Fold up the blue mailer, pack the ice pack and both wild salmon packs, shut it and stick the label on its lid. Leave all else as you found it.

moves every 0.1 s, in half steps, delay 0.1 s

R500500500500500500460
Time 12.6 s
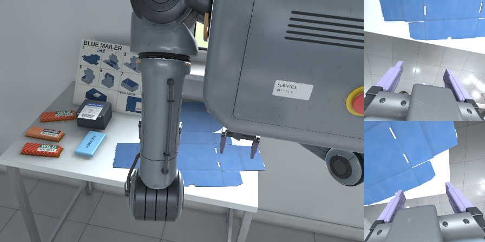C535 R558685468500600500598500482094e604619390 L492663446500600500598500482094e494615356

R506502492500496500460 L514516487500496500500
R516506479500488500460 L537540465500488500500
R522510466500484500460 L549554449500484500500
R522510466500482500460 L551556446500484500500
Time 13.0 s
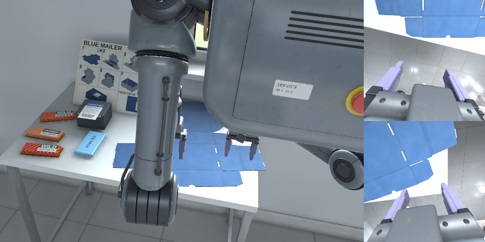C535 R560686464500600500599500487067e605620388 L497669441500600500599500487094e492613352

R522508471500482500460 L552556448500484500500
R522508471500484500460 L551556450501482498500
R523510469500484500469 L552556448501482498500
R523510469498484499500 L552556448500484500500
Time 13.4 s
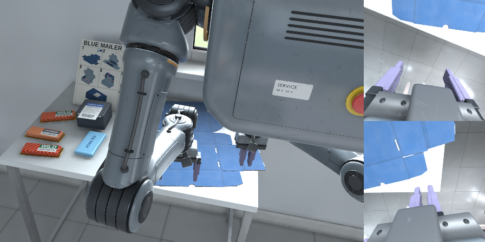C535 R565688458500600500600500501009e610622381 L508682429500600500600500501094e479609346

R516506479500488500500 L536542462500488500500
R507504490500494500500 L516518483
hold
hold
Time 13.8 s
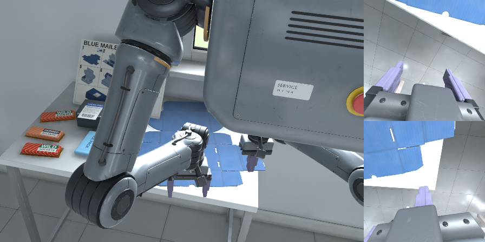C535 R568689453500600500600500508000e613622377 L515689423500600500600500508094e471608348

L499498502
hold
B501500500
B507503500
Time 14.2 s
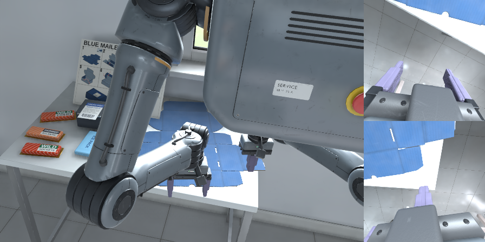C535 R568689454500600500600500508000e613622377 L515689423500600500600500508094e472608348

B517506499
B528510498
B539514497
B547518497
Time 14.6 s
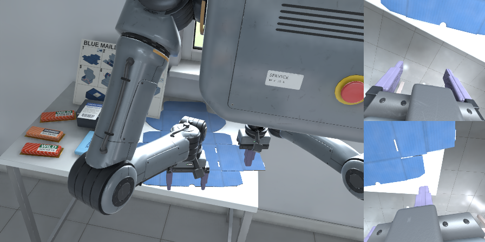C535 R567689463500600500600500508000e611622384 L513689432500600500600500507094e470608355

B553520497
B558522496
B560522496
B559522496
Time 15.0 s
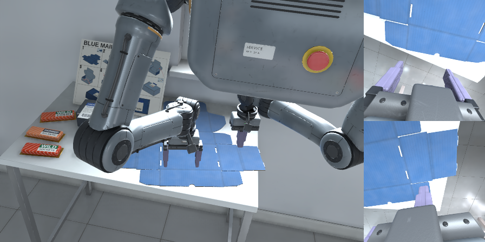C535 R563689488500600500600500506000e607622407 L509689458500600500600500506094e466608381

B556521496
B552519496
B545516497
R501500498 B536513498
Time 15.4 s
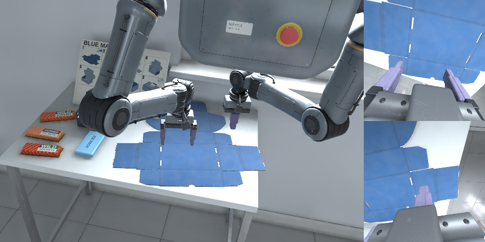C535 R560689514500600500600500505000e603622433 L506689485500600500600500505094e462608408

B526510499
B515506499
hold
hold
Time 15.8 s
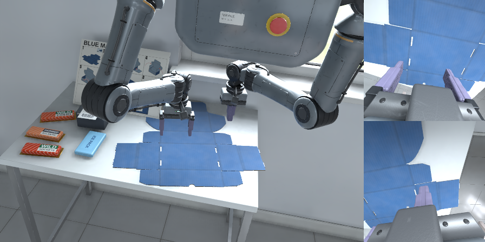C535 R559689525500600500600500505000e601622446 L505688496500600500600500505094e460608422

hold
hold
hold
hold
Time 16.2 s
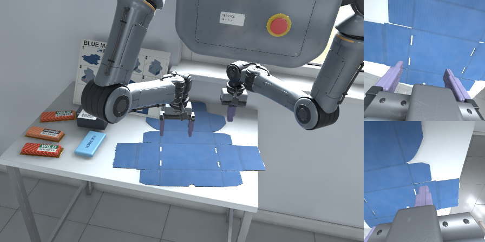C535 R559689524500600500600500505000e601622446 L505689495500600500600500505094e460608422

R500528479 L501530498
R501556460 L503558499
R505568448 L505568498
R503564452 L504566500
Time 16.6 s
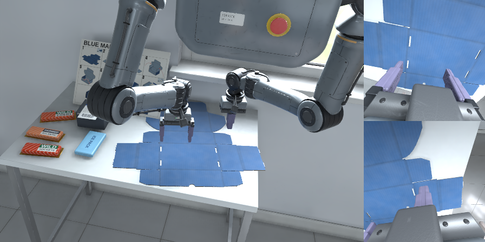C535 R559697519500600500600500505000e604623444 L505697495500600500600500505094e463609422

R499564454500502500500 L500566500
R500562457 L502564501500502500500
R501552473 L500554500
R500540491 L502540501
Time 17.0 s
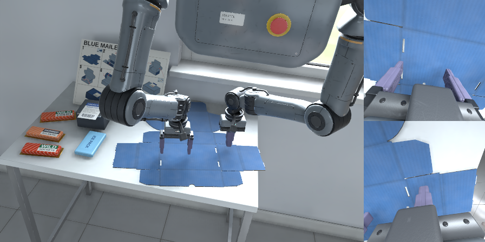C535 R559711509501600500600499504000e608623441 L506712495500600500600500504094e469612425

R499526502 L500524500
R501514498500502500500 L500514500
R507506483500510500500 L504510505500510500500
R516506465500520500500 L511510508500522500500
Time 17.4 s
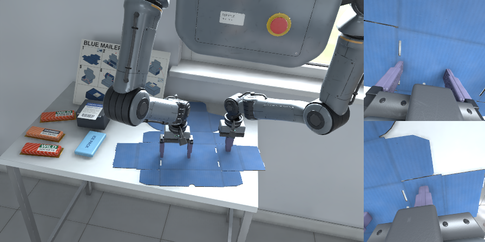C535 R559715509500600500600500502000e607622442 L506715495500600500600500503093e471613426

R523508451498526499500 L518510509500528500500
R527508449498528499500 L519510510500528500500
R528506447498526499500 L519510510500528500500
R527502449498524499500 L519510508500526500500
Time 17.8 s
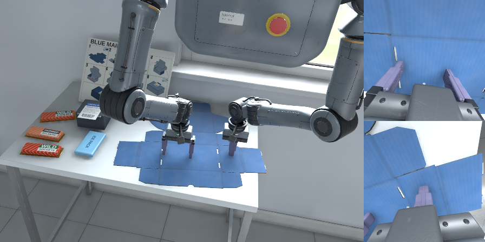C535 R562715501500600501599500483000e610623434 L508715497500600500599500484093e468614430

R522478466498516499500 L513510505500518500500
R517450493
R528442524
R545448539
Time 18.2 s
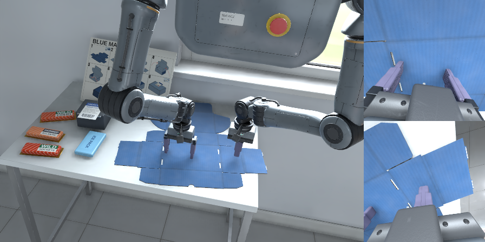C535 R566708497500600501597500474000e613622426 L510715498500600500597500475093e467615433

R553454546
R550458547
R532474530
R513490509
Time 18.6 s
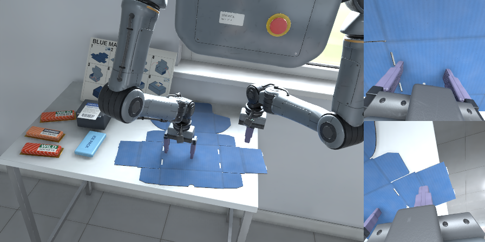C535 R577699506500600500597500474000e612622425 L510715498500600500597500475093e467615433

hold
hold
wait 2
R504500502
R506500501
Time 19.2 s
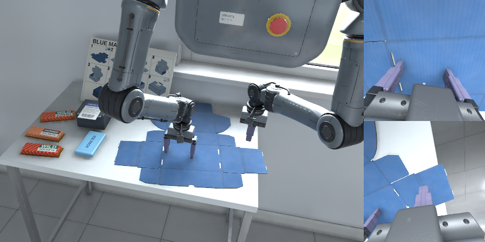C535 R577698506500600500597500474000e611622425 L510715498500600500597500475093e467615433

hold
hold
R502500501
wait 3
Re504500505
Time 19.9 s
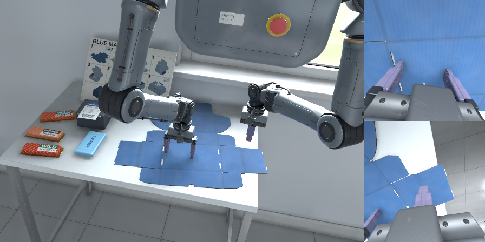C535 R577698506500600500597500474000e611622425 L510715498500600500597500475093e467615433

hold
R498500512502498501500e505502516 L504498500503502499460
R479502539504496505500e497504537 L506466501505502498460
R463502562508492506500e487504550 L499440515508502497460
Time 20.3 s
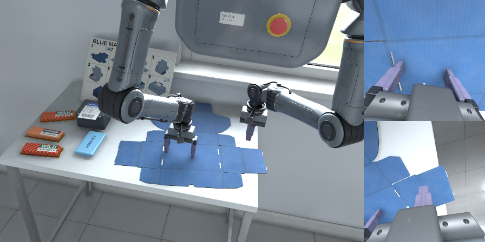C535 R577699508499600501597501475000e612622427 L510714498500600501597500475094e467615433

R452504570511490508500 L488448541508502497500
R455504569512490507500 L482468565507502499460
R459502569512492507500 L484482586508502497460
R458504571511492508500 L479490595508502497460
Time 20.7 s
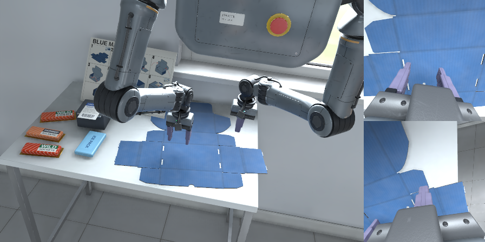C535 R567699524494599509598508483000e609623439 L508704509502600507596500473054e464614432

R456504570510490507500 L476494596508500497460
R457504568511490506500 L478494597508500497460
R457504568512492507500 L478492597508502497460
R458506566511492508500 L480494594508502497465
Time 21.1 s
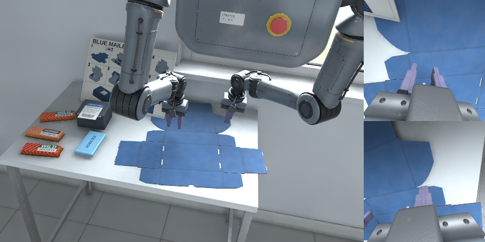C535 R558700539488598517599514490000e605622452 L503703530504599513596500472027e472619441

R458510564511490508500 L480502589508500497500
R459516556511490508500 L483512579510500498500
R467524541511492508500 L489522560510502498500
R473532531512492507500 L494532542507502499500
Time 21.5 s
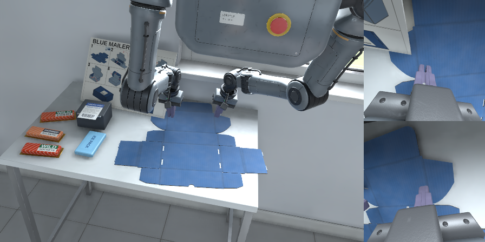C535 R549703553481595524598520499000e600618464 L500704549506598519596500471000e476622454

R474536527512492507500 L497542535508500497500
R479536523510492507500 L497536532508500497500
R490532511 L495518518
R497526501 L493504505
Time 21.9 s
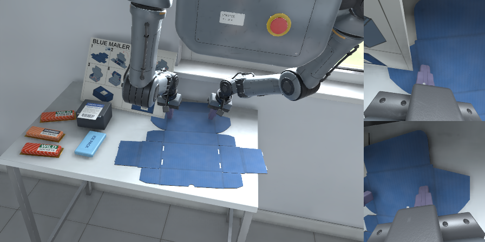C535 R544711558474592530597525506000e595615473 L499712557508597524596500471000e476622462

R501522498 L491502500
R501520498 L490500502
R501520498 L492500503
R502522496e495492518 L490500502
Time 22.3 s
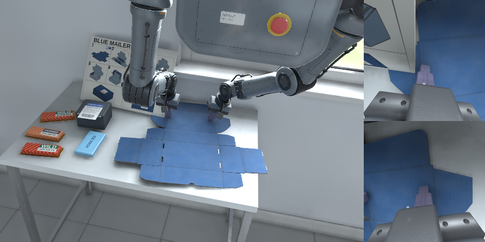C535 R544714558474592530597525506000e593612476 L497712557508597525596500471000e476622463

Re496492516 L486500501
L482500500
L480500499
L482500500
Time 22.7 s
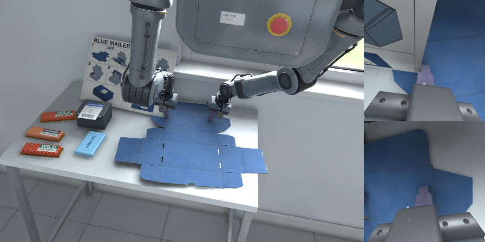C535 R544714559474592530597525506000e593612477 L495712557508597525596500471000e475622463

L478500500
L472500501
L471502498
L470502498
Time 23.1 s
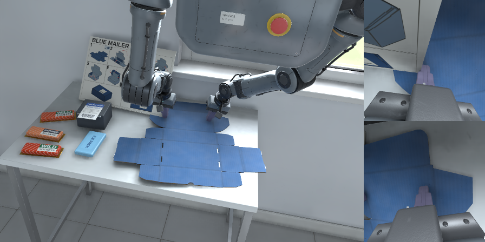C535 R542714559473591530596526507000e592612478 L493712558509596525595499470000e475622463

L465500497
L461500497
hold
R524522488497502492500
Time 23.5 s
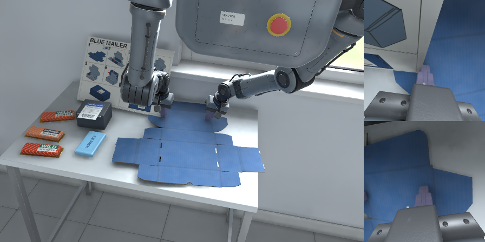C535 R541714560471591531596528507000e592611478 L491712558510596524595498469000e474622463

hold
hold
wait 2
R520520488 L489500499
R520518488 L505500498
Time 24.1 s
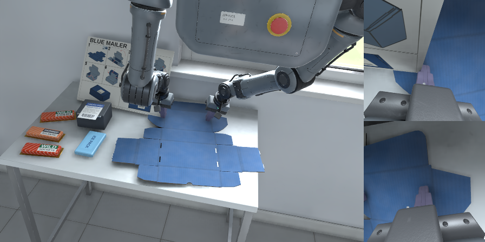C535 R541714560472591531596527507000e592612478 L491712558510596524595498469000e474622463

R520508488 L521500495
R519494485 L530496486
R511464474493500492500 L519486465502500501500
R501440460488502489500 L490476450503500499500
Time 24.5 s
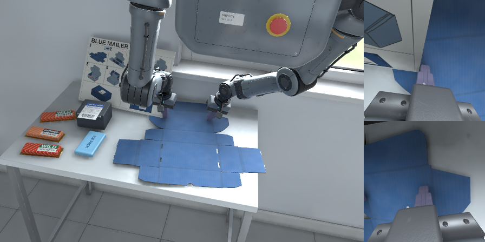C535 R543713558474592531597525506000e594613475 L495711556508597525596500471000e475622461

R494456434486502488500 L467478455503500499500
R494488409484502487500 L456486477504500500500
R496506396486502488500 L444494500
R494510395486502488500 L433500516504500497500
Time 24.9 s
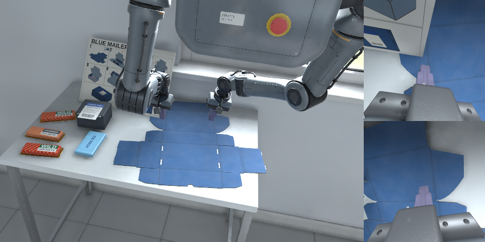C535 R543705545482596521598517503000e599619463 L489707548508596527596500471000e472621450

R494512395486502488500e517512450 L428504525504500497500
R491512396486502488500 L426504524503500499500
R495514393486502488500 L425502526504500500500
R492512394485502490500 L426504524
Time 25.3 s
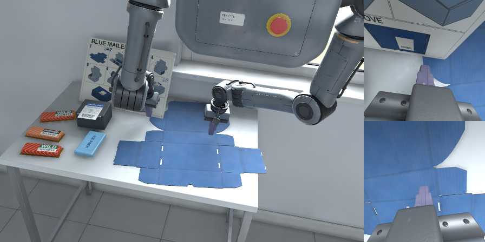C535 R542707521491599511600509500000e602622451 L474707553509595529596500471000e469621454

R494512395485500490500 L426504524503500499500
R496510405488500489500 L432502525504500497500
R497508442492502494500 L459500514503500499500
R499502481 L487500502
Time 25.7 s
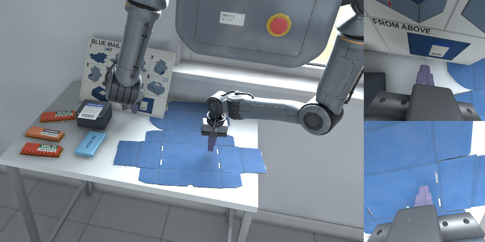C535 R540709498499600501600501499000e604623442 L458708558510594532596500471000e463620461

hold
hold
hold
hold
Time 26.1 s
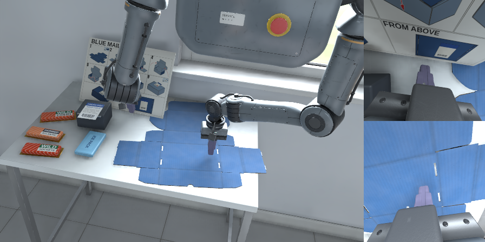C535 R540710496500600500600500498000e604623440 L456708559510594532596500471000e462620461

R498502499
hold
R497500501
hold
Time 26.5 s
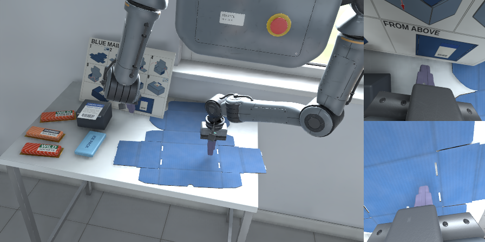C535 R539710496500600500600500498000e603623441 L456708559510594532596500471000e462620461

hold
hold
R500518500 L498512512
R500532500 L496520525
R499532502 L497516528500498500500
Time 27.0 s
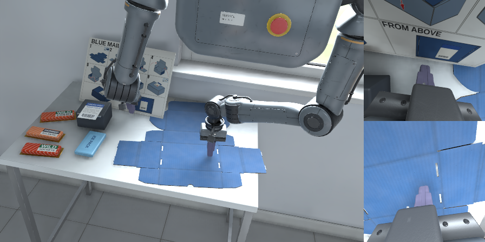C535 R539713496500600499600500498000e603623441 L456710560510594532596500471000e462620463

R500524500 L500512521
R502514496 L502510513
L501504512
L503502511
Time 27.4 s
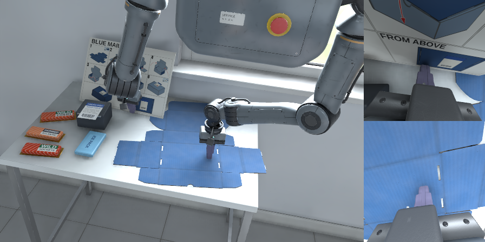C535 R539715496500600500600500498000e601623443 L456712564510594532596500471000e462620469

L507502513502498501500
L509502516502496501500
L512502520
L515502524503496499500
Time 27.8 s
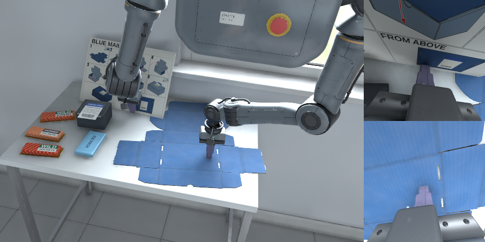C535 R539715496500600500600500498000e602623443 L456712564508594532596500473000e462620469

L517502527504496497500
L522502532504498497500
L524502535504498497500
L527502539506498497500
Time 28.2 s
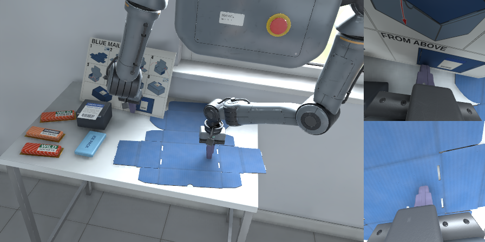C535 R539715496500600500600500497000e602623443 L457712564507595530597501476000e463620469

L530502543506498497500
L532502546506498497500
L536502551
L539502555510500494500
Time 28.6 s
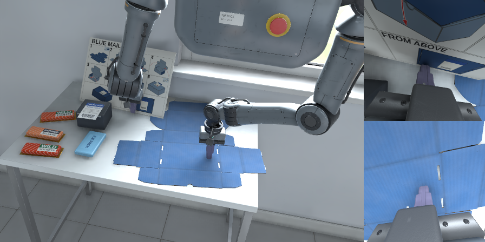C535 R539715496500600500600500497000e602623443 L457712564505596529598502479000e464620470

L543502556
R508498511500500500500 L508498511500500500510
L508498511501502498505
hold
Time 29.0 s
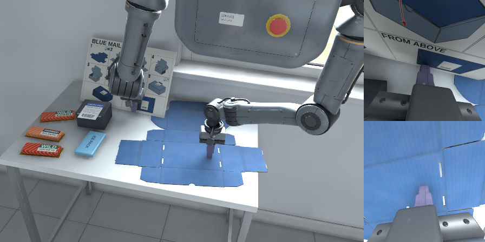C535 R540715498501600501600499497000e602623443 L458711565503596527598502480000e464621470

hold
hold
hold
R504474500 L512496481500500500500
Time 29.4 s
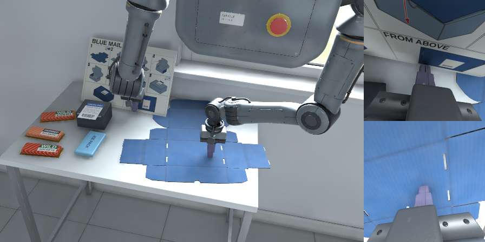C535 R540715498501600500600499497000e602623443 L458711566505596529598501479000e464620471

R511452497500498500500 L524494463497500501500
R536466487 L543498466496502500500
R556490484500498500500 L554502483496502500500
R568504486500498500500 L560504493496500500500
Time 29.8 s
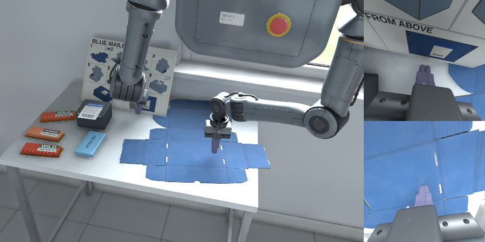C535 R545708496500600501600500498000e606623439 L465710560505596527598501479000e466621465

R570510483500496500500 L559504491496500500500
R569510480 L559504491496500500500
R569510480500498500500 L559504491495500502500
R571510481 L560502493496502500500
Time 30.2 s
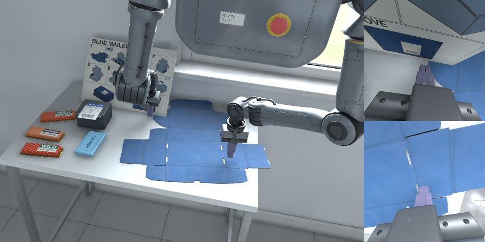C535 R560709492500600501600500501000e616622431 L478711558505597523598500479000e470622463

R566512483500498500500 L556502493496502500500
R539520491 L535504498
R513528498 L515502506
R496526503 L503500511
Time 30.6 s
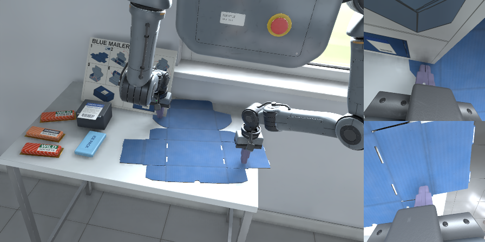C535 R572713489500600501600500502000e622620424 L488712557504598521598500478000e473622464

R497520501 L504500509
R503512499 L507500508
L504500509
L503500508
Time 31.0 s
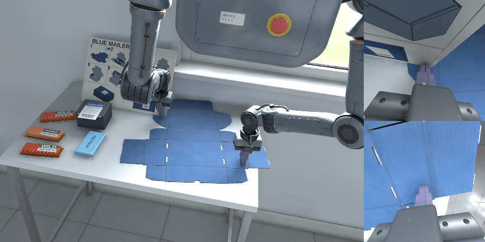C535 R571715489500600501600500502000e622620426 L489712559504598521598500478000e474622466

L503500508
L503500511
L505500512
L506498514
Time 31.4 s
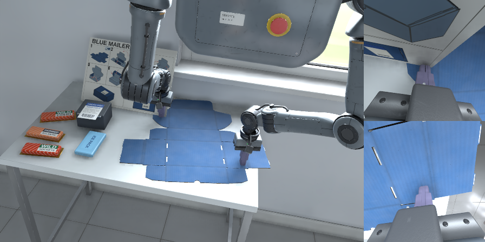C535 R571715489500600501600500502000e622620426 L489712559504598520598500478000e474622467

L507498517
L506500519
L507500522
L508498524
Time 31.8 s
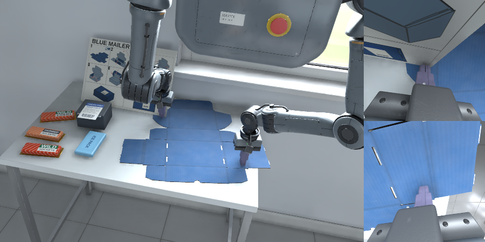C535 R571715489500600501600500502000e622620426 L490712559504598519598500478000e474622467

L508498527
hold
hold
hold
L499502515
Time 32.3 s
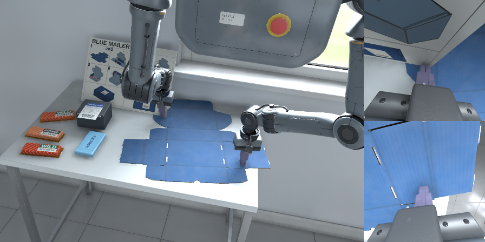C535 R571715489500600501600500501000e622620426 L490712559504598518598500478000e475622468

L493502505
L485502490
R501512498 L480500478
R496514491 L481500476
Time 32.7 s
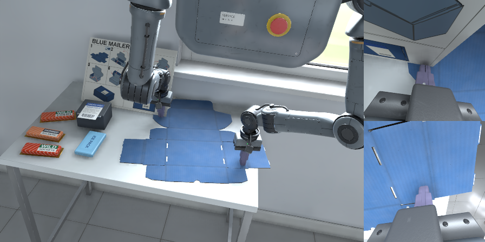C535 R571715489500600500600500501000e622620426 L488712558504598520598500478000e474622466

R489514483500502500500 L489500487
R480514474 L493500492
R475514466497504501500 L490500488
R476514465 L489500487
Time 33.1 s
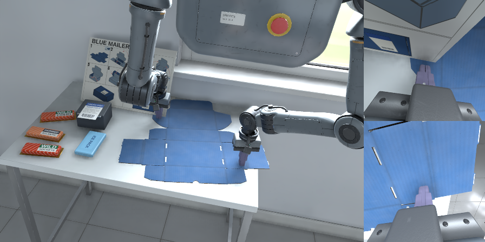C535 R570715488500600501600500500000e622620425 L486712555505598521598500478000e473622462

R477514466500502500500 L491502491
R478514468500502500500 L494502490
R480514469499504502500 L494500490
R484514474 L493500492
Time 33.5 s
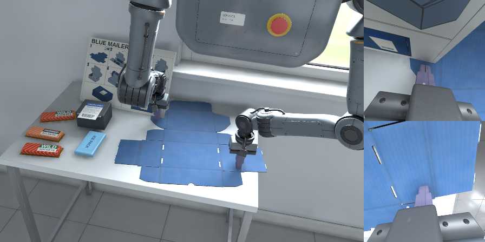C535 R566715484501600501600499498000e622620424 L485712554505598521598500478000e472622460

R490514481
hold
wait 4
L495502493
hold
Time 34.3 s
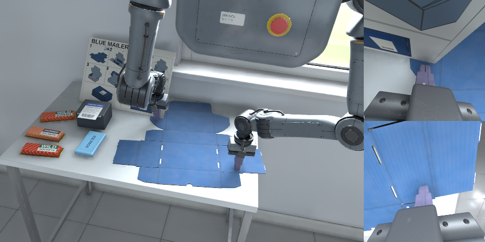C535 R565715482500600501600500497000e622620424 L484712553505598521598500478000e472622460

hold
hold
R495516488 L503500504
R495518488 L508500511
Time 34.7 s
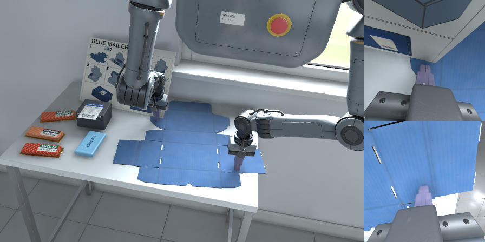C535 R565715482500600501600500497000e622620424 L484712553505598521598500478000e472622459

R495520488 L509500514
L507500513
L503500506
L502500505
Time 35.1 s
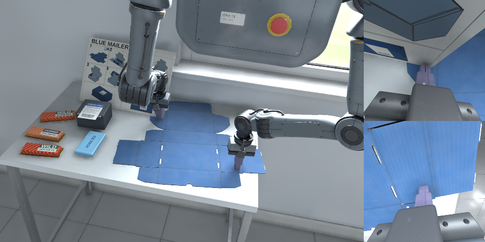C535 R565715482500600501600500496000e622620424 L487712556504598520598500478000e473622462

L501500507
L502500510
L502500513
L504500514
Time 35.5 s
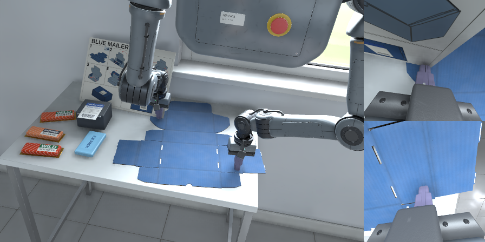C535 R565715482500600501600500496000e622620424 L487712556504598520598500478000e473622463

L507500517
L506500519
L507500522
L508500524
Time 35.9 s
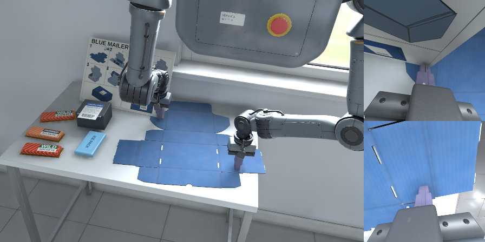C535 R565715482500600501600500496000e622620424 L487712556504598519598500478000e473622464

L509502525
R495520488497498501500 L508502527
hold
L507500529
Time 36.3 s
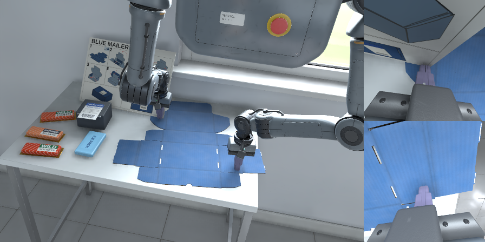C535 R565715482501600501600499496000e622620424 L488712556504598518598500478000e473622464

hold
hold
L499502515
R497518489 L490500502
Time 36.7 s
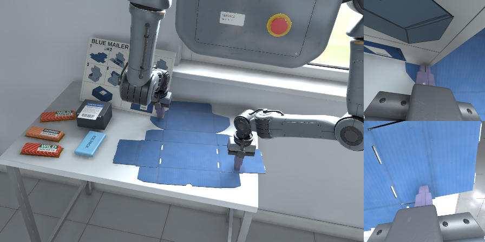C535 R565715482501600501600499496000e622620424 L488712556504598518598500478000e474622465

R498516495 L479494484
R501514498 L472486463
R500514500 L474482437497496501500
L479482419493492501500
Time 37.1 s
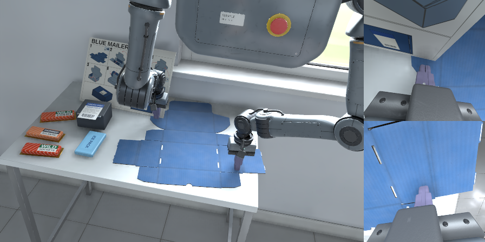C535 R565715482500600500600500497000e621620424 L483709551504598520598500478000e472622459

L480484410491492500500
L480488410491492500500
L482494414490492502500
L487500417490492502500
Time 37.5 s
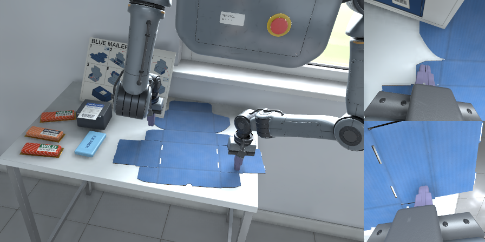C535 R565715482500600500600500497000e621620424 L479706531503599514599499485000e472619442

L492508421490492502500
L497514424490492502500
L498518427490492502500
L496518426491492500500
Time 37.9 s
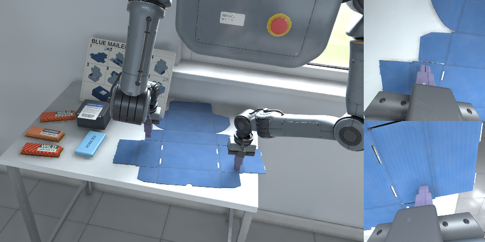C535 R565715482500600500600500497000e621620424 L478708513501600506600500491000e473615430

L496516426493492501500
L497518428492492503500
L498524456
L498528487
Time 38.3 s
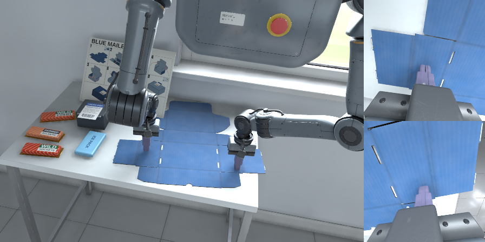C535 R565715482500600500600500497000e621620424 L477712497500600500600500497000e472610421

L499526502
R500514500 L497520501
R500514504500496500500 L498516495500496500500
R500514509500494500500 L498516487500494500500
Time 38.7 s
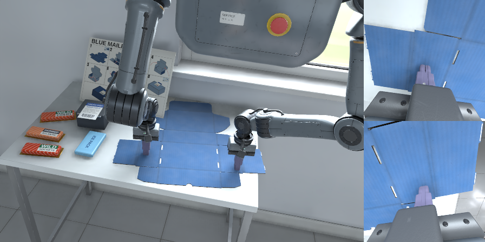C535 R565715482500600500600500497000e621620424 L477715497500600500600500497000e471611422

R500514513502492501500 L497516480498492499500
R501514516502492501500 L496516473498492499500
R501514516502492501500 L497518467497494501500
R501514514500494500500 L498518465497494501500
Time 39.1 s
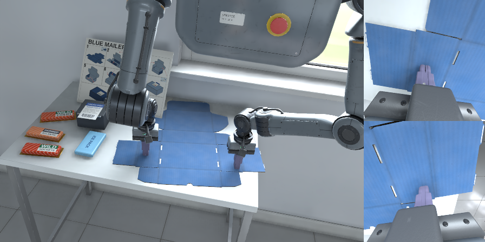C535 R565715484500600500600500502000e621620425 L477715496500600502600500502000e473610420

R502514510500496500500 L500518470
R503512504
R504506497 L499510484496500500500
R501494494 L501500489
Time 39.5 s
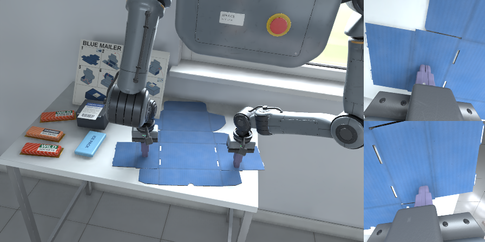C535 R565715486500600500600500505000e620621426 L476715494500600502600500505000e473609419

R494468499 L499474497
R484446509 L499450506
R485460515 L498462508
R495486506
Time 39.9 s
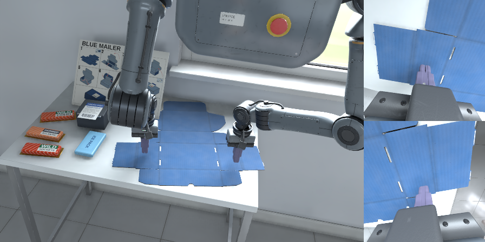C535 R563708487500600500600500505000e621620425 L476708494500600500600500505000e474608416

hold
hold
hold
hold
L501502503
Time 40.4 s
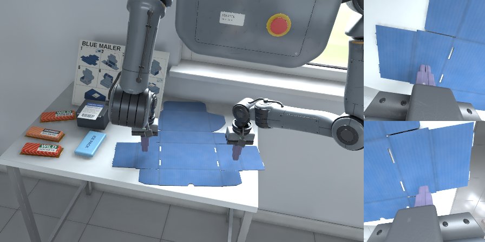C535 R563707487500600500600500505000e620620425 L476708494500600500600500505000e475608416

L503502504
hold
L502500501
hold
hold
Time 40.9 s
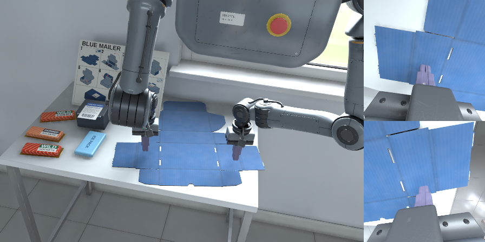C535 R563707487500600500600500505000e620620425 L477708495500600500600500504000e475608417

B500500503
B500500514
B500500531
B500499547
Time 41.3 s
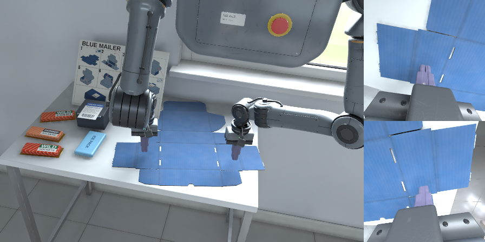C535 R561707487500600500600500508000e620620426 L475708493500600500600500507000e475608416

B500499557
B500499562
B500500561
B500500554
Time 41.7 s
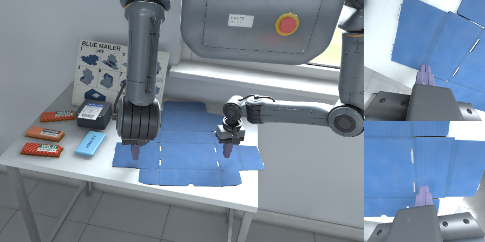C535 R553707490500600500597500525000e622620439 L467708480500600500597500525000e480608405

B500500542
B500499526
hold
hold
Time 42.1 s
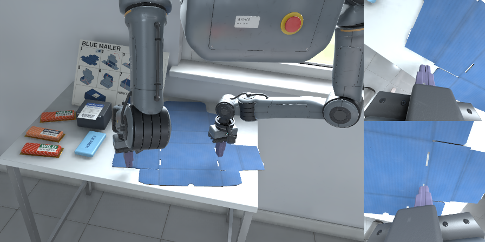C535 R548707491500600500593500536000e622620450 L464708471500600500593500536000e486608397

hold
hold
hold
R480496517503484504540 L505476539509506500500
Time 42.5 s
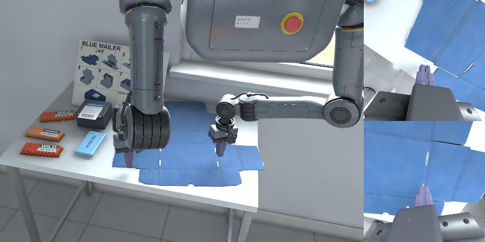C535 R548707491500600500594500535000e622620450 L464708472500600500594500535000e486608397

R460492533505470507540 L509450577520514501500
R450488544506466510540 L509440595524516501500
R452488540504464509540 L508442588523516503500
R454490537504464509540 L511444587521516502500
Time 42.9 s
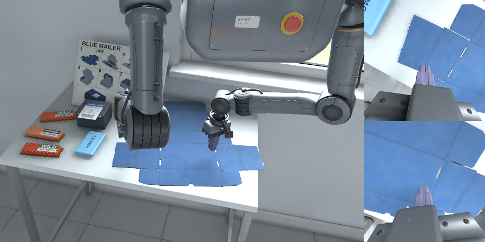C535 R540705498494600503584503555000e618621455 L466698488500599514597497526000e486609399

R453490538506464510540 L509444591522516500500
R454492541506464510540 L510446593524516501500
R452494536506466510540 L512450592524516501500
R451500528507466508540 L513460595522516500500
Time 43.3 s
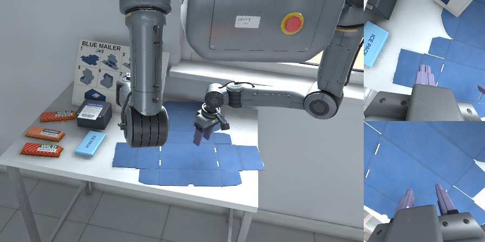C535 R529703507486599505565506576058e612622462 L468686508501595531599495513000e485612404

R454506523507464508529 L518468600522516500500
R456510520504464509500 L518472602524516501500
R454512514504466509500 L518474600524516501500
R452514513506466510500 L518474600524516501500
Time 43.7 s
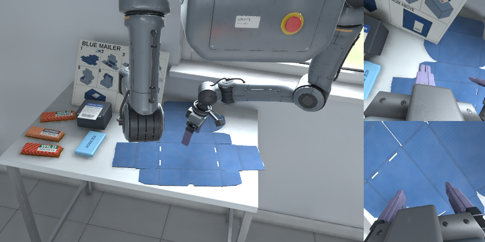C535 R519705512478598504542505591094e606622471 L472678530505588547600494499000e482617415

R453514516506464510500 L517472601523516503500
R455516517504464509500 L517472601521516502500
R453514516504466509500 L518472600522516500500
R452514513506466510500 L518472600524516501500
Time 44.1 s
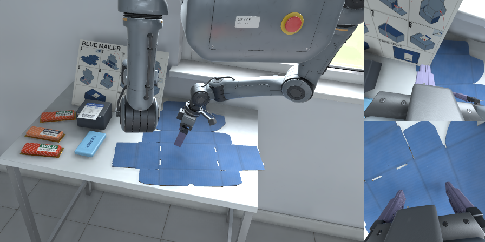C535 R508708515471596501515503599094e599620480 L476672552511579560599497486000e478621429

R457516513507468508500 L516476594521516502500
R475522509504480505500 L514494573513510500500
R492524503 L511510549
R502524496 L509518530
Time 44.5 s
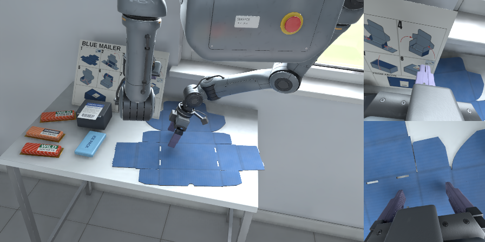C535 R501712518466594499496500600094e590616487 L480669571517571569597500477000e475623443

R501518498 L505514521
R499512502 L502506513
hold
L497500501
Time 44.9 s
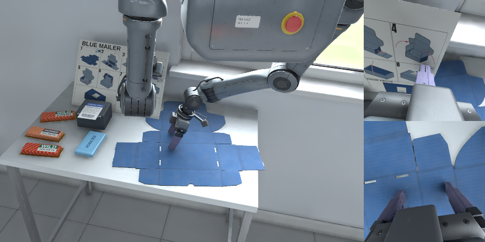C535 R501714517466594499496500600094e588616487 L481672575517571569597500477000e475623448

hold
R500514500
R500516500 L499502506
R500520500 L499506515
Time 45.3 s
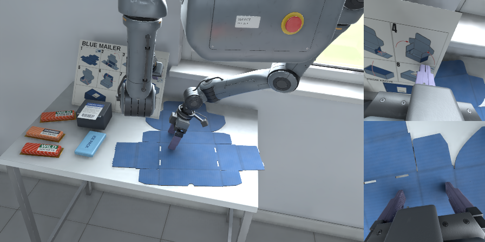C535 R501714517466594499496500600094e588616487 L481672575517571569597500477000e475623448

L499506515
L500504513
L501500514
L502494517
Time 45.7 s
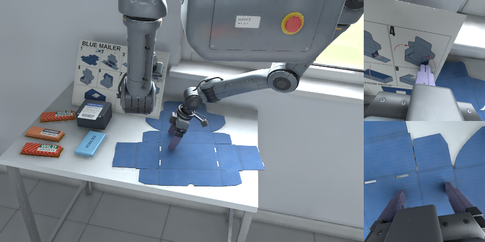C535 R501714517467594499496500600094e588616487 L481673578517571569597500477000e475622452

L502492517
L503490520
R502522496 L502490517
L502494510
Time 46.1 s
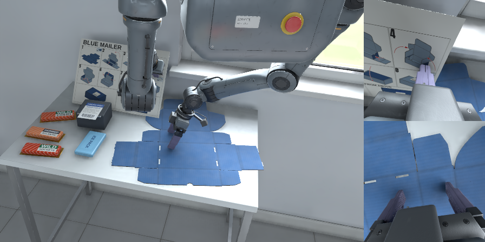C535 R500714518466594499497500600094e587616487 L482672581516571568597500477000e475622454

hold
hold
hold
hold
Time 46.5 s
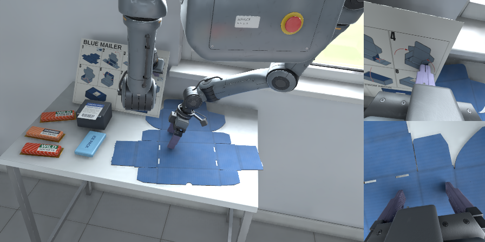C535 R500714519466594499497500600094e587616488 L482672582516571569597500477000e475622455

hold
hold
hold
hold
hold
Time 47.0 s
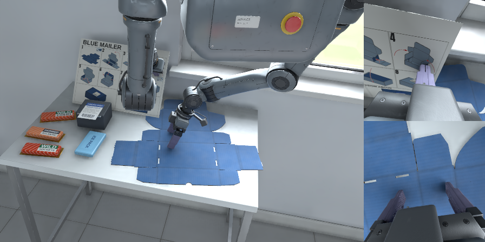C535 R500714519466594499497500600094e587616488 L482671582516571569597500477000e475622455

L500504504
L500502513
L501500516
L501500519
L501500514
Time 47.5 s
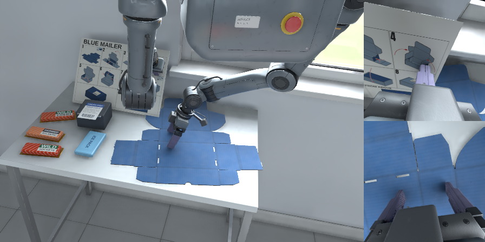C535 R500714519466594500497499600094e587615488 L482671583517571569597500477000e475622457

hold
hold
hold
hold
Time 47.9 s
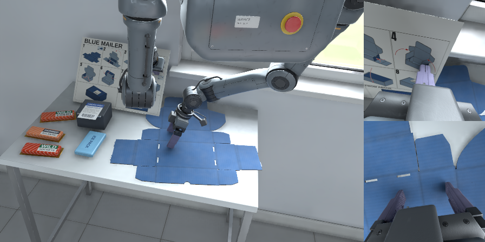C535 R500714519465594500497499600093e587615488 L482671585517571569597500477000e475622458

hold
hold
hold
hold
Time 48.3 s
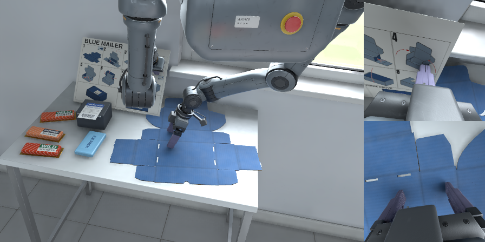C535 R499714520465594500497499600093e587615488 L482671585517571569597500477000e475622458

hold
hold
hold
hold
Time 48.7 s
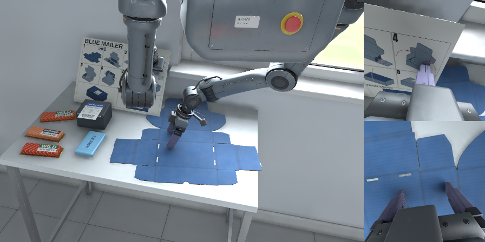C535 R499714519465594499497500600093e587615488 L482671585516571569597500477000e475622458

hold
hold
hold
hold
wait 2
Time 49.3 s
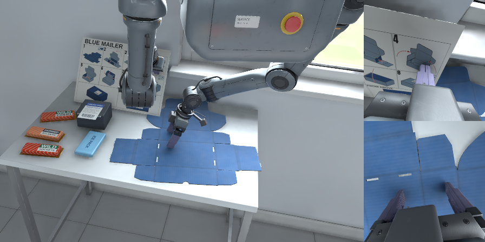C535 R499714519465594499497500600093e587615488 L482671585516571569597500477000e475622458

hold
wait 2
R510512485499498497500 L496502473487496500540
R510502485498500495500 L491504448473494499540
R509490487 L492514437469492499540e516502486
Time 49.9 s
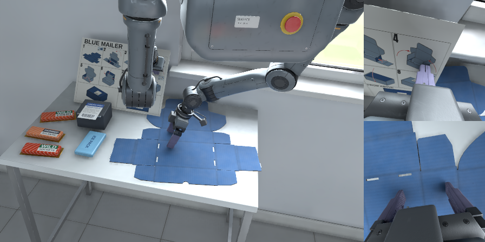C535 R500714519466594499497500600094e587616488 L481671584516573566598499478000e475622458

R505480494500502496500 L494528438468492501540
R506476501502502496500 L499546438469494499540
R509476500500502496500 L498560436470494500540
R519478499500502496500 L500568436470494502540
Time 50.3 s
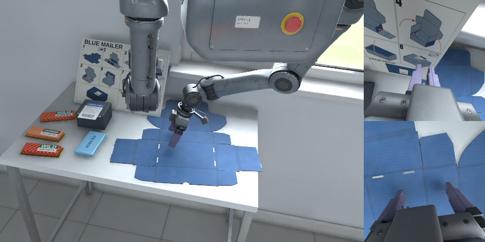C535 R501710517469595499498500600094e590617486 L480677570513587548599494484022e478622454

R526478498500504496500 L501570446468492501540
R532478499 L500574466469492499530
R530476498499502497500 L501574485470494500500
R530478500500502496500 L500574496470494500500
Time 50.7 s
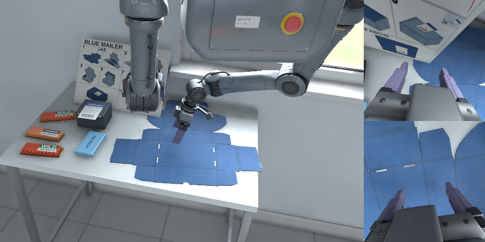C535 R507705517472596500500500600094e596618485 L480692558510596527599492491080e478622456

R526480498500502496500 L498570499470494500500
R517488498 L498542499482496500500
L500512500
hold
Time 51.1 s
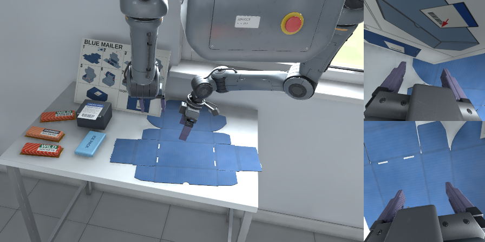C535 R512701517474597501502500600094e601619483 L480706558509599508600491497081e477619469

hold
L499500502
hold
L500510500500490500496
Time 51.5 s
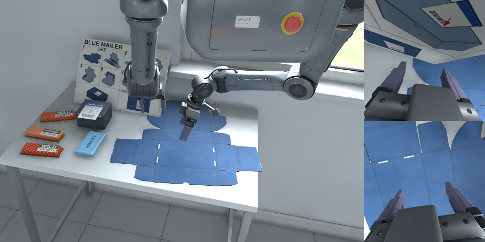C535 R512701516474597500502500600094e601619483 L480706558509599508600491497081e477619469

L502528501500476500500
L504536502500476500500
L504532502500488500500
L501524503
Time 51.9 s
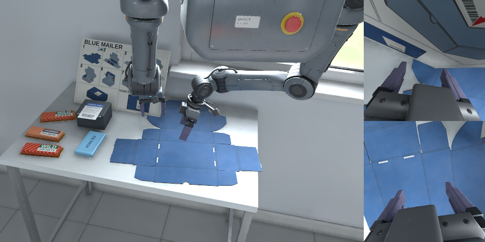C535 R512701516474597500502500600094e601619483 L480711558508599509599491510077e478619471

L500518500
L500510500
hold
L500506500500500500500
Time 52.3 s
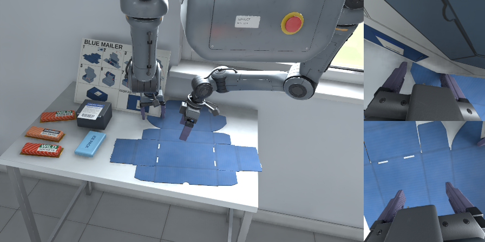C535 R512701516474597500502500600094e601619483 L480715558508599509599491511077e478618473

L500506500500500500489
hold
hold
L501504498
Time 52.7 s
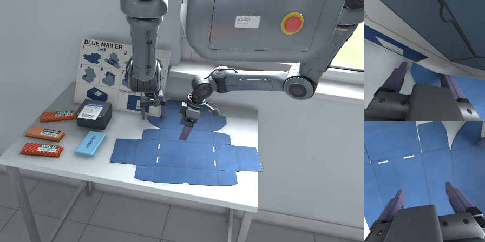C535 R512701516474597500502500600094e601619483 L480715558506599509599493512072e478618474

hold
hold
L504504497502500496481
hold
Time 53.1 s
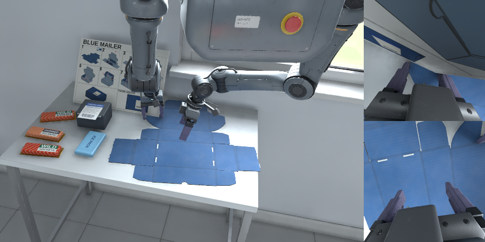C535 R512701516474597500502500600094e601619483 L480715558506599509599493511067e477618473

hold
hold
hold
hold
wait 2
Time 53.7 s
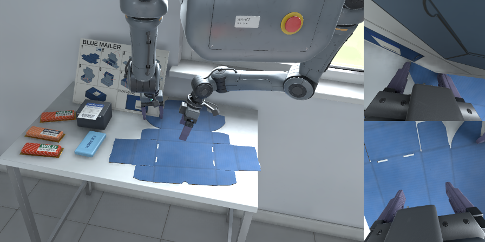C535 R512701516474597500502500600094e601619483 L479715558506599509599493511065e477618473

hold
L504504500500498496500
hold
hold
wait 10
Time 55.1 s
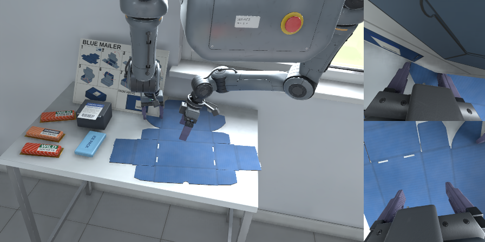C535 R512701516474597500502500600094e601619483 L480715558506599509599493510064e477618473

hold
hold
hold
hold
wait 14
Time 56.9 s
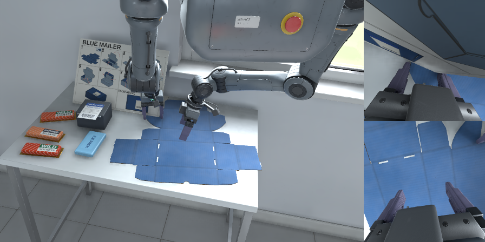C535 R512701516474597500502500600094e601619483 L480715558506599509599493510064e477618473

hold
hold
hold
hold
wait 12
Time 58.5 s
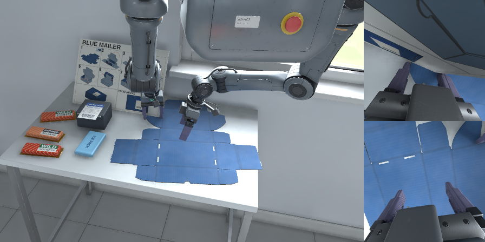C535 R512701516474597500502500600094e601619483 L480715558506599509599493510064e477618473

hold
hold
hold
hold
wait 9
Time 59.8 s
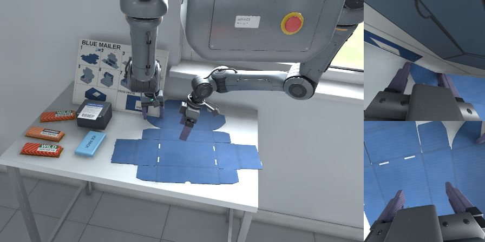C535 R512701516474597500502500600094e601619483 L480715558506599509599493510063e477618473

hold
hold
hold
hold
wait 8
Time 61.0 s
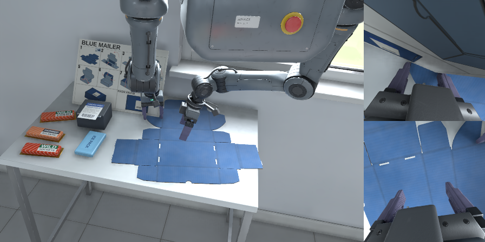C535 R512701516474597500502500600094e601619483 L480715558506599509599493510063e477618473

hold
hold
hold
hold
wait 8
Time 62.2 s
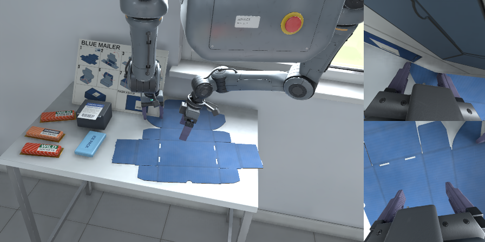C535 R512701516474597500502500600094e601619483 L480715558506599509599493510063e477618473

hold
hold
hold
hold
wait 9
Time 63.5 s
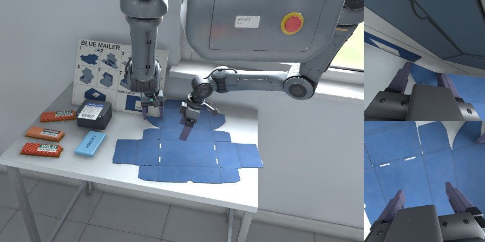C535 R512701516474597500502500600094e601619483 L480715558506599509599493510063e477618473

hold
hold
hold
hold
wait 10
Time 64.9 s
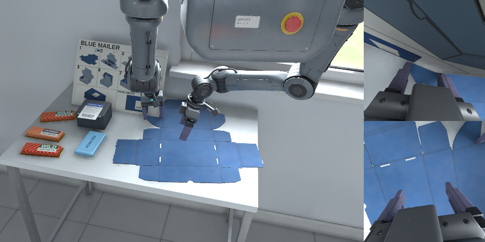C535 R512701516474597500502500600094e601619483 L480715558506599509599493510062e477618473

hold
hold
hold
hold
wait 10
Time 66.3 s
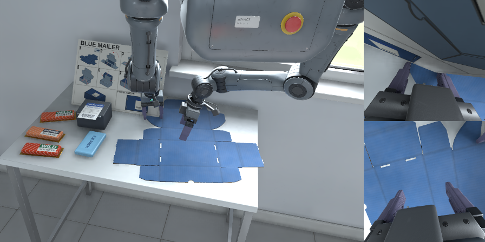C535 R512701516474597500502500600094e601619483 L480715558506599509599493510062e477618473

hold
hold
hold
hold
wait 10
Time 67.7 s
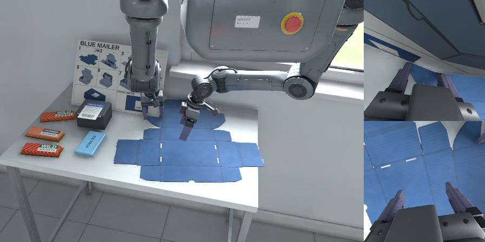C535 R512701516474597500502500600094e601619483 L480715558506599509599493510062e477618473

hold
hold
hold
hold
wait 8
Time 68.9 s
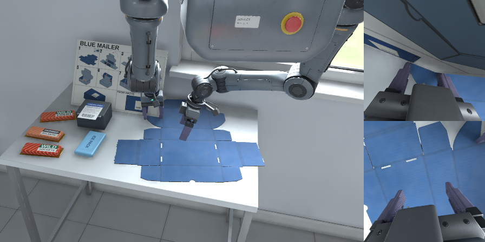C535 R512701516474597500502500600094e601619483 L480715558506599509599493510062e477618473

hold
hold
hold
hold
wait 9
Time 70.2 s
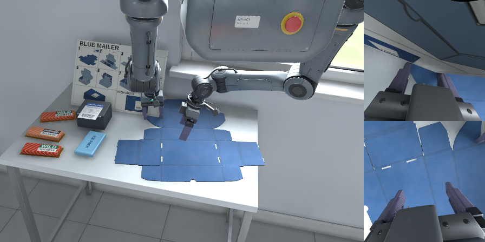C535 R512701516474597500502500600094e601619483 L480715558506599509599493510061e477618473

hold
hold
hold
hold
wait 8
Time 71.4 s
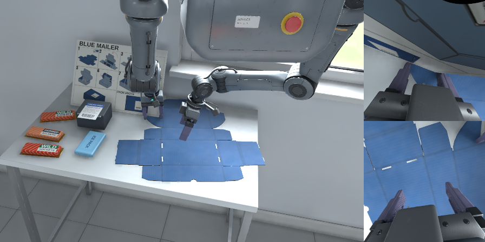C535 R512701516474597500502500600094e601619483 L480715558506599509599493510061e477618473

hold
hold
hold
hold
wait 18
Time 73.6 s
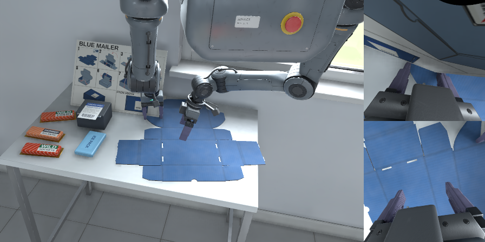C535 R512701516474597500502500600094e601619483 L480715558506599509599493510061e477618473

hold
hold
hold
hold
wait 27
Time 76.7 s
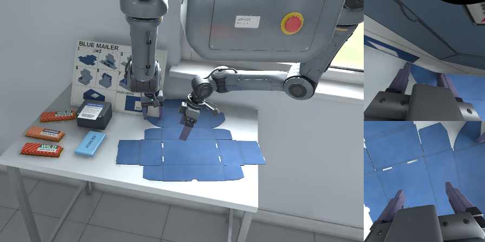C535 R512701516474597500502500600094e601619483 L480715558506599509599493510061e477618473

hold
hold
hold
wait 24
L501498494500498496500
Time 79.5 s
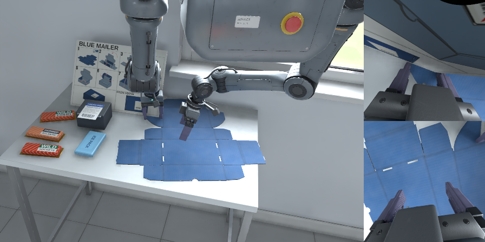C535 R512701516474597500502500600094e601619483 L480715558506599509599493510060e477618473

L501492489
L499488488500500496500
L498488490499502497500
L498488490501504498500
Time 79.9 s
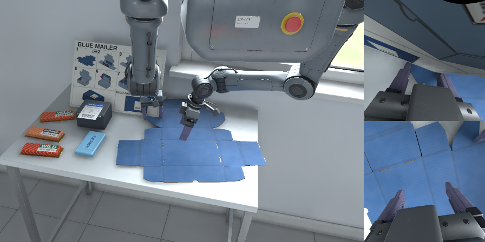C535 R512701516474597500502500600094e601619483 L480714556507599509599492510060e477619470

L498488490
L499492493500502500500
hold
L499498502
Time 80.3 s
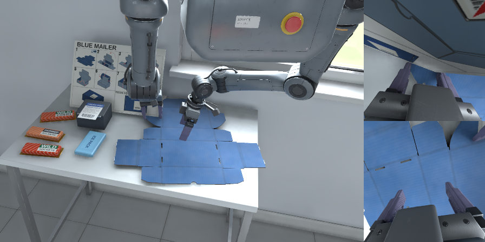C535 R512701516474597500502500600094e601619483 L479712554508599509599491508060e477620467

hold
hold
hold
hold
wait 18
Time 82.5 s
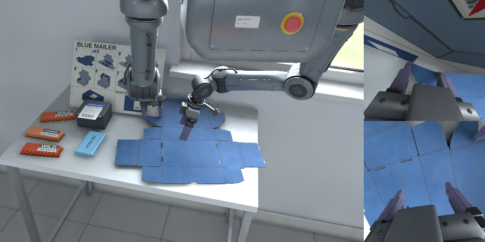C535 R512701516474597500502500600094e601619483 L479712554507599509599492508059e477620467

hold
hold
hold
hold
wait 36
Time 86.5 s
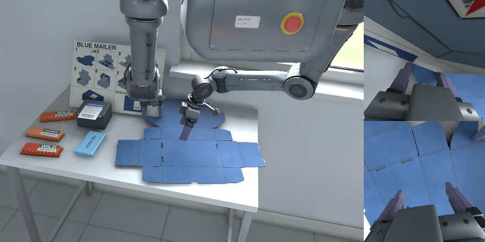C535 R512701516474597500502500600094e601619483 L479712554507599509599493508059e477620467

hold
hold
hold
hold
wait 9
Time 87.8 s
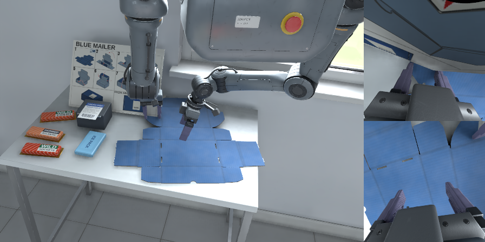C535 R512701516474597500502500600094e601619483 L479712554506599509599493508048e477620467

hold
L497500496498492499528
L492498494495482497500
L490498493492478498500
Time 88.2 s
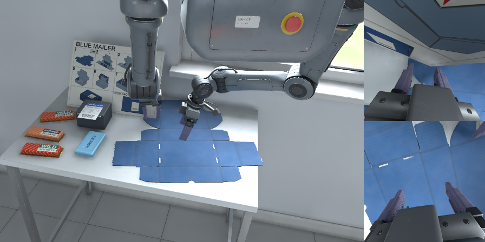C535 R512701516474597500502500600094e601619483 L479711553507599508599492512048e478620467

L489500494494480499500
L493504496
L496506498500496500500
L500510500
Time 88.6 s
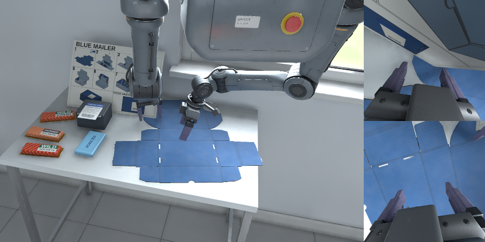C535 R512701516474597500502500600094e601619483 L477712552508600505597491524076e479620467

L500514500
L499516502
L499514502
L500508500
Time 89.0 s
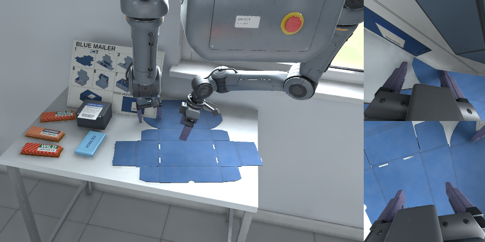C535 R512701516474597500502500600094e601619483 L477715553508600506597491524076e478619469

L501506498500500500460
L501506498500500500460
L501504498501500498460
L503504499501502498460
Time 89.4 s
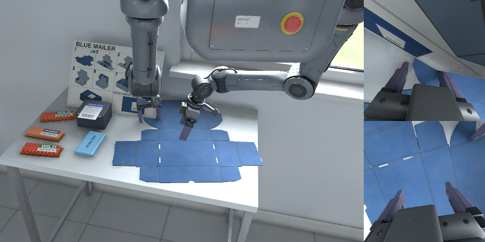C535 R512701516474597500502500600094e601619483 L476715552506600505597493524063e478619469

L504504500501502498460
L504504500502500496460
L504502500502500496460
hold
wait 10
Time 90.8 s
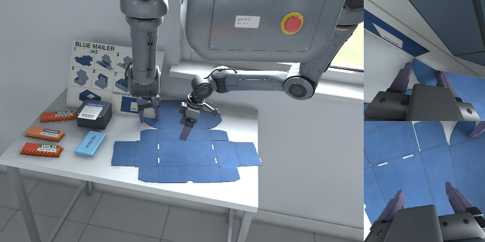C535 R512701516474597500502500600094e601619483 L476715552506600505597493524058e478619469

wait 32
L506502501
L511504501500500496500
L514504499500504496500
L519504499500506496500
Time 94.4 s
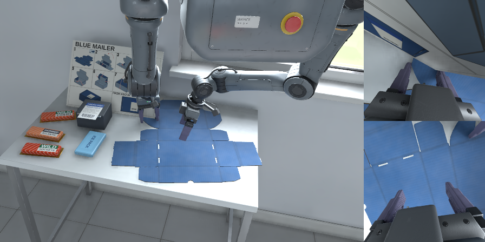C535 R512701516474597500502500600094e601619483 L476715552506600505597493523058e478619469

L520504497502508496500
L516504495502508496500
L514502496500508496500
L514502496
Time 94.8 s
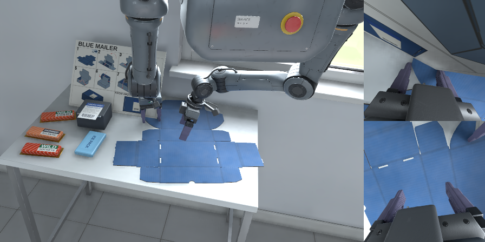C535 R512701516474597500502500600094e601619483 L478715552506600505598493518057e478619469

L510502498500504496500
hold
hold
hold
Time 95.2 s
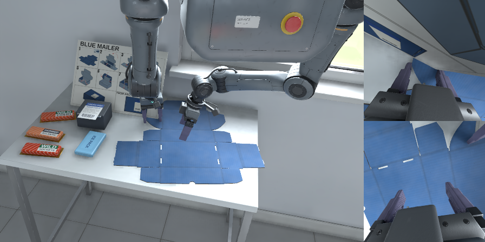C535 R512701516474597500502500600094e601619483 L479715552506600504598493516056e478619469

hold
hold
hold
hold
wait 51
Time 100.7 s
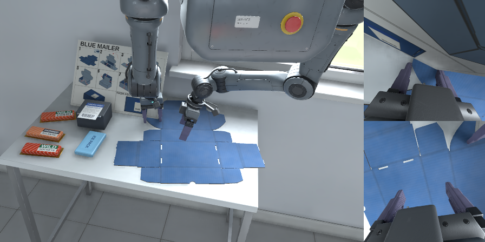C535 R512701516474597500502500600094e601619483 L480715552506600504599493515056e478619469

hold
hold
hold
hold
hold
hold
hold
hold
hold
hold
hold
hold
L503502499
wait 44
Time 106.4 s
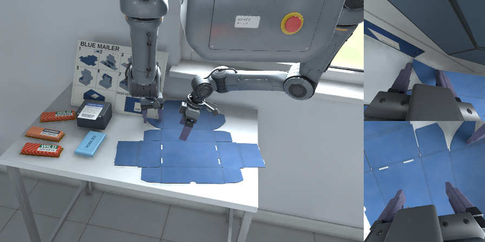C535 R512701516474597500502500600094e601619483 L480715552506600504599493514055e478619469

hold
hold
hold
hold
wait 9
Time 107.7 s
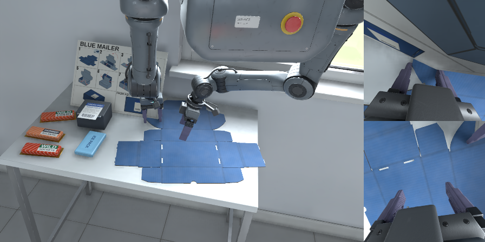C535 R512701516474597500502500600094e601619483 L480715552506600504599493514055e478619469

hold
hold
hold
hold
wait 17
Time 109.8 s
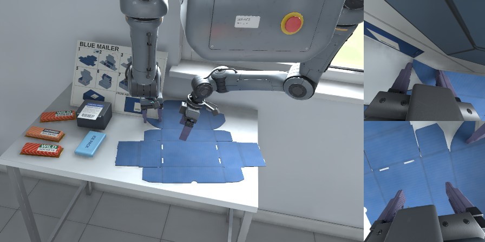C535 R512701516474597500502500600094e601619483 L480715552506600504599493514055e478619469

hold
hold
hold
hold
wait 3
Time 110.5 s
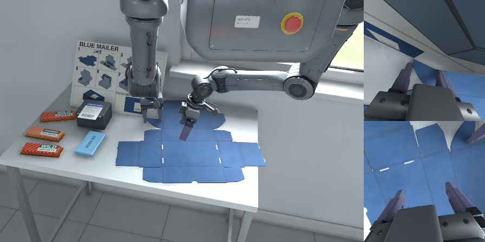C535 R512701516474597500502500600094e601619483 L480715552506600504599493514055e478619469

hold
hold
hold
hold
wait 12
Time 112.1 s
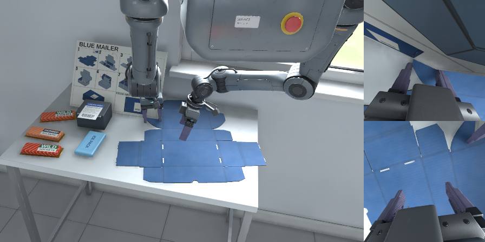C535 R512701516474597500502500600094e601619483 L480715552506600504599493515055e478619469

hold
hold
hold
hold
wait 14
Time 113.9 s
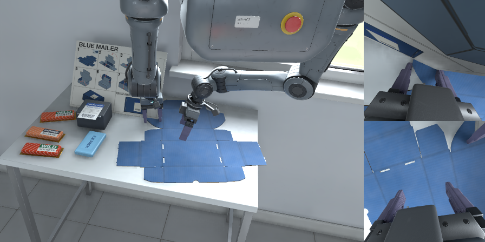C535 R512701516474597500502500600094e601619483 L480715552506600504599493515054e478619469

hold
hold
hold
hold
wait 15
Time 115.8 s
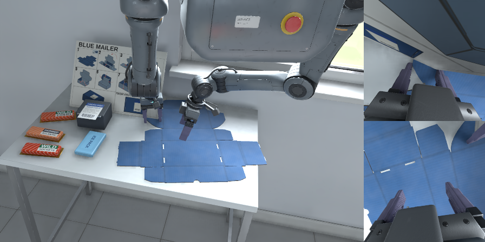C535 R512701516474597500502500600094e601619483 L480715552506600504599493515054e478619469

hold
hold
hold
hold
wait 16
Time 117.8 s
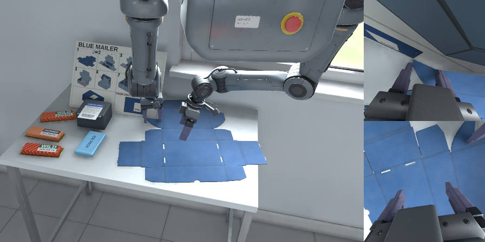C535 R512701516474597500502500600094e601619483 L480715552506600504599493515054e478619469

hold
hold
hold
hold
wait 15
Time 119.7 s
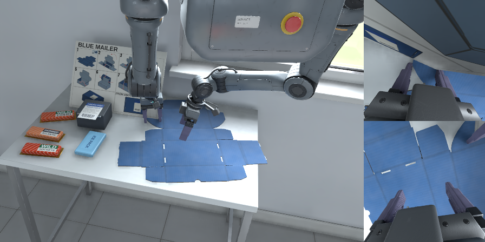C535 R512701516474597500502500600094e601619483 L480715552506600504599493515054e478619469

hold
hold
hold
hold
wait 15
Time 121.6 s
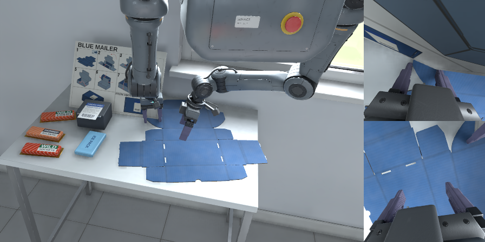C535 R512701516474597500502500600094e601619483 L480715552506600504599493515054e478619469

hold
hold
hold
L503502499500498496515
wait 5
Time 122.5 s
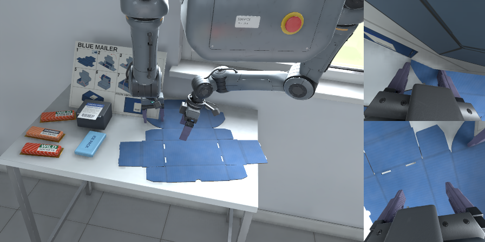C535 R513701516474597500502500600094e601619483 L481715552507600504599492515068e478619469

L490504497501498498500
L494502495501486498500
L497498494501474498500
L504498493502468496500
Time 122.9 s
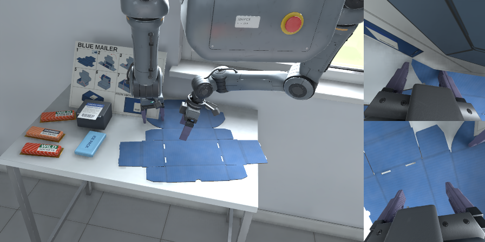C535 R512701517474597500502500600094e601619483 L480715551508600505597491522069e479620468

L509498496502466496500
L507500495502466496500
L506500497501466498500
L505502498501478498500
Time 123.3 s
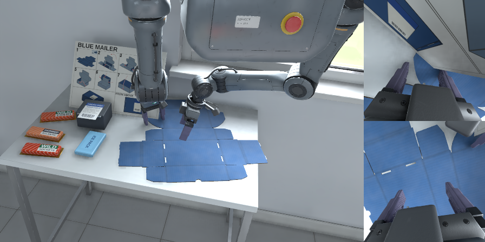C535 R512701516474597500502500600094e601619483 L482715550509599509588488546069e483620465

L503504499
L503506499
hold
L503506499500500500460
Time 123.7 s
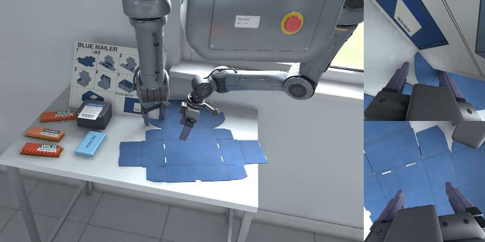C535 R512701516474597500502500600094e601619483 L482715550508599509585488552069e485620464

L503506499501500498460
L503506499501500498460
hold
hold
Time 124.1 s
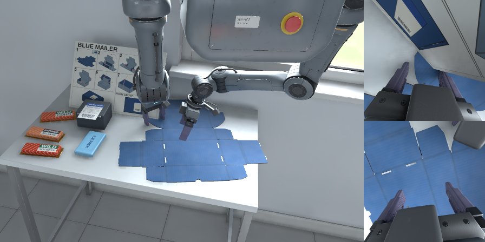C535 R512701516474597500502500600094e601619483 L482715550507599508584489553062e485620464

L504504500501502498460
L504504500501500498460
L503502499502500496460
L503502499502500496460
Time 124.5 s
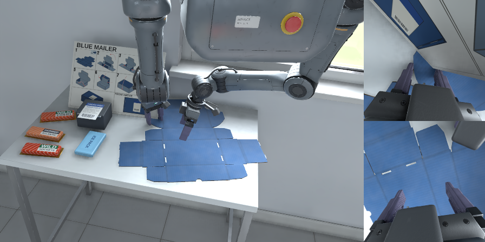C535 R512701516474597500502500600094e601619483 L482715550507599509585489552049e484620464

hold
hold
L502502501500498496460
L500500500501498498475
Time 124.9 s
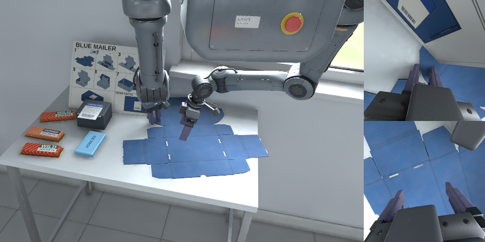C535 R512701516474597500502500600094e601619483 L482715550508599509585488552019e485620464

hold
hold
L500502500498504499500
L501502498498506499500
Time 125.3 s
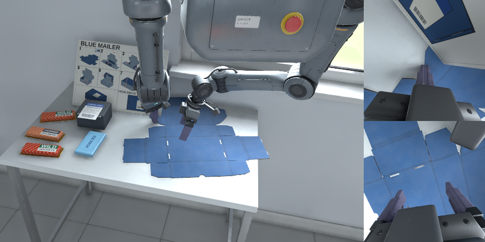C535 R512701516474597500502500600094e601619483 L482715550508599509585488552000e485621464

L499502497500506500500
L500502496500506500500
L500502496500506500500
L501502494500506500500
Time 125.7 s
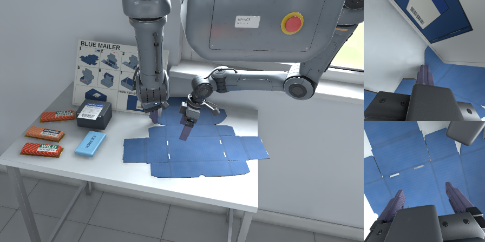C535 R512701516474597500502500600094e601619483 L482715550509599509587488548000e484621464

L501502494500506500500
L500502496500506500500
L498502495498506499500
L498500495498506499500
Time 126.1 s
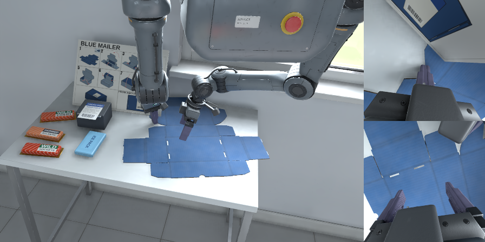C535 R512701516474597500502500600094e601619483 L482715549509599509589488544000e484621463

L499500497500504500500
L500500500
hold
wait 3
L501500503
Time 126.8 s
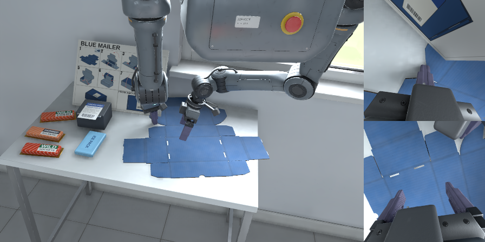C535 R512701516474597500502500600094e601619483 L482715548510599508590488542000e484621463

hold
L501498503
hold
hold
L502492488498506504500
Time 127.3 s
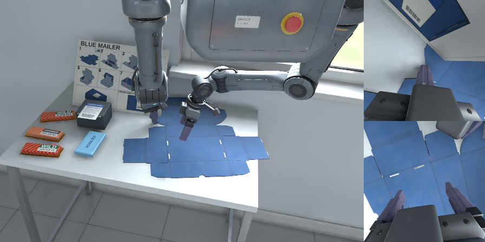C535 R512701516474597500502500600094e601619483 L482715549510599508590488542000e484621463

L505484473496510507500
L513490450495510509500
L521502439496508507500
L515516454497504505500
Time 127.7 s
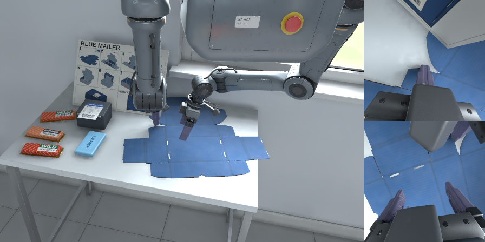C535 R512701517474597500502500600094e601619483 L484713541505600505593493536000e483622456

L506520480499502502500
L494514490
L490508481
L484508471
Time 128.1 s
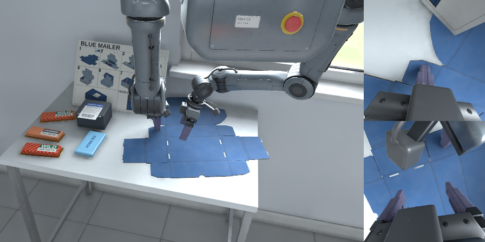C535 R512701517474597500502500600094e601619483 L485715536504600505594494535000e482622451

L484508467
L485508467
L486506470
L491490479
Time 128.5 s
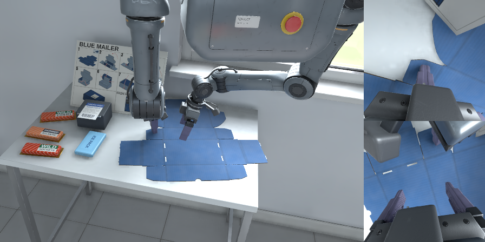C535 R512701517474597500502500600094e601619483 L482715531504600505594494535000e482623446

L494474490
L498476504
hold
L500500500
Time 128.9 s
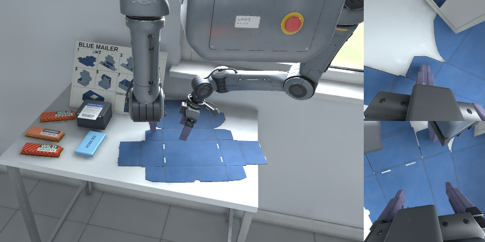C535 R512701516474597500502500600094e601619483 L481711529504600505594495535000e482623443

hold
R505502498
R534508491499498497500
R564514482501496494500
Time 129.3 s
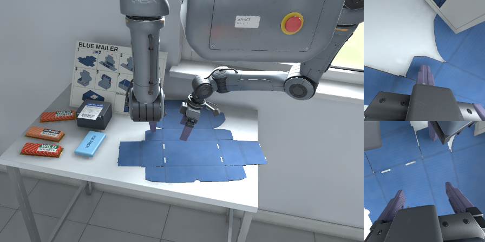C535 R513701516474597500501500600094e601619482 L481711529504600505594495535000e482623443

R578518480501494494500
R578518480501494494500
R578518480501494494500
R577518477499494493500
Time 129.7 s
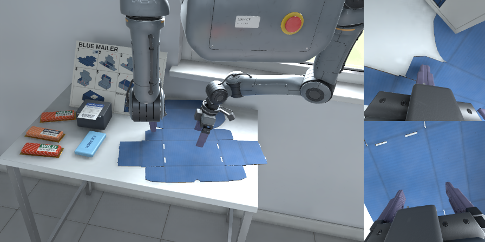C535 R530705511479598500497499600094e613619479 L481711529504600505594495535000e482623443

R577518477499494493500e557490494
R578518480501496494500
R579518483501496494500
R572518479498494495500
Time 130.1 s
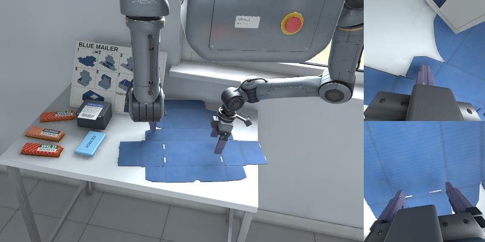C535 R548709507484599500493499600094e627617477 L481711530504600505594495535000e482623443

R543522487 L503510506
R513526498 L505522512
R499522502 L503522511
R497514501 L501516503
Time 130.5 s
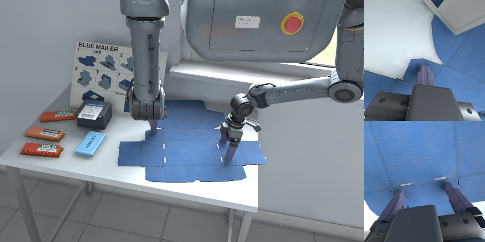C535 R556714504486599498491500600094e633615475 L482714531504600505594495535000e482623445

R494508490500504500500 L499510497500504500500
R489506478500508500500 L497508496500508500500
R483506468500508500500 L496508495500510500500
R483506468500508500500 L494508495502510501500
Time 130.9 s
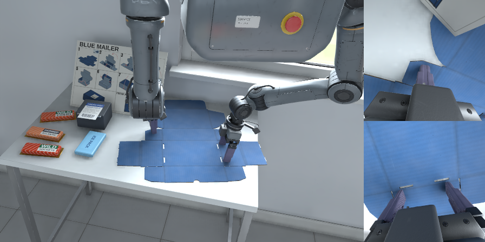C535 R554715503487599499495500600094e632616475 L482715531504600504595495531000e481623446

R481506467499510502500 L493508492502510501500
R481506467499510502500 L491508491500510500500
R481506467499510502500 L491508491500512500500
R481502467499508502500 L491504491500510500500
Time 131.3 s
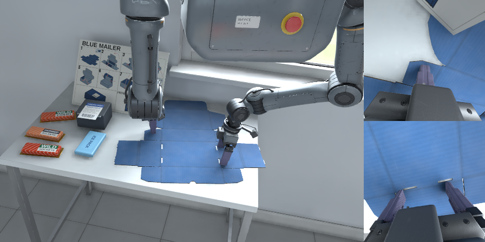C535 R552715498487599500501500600094e631617472 L481715531505600504597494524000e480623446

R486482475 L493488492500506500500
R494464490 L496474495
R501470503 L501476503
hold
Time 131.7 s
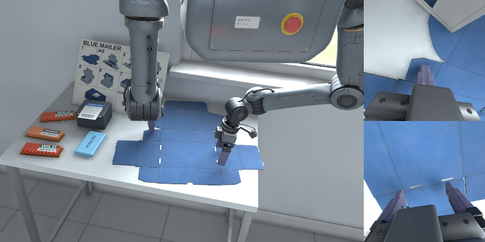C535 R549710494486599500504500600094e632617469 L480712530505600504598494520000e480623444

hold
hold
L499498531500498500540
L496496559501496498540
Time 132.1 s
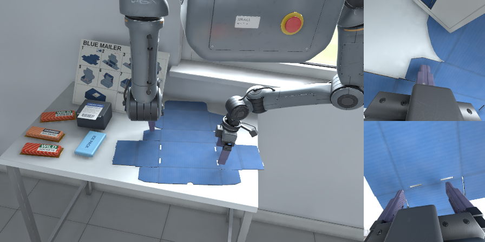C535 R549710494486599500504500600094e632617468 L480711531505600504598494520000e480623444

L496492572502494496540
L497496566500494496540
R501500498 L500502556500496496540
L504506548502496496540
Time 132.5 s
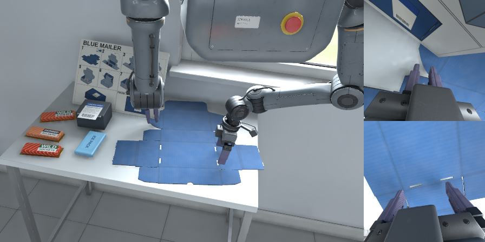C535 R549710494486599500504500600094e632617468 L480710546507600505597492524030e481622458

L504508527501496498529
L501508507
L498512499
L498514499
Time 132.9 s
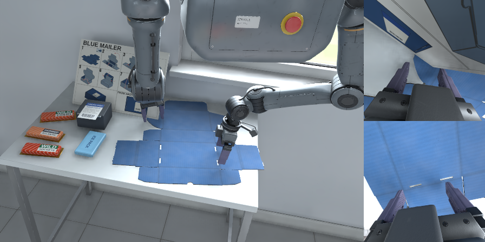C535 R549710494486599500504500600094e632617468 L480712551509599506596490526066e481620465

L500514500
L500514500
L500508500
L500504500
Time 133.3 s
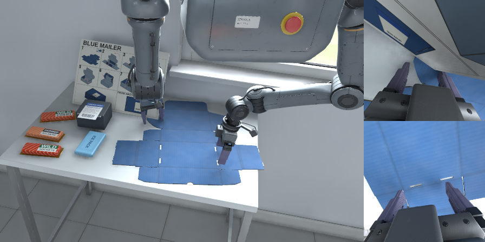C535 R549710494486599500504500600094e632617468 L480715551508600505596491526066e480620467

hold
L500504500500502500474
hold
hold
hold
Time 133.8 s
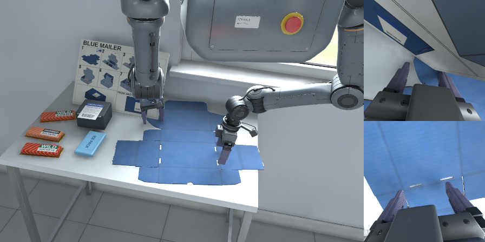C535 R549710494486599500504500600094e632617468 L480715551508600505596491526066e480620467

hold
hold
hold
hold
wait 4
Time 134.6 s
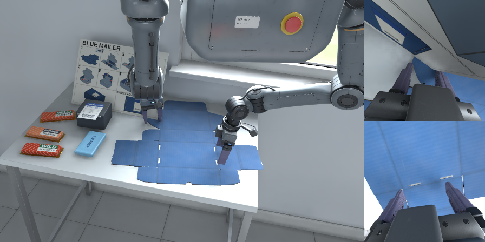C535 R549710494486599500504500600094e632617468 L480715551507600505596492525053e480620467

hold
hold
hold
hold
hold
hold
hold
hold
hold
hold
hold
hold
hold
hold
hold
hold
L503502499
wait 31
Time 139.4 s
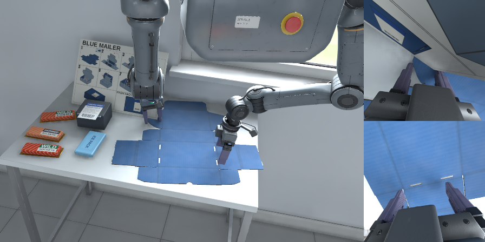C535 R549710494486599500504500600094e632617468 L480715551507600505596492525051e480620467

hold
hold
hold
hold
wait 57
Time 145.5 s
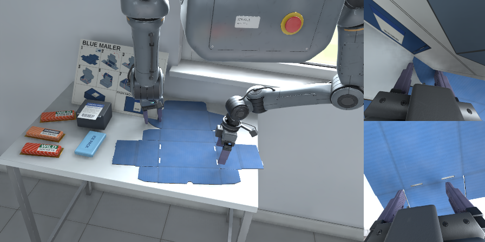C535 R549710494486599500504500600094e632617468 L480715551507600505596492525050e480620467

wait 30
L502502501
hold
L504502500
hold
L506502501
hold
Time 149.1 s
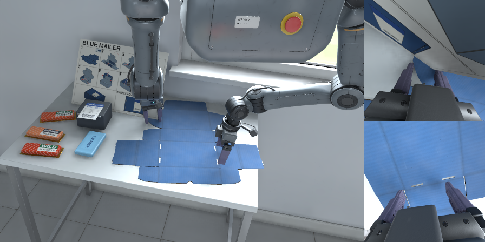C535 R549710494486599500504500600094e632617468 L480715551507600505596492525049e480620467

hold
hold
hold
hold
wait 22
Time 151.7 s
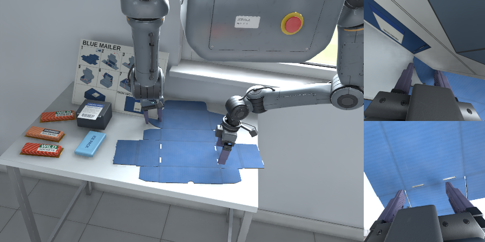C535 R549710494486599500504500600094e632617468 L481715551507600505596492525048e480620467

hold
hold
hold
hold
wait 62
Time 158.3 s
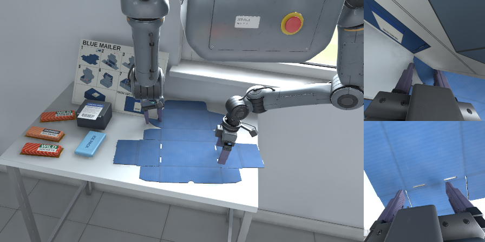C535 R549710494486599500504500600094e632617468 L481715551507600505596492525046e480620467

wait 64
L504502500502500496504
hold
hold
hold
hold
hold
hold
hold
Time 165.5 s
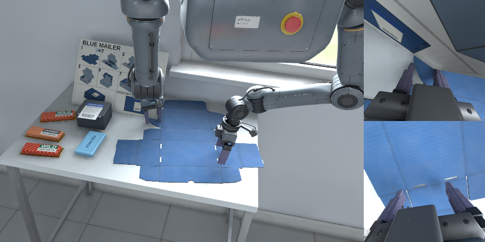C535 R549710494486599500504500600094e632617468 L480715551507600505596492525044e480620467

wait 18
L506502501501500498490
hold
L507502499
L507502499
L507502499
hold
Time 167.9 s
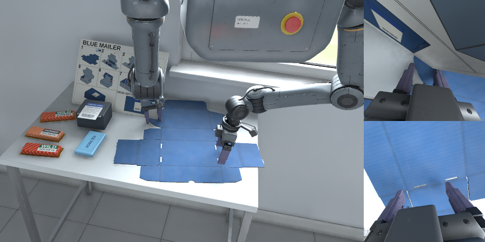C535 R549710494486599500504500600094e632617468 L481715551507600505596492525044e480620467

L505502498
hold
hold
hold
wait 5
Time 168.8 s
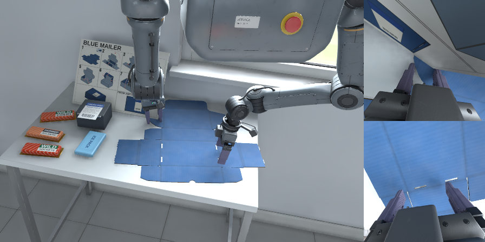C535 R549710494486599500504500600094e632617468 L481715551507600505596492525043e481620467

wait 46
L501502498501500498490
hold
hold
hold
hold
hold
hold
hold
hold
hold
hold
hold
hold
hold
hold
hold
hold
hold
hold
hold
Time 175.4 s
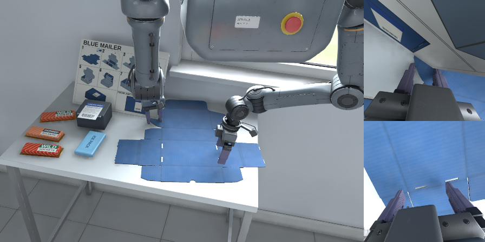C535 R549710494486599500504500600094e632617468 L482715550507600506596492525041e481620466

hold
hold
hold
hold
hold
hold
hold
hold
hold
hold
hold
hold
hold
hold
hold
hold
hold
hold
hold
L500502500
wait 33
L500502500
hold
hold
hold
hold
hold
hold
hold
hold
hold
hold
hold
hold
hold
hold
hold
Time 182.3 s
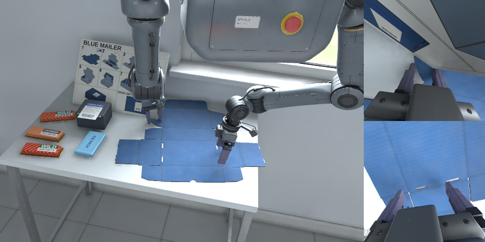C535 R549710494486599500504500600094e632617468 L482715550507600506596491525040e481620466

hold
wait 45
L500502500499500497488
L501502498
hold
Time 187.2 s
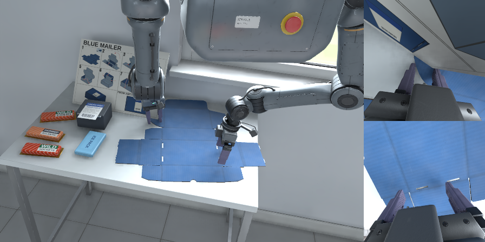C535 R549710494486599500504500600094e632617468 L482715550508600505596491525040e481620467

L504502497
hold
hold
L503502499
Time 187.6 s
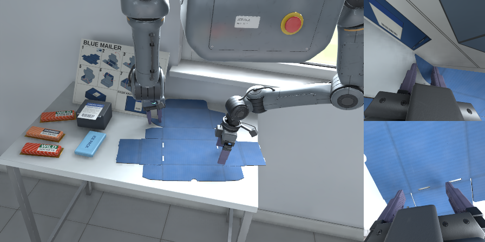C535 R549710494486599500504500600094e632617468 L482715550508600505596491525029e481620466

hold
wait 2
L503502499500500500500
hold
hold
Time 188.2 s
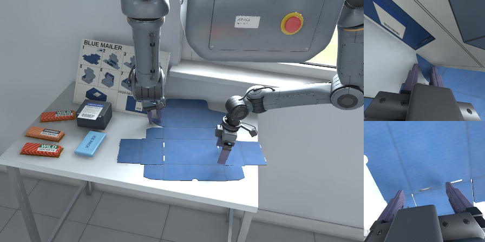C535 R549710494486599500504500600094e632617468 L482715550508600506596491525028e481620466

hold
hold
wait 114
L499498497501504498540
L497496496501508498500
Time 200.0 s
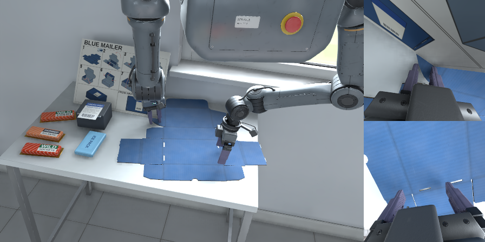C535 R549710494486599500504500600094e632617468 L482715550509599506596490525028e481620466

L498496499
L500496504500504500500
L501498516501506498500
L497500528502508496500
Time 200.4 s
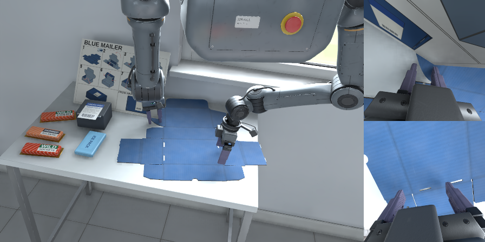C535 R549710494486599500504500600094e632617468 L482715550510599505597489520042e481620466

L496502520
L494504511500502500471
hold
hold
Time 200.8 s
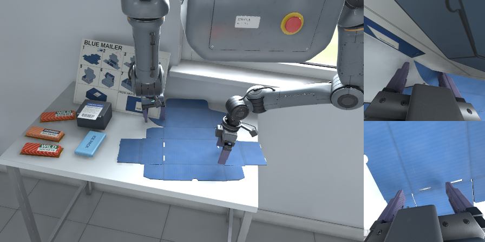C535 R550710494486599500504500600094e632617468 L482715553511599505598488517067e480619470

hold
hold
hold
hold
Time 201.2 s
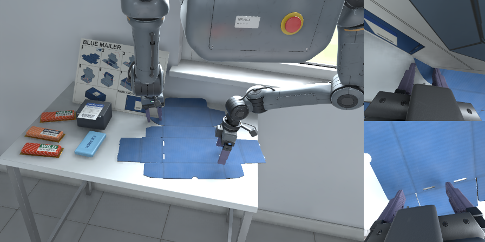C535 R549710494486599500504500600094e632617468 L482715553511599505598489517038e480619471

hold
hold
hold
L495500497501498498500
L489498494500496500500
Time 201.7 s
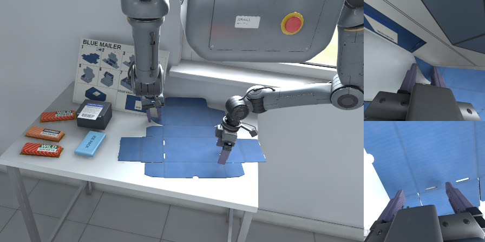C535 R549710494486599500504500600094e632617468 L482715553511599505598488517034e480619471

L490498493
L496498498500500500526
hold
L500500500
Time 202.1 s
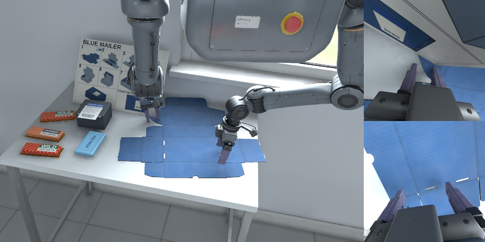C535 R549710494486599500504500600094e632617468 L480715552511599505598488518034e480619469

hold
hold
hold
L499500502
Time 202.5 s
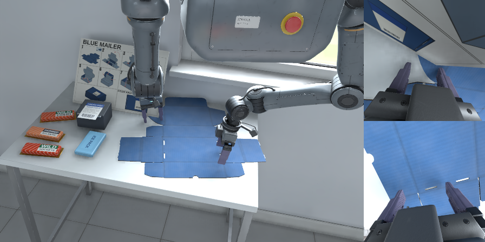C535 R550710494486599500504500600094e632617468 L480715552511599505598488518060e480619469

L504500514500498500500
L507502526500496500500
L506502523
L504504514
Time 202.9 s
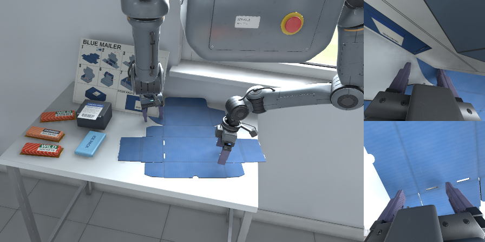C535 R549710494486599500504500600094e632617468 L481715555511599505597488520060e480618472

L503504504503500499500
L502504501503500499474
hold
hold
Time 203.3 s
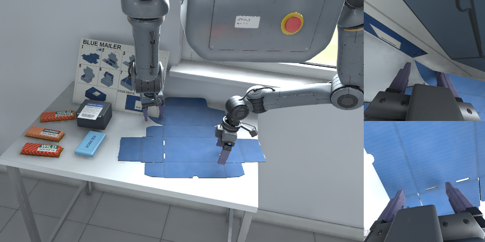C535 R549710494486599500504500600094e632617468 L481715556510599505597489521060e480618473

hold
hold
hold
hold
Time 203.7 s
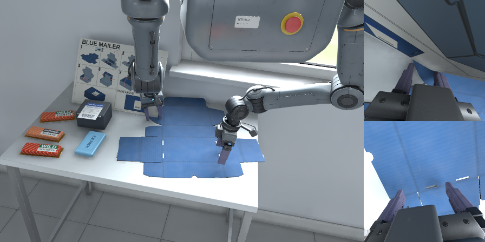C535 R549710494486599500504500600094e632617468 L481715556510599505597489521046e480618473

hold
hold
hold
hold
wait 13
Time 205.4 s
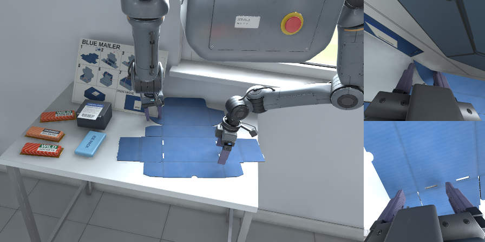C535 R549710494486599500504500600094e632617468 L481715556509599506597490521045e480618473

hold
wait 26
L502502496
L502502492
L502502488
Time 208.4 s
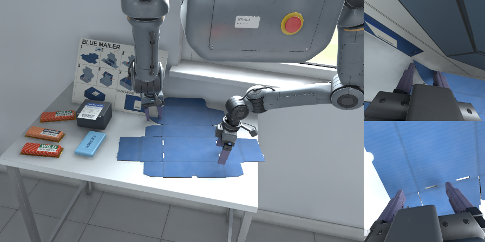C535 R549710494486599500504500600094e632617468 L481715556509599506597490521044e480618473

L502502488
L502502488
L502502488
L503502486
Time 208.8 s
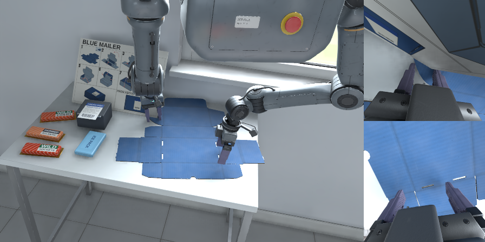C535 R549709494486599500504500600094e632617468 L481715554510599506597489521041e480619470

L503502486499500497504
hold
hold
hold
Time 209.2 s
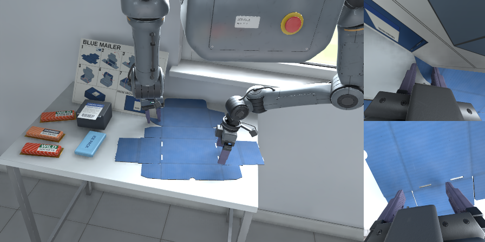C535 R549710494486599500504500600094e632617468 L481715552511599506597489520035e480620468

hold
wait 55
L503500499501500498510
hold
hold
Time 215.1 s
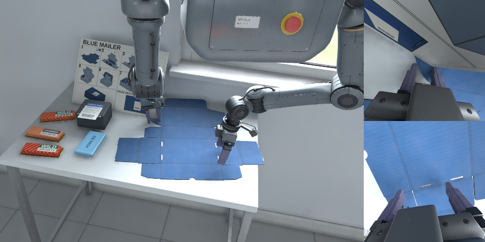C535 R549710494486599500504500600094e632617468 L481715551511599506597488520034e480620468

hold
L494502499500500500490
hold
hold
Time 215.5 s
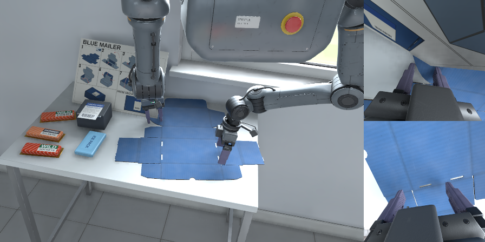C535 R550710494486599500504500600094e632617468 L482715551512599506597487520044e481620468

hold
hold
hold
hold
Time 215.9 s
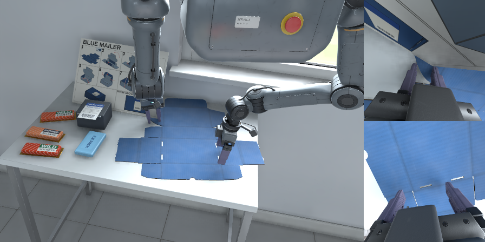C535 R549710494486599500504500600094e632617468 L481715551512599506597488520034e480620468

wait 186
L495500497498496504500
L492498494496494507500
L495498493
L499500497499500502520
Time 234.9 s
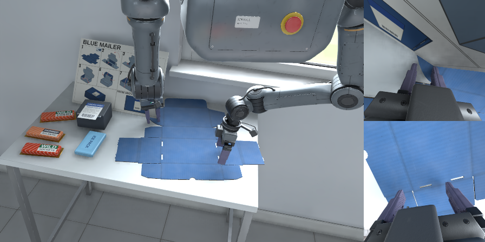C535 R549710494486599500504500600094e632617468 L480715551509600505597490523034e480620467

hold
hold
hold
hold
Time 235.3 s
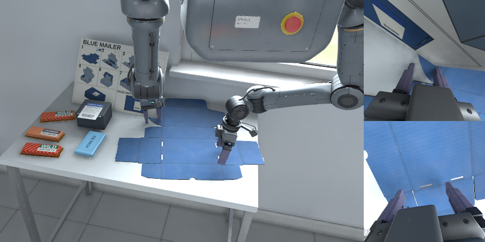C535 R549710494486599500504500600094e632617468 L480715550508600504597491523052e480620467

hold
L502500501
L503502511498496504500
L505502521497494505500
L502502517
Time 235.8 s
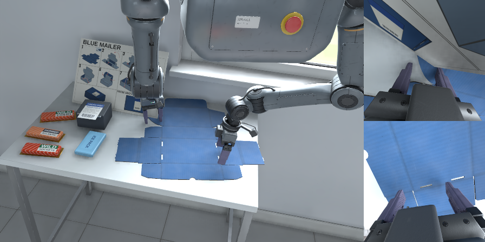C535 R549710494486599500504500600094e632617468 L481715552506600503597493525054e480620468

L502504505499500502500
hold
hold
hold
L500504496500500500475
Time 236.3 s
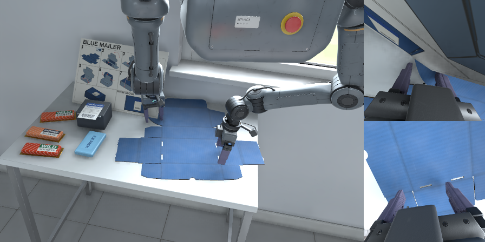C535 R549710494486599500504500600094e632617468 L481715554505600503597494525054e480619471

hold
hold
L501504498
hold
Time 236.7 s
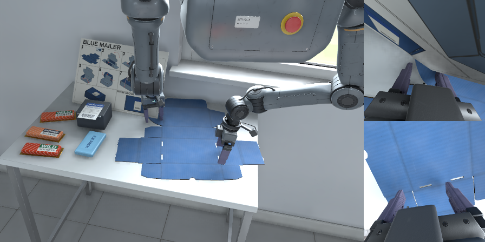C535 R549710494486599500504500600094e632617468 L481715553505600503597494525054e480619471

hold
hold
hold
hold
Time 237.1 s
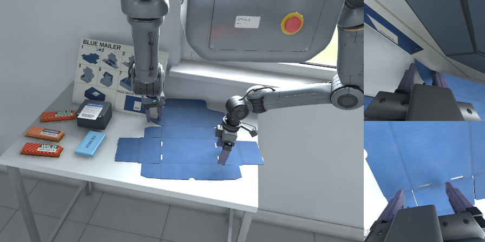C535 R549710494486599500504500600094e632617468 L481715553505600503597495525040e480619471

hold
hold
hold
hold
hold
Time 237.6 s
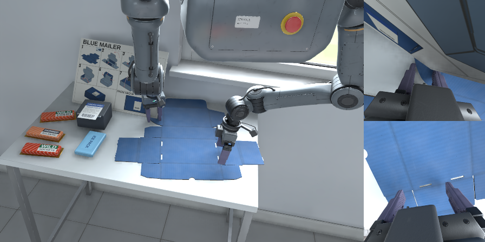C535 R549710494486599500504500600094e632617468 L481715553504600503597495525039e480619471

hold
hold
hold
hold
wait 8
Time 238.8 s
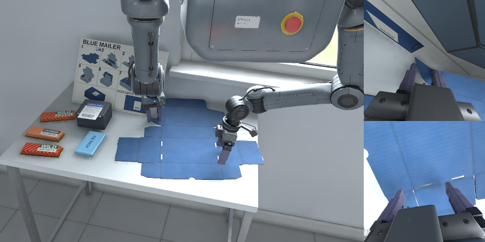C535 R549710494486599500504500600094e632617468 L481715553504600503597495525036e480619471

hold
hold
hold
hold
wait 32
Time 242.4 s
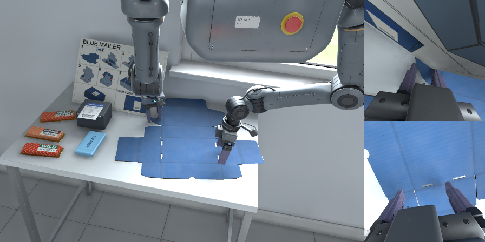C535 R549710494486599500504500600094e632617468 L481715553505600503597494525035e480619471

hold
hold
hold
hold
hold
hold
L499504502500500500504
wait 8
L500504500500500500490
L501504498
hold
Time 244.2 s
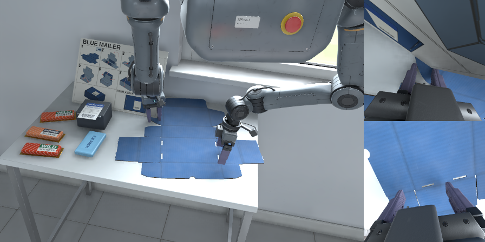C535 R549710494486599500504500600094e632617468 L481715553505600503597495525034e480619471

L502504496
L502506496501500498492
L503504495
hold
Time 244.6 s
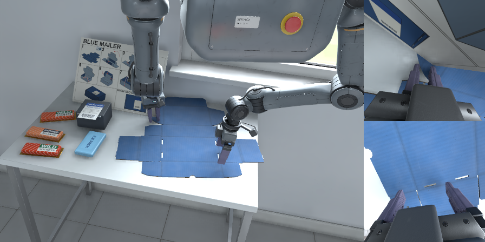C535 R549710494486599500504500600094e632617468 L481715553505600503596494526023e480619470

hold
hold
hold
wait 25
L501504498
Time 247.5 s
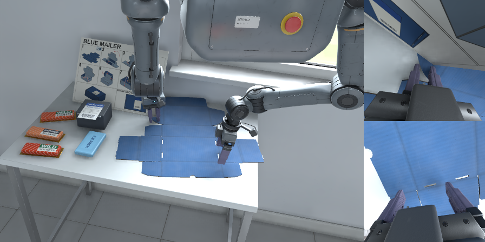C535 R549710494486599500504500600094e632617468 L481715552505600503596494526023e480619470

hold
hold
hold
hold
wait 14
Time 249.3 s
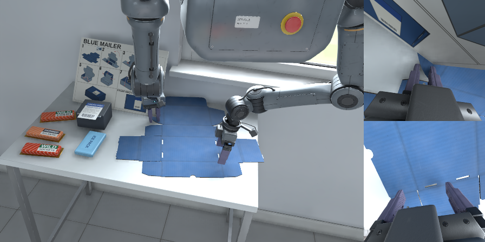C535 R549710494486599500504500600094e632617468 L481715552505600503597494525023e480619470

hold
hold
hold
hold
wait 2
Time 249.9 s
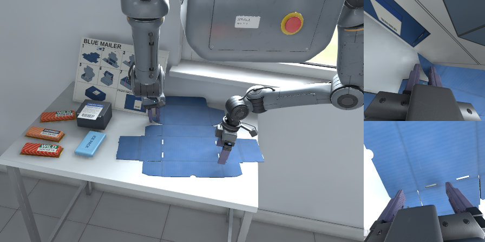C535 R549710494486599500504500600094e632617468 L481715552506600503597494525023e480619470

hold
hold
hold
hold
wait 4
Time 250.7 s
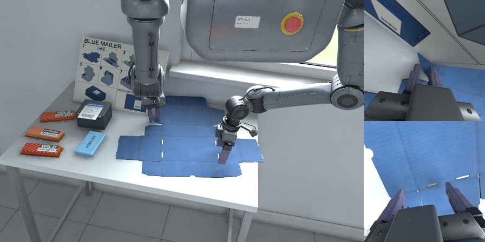C535 R549710494486599500504500600094e632617468 L481715552506600503597494525023e480619470

hold
hold
hold
hold
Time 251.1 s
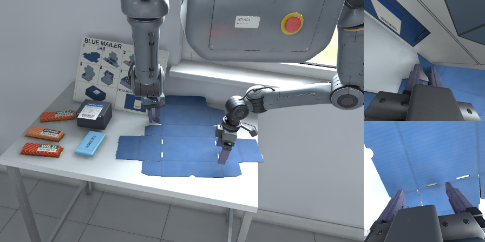C535 R549710494486599500504500600094e632617468 L481715552506600503597494525023e480619470

hold
hold
hold
hold
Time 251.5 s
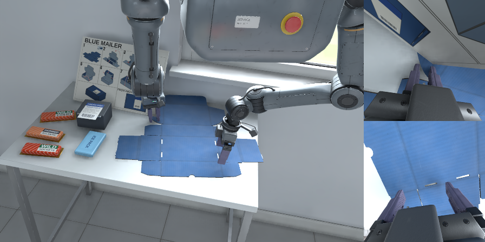C535 R549710494486599500504500600094e632617468 L481715552506600504597494525023e480619470

hold
hold
hold
hold
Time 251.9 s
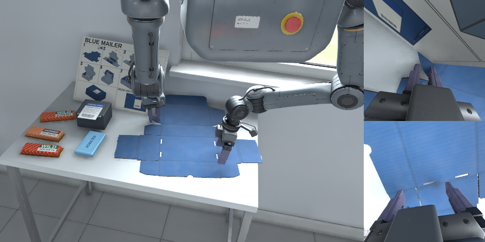C535 R549710494486599500504500600094e632617468 L481715552506600504597494525023e480619470

hold
hold
hold
hold
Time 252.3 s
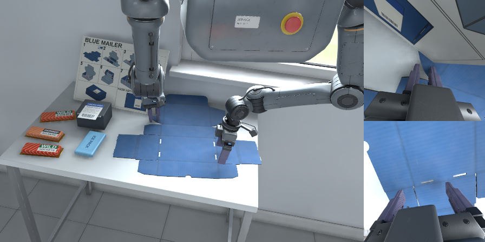C535 R549710494486599500504500600094e632617468 L481715552506600504597494525023e480619469

hold
hold
hold
hold
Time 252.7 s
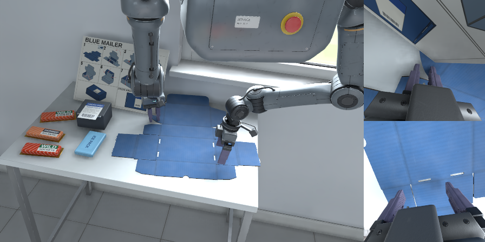C535 R549710494486599500504500600094e632617468 L481715553506600504597494525023e480619469

hold
hold
hold
hold
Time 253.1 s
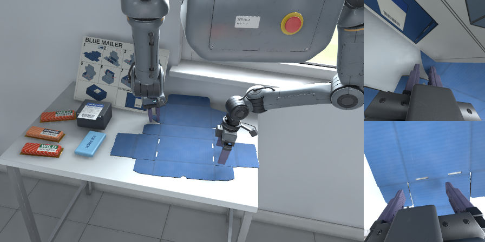C535 R549710494486599500504500600094e632617468 L481715552506600504597494525023e480619469

hold
hold
hold
hold
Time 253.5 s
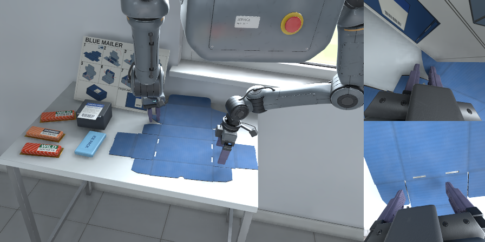C535 R549710494486599500504500600094e632617468 L481715552506600504597494525023e480619469

hold
hold
hold
hold
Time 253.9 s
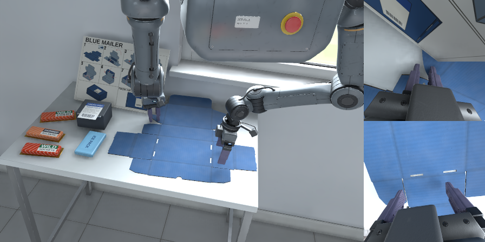C535 R549710494486599500504500600094e632617468 L481715553506600504597494525023e480619470

hold
hold
hold
hold
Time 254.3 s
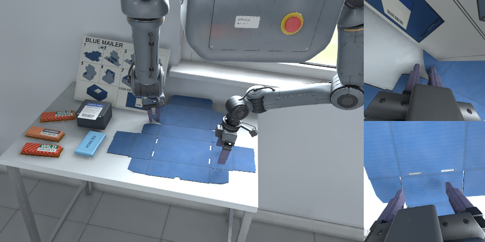C535 R549710494486599500504500600094e632617468 L481715552506600504597494525023e480619469

hold
hold
hold
hold
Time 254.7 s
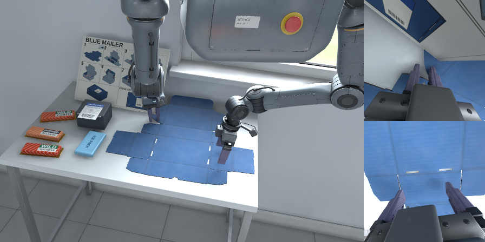C535 R549710494486599500504500600094e632617468 L481715552506600504597494525023e480619470

hold
hold
hold
hold
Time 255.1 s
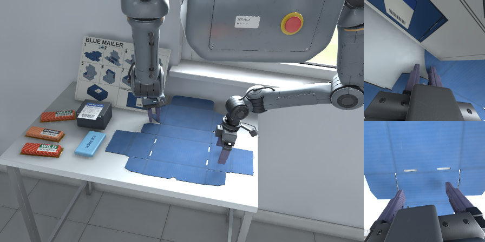C535 R549710494486599500504500600094e632617468 L481715552506600504597494525023e480619470

hold
hold
hold
hold
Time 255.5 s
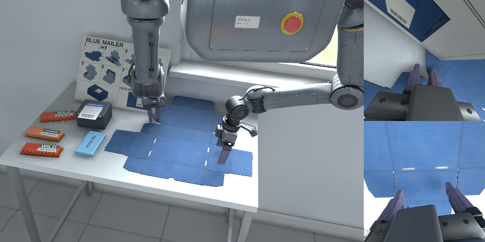C535 R549710494486599500504500600094e632617468 L481715552506600504597494525023e480619469

hold
hold
hold
hold
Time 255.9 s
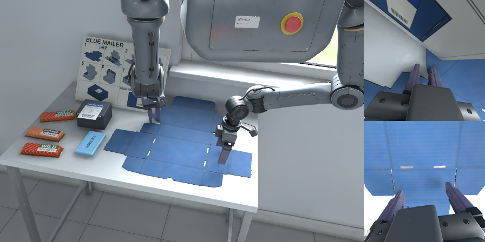C535 R549710494486599500504500600094e632617468 L481715552506600504597494525023e480619469

hold
hold
hold
hold
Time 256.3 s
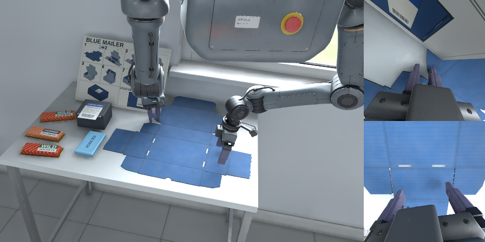C535 R549710494486599500504500600094e632617468 L481715552506600504597494525023e480619470

hold
hold
hold
hold
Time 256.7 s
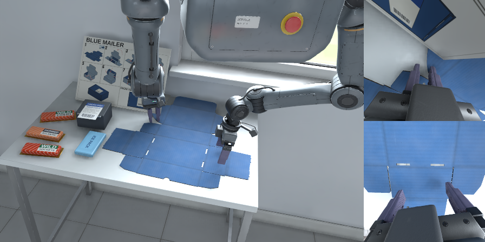C535 R549710494486599500504500600094e632617468 L481715552506600504597494525023e480619469

hold
hold
hold
hold
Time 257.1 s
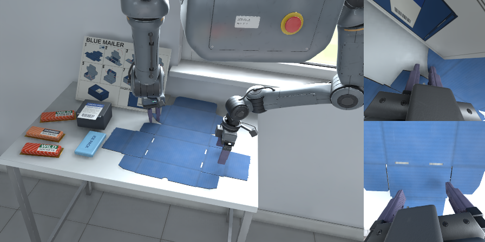C535 R549710494486599500504500600094e632617468 L481715552506600504597494525023e480619470

hold
hold
hold
hold
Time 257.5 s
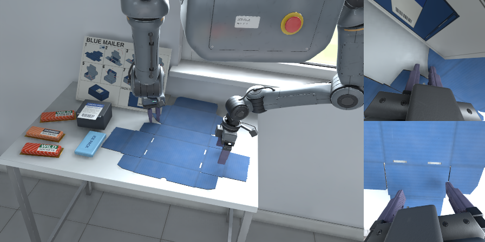C535 R549710494486599500504500600094e632617468 L481715552506600504597494525023e480619470

hold
hold
hold
hold
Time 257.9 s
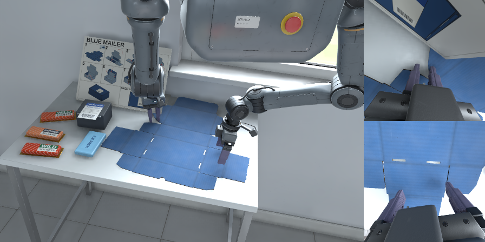C535 R549710494486599500504500600094e632617468 L481715552506600503597494525023e480619469

hold
hold
hold
hold
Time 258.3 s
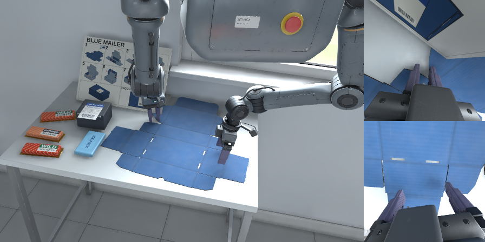C535 R549710494486599500504500600094e632617468 L481715552505600503597494525023e480619469

hold
hold
hold
hold
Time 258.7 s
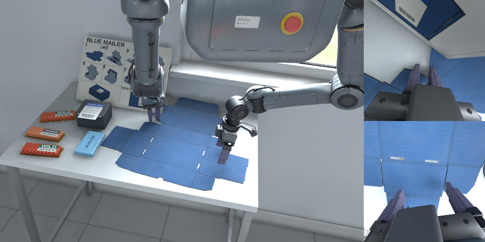C535 R549710494486599500504500600094e632617468 L481715552505600503597494525023e480619470

hold
hold
hold
hold
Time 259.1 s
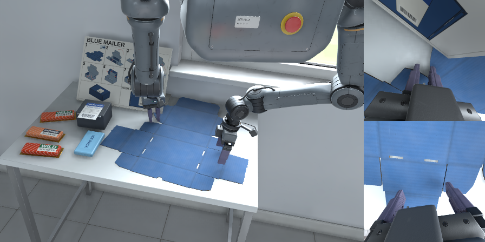C535 R549710494486599500504500600094e632617468 L481715552505600503597494525023e480619470

hold
hold
hold
hold
hold
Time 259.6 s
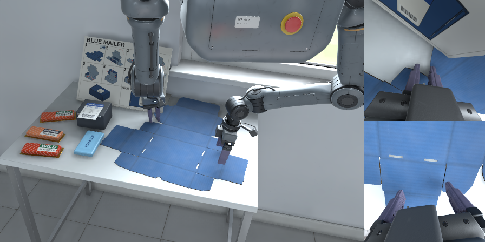C535 R549710494486599500504500600094e632617468 L481715552505600503597494525023e480619470

hold
hold
hold
hold
hold
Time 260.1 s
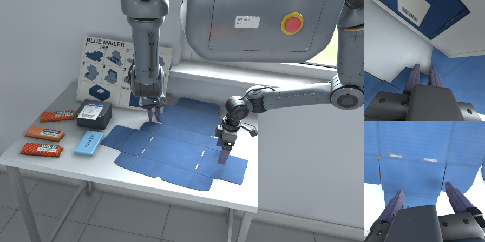C535 R549710494486599500504500600094e632617468 L481715552505600503597494525023e480619470

hold
hold
hold
hold
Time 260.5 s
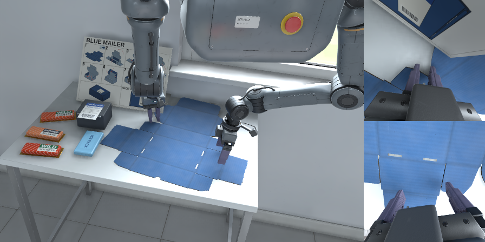C535 R549710494486599500504500600094e632617468 L481715552505600503597494525023e480619470

hold
hold
hold
hold
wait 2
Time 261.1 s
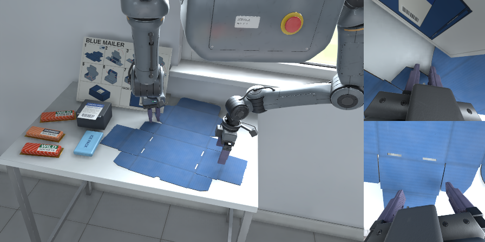C535 R549710494486599500504500600094e632617468 L481715552505600503597494525023e480619470

hold
hold
hold
hold
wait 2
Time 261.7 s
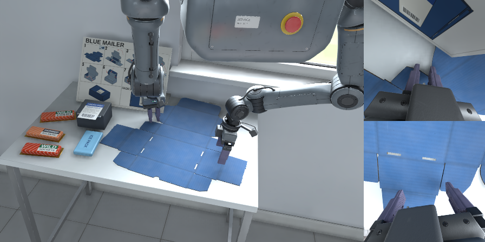C535 R549710494486599500504500600094e632617468 L481715552505600503597494525023e480619470

hold
hold
hold
hold
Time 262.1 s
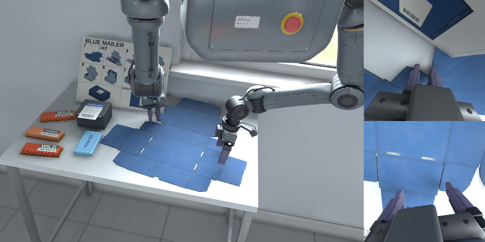C535 R549710494486599500504500600094e632617468 L481715552505600503597494525023e480619470

hold
hold
hold
hold
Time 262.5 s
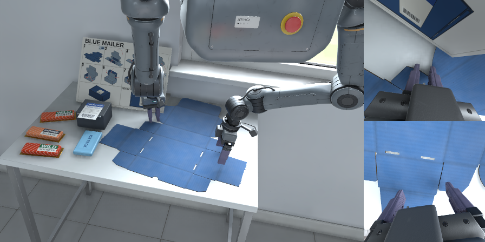C535 R549710494486599500504500600094e632617468 L481715552505600503597494525023e480619470

hold
hold
hold
hold
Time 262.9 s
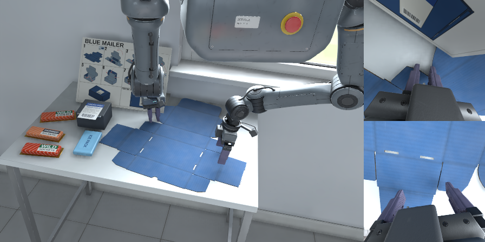C535 R549710494486599500504500600094e632617468 L481715552505600503597494525023e480619470

hold
hold
hold
hold
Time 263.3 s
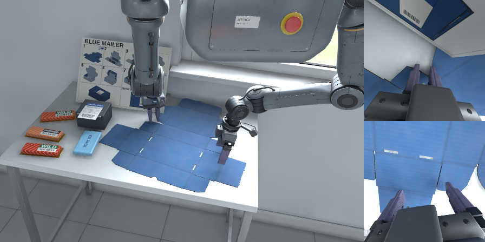C535 R549710494486599500504500600094e632617468 L481715552505600503597494525023e480619470

hold
hold
hold
hold
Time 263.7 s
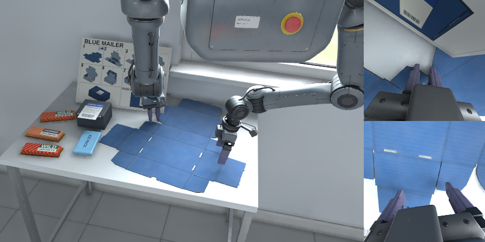C535 R549710494486599500504500600094e632617468 L481715552505600503597494525023e480619470

hold
hold
hold
hold
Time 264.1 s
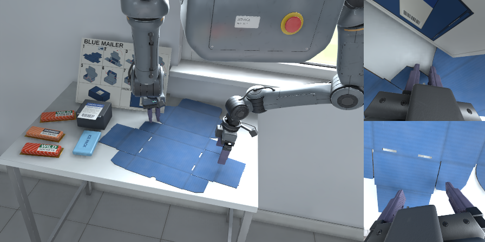C535 R549710494486599500504500600094e632617468 L481715552505600503597494525023e480619470

hold
hold
hold
hold
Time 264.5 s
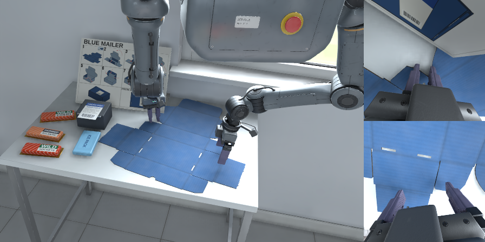C535 R549710494486599500504500600094e632617468 L481715552505600503597494525023e480619470

hold
hold
hold
hold
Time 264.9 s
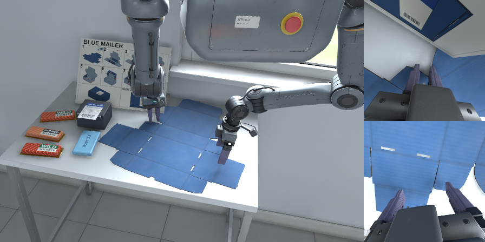C535 R549710494486599500504500600094e632617468 L481715552505600503597494525023e480619470

hold
hold
hold
hold
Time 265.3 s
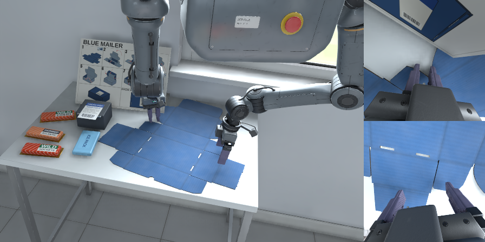C535 R549710494486599500504500600094e632617468 L481715552505600503597494525023e480619470

hold
hold
hold
hold
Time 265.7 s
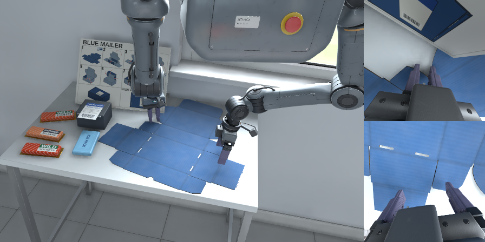C535 R549710494486599500504500600094e632617468 L481715552505600503597494525023e480619470

hold
hold
hold
hold
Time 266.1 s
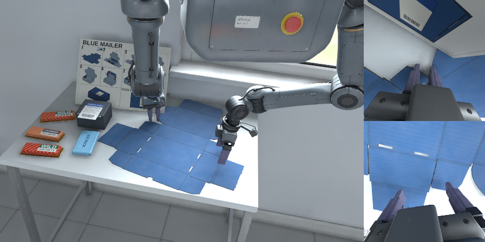C535 R549710494486599500504500600094e632617468 L481715552505600503597494525023e480619470

hold
hold
hold
hold
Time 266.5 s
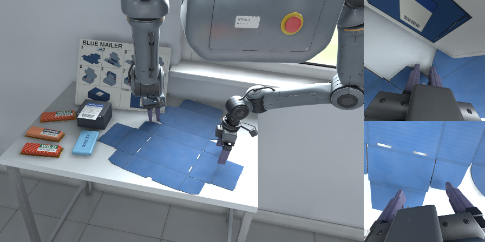C535 R549710494486599500504500600094e632617468 L481715552505600503597494525023e480619470

hold
hold
hold
hold
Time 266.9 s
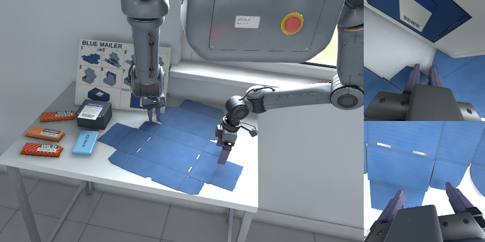C535 R549710494486599500504500600094e632617468 L481715552506600503597494525023e480619470

hold
hold
hold
hold
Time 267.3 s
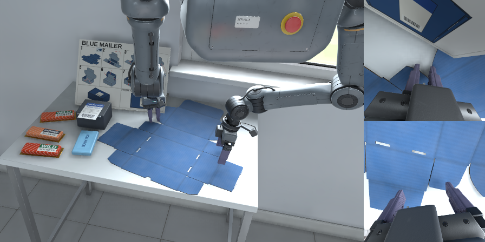C535 R549710494486599500504500600094e632617468 L481715552506600503597494525023e480619470

hold
hold
hold
hold
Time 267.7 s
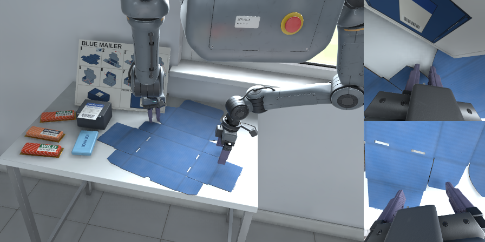C535 R549710494486599500504500600094e632617468 L481715552506600503597494525023e480619470

hold
hold
L500506500499500502500
hold
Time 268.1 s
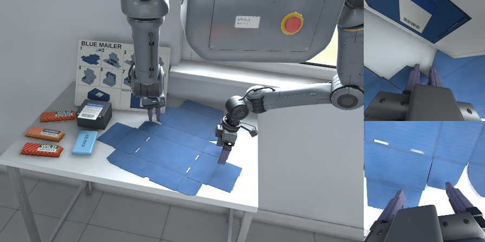C535 R549710494486599500504500600094e632617468 L481715552506600503597494525023e480619470

hold
hold
hold
hold
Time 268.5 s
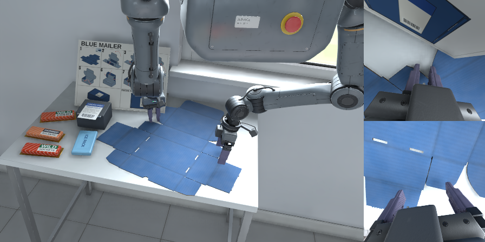C535 R549710494486599500504500600094e632617468 L481715552505600503597494525023e480619470

hold
hold
hold
hold
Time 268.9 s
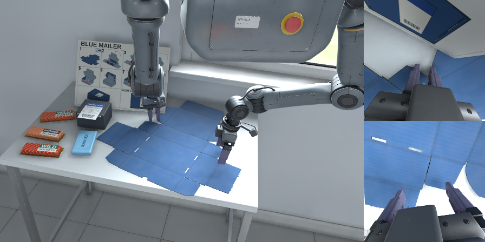C535 R549710494486599500504500600094e632617468 L481715552505600503597494525023e480619470

hold
hold
hold
hold
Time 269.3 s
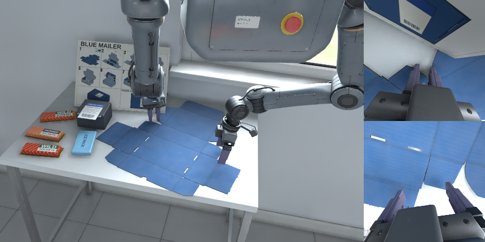C535 R549710494486599500504500600094e632617468 L481715552505600503597494525023e480619470

hold
hold
hold
hold
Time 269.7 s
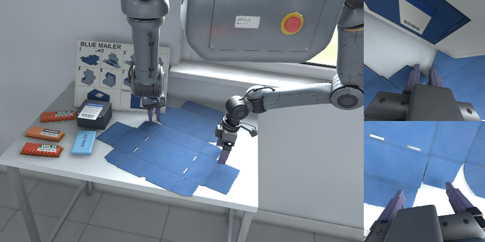C535 R549710494486599500504500600094e632617468 L481715552505600503597494525023e480619470

hold
hold
hold
hold
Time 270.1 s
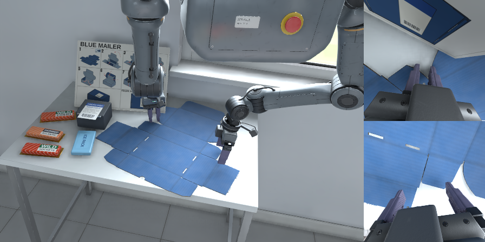C535 R549710494486599500504500600094e632617468 L481715552505600503597494525023e480619470

hold
hold
hold
hold
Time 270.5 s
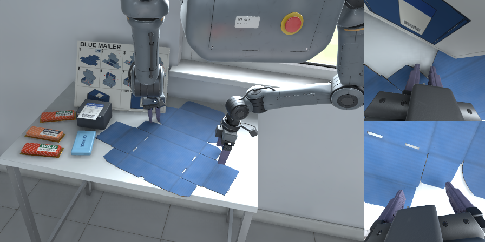C535 R549710494486599500504500600094e632617468 L481715552505600503597494525023e480619470

hold
hold
hold
hold
hold
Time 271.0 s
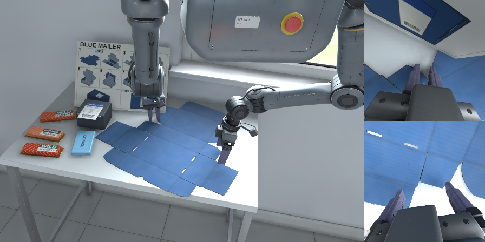C535 R549710494486599500504500600094e632617468 L481715552505600503597494525023e480619470

hold
hold
hold
hold
hold
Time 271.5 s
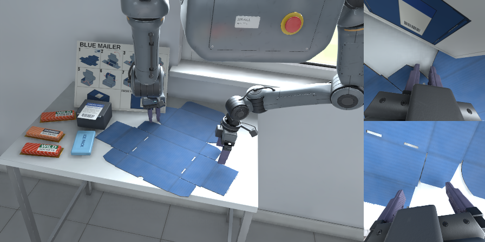C535 R549709494486599500504500600094e632617468 L481715552505600503597494525023e480619470

hold
hold
hold
hold
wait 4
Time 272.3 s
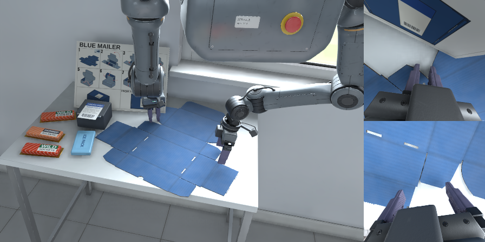C535 R549710494486599500504500600094e632617468 L481715552505600503597494525023e480619470

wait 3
L500494500
L500484500
L502480501
L502484501
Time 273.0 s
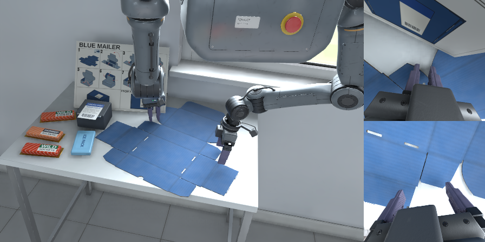C535 R549710494486599500504500600094e632617468 L481713552505600503597494525023e480620469

hold
L499496502
hold
hold
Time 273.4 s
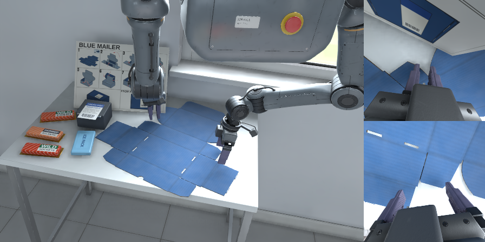C535 R549709494486599500504500600094e632617468 L481711552505600503597495525023e480620468

hold
hold
hold
hold
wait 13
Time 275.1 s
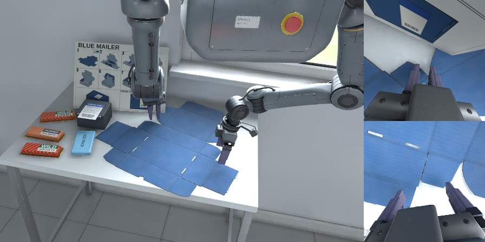C535 R549710494486599500504500600094e632617468 L481711552505600503597495525023e480620468

hold
hold
hold
hold
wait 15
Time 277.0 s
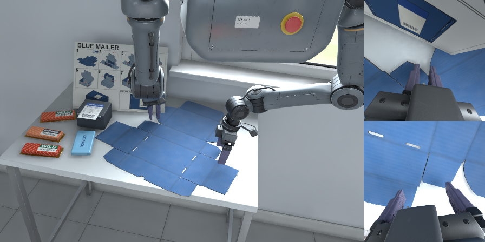C535 R549710494486599500504500600094e632617468 L481711552505600503597495525023e480620468

hold
hold
hold
hold
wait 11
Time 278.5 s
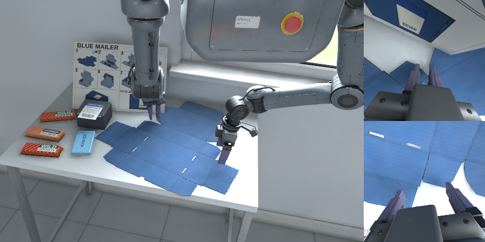C535 R549710494486599500504500600094e632617468 L481711552505600503597495525023e480620468

hold
hold
hold
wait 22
R483494493499528497460 L499480472500506500500
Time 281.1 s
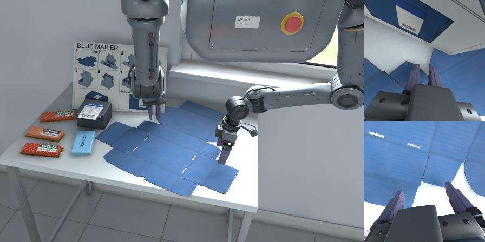C535 R549710494486599500504500600094e632617468 L481711552505600503597495525023e480620468

R468488488497556496460 L494460443499514502540
R458488480495564497460 L487466418498516504540
R462488487495562497500 L483476416499516502540
R464488490497562496500 L480486413499518502540
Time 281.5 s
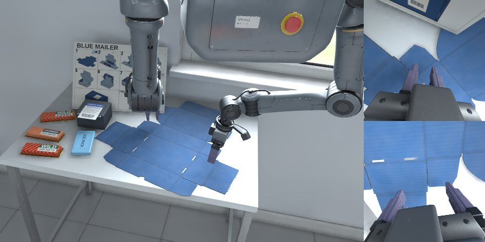C535 R543707492489599502542503591089e627619462 L480704539504600502599496516037e480622455

R465488486497564496460 L478492405499518502540
R465488486496564495460 L477496402499516502535
R465486486496562495460 L478496405499516502500
R464486488496562495462 L477496406499516502500
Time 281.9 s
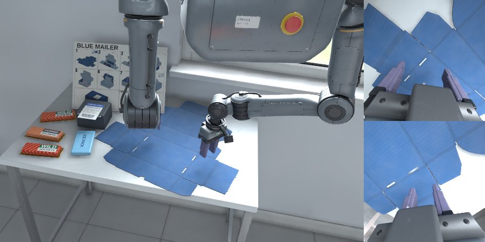C535 R535705489494600503580503560031e619621455 L475703519503600501600497503093e479622434

R462488487496562495500 L478496405499516502500
R462488487497562496500 L478496405498516504500
R464488488497562496500 L478496405498516504500
R465488489496562495500 L478496405499516502500
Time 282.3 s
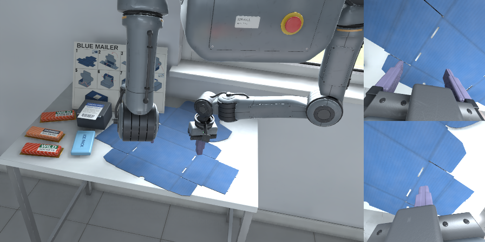C535 R526702486498600502599502516000e610623453 L469701498501600501600499491093e479618415

R468488488495558497500 L479496412499514502500e493464431
R479492493498534499500 L487496448499508502500e491478461
R494498499 L497498485e497494489
R503500504500502500500 Le502500501
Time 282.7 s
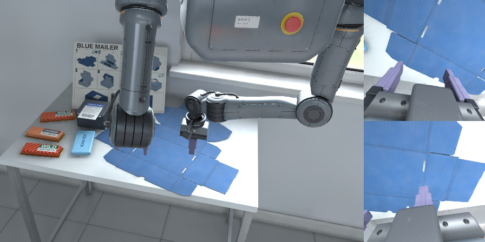C535 R521700484500600500598500482000e602623452 L465700482499600500598501482093e477611401

R500500500500500500500
L499502497
hold
hold
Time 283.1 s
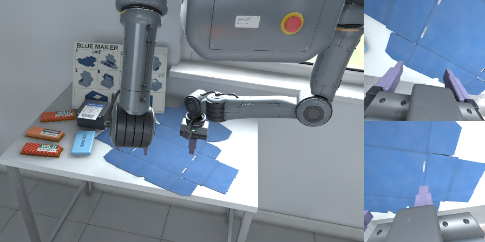C535 R521700484500600500598500482000e602623452 L466701483499600500598501482093e477611401

hold
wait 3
L499500497 B500500495
B500500483
L500500500 B500500466
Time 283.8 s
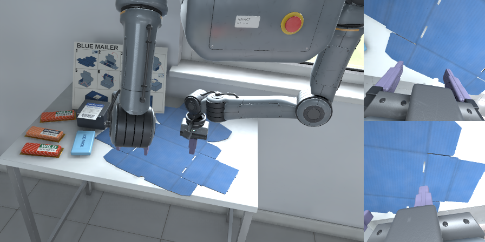C535 R521700484500600500598500481000e602623452 L466701483499600500598501482093e477611402

B500500451
B500500441
B500500437
B500500439
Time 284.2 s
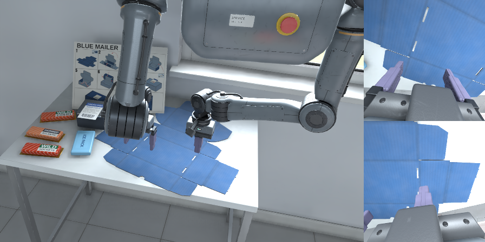C535 R527700487500600500595500468000e603623444 L472701493499600500595501469093e472611411

B500500447
B500500460
B500500476
hold
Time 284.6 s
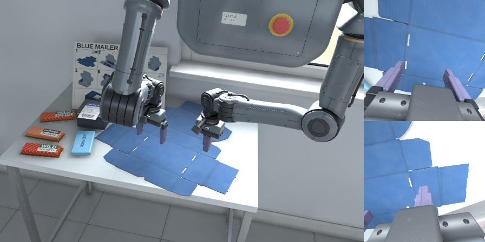C535 R535700489500600500588500453000e602623434 L482701504499600500589501453093e468611423

hold
hold
hold
hold
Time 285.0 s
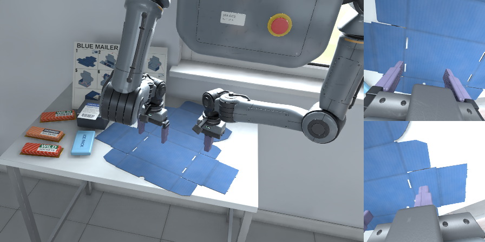C535 R535700489500600500588500452000e602623433 L483701505499600500588501452093e468611424

R500520500 L500520500
R500542500 L498540499
R498550499 L497546501
R498548499 L500546500
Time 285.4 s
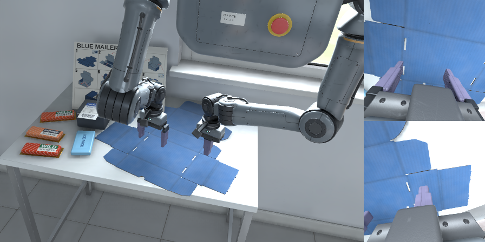C535 R535706489500600500588500452000e600623433 L483706504499600500588501452093e466611426

R500542500 L500542500
R500536500 L500536500
R500526500 L500526500
R504514502500498500500 L503514499
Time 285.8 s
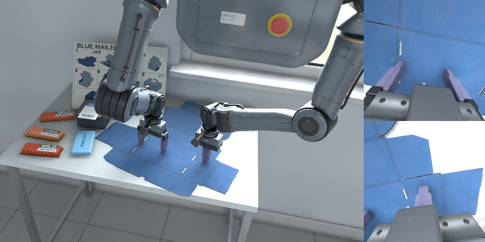C535 R535715489500600500588500452000e596622434 L483715504499600500588500452093e464613430

R518506505500494500500 L514510494500496500500
R534506509500492500500 L530510491500492500500
R549506510500492500500 L543510487500490500500
R554506508501490498500 L546510486500488500500
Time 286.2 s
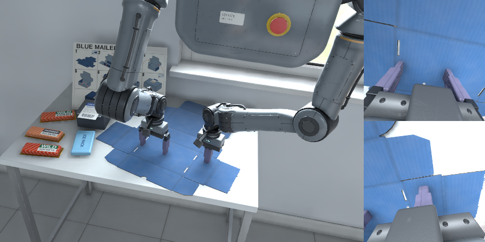C535 R538715490499600500590501456000e598622433 L485715504500600500589500455093e465613430

R554508506499490497500 L544510485500488500500
R553508507499490497500 L542510484500490500500
R555508507499490497500 L545510483500490500500
R555506507499492497500 L543510482500490500500
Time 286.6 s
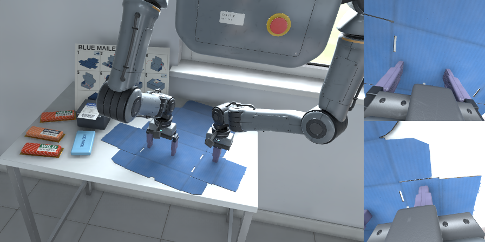C535 R546715492499600500593501463000e603623432 L493715502500600500593500462093e466613430

R541506504499496497500 L533510485500494500500
hold
hold
hold
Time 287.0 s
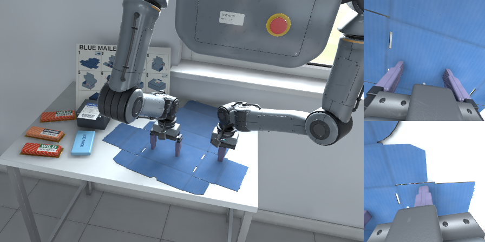C535 R550715493499600500594501466000e606623430 L496715501500600500594500466093e467613429

hold
R511506488499500497500 L508510481
R507506479499498497500 L502510470500498500500
R501506469 L495510461
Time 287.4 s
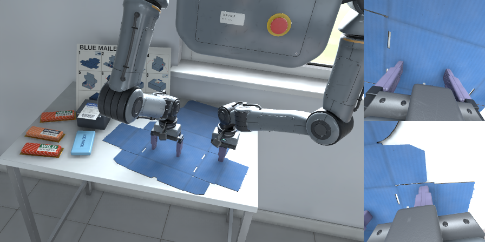C535 R551715493499600500594501466000e606623430 L497715500500600501594500466093e467613429

R497506467498498499500 L490510459497496501500
R497506476 L490510468
hold
L497510485
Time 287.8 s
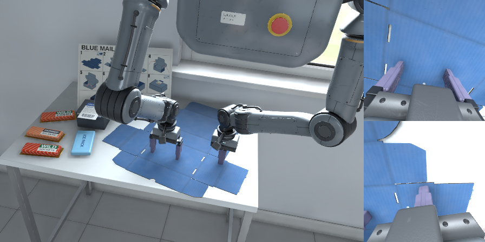C535 R550715489500600500594500467000e607622429 L496715496500600501595500468093e466611425

hold
R500504491500496500500 L497508485497504501500
R500492491502474501500 L497496485496520503500
R501476494504452502540 L498482487495536504500
R501468503507444504540 L501470503497544505500
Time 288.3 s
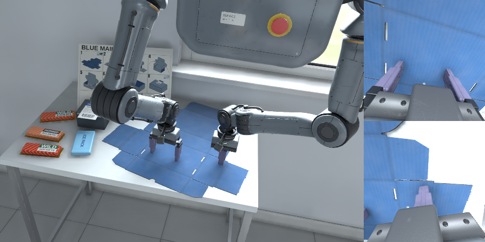C535 R550714487499600501598501480000e609622429 L495714494499600499591501458093e464611426

R501470512506444505540 L504470509497546505460
R501478519506444505540 L509478514495544504460
R501486532507444504540e520498526 L515484524495544504460
R503490542507444504540e512500533 L519488533497544505500
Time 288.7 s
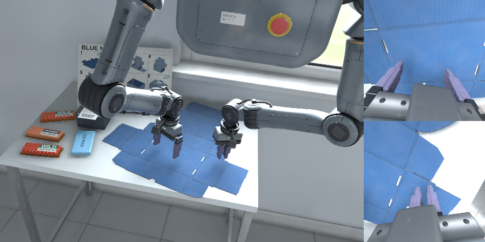C535 R550708491494600505597504524022e616622430 L497709496495600498571502430093e455610431

R503492542504444505531e506500532 L520490535497544505500
R502494539504444505500e503500533 L522494532495544504460
R501492541507444504500 L523494533495544504460
R501492541507444504500 L523492534497544505460
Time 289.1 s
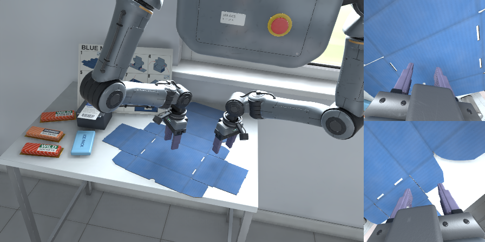C535 R551706500489599506578505563060e618622438 L502707504490599498543503410042e453614442

R502494544506444505500 L521492534497544505465
R502494544504444505500 L521494534497544505500
R501492541505444503500 L523494534497544505500
R501492541507444504500 L522492536495544504500
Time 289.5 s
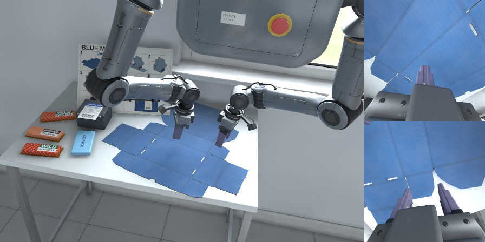C535 R551704510483598505543503590060e619621448 L507705511485599501510502400000e454616453

R503494538506448505500 L520492531495540504500
R503496524503468504500 L513496518499524502500
L503500506500508500500
hold
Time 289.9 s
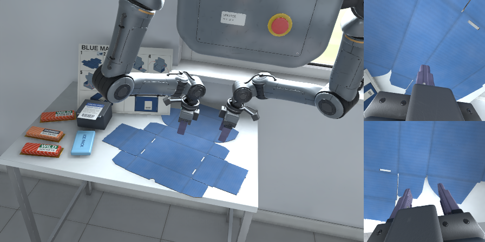C535 R552703517479598503514500599060e619619458 L510704517483599503486500401000e456618461

L501500498500500500500
hold
B501500501
B510500509
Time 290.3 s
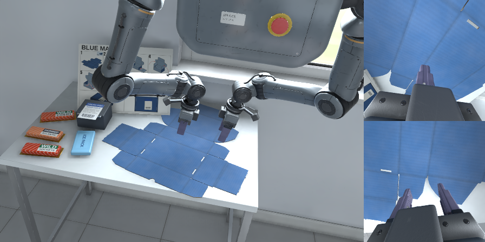C535 R552703516479598503514500599060e619619458 L510704517483599502485500401000e456618461

B525500522
B538500533
B544500538
B542500536
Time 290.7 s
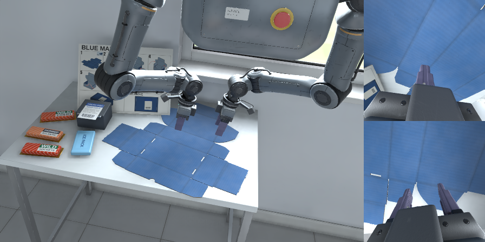C535 R549703529479598501507500600060e620619472 L507704526483599501493500400000e457618466

B531500527
B514500513
hold
hold
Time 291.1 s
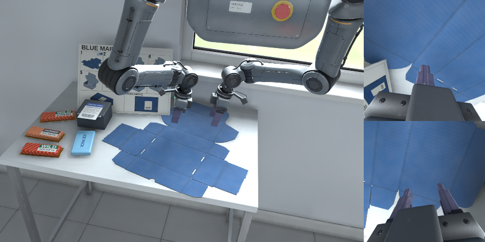C535 R545703540479598500500500600060e620619492 L504704535483599500500500400000e458618472

hold
hold
hold
hold
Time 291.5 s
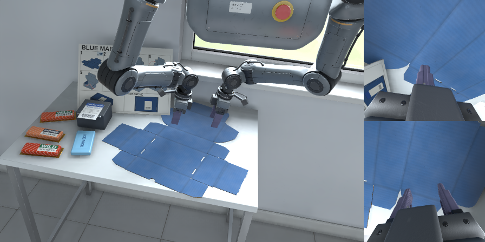C535 R545703539479598500500500600060e620619491 L504704534483599500500500400000e458618471

hold
hold
hold
R496504529 L503506538
R491508561 L505512573
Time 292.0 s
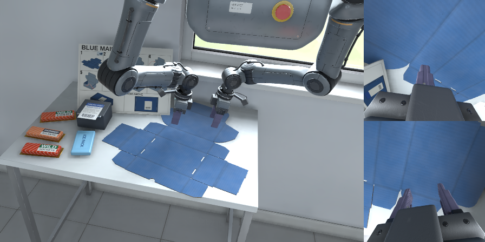C535 R545704539479598500500500600060e620619491 L504704534483599500499500400000e458618471

R489506580 L506512591
R490508571 L505514584
R492514559 L503518572
R494516554 L498518564
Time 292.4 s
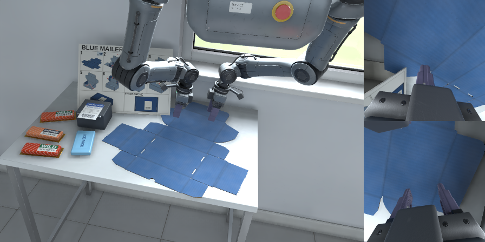C535 R543706555479598500500500600060e612616502 L505707553483599500499500400000e466620484

R498520546 L495518556
R501522537 L495518547
R500514521 L498510526
L499502506
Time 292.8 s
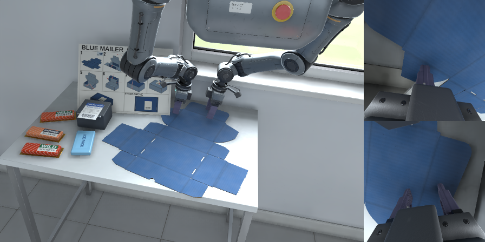C535 R543710565479598500500500600060e605611511 L504711565483599500500500400000e471619496

hold
hold
R499512497 L495506497
R499524493 L491512495
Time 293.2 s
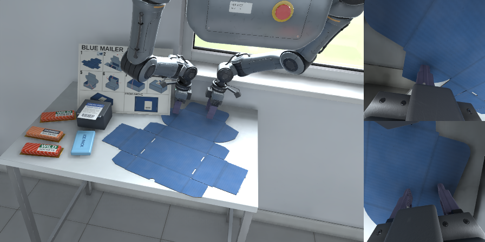C535 R543711565479598500500500600060e604611512 L504711565483599500500500400000e471619497

R498524495 L489512494
R499520497 L494506499
R501522498 L493502501
R499524497 L493500501
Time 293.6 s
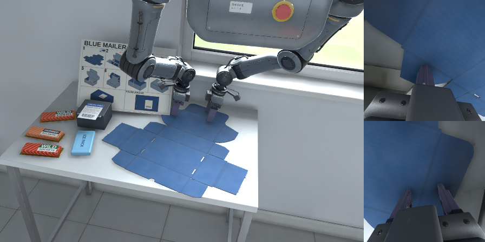C535 R543714564479598499500501600060e602610512 L503713564483599500499500400000e470619497

L491502500
R500522496500502500500 L489500499
L487500500
L485500499499500502500
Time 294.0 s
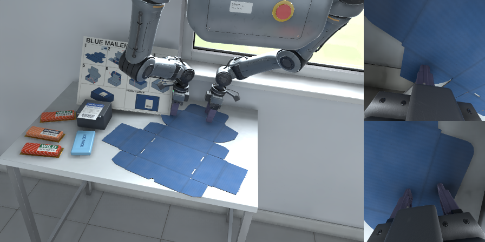C535 R542715564480598500500500600060e601610512 L502713564483599500499500400000e469619497

L480500499
L478500500
hold
hold
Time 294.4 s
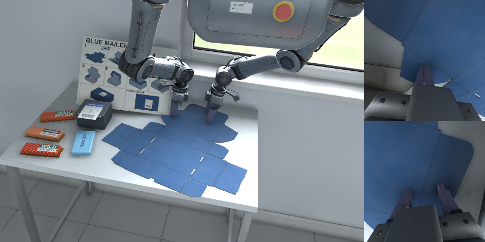C535 R542715565479598500500500600060e600610513 L501714564484599501499501400000e469619496

hold
hold
hold
R505522494
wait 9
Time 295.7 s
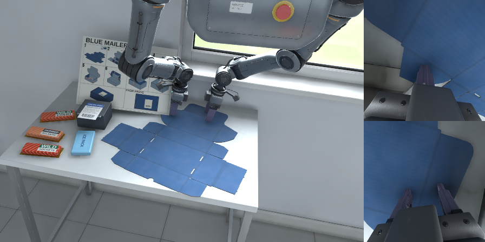C535 R542715565479598500500500600060e600610513 L501714564484599501499500400000e469619496

hold
L483500498
hold
hold
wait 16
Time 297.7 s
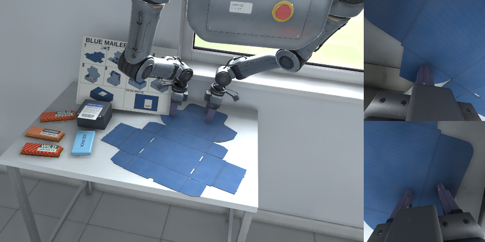C535 R541715565479598500500500600060e600610513 L501713564484599501499500400000e469619496

hold
hold
hold
hold
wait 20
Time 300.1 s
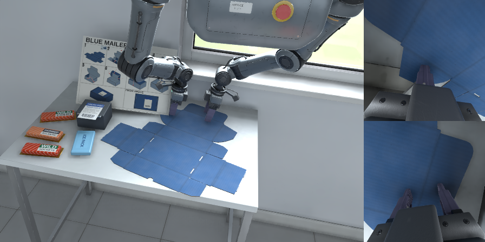C535 R541715565479598500501500600060e600610513 L501713564484599501499501400000e468619496

hold
hold
hold
hold
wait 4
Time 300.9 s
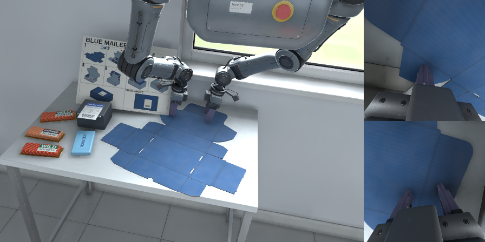C535 R541715565478598500501500600060e600610513 L500713564484599501499501400000e468619496

hold
hold
hold
hold
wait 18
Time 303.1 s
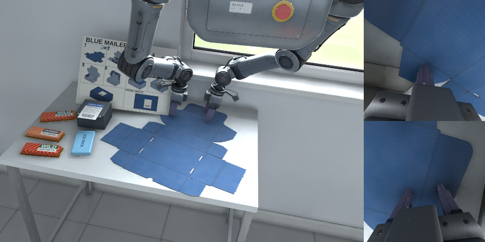C535 R541715565478598500501500600060e600610513 L500713564484599501499500400000e468619496

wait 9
R513524489 L488500498
L483500498
R515526488
L479502498
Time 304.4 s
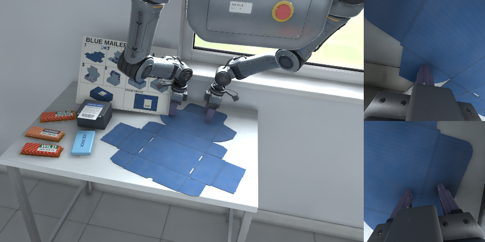C535 R541715565478598500501500600060e600610513 L500713565484599501499501400000e468619496

R517528489
hold
hold
hold
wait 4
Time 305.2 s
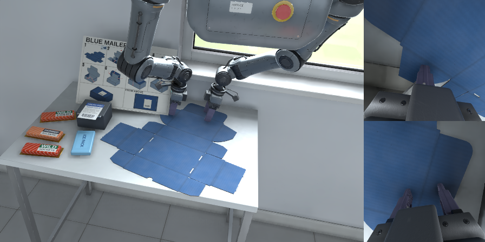C535 R541715565478597500501500600060e600610513 L500713564485599501499501400000e468619496

hold
hold
hold
hold
hold
hold
hold
hold
hold
hold
hold
hold
hold
hold
hold
hold
hold
R518528487
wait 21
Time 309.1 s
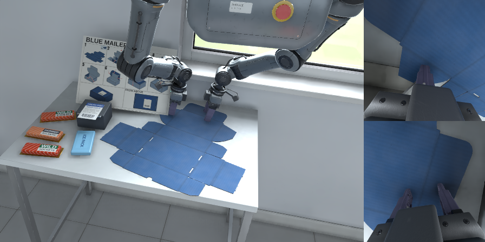C535 R541715566477597500502500600060e600609513 L500713565485599501499501400000e468619495

hold
hold
hold
hold
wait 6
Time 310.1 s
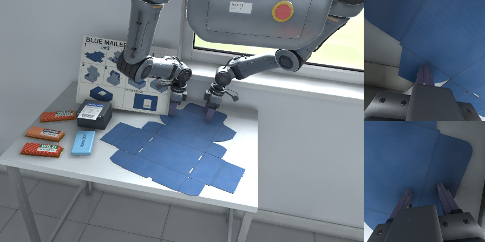C535 R541715566477597501502500600060e600610513 L500713564485599501499501400000e468619496

hold
hold
hold
hold
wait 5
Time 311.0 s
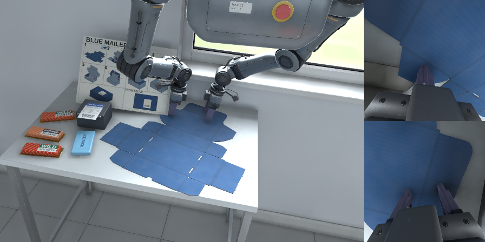C535 R541715566477597501502500600060e600610513 L500713565485599501499501400000e468619495

hold
hold
hold
hold
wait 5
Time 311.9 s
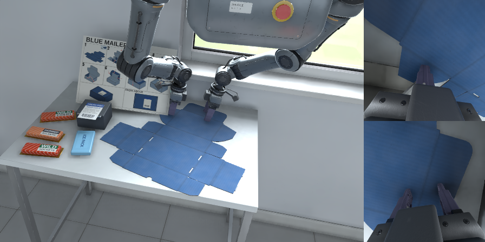C535 R541715566477597501502500600060e600609513 L500713565485599501499501400000e468619495

hold
hold
hold
hold
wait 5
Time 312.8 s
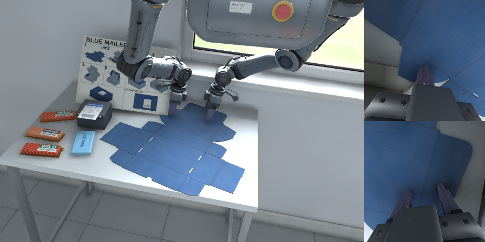C535 R541715566477597501502500600060e600610513 L500713565485599501499501400000e468619495

hold
hold
hold
hold
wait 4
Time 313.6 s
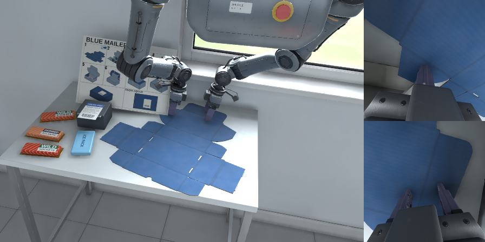C535 R541715566477597501502500600060e600609513 L500713565484599501499501400000e468619495

hold
hold
hold
hold
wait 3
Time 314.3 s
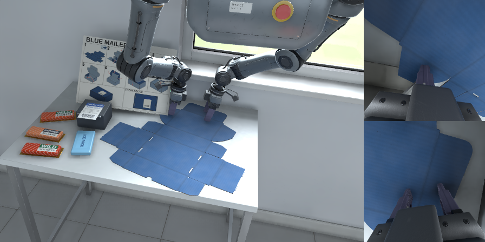C535 R541715566477597501502500600060e600610513 L500713565484599501499501400000e468619495

hold
hold
hold
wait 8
L483502498
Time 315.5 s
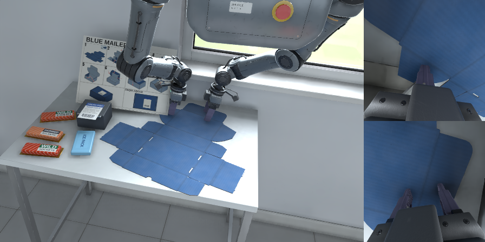C535 R541715566477597501502500600060e600609513 L500713565484599501499501400000e468619495

R522528484 L481502497
R525528484 L480502496
L479502498
hold
hold
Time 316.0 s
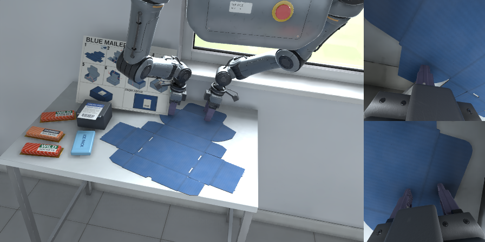C535 R541714566477597501502500600060e600610513 L500713565485599501499501400000e468619495

R524528485
hold
hold
hold
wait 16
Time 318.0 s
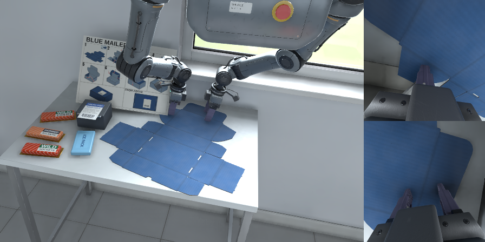C535 R541715566477597501502500600060e601610513 L499713565485599501499501400000e467619495

hold
L479502498
hold
hold
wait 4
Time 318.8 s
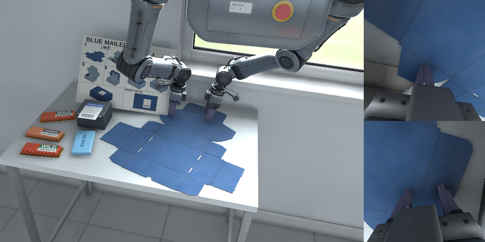C535 R541715566477597501502500600060e600610513 L499713565485599501499501400000e467619495

hold
hold
hold
hold
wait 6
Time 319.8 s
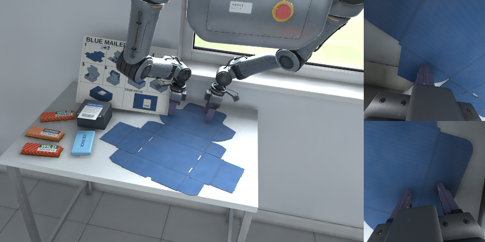C535 R541715566477597501502500600060e600610513 L499713565485599501499501400000e467619495

hold
hold
hold
hold
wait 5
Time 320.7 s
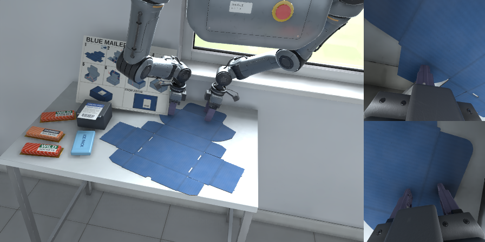C535 R541715566477597501502500600060e600610513 L499713565485599501499501400000e468619495

hold
hold
hold
hold
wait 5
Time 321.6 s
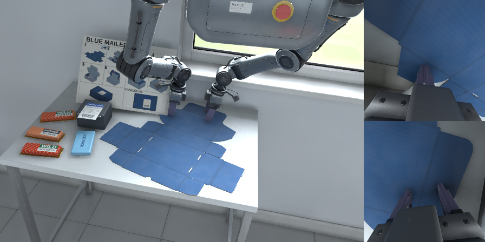C535 R541715566477597501502500600060e600610513 L499713565485599501499501400000e467619495

hold
hold
hold
hold
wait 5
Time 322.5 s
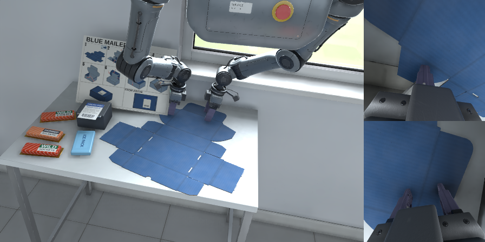C535 R541715566477597501502500600060e601610513 L499713565485599501499501400000e467619495

hold
hold
hold
hold
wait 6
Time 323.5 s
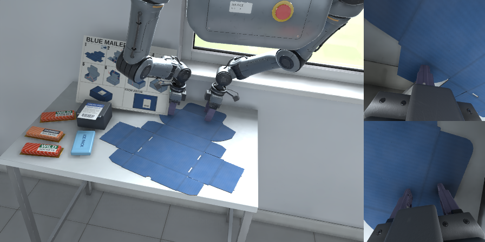C535 R541715566477597501502500600060e600610513 L499713565485599501499501400000e467619495

hold
hold
hold
hold
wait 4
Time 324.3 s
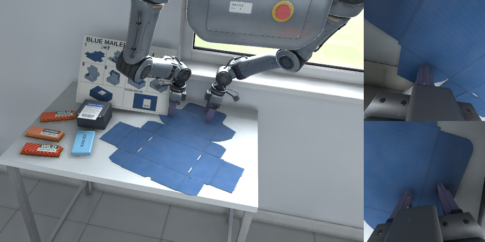C535 R541715566477597501502500600060e601610513 L499713565485599501499501400000e467619495

hold
hold
hold
hold
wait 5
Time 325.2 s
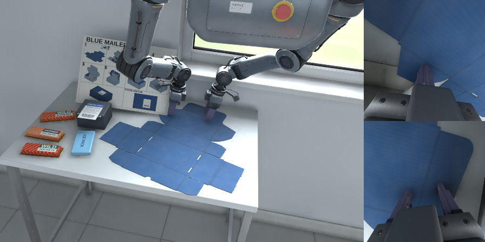C535 R541715566477597501502500600060e601610513 L499713565485599501499501400000e467619495

hold
hold
hold
hold
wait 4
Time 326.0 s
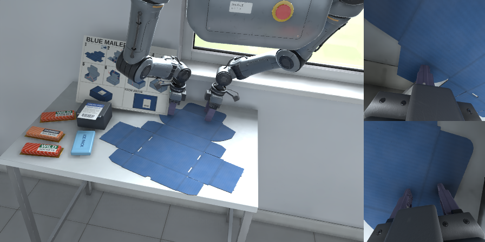C535 R541715566477597501502500600060e601610513 L499713565485599501499501400000e467619495

hold
hold
hold
hold
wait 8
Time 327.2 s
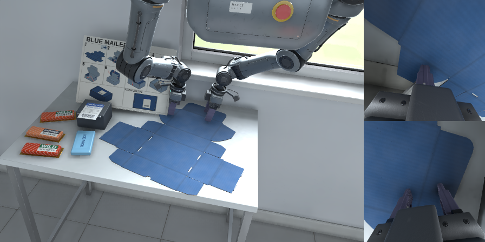C535 R541715566477597501502500600060e601610513 L499713565485599501499501400000e467619495

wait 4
L481502497
R522528484
R524528485 L479502498
R525528484
hold
hold
hold
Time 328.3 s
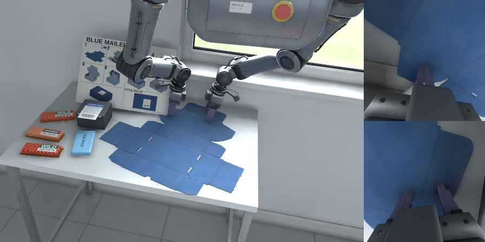C535 R542715566477597501502500600060e601610513 L499713564485599501499501400000e467619495

hold
hold
hold
R524528485
hold
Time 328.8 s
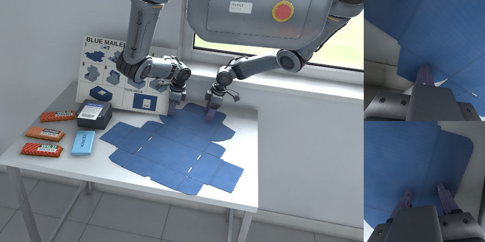C535 R542715566477597501502500600060e601610513 L499713564485599501499501400000e467619495

hold
hold
hold
hold
hold
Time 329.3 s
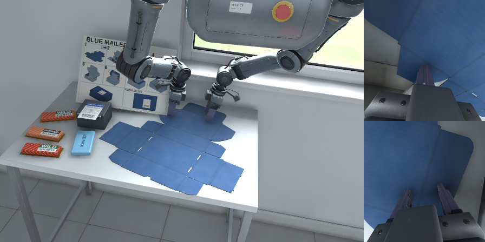C535 R542715566477597501502500600060e601610513 L499713564485599501499501400000e467619495

hold
hold
hold
hold
hold
L479502498
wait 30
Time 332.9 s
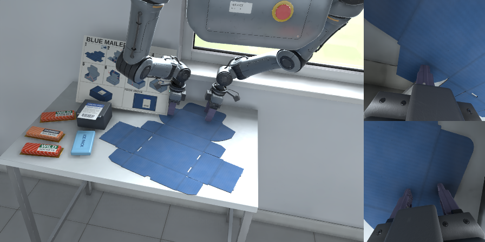C535 R542715566477597501502500600060e601610513 L499713564485599501499501400000e467619495

hold
hold
hold
hold
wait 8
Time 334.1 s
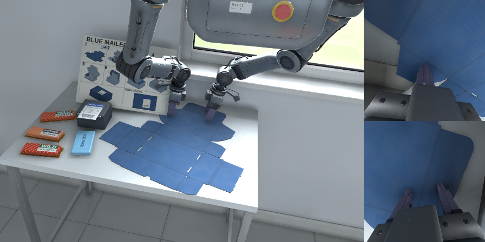C535 R542715566477597501502500600060e601610513 L499713564485599501499501400000e467619495

hold
hold
hold
hold
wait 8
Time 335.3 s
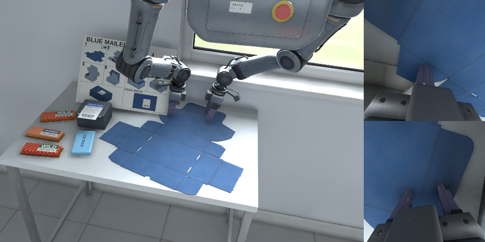C535 R542715566477597501502500600060e601610513 L499713564485599501499501400000e467619495

hold
hold
hold
hold
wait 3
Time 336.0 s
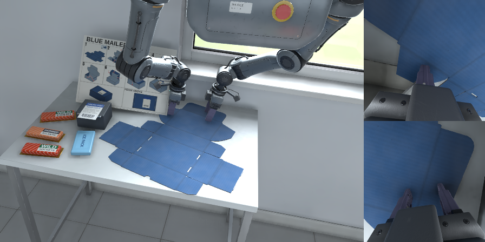C535 R542715566477597501502500600060e601610513 L499713564485599501499501400000e467619495

hold
hold
hold
hold
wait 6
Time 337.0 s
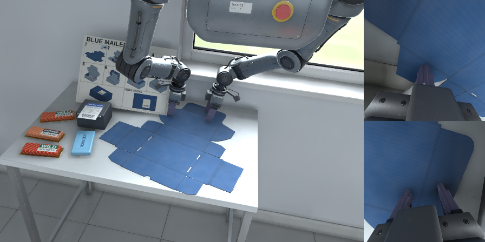C535 R542715566477597501502500600060e601610513 L499713564485599501499501400000e467619495

L479502498497508505500
R522528484 L477502497497516505500
L477504497
R523528483 L475502496
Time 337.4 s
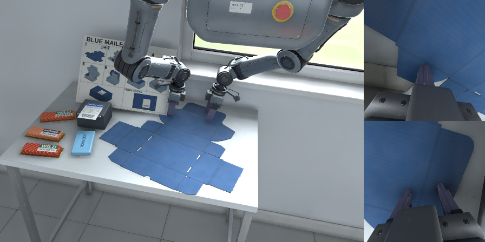C535 R542715566477597501502500600060e601610512 L499713564486599502492501400000e466619495

R525528484 L475502496498500508500
L473502495
hold
hold
hold
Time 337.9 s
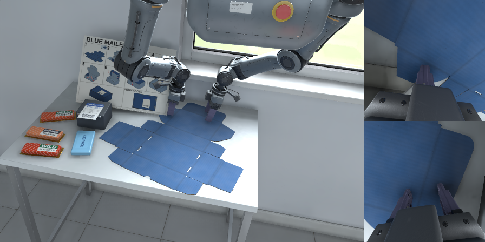C535 R542715566477597501502500600060e601610512 L499713564486599502491501400000e466619495

hold
hold
hold
hold
hold
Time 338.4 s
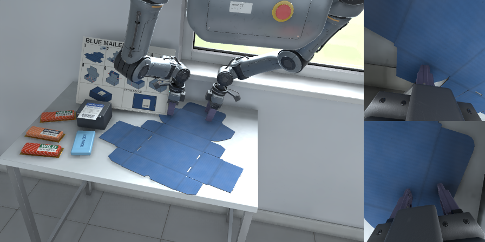C535 R542714566477597501502499600060e602610512 L498713564485599502491501400000e466619495

hold
hold
hold
hold
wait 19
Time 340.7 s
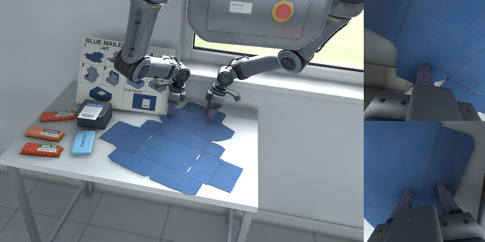C535 R542714566477597501502499600060e602610512 L498713564485599502491500400000e466619495

hold
hold
hold
hold
hold
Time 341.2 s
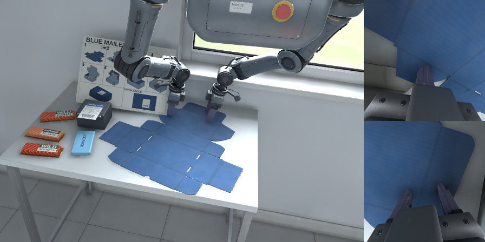C535 R542714566477597501502500600060e602610512 L498713564485599502491501400000e466619495

hold
hold
hold
hold
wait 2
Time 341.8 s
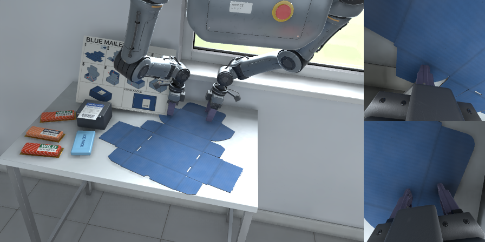C535 R542714566477597501502500600060e602610512 L498713564485599502491501400000e466619495

hold
hold
hold
hold
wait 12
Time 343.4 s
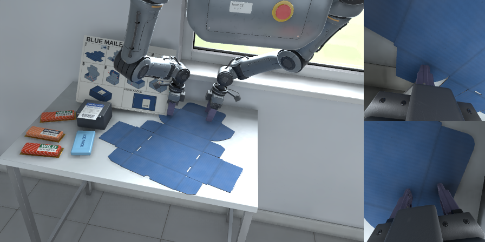C535 R543715566477597501502500600060e602610512 L498713564485599502491501400000e466619495

hold
hold
hold
hold
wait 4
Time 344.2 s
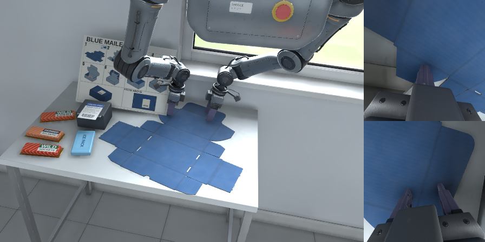C535 R543715566477597501502500600060e602610512 L498713564485599502491501400000e465619495

hold
hold
hold
hold
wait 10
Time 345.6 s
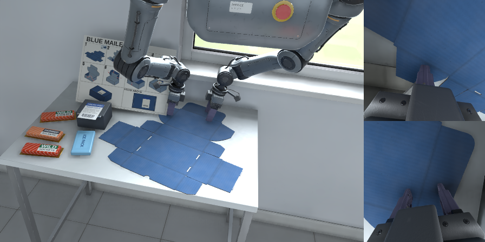C535 R543715566477597501502500600060e602610512 L498713564485599502491501400000e465619495

hold
hold
hold
hold
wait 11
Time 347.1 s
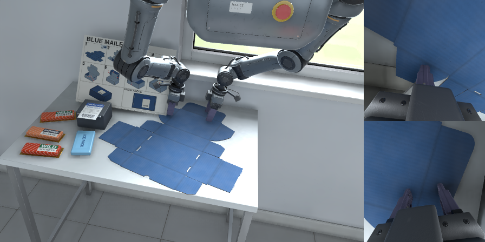C535 R543715566477597501502500600060e602610512 L498713564485599502491501400000e465619495

hold
hold
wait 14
R521528482 L479502498499502506500
L477502497499504506500
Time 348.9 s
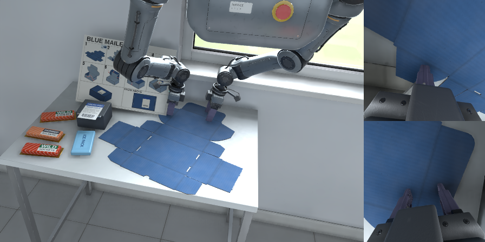C535 R543715566477597501502500600060e602610512 L498713564485599502491501400000e465619495

R523528483 L475502496
R524528481
L473502495
hold
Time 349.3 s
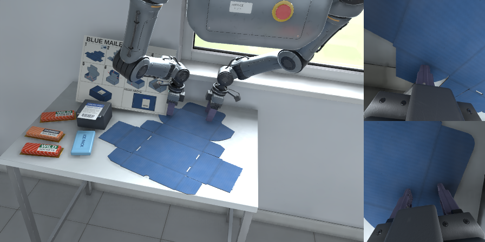C535 R543714566477597501502500600060e602610512 L498713564486599503489501401000e465618495

hold
hold
hold
hold
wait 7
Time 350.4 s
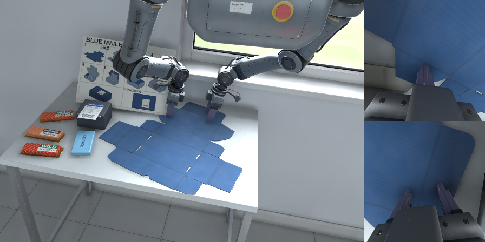C535 R542714566476597501502500600060e602610512 L498713564486599502488501401000e465618495

hold
hold
hold
hold
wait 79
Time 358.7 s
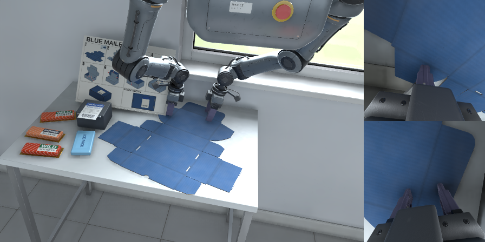C535 R542714566476597501502500600060e602610512 L497713564485599503489501401000e464618495

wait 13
L477502497499500506500
R527528478 L475502496499502506500
hold
L474502493
hold
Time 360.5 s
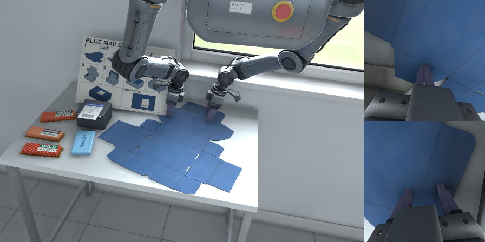C535 R543714566476597501502499600060e603610512 L497713564486599503487501401000e464618495

R527530478 L473500495
L472500497
hold
hold
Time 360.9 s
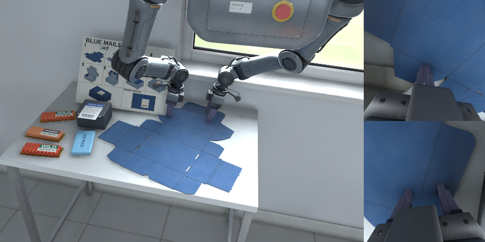C535 R543714566476597501502499600060e603610512 L497713563486599503487501401000e464618494

hold
hold
hold
hold
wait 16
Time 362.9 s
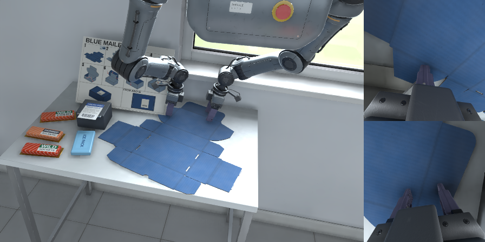C535 R543714566476597501501499600060e603610512 L497713563486599503487501401000e464618494

hold
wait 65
L477502497499498506500
hold
hold
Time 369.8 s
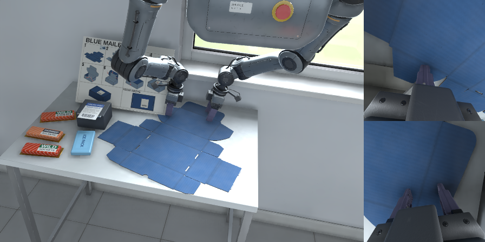C535 R543714566476597501501499600060e603610512 L497713563486599503487501401000e464618494

hold
hold
hold
hold
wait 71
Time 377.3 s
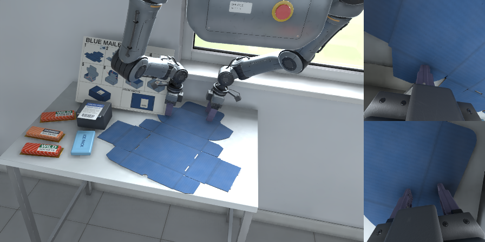C535 R543714566476597501501499600060e603610512 L496713563485599502487500401000e464618494

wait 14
L480502496499502506500
R526530477
R528530476 L478500495
hold
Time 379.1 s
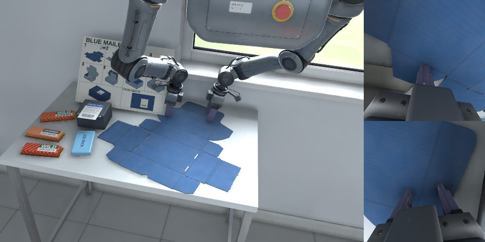C535 R543714566476597501501499600060e603610512 L496713563485599502486500401000e464618494

R529530475 L476502494499500506500
L475502496
L475502496
hold
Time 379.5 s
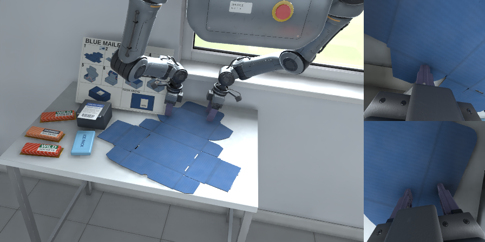C535 R543714565476597501501499600060e604611511 L496713563486599502485500401000e463618494

hold
R526530477
hold
hold
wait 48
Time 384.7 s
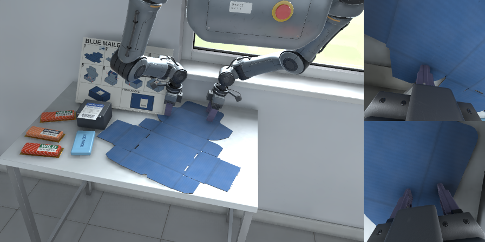C535 R543714565476597501501499600060e604611511 L495713563485599502485500401000e463618494

hold
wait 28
R528530476 L480502496502502505500
R529530475
R532530474 L480502494499502506500
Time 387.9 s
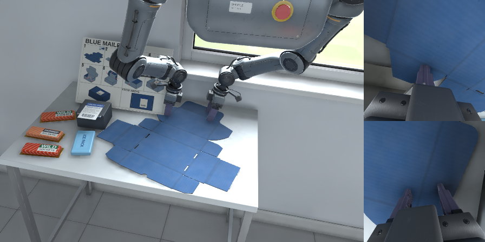C535 R544714565476597501501499600059e604611511 L495713563486599503484501401000e463618494

R531532476
R531532476 L480502496
R531530476 L480502494
hold
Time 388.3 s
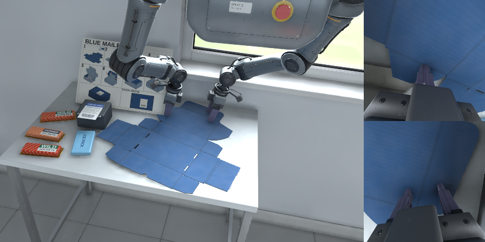C535 R544714565476597501501499600060e605611511 L495713562485599503482500402000e462618494

hold
hold
R525530479
hold
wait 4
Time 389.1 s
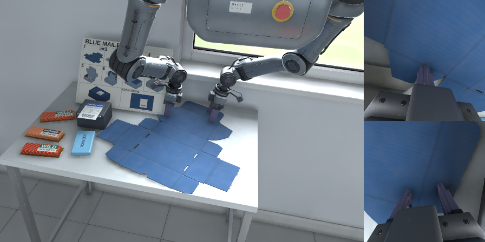C535 R545714564477597501501499600060e606612510 L495713562485599503483500402000e462618494

hold
hold
hold
L481502497
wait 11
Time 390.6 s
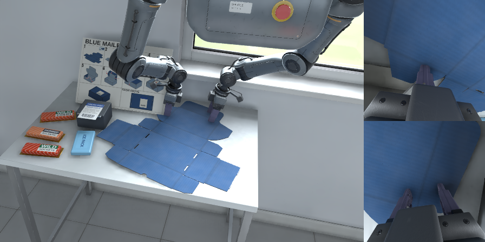C535 R545714564477597501501499600060e606612510 L495713562485599503483500402000e462618494

hold
hold
hold
hold
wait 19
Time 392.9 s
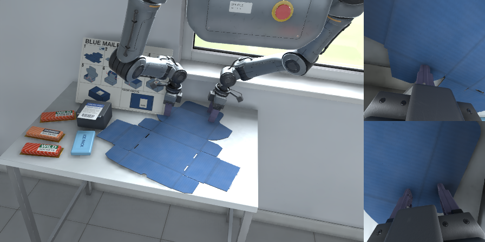C535 R545714564477597501501499600060e606612510 L495713562485599503483500402000e462618494

hold
hold
hold
hold
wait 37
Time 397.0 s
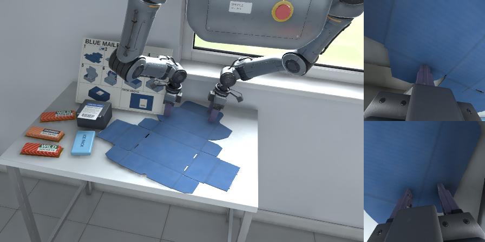C535 R545714564477597501501499600060e606612510 L495713562485599503483500402000e462618494

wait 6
R526530477 L484502496
R528530476 L484502496500500504500
R531530476
R531530476 L483502493
R531530476
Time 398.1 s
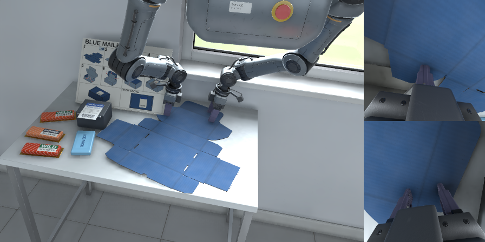C535 R545714564476597502501499600060e607612510 L495713562485599503482500402000e462618494

R531530476
hold
hold
R526530477
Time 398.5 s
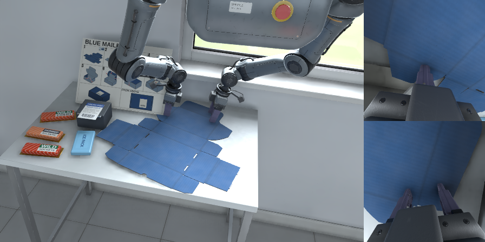C535 R546714564476597501501499600060e607612509 L495713562485599503482500402000e462618493

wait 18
L485504494
hold
hold
L484502496500500504500
hold
hold
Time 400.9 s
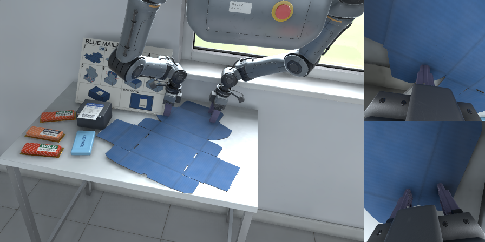C535 R546714564476597502501499600060e607612509 L495713562485599503482500402000e462618493

hold
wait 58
R528530476 L485504494
R531530476 L485504494499500506500
R532530474 L486502493
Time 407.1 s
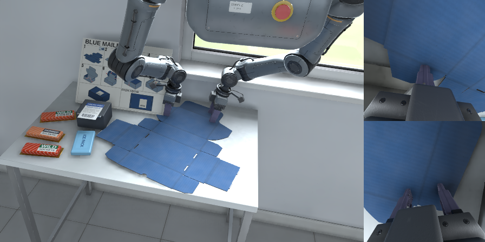C535 R546714564476597502501499600060e608612509 L494713562485599503481500402000e462618493

R532530474 L485502494
R532530474
R531530476 L485504494
hold
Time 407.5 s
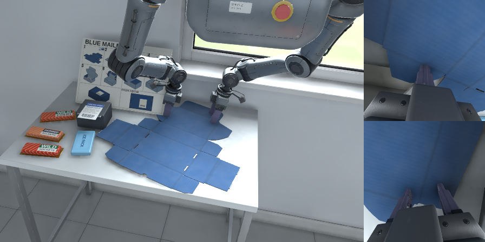C535 R547714563476597501501499600060e609613509 L494713562485599503481500402000e461618493

hold
hold
hold
hold
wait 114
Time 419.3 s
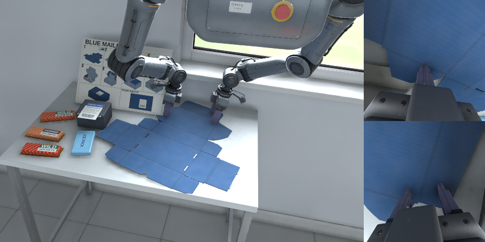C535 R548714563477597501501499600060e609613508 L494713561484599503481500402000e461618493

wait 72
R524524481 L495500497
R523522483 L504498497
R524520485 L516494495
R524518485 L529490493
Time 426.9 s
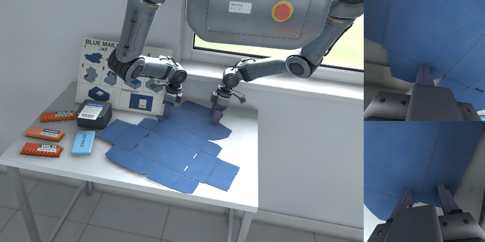C535 R548714563477597501501499600060e609613508 L494713562483599503482500402000e462618494

R525514486 L533490493
R527512487 L526490493
R522508489 L516494495
R517500493 L509498496
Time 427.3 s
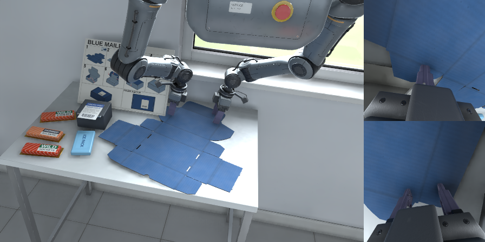C535 R551714562478598501501499600060e611613508 L500710560483598503482500402000e464619493

R511490497
R505480498
R502472496
R497470492
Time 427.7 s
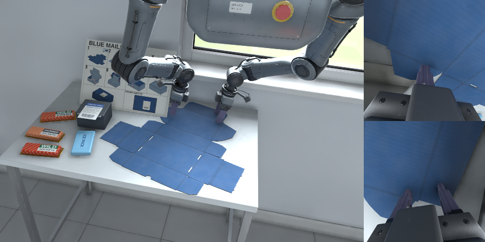C535 R553712561479598500501500600060e614613507 L501710560482598503482500402000e464619493

R498484495
hold
R499500502
hold
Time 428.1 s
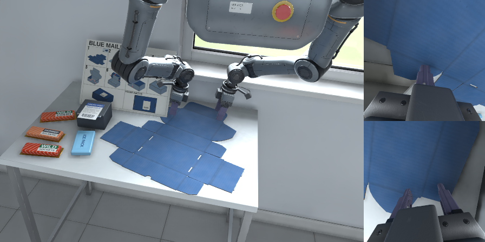C535 R553708560479598500501500600060e616614505 L501710560483598503482500402000e464619493

R500500500 L500500500
hold
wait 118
R477504508500506500500
R454508514500514500500
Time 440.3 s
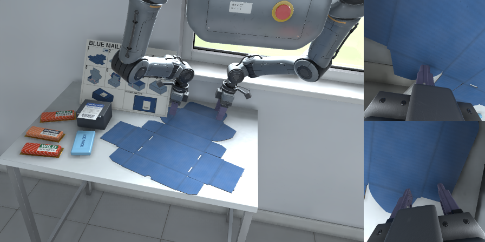C535 R553708560479598500501500600060e616614505 L501710560482598503482500402000e464619493

R443508518500516500500
R448508518500518500500
R449508520500518500500
R452510518502516501500
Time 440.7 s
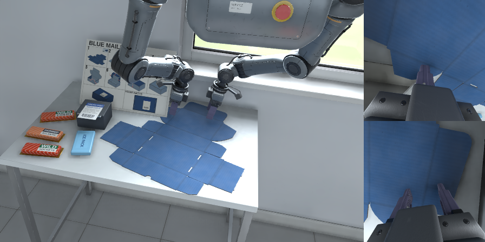C535 R542710564479598502513501599060e605613508 L501710560482598503482500402000e464619493

R468514510
R490520502501502498500
R502522501
R502520501
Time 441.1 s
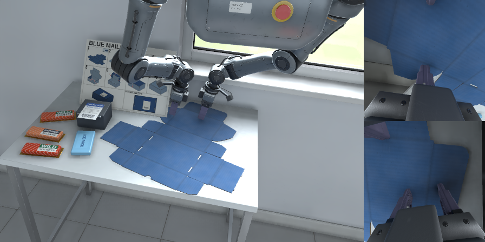C535 R535713566480598504520500598060e596610511 L501710560482598503482500402000e464619493

R502522501
R503526499
R503524499
hold
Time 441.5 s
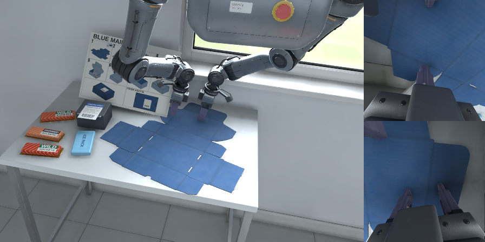C535 R535715566481598504520500598060e594609512 L501710560483598503482500402000e464618493

hold
hold
hold
hold
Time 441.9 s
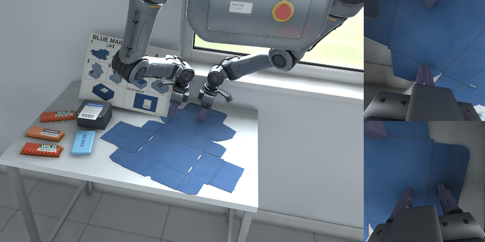C535 R535715566481598504520500598060e594609513 L501710560483598503482500402000e464619493

hold
hold
hold
hold
hold
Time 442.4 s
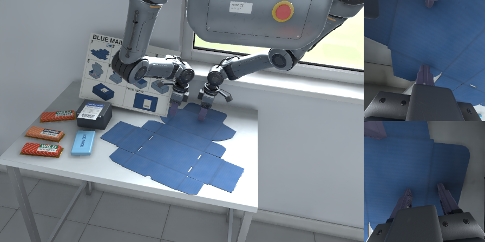C535 R535715566481598504520500598060e594609513 L501710560483598503482500402000e464619493

hold
hold
hold
hold
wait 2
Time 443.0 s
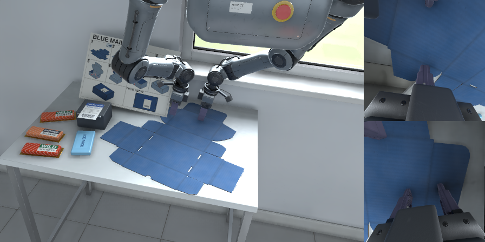C535 R535715567481598504520500598060e594609513 L501710560483598503482500402000e464619493

hold
hold
hold
hold
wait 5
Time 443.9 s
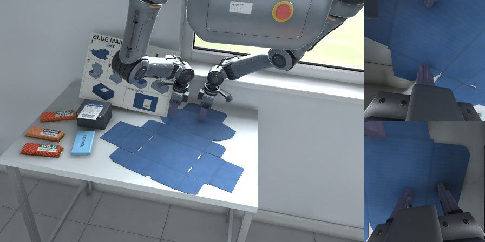C535 R535715567481598504520500598060e594609513 L501710560483598503482500402000e464619493

hold
hold
hold
hold
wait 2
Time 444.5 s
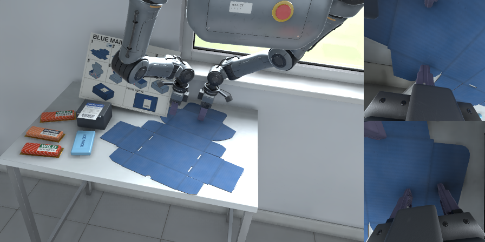C535 R535715567481598504520500598060e594609513 L501710560483598503482500402000e464619493

hold
hold
hold
hold
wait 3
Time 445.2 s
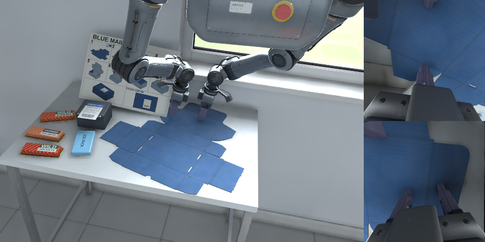C535 R535715567481598504520500598060e594609513 L501710560483598503482500402000e464619493

hold
hold
hold
hold
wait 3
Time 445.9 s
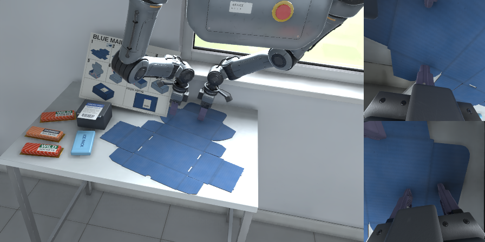C535 R535715567481598504520500598060e594609513 L501710560483598503482500402000e464619493

hold
hold
hold
hold
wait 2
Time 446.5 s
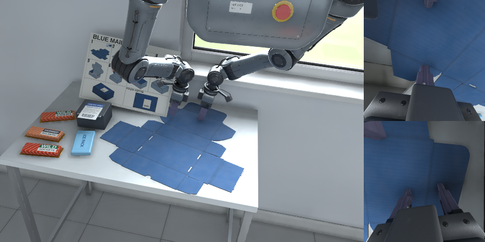C535 R535715567481598504520500598060e594609513 L501710560483598503482500402000e464619493

hold
hold
hold
hold
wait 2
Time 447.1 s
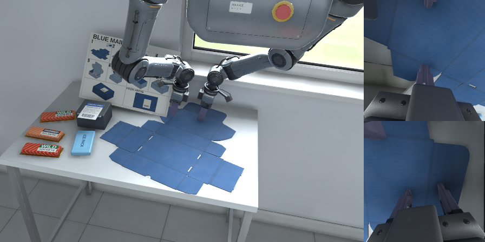C535 R535715567481598504520500598060e594609513 L501710560483598503482500402000e464619493

hold
hold
hold
hold
hold
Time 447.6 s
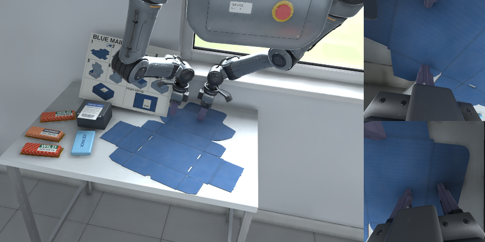C535 R535715567481598504520500598060e594609513 L501710560483598503482500402000e464619493

hold
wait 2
R505524494
hold
hold
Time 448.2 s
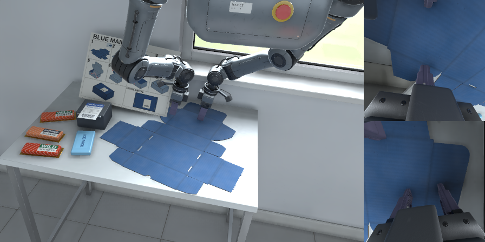C535 R535715567481598504520500598060e594608513 L501710560483598503482500402000e464619493

hold
hold
hold
hold
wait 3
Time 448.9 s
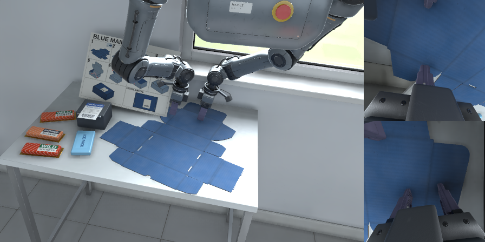C535 R535715567481598504520500598060e594609513 L501710560483598503482500402000e464619493

hold
hold
hold
hold
hold
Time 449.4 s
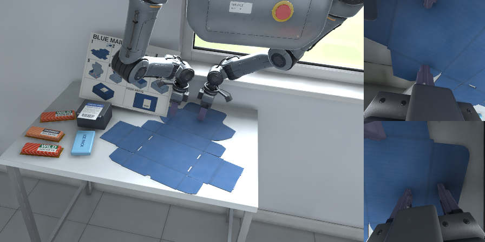C535 R535715567481598504520500598060e594609513 L501710560483598503482500402000e464619493

hold
hold
hold
hold
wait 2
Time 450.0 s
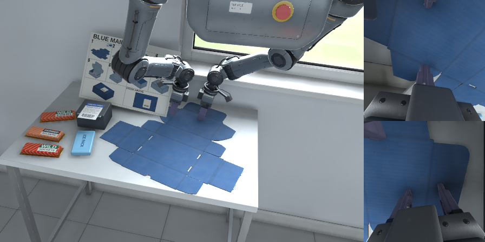C535 R535715567481598504520500598060e594609513 L501710560483598503482500402000e464619493

hold
hold
hold
hold
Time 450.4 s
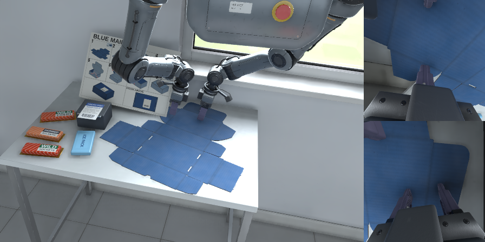C535 R535715567481598504520500598060e594609513 L501710560483598503482500402000e464619493

hold
hold
hold
hold
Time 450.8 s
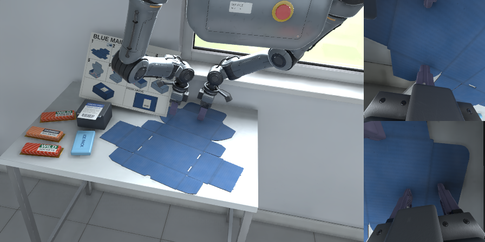C535 R535715567481598504520500598060e594609513 L501710560483598503482500402000e464619493

hold
hold
hold
hold
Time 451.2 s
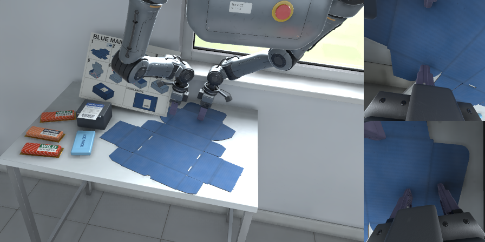C535 R535715567481598504520500598060e594609513 L501710560483598503482500402000e464619493

hold
hold
hold
hold
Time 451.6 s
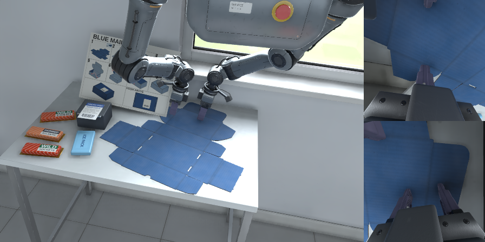C535 R535715567481598504520500598060e594609513 L501710560482598503482500402000e464619493

hold
hold
hold
hold
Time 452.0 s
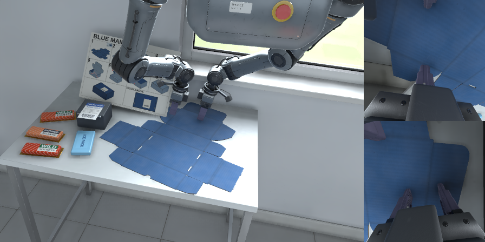C535 R535715567481598504520500598060e594609513 L501710560483598503482500402000e464619493

hold
hold
hold
hold
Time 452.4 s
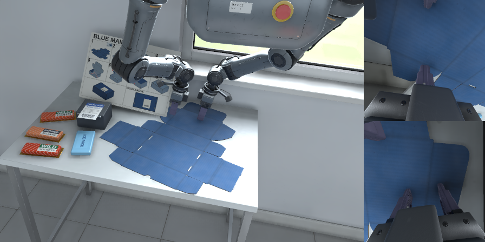C535 R535715567480598504520500598060e594609513 L501710560483598503482500402000e464619493

hold
hold
hold
hold
hold
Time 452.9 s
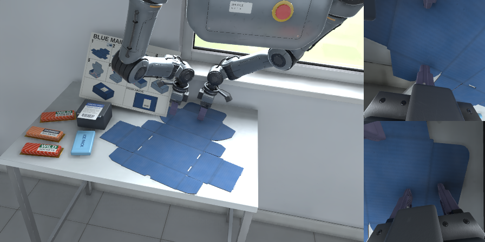C535 R535715567481598504520500598060e594609513 L501710560483598503482500402000e464619493

hold
hold
hold
hold
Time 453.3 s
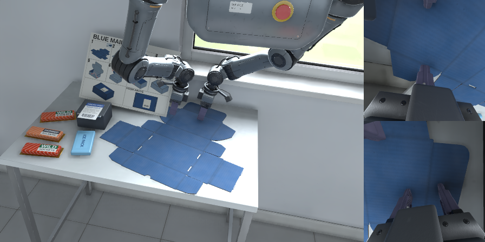C535 R535715567480598504520500598060e593608513 L501710560483598503482500402000e464619493

hold
hold
hold
hold
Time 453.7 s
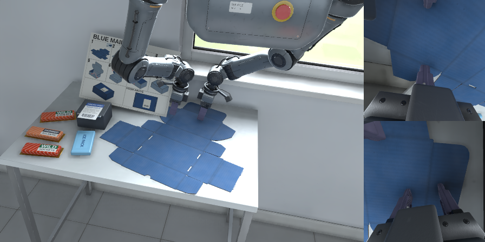C535 R535715567480598504520500598060e594609513 L501710560483598503482500402000e464619493

hold
hold
hold
hold
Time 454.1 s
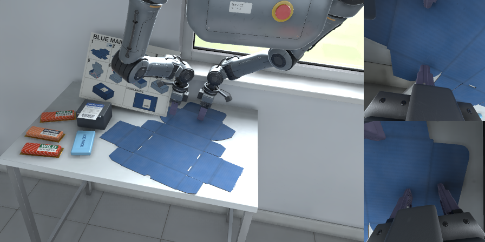C535 R535715567480598504520500598060e594609513 L501710560482598503482500402000e464619493

hold
hold
hold
hold
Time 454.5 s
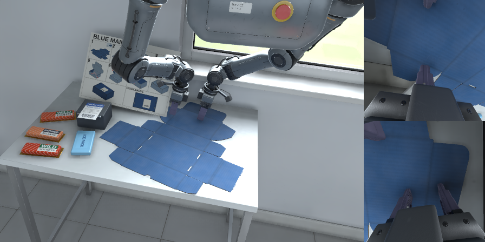C535 R535715567480598504520500598060e593609513 L501710560482598503482500402000e464619493

hold
hold
hold
L504492505500504500500
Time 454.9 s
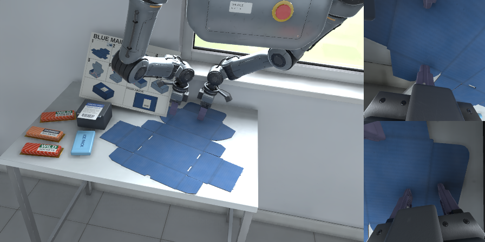C535 R535715567480598504521500598060e593609513 L501710560483598503482500402000e464619493

R507526490 L511484510501508498500
R509526491 L510474519
R510528489 L507470522
L501474519
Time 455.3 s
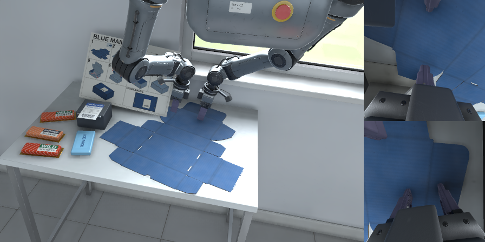C535 R535715567480598504521500598060e594609513 L503706563483599504478500402000e465619494

L494484511
R513530489 L494494503
L493498501
R515530488 L491500500
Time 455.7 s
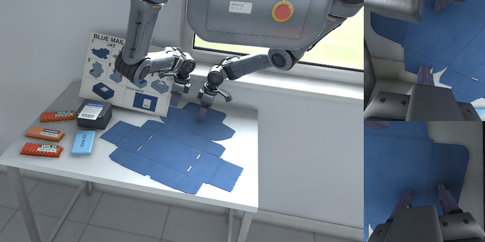C535 R535715567480598504521500598060e594609513 L502702566483599504478500402000e467619494

L491500500
L493502501
L494502499
R515532488 L494502499
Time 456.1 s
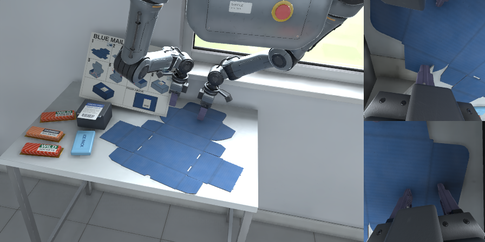C535 R535715567480598504521500598060e594609513 L500702566483599504478500402000e466619494

L492500498
L492500498499500502500
hold
hold
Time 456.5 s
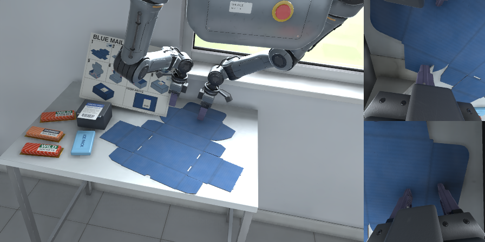C535 R535715567479598504521500598060e594609512 L500702566484599504478501402000e466619494

hold
hold
hold
hold
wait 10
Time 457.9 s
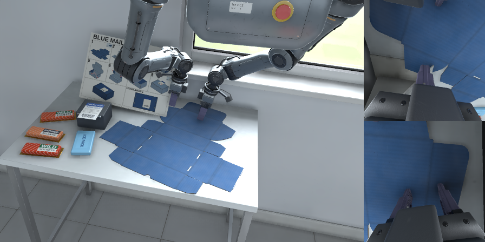C535 R535715567479598504521500598060e594609513 L500702566484599504478500402000e466619494

hold
hold
hold
hold
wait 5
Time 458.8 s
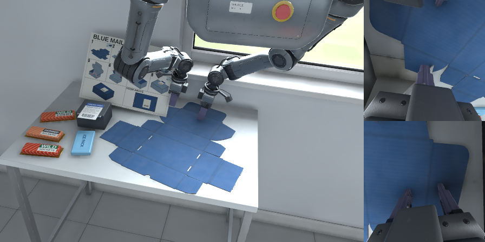C535 R534715567479598504521500598060e594609513 L500702566484599504478500402000e466619494

hold
hold
hold
hold
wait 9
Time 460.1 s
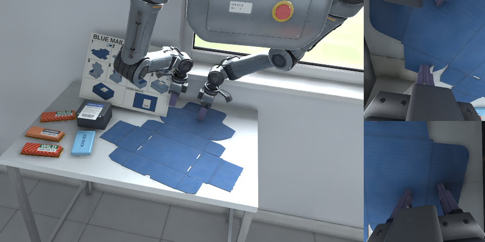C535 R534715567479598504521500598060e594609513 L500702566484599504478500402000e466619494

hold
hold
hold
hold
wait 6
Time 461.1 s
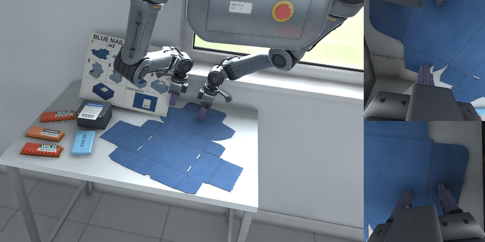C535 R534715567479598504521500598060e594609513 L500702566484599504478500402000e466619494

hold
hold
hold
hold
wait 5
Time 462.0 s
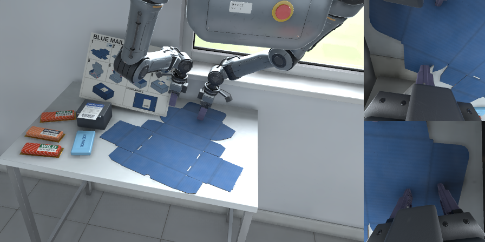C535 R534715567479598504521500598060e594609513 L500702566484599504478500402000e466619494

hold
hold
hold
hold
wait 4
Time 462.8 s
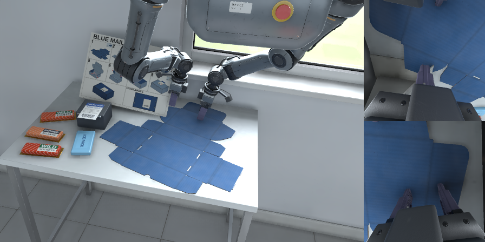C535 R534715567479598504521500598060e594609513 L500702566484599504478500402000e466619494

hold
hold
hold
hold
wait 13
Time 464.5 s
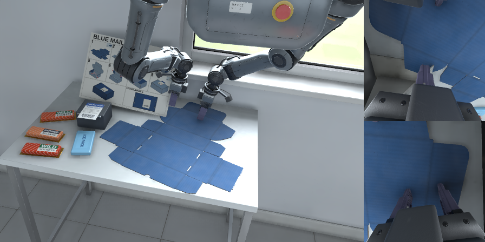C535 R534715568479598504521500598060e594609513 L500702566484599504478500402000e466619494

hold
hold
hold
hold
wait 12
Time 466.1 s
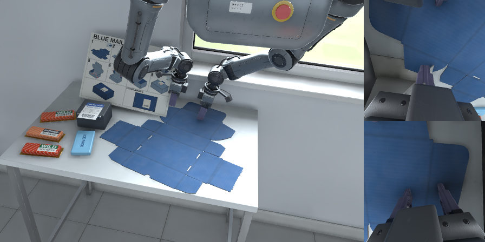C535 R534715568479598505521500598060e594609513 L500702566484599504478500402000e466619494

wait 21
R517532484 L502502496
L508504493499502502500
R520532483 L508522484
L502542474
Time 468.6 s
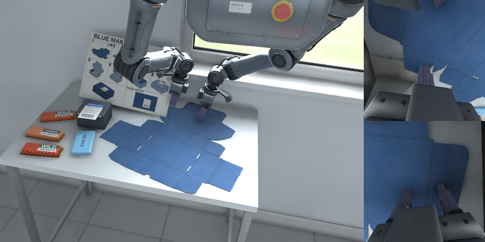C535 R534715568479598504521500598060e594609512 L501703566483599504477500403000e466619494

R521532482 L493548471
R523532483 L492542473
L491530482
R524532481499498497500 L492518489
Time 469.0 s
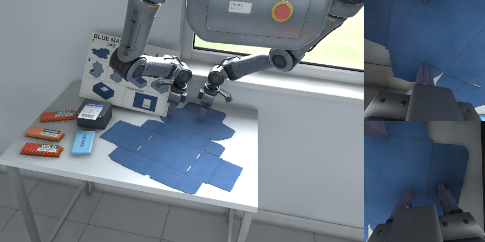C535 R534715568479598505521500598060e595609512 L499712561483598504477500403000e463618495

L495508497
L493504496500500500500
L488502498
L488502498
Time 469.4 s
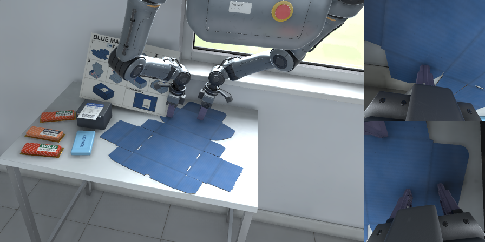C535 R535715568478597505521500598060e595609512 L498714561483598505476500403000e462618495

L486502497
hold
hold
hold
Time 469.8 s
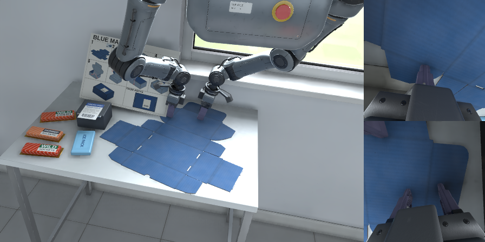C535 R535714568477597505521500598060e595609512 L498714561484599504476500403000e462618495

hold
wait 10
R526534480 L485500499
L483500498
R529534479
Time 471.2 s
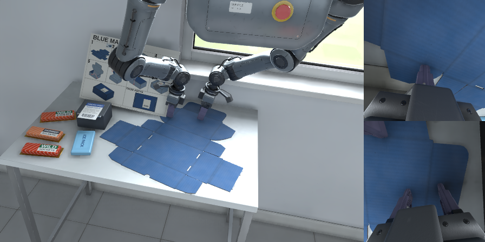C535 R535714568477597505521500598060e595610512 L498714561484599504475500403000e462618495

hold
L483502498
hold
hold
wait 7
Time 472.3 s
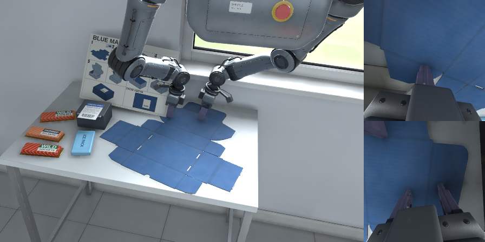C535 R535714568477597505521500598060e596610512 L498714560484599504475500403000e461618494

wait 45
R527534478
hold
hold
hold
hold
hold
hold
L485500499
hold
hold
hold
hold
hold
hold
hold
hold
hold
hold
hold
hold
hold
hold
hold
hold
hold
hold
hold
hold
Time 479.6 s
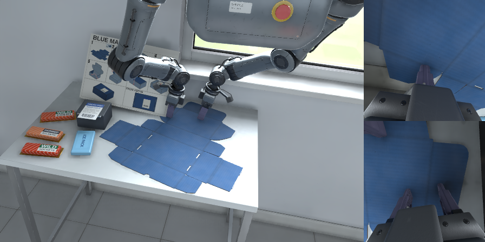C535 R535714568477597505521500598060e596610512 L498714560484599504476500403000e461618494

hold
hold
hold
hold
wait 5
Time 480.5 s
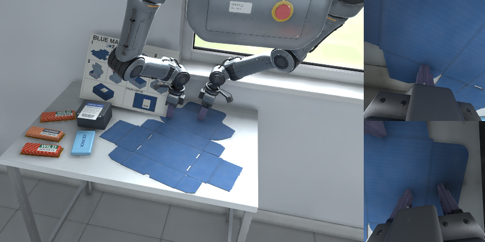C535 R535714568477597505521500598060e596610512 L498714560484599504475500403000e461618494

hold
hold
hold
hold
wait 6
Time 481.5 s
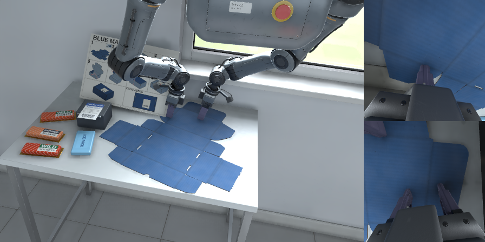C535 R535714568477597505521500598060e596610512 L498714560484599504476500403000e461618494

hold
hold
hold
hold
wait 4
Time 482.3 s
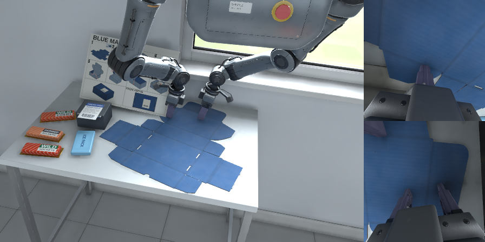C535 R535714568477597505521500598060e596610512 L498714560484599504476500403000e461618494

hold
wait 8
L485500499499498502500
R528534476 L485500499499500502500
R531534476 L483500498
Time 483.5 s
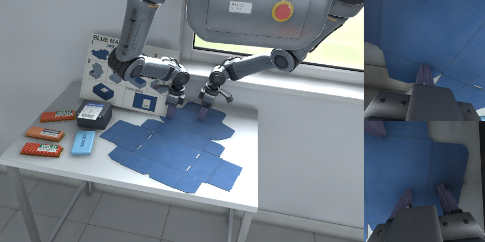C535 R535714568477597505521500598060e596610512 L498714560484599504475500403000e461618494

hold
R531534476
hold
L483502498
hold
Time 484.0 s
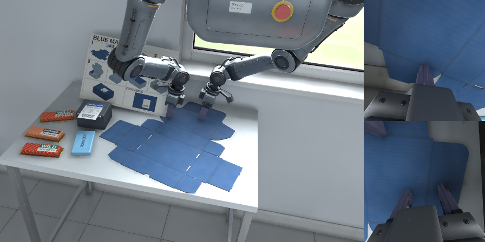C535 R535714568476597505521500598060e597610511 L498714560485599504474500403000e461618494

hold
L483500498
hold
hold
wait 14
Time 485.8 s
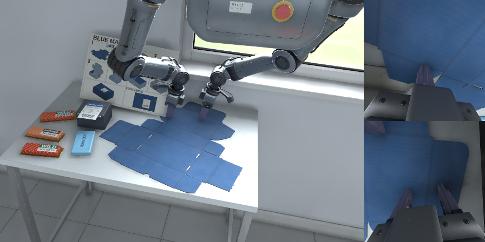C535 R536714567477597505521500598060e597610511 L497714560485599504474500403000e461617494

hold
hold
hold
hold
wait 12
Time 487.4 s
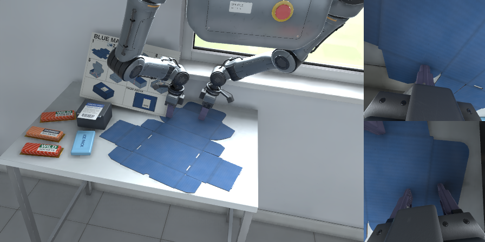C535 R536714567477597505521500598060e597610511 L497714560485599504475500403000e461617494

hold
hold
hold
hold
hold
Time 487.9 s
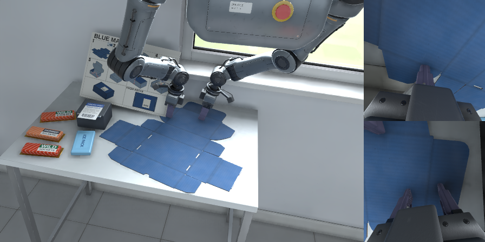C535 R536714567477597505521500598060e597610511 L497714560485599504475500403000e461617494

hold
hold
hold
hold
hold
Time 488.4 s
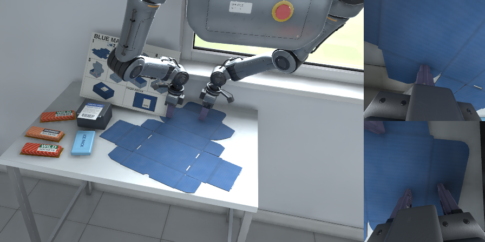C535 R536714567477597505521500598060e597610511 L497714560485599504475500403000e461618494

hold
hold
hold
hold
hold
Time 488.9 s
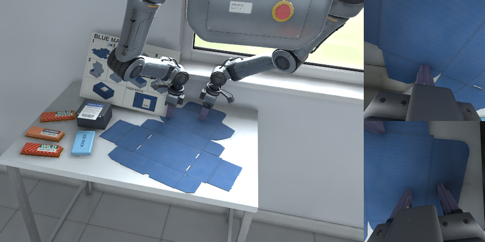C535 R536715567478597505521500598060e597610511 L497714560485599504475500403000e461617494

hold
hold
hold
hold
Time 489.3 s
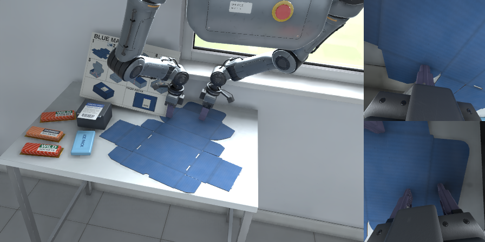C535 R536715567478597505521500598060e597610511 L497714560485599504475500403000e461618494

hold
hold
hold
hold
hold
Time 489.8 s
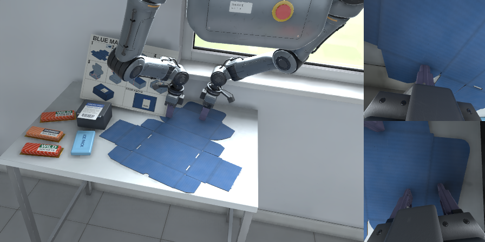C535 R537714567478597505521500598060e598610511 L497714560485599504475500403000e461617494

R497500496500500500500 L497500496500500500500
hold
hold
hold
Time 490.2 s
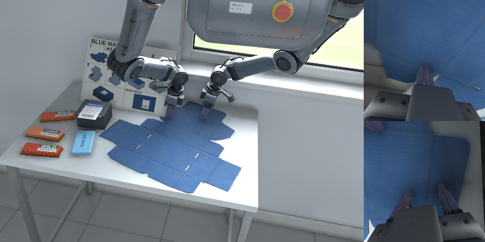C535 R537714567479598505522500598060e598611511 L497714559486599504475500403000e461618493

hold
hold
hold
hold
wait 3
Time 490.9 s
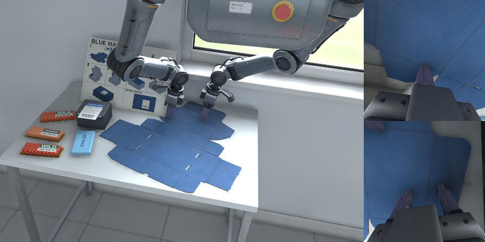C535 R537714567479598505521500598060e598610511 L497714560485599504475500403000e461617494

hold
hold
hold
hold
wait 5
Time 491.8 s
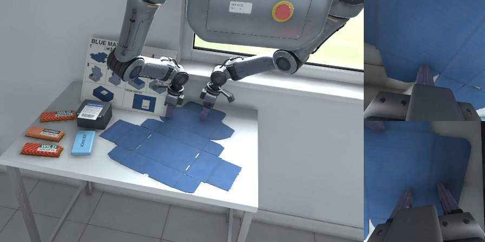C535 R537714567479598505521500598060e598610511 L497714560485599504475500403000e461617494

hold
hold
hold
hold
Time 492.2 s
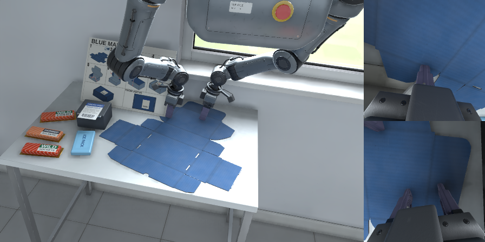C535 R537714567479598505521500598060e598610511 L497714560485599504475500403000e461617494

hold
hold
hold
hold
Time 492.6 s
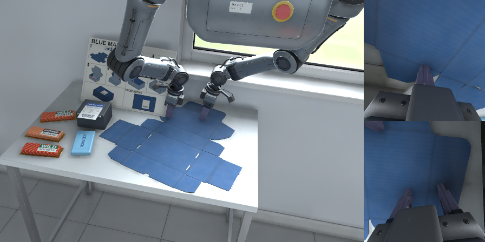C535 R537714567479598505521500598060e598610511 L497714560485599504475500403000e461617494

hold
hold
hold
hold
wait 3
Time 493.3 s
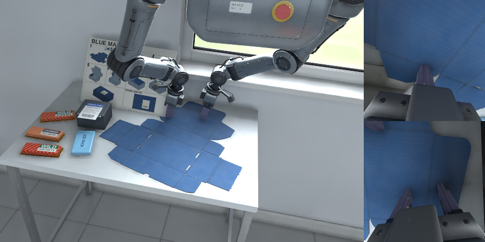C535 R537714567479598505521500598060e598610511 L497714560485599504475500403000e461617494

hold
hold
hold
hold
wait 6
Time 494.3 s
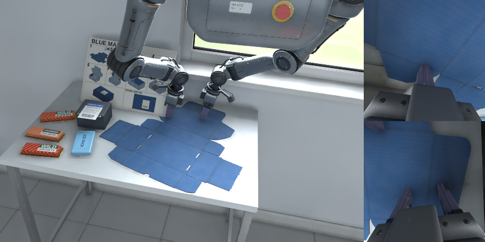C535 R537714567479598504521500598060e598610511 L497714560485599504475500403000e461617494

hold
hold
hold
hold
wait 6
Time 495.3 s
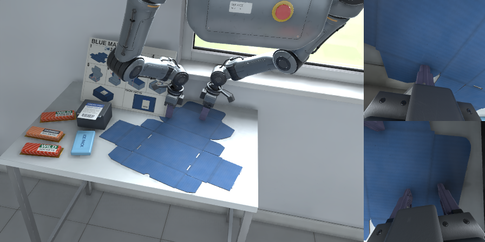C535 R537714567479598504521500598060e598610511 L497714560485599504475500403000e461617494

hold
hold
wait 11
R501502498500498500500 L528492490500502500500
R505498496500496500500 L551484480500504500500
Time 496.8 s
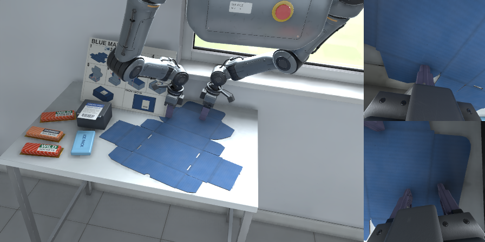C535 R537714567479598504521500598060e598610511 L497714560485599504475500403000e461617494

R507496495502496501500 L540484480
R507496495500496500500 L511484488
R504496497
L498498499
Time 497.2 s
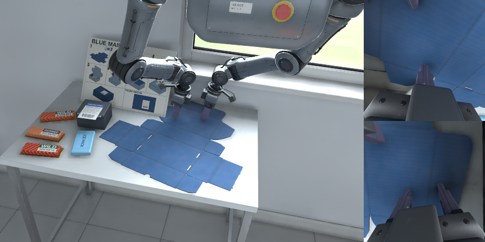C535 R538713566478598504518500598060e600611510 L504710556485599504473500404000e462618491

hold
L500500500
hold
hold
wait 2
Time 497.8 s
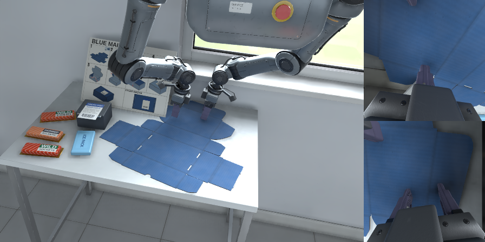C535 R538713566478598504518500598060e600611510 L504710556485599504473500404000e462618491

hold
hold
hold
hold
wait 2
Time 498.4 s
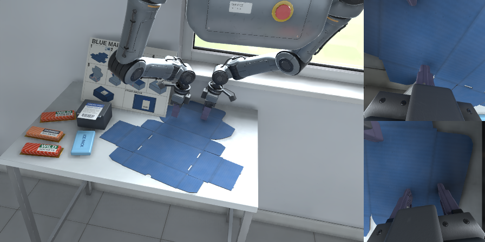C535 R538713566479598504518500598060e600611510 L504710556485599504473500404000e462618491

hold
hold
hold
hold
hold
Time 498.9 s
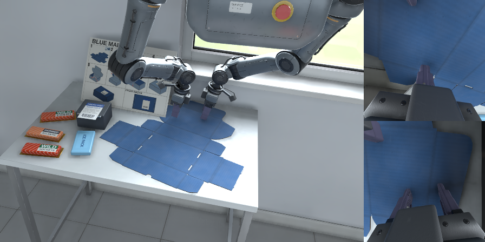C535 R538712566478598504518500598060e600611510 L504710556485599504473500404000e462618491

hold
hold
hold
hold
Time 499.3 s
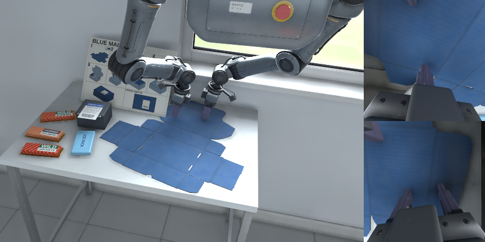C535 R538712566478598504518500598060e600611510 L504710556485599504473500404000e462618491

hold
hold
hold
hold
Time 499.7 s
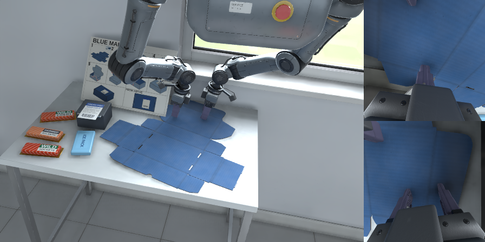C535 R538712566478598504518500598060e600611510 L504710556485599504473500404000e462618491

hold
hold
hold
hold
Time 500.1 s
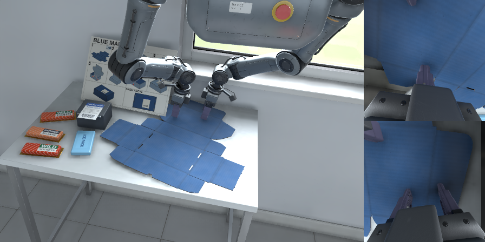C535 R538712566479598504518500598060e600611510 L504710556485599504473500404000e462618491

hold
hold
hold
hold
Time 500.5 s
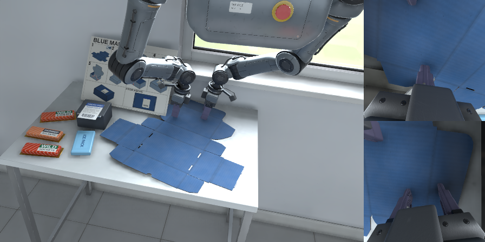C535 R538712566479598504518500598060e600611510 L504710556485599504473500404000e462618491

hold
hold
hold
hold
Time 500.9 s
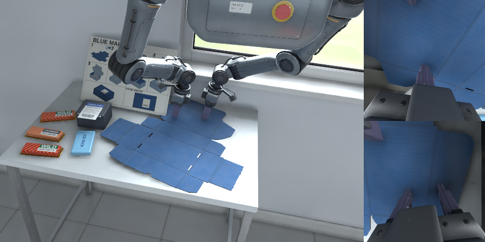C535 R538712566479598504518500598060e600611510 L504710556485599504473500404000e462618491

hold
hold
hold
hold
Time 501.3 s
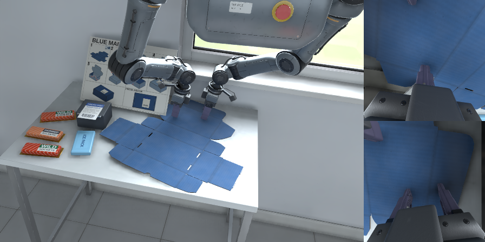C535 R538712566479598504518500598060e600611510 L504710556485599504473500404000e462618491

hold
hold
hold
hold
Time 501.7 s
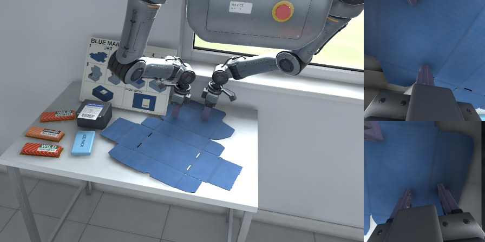C535 R538712566479598504518500598060e600611510 L504710556485599504473500404000e462618491

hold
hold
hold
hold
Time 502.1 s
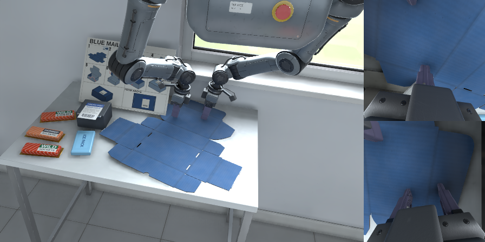C535 R538712566479598504518500598060e600611510 L504710556485599504473500404000e462618491

hold
hold
hold
hold
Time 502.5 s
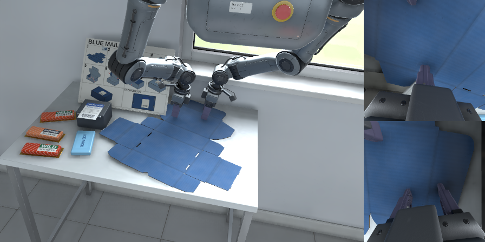C535 R538712566479598504518500598060e600611510 L504710556485599504473500404000e462618491

hold
hold
hold
hold
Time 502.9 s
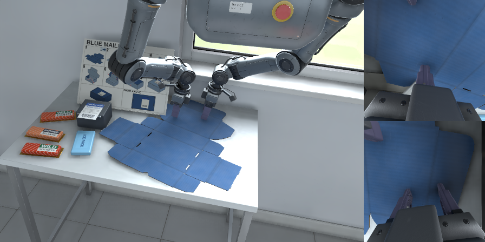C535 R538712566479598504518500598060e600611510 L504710556485599504473500404000e462618491

hold
hold
hold
hold
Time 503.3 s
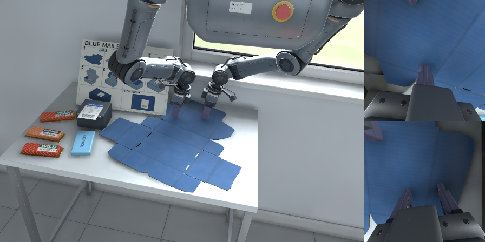C535 R538713566479598504518500598060e600611510 L504710556485599504473500404000e462618491

hold
hold
hold
hold
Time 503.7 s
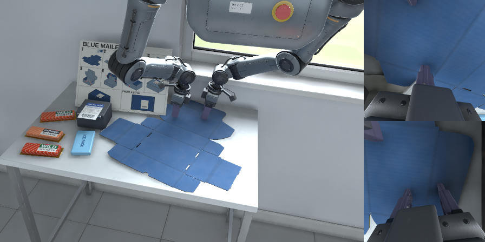C535 R538712566479598504518500598060e600611510 L504710556485599504473500404000e462618491

hold
hold
hold
hold
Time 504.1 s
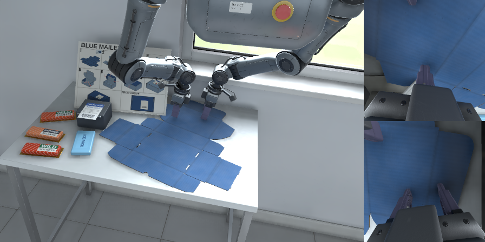C535 R538712566479598504518500598060e600611510 L504710556485599504473500404000e462618491

hold
hold
hold
hold
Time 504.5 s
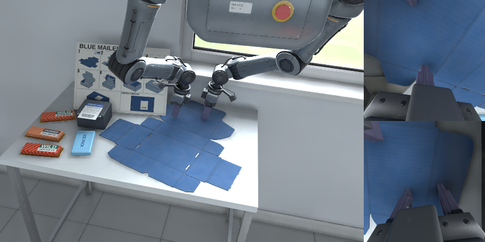C535 R538712566479598504518500598060e600611510 L504710556485599504473500404000e462618491

hold
hold
hold
hold
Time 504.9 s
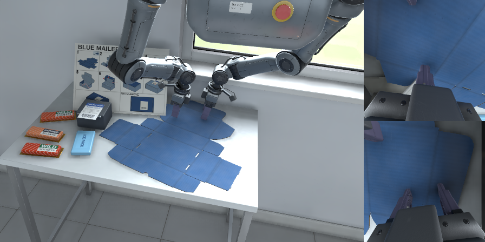C535 R538712566479598504518500598060e600611510 L504710556485599504473500404000e462618491

hold
hold
hold
hold
hold
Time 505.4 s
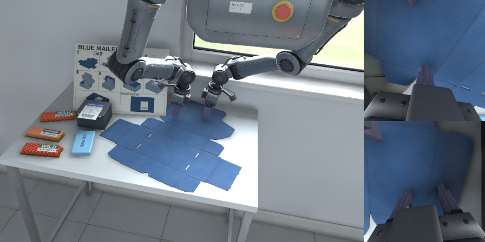C535 R538712566479598504518500598060e600611510 L504710556485599504473500404000e462618491

hold
hold
hold
hold
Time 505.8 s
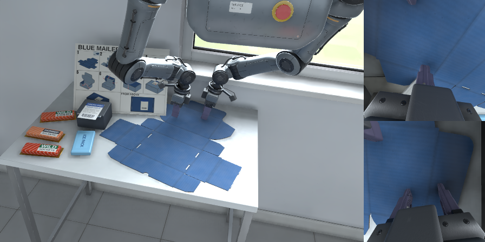C535 R538712566479598504518500598060e600611510 L504710556485599504473500404000e462618491

hold
hold
hold
hold
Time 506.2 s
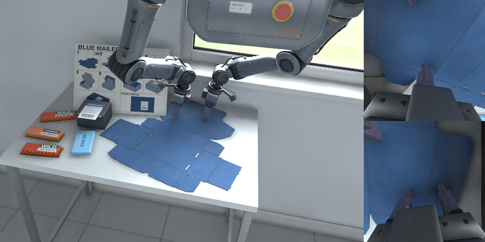C535 R538712566479598504518500598060e600611510 L504710556485599504473500404000e462618491

hold
hold
hold
hold
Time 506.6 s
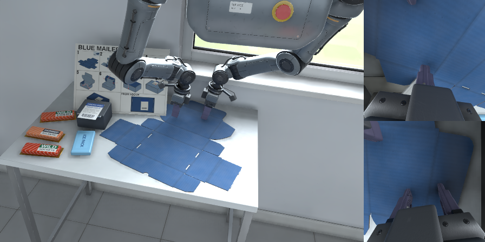C535 R538712566479598504518500598060e600611510 L504710556485599504473500404000e462618491

hold
hold
hold
hold
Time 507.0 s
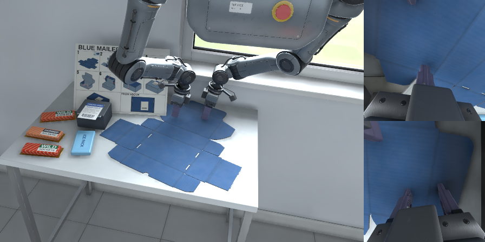C535 R538712566479598504518500598060e600611510 L504710556485599504473500404000e462618491

hold
hold
hold
hold
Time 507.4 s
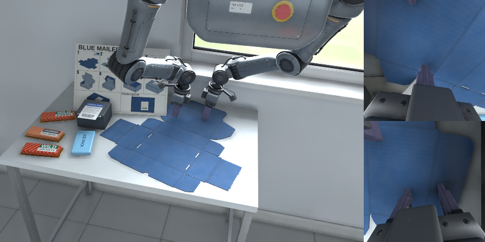C535 R538712566479598504518500598060e601611510 L504710556485599504473500404000e462618491

hold
hold
hold
hold
hold
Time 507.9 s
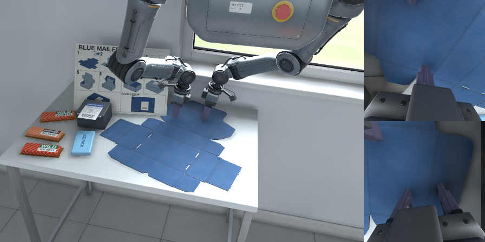C535 R538712566479598504518500598060e600611510 L504710556485599504473500404000e462618491

hold
hold
hold
hold
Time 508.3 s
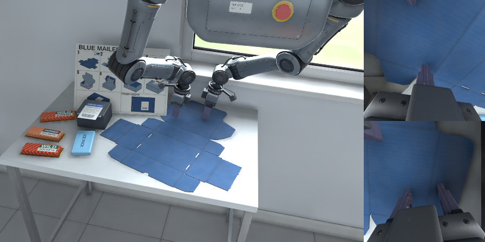C535 R538712566479598504518500598060e601611510 L504710556485599504473500404000e462618491

hold
hold
hold
hold
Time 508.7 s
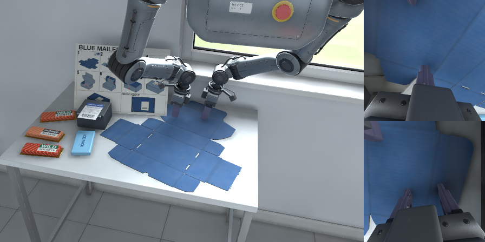C535 R538712566479598504518500598060e600611510 L504710556485599504473500404000e462618491

hold
hold
hold
hold
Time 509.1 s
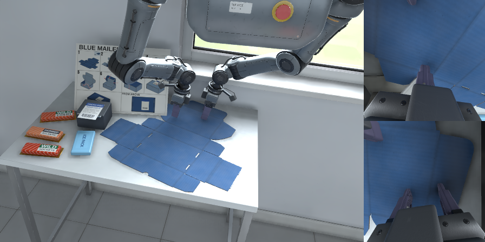C535 R538712566479598504518500598060e600611510 L504710556485599504473500404000e462618491

hold
hold
hold
hold
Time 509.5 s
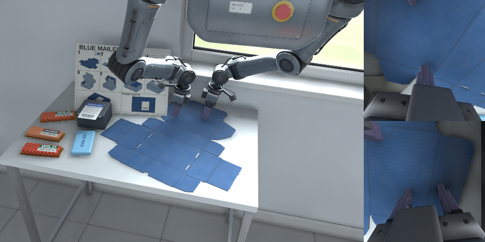C535 R538712566479598504518500598060e600611510 L504710556485599504473500404000e462618491

hold
hold
hold
hold
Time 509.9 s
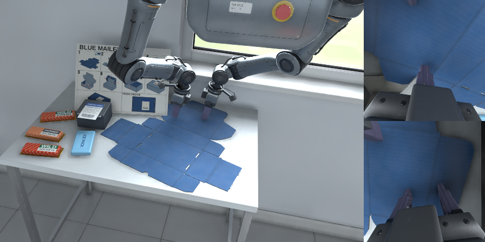C535 R538712566479598504518500598060e600611510 L504710556485599504473500404000e462618491

hold
hold
hold
hold
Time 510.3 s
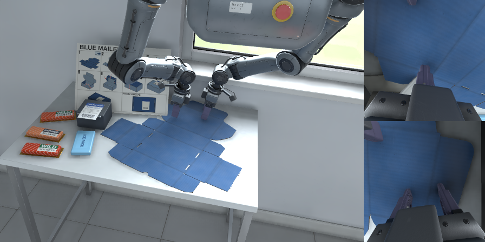C535 R538712566479598504518500598060e600611510 L504710556485599504473500404000e462618491

hold
hold
hold
hold
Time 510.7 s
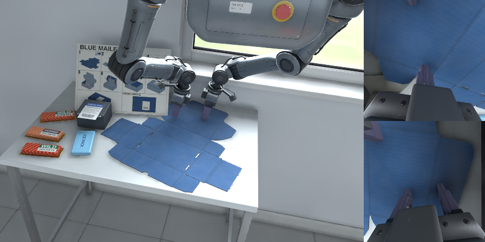C535 R538712566479598504518500598060e600611510 L504710556485599504473500404000e462618491

hold
hold
hold
hold
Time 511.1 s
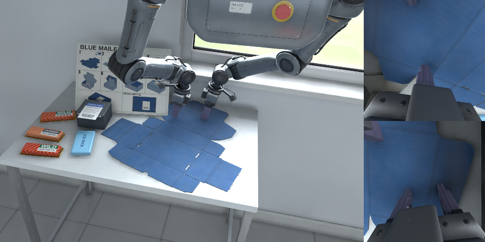C535 R538712566479598504518500598060e600611510 L504710556485599504473500404000e462618491

hold
hold
hold
hold
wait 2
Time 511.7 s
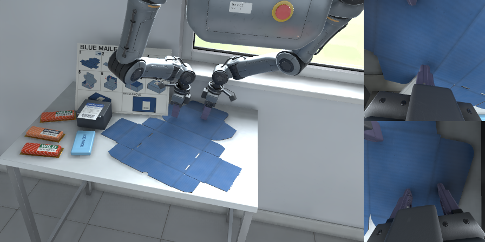C535 R538712566479598504518500598060e600611510 L504710556485599504473500404000e462618491

hold
hold
hold
hold
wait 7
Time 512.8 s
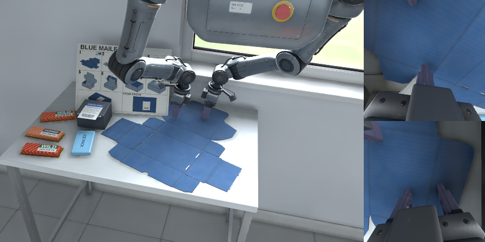C535 R538712566479598504518500598060e600611510 L504710556485599504473500404000e462618491

hold
hold
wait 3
R499504497
hold
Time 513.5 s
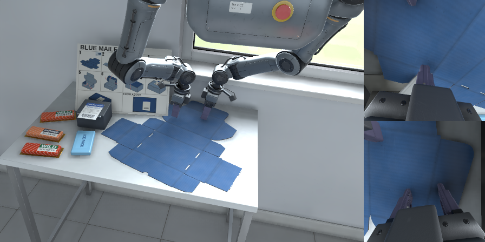C535 R538712566479598504518500598060e600611510 L504710556485599504473500404000e462618491

hold
hold
hold
hold
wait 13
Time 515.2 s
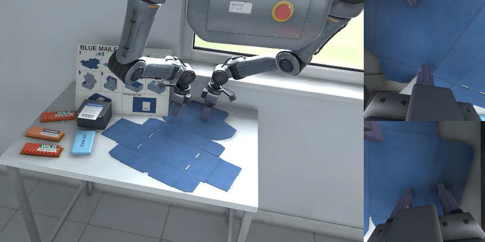C535 R538712566479598504518499598060e600611510 L504710556485599504473500404000e462618491

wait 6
R500496496 L503498520499474502500
R497490492500502500500 L507498538500452504500
R478494473498512499500 L507498529500466504500
R459502454496520498500 L501500507499488502500
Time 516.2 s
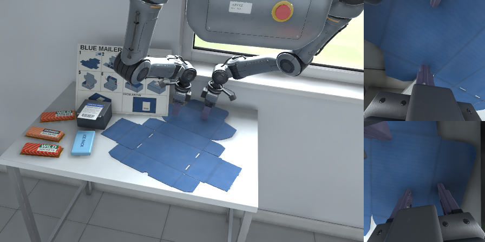C535 R538711565479598505519499598060e601612509 L505709560483599501492500400000e468619493

R464512461498514499500
R487518486500506500500
R502522501
R503526499
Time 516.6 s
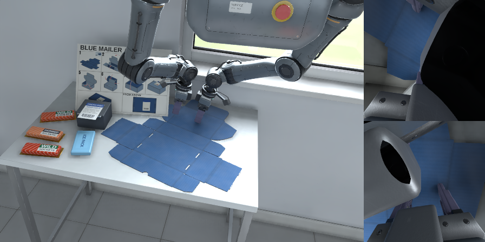C535 R532713559480598506528500596060e599614504 L505709561483598500497499400000e469620494

R503528499
R502526496
R502526496
hold
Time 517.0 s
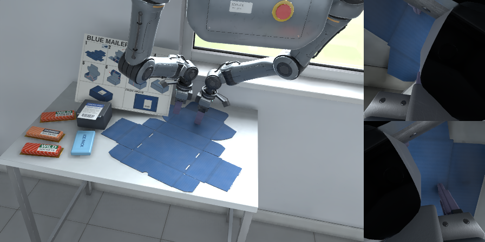C535 R532715559480598506529500596060e597613505 L505710561483598500497500400000e469619494

hold
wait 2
L496498498
hold
L496498500
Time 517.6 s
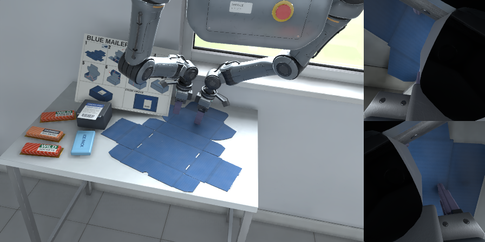C535 R531715559481598506528500596060e597613505 L505709561483598500497500400000e469620494

hold
hold
hold
hold
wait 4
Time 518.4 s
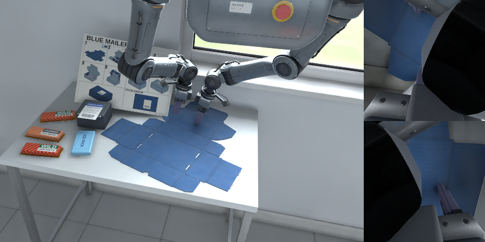C535 R531715559481598506528500596060e597613505 L504709562483598500497500400000e469620494

hold
hold
hold
L499500497
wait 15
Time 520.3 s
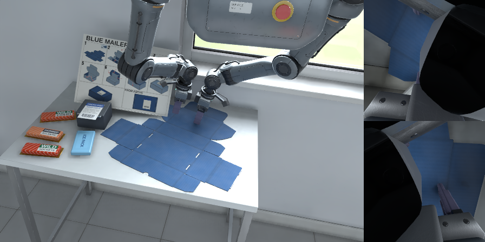C535 R531715559480598506527500596060e597613506 L504709562483598500497500400000e469620494

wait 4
R509526496
R508526497499500502500 L500500496
R510526498
R510526498500498500500 L502502496
R512526499
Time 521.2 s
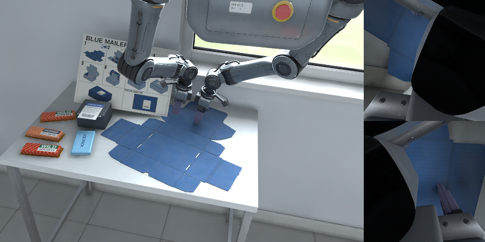C535 R531715559480598506527500596060e597613506 L504709561483598500497500400000e469620494

L502500496
R511526501500496500500
R512526502
R512526502500494500500 L499500502
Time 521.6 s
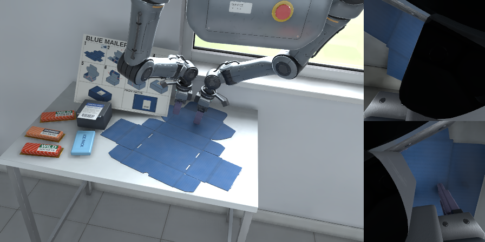C535 R531715559480598505527500596060e596613506 L505709560483598500497499400000e469620493

R514526503
R513526505500494500500
R513526505500494500500
hold
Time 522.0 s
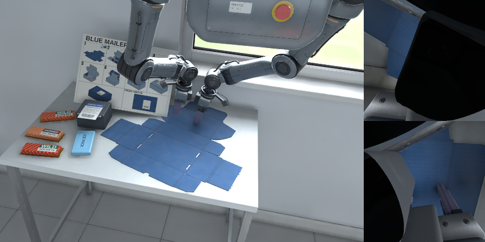C535 R531715560480598505526500597060e596613507 L505709560482598500497499400000e469620493

hold
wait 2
L502500501
L504500502
hold
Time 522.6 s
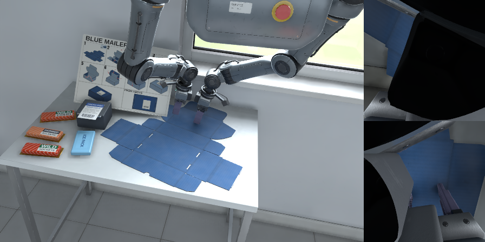C535 R531715560480598505525500597060e596612507 L505709560482598500497499400000e469620493

hold
hold
hold
hold
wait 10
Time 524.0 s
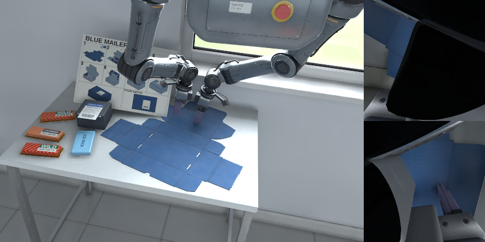C535 R530715560479598505524500597060e596612507 L505709561482598500497500400000e469620494

hold
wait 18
L503502499
hold
hold
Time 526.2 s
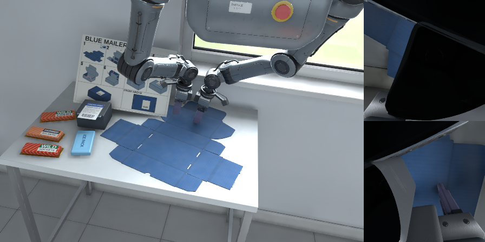C535 R530715560479598505524500597060e596612507 L505709561482598500497500400000e469620494

hold
hold
hold
hold
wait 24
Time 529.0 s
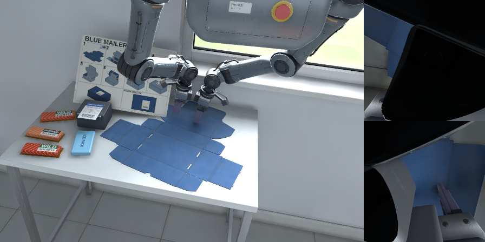C535 R530715561479598505523500597060e595612507 L505709561482598500497500400000e469620494

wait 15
R523526494499500497500 L501500498500502500500
R522526496 L500500496
R522526496497498496500 L498502495500502500500
L498502495
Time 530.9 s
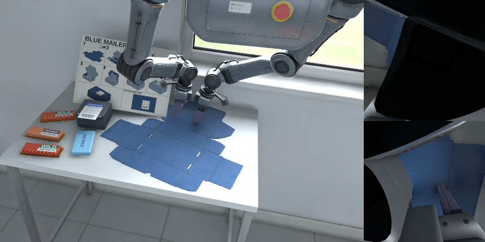C535 R530715561478597505523500597060e596612508 L504709561482598500496500400000e469620493

R523526499499496497500 L497500496
L499502497
R522526500499496497500 L499502497
hold
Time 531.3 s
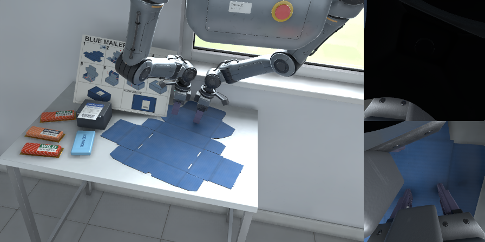C535 R530715561478597505522500598060e595612508 L503709560482598500495500400000e468619493

R521526500499496497500
R521526500499494497500 L504500500
hold
R520528501
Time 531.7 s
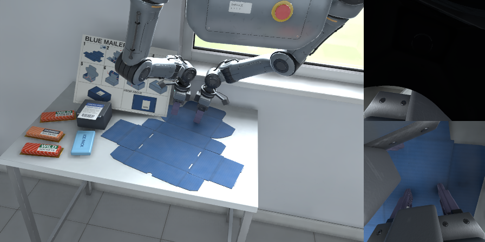C535 R530715561478598504520500598060e595611509 L503710560482598500495500400000e467619492

R520526501499496497500
hold
hold
hold
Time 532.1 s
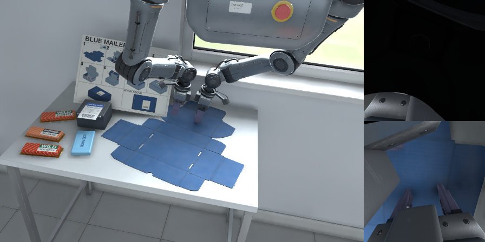C535 R530715562479598504519500598059e595611509 L503710559482598500495500400000e468619493

hold
hold
hold
hold
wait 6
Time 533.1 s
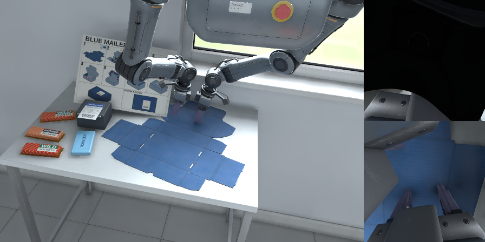C535 R531715562479598504519500598059e595611509 L503709560482598500495500400000e468620493

hold
hold
hold
hold
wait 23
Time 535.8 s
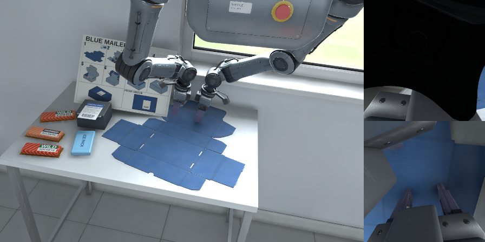C535 R531715562479598504519500598059e595611510 L503709560482598501495500400000e468619493

hold
hold
hold
hold
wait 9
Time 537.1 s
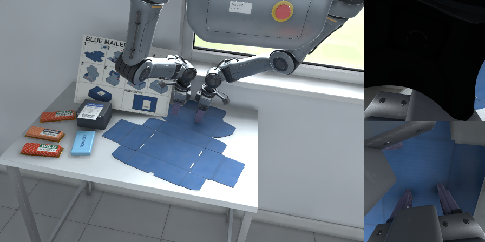C535 R531715562479598504519500598059e595611510 L503709560482598501495500400000e468620493

hold
hold
hold
hold
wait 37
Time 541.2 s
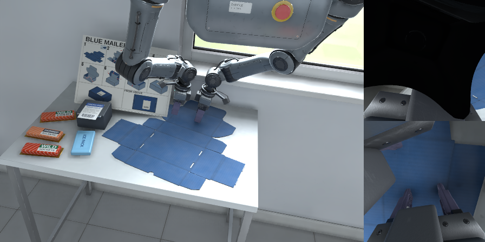C535 R531715563479598504519500598059e595611510 L503709560482598501495500400000e468620493

hold
R514526491498496499500 L502500496501500498500
hold
L500502496
R513526493498494499500 L503502495
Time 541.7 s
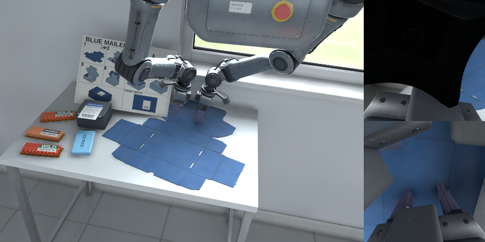C535 R531715563479598504518500598060e595610510 L503709560483599501495500400000e467620492

hold
R513528493498494499500
hold
R513526493500492500500
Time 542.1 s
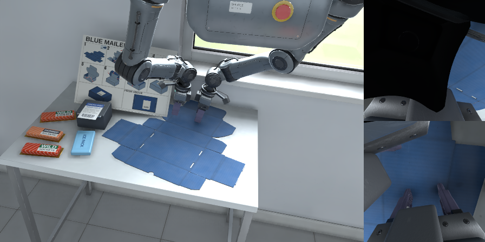C535 R531715563479598503517500598060e594610510 L504710559483599501495500400000e467620492

hold
R510528494498492499500
hold
hold
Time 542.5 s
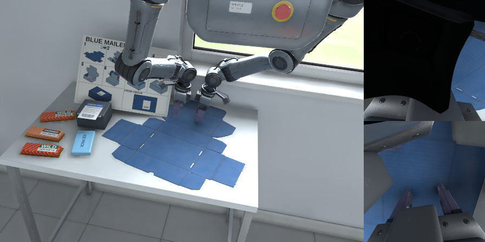C535 R531715563479598503516500599060e594610511 L504709559483599501495500400000e467619492

hold
hold
hold
R498500499500500500500
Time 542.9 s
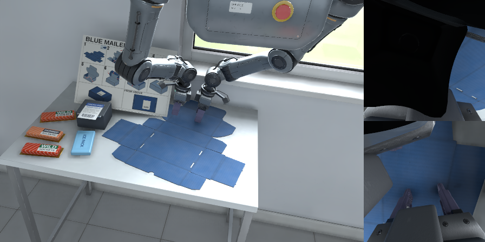C535 R531715563480598503516500599060e593610511 L504710559483599501495500400000e467620492

hold
hold
R501508498
hold
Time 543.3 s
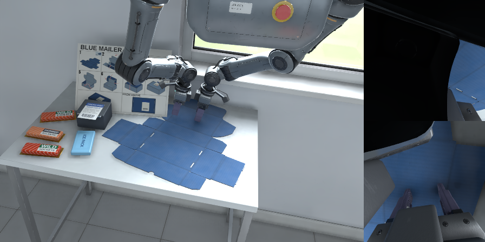C535 R531714563480598504516499599060e594610511 L504709559483599501495500400000e467620492

hold
hold
hold
hold
hold
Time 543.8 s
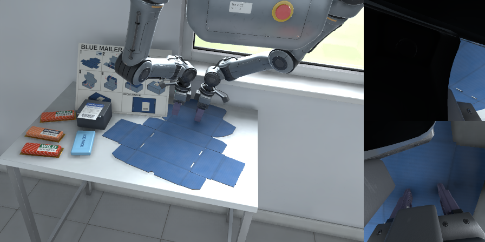C535 R530714563480598504516499599060e594610511 L504709559483599501495500400000e467620492

hold
hold
hold
hold
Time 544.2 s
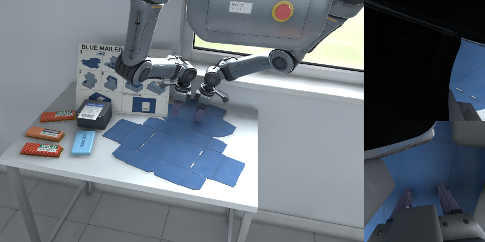C535 R530714563480598504516499599060e594610511 L504709559483599501495500400000e467620492

hold
hold
hold
hold
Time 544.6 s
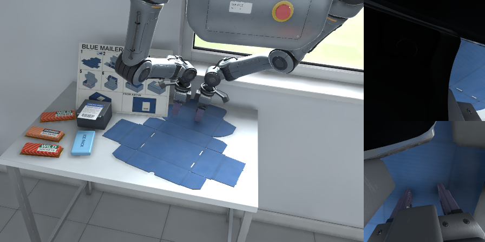C535 R530714563480598504516499599060e594610511 L504709559483599501495500400000e467620492

hold
hold
hold
hold
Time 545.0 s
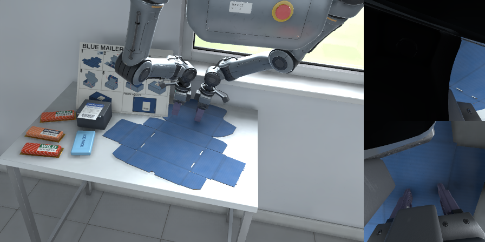C535 R531714563480598504516499599060e594610511 L504709559483599501495500400000e467620492

hold
hold
hold
hold
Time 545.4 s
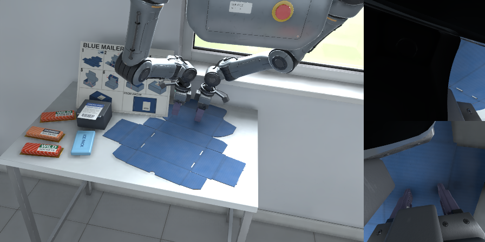C535 R531714563480598504516499599060e594610511 L504709559483599501495500400000e467620492

hold
hold
hold
hold
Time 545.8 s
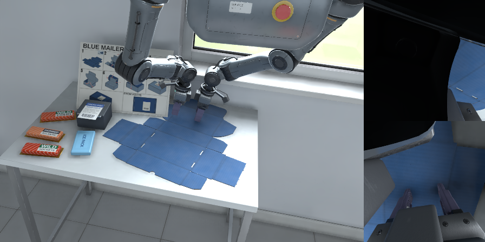C535 R530714563480598504516499599060e594610511 L504709559483599501495500400000e467620492

hold
hold
hold
hold
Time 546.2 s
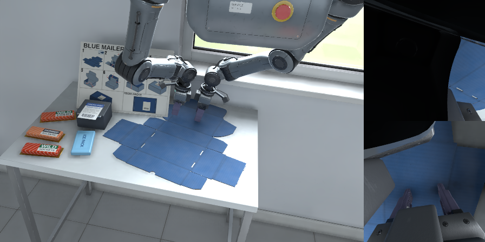C535 R531714563480598504516499599060e594610511 L504709559483599501495500400000e467620492

hold
hold
hold
hold
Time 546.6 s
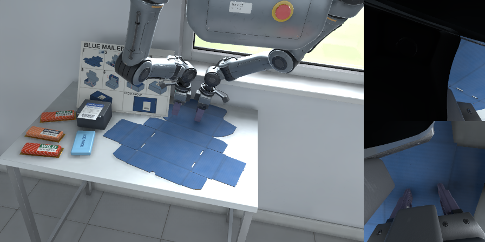C535 R531714563480598504516499599060e594610511 L504709559483599501495500400000e467620492

hold
hold
hold
hold
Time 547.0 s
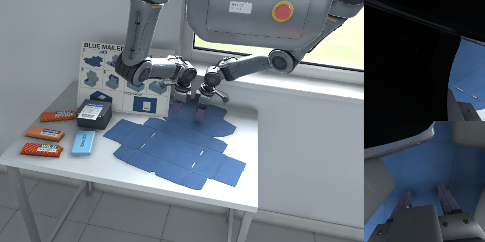C535 R531714563480598504516499599060e594610511 L504709559483599501495500400000e467620492

hold
hold
hold
hold
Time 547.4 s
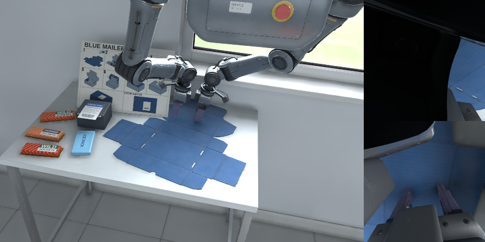C535 R531714563480598504516499599060e594610511 L504709559483599501495500400000e467620492

hold
hold
hold
hold
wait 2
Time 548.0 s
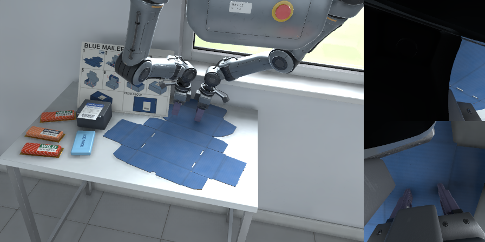C535 R530714563480598504515499599060e594610511 L504709559483599501495500400000e467620492

hold
hold
hold
hold
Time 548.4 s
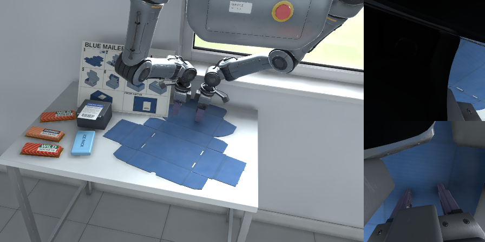C535 R530714563480598504515499599060e594610511 L504709559483599501495500400000e467620492

hold
hold
hold
hold
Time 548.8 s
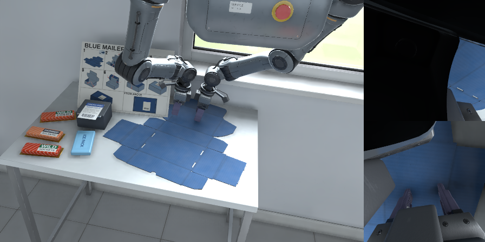C535 R530714563480598504515499599060e594610511 L504709559483599501495500400000e467620492

hold
hold
hold
hold
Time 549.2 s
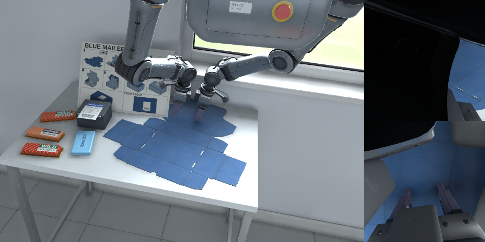C535 R530714563480598504515499599060e594610511 L504709559483599501495500400000e467620492

hold
hold
hold
hold
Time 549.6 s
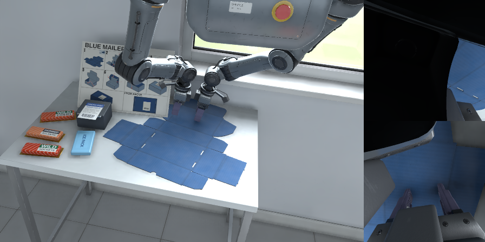C535 R530714563480598504515499599060e594610511 L504709559483599501495500400000e467620492

hold
hold
hold
hold
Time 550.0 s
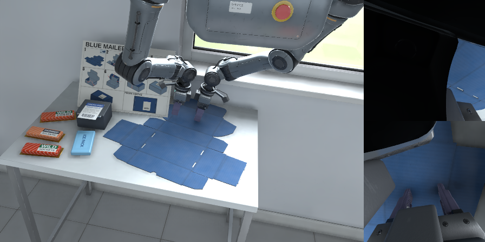C535 R530714563480598504515499599060e594610511 L504709559483599501495500400000e467620492

hold
hold
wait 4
R505514494
R505520494
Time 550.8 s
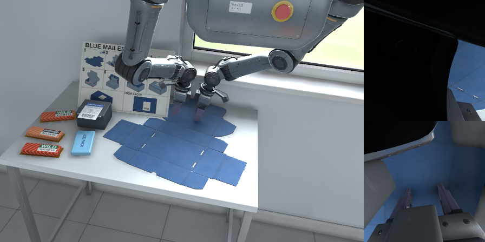C535 R530714564480598505515499599060e594610511 L504709559483599501495500400000e467620492

R506522492
R506524492
R506524492
R505526491
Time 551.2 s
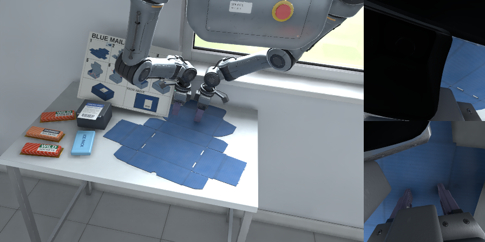C535 R530715564480598503516500599060e592609512 L504710559483599501495500400000e467619492

R499500497
hold
hold
R499508497
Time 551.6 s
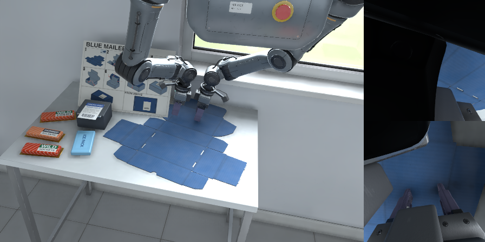C535 R530714564480598504516499599060e593609511 L504710559483599501495500400000e467620492

hold
hold
hold
hold
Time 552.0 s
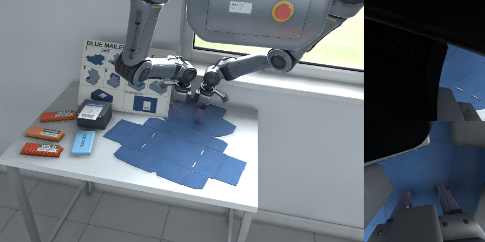C535 R530714564480598504516499599060e593609511 L504709559483599501495500400000e467620492

hold
hold
hold
R503508495
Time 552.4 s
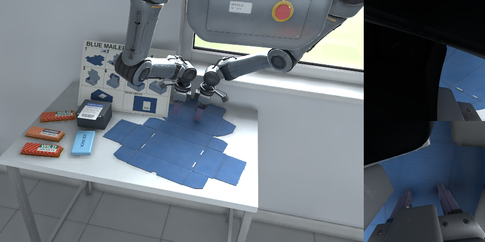C535 R530714564480598504516499599060e593609511 L504709559483599501495500400000e467620492

hold
R504514493
R506526489
R508530489
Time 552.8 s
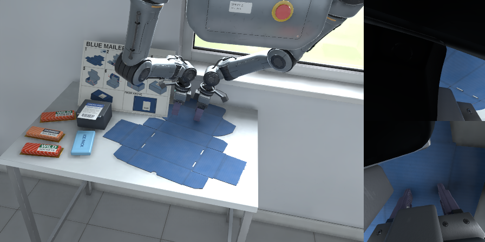C535 R530714564480598505516498599060e593609511 L504709559483599501495500400000e467619492

hold
hold
hold
R506524489
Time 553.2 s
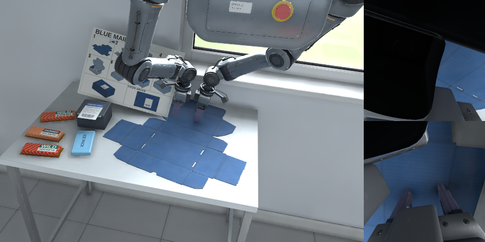C535 R530715564480598503516500599060e591608512 L504709559483599501495500400000e467619492

hold
L498500495
hold
hold
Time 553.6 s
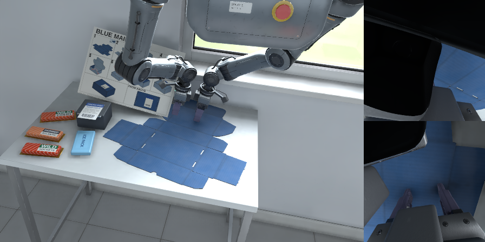C535 R530715564480598503516500599060e591608512 L504709559483599501495500400000e467619492

hold
hold
hold
hold
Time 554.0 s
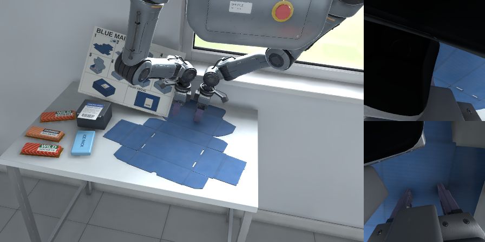C535 R530715564480598503516500599060e591608512 L504709559483599501495500400000e467620492

hold
hold
R499500497500500500500
hold
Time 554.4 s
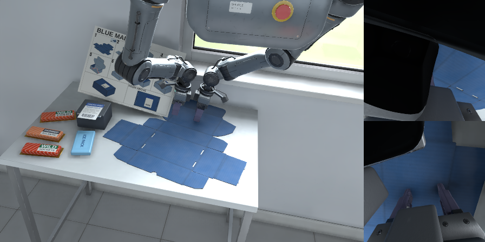C535 R530715564481598503516500599060e591608512 L504709559483599501495500400000e467620492

hold
hold
hold
hold
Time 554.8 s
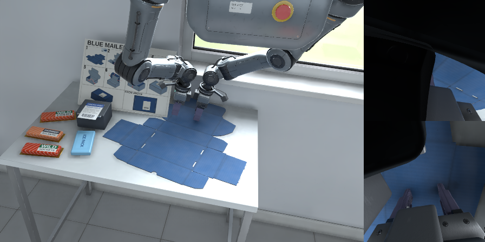C535 R529713564481598504516499599060e592609512 L504709559483599501495500400000e467620491

hold
hold
hold
hold
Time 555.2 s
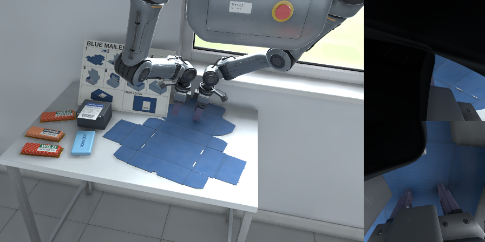C535 R529713564480598505516498599060e592609512 L504709559483599501495500400000e467620492

hold
hold
hold
hold
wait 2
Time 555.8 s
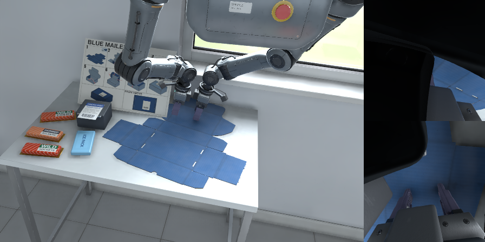C535 R529713565480598505515498599060e592609512 L504709559483599501495500400000e467620492

hold
hold
R506512492
hold
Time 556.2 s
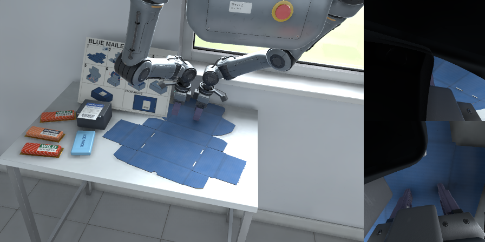C535 R529713565480598505515498599060e592609512 L504709559483599501495500400000e467620492

hold
hold
hold
hold
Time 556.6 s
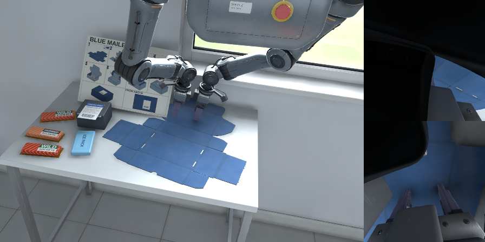C535 R529713565480598505515498599060e592609512 L504709559483599501495500400000e467620492

hold
hold
hold
hold
hold
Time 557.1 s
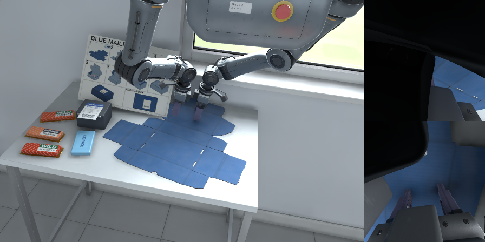C535 R529713565480598505515498599060e592609512 L504709559483599501495500400000e467620492

hold
L503500495500508500500
R506512492496498500500 L504500493499516502500
L502500492
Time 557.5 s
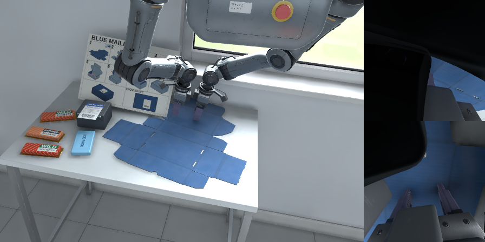C535 R529713565480598505515498599060e592609512 L504709559483599501493500400000e467619492

R504512493496498500500 L504500493500504500500
R504512493496498500500
R504510493496498500500
R504510493496498500500
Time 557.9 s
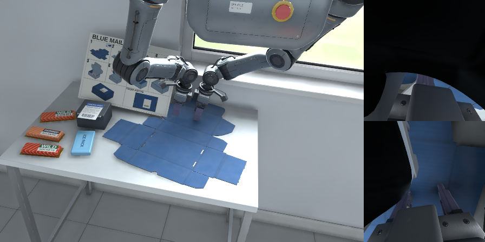C535 R529713565480598505514498599060e592609512 L504709558483598502488500401000e466619492

hold
R503512490495498502500
hold
hold
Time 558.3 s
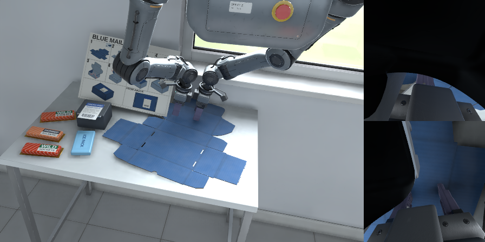C535 R529713565480598504513498599061e591608512 L504709558483598502488500401000e466619492

hold
R505510491
hold
R505512491
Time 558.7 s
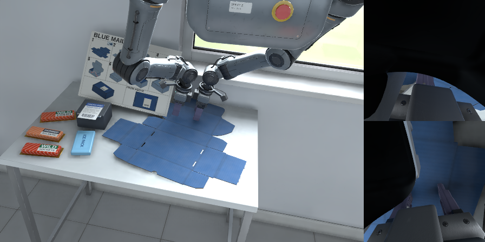C535 R529713565480598504512498599060e591608512 L504709558483598502488500401000e466619492

hold
R505512491496500500500
hold
hold
hold
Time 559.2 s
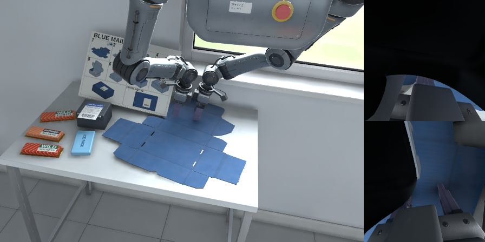C535 R529713565480598504512498599060e591608512 L504709558483598502488500401000e466619492

hold
hold
hold
hold
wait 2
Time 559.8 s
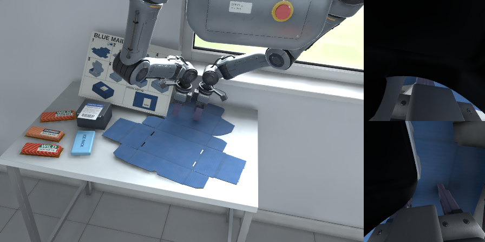C535 R529713565480598504512498599060e591608512 L504709558483598502488500401000e466619492

hold
hold
hold
hold
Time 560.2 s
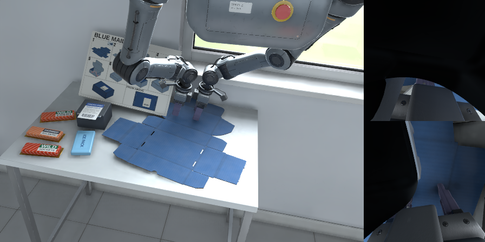C535 R528713565480598504512498599060e591608512 L504709558483598502488500401000e466619492

hold
hold
hold
hold
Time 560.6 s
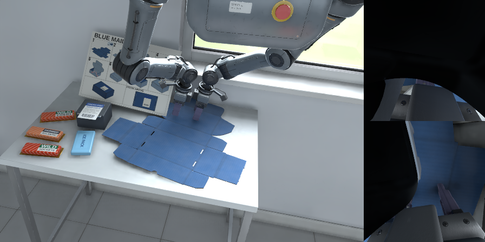C535 R528713565480598504512498599060e591608512 L504709558483598502488500401000e466619492

hold
hold
hold
hold
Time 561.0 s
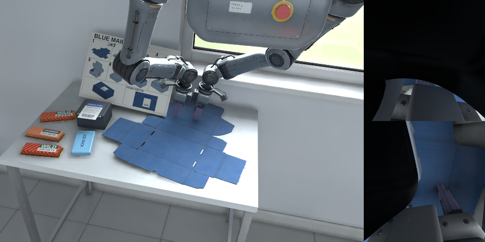C535 R528713565480598504512498599060e591608512 L504709558483598502488500401000e466619492

hold
hold
hold
hold
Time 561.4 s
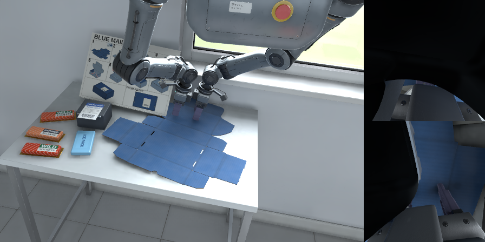C535 R528713565480598504512498599060e591608512 L504709558483598502488500401000e466619492

hold
hold
hold
hold
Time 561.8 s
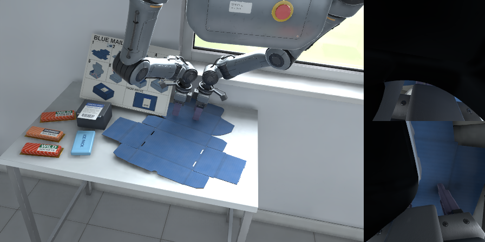C535 R528713565480598504512498599060e591608512 L504709558483598502488500401000e466619492

hold
hold
hold
hold
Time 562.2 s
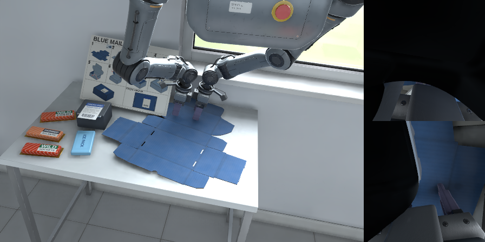C535 R528713565480598504512498599060e591608512 L504709558483598502488500401000e466619492

hold
hold
hold
hold
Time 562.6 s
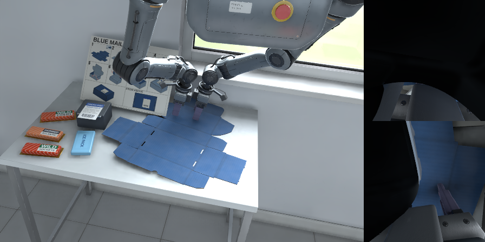C535 R528713565480598504512498599060e591608512 L504709558483598502488500401000e466619492

hold
hold
hold
hold
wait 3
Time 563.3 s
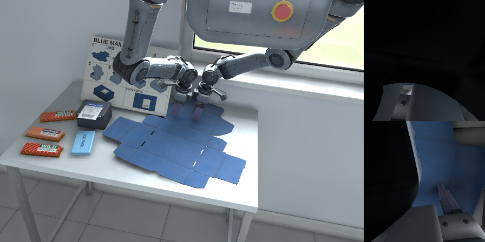C535 R528713565480598504512498599060e591608512 L504709558483598502488500401000e466619492

hold
hold
hold
hold
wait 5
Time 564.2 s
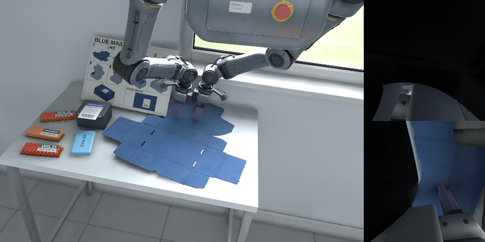C535 R528713565480598504511498599060e591608512 L504709558483598502488500401000e466619492

hold
hold
hold
hold
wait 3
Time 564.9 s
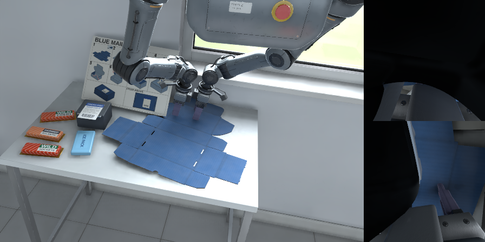C535 R528713565480598504511498599060e591608512 L504709558483598502488500401000e466619492

hold
hold
hold
hold
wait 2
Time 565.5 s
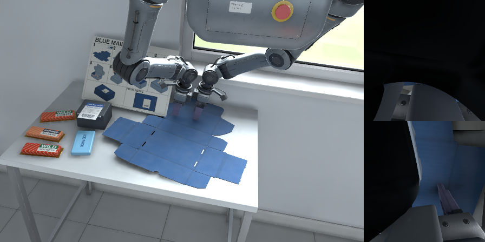C535 R528713565480598504511498599060e591608512 L504709558483598502488500401000e466619492

hold
L498502487498520499500
R509516491496500500500 L492502480498538499500
R506516492 L492502477500526500500
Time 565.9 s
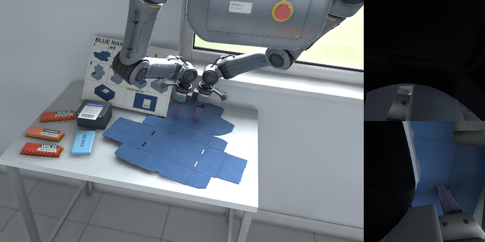C535 R528713565480598504511498599060e591608512 L504709557483598503482500402000e464619492

R506516492496498500500 L494500481500508500500
L496502486
R506516492 L498502495500500500500
R506516492496498500500
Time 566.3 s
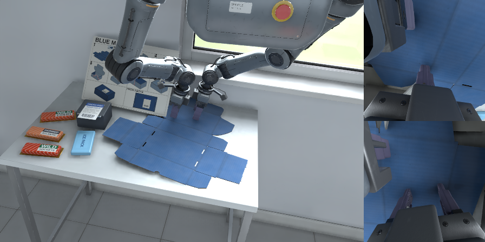C535 R528713565480598504510498600060e591608513 L502709554483598505470500405000e460618490

hold
hold
hold
hold
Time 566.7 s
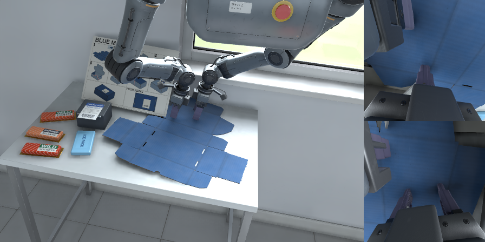C535 R528713565480598503508498600060e590607513 L502709554483598505470500405000e460618490

hold
hold
hold
hold
hold
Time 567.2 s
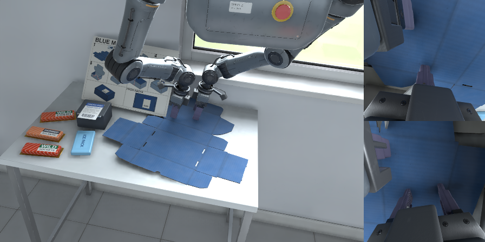C535 R528713565480598503508498600060e590607513 L502709554483598505470500405000e460618490

hold
hold
hold
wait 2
R507516490
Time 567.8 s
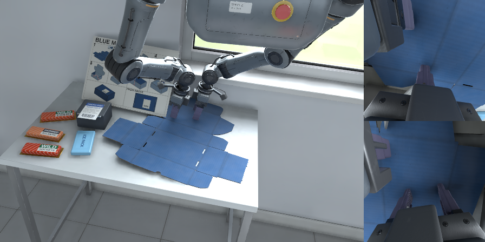C535 R528713565480598503508498600060e590607514 L502709554483598505470500405000e460618490

hold
hold
hold
hold
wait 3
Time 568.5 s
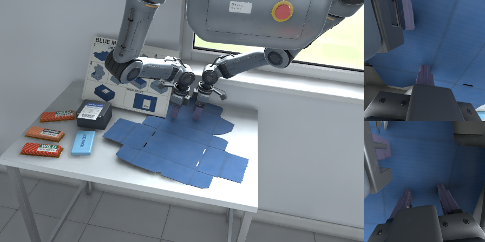C535 R528713565480598503508498600060e590607514 L502709554483598505470500405000e460618490

hold
hold
hold
hold
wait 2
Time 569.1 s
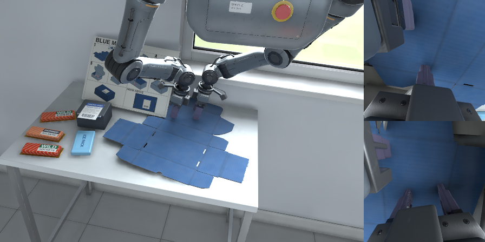C535 R528713565480598503508498600060e590607514 L502709553483598505470500405000e460618490

hold
hold
hold
hold
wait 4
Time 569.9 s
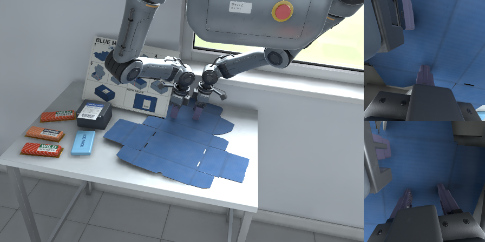C535 R528713565480598503508498600060e590607514 L502709553483598505470500405000e460618490

hold
hold
hold
hold
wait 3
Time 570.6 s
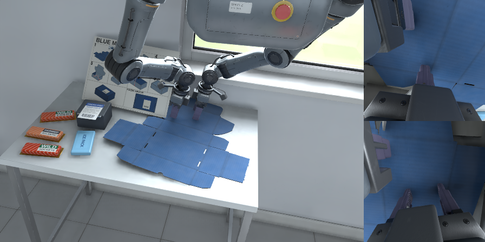C535 R528713565480598503508498600060e590607514 L502709553483598505470500405000e460618490

hold
hold
hold
hold
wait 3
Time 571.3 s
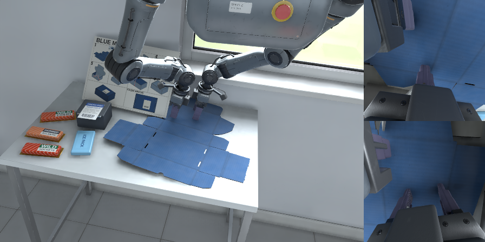C535 R528713565480598503508498600060e590607514 L502709553483598505470500405000e460618490

hold
hold
hold
hold
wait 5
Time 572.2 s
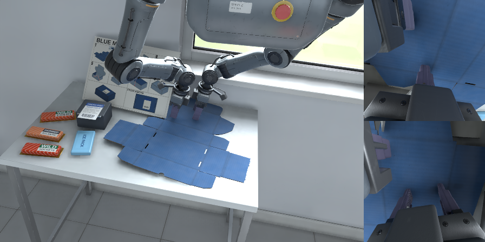C535 R528713565480598503508498600060e590607514 L502709553483598505470500405000e460618490

hold
hold
hold
hold
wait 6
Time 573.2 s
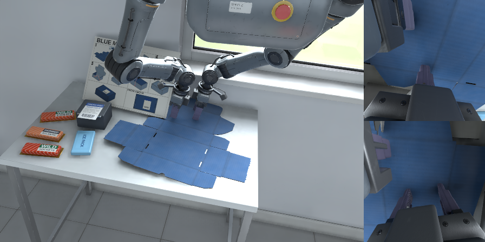C535 R528713565480598503508498600060e590607514 L502709553483598505470500405000e460618490

hold
hold
hold
hold
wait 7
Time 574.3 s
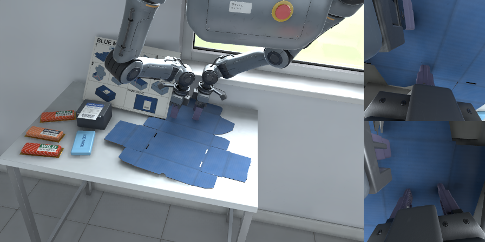C535 R528713565480598503508498600060e590607514 L502709553483598505470500405000e460618490

hold
hold
hold
hold
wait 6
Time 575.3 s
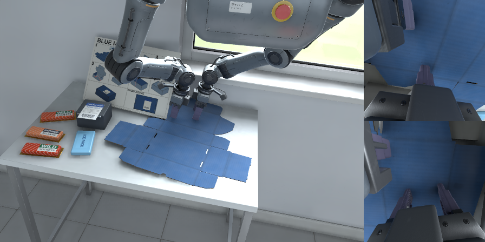C535 R528713565480598503508498600060e590607514 L502709553483598505470500405000e460618490

hold
hold
hold
hold
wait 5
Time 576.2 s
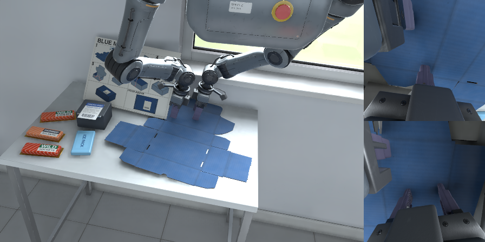C535 R528713565480598503508499600060e590607514 L502709553483598505470500405000e460618490

hold
hold
hold
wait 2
L501500498
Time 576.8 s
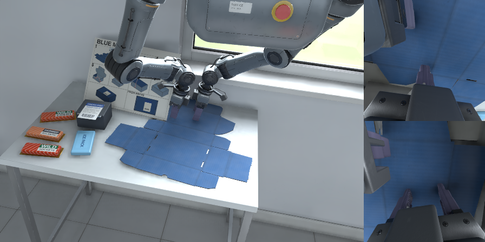C535 R528714565480598503508499600060e590607514 L502709553483598505470500405000e460618490

hold
hold
hold
hold
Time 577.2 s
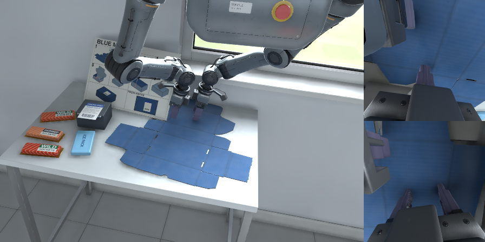C535 R528714565480598503508499600060e590607514 L502709553483598505470500405000e460618490

hold
hold
hold
hold
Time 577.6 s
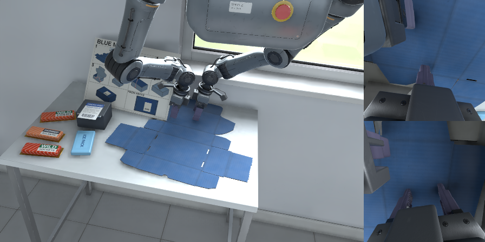C535 R528714565480598503508499600060e590607514 L502709553483598505470500405000e460618490

hold
hold
hold
hold
hold
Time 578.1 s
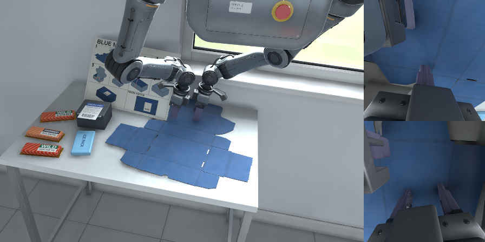C535 R528714565480598503508499600060e590607514 L502709553483598505470500405000e460618490

hold
hold
hold
hold
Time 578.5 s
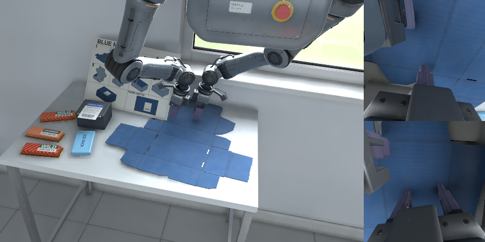C535 R528714565480598503508499600060e590607514 L502709553483598505470500405000e460618490

hold
hold
hold
hold
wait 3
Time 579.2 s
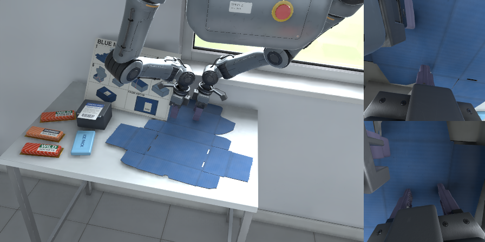C535 R528714565480598503508499600060e590607514 L502709553483598505470500405000e460618490

hold
hold
hold
hold
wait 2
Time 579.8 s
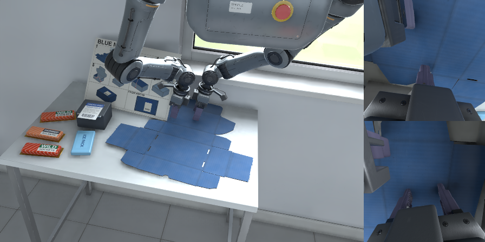C535 R528714565480598503508499600060e590607514 L502709553483598505470500405000e460618490

hold
hold
hold
hold
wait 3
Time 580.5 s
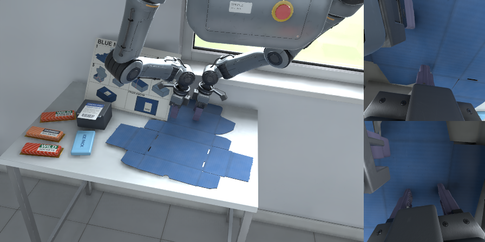C535 R528714565480598503508499600060e590607514 L502709553483598505470500405000e460618490

hold
hold
hold
hold
hold
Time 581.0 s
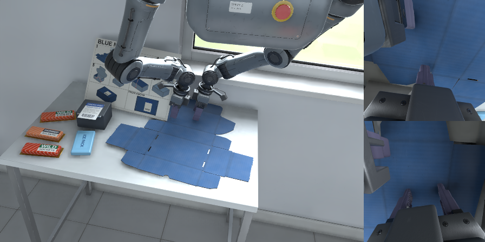C535 R528714565480598503508499600060e590607514 L502709553483598505470500405000e460618490

hold
hold
hold
hold
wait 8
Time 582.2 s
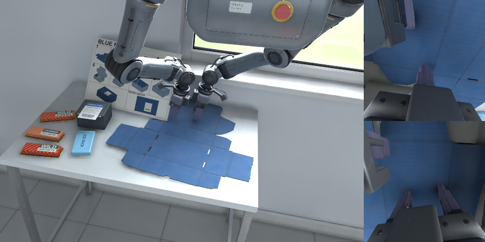C535 R528713565480598503508499600060e590607514 L502709553483598505470500405000e460618490

hold
hold
hold
hold
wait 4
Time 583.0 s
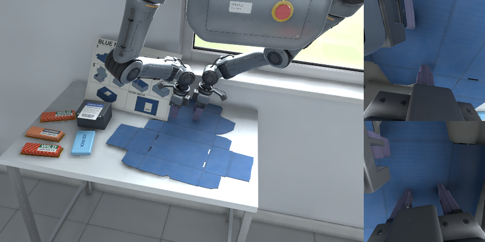C535 R528713565480598503508499600060e590607514 L502709553483598505470500405000e460618490

hold
hold
hold
hold
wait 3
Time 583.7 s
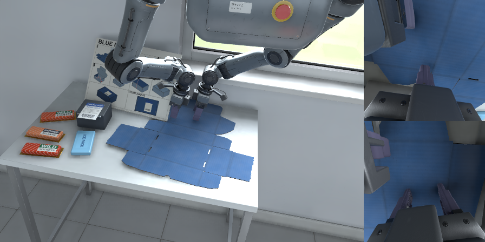C535 R528713565480598503508499600060e590607514 L502709553483598505470500405000e460618490

hold
hold
hold
hold
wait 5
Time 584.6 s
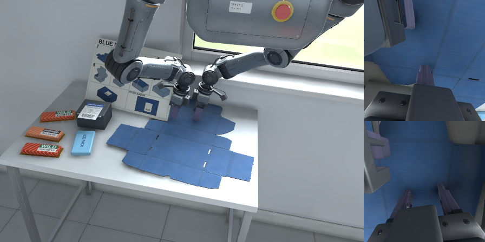C535 R528713565480598503508499600060e590607514 L502709553483598505470500405000e460618490

hold
hold
hold
hold
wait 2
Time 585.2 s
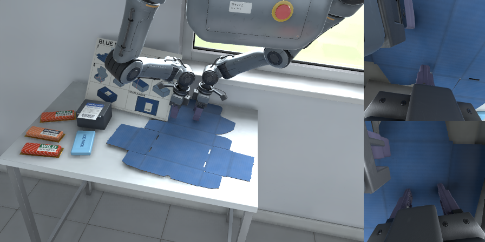C535 R528713565480598503508499600060e590607514 L502709553483598505470500405000e460618490

hold
hold
hold
hold
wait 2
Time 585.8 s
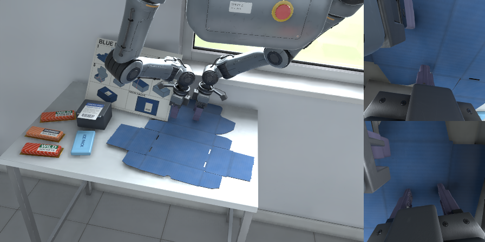C535 R528713565480598503508499600060e590607514 L502709553483598505470500405000e460618490

hold
hold
hold
hold
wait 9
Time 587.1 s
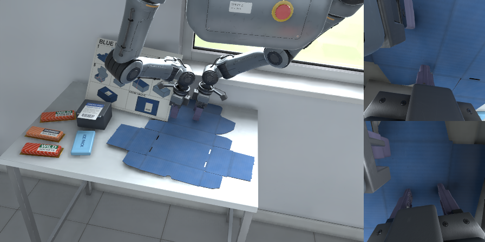C535 R528713565480598503508499600060e590607514 L502709553483598505470500405000e460618490

hold
hold
hold
hold
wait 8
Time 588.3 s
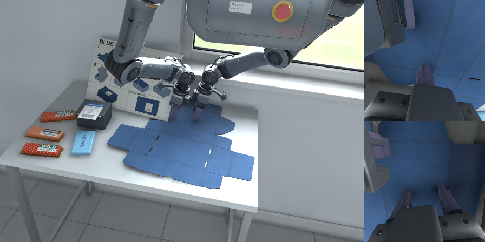C535 R528713565480598503508499600060e590607514 L502709553483598505470500405000e460618490

hold
hold
hold
hold
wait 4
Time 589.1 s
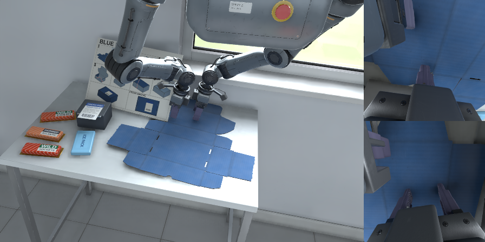C535 R528713565480598503508499600060e590607514 L502709553483598505470500405000e460618490

hold
hold
hold
hold
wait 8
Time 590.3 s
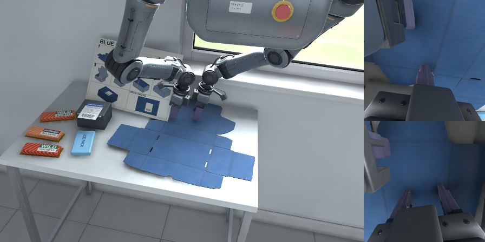C535 R528713565480598503508499600060e590607514 L502709553483598505470500405000e460618490

hold
hold
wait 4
R506510492
R509498491 L505498496
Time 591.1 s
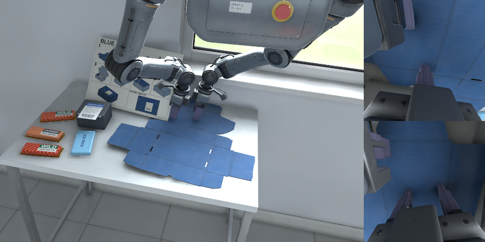C535 R528713565480598503508499600060e590607514 L502709553483598505470500405000e460618490

R516484483 L508496493
R529480454 L510498489
R542486425497506501500 L505502487500502500500
R545492411497532501500 L500504479500508500500
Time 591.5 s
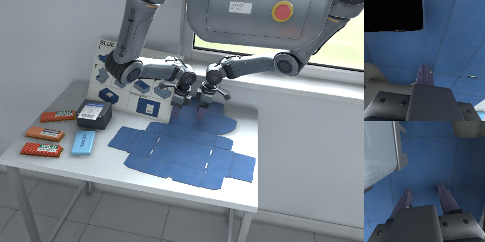C535 R533710558480598502509500600060e598612509 L504709552484599505470500405000e460618489

R545500415497556501500 L496504473500514500500
R529506445497542501500 L495504479
R508510484499516502500 L497506492
R499506506
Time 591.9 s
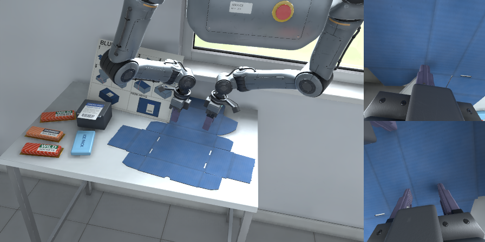C535 R540710543481598506537502593060e613620490 L503710547484599506464500407000e457617488

hold
hold
L498500499
hold
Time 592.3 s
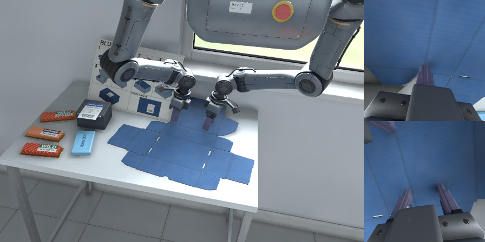C535 R540711543481598506537502593060e613620490 L503710548484599506464500407000e456617488

hold
hold
hold
hold
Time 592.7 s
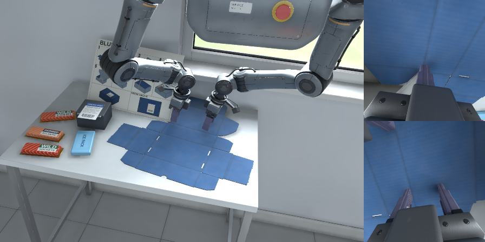C535 R540711543481598506537502593060e613620490 L503710548484599506464500407000e456617488

hold
hold
hold
hold
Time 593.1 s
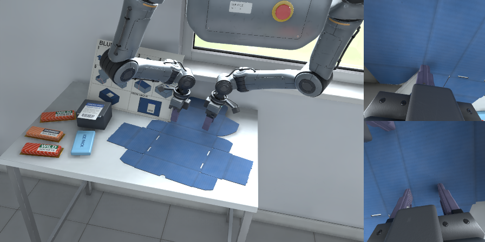C535 R540711543481598506537502593060e613620490 L503710548484598506464500407000e456617488

hold
hold
hold
hold
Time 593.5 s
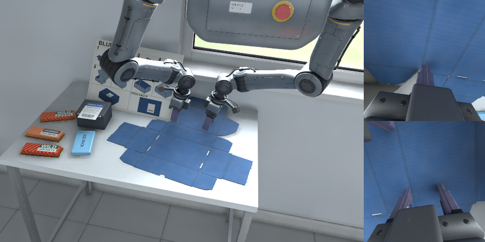C535 R540711543481598506537502593060e613620490 L503710548484598506464500407000e456617488

hold
hold
hold
hold
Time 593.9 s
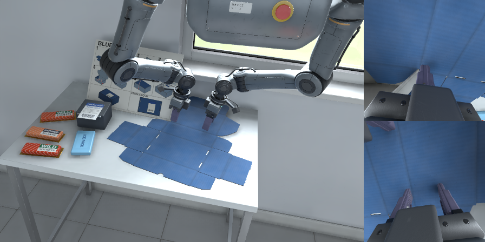C535 R540711543481598506537502593060e613620490 L503710548484598506464500407000e456617488

hold
hold
hold
hold
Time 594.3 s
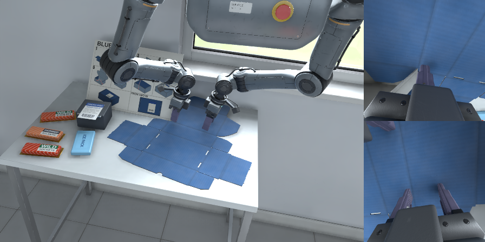C535 R540711543481598506537502593060e613620490 L503710548484598506464500407000e456617488

hold
hold
hold
hold
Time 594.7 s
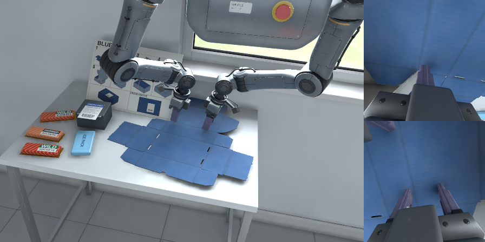C535 R540711543481598506537502593060e613620490 L503710548484599506464500407000e456617488

hold
hold
hold
hold
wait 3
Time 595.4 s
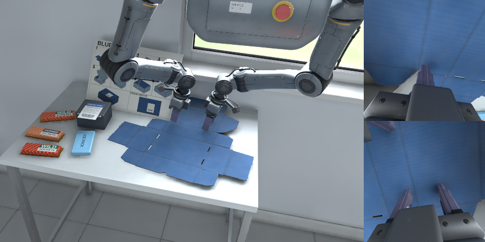C535 R540711543481598506537502593060e613620490 L503710548484598506464500407000e456617488

hold
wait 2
R489504503503492499500 L510506515500492500500
R482508504503484499500 L517512527500486500500
R488510505503488499500 L511512526500490500500
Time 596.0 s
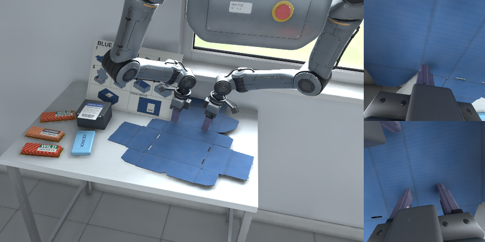C535 R538712544481598506533500594060e613619491 L504711549484599505467500405000e458617489

R496514503 L498512512
R498518499 L494510503
R498516499 L493506501
R499516497 L493504501
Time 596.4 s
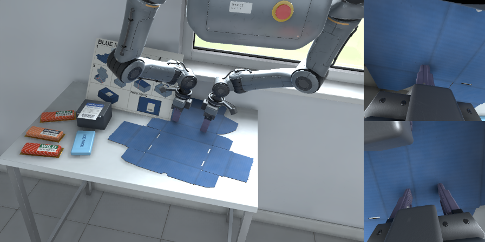C535 R538714545481598507530499595060e611619494 L505713552483598505470500405000e461618492

R499516497
R499518497 L495500502
L493500501
L490500502
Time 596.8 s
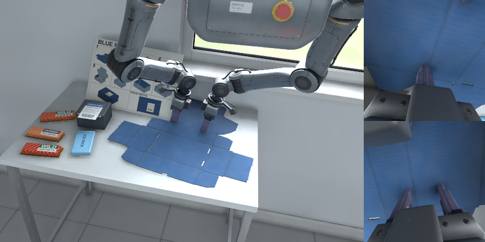C535 R538714545481598506530500596060e610619494 L504714553483599505470500405000e461618492

L491500500
L493498501
L490498502
hold
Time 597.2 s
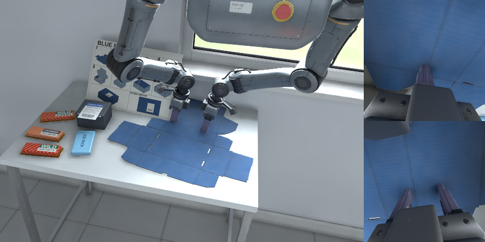C535 R538714545481598506530500596060e610619494 L503714553484599505470500405000e460617492

L487500502
hold
hold
hold
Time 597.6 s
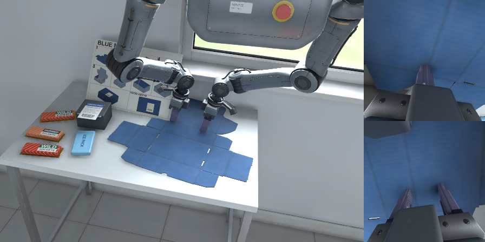C535 R537714545481598506529500596060e610619494 L502714553484599505470500405000e460617492

hold
hold
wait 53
L490500502502502501500
R505518494 L487500502
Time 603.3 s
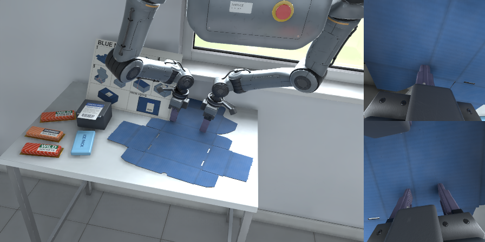C535 R537714545480598506529500596060e610619494 L502714553484599505470500405000e460617492

L486500501501502503500
R508518493
L485500503
hold
hold
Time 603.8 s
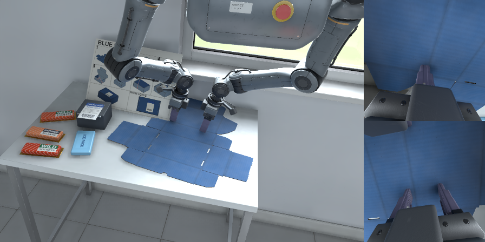C535 R537714545480598507529499596060e610619494 L502713553485599506468501405000e459617492

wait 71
L484502501
L481502501
R511518492 L480500503500500504500
hold
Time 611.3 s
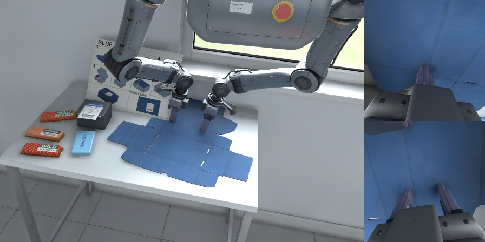C535 R537714545479598507529500596060e610619494 L502714553486599506468501405000e459617492

L480500503
hold
hold
hold
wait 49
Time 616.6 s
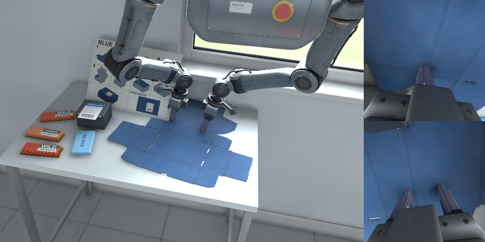C535 R537714545479598507529500596060e610619494 L502713554486599505468500405000e459617492

hold
hold
hold
hold
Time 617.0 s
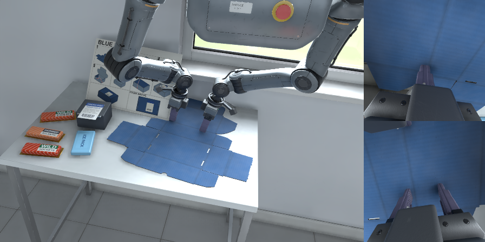C535 R537714545479598507529500596060e610619494 L501713554486599505468500405000e459617492

hold
hold
hold
hold
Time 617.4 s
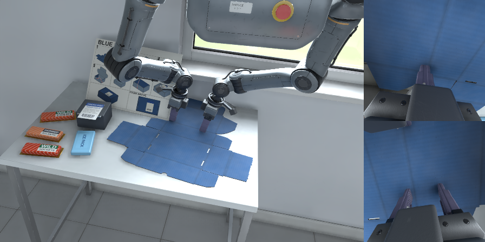C535 R537714545479598507529500596060e610619494 L501713554486599505468500405000e459617492

hold
hold
hold
hold
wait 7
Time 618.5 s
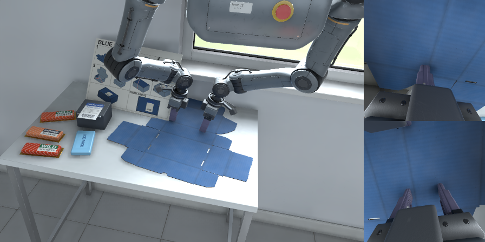C535 R537714545479598507529500596060e610619494 L501713554486599505468500405000e459617492

hold
R514518491 L480502503
hold
R516518491
L479500505
hold
L478500502502500505500
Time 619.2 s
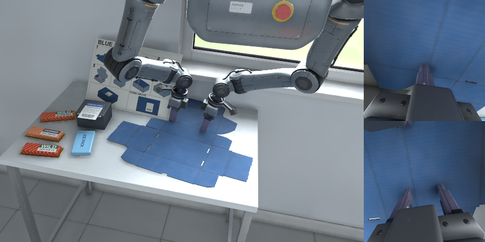C535 R537714545479597507530500595060e611619494 L501714554486599505468500405000e459617492

hold
hold
L479502505
hold
hold
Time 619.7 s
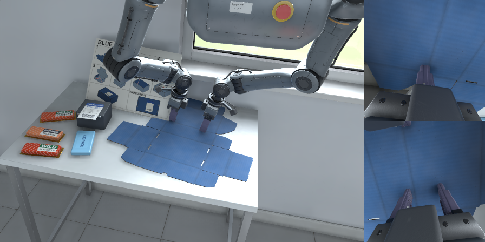C535 R537714545478597507530500595060e611619494 L501714554486599506467501406000e458617492

hold
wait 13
L480500503
hold
hold
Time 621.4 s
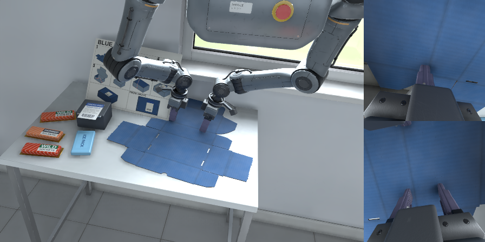C535 R537714545479597507530500595060e611619494 L501713554486599506467501406000e458617492

hold
hold
hold
hold
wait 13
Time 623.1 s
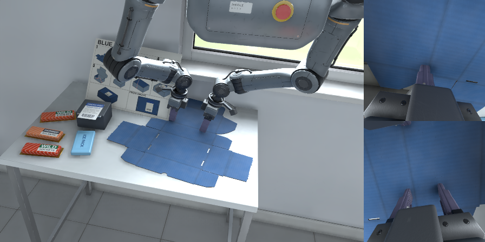C535 R537714545479597507530500595060e611619494 L501713554486599506467501406000e458617492

hold
hold
hold
hold
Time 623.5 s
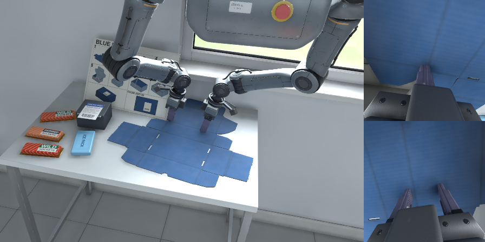C535 R537714545479598507530500595060e611619494 L499713554484599506468501405000e458617492

hold
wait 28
R519516490 L493500501
R527516487 L487500502
R530516486 L486502501
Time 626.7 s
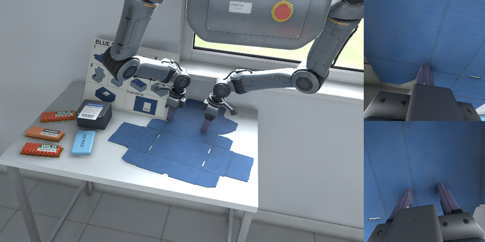C535 R539714544479598507530500595060e611619493 L498713555484599506468501405000e457617492

R527516487 L487502502
R527514487 L487500502
R530514486 L486500504
R530514486 L489500503
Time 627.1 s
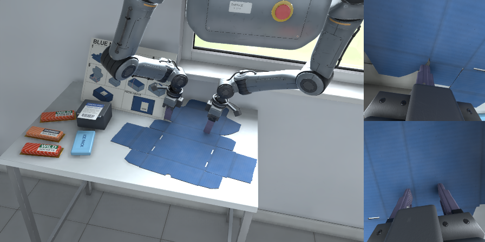C535 R542714543479598507530500595060e615619492 L495713556484598506468500405000e456616492

R527514487 L489500503
R527512487 L488500505
R527512487 L489502503
R527512487 L489502503
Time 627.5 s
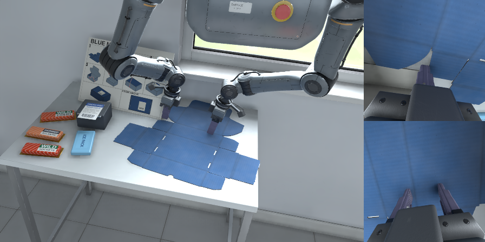C535 R546714542479598506530500595060e618619490 L493713557484598506468500405000e455616492

R526512489 L489500503
R521510491
L500500500
hold
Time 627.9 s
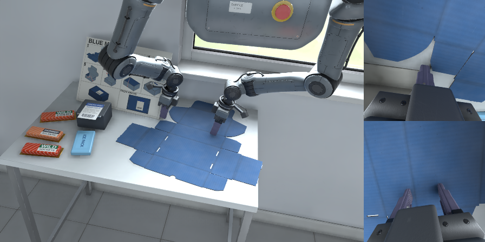C535 R548715541480598506530500595060e621619488 L491713557484598506468500405000e455615493

hold
hold
hold
L503502499
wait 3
R507498495496522495500 L510488494500474496500
R507486495494546495500 L517478489503448495500
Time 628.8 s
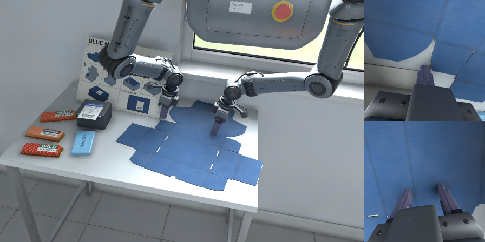C535 R549715540481598507532500595060e621619488 L491713558484599506470501405000e455615493

R501476498493556496500 L518476482503440495500
R500472500493556496500 L514476482503440495500
R499472502493556496500 L511478470504438493500
R503476495494556495460 L510480455504438493500
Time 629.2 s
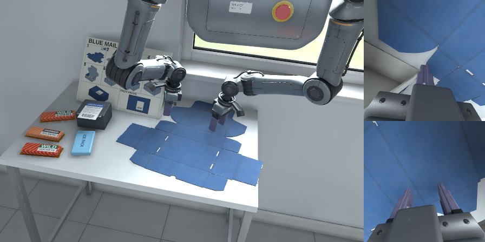C535 R549709540487599508568504573060e618621481 L495707554487599501516503401000e461619483

R505478482494556495460 L507484447503440495500
R509480475493556496460 L509484448503440495540
R514486469493556496500 L510488447503440495540
R516488461494554495460 L512490447504440493540
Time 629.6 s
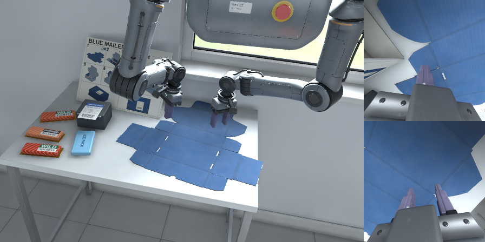C535 R551704536493600506593504537040e615622472 L497703542493600499560503420000e467620467

R517490459494554495467 L512494447504440493540
R517490459493554496500 L515496447503440495540
R514488460493556496500 L516496448503440495540
R513488462494552495500 L513498450503444495540
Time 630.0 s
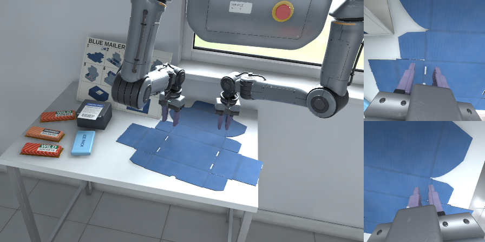C535 R555702527498600503600502495020e616622463 L499702530498600499590501456049e471617453

R508494477495530497500 L507500470504466497537
R503500495498510499500 L503500490
R501500503 L501500503500500500500
L501500503
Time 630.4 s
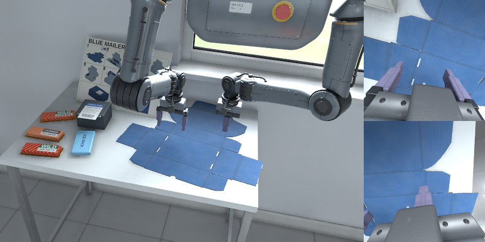C535 R556701523500600500597500475000e616622459 L501702525500600500597500475093e471615445

hold
hold
hold
hold
hold
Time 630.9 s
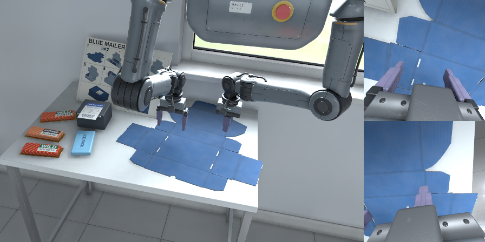C535 R556701523500600500597500476000e616622459 L501702525500600500597500475093e472615445

hold
hold
L499500502
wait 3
B496500496
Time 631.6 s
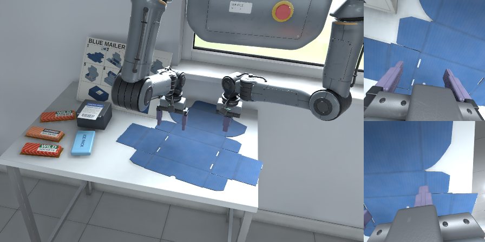C535 R556701523500600500597500476000e616622459 L501702525500600500597500475093e472615445

B483501485
B468502472
B457503463
B455503462
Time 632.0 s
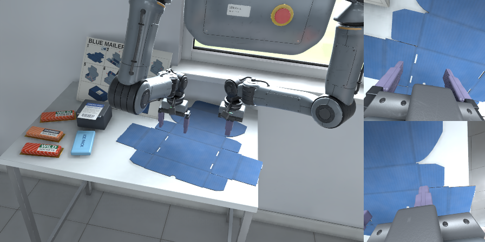C535 R558701513500600500595500470000e615622449 L503702518500600500595500470093e470615442

R499500502 B463502468
B478501481
hold
hold
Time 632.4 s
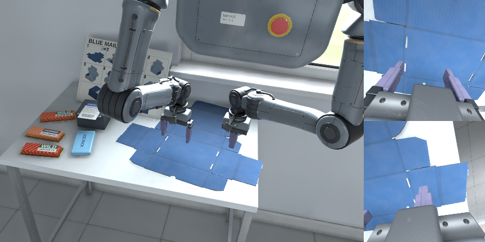C535 R560701497500600500593500462000e611622427 L505702507500600500592500462093e466615433

hold
hold
hold
hold
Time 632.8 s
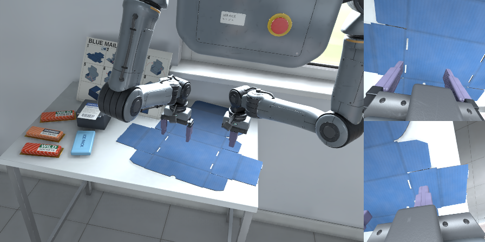C535 R560701499500600500593500463000e611622428 L505702508500600500593500462093e466615433

R500538500 L501536498
R499574497 L501570494
R499566497 L500564496
R500544500 L500544500
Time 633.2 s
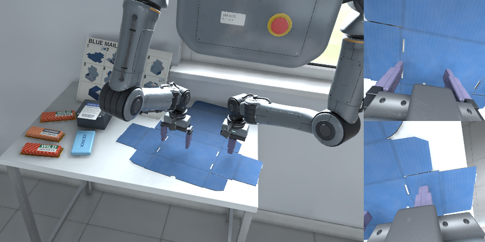C535 R560711498501600500593499463000e609622429 L505711508500600500593500462093e466616436

R502526501 L500528500
R502514501499498502500 L502514496500498500500
R511506497499492502500 L509510482500492500500
R520506492500488500500 L519510465500486500500
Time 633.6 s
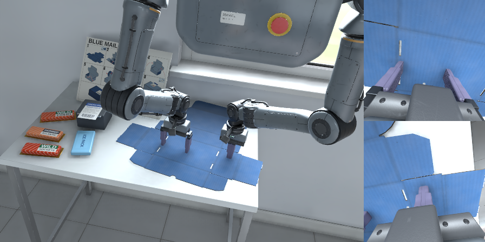C535 R560715498500600500593500464000e607622431 L506715508500600500593500463093e467617439

R529506488501484498500 L528510451498484499500
R533506485498484499500 L528510447497484501500
R533506484498484499500 L525510448500484500500
R531502485501484498500 L522510450498484499500
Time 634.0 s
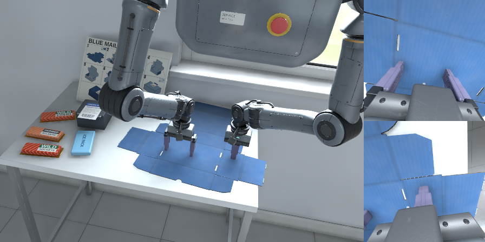C535 R564715497499600500597501475000e610622429 L510715500500600500597500474093e467616435

R524478488 L516510461497490501500
R518450500
R522442523
R540448539
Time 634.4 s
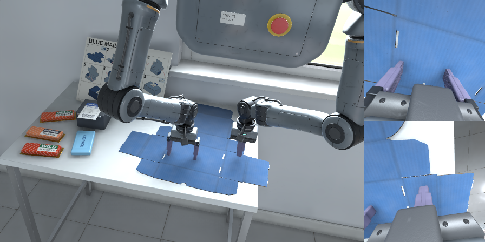C535 R569708497500600501598500480000e614621425 L513715496500600500598500480093e466615432

R547454548
R546460547
R528474528
hold
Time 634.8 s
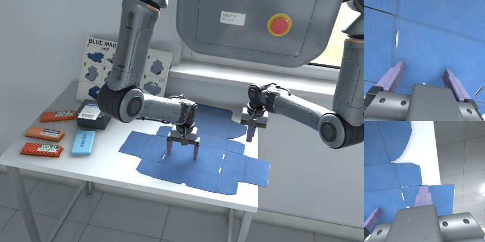C535 R578699507500600501598500480000e612622425 L513715496500600500598500480093e466615432

hold
hold
R504522502497504492500
R507542504494508486500
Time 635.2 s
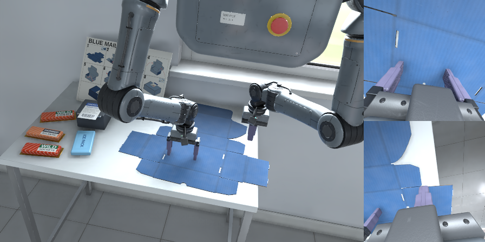C535 R579699507501600500598499480000e612622425 L513715496500600500598500480093e466615432

R511548506495508484500
R510550503498508483500
R506548501498506490500 L500512491
R500544500499502497500 L500514491
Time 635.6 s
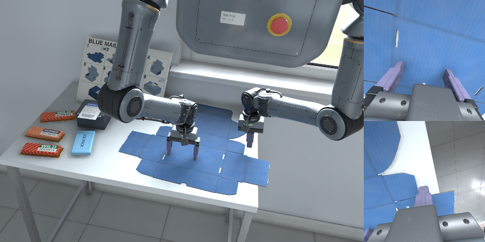C535 R581710509513599497596486474000e615622436 L513715496500600500598500480093e466615432

R496534498
R499522497
R499510497
hold
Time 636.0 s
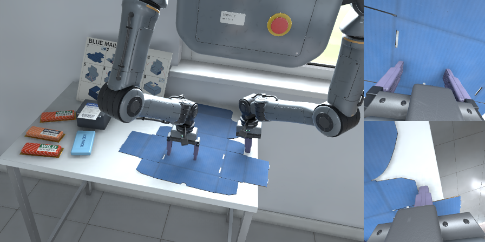C535 R580716509513599496595486473000e613622440 L513715496500600500598500480093e466614432

hold
R498506499
R494504499
R488504501
R483504502
hold
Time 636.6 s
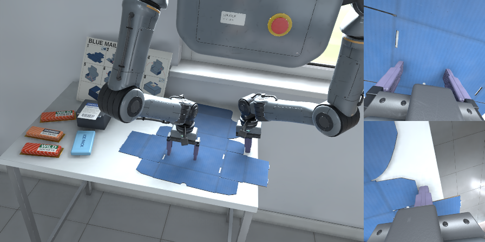C535 R580716509514599496595485473000e613622440 L513715496500600500598500480093e466614432

R483500502
R487492500
R489482499
R489472499
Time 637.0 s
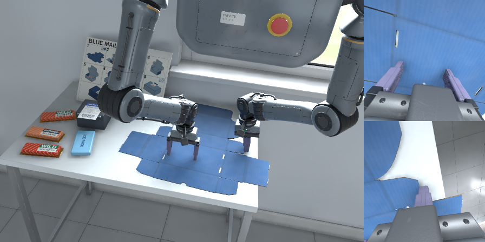C535 R579715509514599496595485473000e613622441 L513715496500600500598500480093e466615432

R484466501
R476462503501500507500
R470458505502500513500
R460458508505500516500
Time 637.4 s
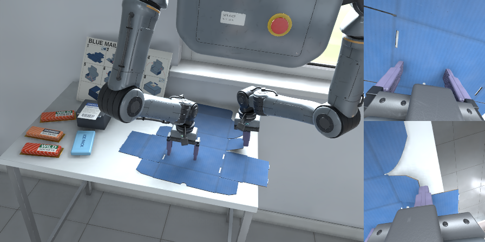C535 R576707510512599496596488473000e613622439 L513715496500600500598500480093e466614432

R450462510505500516500
R440472511504500514500
R434484513503500511500
R438494515503500511500
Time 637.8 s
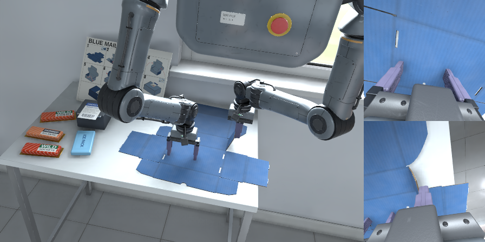C535 R565700513502600499596498473000e608623436 L513715496500600500598500480093e466615432

R440506516503500511500
R445520514502500510500
R453532512503500508500
R468540506
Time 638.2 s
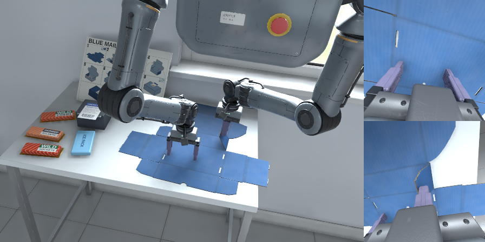C535 R553702516495600501596505473000e601623440 L513715496500600500598500480093e466615432

R481542501e489498526
R488540501e491498525
R490536502
R494526499
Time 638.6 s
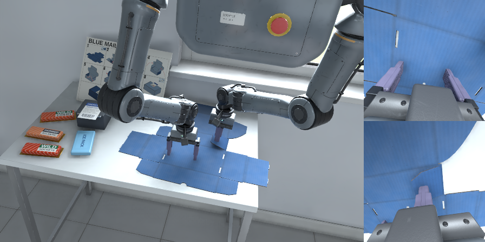C535 R548711518494600502596506473000e597622445 L513715496500600500598500480093e466615432

R500508496
R502476479499500497500
R504448457497500494500
R507444431497500492500
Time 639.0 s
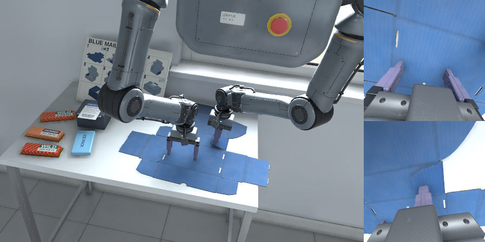C535 R547709515495600501596505473000e597622445 L513715496500600500598500480093e466615432

R505454421497500492500
R503474443497500494500
hold
hold
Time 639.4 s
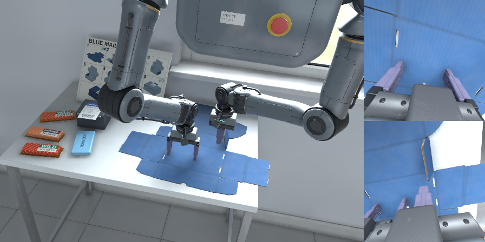C535 R548701503500600500596500473000e605623436 L513715496500600500598500480093e466615432

hold
hold
R502500496
hold
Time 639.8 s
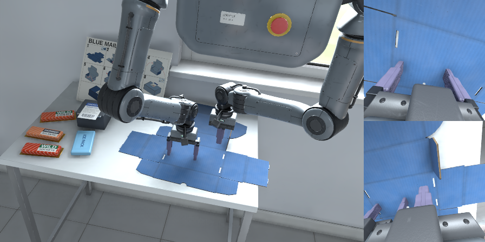C535 R548701503500600500596500473000e605623436 L513715496500600500598500480093e466615432

hold
hold
R518504457499500497500
R533508416498500495500
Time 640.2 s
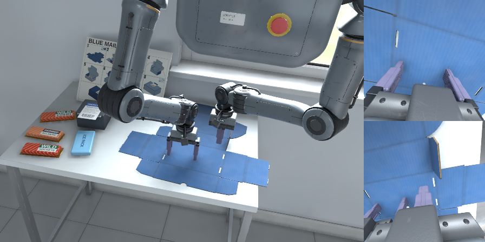C535 R548701502500600500596500473000e605623436 L513715496500600500598500480093e466615432

R541510397499500493500
R538508402499500493500
R536508401497500492500
R536508401497500494500
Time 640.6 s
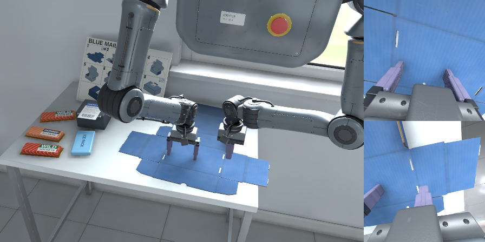C535 R556703480506600499596494473000e618621426 L513715496500600500598500480093e467615432

R538508402497500494500
R537512404497500492500
R531530428497500492500
R524546454498500495500
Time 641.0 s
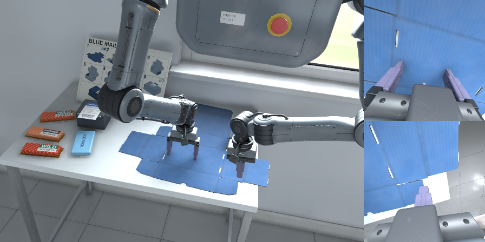C535 R564705460511599497596488474000e631617422 L513715496500600500598500480093e466615432

R510548476499500497500
R502540492
R495526502e485506508
R493514501
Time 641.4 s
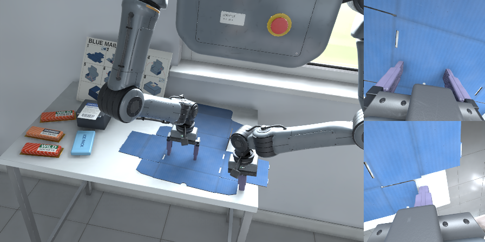C535 R566715456513599496595486473000e629617421 L513715496500600500598500480093e466615432

R490504502
R486502501
R485502503
R488500501
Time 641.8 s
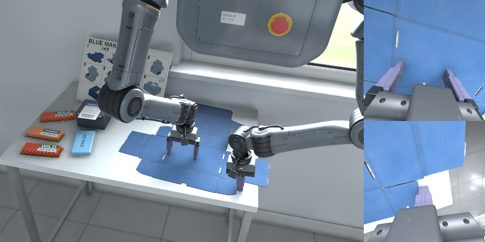C535 R564716456514599496595485473000e628618422 L513715496500600500598500480093e466614432

R491492500
R491482500
R490472502
R485464503
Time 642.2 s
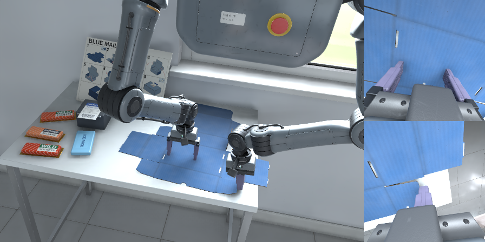C535 R564713456514599496595485473000e628618423 L513715496500600500598500480093e466614432

R478460504501500507500
R471458507502500513500
R461458509505500516500
R451460512505500516500
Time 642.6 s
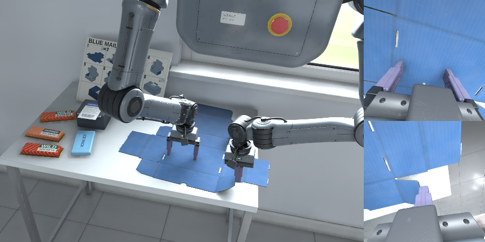C535 R560705457509600497596490474000e630617422 L513715496500600500598500480093e466614432

R440470516504500514500
R434482517502500513500
R437494517503500511500
R441506514502500510500
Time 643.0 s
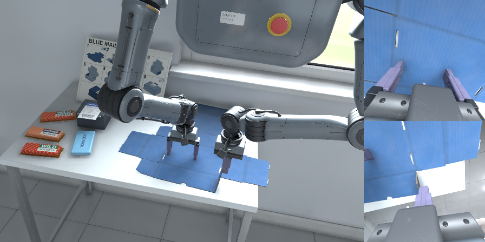C535 R548699461500600500596500474000e627619423 L513715496500600500598500480093e466615432

R445520514502500510500
R451532511503502508500
R468540506502500505500
R481542501
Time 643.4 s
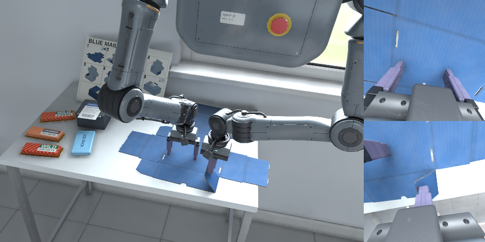C535 R536704464494600502596506473000e616621424 L513715496500600500598500480093e466615432

R488540501
R490536502
R496524500
R502508501
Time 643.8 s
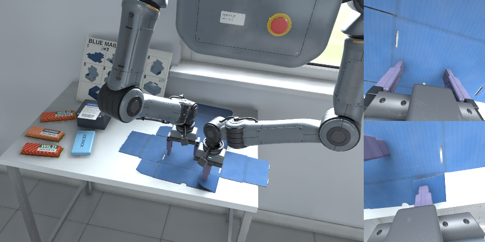C535 R533713465493600501596507474000e610622424 L513715496500600500598500480093e466615432

R512476515500500496500
R525448534497500492500
R537444554497500492500
R543454561497500492500
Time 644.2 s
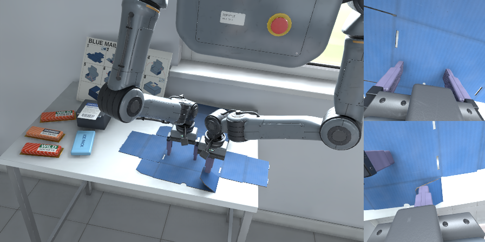C535 R536706470497600500596503474000e611622426 L513715496500600500598500480093e466614432

R530474541
R511492510499500497500
hold
R501500498
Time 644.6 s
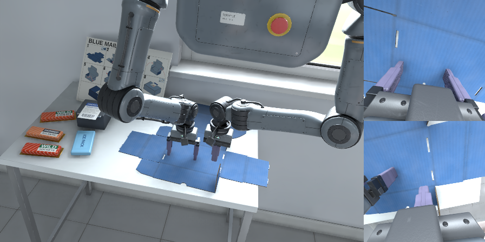C535 R541701477500600500596500474000e613622428 L513715496500600500598500480093e466614432

hold
hold
hold
hold
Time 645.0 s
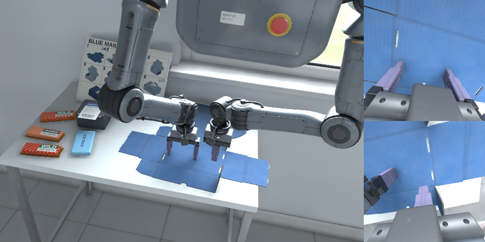C535 R541701477500600500596500474000e613622428 L513715496500600500598500480093e466614432

R508502497
R542504497499500497500
R580506495498500495500
R596506494498500495500
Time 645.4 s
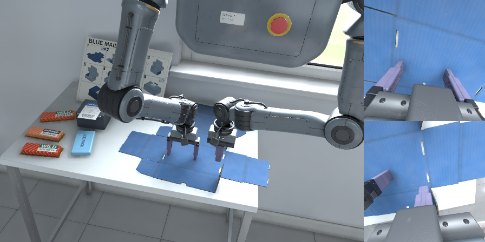C535 R547701477501600499596499474000e615621427 L513715496500600500598500480093e467615432

R596506494498500495500
R595508496498500495500
R595508496499500493500
R596508494499500493500e539480469
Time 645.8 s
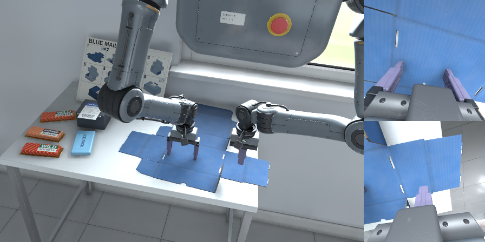C535 R569703476505600498596494474000e625618418 L513715496500600500598500480093e466614432

R596506494498500495500e531480467
R598506495498502495500
R592510497499500493500
R571528494497500492500
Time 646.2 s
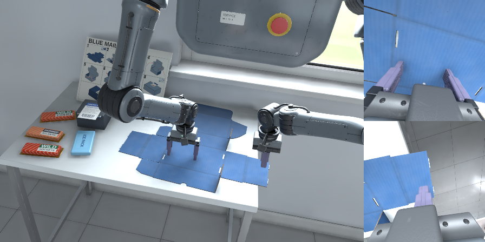C535 R590704475510599497596490473000e632613410 L513715496500600500598500480093e466614432

R546546495
R522548498499500497500
R504540500
R494526499
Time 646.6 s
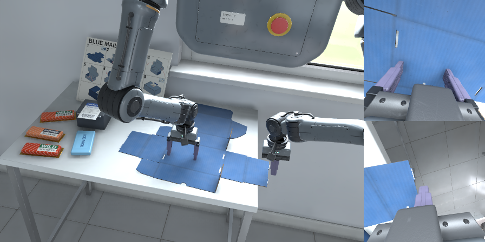C535 R598713475513599496595486473000e633613410 L513715496500600500598500480093e466614432

R491514500
R491506500
R490500502
R493498501
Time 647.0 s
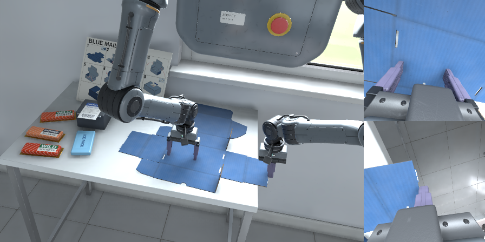C535 R596716476513599496595486473000e631615413 L513715496500600500598500480093e466614432

R494496499
R494486499
R494476499
R491468500
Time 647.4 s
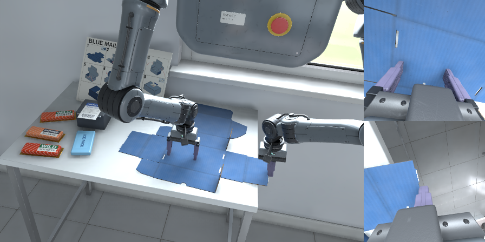C535 R596714476514599496595485473000e632614413 L513715496500600500598500480093e466614432

R484462501
R475456505503500508500
R467452507504500514500
R456450511504500514500
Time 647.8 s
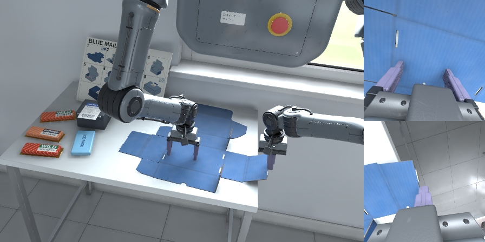C535 R593706476511599497596488473000e632613410 L513715496500600500598500480093e466614432

R446454512504500514500
R433464516504500514500
R425478517502500513500
R423494518503500511500
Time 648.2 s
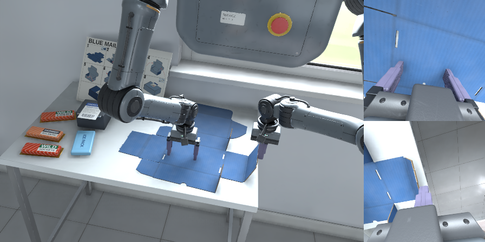C535 R581697480502600499596498474000e627614406 L513715496500600500598500480093e466614432

R427508518504500509500
R434526517503502508500
R441538514502500510500
R459542510
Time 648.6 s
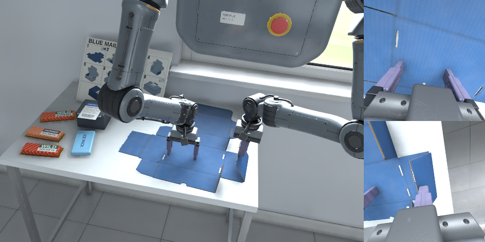C535 R566700484495600501596505473000e620618413 L513715496500600500598500480093e466614432

R478534502
R505490496501500498500
R531446489500500496500
R557436482498500495500
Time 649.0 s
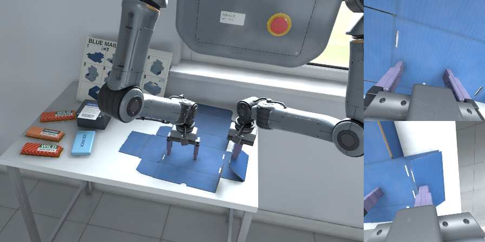C535 R563701485495600502596506474000e617619416 L513715496500600500598500480093e467614432

R574448480497500494500
R588460474497500494500
R593470474498500495500
R560484480
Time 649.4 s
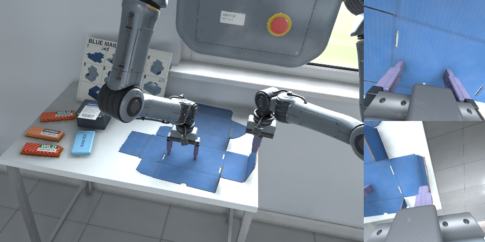C535 R579690480499600500596501474000e623614405 L513715496500600500598500480093e467614432

R520494492
hold
R503500499
R505506498
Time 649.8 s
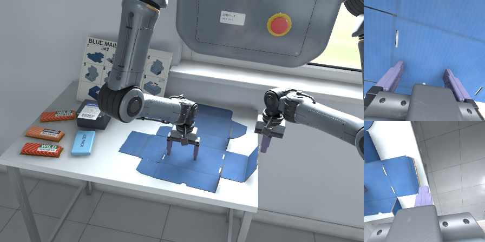C535 R584689479499600500596501474000e623612399 L513715496500600500598500480093e466614432

R515534497
R523562494e506504510
R516576495e509508521
R505578498e505512530
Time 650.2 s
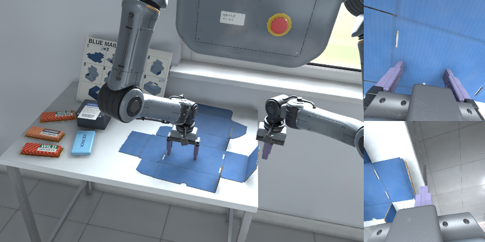C535 R588698478500600500596500474000e623612400 L513715496500600500598500480093e466615432

R491574500e497516532
R486566501
R467546507
R451522511
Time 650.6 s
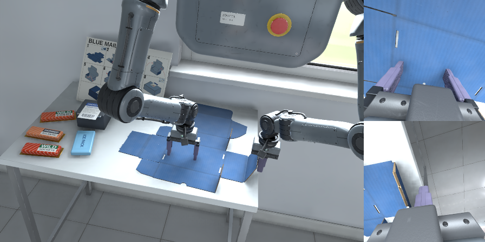C535 R585714479500600500596500474000e623615408 L513715496500600500598500480093e466615432

R454508510
R469502507
R483498502
R493496501
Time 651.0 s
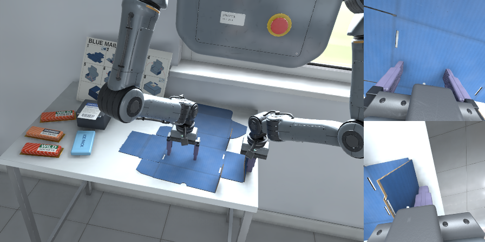C535 R577716481500600500596500473000e620618414 L513715496500600500598500480093e466615432

R496488500500500500500
R494478499
R493470501
R490464502
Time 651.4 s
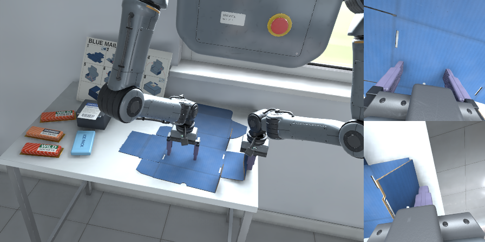C535 R576713481501600500596499474000e620618413 L513715496500600500598500480093e466615432

R485460503
R480456503
R474456507
R469458507
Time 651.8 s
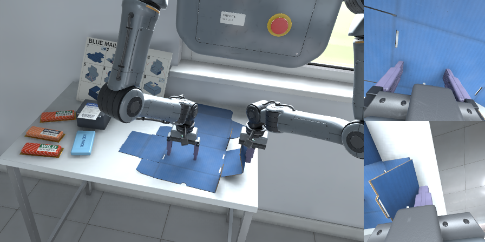C535 R573704482501600500596499474000e621617412 L513715496500600500598500480093e466615432

R464464508
R459470510
R456480511
R453492512
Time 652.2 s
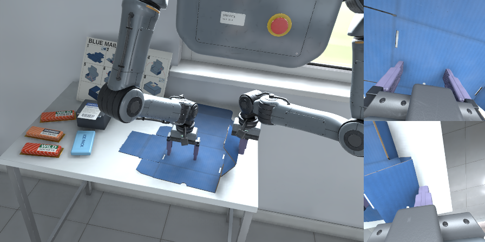C535 R565696484501600500596499474000e621619416 L513715496500600500598500480093e466615432

R451502512
R453506512
R472506506
hold
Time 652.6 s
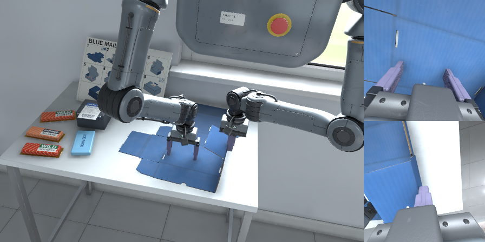C535 R555696487500600500596500474000e617621423 L513715496500600500598500480093e466615432

hold
hold
R543494487
R583484476
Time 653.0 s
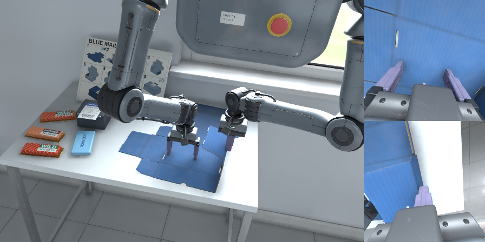C535 R556696487500600500596500474000e616621424 L513715496500600500598500480093e466615432

R592468472
R575452478 L499508493500500500460
R537434486 L495476502499500502460
R493422496500500500540 L489436512500502504460
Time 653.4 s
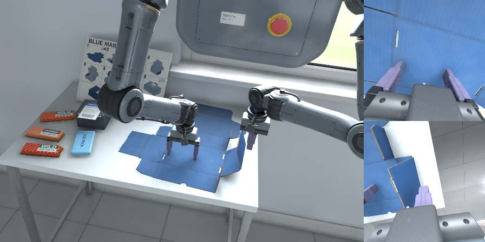C535 R574688482500600500596500473000e623616410 L512715495500600500598500480093e466615432

R453438512500500500540 L486410527502502505500
R429464519498500499540 L485412528500502504460
R414486522498500499540 L476432537500502504460
R407498526500500500540 L462456550500502504460
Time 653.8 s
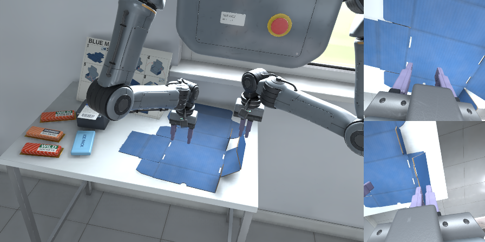C535 R562676484500600499596500473018e624618416 L510697501497600501598503479053e460613432

R407508526500500500535 L450480564500502504460
R418516522 L444496572502502505460
R434530517 L440504575502504505460
R455544512 L440504575502504505471
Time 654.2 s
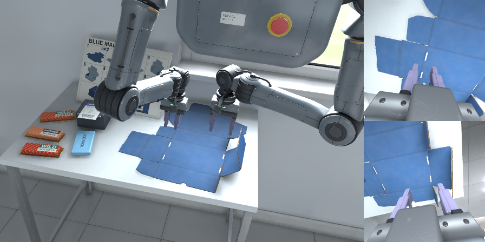C535 R543679490501600499596499474060e614622431 L498693515493600502597507477021e464615434

R476560508 L442506571
R486572504 L446512569501502503500
R494580503 L459532553502502505500
R496582503 L470552536502502505500
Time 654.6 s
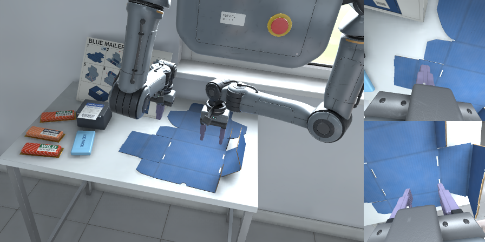C535 R538693491501600499596499473060e607623435 L486696531491600502596510475000e470619443

R497584501 L477566522502502505500
R499580502 L487570516502502505500
R500564500e486498518 L494562508
R500546500 L501550503
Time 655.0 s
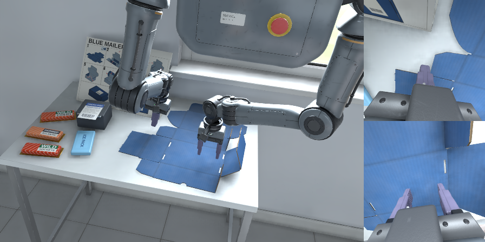C535 R537711492501600499596499473060e602623437 L482710536486599503595514473000e469621452

R502532501 L504536500
R500520500 L505522498
L501510498
R501514498
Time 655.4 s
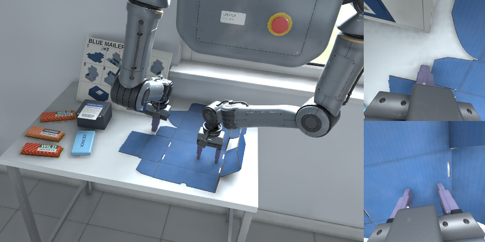C535 R537715492500600500596500473059e600622439 L482716536486599504595514474000e469621455

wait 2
L505508496
L508504493
L514504491
L517504489
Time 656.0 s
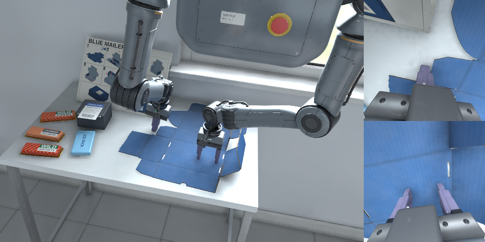C535 R537715492500600500596500473059e600623439 L483716535486599504595515474000e469621455

L515502492
L510500494
L507492495
L507482495
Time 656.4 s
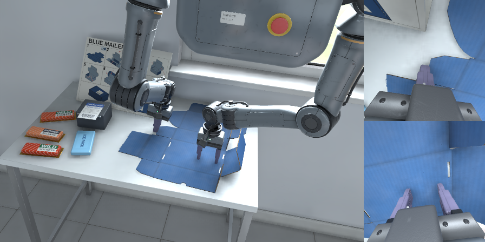C535 R537715492500600500596500473059e600623439 L484716535486599504595515474000e469621455

L510472494
L515468492499500497500
L523464492497500492500
L528460490496500486500
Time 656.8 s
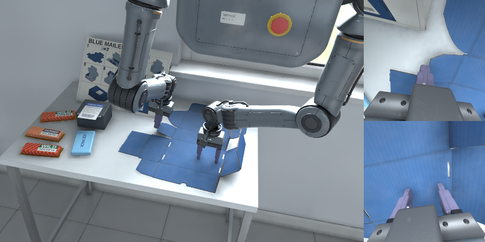C535 R537715492500600500596500473059e600623439 L485709534486599504596514474000e468620453

L539460487497500485500
L547464484496500486500
L558472481496500486500
L565484480498500487500
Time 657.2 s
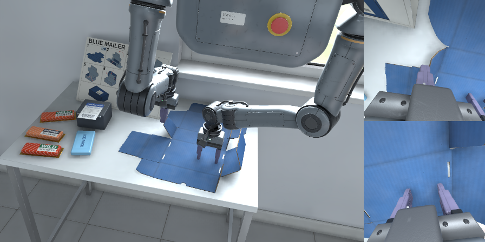C535 R537715492500600500596500473059e600622439 L493700532496600501596504474000e475620447

L562494481497500489500
L560506484497500492500
L555520486497500492500
L547532488498500490500
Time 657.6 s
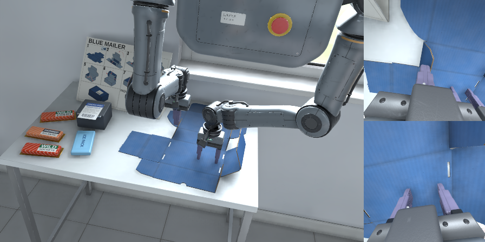C535 R537715492500600500596500473059e600623439 L507701528503600499596497474000e481620445

L532540490
L519542494
L511540497
L511534497
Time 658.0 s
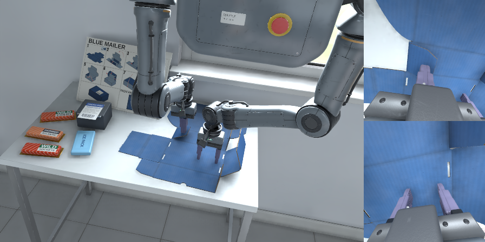C535 R537715492500600500596500473059e600623439 L514709526507600498596493474000e484621447

L505524498
L499508497
L486476484500500504500
L474448464501500507500
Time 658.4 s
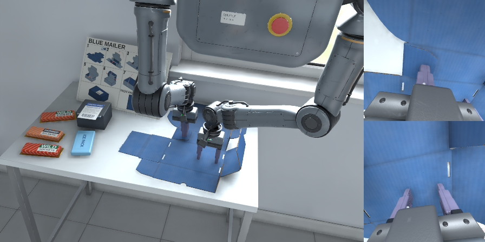C535 R537715492500600500596500473059e600623439 L515712525506600499596493474000e485621448

L464442445503500508500
L459452436503500508500
L471472456
hold
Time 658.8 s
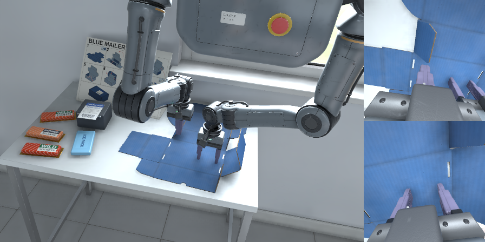C535 R537715492500600500596500473059e600623439 L508701514501600500596499474000e474617436

hold
L498500499
hold
hold
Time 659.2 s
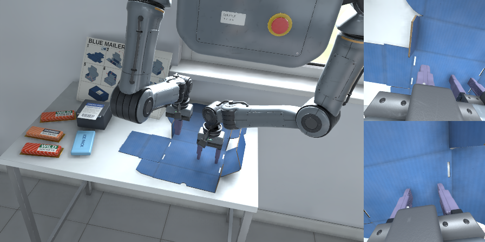C535 R537715492500600500596500473059e600623439 L507701513501600500596499474000e473617434

hold
hold
L464504474500500504500
L430508445501500507500
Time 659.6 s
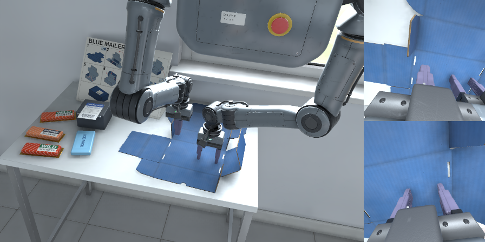C535 R537715492500600500596500473059e600623439 L507701513500600500596500474000e473617434

L414508432503500508500
L419506435503500506500
L419508435503502508500
L419508435501500507500
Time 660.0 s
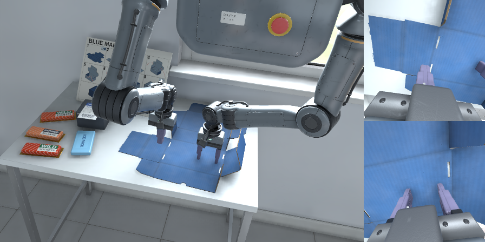C535 R537715492500600500596500473059e600623439 L488703498495600502596506474000e465609422

L418508437501500507500
L422512438503500508500
L436528455503500508500
L456546472501500507500
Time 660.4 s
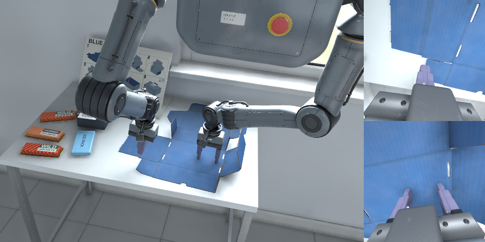C535 R537715492500600500596500473059e600623439 L471705485489599503596512473000e459600412

L479548489
L496540495
L505526498
L508514497
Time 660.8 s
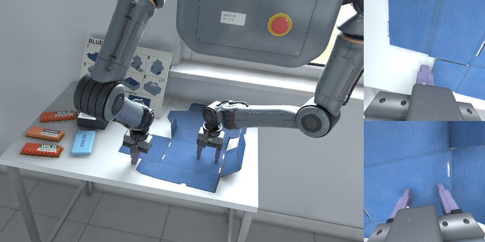C535 R537715492500600500596500473059e600623439 L468715482487599503595514473000e457601414

L510504498
L515504497
L515502497
L513500498
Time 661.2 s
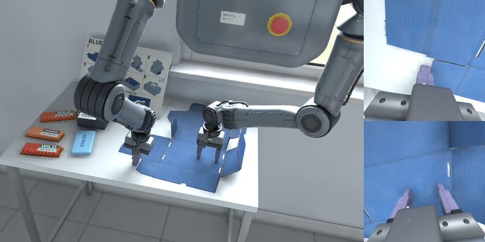C535 R537715492500600500596500473059e600622439 L469716482486599504595515474000e458601415

L507492499
L507482499
L507472499
L513466498
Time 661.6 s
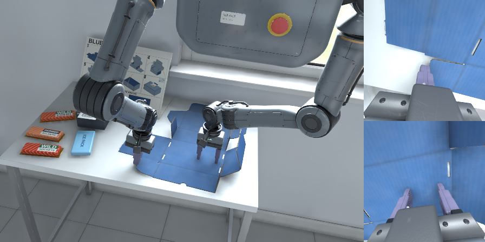C535 R537715492500600500596500473059e600623439 L470713481486599503595515474000e457601414

L520462497499500493500
L526460493498500487500
L536460492497502485500
L547462488497502485500
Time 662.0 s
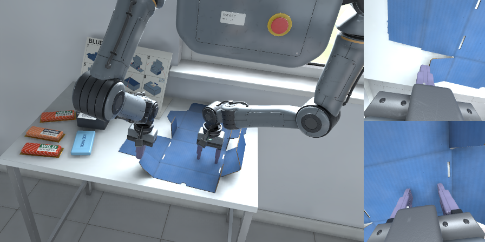C535 R537715492500600500596500473059e600623439 L473705480491600502596509474000e459597409

L558470485498500487500
L566482483497500489500
L565494484497500489500
L560506484498500490500
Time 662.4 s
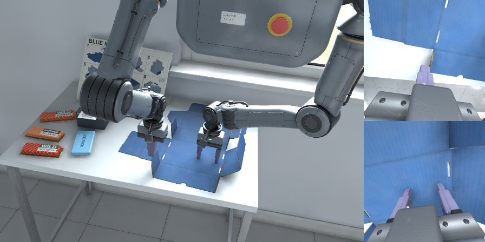C535 R537715492500600500596500473059e600623439 L486699477500600500596500473000e464595405

L555522486497500492500
L548534487497500492500
L534538491
L519542494499500497500
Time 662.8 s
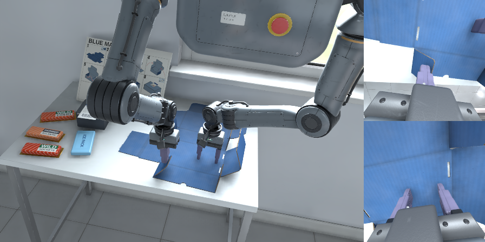C535 R537715492500600500596500473059e600623439 L497705474506600498596494474000e467597406

L511540497
L509534496
L505524498
L501508503
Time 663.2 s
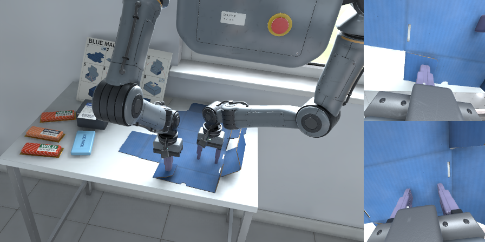C535 R537715492500600500596500473059e600623439 L500713473507600498596493474000e469601409

L499476520501500503500
L496448541503500508500
L495442565502500510500
L494452576503500508500
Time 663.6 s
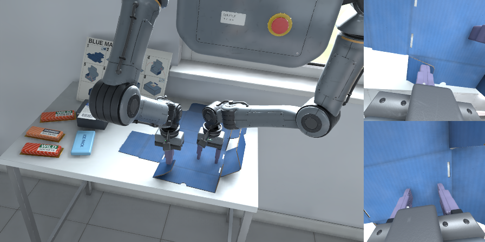C535 R537715492500600500596500473059e600623439 L500706479503600499596497473000e467601410

L497472553502500505500
hold
hold
hold
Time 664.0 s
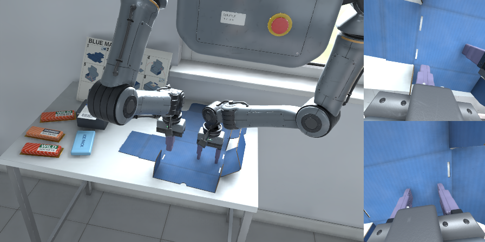C535 R537715492500600500596500473059e600623439 L500701488500600500596500473000e464605416

hold
hold
L497500501
hold
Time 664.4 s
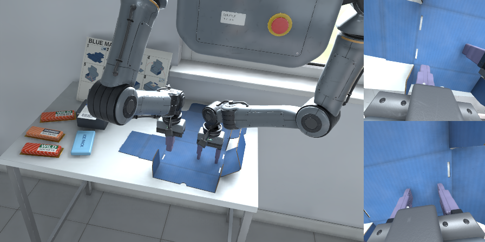C535 R537715492500600500596500473059e600623439 L500701488500600500596500473000e464605416

L497500501
hold
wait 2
Le480500508
Le458500519
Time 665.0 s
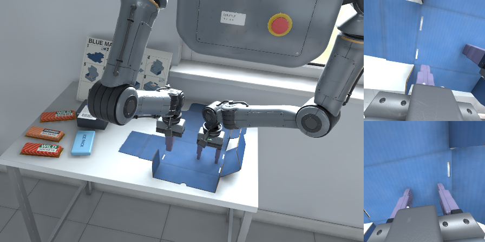C535 R537715492500600500596500473059e600623439 L500701488500600500596500474000e465605416

Le453500525
Le455500526
Le457500530
L476502512e475500518
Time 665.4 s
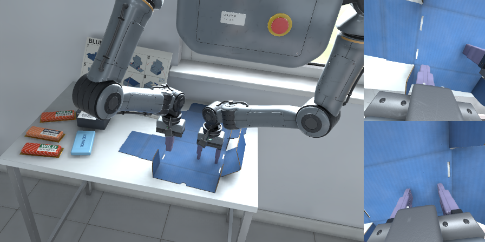C535 R537715492500600500596500473059e600623439 L500701488500600500596500473000e455605421

L443504531501500503500e502502501
L421506542502500505500e519506494
L418506545502500505500
L415506546501500507500
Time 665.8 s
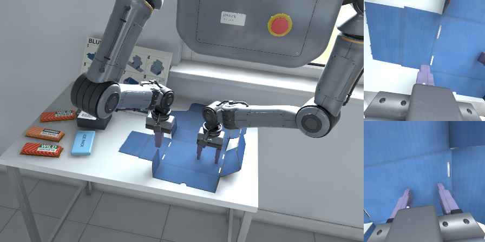C535 R537715492500600500596500473059e600623439 L487702495497600501596503473000e453605423

L415506546501500507500
L417506547502500505500
L417506547502500505500
L416506544503500508500
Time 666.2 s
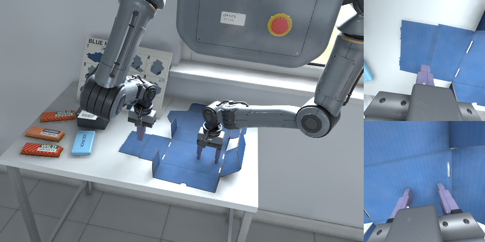C535 R537715492500600500596500473059e600623439 L469704505493600502596507473000e456608426

L418506545
L430518538502500505500
L450540526501500507500
L471548512502500505500
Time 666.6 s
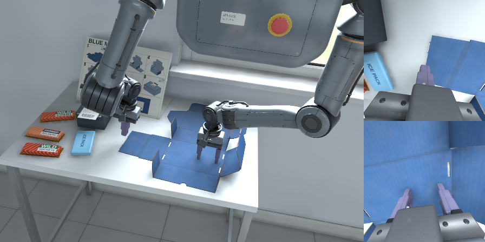C535 R537715492500600500596500473059e600623439 L453707514488599503596512474000e454611434

L491542504
L503530499
L507518499
L508508497
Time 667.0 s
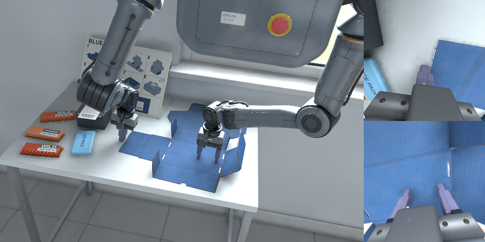C535 R537715492500600500596500473059e600623439 L451716515487599504596514474000e451612439

L512504495
L514502494
L514502494
L507496495
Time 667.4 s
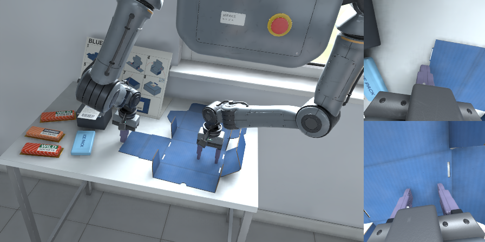C535 R537715492500600500596500473059e600623439 L452716515486599504595514474000e451612439

L507484495
L509472496
L512464495
L522460493498502495500
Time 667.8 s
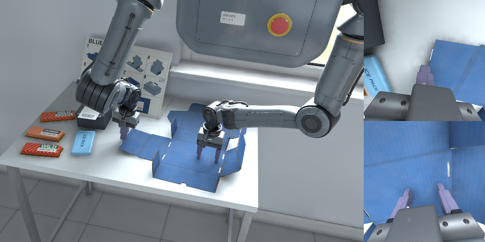C535 R537715492500600500596500473059e600623439 L453711515486599504595515474000e451611437

L530454491497502489500
L542454488496500486500
L553456485497500485500
L564462482497502485500
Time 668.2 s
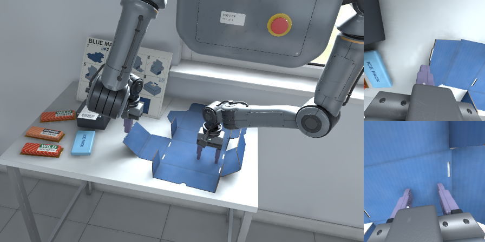C535 R537715492500600500596500473059e600623439 L458701513492600502596508474000e458612432

L575474478496502486500
L577490477497500489500
L575504478497500492500
L568520479496500491500
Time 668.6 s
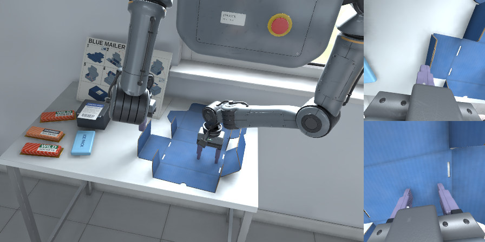C535 R537715492500600500596500473059e600623439 L474696509501600500596499473000e472614428

L562534481497500489500
L549540485
L530542491499500497500
L506510497500500500500
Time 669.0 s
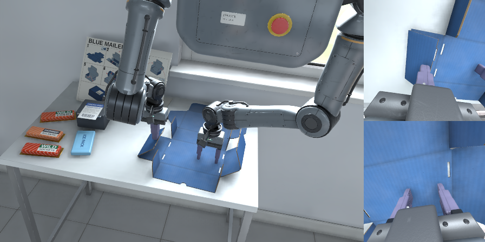C535 R537715492500600500596500473059e600623439 L486704506506600498596494473000e470613428

L482458504501500503500
L455436512502500505500
L433442519502500505500
L414454525502500505500
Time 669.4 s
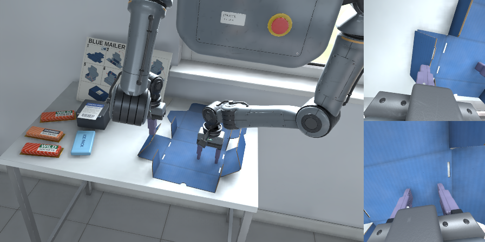C535 R537715492500600500596500473059e600623439 L480696507504600499596496473000e473613426

L405464527501500507500
L427478518
L467492507
hold
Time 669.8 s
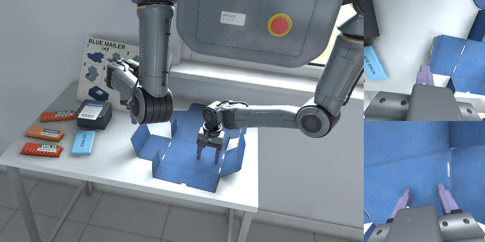C535 R537715492500600500596500473059e600623439 L464689512501600500596499473000e486617434

hold
L496504500
L485530503
L474560507
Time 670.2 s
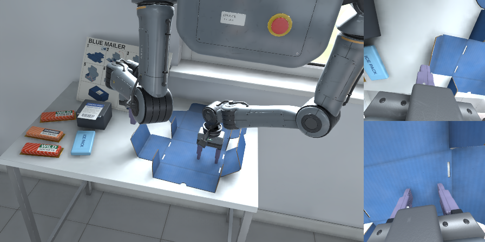C535 R537715492500600500596500473059e600623439 L464691512500600500596499473000e486618435

L480574503
L498578499
L508576497
L514568496502500501500
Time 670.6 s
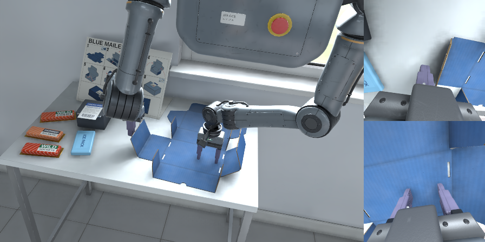C535 R537715492500600500596500473059e600623439 L461707512500600499596500473000e467615434

L532544490
L549522485
L545508488
L531502492
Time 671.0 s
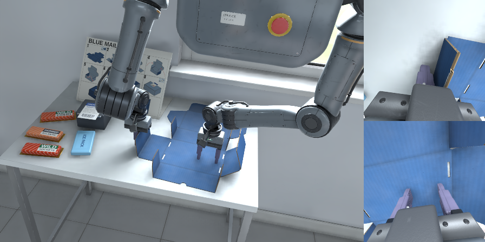C535 R537715492500600500596500473059e600623439 L469716510500600500596500473000e463615435

L516498495
L507496499
L505488498
L505480498
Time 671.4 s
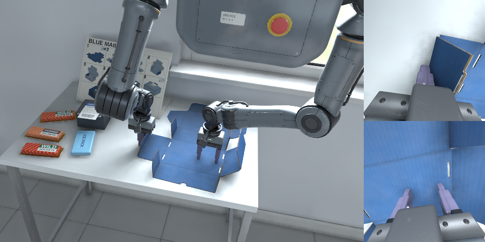C535 R537715492500600500596500473059e600623439 L472715509499600500596501474000e463614434

L508472497
L511466497
L515460497
L521456495
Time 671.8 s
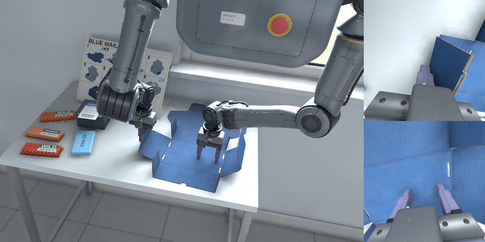C535 R537715492500600500596500473059e600623439 L473708509499600500596501474000e465613431

L526458493
L531460492
L537464490
L541472490
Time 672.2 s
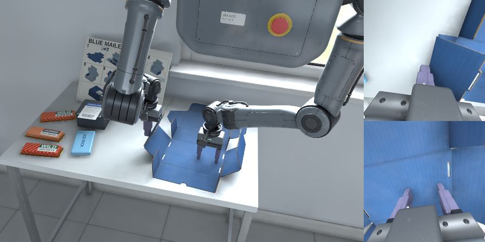C535 R537715492500600500596500473059e600623439 L479699507499600500596501473000e469612426

L544482489
L547492488
L551504489
L544512489
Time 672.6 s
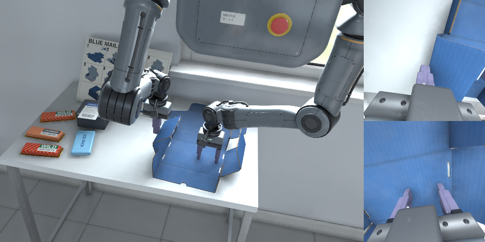C535 R537715492500600500596500473059e600623439 L488694505499600500596501474000e468611424

L489504503
L431486520
L413468524
L422458520
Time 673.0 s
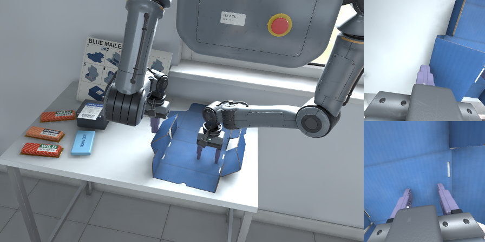C535 R537715492500600500596500473059e600623439 L482694507500600500596500473000e470611424

L454470510e551514523
L483490502e491508518
Le466504514
Le464504513
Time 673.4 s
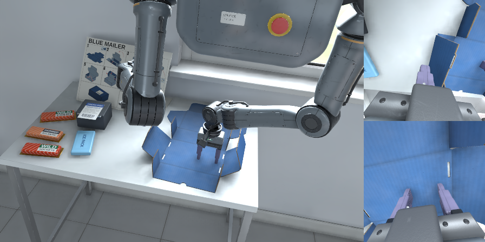C535 R537715492500600500596500473059e600623439 L474689509500600500596500473000e482614427

Le460504515
Le458502516
Le450500517
Le443496518
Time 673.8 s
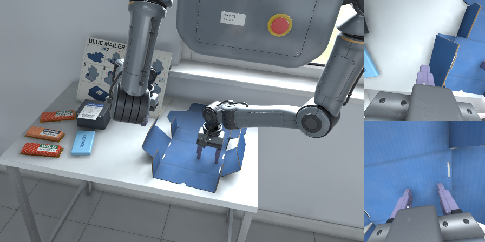C535 R537715492500600500596500473059e600623439 L474689509500600500596500473000e472615430

Le438492519
Le432488521
Le429484524
Le426480529
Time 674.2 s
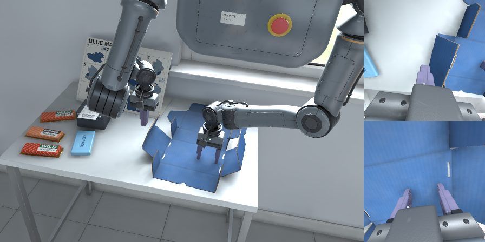C535 R537715492500600500596500473059e600623439 L474689509499600500596500473000e458613434

Le424476532
Le427472536
Le428468541
Le433466546
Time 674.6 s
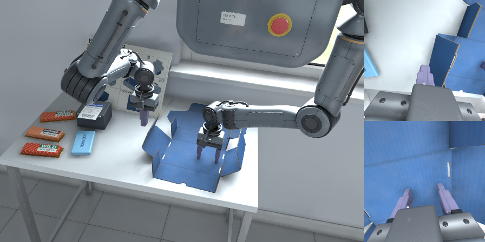C535 R537715492500600500596500473059e600623439 L474689509499600500596501473000e442607441

Le438464549
Le441464552
Le446462555
Le454462557
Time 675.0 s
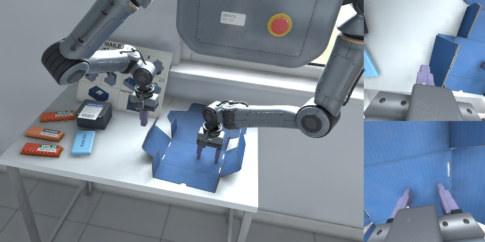C535 R537715492500600500596500473059e600623439 L474689509499600500596501473000e427600452

Le460462558
R501512498500500500460 L500496500500502500500e465462558
R503478495500500500460 L502466496500522500500e468460549
R504436488500500500460 L509432491498546499540e472462540
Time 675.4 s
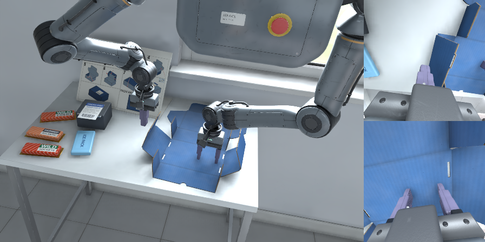C535 R538715492500600500596500473060e600623439 L474688509499600500596501471000e418591465

R504408484 L532436483498558499540
R507406479500500500460 L558462481500560500540
R511428458498500499460 L582484478500560500540e540544539
R511454436499500497472 L594496475498560499540e551548561
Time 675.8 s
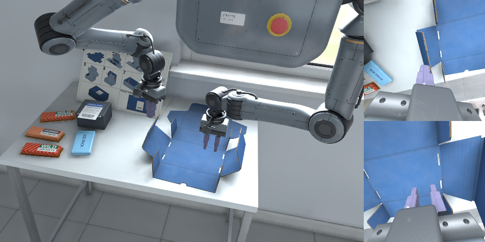C535 R538696488499600500596501473021e608623434 L483676505500600500574500433004e417589472

R511478415 L596500476500560500540e560548575
R510494404 L594504477500560500540e570544578
R511500397 L585518477498558499540e568532572
R511500397 L571534481498560499530e559520565
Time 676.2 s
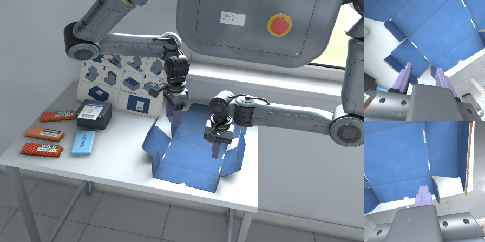C535 R541692468501600500596499473000e619621429 L504676499500600500536500407062e430599487

R509508401 L552554487500560500500e544514541
R506516403 L538574493500558500500e529512518
R499534416 L525586495500554500500
R495554432 L519592499498548499500
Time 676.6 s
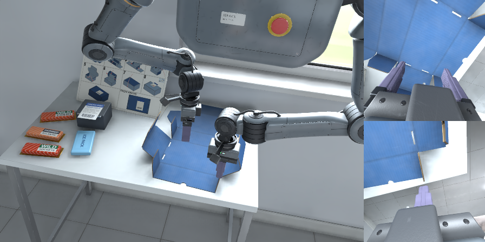C535 R542695447501600500596499473000e628619431 L515690497499600500492500400085e440603496

R496556464 L510590498498530499500
R501548494 L504582500501512498500
R503530506 L498554499
R501512503499500502500 L498520499
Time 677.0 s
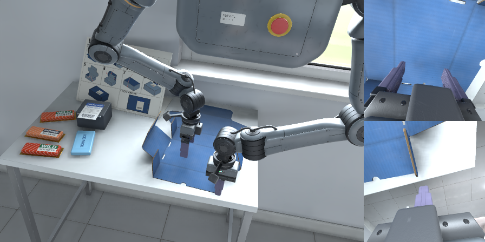C535 R542706441501600500596499473000e625620429 L517709497499600500473500404085e445605497

R499502502
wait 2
L500500500
hold
L503500499
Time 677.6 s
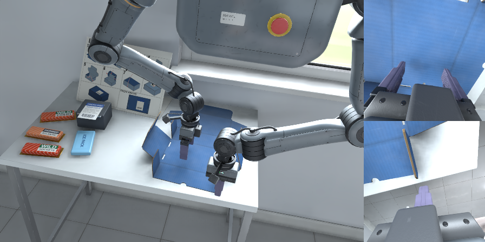C535 R542706441500600500596500473000e625620428 L517710497500600500473500404085e445606497

hold
hold
hold
R501502512 L498522504
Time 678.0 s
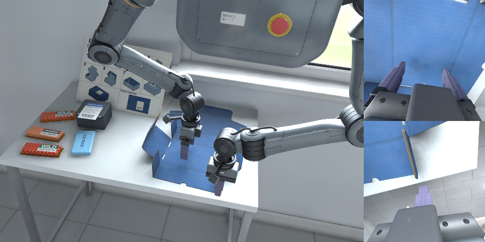C535 R542706441500600500596500473000e625620428 L517710497500600500473500404085e446606497

R502504522 L498542504
R502502522 L500538504
R503500515 L502526501
R504500514 L502520501
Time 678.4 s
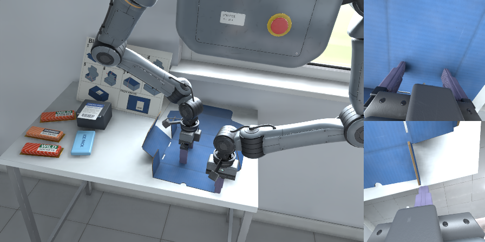C535 R542707445500600500596500473000e625620428 L517715497500600500473500404085e448607497

R507498513
R506484514
R507470517
R508468523
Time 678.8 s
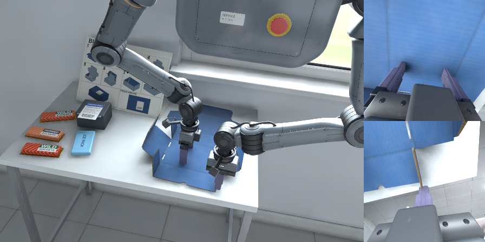C535 R542705448500600499596500474000e625620427 L517715497500600500473500404085e448607497

R509468530
R511466544
R513464557
R517474566
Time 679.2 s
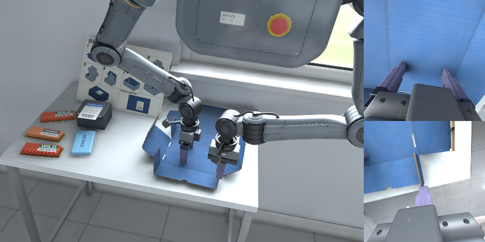C535 R543697454499600499597500474000e627619427 L517715498500600500474500404084e448607497

R518486568
R518500568
R517508566
R520518560
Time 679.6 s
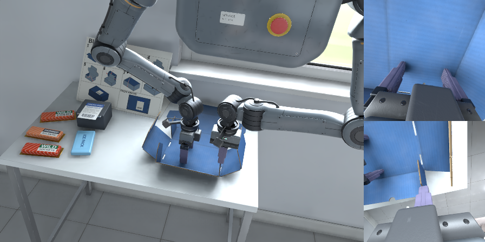C535 R545692467499600500596501474000e625619425 L517715498500600500474500404084e448607497

R519522555
R520522551
R522520557
R526504570
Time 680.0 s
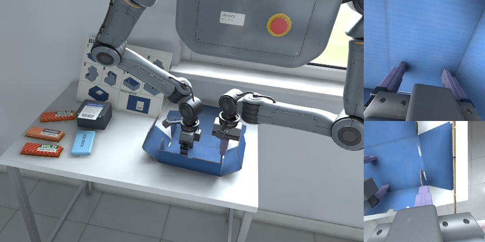C535 R549695480500600500596500473000e619621425 L517715498500600500474500404084e448607497

R530482588
R534480599
R535492600
R535498602
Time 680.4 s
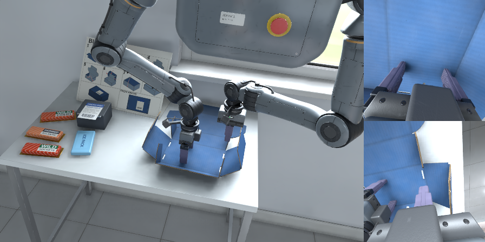C535 R555693500500600499596500473000e612622428 L517715498500600500474500404084e448607497

R535500600
R535504597
R532506589
R520504556
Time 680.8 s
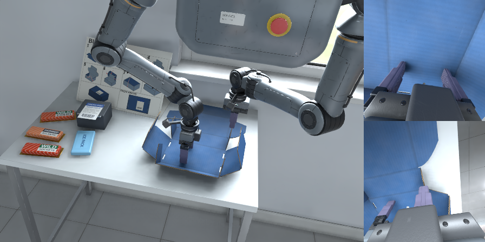C535 R562693522500600499596500473000e603623440 L517715498500600500474500404084e448607497

hold
hold
hold
hold
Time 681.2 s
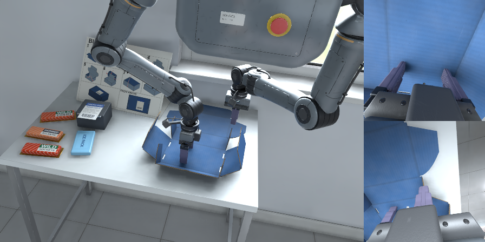C535 R564694526500600500596500473000e602622446 L517715498500600500474500404084e448607497

hold
R505500498
hold
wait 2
R504526505
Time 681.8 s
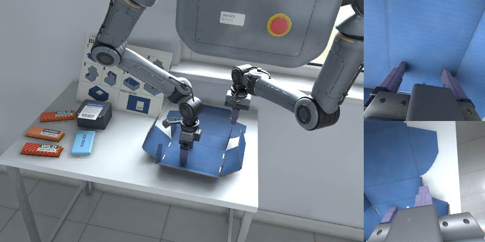C535 R564694526500600500596500473000e602622445 L517715498500600500474500404084e448607497

R506548505
R502532492
R494506472
R489484451
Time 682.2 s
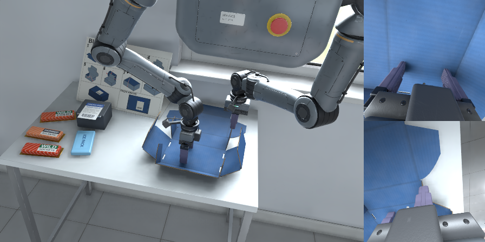C535 R564699526500600500596500473000e602622447 L517715498500600500474500404084e448607497

R484474435
R481482429
R479494428
R481504429
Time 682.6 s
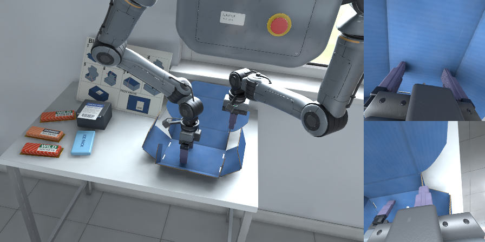C535 R560693516500600501596501473000e605623439 L517715498500600500474500404084e448607497

R483512430
R485518433
R486522436
R487522439
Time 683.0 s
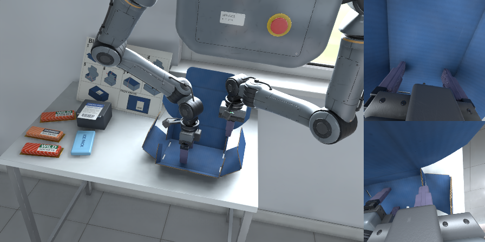C535 R555693503500600500596500473000e608623432 L517715498500600500474500404084e448607497

R489524440
R495524461
R501518485 L499514497
R505514496 L496478495
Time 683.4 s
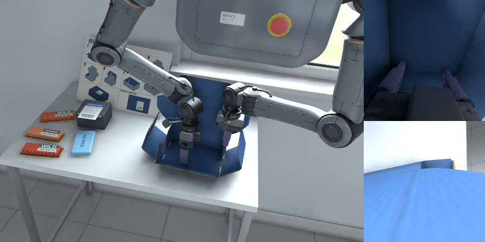C535 R553696494500600500596500473000e612622428 L517715498500600500474500404084e448607497

L490436493500502500485e470480505
L484410487
L475410478500500500500
L463418463
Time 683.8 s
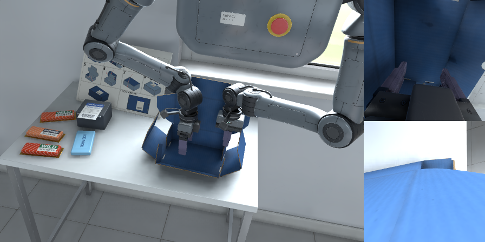C535 R553696494500600500596501473000e612622428 L514701495500600500473500404072e442604497

L453428460
L436450462
L423472466
L422494472
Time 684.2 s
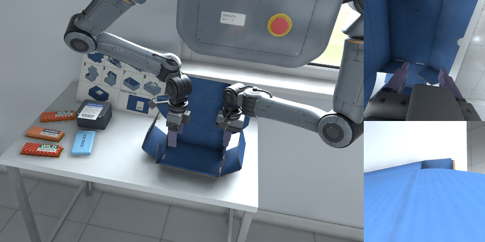C535 R553696494500600500596501473000e612622428 L502688487500600500473500404069e429595494

L431514482
L457536491
L484550496
L498536499
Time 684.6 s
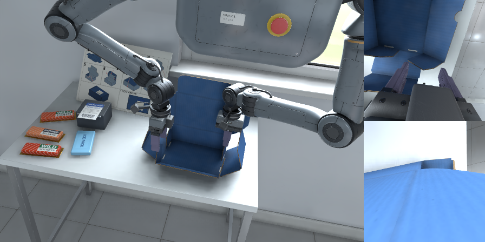C535 R553696494500600500596500473000e613622428 L490693484500600500473500404069e419585490

hold
hold
hold
L508498511
L512496524
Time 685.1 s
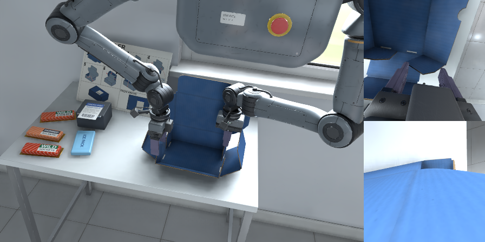C535 R553696494500600500596500473000e612622428 L489696483500600500473500404069e420587489

L514494537
L515494544
L518498552e518510525
L519504555e523512526
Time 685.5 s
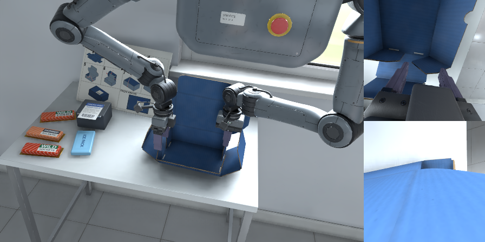C535 R553696494500600500596500473000e612622428 L492694490500600499473499404070e422588492

L519514555e523514521
L517520550
L512520533
R504508497 L507518513
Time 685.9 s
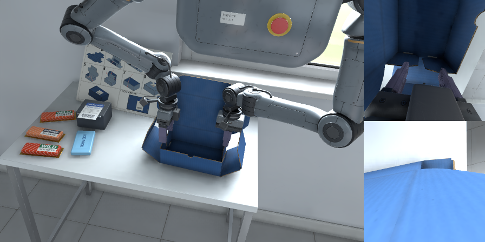C535 R553696494500600500596500473000e612622428 L496695501500600499473499404069e427591497

R505482496
R505450491 L502512501503500499507
R504422480500500504500 L501512498
R505416469501500507500 L500512496
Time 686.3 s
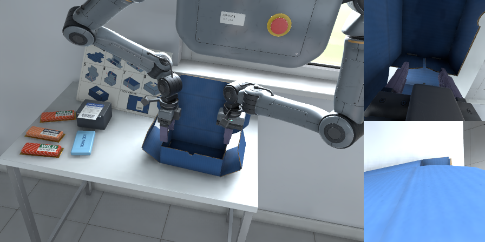C535 R553691493500600500596500473000e614622427 L497696503500600500473500404069e428591498

R504448475e507494470
R503484490e493498487
R501498498e485500494
Re484500496
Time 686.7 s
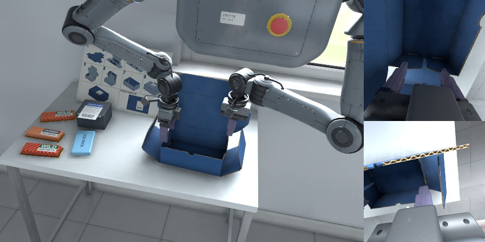C535 R553680489497600501596503473000e615621421 L497696503500600500473500404075e427591498

Re483502498
Re481502501
Re478502502
Re478502504
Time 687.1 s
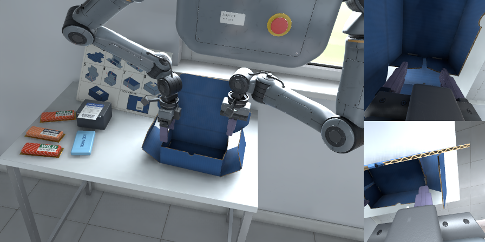C535 R553680489497600501596503473000e612621421 L497696503500600500473500404075e427591498

R501500498500498500500e477504506
Re476504508
R501500498500500500500e473502508
R502500496500500500540e470502509
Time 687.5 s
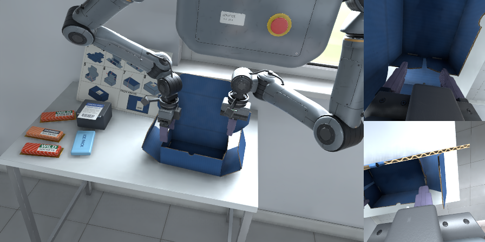C535 R553680489497600501596504474000e607621422 L497696503500600500473500404075e427591498

R517486489501500503540e462496478
R542468477501500507540e451484434
R569472468501498507540e462474417
R589488472501498507540
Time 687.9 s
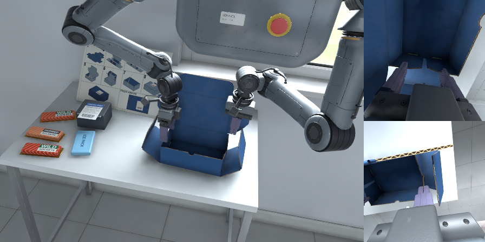C535 R558676487493600502596507474008e599620416 L497696503500600500473500404075e427591498

R595502478503500508533
R590512480503500511500
R567526488507498526500
R535538494511500544500e555496481
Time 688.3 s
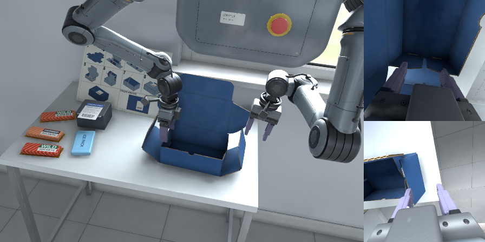C535 R577676482486599504596514475055e595615403 L497696503500600500473500404075e427591498

R517544498514500555500e610496484
R512548502515500558500e615492493
R507536504512502542500e576494502
R506516501e531496501
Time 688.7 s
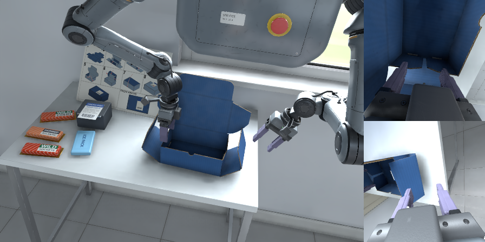C535 R582685481450586512583552479055e612614400 L497696503500600500473500404075e427591498

hold
R499500497500500500500
hold
hold
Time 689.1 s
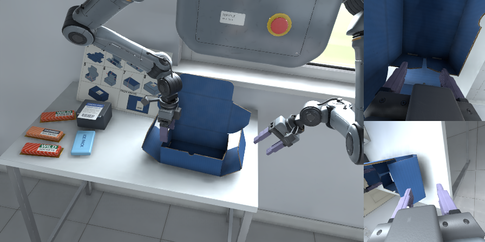C535 R582687481443581515578559479055e616613400 L497696503500600500473500404075e427591498

hold
R469520507e496504507
R439540513
R433556515
R442560512
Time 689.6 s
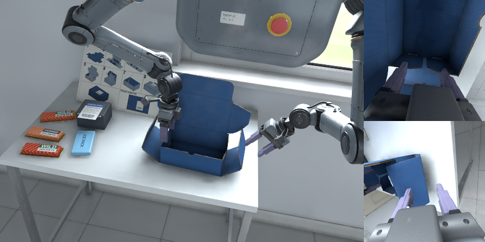C535 R573693484443581515578559480055e614614401 L497696503500600500473500404075e427591498

R444532511
R444496511
R457482509498500495500
R469484507498500490500
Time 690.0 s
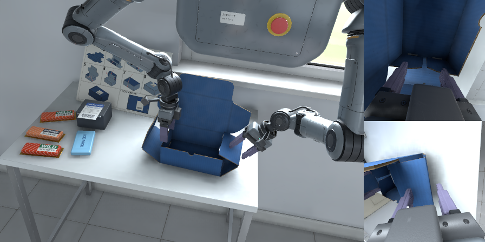C535 R561698487444581515579558479055e607616404 L497696503500600500473500404075e427591498

R469488507499500484500
R464492508501500476500
R463494510505502469500
R469498508506502467500
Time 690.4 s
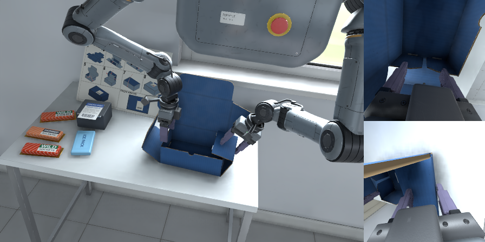C535 R553695489456589515586546479055e603616403 L497696503500600500473500404075e427591498

R475506505507502465500
R483514502510504464500
R492522498510506464500
R497528496509506466500
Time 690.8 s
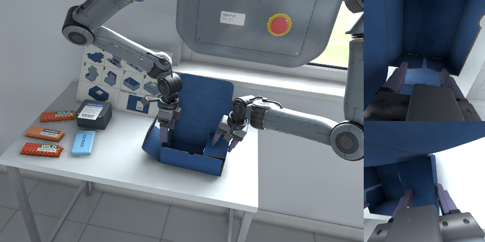C535 R548697490481596521595523479055e613618410 L497696503500600500473500404075e427591498

R502532501512508468500
R506534505515508472500
R515532506518506478500
R523530503519504485475e491504534
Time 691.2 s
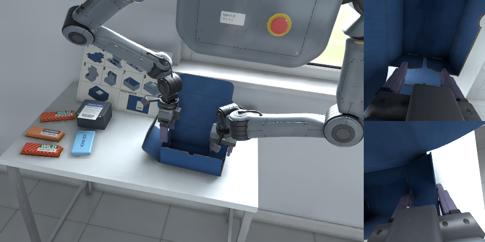C535 R548704491505595531597503476055e615622430 L497696503500600500473500404075e427591498

R527524501516502491500
R526518502514500494500
R517510498
hold
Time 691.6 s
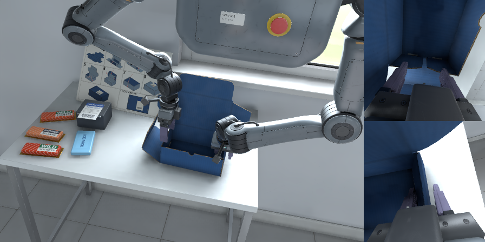C535 R552708492510590542597501475033e614622434 L497696503500600500473500404075e427591498

R509502496499500497481
hold
L498514495
hold
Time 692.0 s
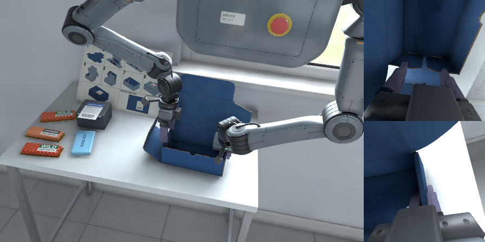C535 R554709492511590543597500475016e615622433 L497696503500600500473500404075e427591498

R501508498
R501518498498502499496
R501528498
R502532496500502496500
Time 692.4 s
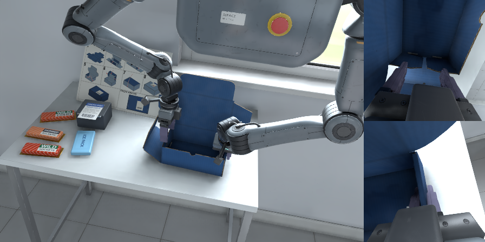C535 R554709492511590542597500474015e615622433 L497696503500600500473500404075e427591498

R504530497500502496505
R504528497500502491500
R506528497501504489500
R505528498501504489500
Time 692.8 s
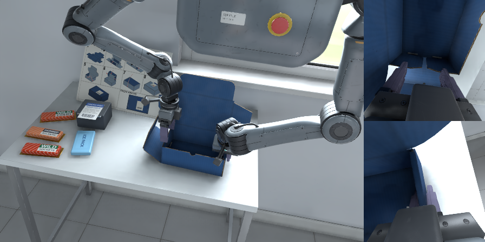C535 R554711491513591540596498473015e613622433 L497696503500600500473500404075e427591498

R505528498
hold
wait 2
R507526499503502490513
hold
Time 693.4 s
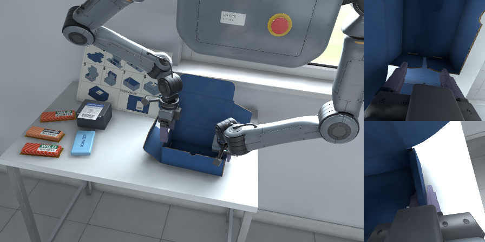C535 R554712491514591539596497473015e612622433 L497696503500600500473500404075e427591498

hold
R505524498504504493500
hold
hold
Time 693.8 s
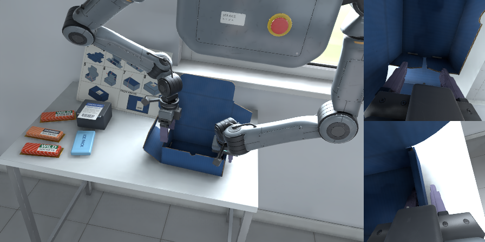C535 R555712491515591538596495473028e612622434 L497696503500600500473500404075e427591498

R503506499501502494500
R499480497489504494500
R496450495481504497500
R494432495477502501500e515496533
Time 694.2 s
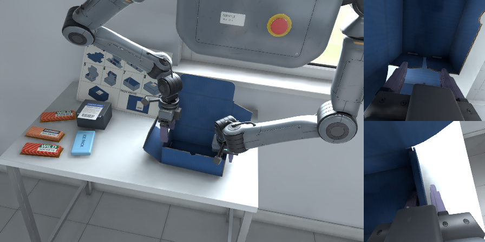C535 R555710491517593533596493473028e611623434 L497696503500600500473500404075e427591498

R497428494475502500500
R495428493472502501500
R496444491478502502500
R501474494
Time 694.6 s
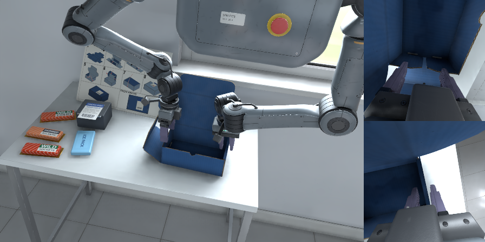C535 R553694490515598514596489473028e615622443 L497696503500600500473500404075e427591498

R502496496496500498500
hold
hold
R499500497500500500472 L496482495500492500500
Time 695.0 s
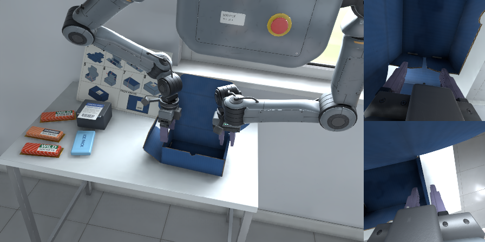C535 R553691489516598510596488473028e616622446 L497696503500600500473500404075e427591498

R498500499 L497450494500482496500
L495430497501458489500
L489426499502434483479
R498504499 L478438500504422480500
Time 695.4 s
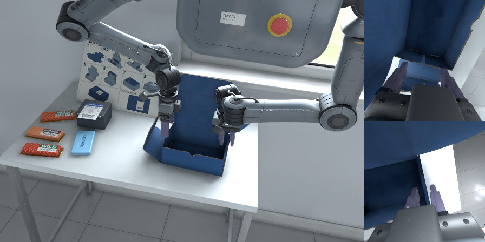C535 R553691489516598510596488473028e616622446 L496686502504600501490501401075e422586496

R499508497 L467454503505422478500
R500516500 L449472511503422477500
R500522500 L436486518503422477500
R498522499 L427496523505422478500
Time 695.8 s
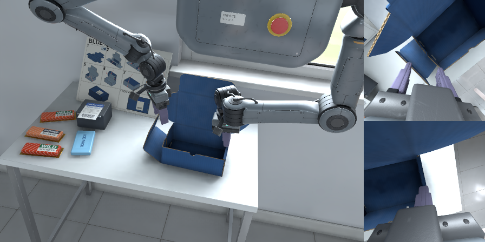C535 R553693489516598510596487473000e615622444 L489676503517598510548500412054e409569488

R501520498 L425502522505422478500
R503520499 L428508521503424477500
L438516519502432474500
L459528514498456461500
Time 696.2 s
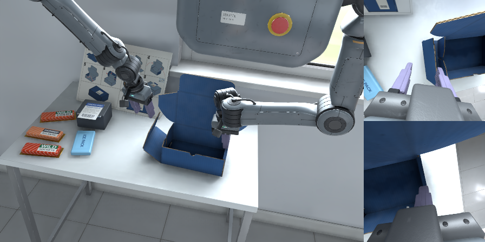C535 R552694489515598509596488473000e613622442 L473676508523594525588490454054e403554484

L477536510495478445500
L487542507494488438500
L494542503494492443500
L498526499496496464500
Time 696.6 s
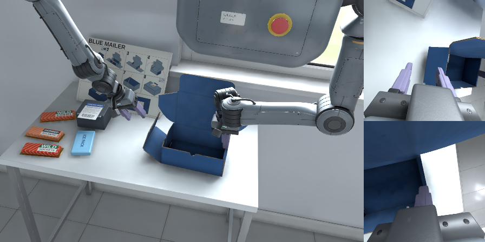C535 R552694489516598509596487473000e613622442 L467683511550581529586455477054e403557482

hold
hold
L498500499500500500500
L498500499
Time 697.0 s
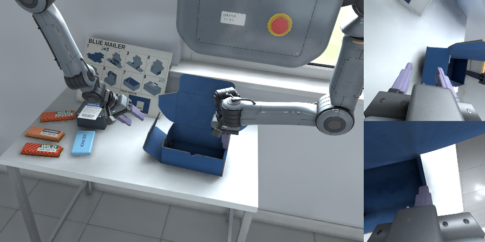C535 R552694489515598509596487473000e613622442 L467687511562573529578441479054e405562481

L504502497
L528522490
L553544481500498500500e520556497
L560562480
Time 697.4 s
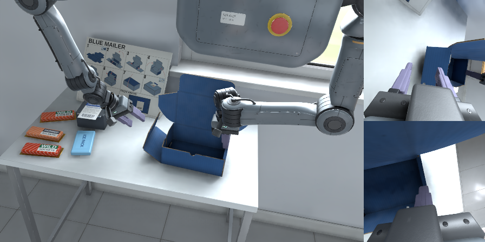C535 R552694489516598509596487473000e613622442 L469689510562573529578441479054e405565480

L557562487
L558530485
L555492486
L545476488500500504500
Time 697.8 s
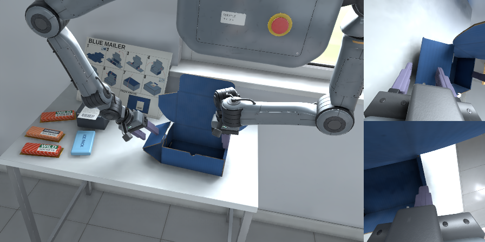C535 R552694489515598509596487474000e613622442 L483700506562572530578441480054e411578478

L538476488502500510500
L537482490505502516500
L540490489507504522500
L539494491508504527500
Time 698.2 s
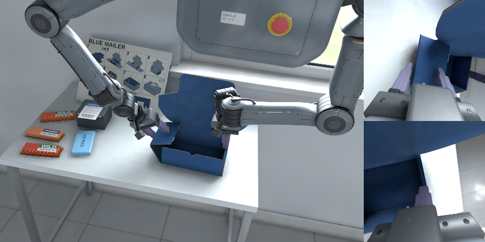C535 R552694489516598509596487474000e613622442 L492695504557576531582447479054e411578478

L534500491508504531500
L526508493508504531500
L519516494509502530500
L512522495509500530500
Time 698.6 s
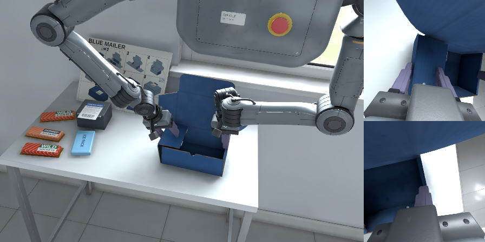C535 R552694489516598509596487474000e613622442 L500695502540585534591469473055e415584477

L508528497507498531500
L504534502506496528500
L501538507506496523500e541546495
L492536511505496516500e530532502
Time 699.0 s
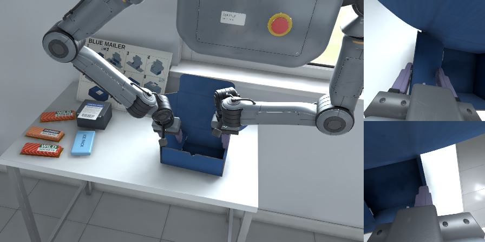C535 R552694489516598509596487473000e613622442 L502701502520590540596491473055e423595473

L482530518502496510490
L476526515502498505475
L478520516
L485512508
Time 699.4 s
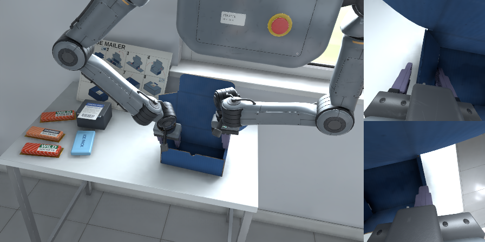C535 R552694489515598509596487473000e613622442 L500707505511590542597500475055e427600474

hold
L488500505501498503476
hold
hold
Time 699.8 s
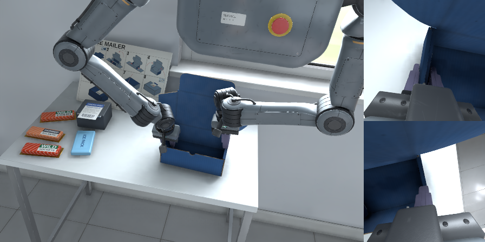C535 R552694489515598509596488473000e613622442 L498709505511590542597500475019e427600474

hold
L496500503
L496508503500500500496
L496516503
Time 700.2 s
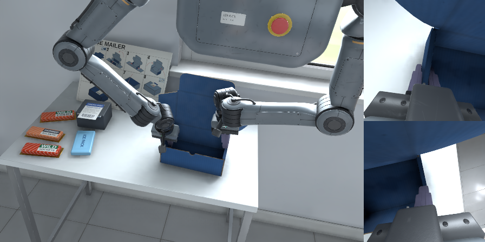C535 R552694489515598509596488473000e613622442 L498709505511590542597500476015e427600474

L495520502501500503500
L495526502500500504500
L495528502502498505500
L494526503505498507500
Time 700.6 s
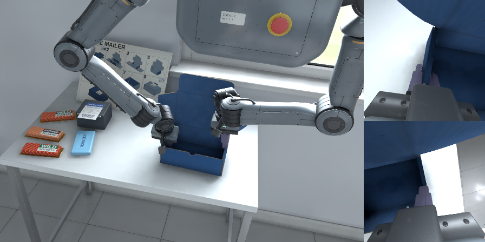C535 R552694489515598509596488473000e613622442 L497711505510591541597501476014e428600473

L494526503505498507500
L494524503505496507500
L491524504
hold
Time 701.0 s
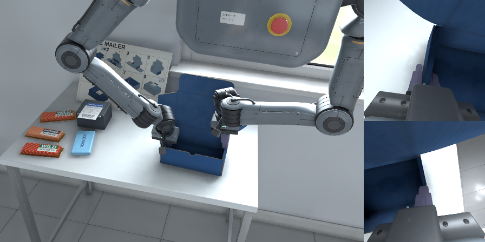C535 R552694489515598509596488473000e613622442 L497712505507591542597503477014e429602473

hold
L491522504506496505513
hold
hold
hold
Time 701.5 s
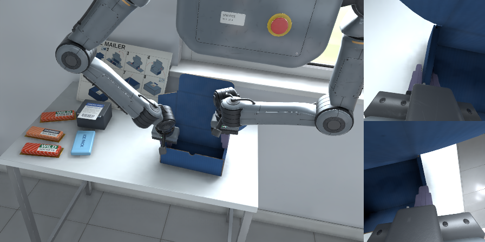C535 R552694489515598509596488473000e613622442 L497712505507591542597503477014e429602473

hold
L495522504
L496518503505498503500
L497494501497498505500
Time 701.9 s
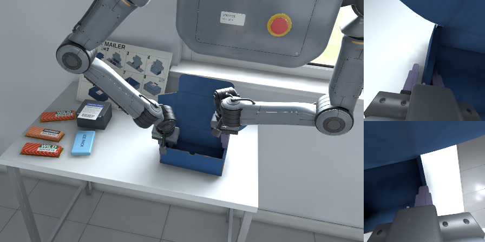C535 R552694489515598509596488473000e613622442 L496712505504591541597506477027e430602473

L501466498486498509500
L505440494479498509500
L504430488477498508500
L503434490479498509500
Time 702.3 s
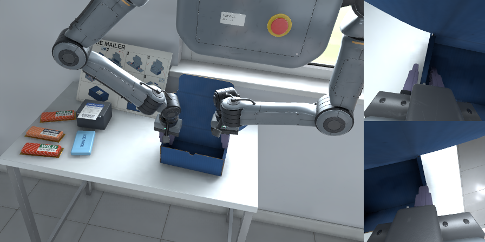C535 R552694489515598509596488473000e613622442 L497703504498596529597509478027e426599474

L504442493481500510500
L501456494485500508500e509512453
L496478495
hold
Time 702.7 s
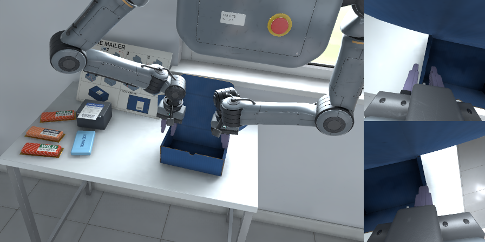C535 R552694489515598509596488473000e613622442 L497691503492598517597512477027e425599466

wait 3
L501502498500500500472
hold
L500502500
L500502500
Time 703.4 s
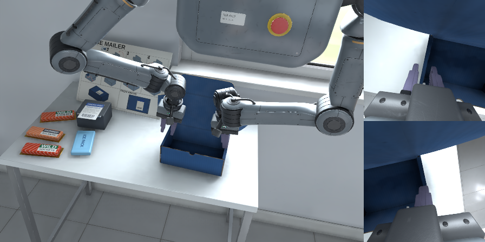C535 R552694489515598509596488473000e613622442 L497691503492598517597512477022e425599466

L501504498
L501506498
L500514500
L500522500
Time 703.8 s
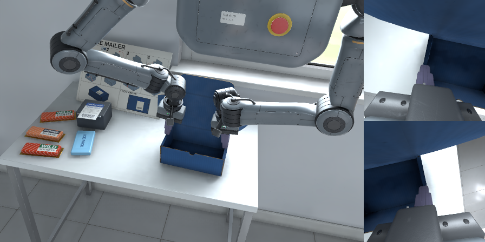C535 R552694489515598509596488473000e613622442 L497692503491598516597512477000e426599466

L500524500
L498524499
hold
hold
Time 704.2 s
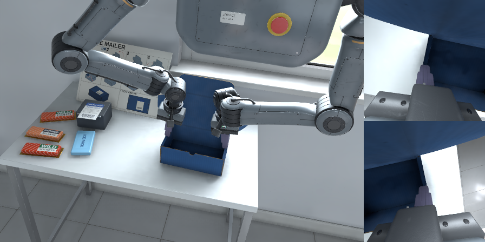C535 R552694489515598509596488473000e613622442 L497694503491598516597512477000e427600467

hold
R506494497502500501500 L494486499
R508468497501500503500 L486452497499498497540
R506450497497500505500 L460446499499496497540
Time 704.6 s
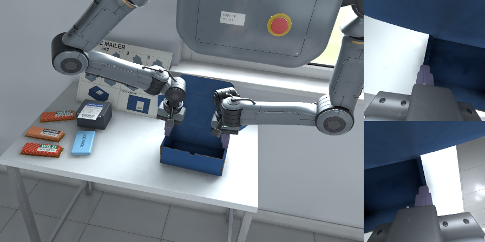C535 R552694489515598509596488474000e614622443 L497693503491598516597512477000e426600465

R513452498497500505500 L425468501498494499540e463454463
R529464493497500505500 L403486499496490498540e452440479
R548474487 L397496498496490495540
R562482485496500503500 L394502499496490495540
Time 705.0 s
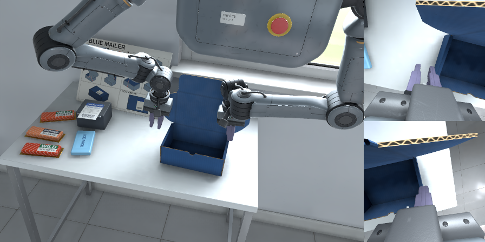C535 R556684488511599508596491474000e623620447 L483685502492599513598510482026e418591457

R566488487495500504500 L394504500495488497540
R566492490495498504500 L394504503495488497539
R567494497498498504500 L396504504495490497500
R567496506498500504500 L394506508495490497500
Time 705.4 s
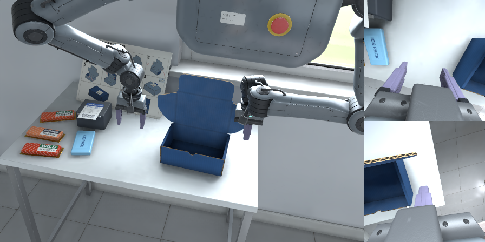C535 R570680485508600505597494475000e633618437 L459686502495599509599506490084e407574460

R567500510498500504500e485498426 L393506509495490497500
R566502517498500504500 L395506510495490497500
R566502521496500503500 L395506510495490497500
R568502522496500503500 L398508509496490495500e492464523
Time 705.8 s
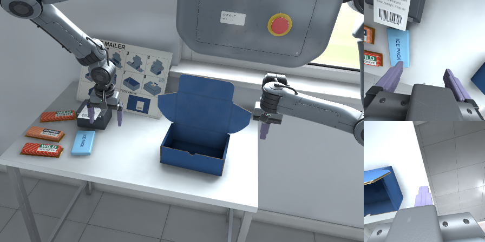C535 R585679487504600503597497475000e631617420 L436687505497600505600503497094e402559466

R568502522498500504500 L405512509497490496500
R560502520498500504500 L434532506496490498500
R552504516 L468554501496490498500
R544502514499500502500 L492554503496494498500
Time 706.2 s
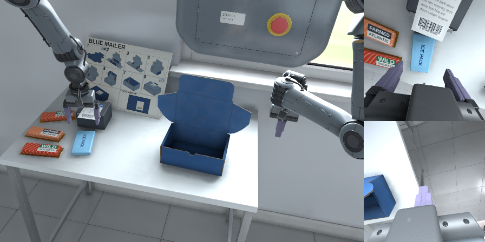C535 R599680491501600501597499475000e619617412 L416690507499600501600501505094e402557468

R523500508 L498530499
hold
hold
L501500498500498500500
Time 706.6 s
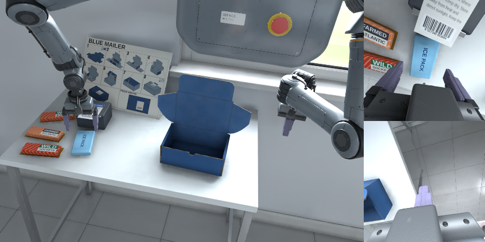C535 R606680493500600500597500475000e614618411 L414697507500600500600500508094e404566466

hold
hold
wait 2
R497502501
hold
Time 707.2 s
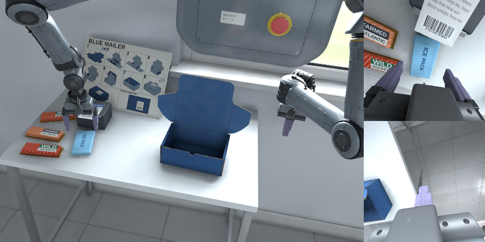C535 R605680493500600500597500475000e614618411 L415697507500600500600500509094e404566466

R497500501
hold
hold
L496532498500502500496
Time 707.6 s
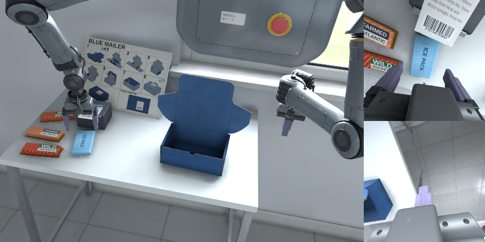C535 R605680493500600500597500475000e614618411 L415697507500600500600500509094e404566466

L495562497
L502566496
L500554500
L497542501
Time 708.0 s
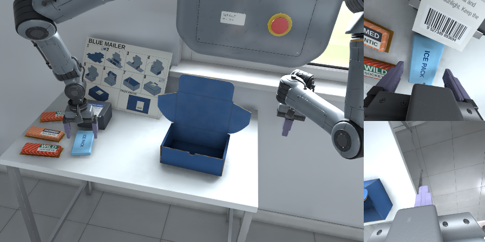C535 R605680493500600500597500475000e615618411 L414708506501600499600500508090e409576464

L500534500
L501520498
hold
L499500502502500501497
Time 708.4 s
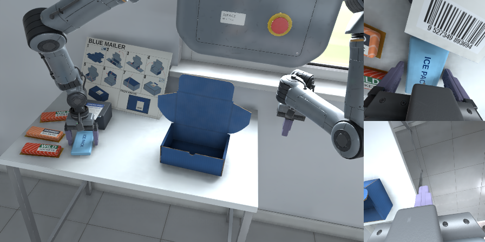C535 R605680493500600500597500475000e614618411 L414715506500600499600500508090e413583464

L499500502500500500496
hold
hold
L500500500500500500496
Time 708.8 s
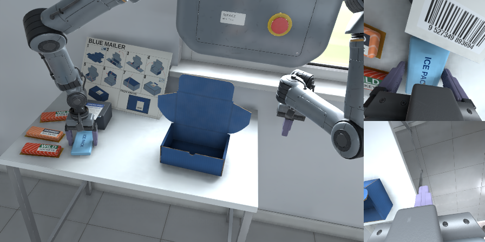C535 R605680493500600500597500475000e614618411 L414715506500600499600500508086e413584464

hold
L502500501502500501496
hold
L500500500500500500496
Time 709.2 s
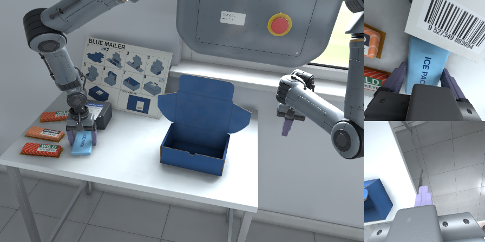C535 R605680493500600500597500475000e614618411 L414715506500600500600500508078e413583464

hold
L498500499500500500496
hold
hold
L500500500
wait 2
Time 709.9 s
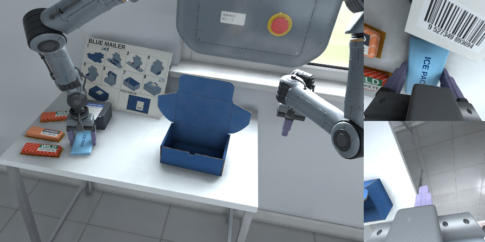C535 R605680493500600500597500475000e614618411 L414715506500600500600500508074e413583464

L496476486
L493450474500504500500
L494426465500522500500
L502414467500540500500
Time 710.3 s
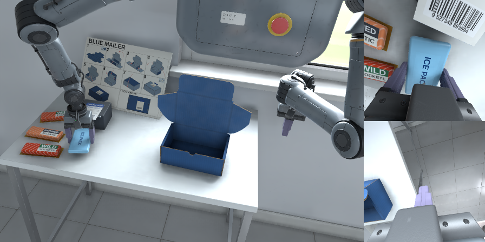C535 R605680493500600500597500475000e614618411 L413708502500600500600500504074e409577462

L509424478498540499500
L513442493498532499500
L512452499500526500500e489422576
L516454499500528500500e505420616
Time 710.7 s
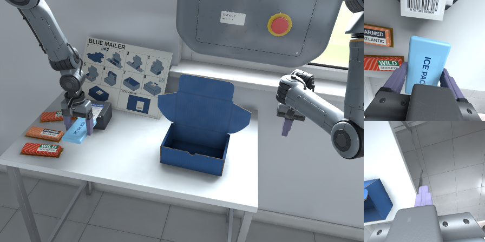C535 R605680493500600500597500475000e614618411 L415692499500600500597500477074e401556470

L542458502500538500500e515438609
L568466504500548500500e510470557
L588482501498552499500
L599496505498552499500e489556426
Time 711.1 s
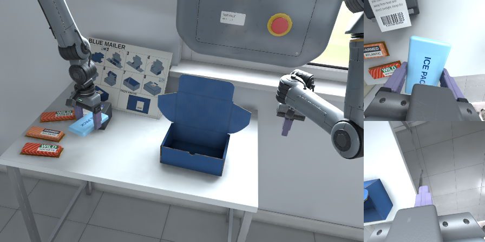C535 R605680493500600500597500475000e615618411 L426684499500600500585500447074e403543489

L606502509500552500500e494582413
L612504511501552498500
L609502508500552500500
L607502507500552500500
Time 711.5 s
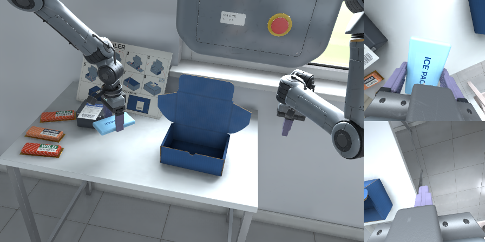C535 R605680493500600500597500475000e615618411 L450685500500600500557500418074e403559473

L609502508500552500500
L608500505500552500500
L607500502501552498500
L606500500498552499500
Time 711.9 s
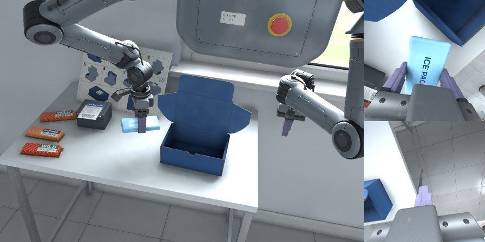C535 R605680493500600500597500475000e615618411 L474685501500600500520500402074e411580469

L607500498498552499500
L609500499500550500500
L606502492500536500500
L606502488500520500500
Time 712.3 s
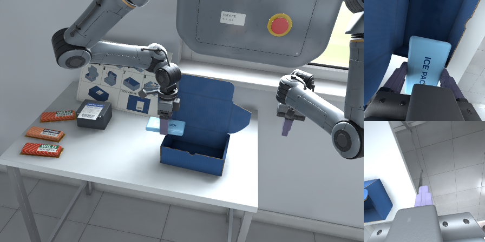C535 R605680493500600500597500475000e615618411 L498685501500600500481500402074e426599473

L605504481500508500500
L602506479500502500500e600560490
L576522484e567536488
L547536488
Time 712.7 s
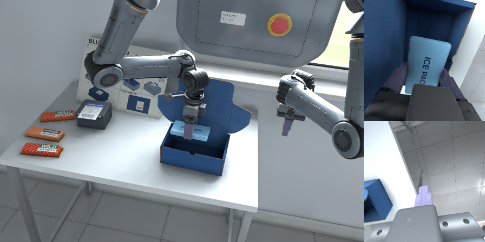C535 R605680493500600500597500475000e615618411 L521687496500600500475500403074e447614474

L518526496
hold
hold
hold
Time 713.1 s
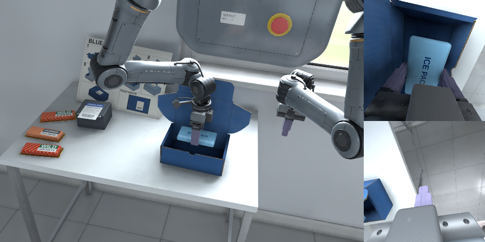C535 R605680493500600500597500475000e615618411 L525691496500600500475500403074e451615474

hold
hold
L502536501
L502574501
L498582504
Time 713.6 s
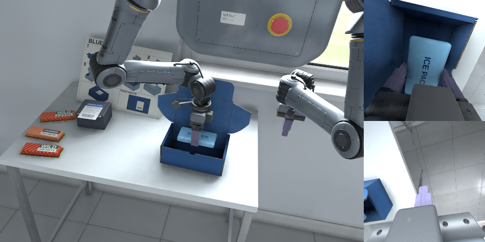C535 R605680493500600500597500475000e615618411 L525695495500600499476499403074e450614476

L498574504
L498562504
L499546502501502498513
L500524500
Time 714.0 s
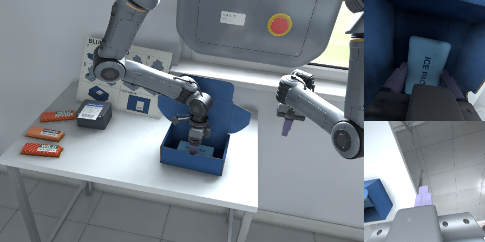C535 R605680493500600500597500475000e615618411 L525711496500600500476500403074e450613483

L500506500500500500500
hold
hold
hold
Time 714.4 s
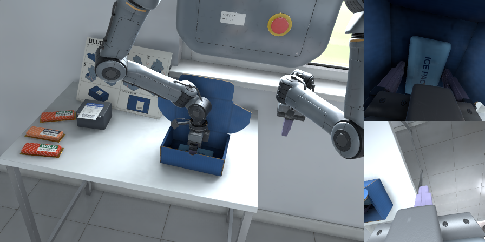C535 R605680493500600500597500475000e615618411 L525714496500600500475500403087e451613484

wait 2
L500458500
L501416498
L498402499
L498408499500500500496
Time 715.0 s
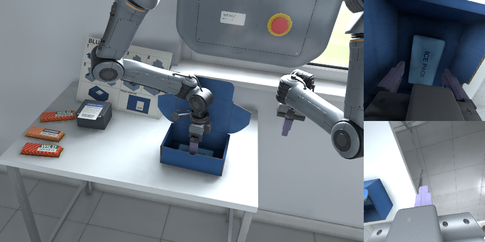C535 R605680493500600500597500475000e614618411 L525702496500600500475500403087e449613481

L491428500
L484450501e517512473
L481458501500500500496e498492546
L453472503501498503496e452460583
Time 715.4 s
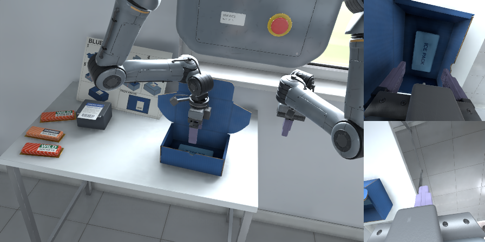C535 R605680493500600500597500475000e615618411 L523688496501600500475500403081e450615473

L410488503e410438546
L390498494497498501500
L392502491498498499500e397422477
L396500500500498500500e406416477
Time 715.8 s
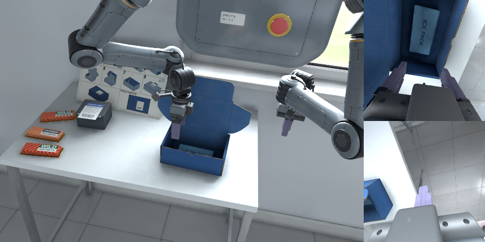C535 R605680493500600500597500475000e615618411 L504685496500600500477500403079e433603483

L394500499500498500500
L392498499500498500500
L393500498500498500500
L396500500501498498500
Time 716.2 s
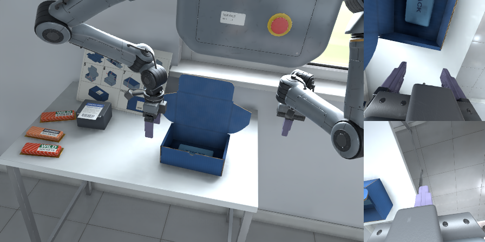C535 R605680493500600500597500475000e614618411 L480685496499600500478500402079e414583480

L394500499501498498500
L393500498500498500500
L394502499500498500500
L394504499500496500500
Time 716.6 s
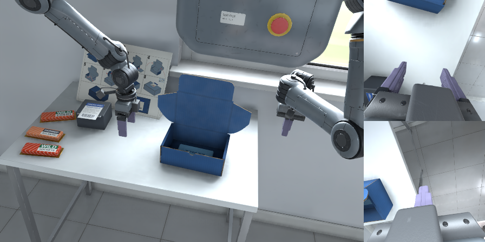C535 R605680493500600500597500475000e614618411 L457685495500600500479500402079e405562481

L393504498
L394502496500498500500
L395502497500498500500
L395504497500498500500
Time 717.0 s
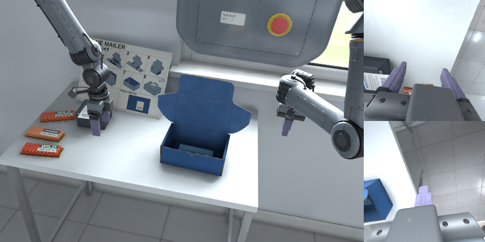C535 R605680493500600500597500475000e614618411 L433686495500600500481500402079e402548484

L394504499500498500500
L393502498
L393502498500498500500
L395504497500496500500
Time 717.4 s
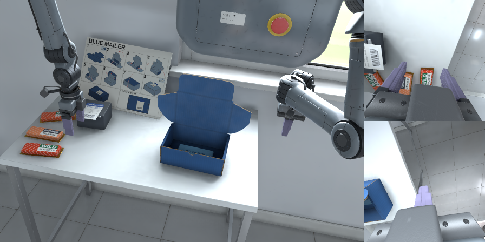C535 R605680493500600500597500475000e614618411 L409686495501600500483500402079e402542485

L395504497
L396504500501498503500
L399506499501498503500
L423530496500498500500
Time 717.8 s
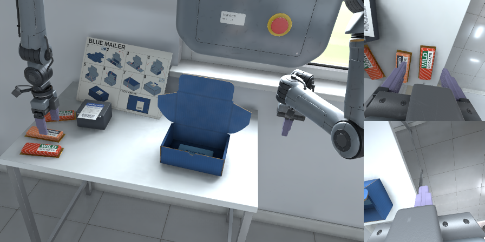C535 R605680493500600500597500475000e614618411 L386687495500600500485500401079e402543484

L456562497500498500500
L485558499500498500500
L499526502
hold
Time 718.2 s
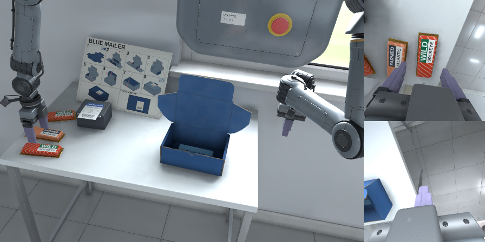C535 R605680493500600500597500475000e615618411 L378697494501600500486500401079e403556479

hold
hold
L501500498
L499508497500498500497
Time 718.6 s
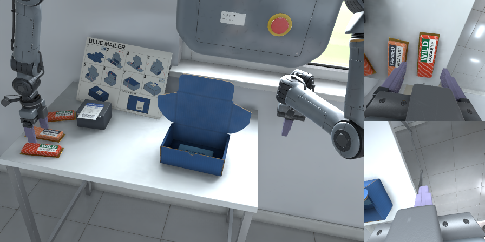C535 R605680493500600500597500475000e615618411 L377697495500600500486500401079e403557479

L501536494500494500500
L503560490500490500500
L502562492499490502500
L500550496499494502497
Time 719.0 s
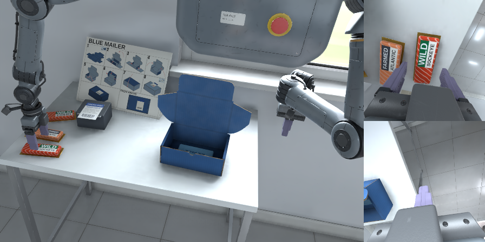C535 R605680493500600500597500475000e615618411 L377706493500600500491500400076e405565477

L498542499
L501532498500498500497
L502516501
L499504502
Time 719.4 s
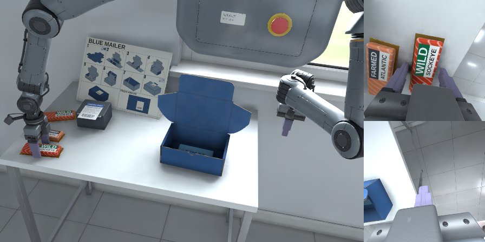C535 R605680493500600500597500475000e615618411 L378715492500600499494499400070e410577475

hold
L500500500500502500497
hold
L500500500502500501497
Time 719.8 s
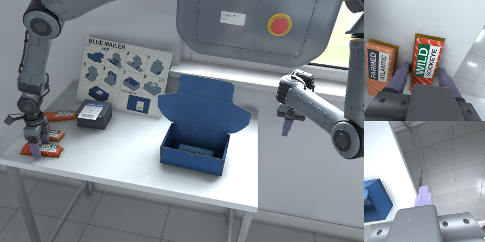C535 R605680493500600500597500475000e615618411 L378715493500600500493500400067e410578476

hold
L500500500500500500497
hold
L500500500500500500497
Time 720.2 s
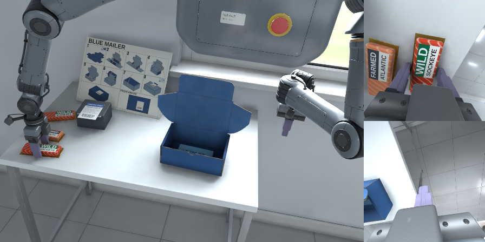C535 R605680493500600500597500475000e615618411 L377715493500600500493500400061e410578475

hold
L500500500500500500497
hold
L500500500500500500497
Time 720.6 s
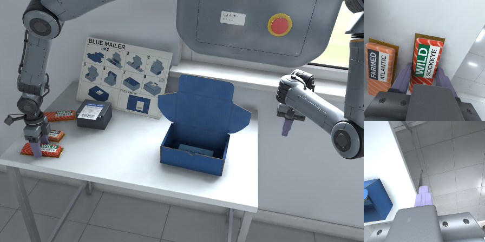C535 R605680493500600500597500475000e615618411 L377715493500600500493500400055e410578475

L500500500
L500500500500500500497
hold
L500500500500500500497
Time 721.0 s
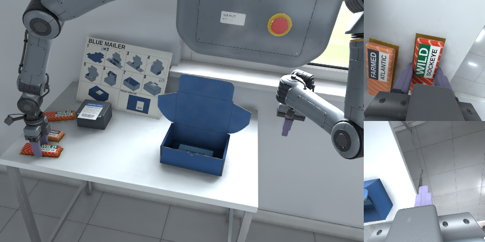C535 R605680493500600500597500475000e615618411 L377715493500600500493500400049e410578475

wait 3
L498470499
L498438499
L493412501500502500500
L501400503500504500500
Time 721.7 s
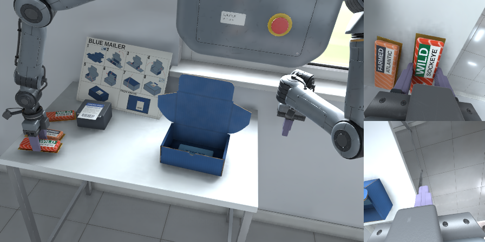C535 R605680493500600500597500475000e615618411 L377706492500600500493500400049e406569475

L515404501
L530420500498504499500
L555446499499504497500
L575470503501504498500
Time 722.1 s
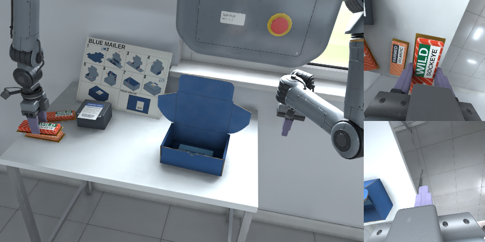C535 R605680493500600500597500475000e614618411 L382686493499600500490500401049e402545483

L594488502500504500500
L603496502500504500500
L606500504
L606502504500504500500
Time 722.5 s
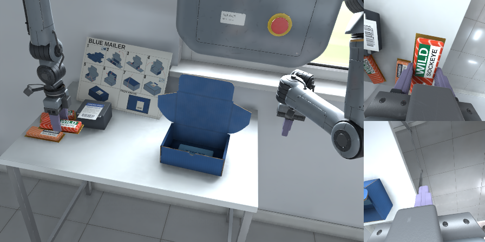C535 R605680493500600500597500475000e615618411 L403684493499600500487500401049e403538487

L607502502498504499500
L606502504499504497500
L606502504501504498500
L609502503500504500500
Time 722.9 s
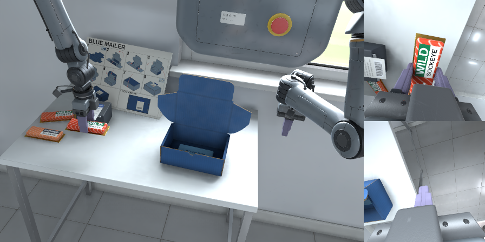C535 R605680493500600500597500475000e615618411 L427684494500600500484500401049e402542486

L607502502500504500500
L608502505500504500500
L605500506498504499500
L608500509
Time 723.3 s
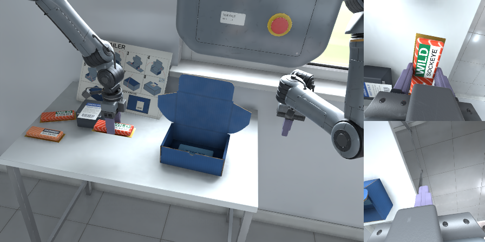C535 R605680493500600500597500475000e615618411 L451685494500600500481500402049e403554481

L607502511500504500500
L606500513
L604500517500504500500
L606500517500504500500
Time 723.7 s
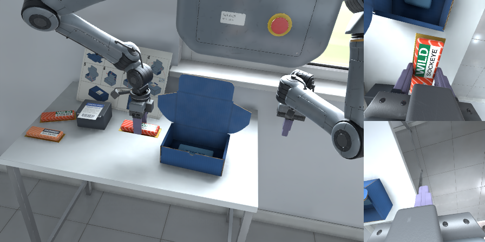C535 R605680493500600500597500475000e615618411 L474685497500600500479500402049e409573478

L606500517500504500500
L605500515500504500500
L605502506
L604504496
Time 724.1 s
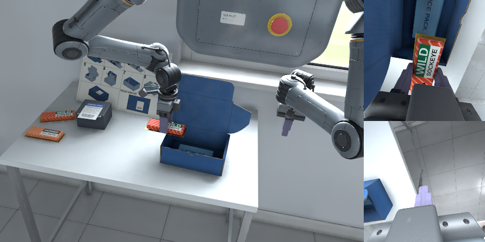C535 R605680493500600500597500475000e615618411 L498685500500600500476500403049e424595480

L605504485e597568517
L601508481e592552531
L575522485e564530525
L546534490
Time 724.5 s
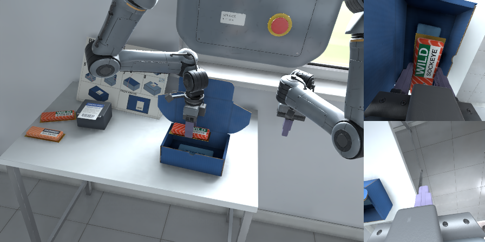C535 R605680493500600500597500475000e615618411 L521687497500600500476500403049e445610484

L518526491
hold
hold
hold
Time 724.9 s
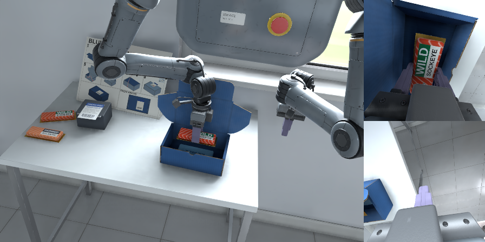C535 R605680493500600500597500475000e614618411 L525691496500600500476500403049e450612485

L496532498
L495562497
L493566496
L496554503
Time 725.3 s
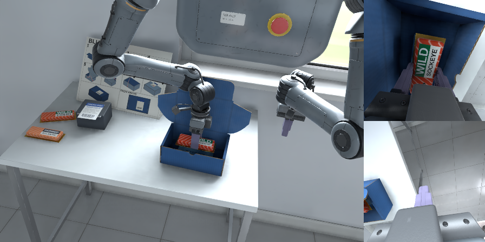C535 R605680493500600500597500475000e614618411 L524700495499600500476499403049e449612486

L498546504501502498500
L498536499501502498521
L498520499500500500500
hold
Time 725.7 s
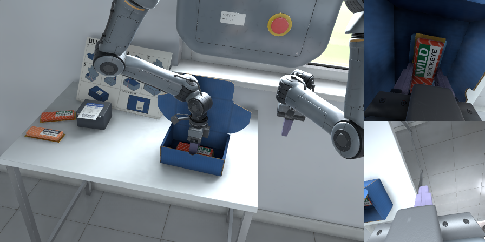C535 R605680493500600500597500475000e615618411 L524709496500600500475500403050e450611489

hold
hold
hold
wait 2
L501458498
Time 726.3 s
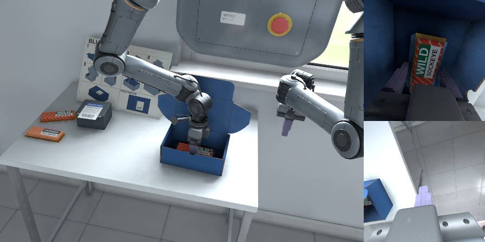C535 R605680493500600500597500475000e614618411 L524710496500600500475500403070e450611489

L501418498
L497406501e495506479
L492410503500500500509e508510481
L467428507500498500500e490496493
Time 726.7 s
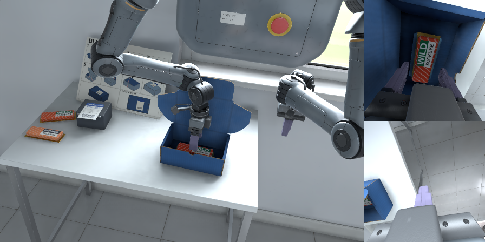C535 R605680493500600500597500475000e615618411 L524695495500600500475500403070e448611486

L438450510499494502500e457470518
L412470512499492502500e423442534
L399480515499490502500e404426519
R500500500 L396484513500490500500e404420497
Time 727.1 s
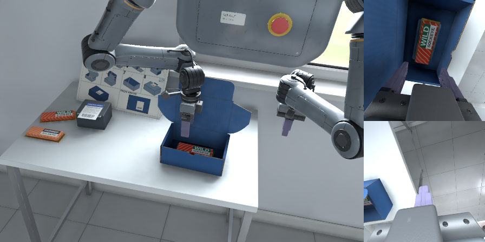C535 R605680493500600500597500475000e615618411 L512683498500600500479500402079e439605488

L399484512500490500500
L398484514500490500500
L397484516500492500500
L398484518500492500500
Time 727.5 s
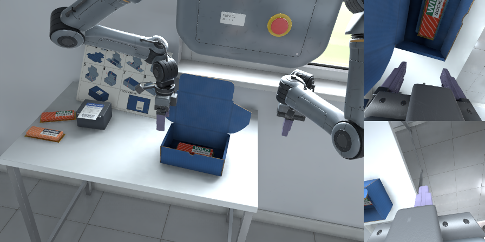C535 R605680493500600500597500475000e615618411 L489680501500600500487500401079e418586487

L398486521500490500500
L400486527500490500500
L401488529500490500500
L404488536500490500500
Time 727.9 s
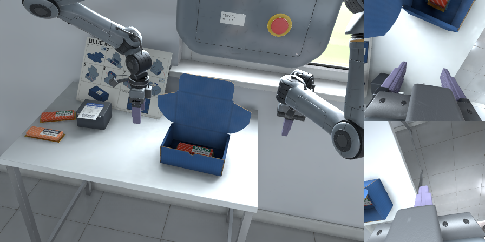C535 R605680493500600500597500475000e615618411 L467676506499600500494500400079e407565485

L404488540500490500500
L405490543500490500500
L407490544500492500500
L408490546500492500500
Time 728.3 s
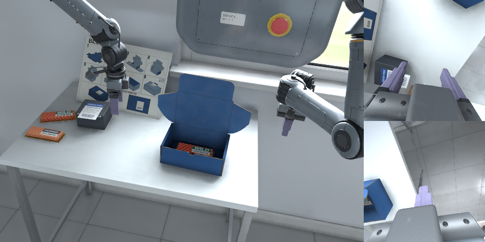C535 R605680493500600500597500475000e615618411 L445674515500600500501500400079e403548487

L407490548500490500500
L407490548500490500500
L408490546500490500500
L408490546500490500500
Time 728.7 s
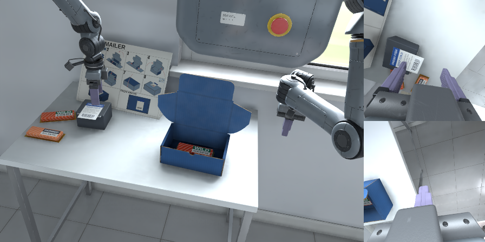C535 R605680493500600500597500475000e615618411 L425672525500600500508500400079e403541487

L408492546500490500500
L408492546500490500500
L408490546500492500500
L407490548501492503500
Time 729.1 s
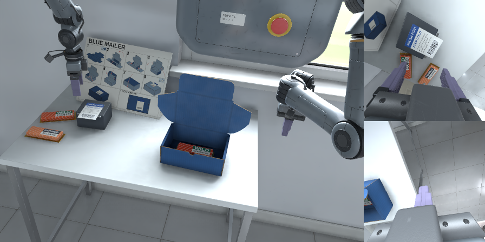C535 R605680493500600500597500475000e615618411 L404670536500600500516499401079e403543488

L407490548501490503500
L411490544500490500500
L417492542500492500500
L445496527499494502500
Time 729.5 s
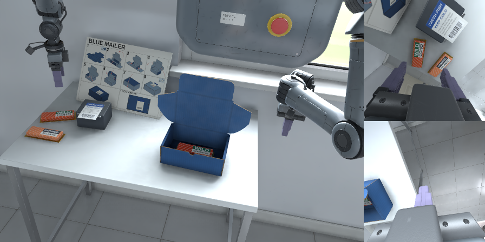C535 R605680493500600500597500475000e615618411 L384667546501600500523500403079e405554490

L479500509
hold
L498500499
hold
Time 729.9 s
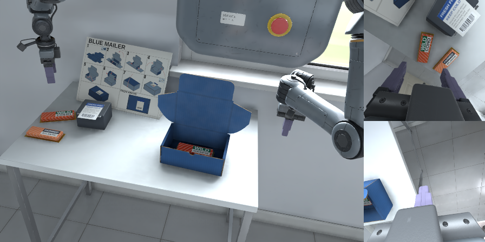C535 R605680493500600500597500475000e615618411 L377667550500600499525499403079e409561495

hold
R500502500 L500502500
R500510500e504510502 L500510500e498506499
R500524500e505524503 L500524500e498520499
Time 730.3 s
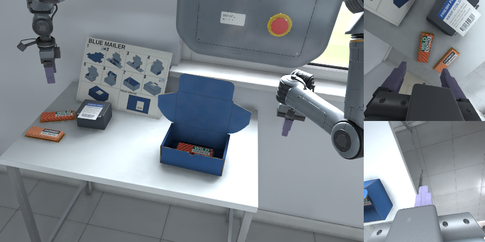C535 R605680493500600500597500475000e615618411 L377667550500600499525499403079e409561495

R500536500e505536503 L500536500e498536499
R500546500e494542499 L500546500e502546501
R500556500e479544498 L500556500e505554503
R500550500e488542498 L500550500e502548501
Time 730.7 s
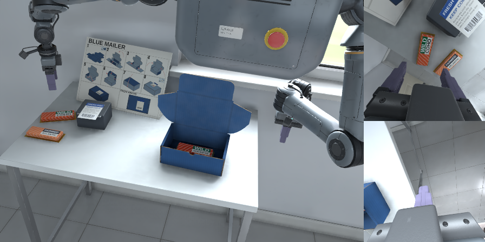C535 R605690493500600500597500475000e614626412 L377676550500600499525499403079e409568495

R500542500e500542500 L500542500e500542500
R500540500e504540500 L498540499e498540499
R500542500e503540499 L500542500e500540500
R501542498e500542500 L499542502e500542500
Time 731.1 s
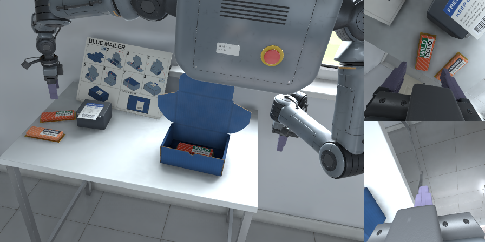C535 R605700493500600500597500475000e612635412 L377686550500600499525499403079e409579495

R500542500e502542501 L499540502e500542500
R500540500e506542501 L500540500e499540497
R500534500e518540500 L500534500e496534495
R500522500e523530503 L500522500e494524495
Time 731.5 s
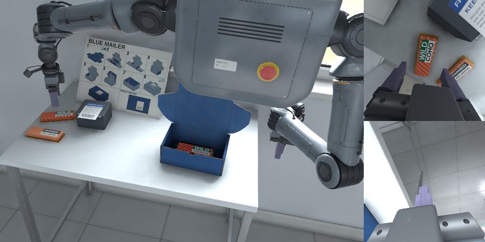C535 R605709493500600500597500475000e612645412 L377695550500600499525500403079e409588495

Re512512502
hold
hold
hold
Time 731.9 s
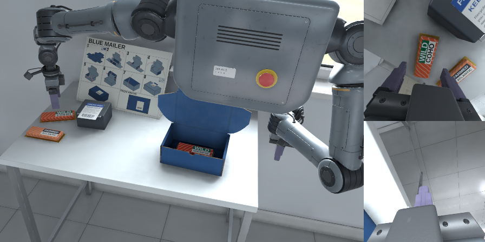C535 R605710493500600500597500475000e616649412 L377697550500600499525500403079e408591495

hold
L499530497501500498497
R500500500 L496560495
L499566497
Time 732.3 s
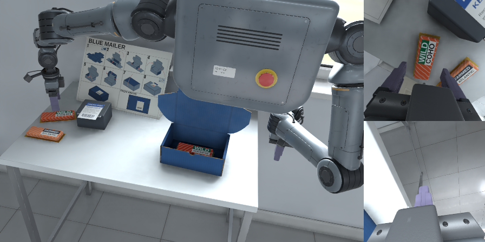C535 R605711493500600500597500475000e615649412 L376702550501600500525499403079e409593496

L498556499
L497544501
L497534501502500501497
L500520500
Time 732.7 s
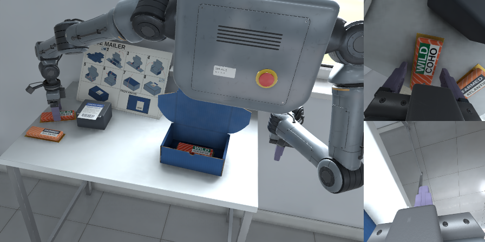C535 R605710493500600500597500475000e615649412 L376713549501600500525500403073e417603503

L499508497499500502497
hold
L499498502500500500497
hold
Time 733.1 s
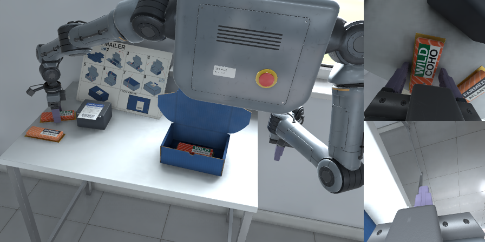C535 R605710493500600500597500475000e615649412 L376715549500600500525500403067e419605504

L500500500500500500497
hold
L500500500500500500497
hold
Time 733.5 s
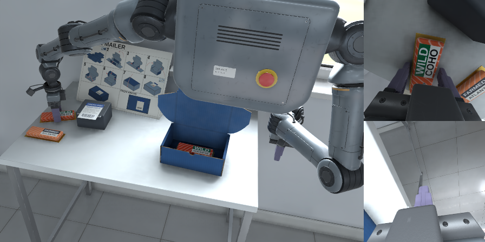C535 R605710493500600500597500475000e615649412 L376715549500600500525500403061e419605505

L500500500500500500497
hold
L500500500500500500497
hold
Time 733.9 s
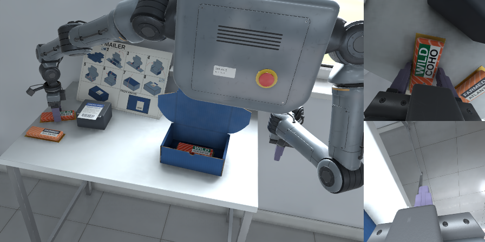C535 R605710493500600500597500475000e615649412 L376715549500600500525500403055e419605505

L500500500500500500497
hold
L500500500500500500497
hold
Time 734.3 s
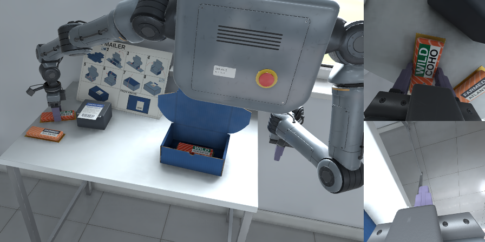C535 R605710493500600500597500475000e615649412 L376715549500600500525500403050e419605505

L500500500500500500497
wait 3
R500498500e502496501 L500498500
R500488500e502488501 L500488500e500488500
R502474501e500474500 L499474502e498474499
R499464502e503464499 L497462501e496462495
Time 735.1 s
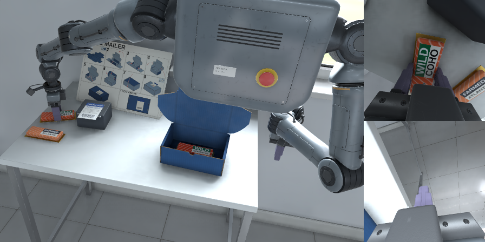C535 R605709493500600500597500475000e616648412 L376714549500600500525500403049e419604505

R499454502e515460501 L500452500e487454486
R500454500e516460504 L501452498e489454487
R500458500e506460501 L500458500e496458495
R498462499e500462500 L502462501e499462497
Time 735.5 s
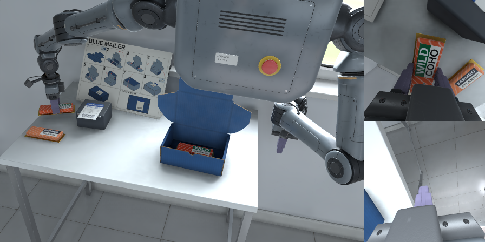C535 R605700493500600500597500475000e618640412 L376704549500600500525500403049e417595503

R500466500e496462500 L500464500e502464501
R500464500e498462499 L498462499e502462501
R498464499e498462499 L499462502e502464501
R500464500e500462500 L500462500e500462500
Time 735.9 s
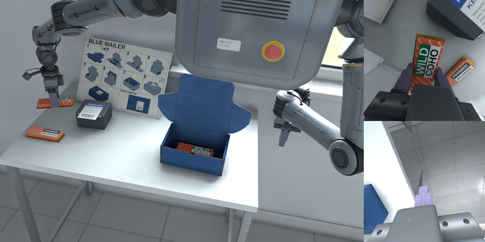C535 R605691493500600500597500475000e618631412 L376696549500600500525500403049e417586503

R500462500e500462500 L500462500e499462497
R500462500e500462500 L500462500e498462499
R500462500e500462500 L500462500e500462500
R500464500e498462499 L500462500e500462500
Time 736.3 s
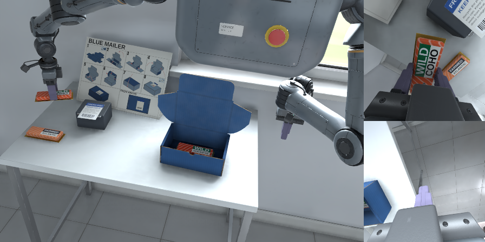C535 R605683493500600500597500475000e618623412 L376687549500600500525500403049e417578503

R500464500e498462499 L500462500e500462500
R498466499e494462499 L500466500e504466502
R500474500e481464497 L500474500e514472512
R500486500e480476499 L499486502e513484514
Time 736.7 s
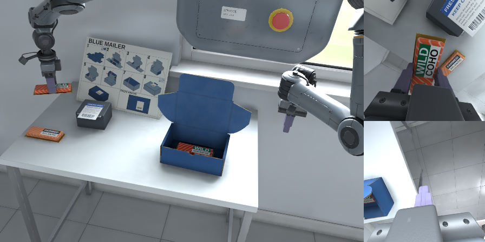C535 R605675493500600500597500475000e618614412 L376679549500600500525500403049e418570503

R499496502e492492498 Le506496505
Re503500499
L500498500
hold
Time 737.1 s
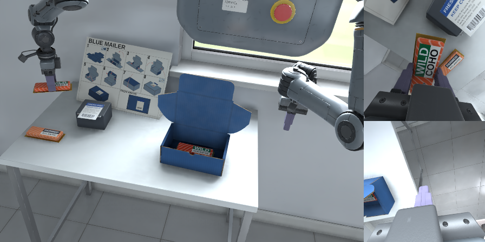C535 R605673493500600500597500475000e615612412 L376678549500600500525500403049e420568505

L498498499
L511502492
L531502485500502500500
L541502478500506500500
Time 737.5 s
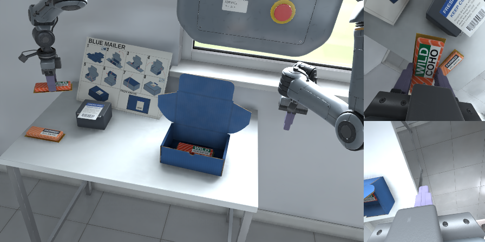C535 R605673493500600500597500475000e615612412 L377678549500600500525500403049e418567502

L545502479500506500500
L556502475500506500500
L576504463500510500500
L594508455501512498500
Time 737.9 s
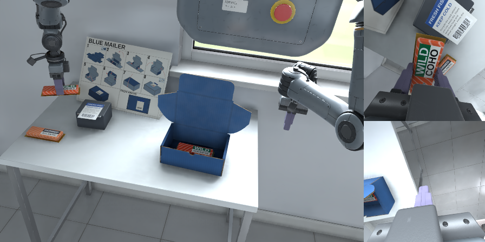C535 R605673493500600500597500475000e615612412 L387678544500600500521500402049e410561491

L600508451501512498500
L599506453500512500500
L597506454500512500500
L597508454501512498500
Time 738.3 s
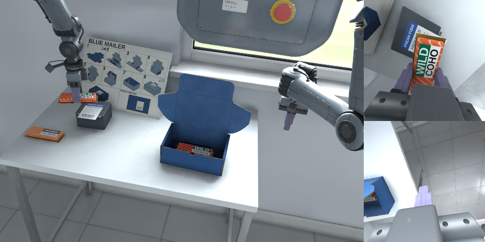C535 R605673493500600500597500475000e615611412 L408680533499600500512500401049e405553485

L597508454499512497500
L598508452498512499500
L597508454500510500500
L597508454500510500500
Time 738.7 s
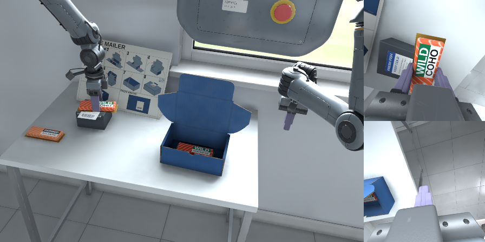C535 R605673493500600500597500475000e615611412 L430682522500600500503500400049e405553483

L595508453498512499500
L597508454498512499500
L598506459501512498500
L600506465501512498500
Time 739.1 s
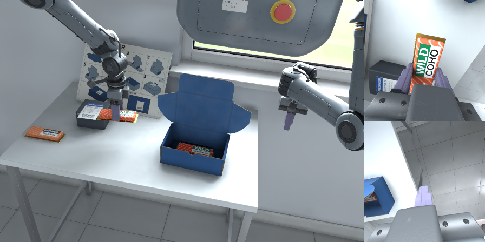C535 R605673493500600500597500475000e615611412 L451684512500600500494500400049e407561481

L600504469500512500500
L602502477500512500500
L604502483500512500500
L606500488500510500500
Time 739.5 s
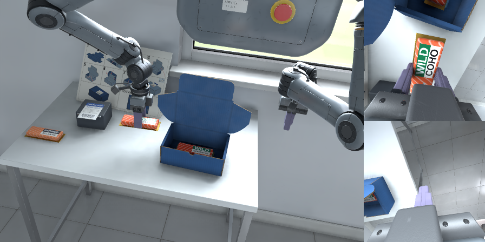C535 R605673493500600500597500475000e615611412 L473685505500600500485500401049e413574479

L608500489500510500500
L608502489500510500500
L607502486500508500500
L604502483
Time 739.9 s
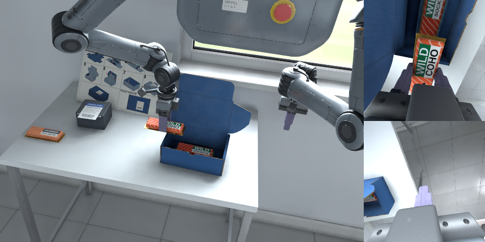C535 R605673493500600500597500475000e615611412 L497685502500600500477500403049e427591479

L605504481
L592514480
L567530485
L536532492
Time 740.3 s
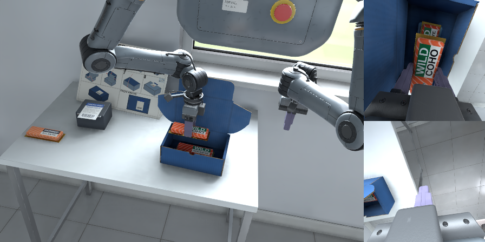C535 R605673493500600500597500475000e615611412 L520687497500600500476500403049e445605479

L513516498
hold
L498500499
hold
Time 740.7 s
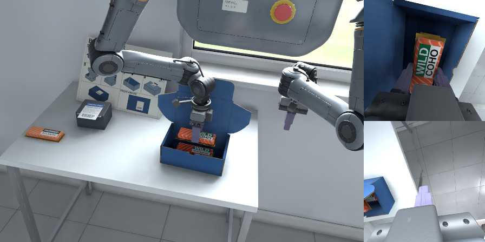C535 R605673493500600500597500475000e615611412 L525691496500600500476500403049e448606480

hold
L500532500
L500562500
L497562501
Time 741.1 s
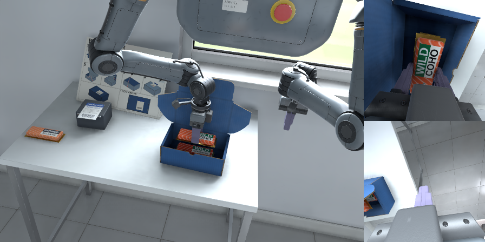C535 R605673493500600500597500475000e615611412 L525694496500600500476500403049e448606481

L499546502500500500521
L500524500
L500506500
hold
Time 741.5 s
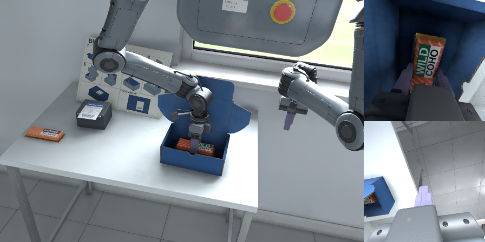C535 R605673493500600500597500475000e615611412 L525705496500600500476500403049e450606484

hold
hold
hold
hold
L500462500
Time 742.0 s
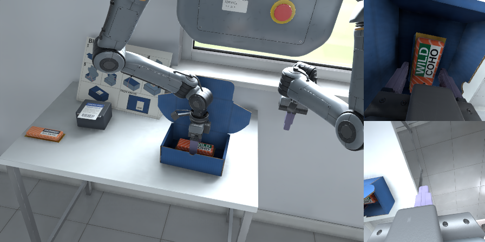C535 R605673493500600500597500475000e615611412 L524705496500600500476500403070e450606484

L499424497
L489416494
L476424490
L451436481
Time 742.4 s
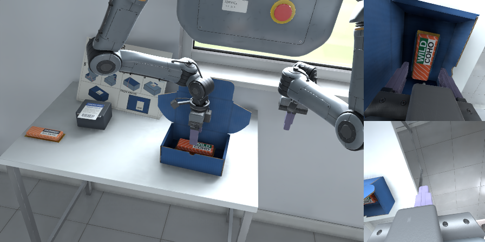C535 R605673493500600500597500475000e615611412 L523690495500600500476500403070e447606480

L435452473
L454476480
L485492494
L501500498
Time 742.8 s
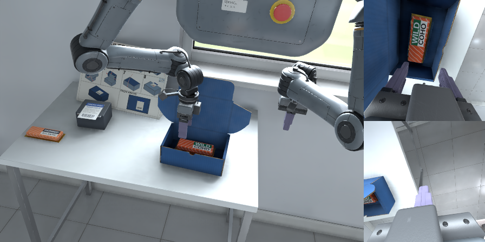C535 R605673493500600500597500475000e615611412 L513681492500600500476500403070e438602473

hold
hold
hold
hold
B499500505
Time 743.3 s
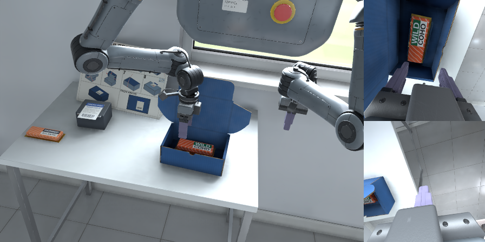C535 R605673493500600500597500475000e615611412 L513681491500600500476500403070e438602473

B497500518
B494500536
B491501550
B490501557
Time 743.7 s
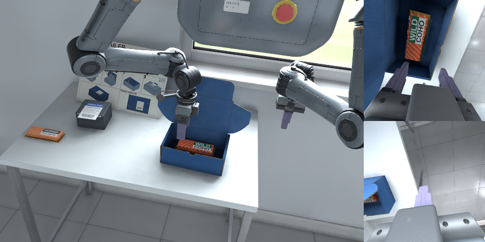C535 R602673496500600500598500480000e616611415 L510681489500600500481500402070e437602466

B490500556
B491500548
L502500501 B494500533
B498500515
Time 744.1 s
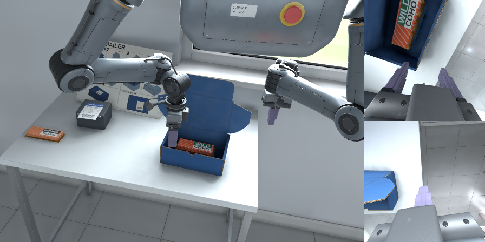C535 R591673500500600500600500497000e619611423 L502681478500600500498500400070e433602444

hold
hold
hold
hold
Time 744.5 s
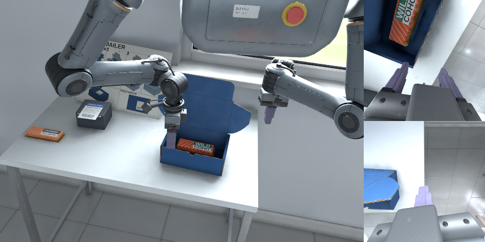C535 R589673501500600500600500500000e619611425 L500681477500600500500500400070e433602440

hold
R493474469503504504500 L464488508500482500460
R484446440503506506500 L427476518500464500460
R479438428503506508500 L414472518500458500460
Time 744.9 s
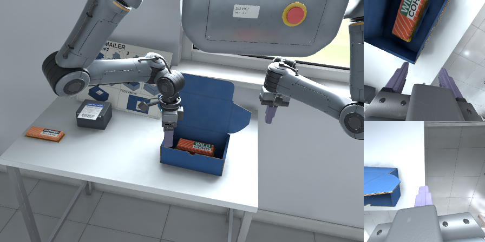C535 R588669497498600501600502498000e622610423 L495679478500600500510500400070e431601439

R479438437504508509500 L416472521500458500500
R472438458504508509500 L419474525500458500460e448454504
R465438481504508509500 L424476528500458500460e444448520
R455436512504508509500 L440478541500456500468e457456534
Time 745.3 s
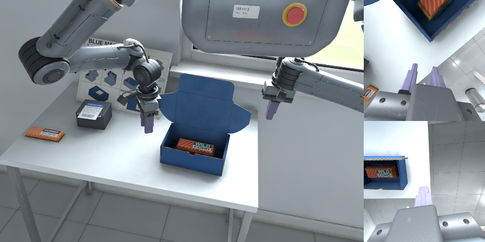C535 R582655485492600505599508492000e640603420 L477673483500600500541500409030e420592437

R447438533503506508500 L460484549500456500500e473470547
R444438545503506506500 L483490563500458500500e492490562
R441438548504508509500 L499494574500458500500e509504573
R442442551504508509500 L514498584500458500500e520508583
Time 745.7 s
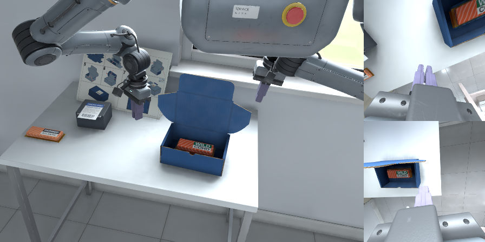C535 R571641492487599509598514487000e646604437 L470670495500600500569500428000e414585447

R439450551504506509500 L518500586500458500500e523504589
R436464557504506509500 L521500588500458500500e525498590
R436480561504508509500 L522500586498458499500e528492589
R434492565504508509500 L521498588500458500500e529486587
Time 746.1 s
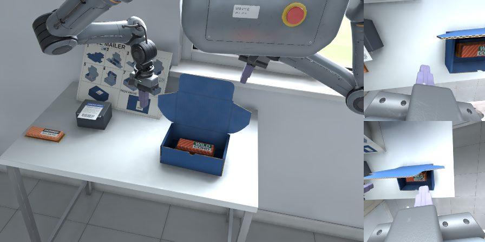C535 R557632504481597513596521482000e635609451 L474670514500600500588500453000e419586466

R438504562503506508500 L520498583500460500500e529482578
R460520533502504505500 L512498549500476500500e518488548
R486532501 L505500516e506496514
R499532486
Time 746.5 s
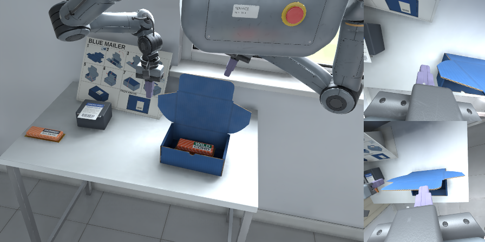C535 R547634514478596516594526478000e621613457 L477670529500600500597500475000e424583482

R499518493
R498510495
R498506490
R497506485
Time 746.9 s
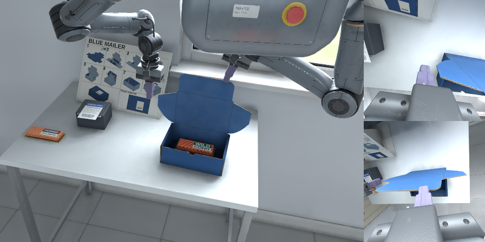C535 R546638512477596516594526478000e620614452 L478670529500600500597500475000e425583482

R497506480
R495508475
R493508469
R493514467496500500500
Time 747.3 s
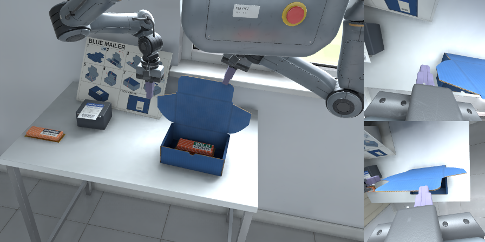C535 R545638508477596516594526478000e623613452 L478670529500600500597500475000e425583482

R492522464493500501500
R492532460490500502500
R492544460488500501500
R492556464488500501500
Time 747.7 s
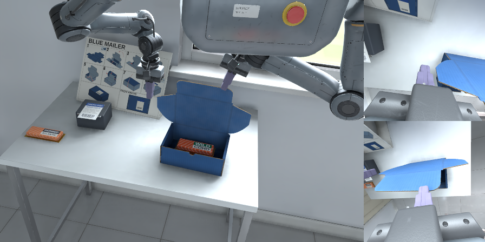C535 R543641500476596511594526477000e624613449 L478670529500600500597500475000e425583482

R493556469490500502500
R494558477
R497562485
R499560493
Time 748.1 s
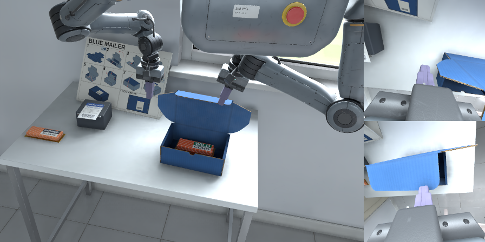C535 R542653494475597506594526476000e617614435 L478670528500600500597500475000e425583482

R503556504
R505550516
R506540519 L500500500
R502496501
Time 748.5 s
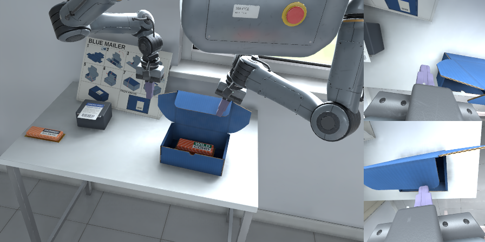C535 R542664496475597506594526476000e602612420 L478670528500600500597500475000e425583482

R495450479
R500428470e619516596
R504424471e610504605
R516426474e590492590
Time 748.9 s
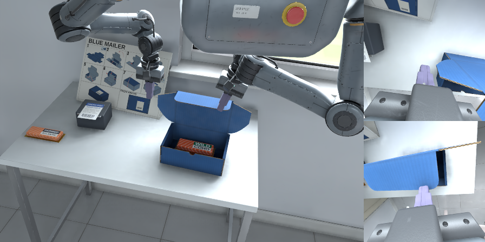C535 R542654492475597507594526476000e615614431 L478670528500600500597500475000e424583482

R523436483e565486566
R515462488
R505486494
R499498497
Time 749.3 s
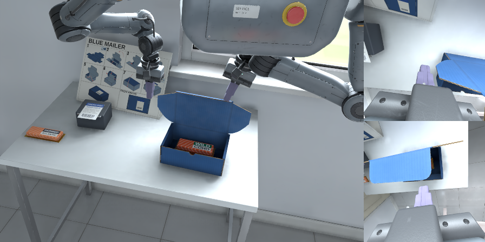C535 R545643489475597507594526476000e629612445 L478670528500600500597500475000e424583482

hold
R507502499
R543510500498500495500
R582518503497500489500
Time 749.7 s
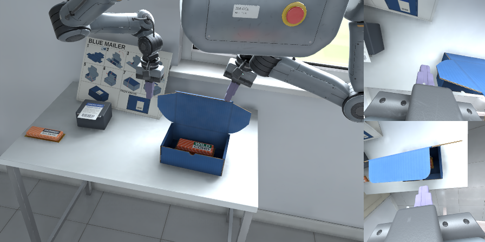C535 R547643489475597506594525476000e630612445 L478670528500600500597500475000e424583482

R602520504498500487500
R599522505499500486500
R590530509497500485500e534482479
R581538518496500486500e514492482
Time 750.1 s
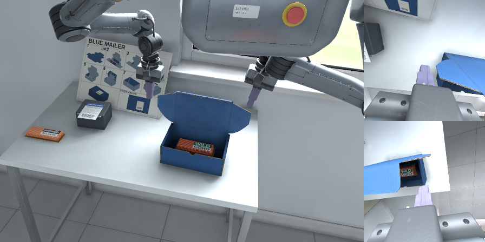C535 R568648489485599504596515476000e639607437 L478670528500600500597500475000e424583482

R558554531496500486500e485506485
R539570541497500485500e458518494
R526580550499500486500e441524501
R517576550499500488500 L502500501
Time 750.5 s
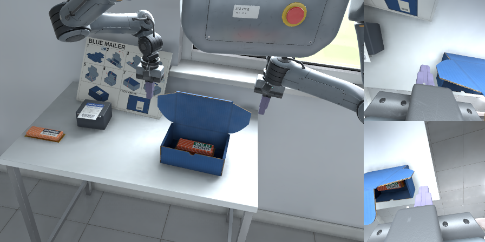C535 R580661497495600501597505475000e636608433 L478670528500600500597500475000e424583482

R496544538499500497500 L518498500498498495500e498492508
R475510525502500505500 L532494499498498490500e499486515
R471496512503500506500 L531494496499498493500e500490513
R476498499 L522498489499500497500e500494509
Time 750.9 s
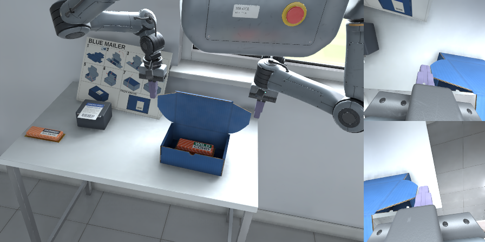C535 R578669504496600501597504475000e622613434 L482669528504600499597496476000e424581484

R481500481 L510500476e489490499
R484500467 L500500462e481490485
R474500455 L503502447e483496477
R465500455 L511502445
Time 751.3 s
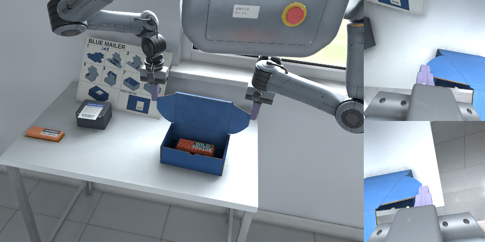C535 R574669499496600501597505475000e623613433 L483669522504600499597496476000e423580484

R455500461 L524502445499500497500
R447500468 L536502449
R439500479 L547502454
R433502490 L555502461e520516513
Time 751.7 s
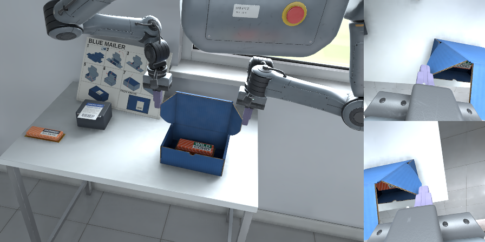C535 R564669491496600501597504475000e627612435 L488669510505600499597495476000e421581479

R437500499 L556502471e525508529
R448498504 L548500482e525502534
R473498504 L525500491e513496523
R504498497 L496500500e495488509
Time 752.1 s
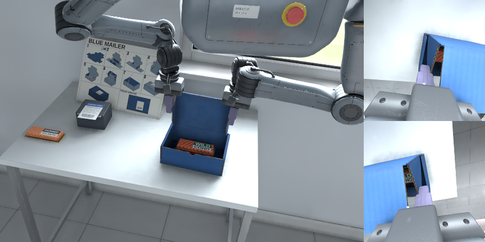C535 R552669491496600501597505475000e623614444 L499669505505600499597495476000e426583484

R549498489 L453500512e466472487
R586500487 L417500529
R600500503 L410500550
R597500531 L425500574
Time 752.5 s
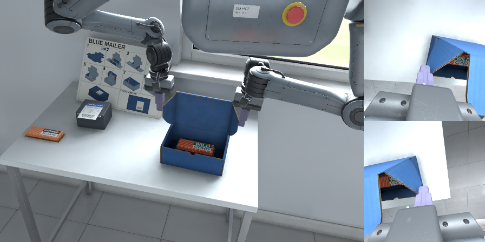C535 R565669489495600501597505475000e627612436 L486670509505600499597495476000e420577483

R572500565e472506485 L467498593
R533500583 L511498587
R482498569 L553498550
R441498539 L571498506
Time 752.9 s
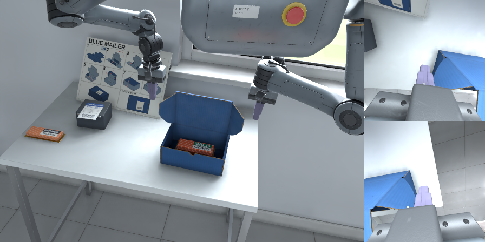C535 R577669503495600501597505475000e621613431 L483669527505600499597494476000e421575487

R452502513 L549500488
hold
L501502498
hold
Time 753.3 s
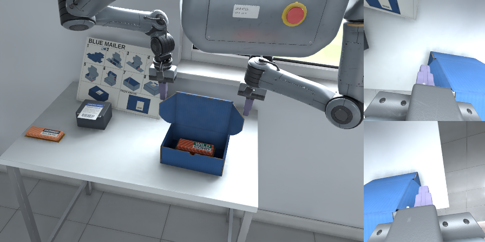C535 R569669506495600501597505475000e619614440 L491669526505600499597495476000e427578491

hold
hold
R472498485 L517498473
R446498474500498500500 L533498450e504508497
R447500477 L537500452
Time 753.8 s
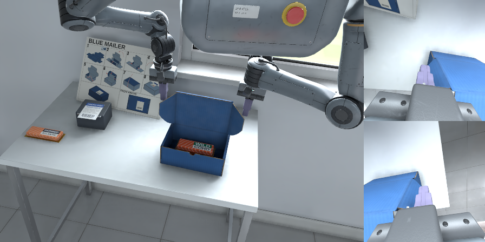C535 R566669505495600501597505475000e619614440 L493669524505600499597495476000e427579491

R460504490497500501500 L531504471497500501500
R473522495488500505500 L521526482486500501500e532508521
R485544494477500508500 L511546488476500503500e541504533
R491546495483500507500 L505544496483500502500e534506525
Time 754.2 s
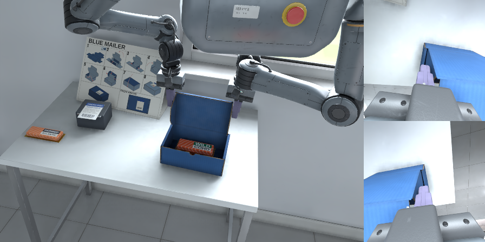C535 R558671502494600497597505476000e615615442 L499671516504600494597495476000e431581493

R495536497496500503500 L505536498496500500500
R494528486514498496500 L505528487514500496500
R491520475529498493500 L501520476531500492500
R487520468534500491500 L500520466537500490500e440508425
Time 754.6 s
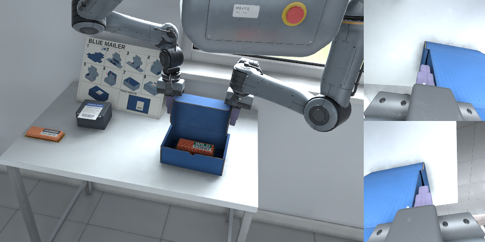C535 R557678501492600495597506475000e603615434 L499678516504600492597494476000e433582493

R490520463531500492500e485478417 L495522463531500492500e448506427
R495526445513498498500 L480528449510502498500
R501534421489498503500 L465536429486502504500
R497538419475500505500 L466540428474500507500
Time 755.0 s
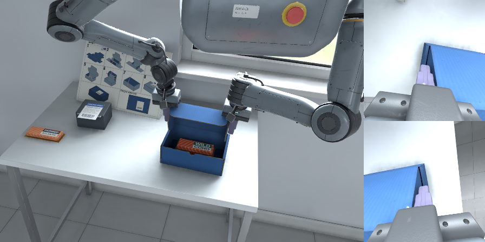C535 R555682492497599514597507476000e601611417 L496682507509599511597494475000e422582479

R487536430469500507500 L477540432471498507500
R488522458 L486526459481500506500
R497508485493500501500 L494510486492500503500
hold
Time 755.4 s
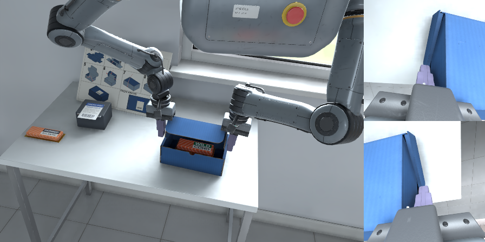C535 R553689478493600497597506475000e597607409 L491689493505600494597494476000e423585478

hold
R495508497503498499500 L494484495496500503540
R489516492504498497500 L483464489494504503540
R486520488505500496500 L467448494494534499540
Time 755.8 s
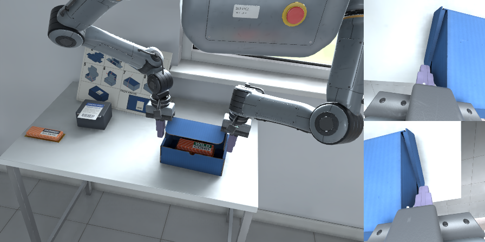C535 R553690478493600497597506476000e596607409 L491688492504600492597494476000e423585478

R489522492507500495500 L460438499496566495540e467452515
R494520495505500496500 L494426503500586491540e484458530
R497518496 L538422502501596489540e512478545
L574442496503598490540e545494569
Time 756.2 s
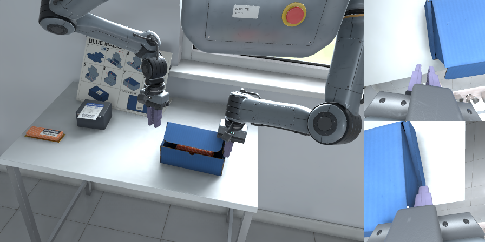C535 R551694475496600501597504476000e595607408 L486674492503599489578490438023e418576481

R501506503 L591472489503598490540e573496593
L599500484501598489540e590504590
L594518484503590490527e593518565
L578538485502566492500
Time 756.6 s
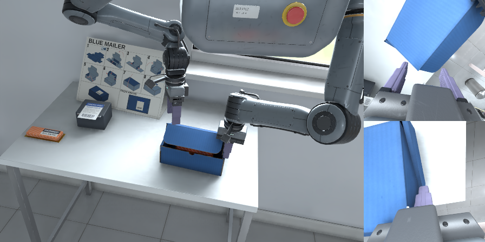C535 R551695475496600501597504476000e594607408 L504667490503599488512488401081e433575498

L557552490503540495500
L531556493509520496500e523538483
L510552498516506495500
L501540512518498496500
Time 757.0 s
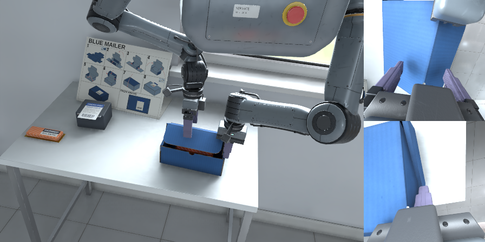C535 R551695475496600500597504476000e594606408 L518677487503600491476492403093e446583501

L500530525515498497500
L505524534505500498500
L506524535498500499500
L505522525505498498500
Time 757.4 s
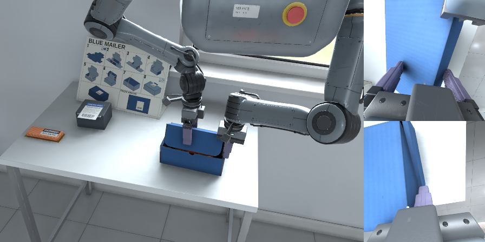C535 R551695475496600500597504476000e594606409 L518685491505600500476501403094e445585498

L503520508516500495500
L500520496523500494500
R502506501 L498518490523500494500
L497512489505500498500
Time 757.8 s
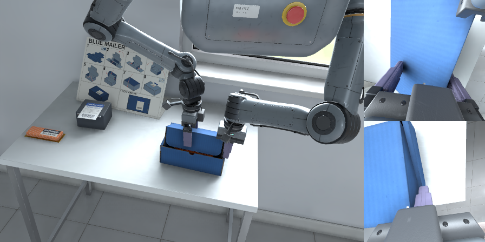C535 R551695475496600500597504476000e594606408 L519689493508599510476511404094e444587496

L497506489485500503500
L497508489485500503500
L496512486490500502500
L493504478490500502500
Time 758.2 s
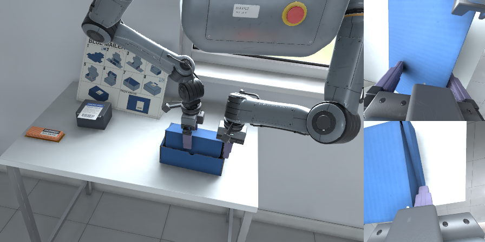C535 R551695475496600501597504476000e594606408 L519690493508599509476511404094e444587495

L492488469487500502500
L489448469485500503500
L489416483485500503500e490476519
L491438500
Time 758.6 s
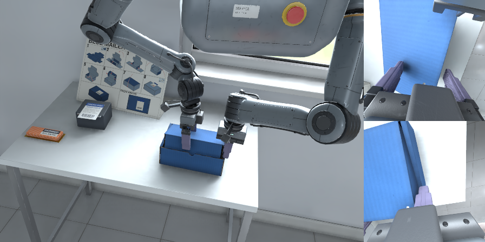C535 R551695476496600501597504476000e594607408 L517686488506600503476504403093e442587495

L496480500495500502500
hold
hold
R504470502499500497500 L489462503507498499495
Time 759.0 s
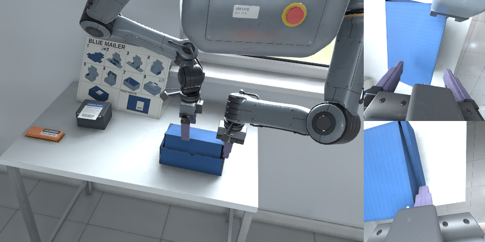C535 R551695476496600501597504476000e594607408 L516678488505600498476500403093e442584498

R504438500 L475432505515498497500
R502438501 L460452511514498499500
R498452499498498499500 L451488511512498499500
R491456504500498500500e569530602 L451502512512498499495
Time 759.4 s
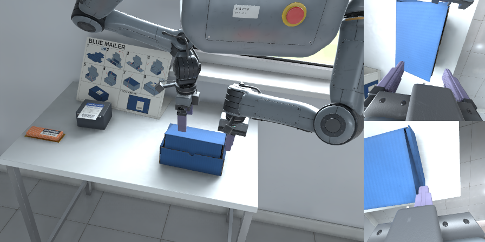C535 R551685476497600501597503476000e601610414 L511669489506600506477508403088e435580497

R489462508500500500500e599528647 L443506513510498498500
R482476518497500496500e565516647 L428510521513498498495e420454446
R457486530497498496500e508508606 L406512523517498498500e411440428
R436496536497498496500e463506553 L392514525519498499495e415436417
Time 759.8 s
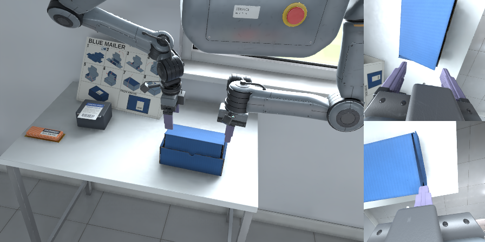C535 R549677478499600501597502477000e616615440 L498670492507599515479516404078e420573487

R440508536e444506511 L392514525520498497500e431442416
R464524526e446504469 L396514526520498497495
R485538508e455502440 L396514526520498497500
R499544493e463498433 L398514523520498497495
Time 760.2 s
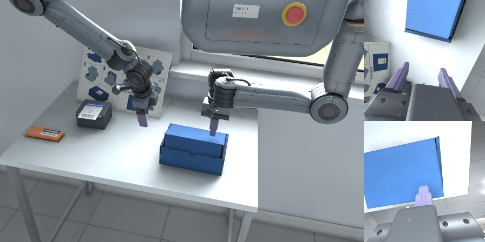C535 R537679485500600500598500478000e607616445 L475673498508595529481530407068e404560470

R499542488 L397514525520498497500
R498546490 L396514526520498497495
R500548491 L397516525519498499500
R501542494 L397516525519496499495
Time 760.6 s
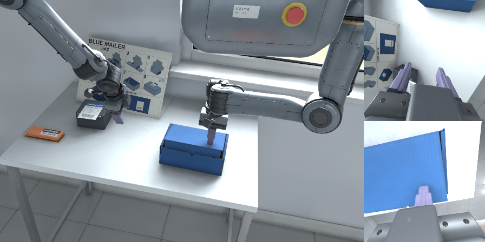C535 R536689484500600500598500478000e598615432 L452676504510590543483544412058e399553459

R502532496 L398514526518496496500
L398514526517498498495
L401516525519498499500
L414520529520496497495
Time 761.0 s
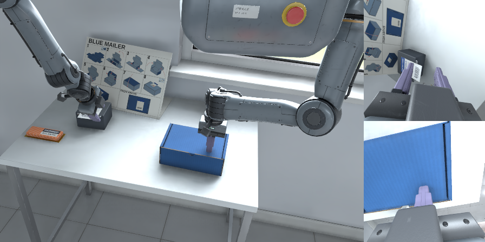C535 R536695483500600500598500478000e594614427 L429679510511583555486556418048e398551455

L433526533519496499500e515538524
L465536540519498499496
L494540542517498498500
L506526523
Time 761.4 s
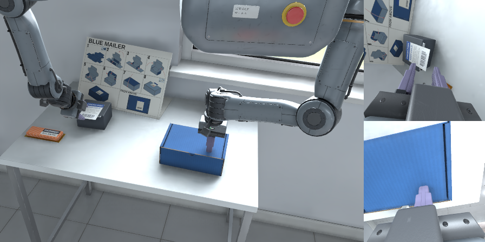C535 R536695483500600500598500478000e594614427 L414685518511574567488568427039e401560459

hold
R501504498
hold
R503494499500500500540 L501504503
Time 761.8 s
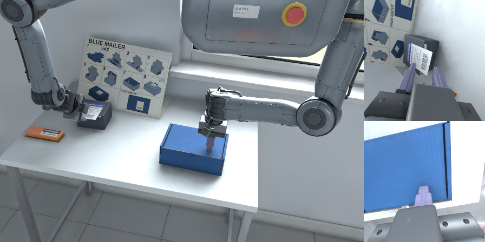C535 R536695483500600500598500478000e594613427 L415688521511571570489570430039e403565461

R505458498500500500540 L501514512502498501500
R515428492500500500540 L501524519
R547442471500500500540 L503526524500498500500
R575470447498500499540 L502524522
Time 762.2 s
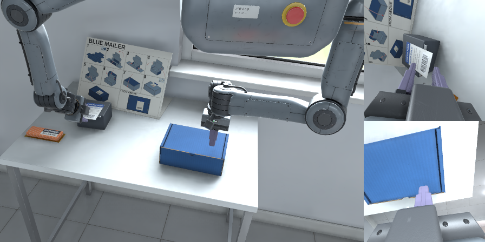C535 R539685482500600501598500478002e601615432 L415692524510570570490571430039e405568462

R590484432498500499540 L502520513500498500500
R593488431498500499540 L502514510500498500500
R592488433500500500540 L500510509
R583490442500500500540 L500508509500500500495
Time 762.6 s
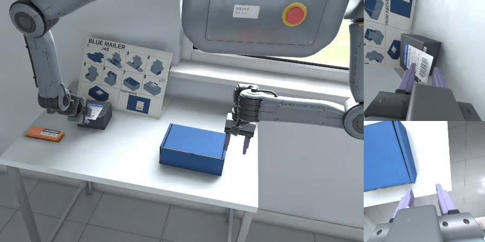C535 R559682467500600500598500478059e621611424 L415696527509571570491571430039e408573464

R550496465500500500527
R514500491
hold
hold
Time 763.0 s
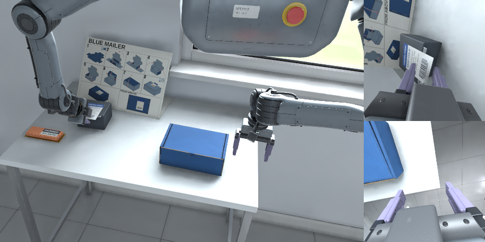C535 R567680461500600500598500478094e629603410 L415696528509570570491571430034e409574465

L502502501500500500495
R501500498
L500500500500500500495
R500500500
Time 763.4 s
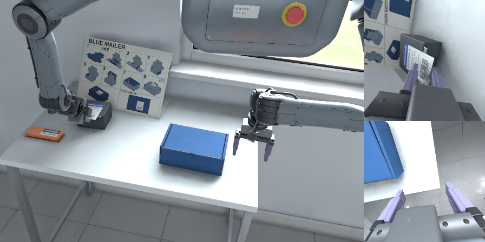C535 R567681461500600500598500478094e629603410 L415697528509571570491571430024e409574465

L500500500500500500495
hold
L501498503500500500495
hold
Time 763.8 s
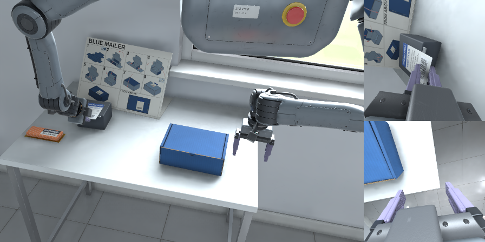C535 R567681461500600500598500478094e629603410 L415697527509571570491571430015e409574465

L501498507500500500495
hold
L500498509503500499497
hold
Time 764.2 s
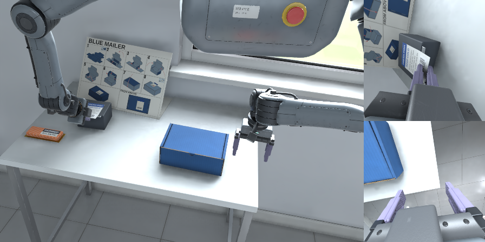C535 R567681460500600500598500478094e629603410 L415697527509571569491570429007e409573465

L502500510502500501497
hold
hold
hold
hold
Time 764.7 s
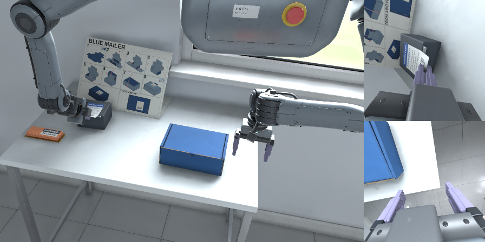C535 R567681460500600500598500478094e629603410 L415696527509570571491571431005e409573464

L502506510498500499505
hold
hold
R503498504
hold
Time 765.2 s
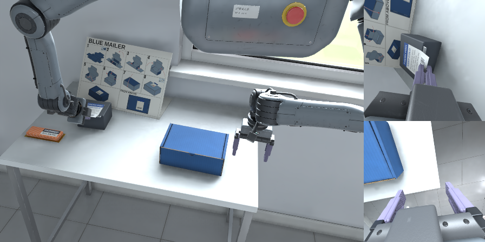C535 R567681460500600500598500478094e629603410 L415696527509570571491571431005e409573464

hold
R501500503
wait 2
L501486512
L501466514
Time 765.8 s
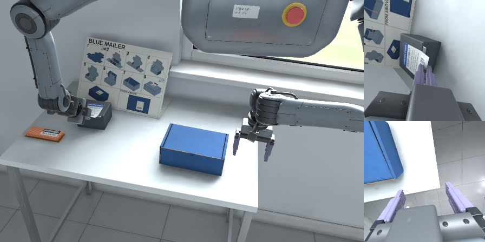C535 R567681461500600500598500478094e629603410 L415696527509570571491571430006e409573464

L502456513500500500505
L500452504500500500490
L501442503e474444489
L501434503
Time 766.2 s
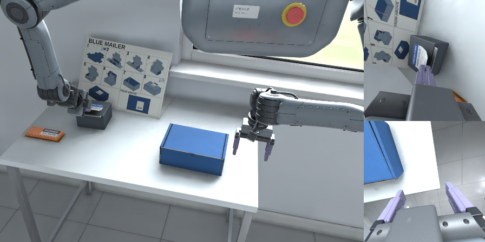C535 R567680461500600500598500478094e629603410 L415687530510570570491571430001e404565463

L502434501500502500500
L511442501
L524452497500502500500
L538464493500502500500
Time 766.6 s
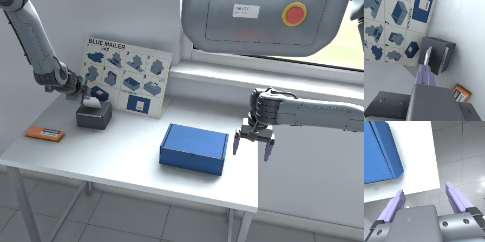C535 R567680461500600500598500478094e629603410 L416673530510571570490571430000e399553458

L556478484
L572490479500502500500
L579498474
L581502475500502500500
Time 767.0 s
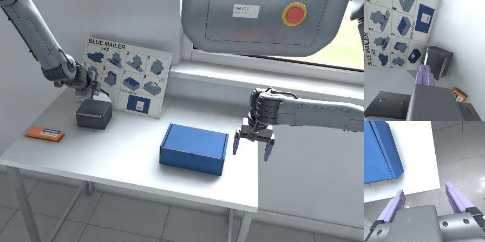C535 R567680461500600500598500478094e629603410 L428667526511571570489571430000e397550455

L582502473
L582500473501502498500e510526519
L582500473e513530523
L583500476500502500500e516536522
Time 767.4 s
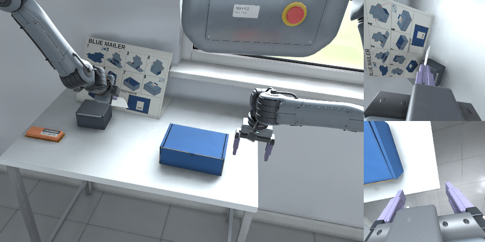C535 R568680461500600500598500478094e629603410 L446668520512571570488571430000e399555458

L582502473e518540521
L582500473500502500500
L582500473
L581502475500502500500
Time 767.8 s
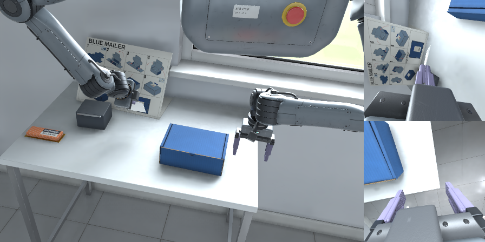C535 R567680461500600500598500478094e629603410 L464667514512571569487571430000e403563462

L581500475
L581500475500502500500e542560520
L582502473e547562518
L582500473503502499500e553564512
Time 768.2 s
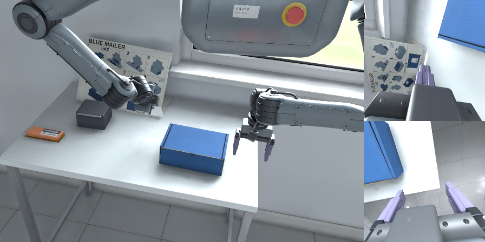C535 R567680461500600500598500478094e629604411 L483668508513571569486570430000e411576466

L582500473e553566494
L582502473500502500500e553568476
L582502473e554566458
L582500473500502500500e558564442
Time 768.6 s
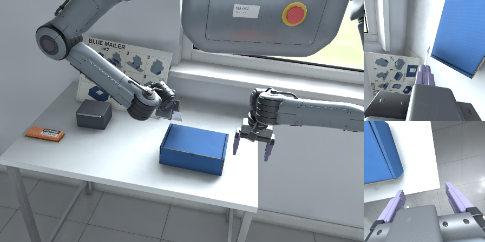C535 R567680461500600500598500478094e629603410 L501668502515571569486571431000e423590465

L582498473e560560432
L577502475e562554429
L558514481e550538440
L535524489e533522459
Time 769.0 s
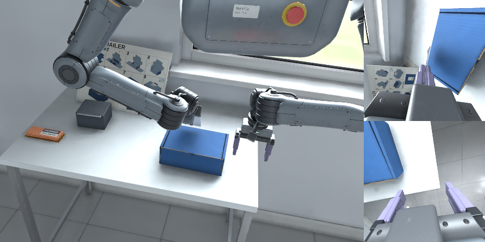C535 R568680461500600500598500478094e629603410 L519668496515571569485571431000e436604451

L515518497500502500500e516508479
hold
hold
hold
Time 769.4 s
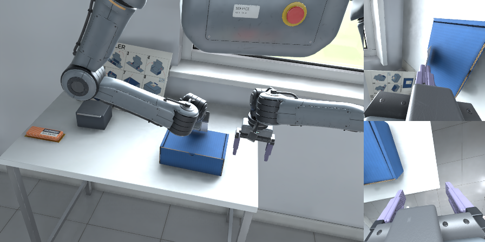C535 R567680461500600500598500478094e629603410 L523671495515571569484571431000e440606445

L500512500
L498522499
L498520499
L499516497
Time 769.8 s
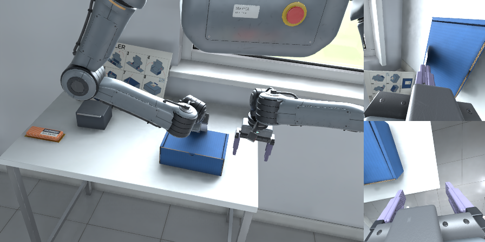C535 R567680461500600500598500478094e629603410 L523674494516571569484571431000e440606445

L499518488
L498522478
L495526475
L494528477
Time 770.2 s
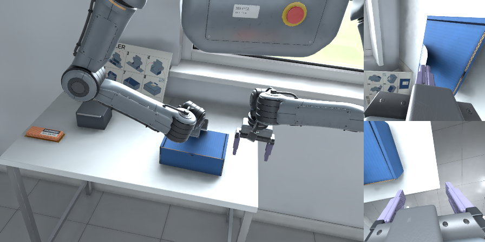C535 R567680461500600500598500478094e629603410 L523678492516571569484571431000e441607444

L494530481
L495532484
L498532487
L499530488
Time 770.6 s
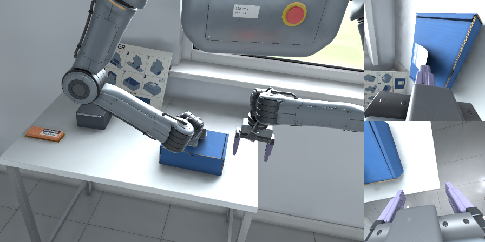C535 R567680461500600500598500478094e629603410 L522685488516571569484571431000e442607441

L499522493
L499516493500500500516
L498510495
hold
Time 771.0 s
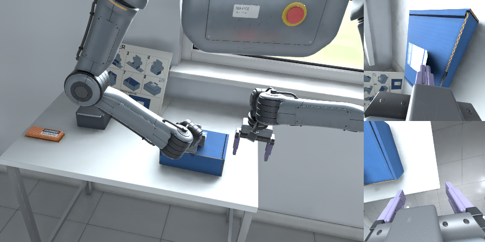C535 R567680461500600500598500478094e629603410 L521690486516570569485571432000e444608440

hold
hold
hold
L500498500
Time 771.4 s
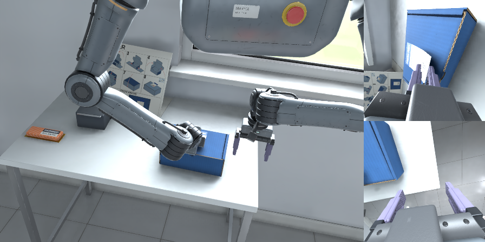C535 R567680461500600500598500478094e629603410 L521691486516570569485571431016e444608440

L497492489e496498503
L494482477
L493470474
L498462483
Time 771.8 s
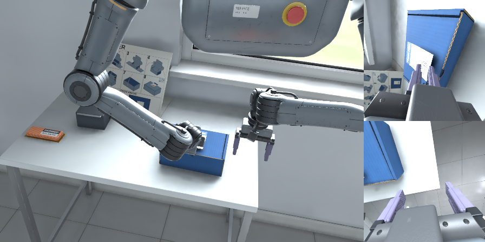C535 R568680461500600500598500478094e629603410 L521688483516571569485571431016e443608440

L507466529
L515480574
L520498599
L521516597e517508554
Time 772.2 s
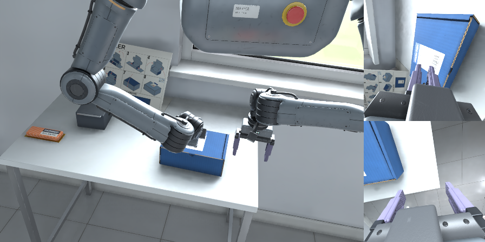C535 R567680461500600500598500478094e629603410 L522682489516571569485571431016e442607442

L519530584e520508549
L515536567e523506534
L508540536e520506517
L502538510
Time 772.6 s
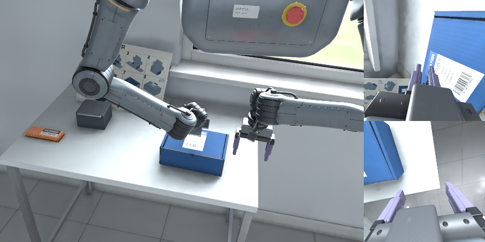C535 R568680461500600500598500478094e629603410 L526688508515570569485571431016e446609452

L499524497
hold
hold
hold
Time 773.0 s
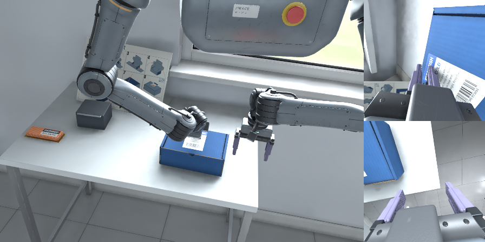C535 R567680461500600500598500478094e629603410 L527692509516570570485571432015e448609452

L500506496
L500492496
L498478490
L493478462
L485494438
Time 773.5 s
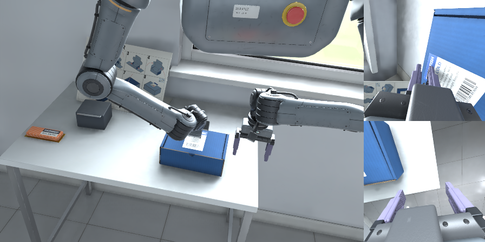C535 R568681461500600500598500478094e629603410 L527689508516570569485571431016e447609452

L489518451
L497532485
L501522503
L500506500
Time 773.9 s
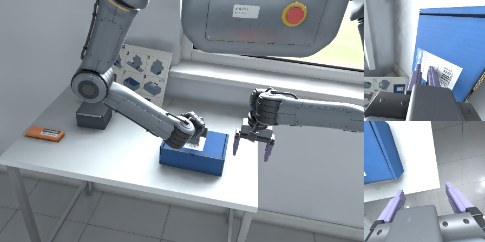C535 R567680461500600500598500478094e629603410 L524692499516570569485571431015e446609447

L500490500
L498474495e488496505
L492478464e487494491
L485496438
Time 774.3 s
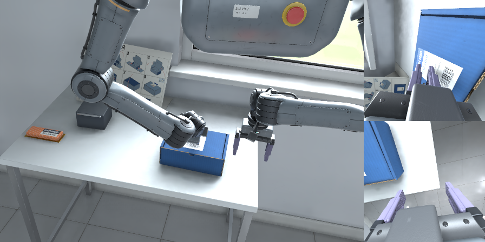C535 R568680461500600500598500478094e629603410 L524689499516571569485571431016e445609447

L489518451
L497532485
L501524503
L502506501
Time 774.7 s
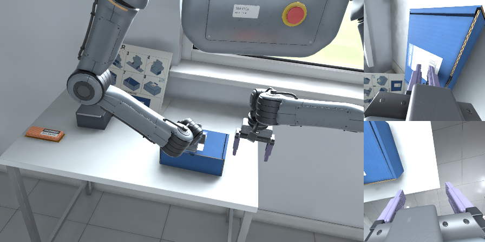C535 R567680461500600500598500478094e629603410 L522692490516571569485571431016e445609443

L500490500
L499468497497500501500
L496442486492500503500
L488432471486500504540e466484496
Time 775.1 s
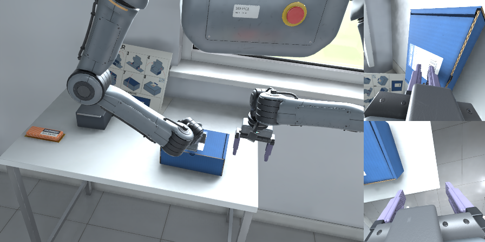C535 R568680461500600500598500478094e629603410 L522689490516571569485571431016e444608443

L473438452485500503540e460478490
L458450437485500503540e455472474
L449458426482500504540e450466444
L443460423482500504540e450458424
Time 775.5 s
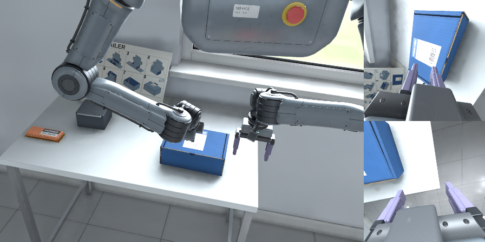C535 R567680461500600500598500478094e629603410 L517676480514578560483562423037e435603440

L443462423485500503540e451450425
L449466430486500504528e458450442
L468478458492500503500e476470469
hold
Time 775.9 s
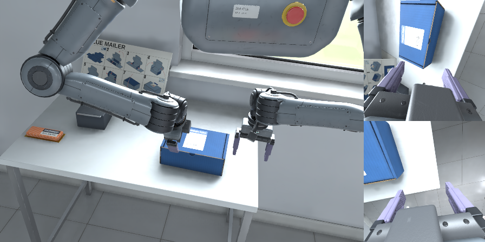C535 R567680461500600500598500478094e629603410 L505667464511586550481551416094e424593425

hold
hold
hold
hold
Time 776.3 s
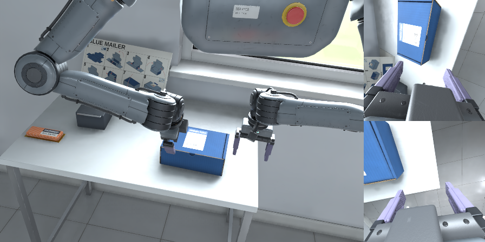C535 R568680461500600500598500478094e629604411 L503666462511586549481550416094e423592424

hold
hold
hold
hold
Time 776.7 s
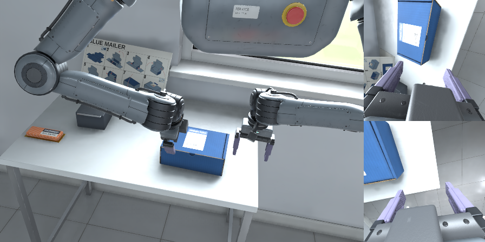C535 R567680461500600500598500478094e629604411 L503666462511586549481550416094e423592424

hold
hold
hold
hold
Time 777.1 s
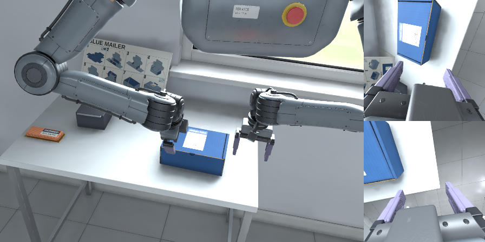C535 R567680461500600500598500478094e629604411 L503666462511586549481550416094e423592424

done
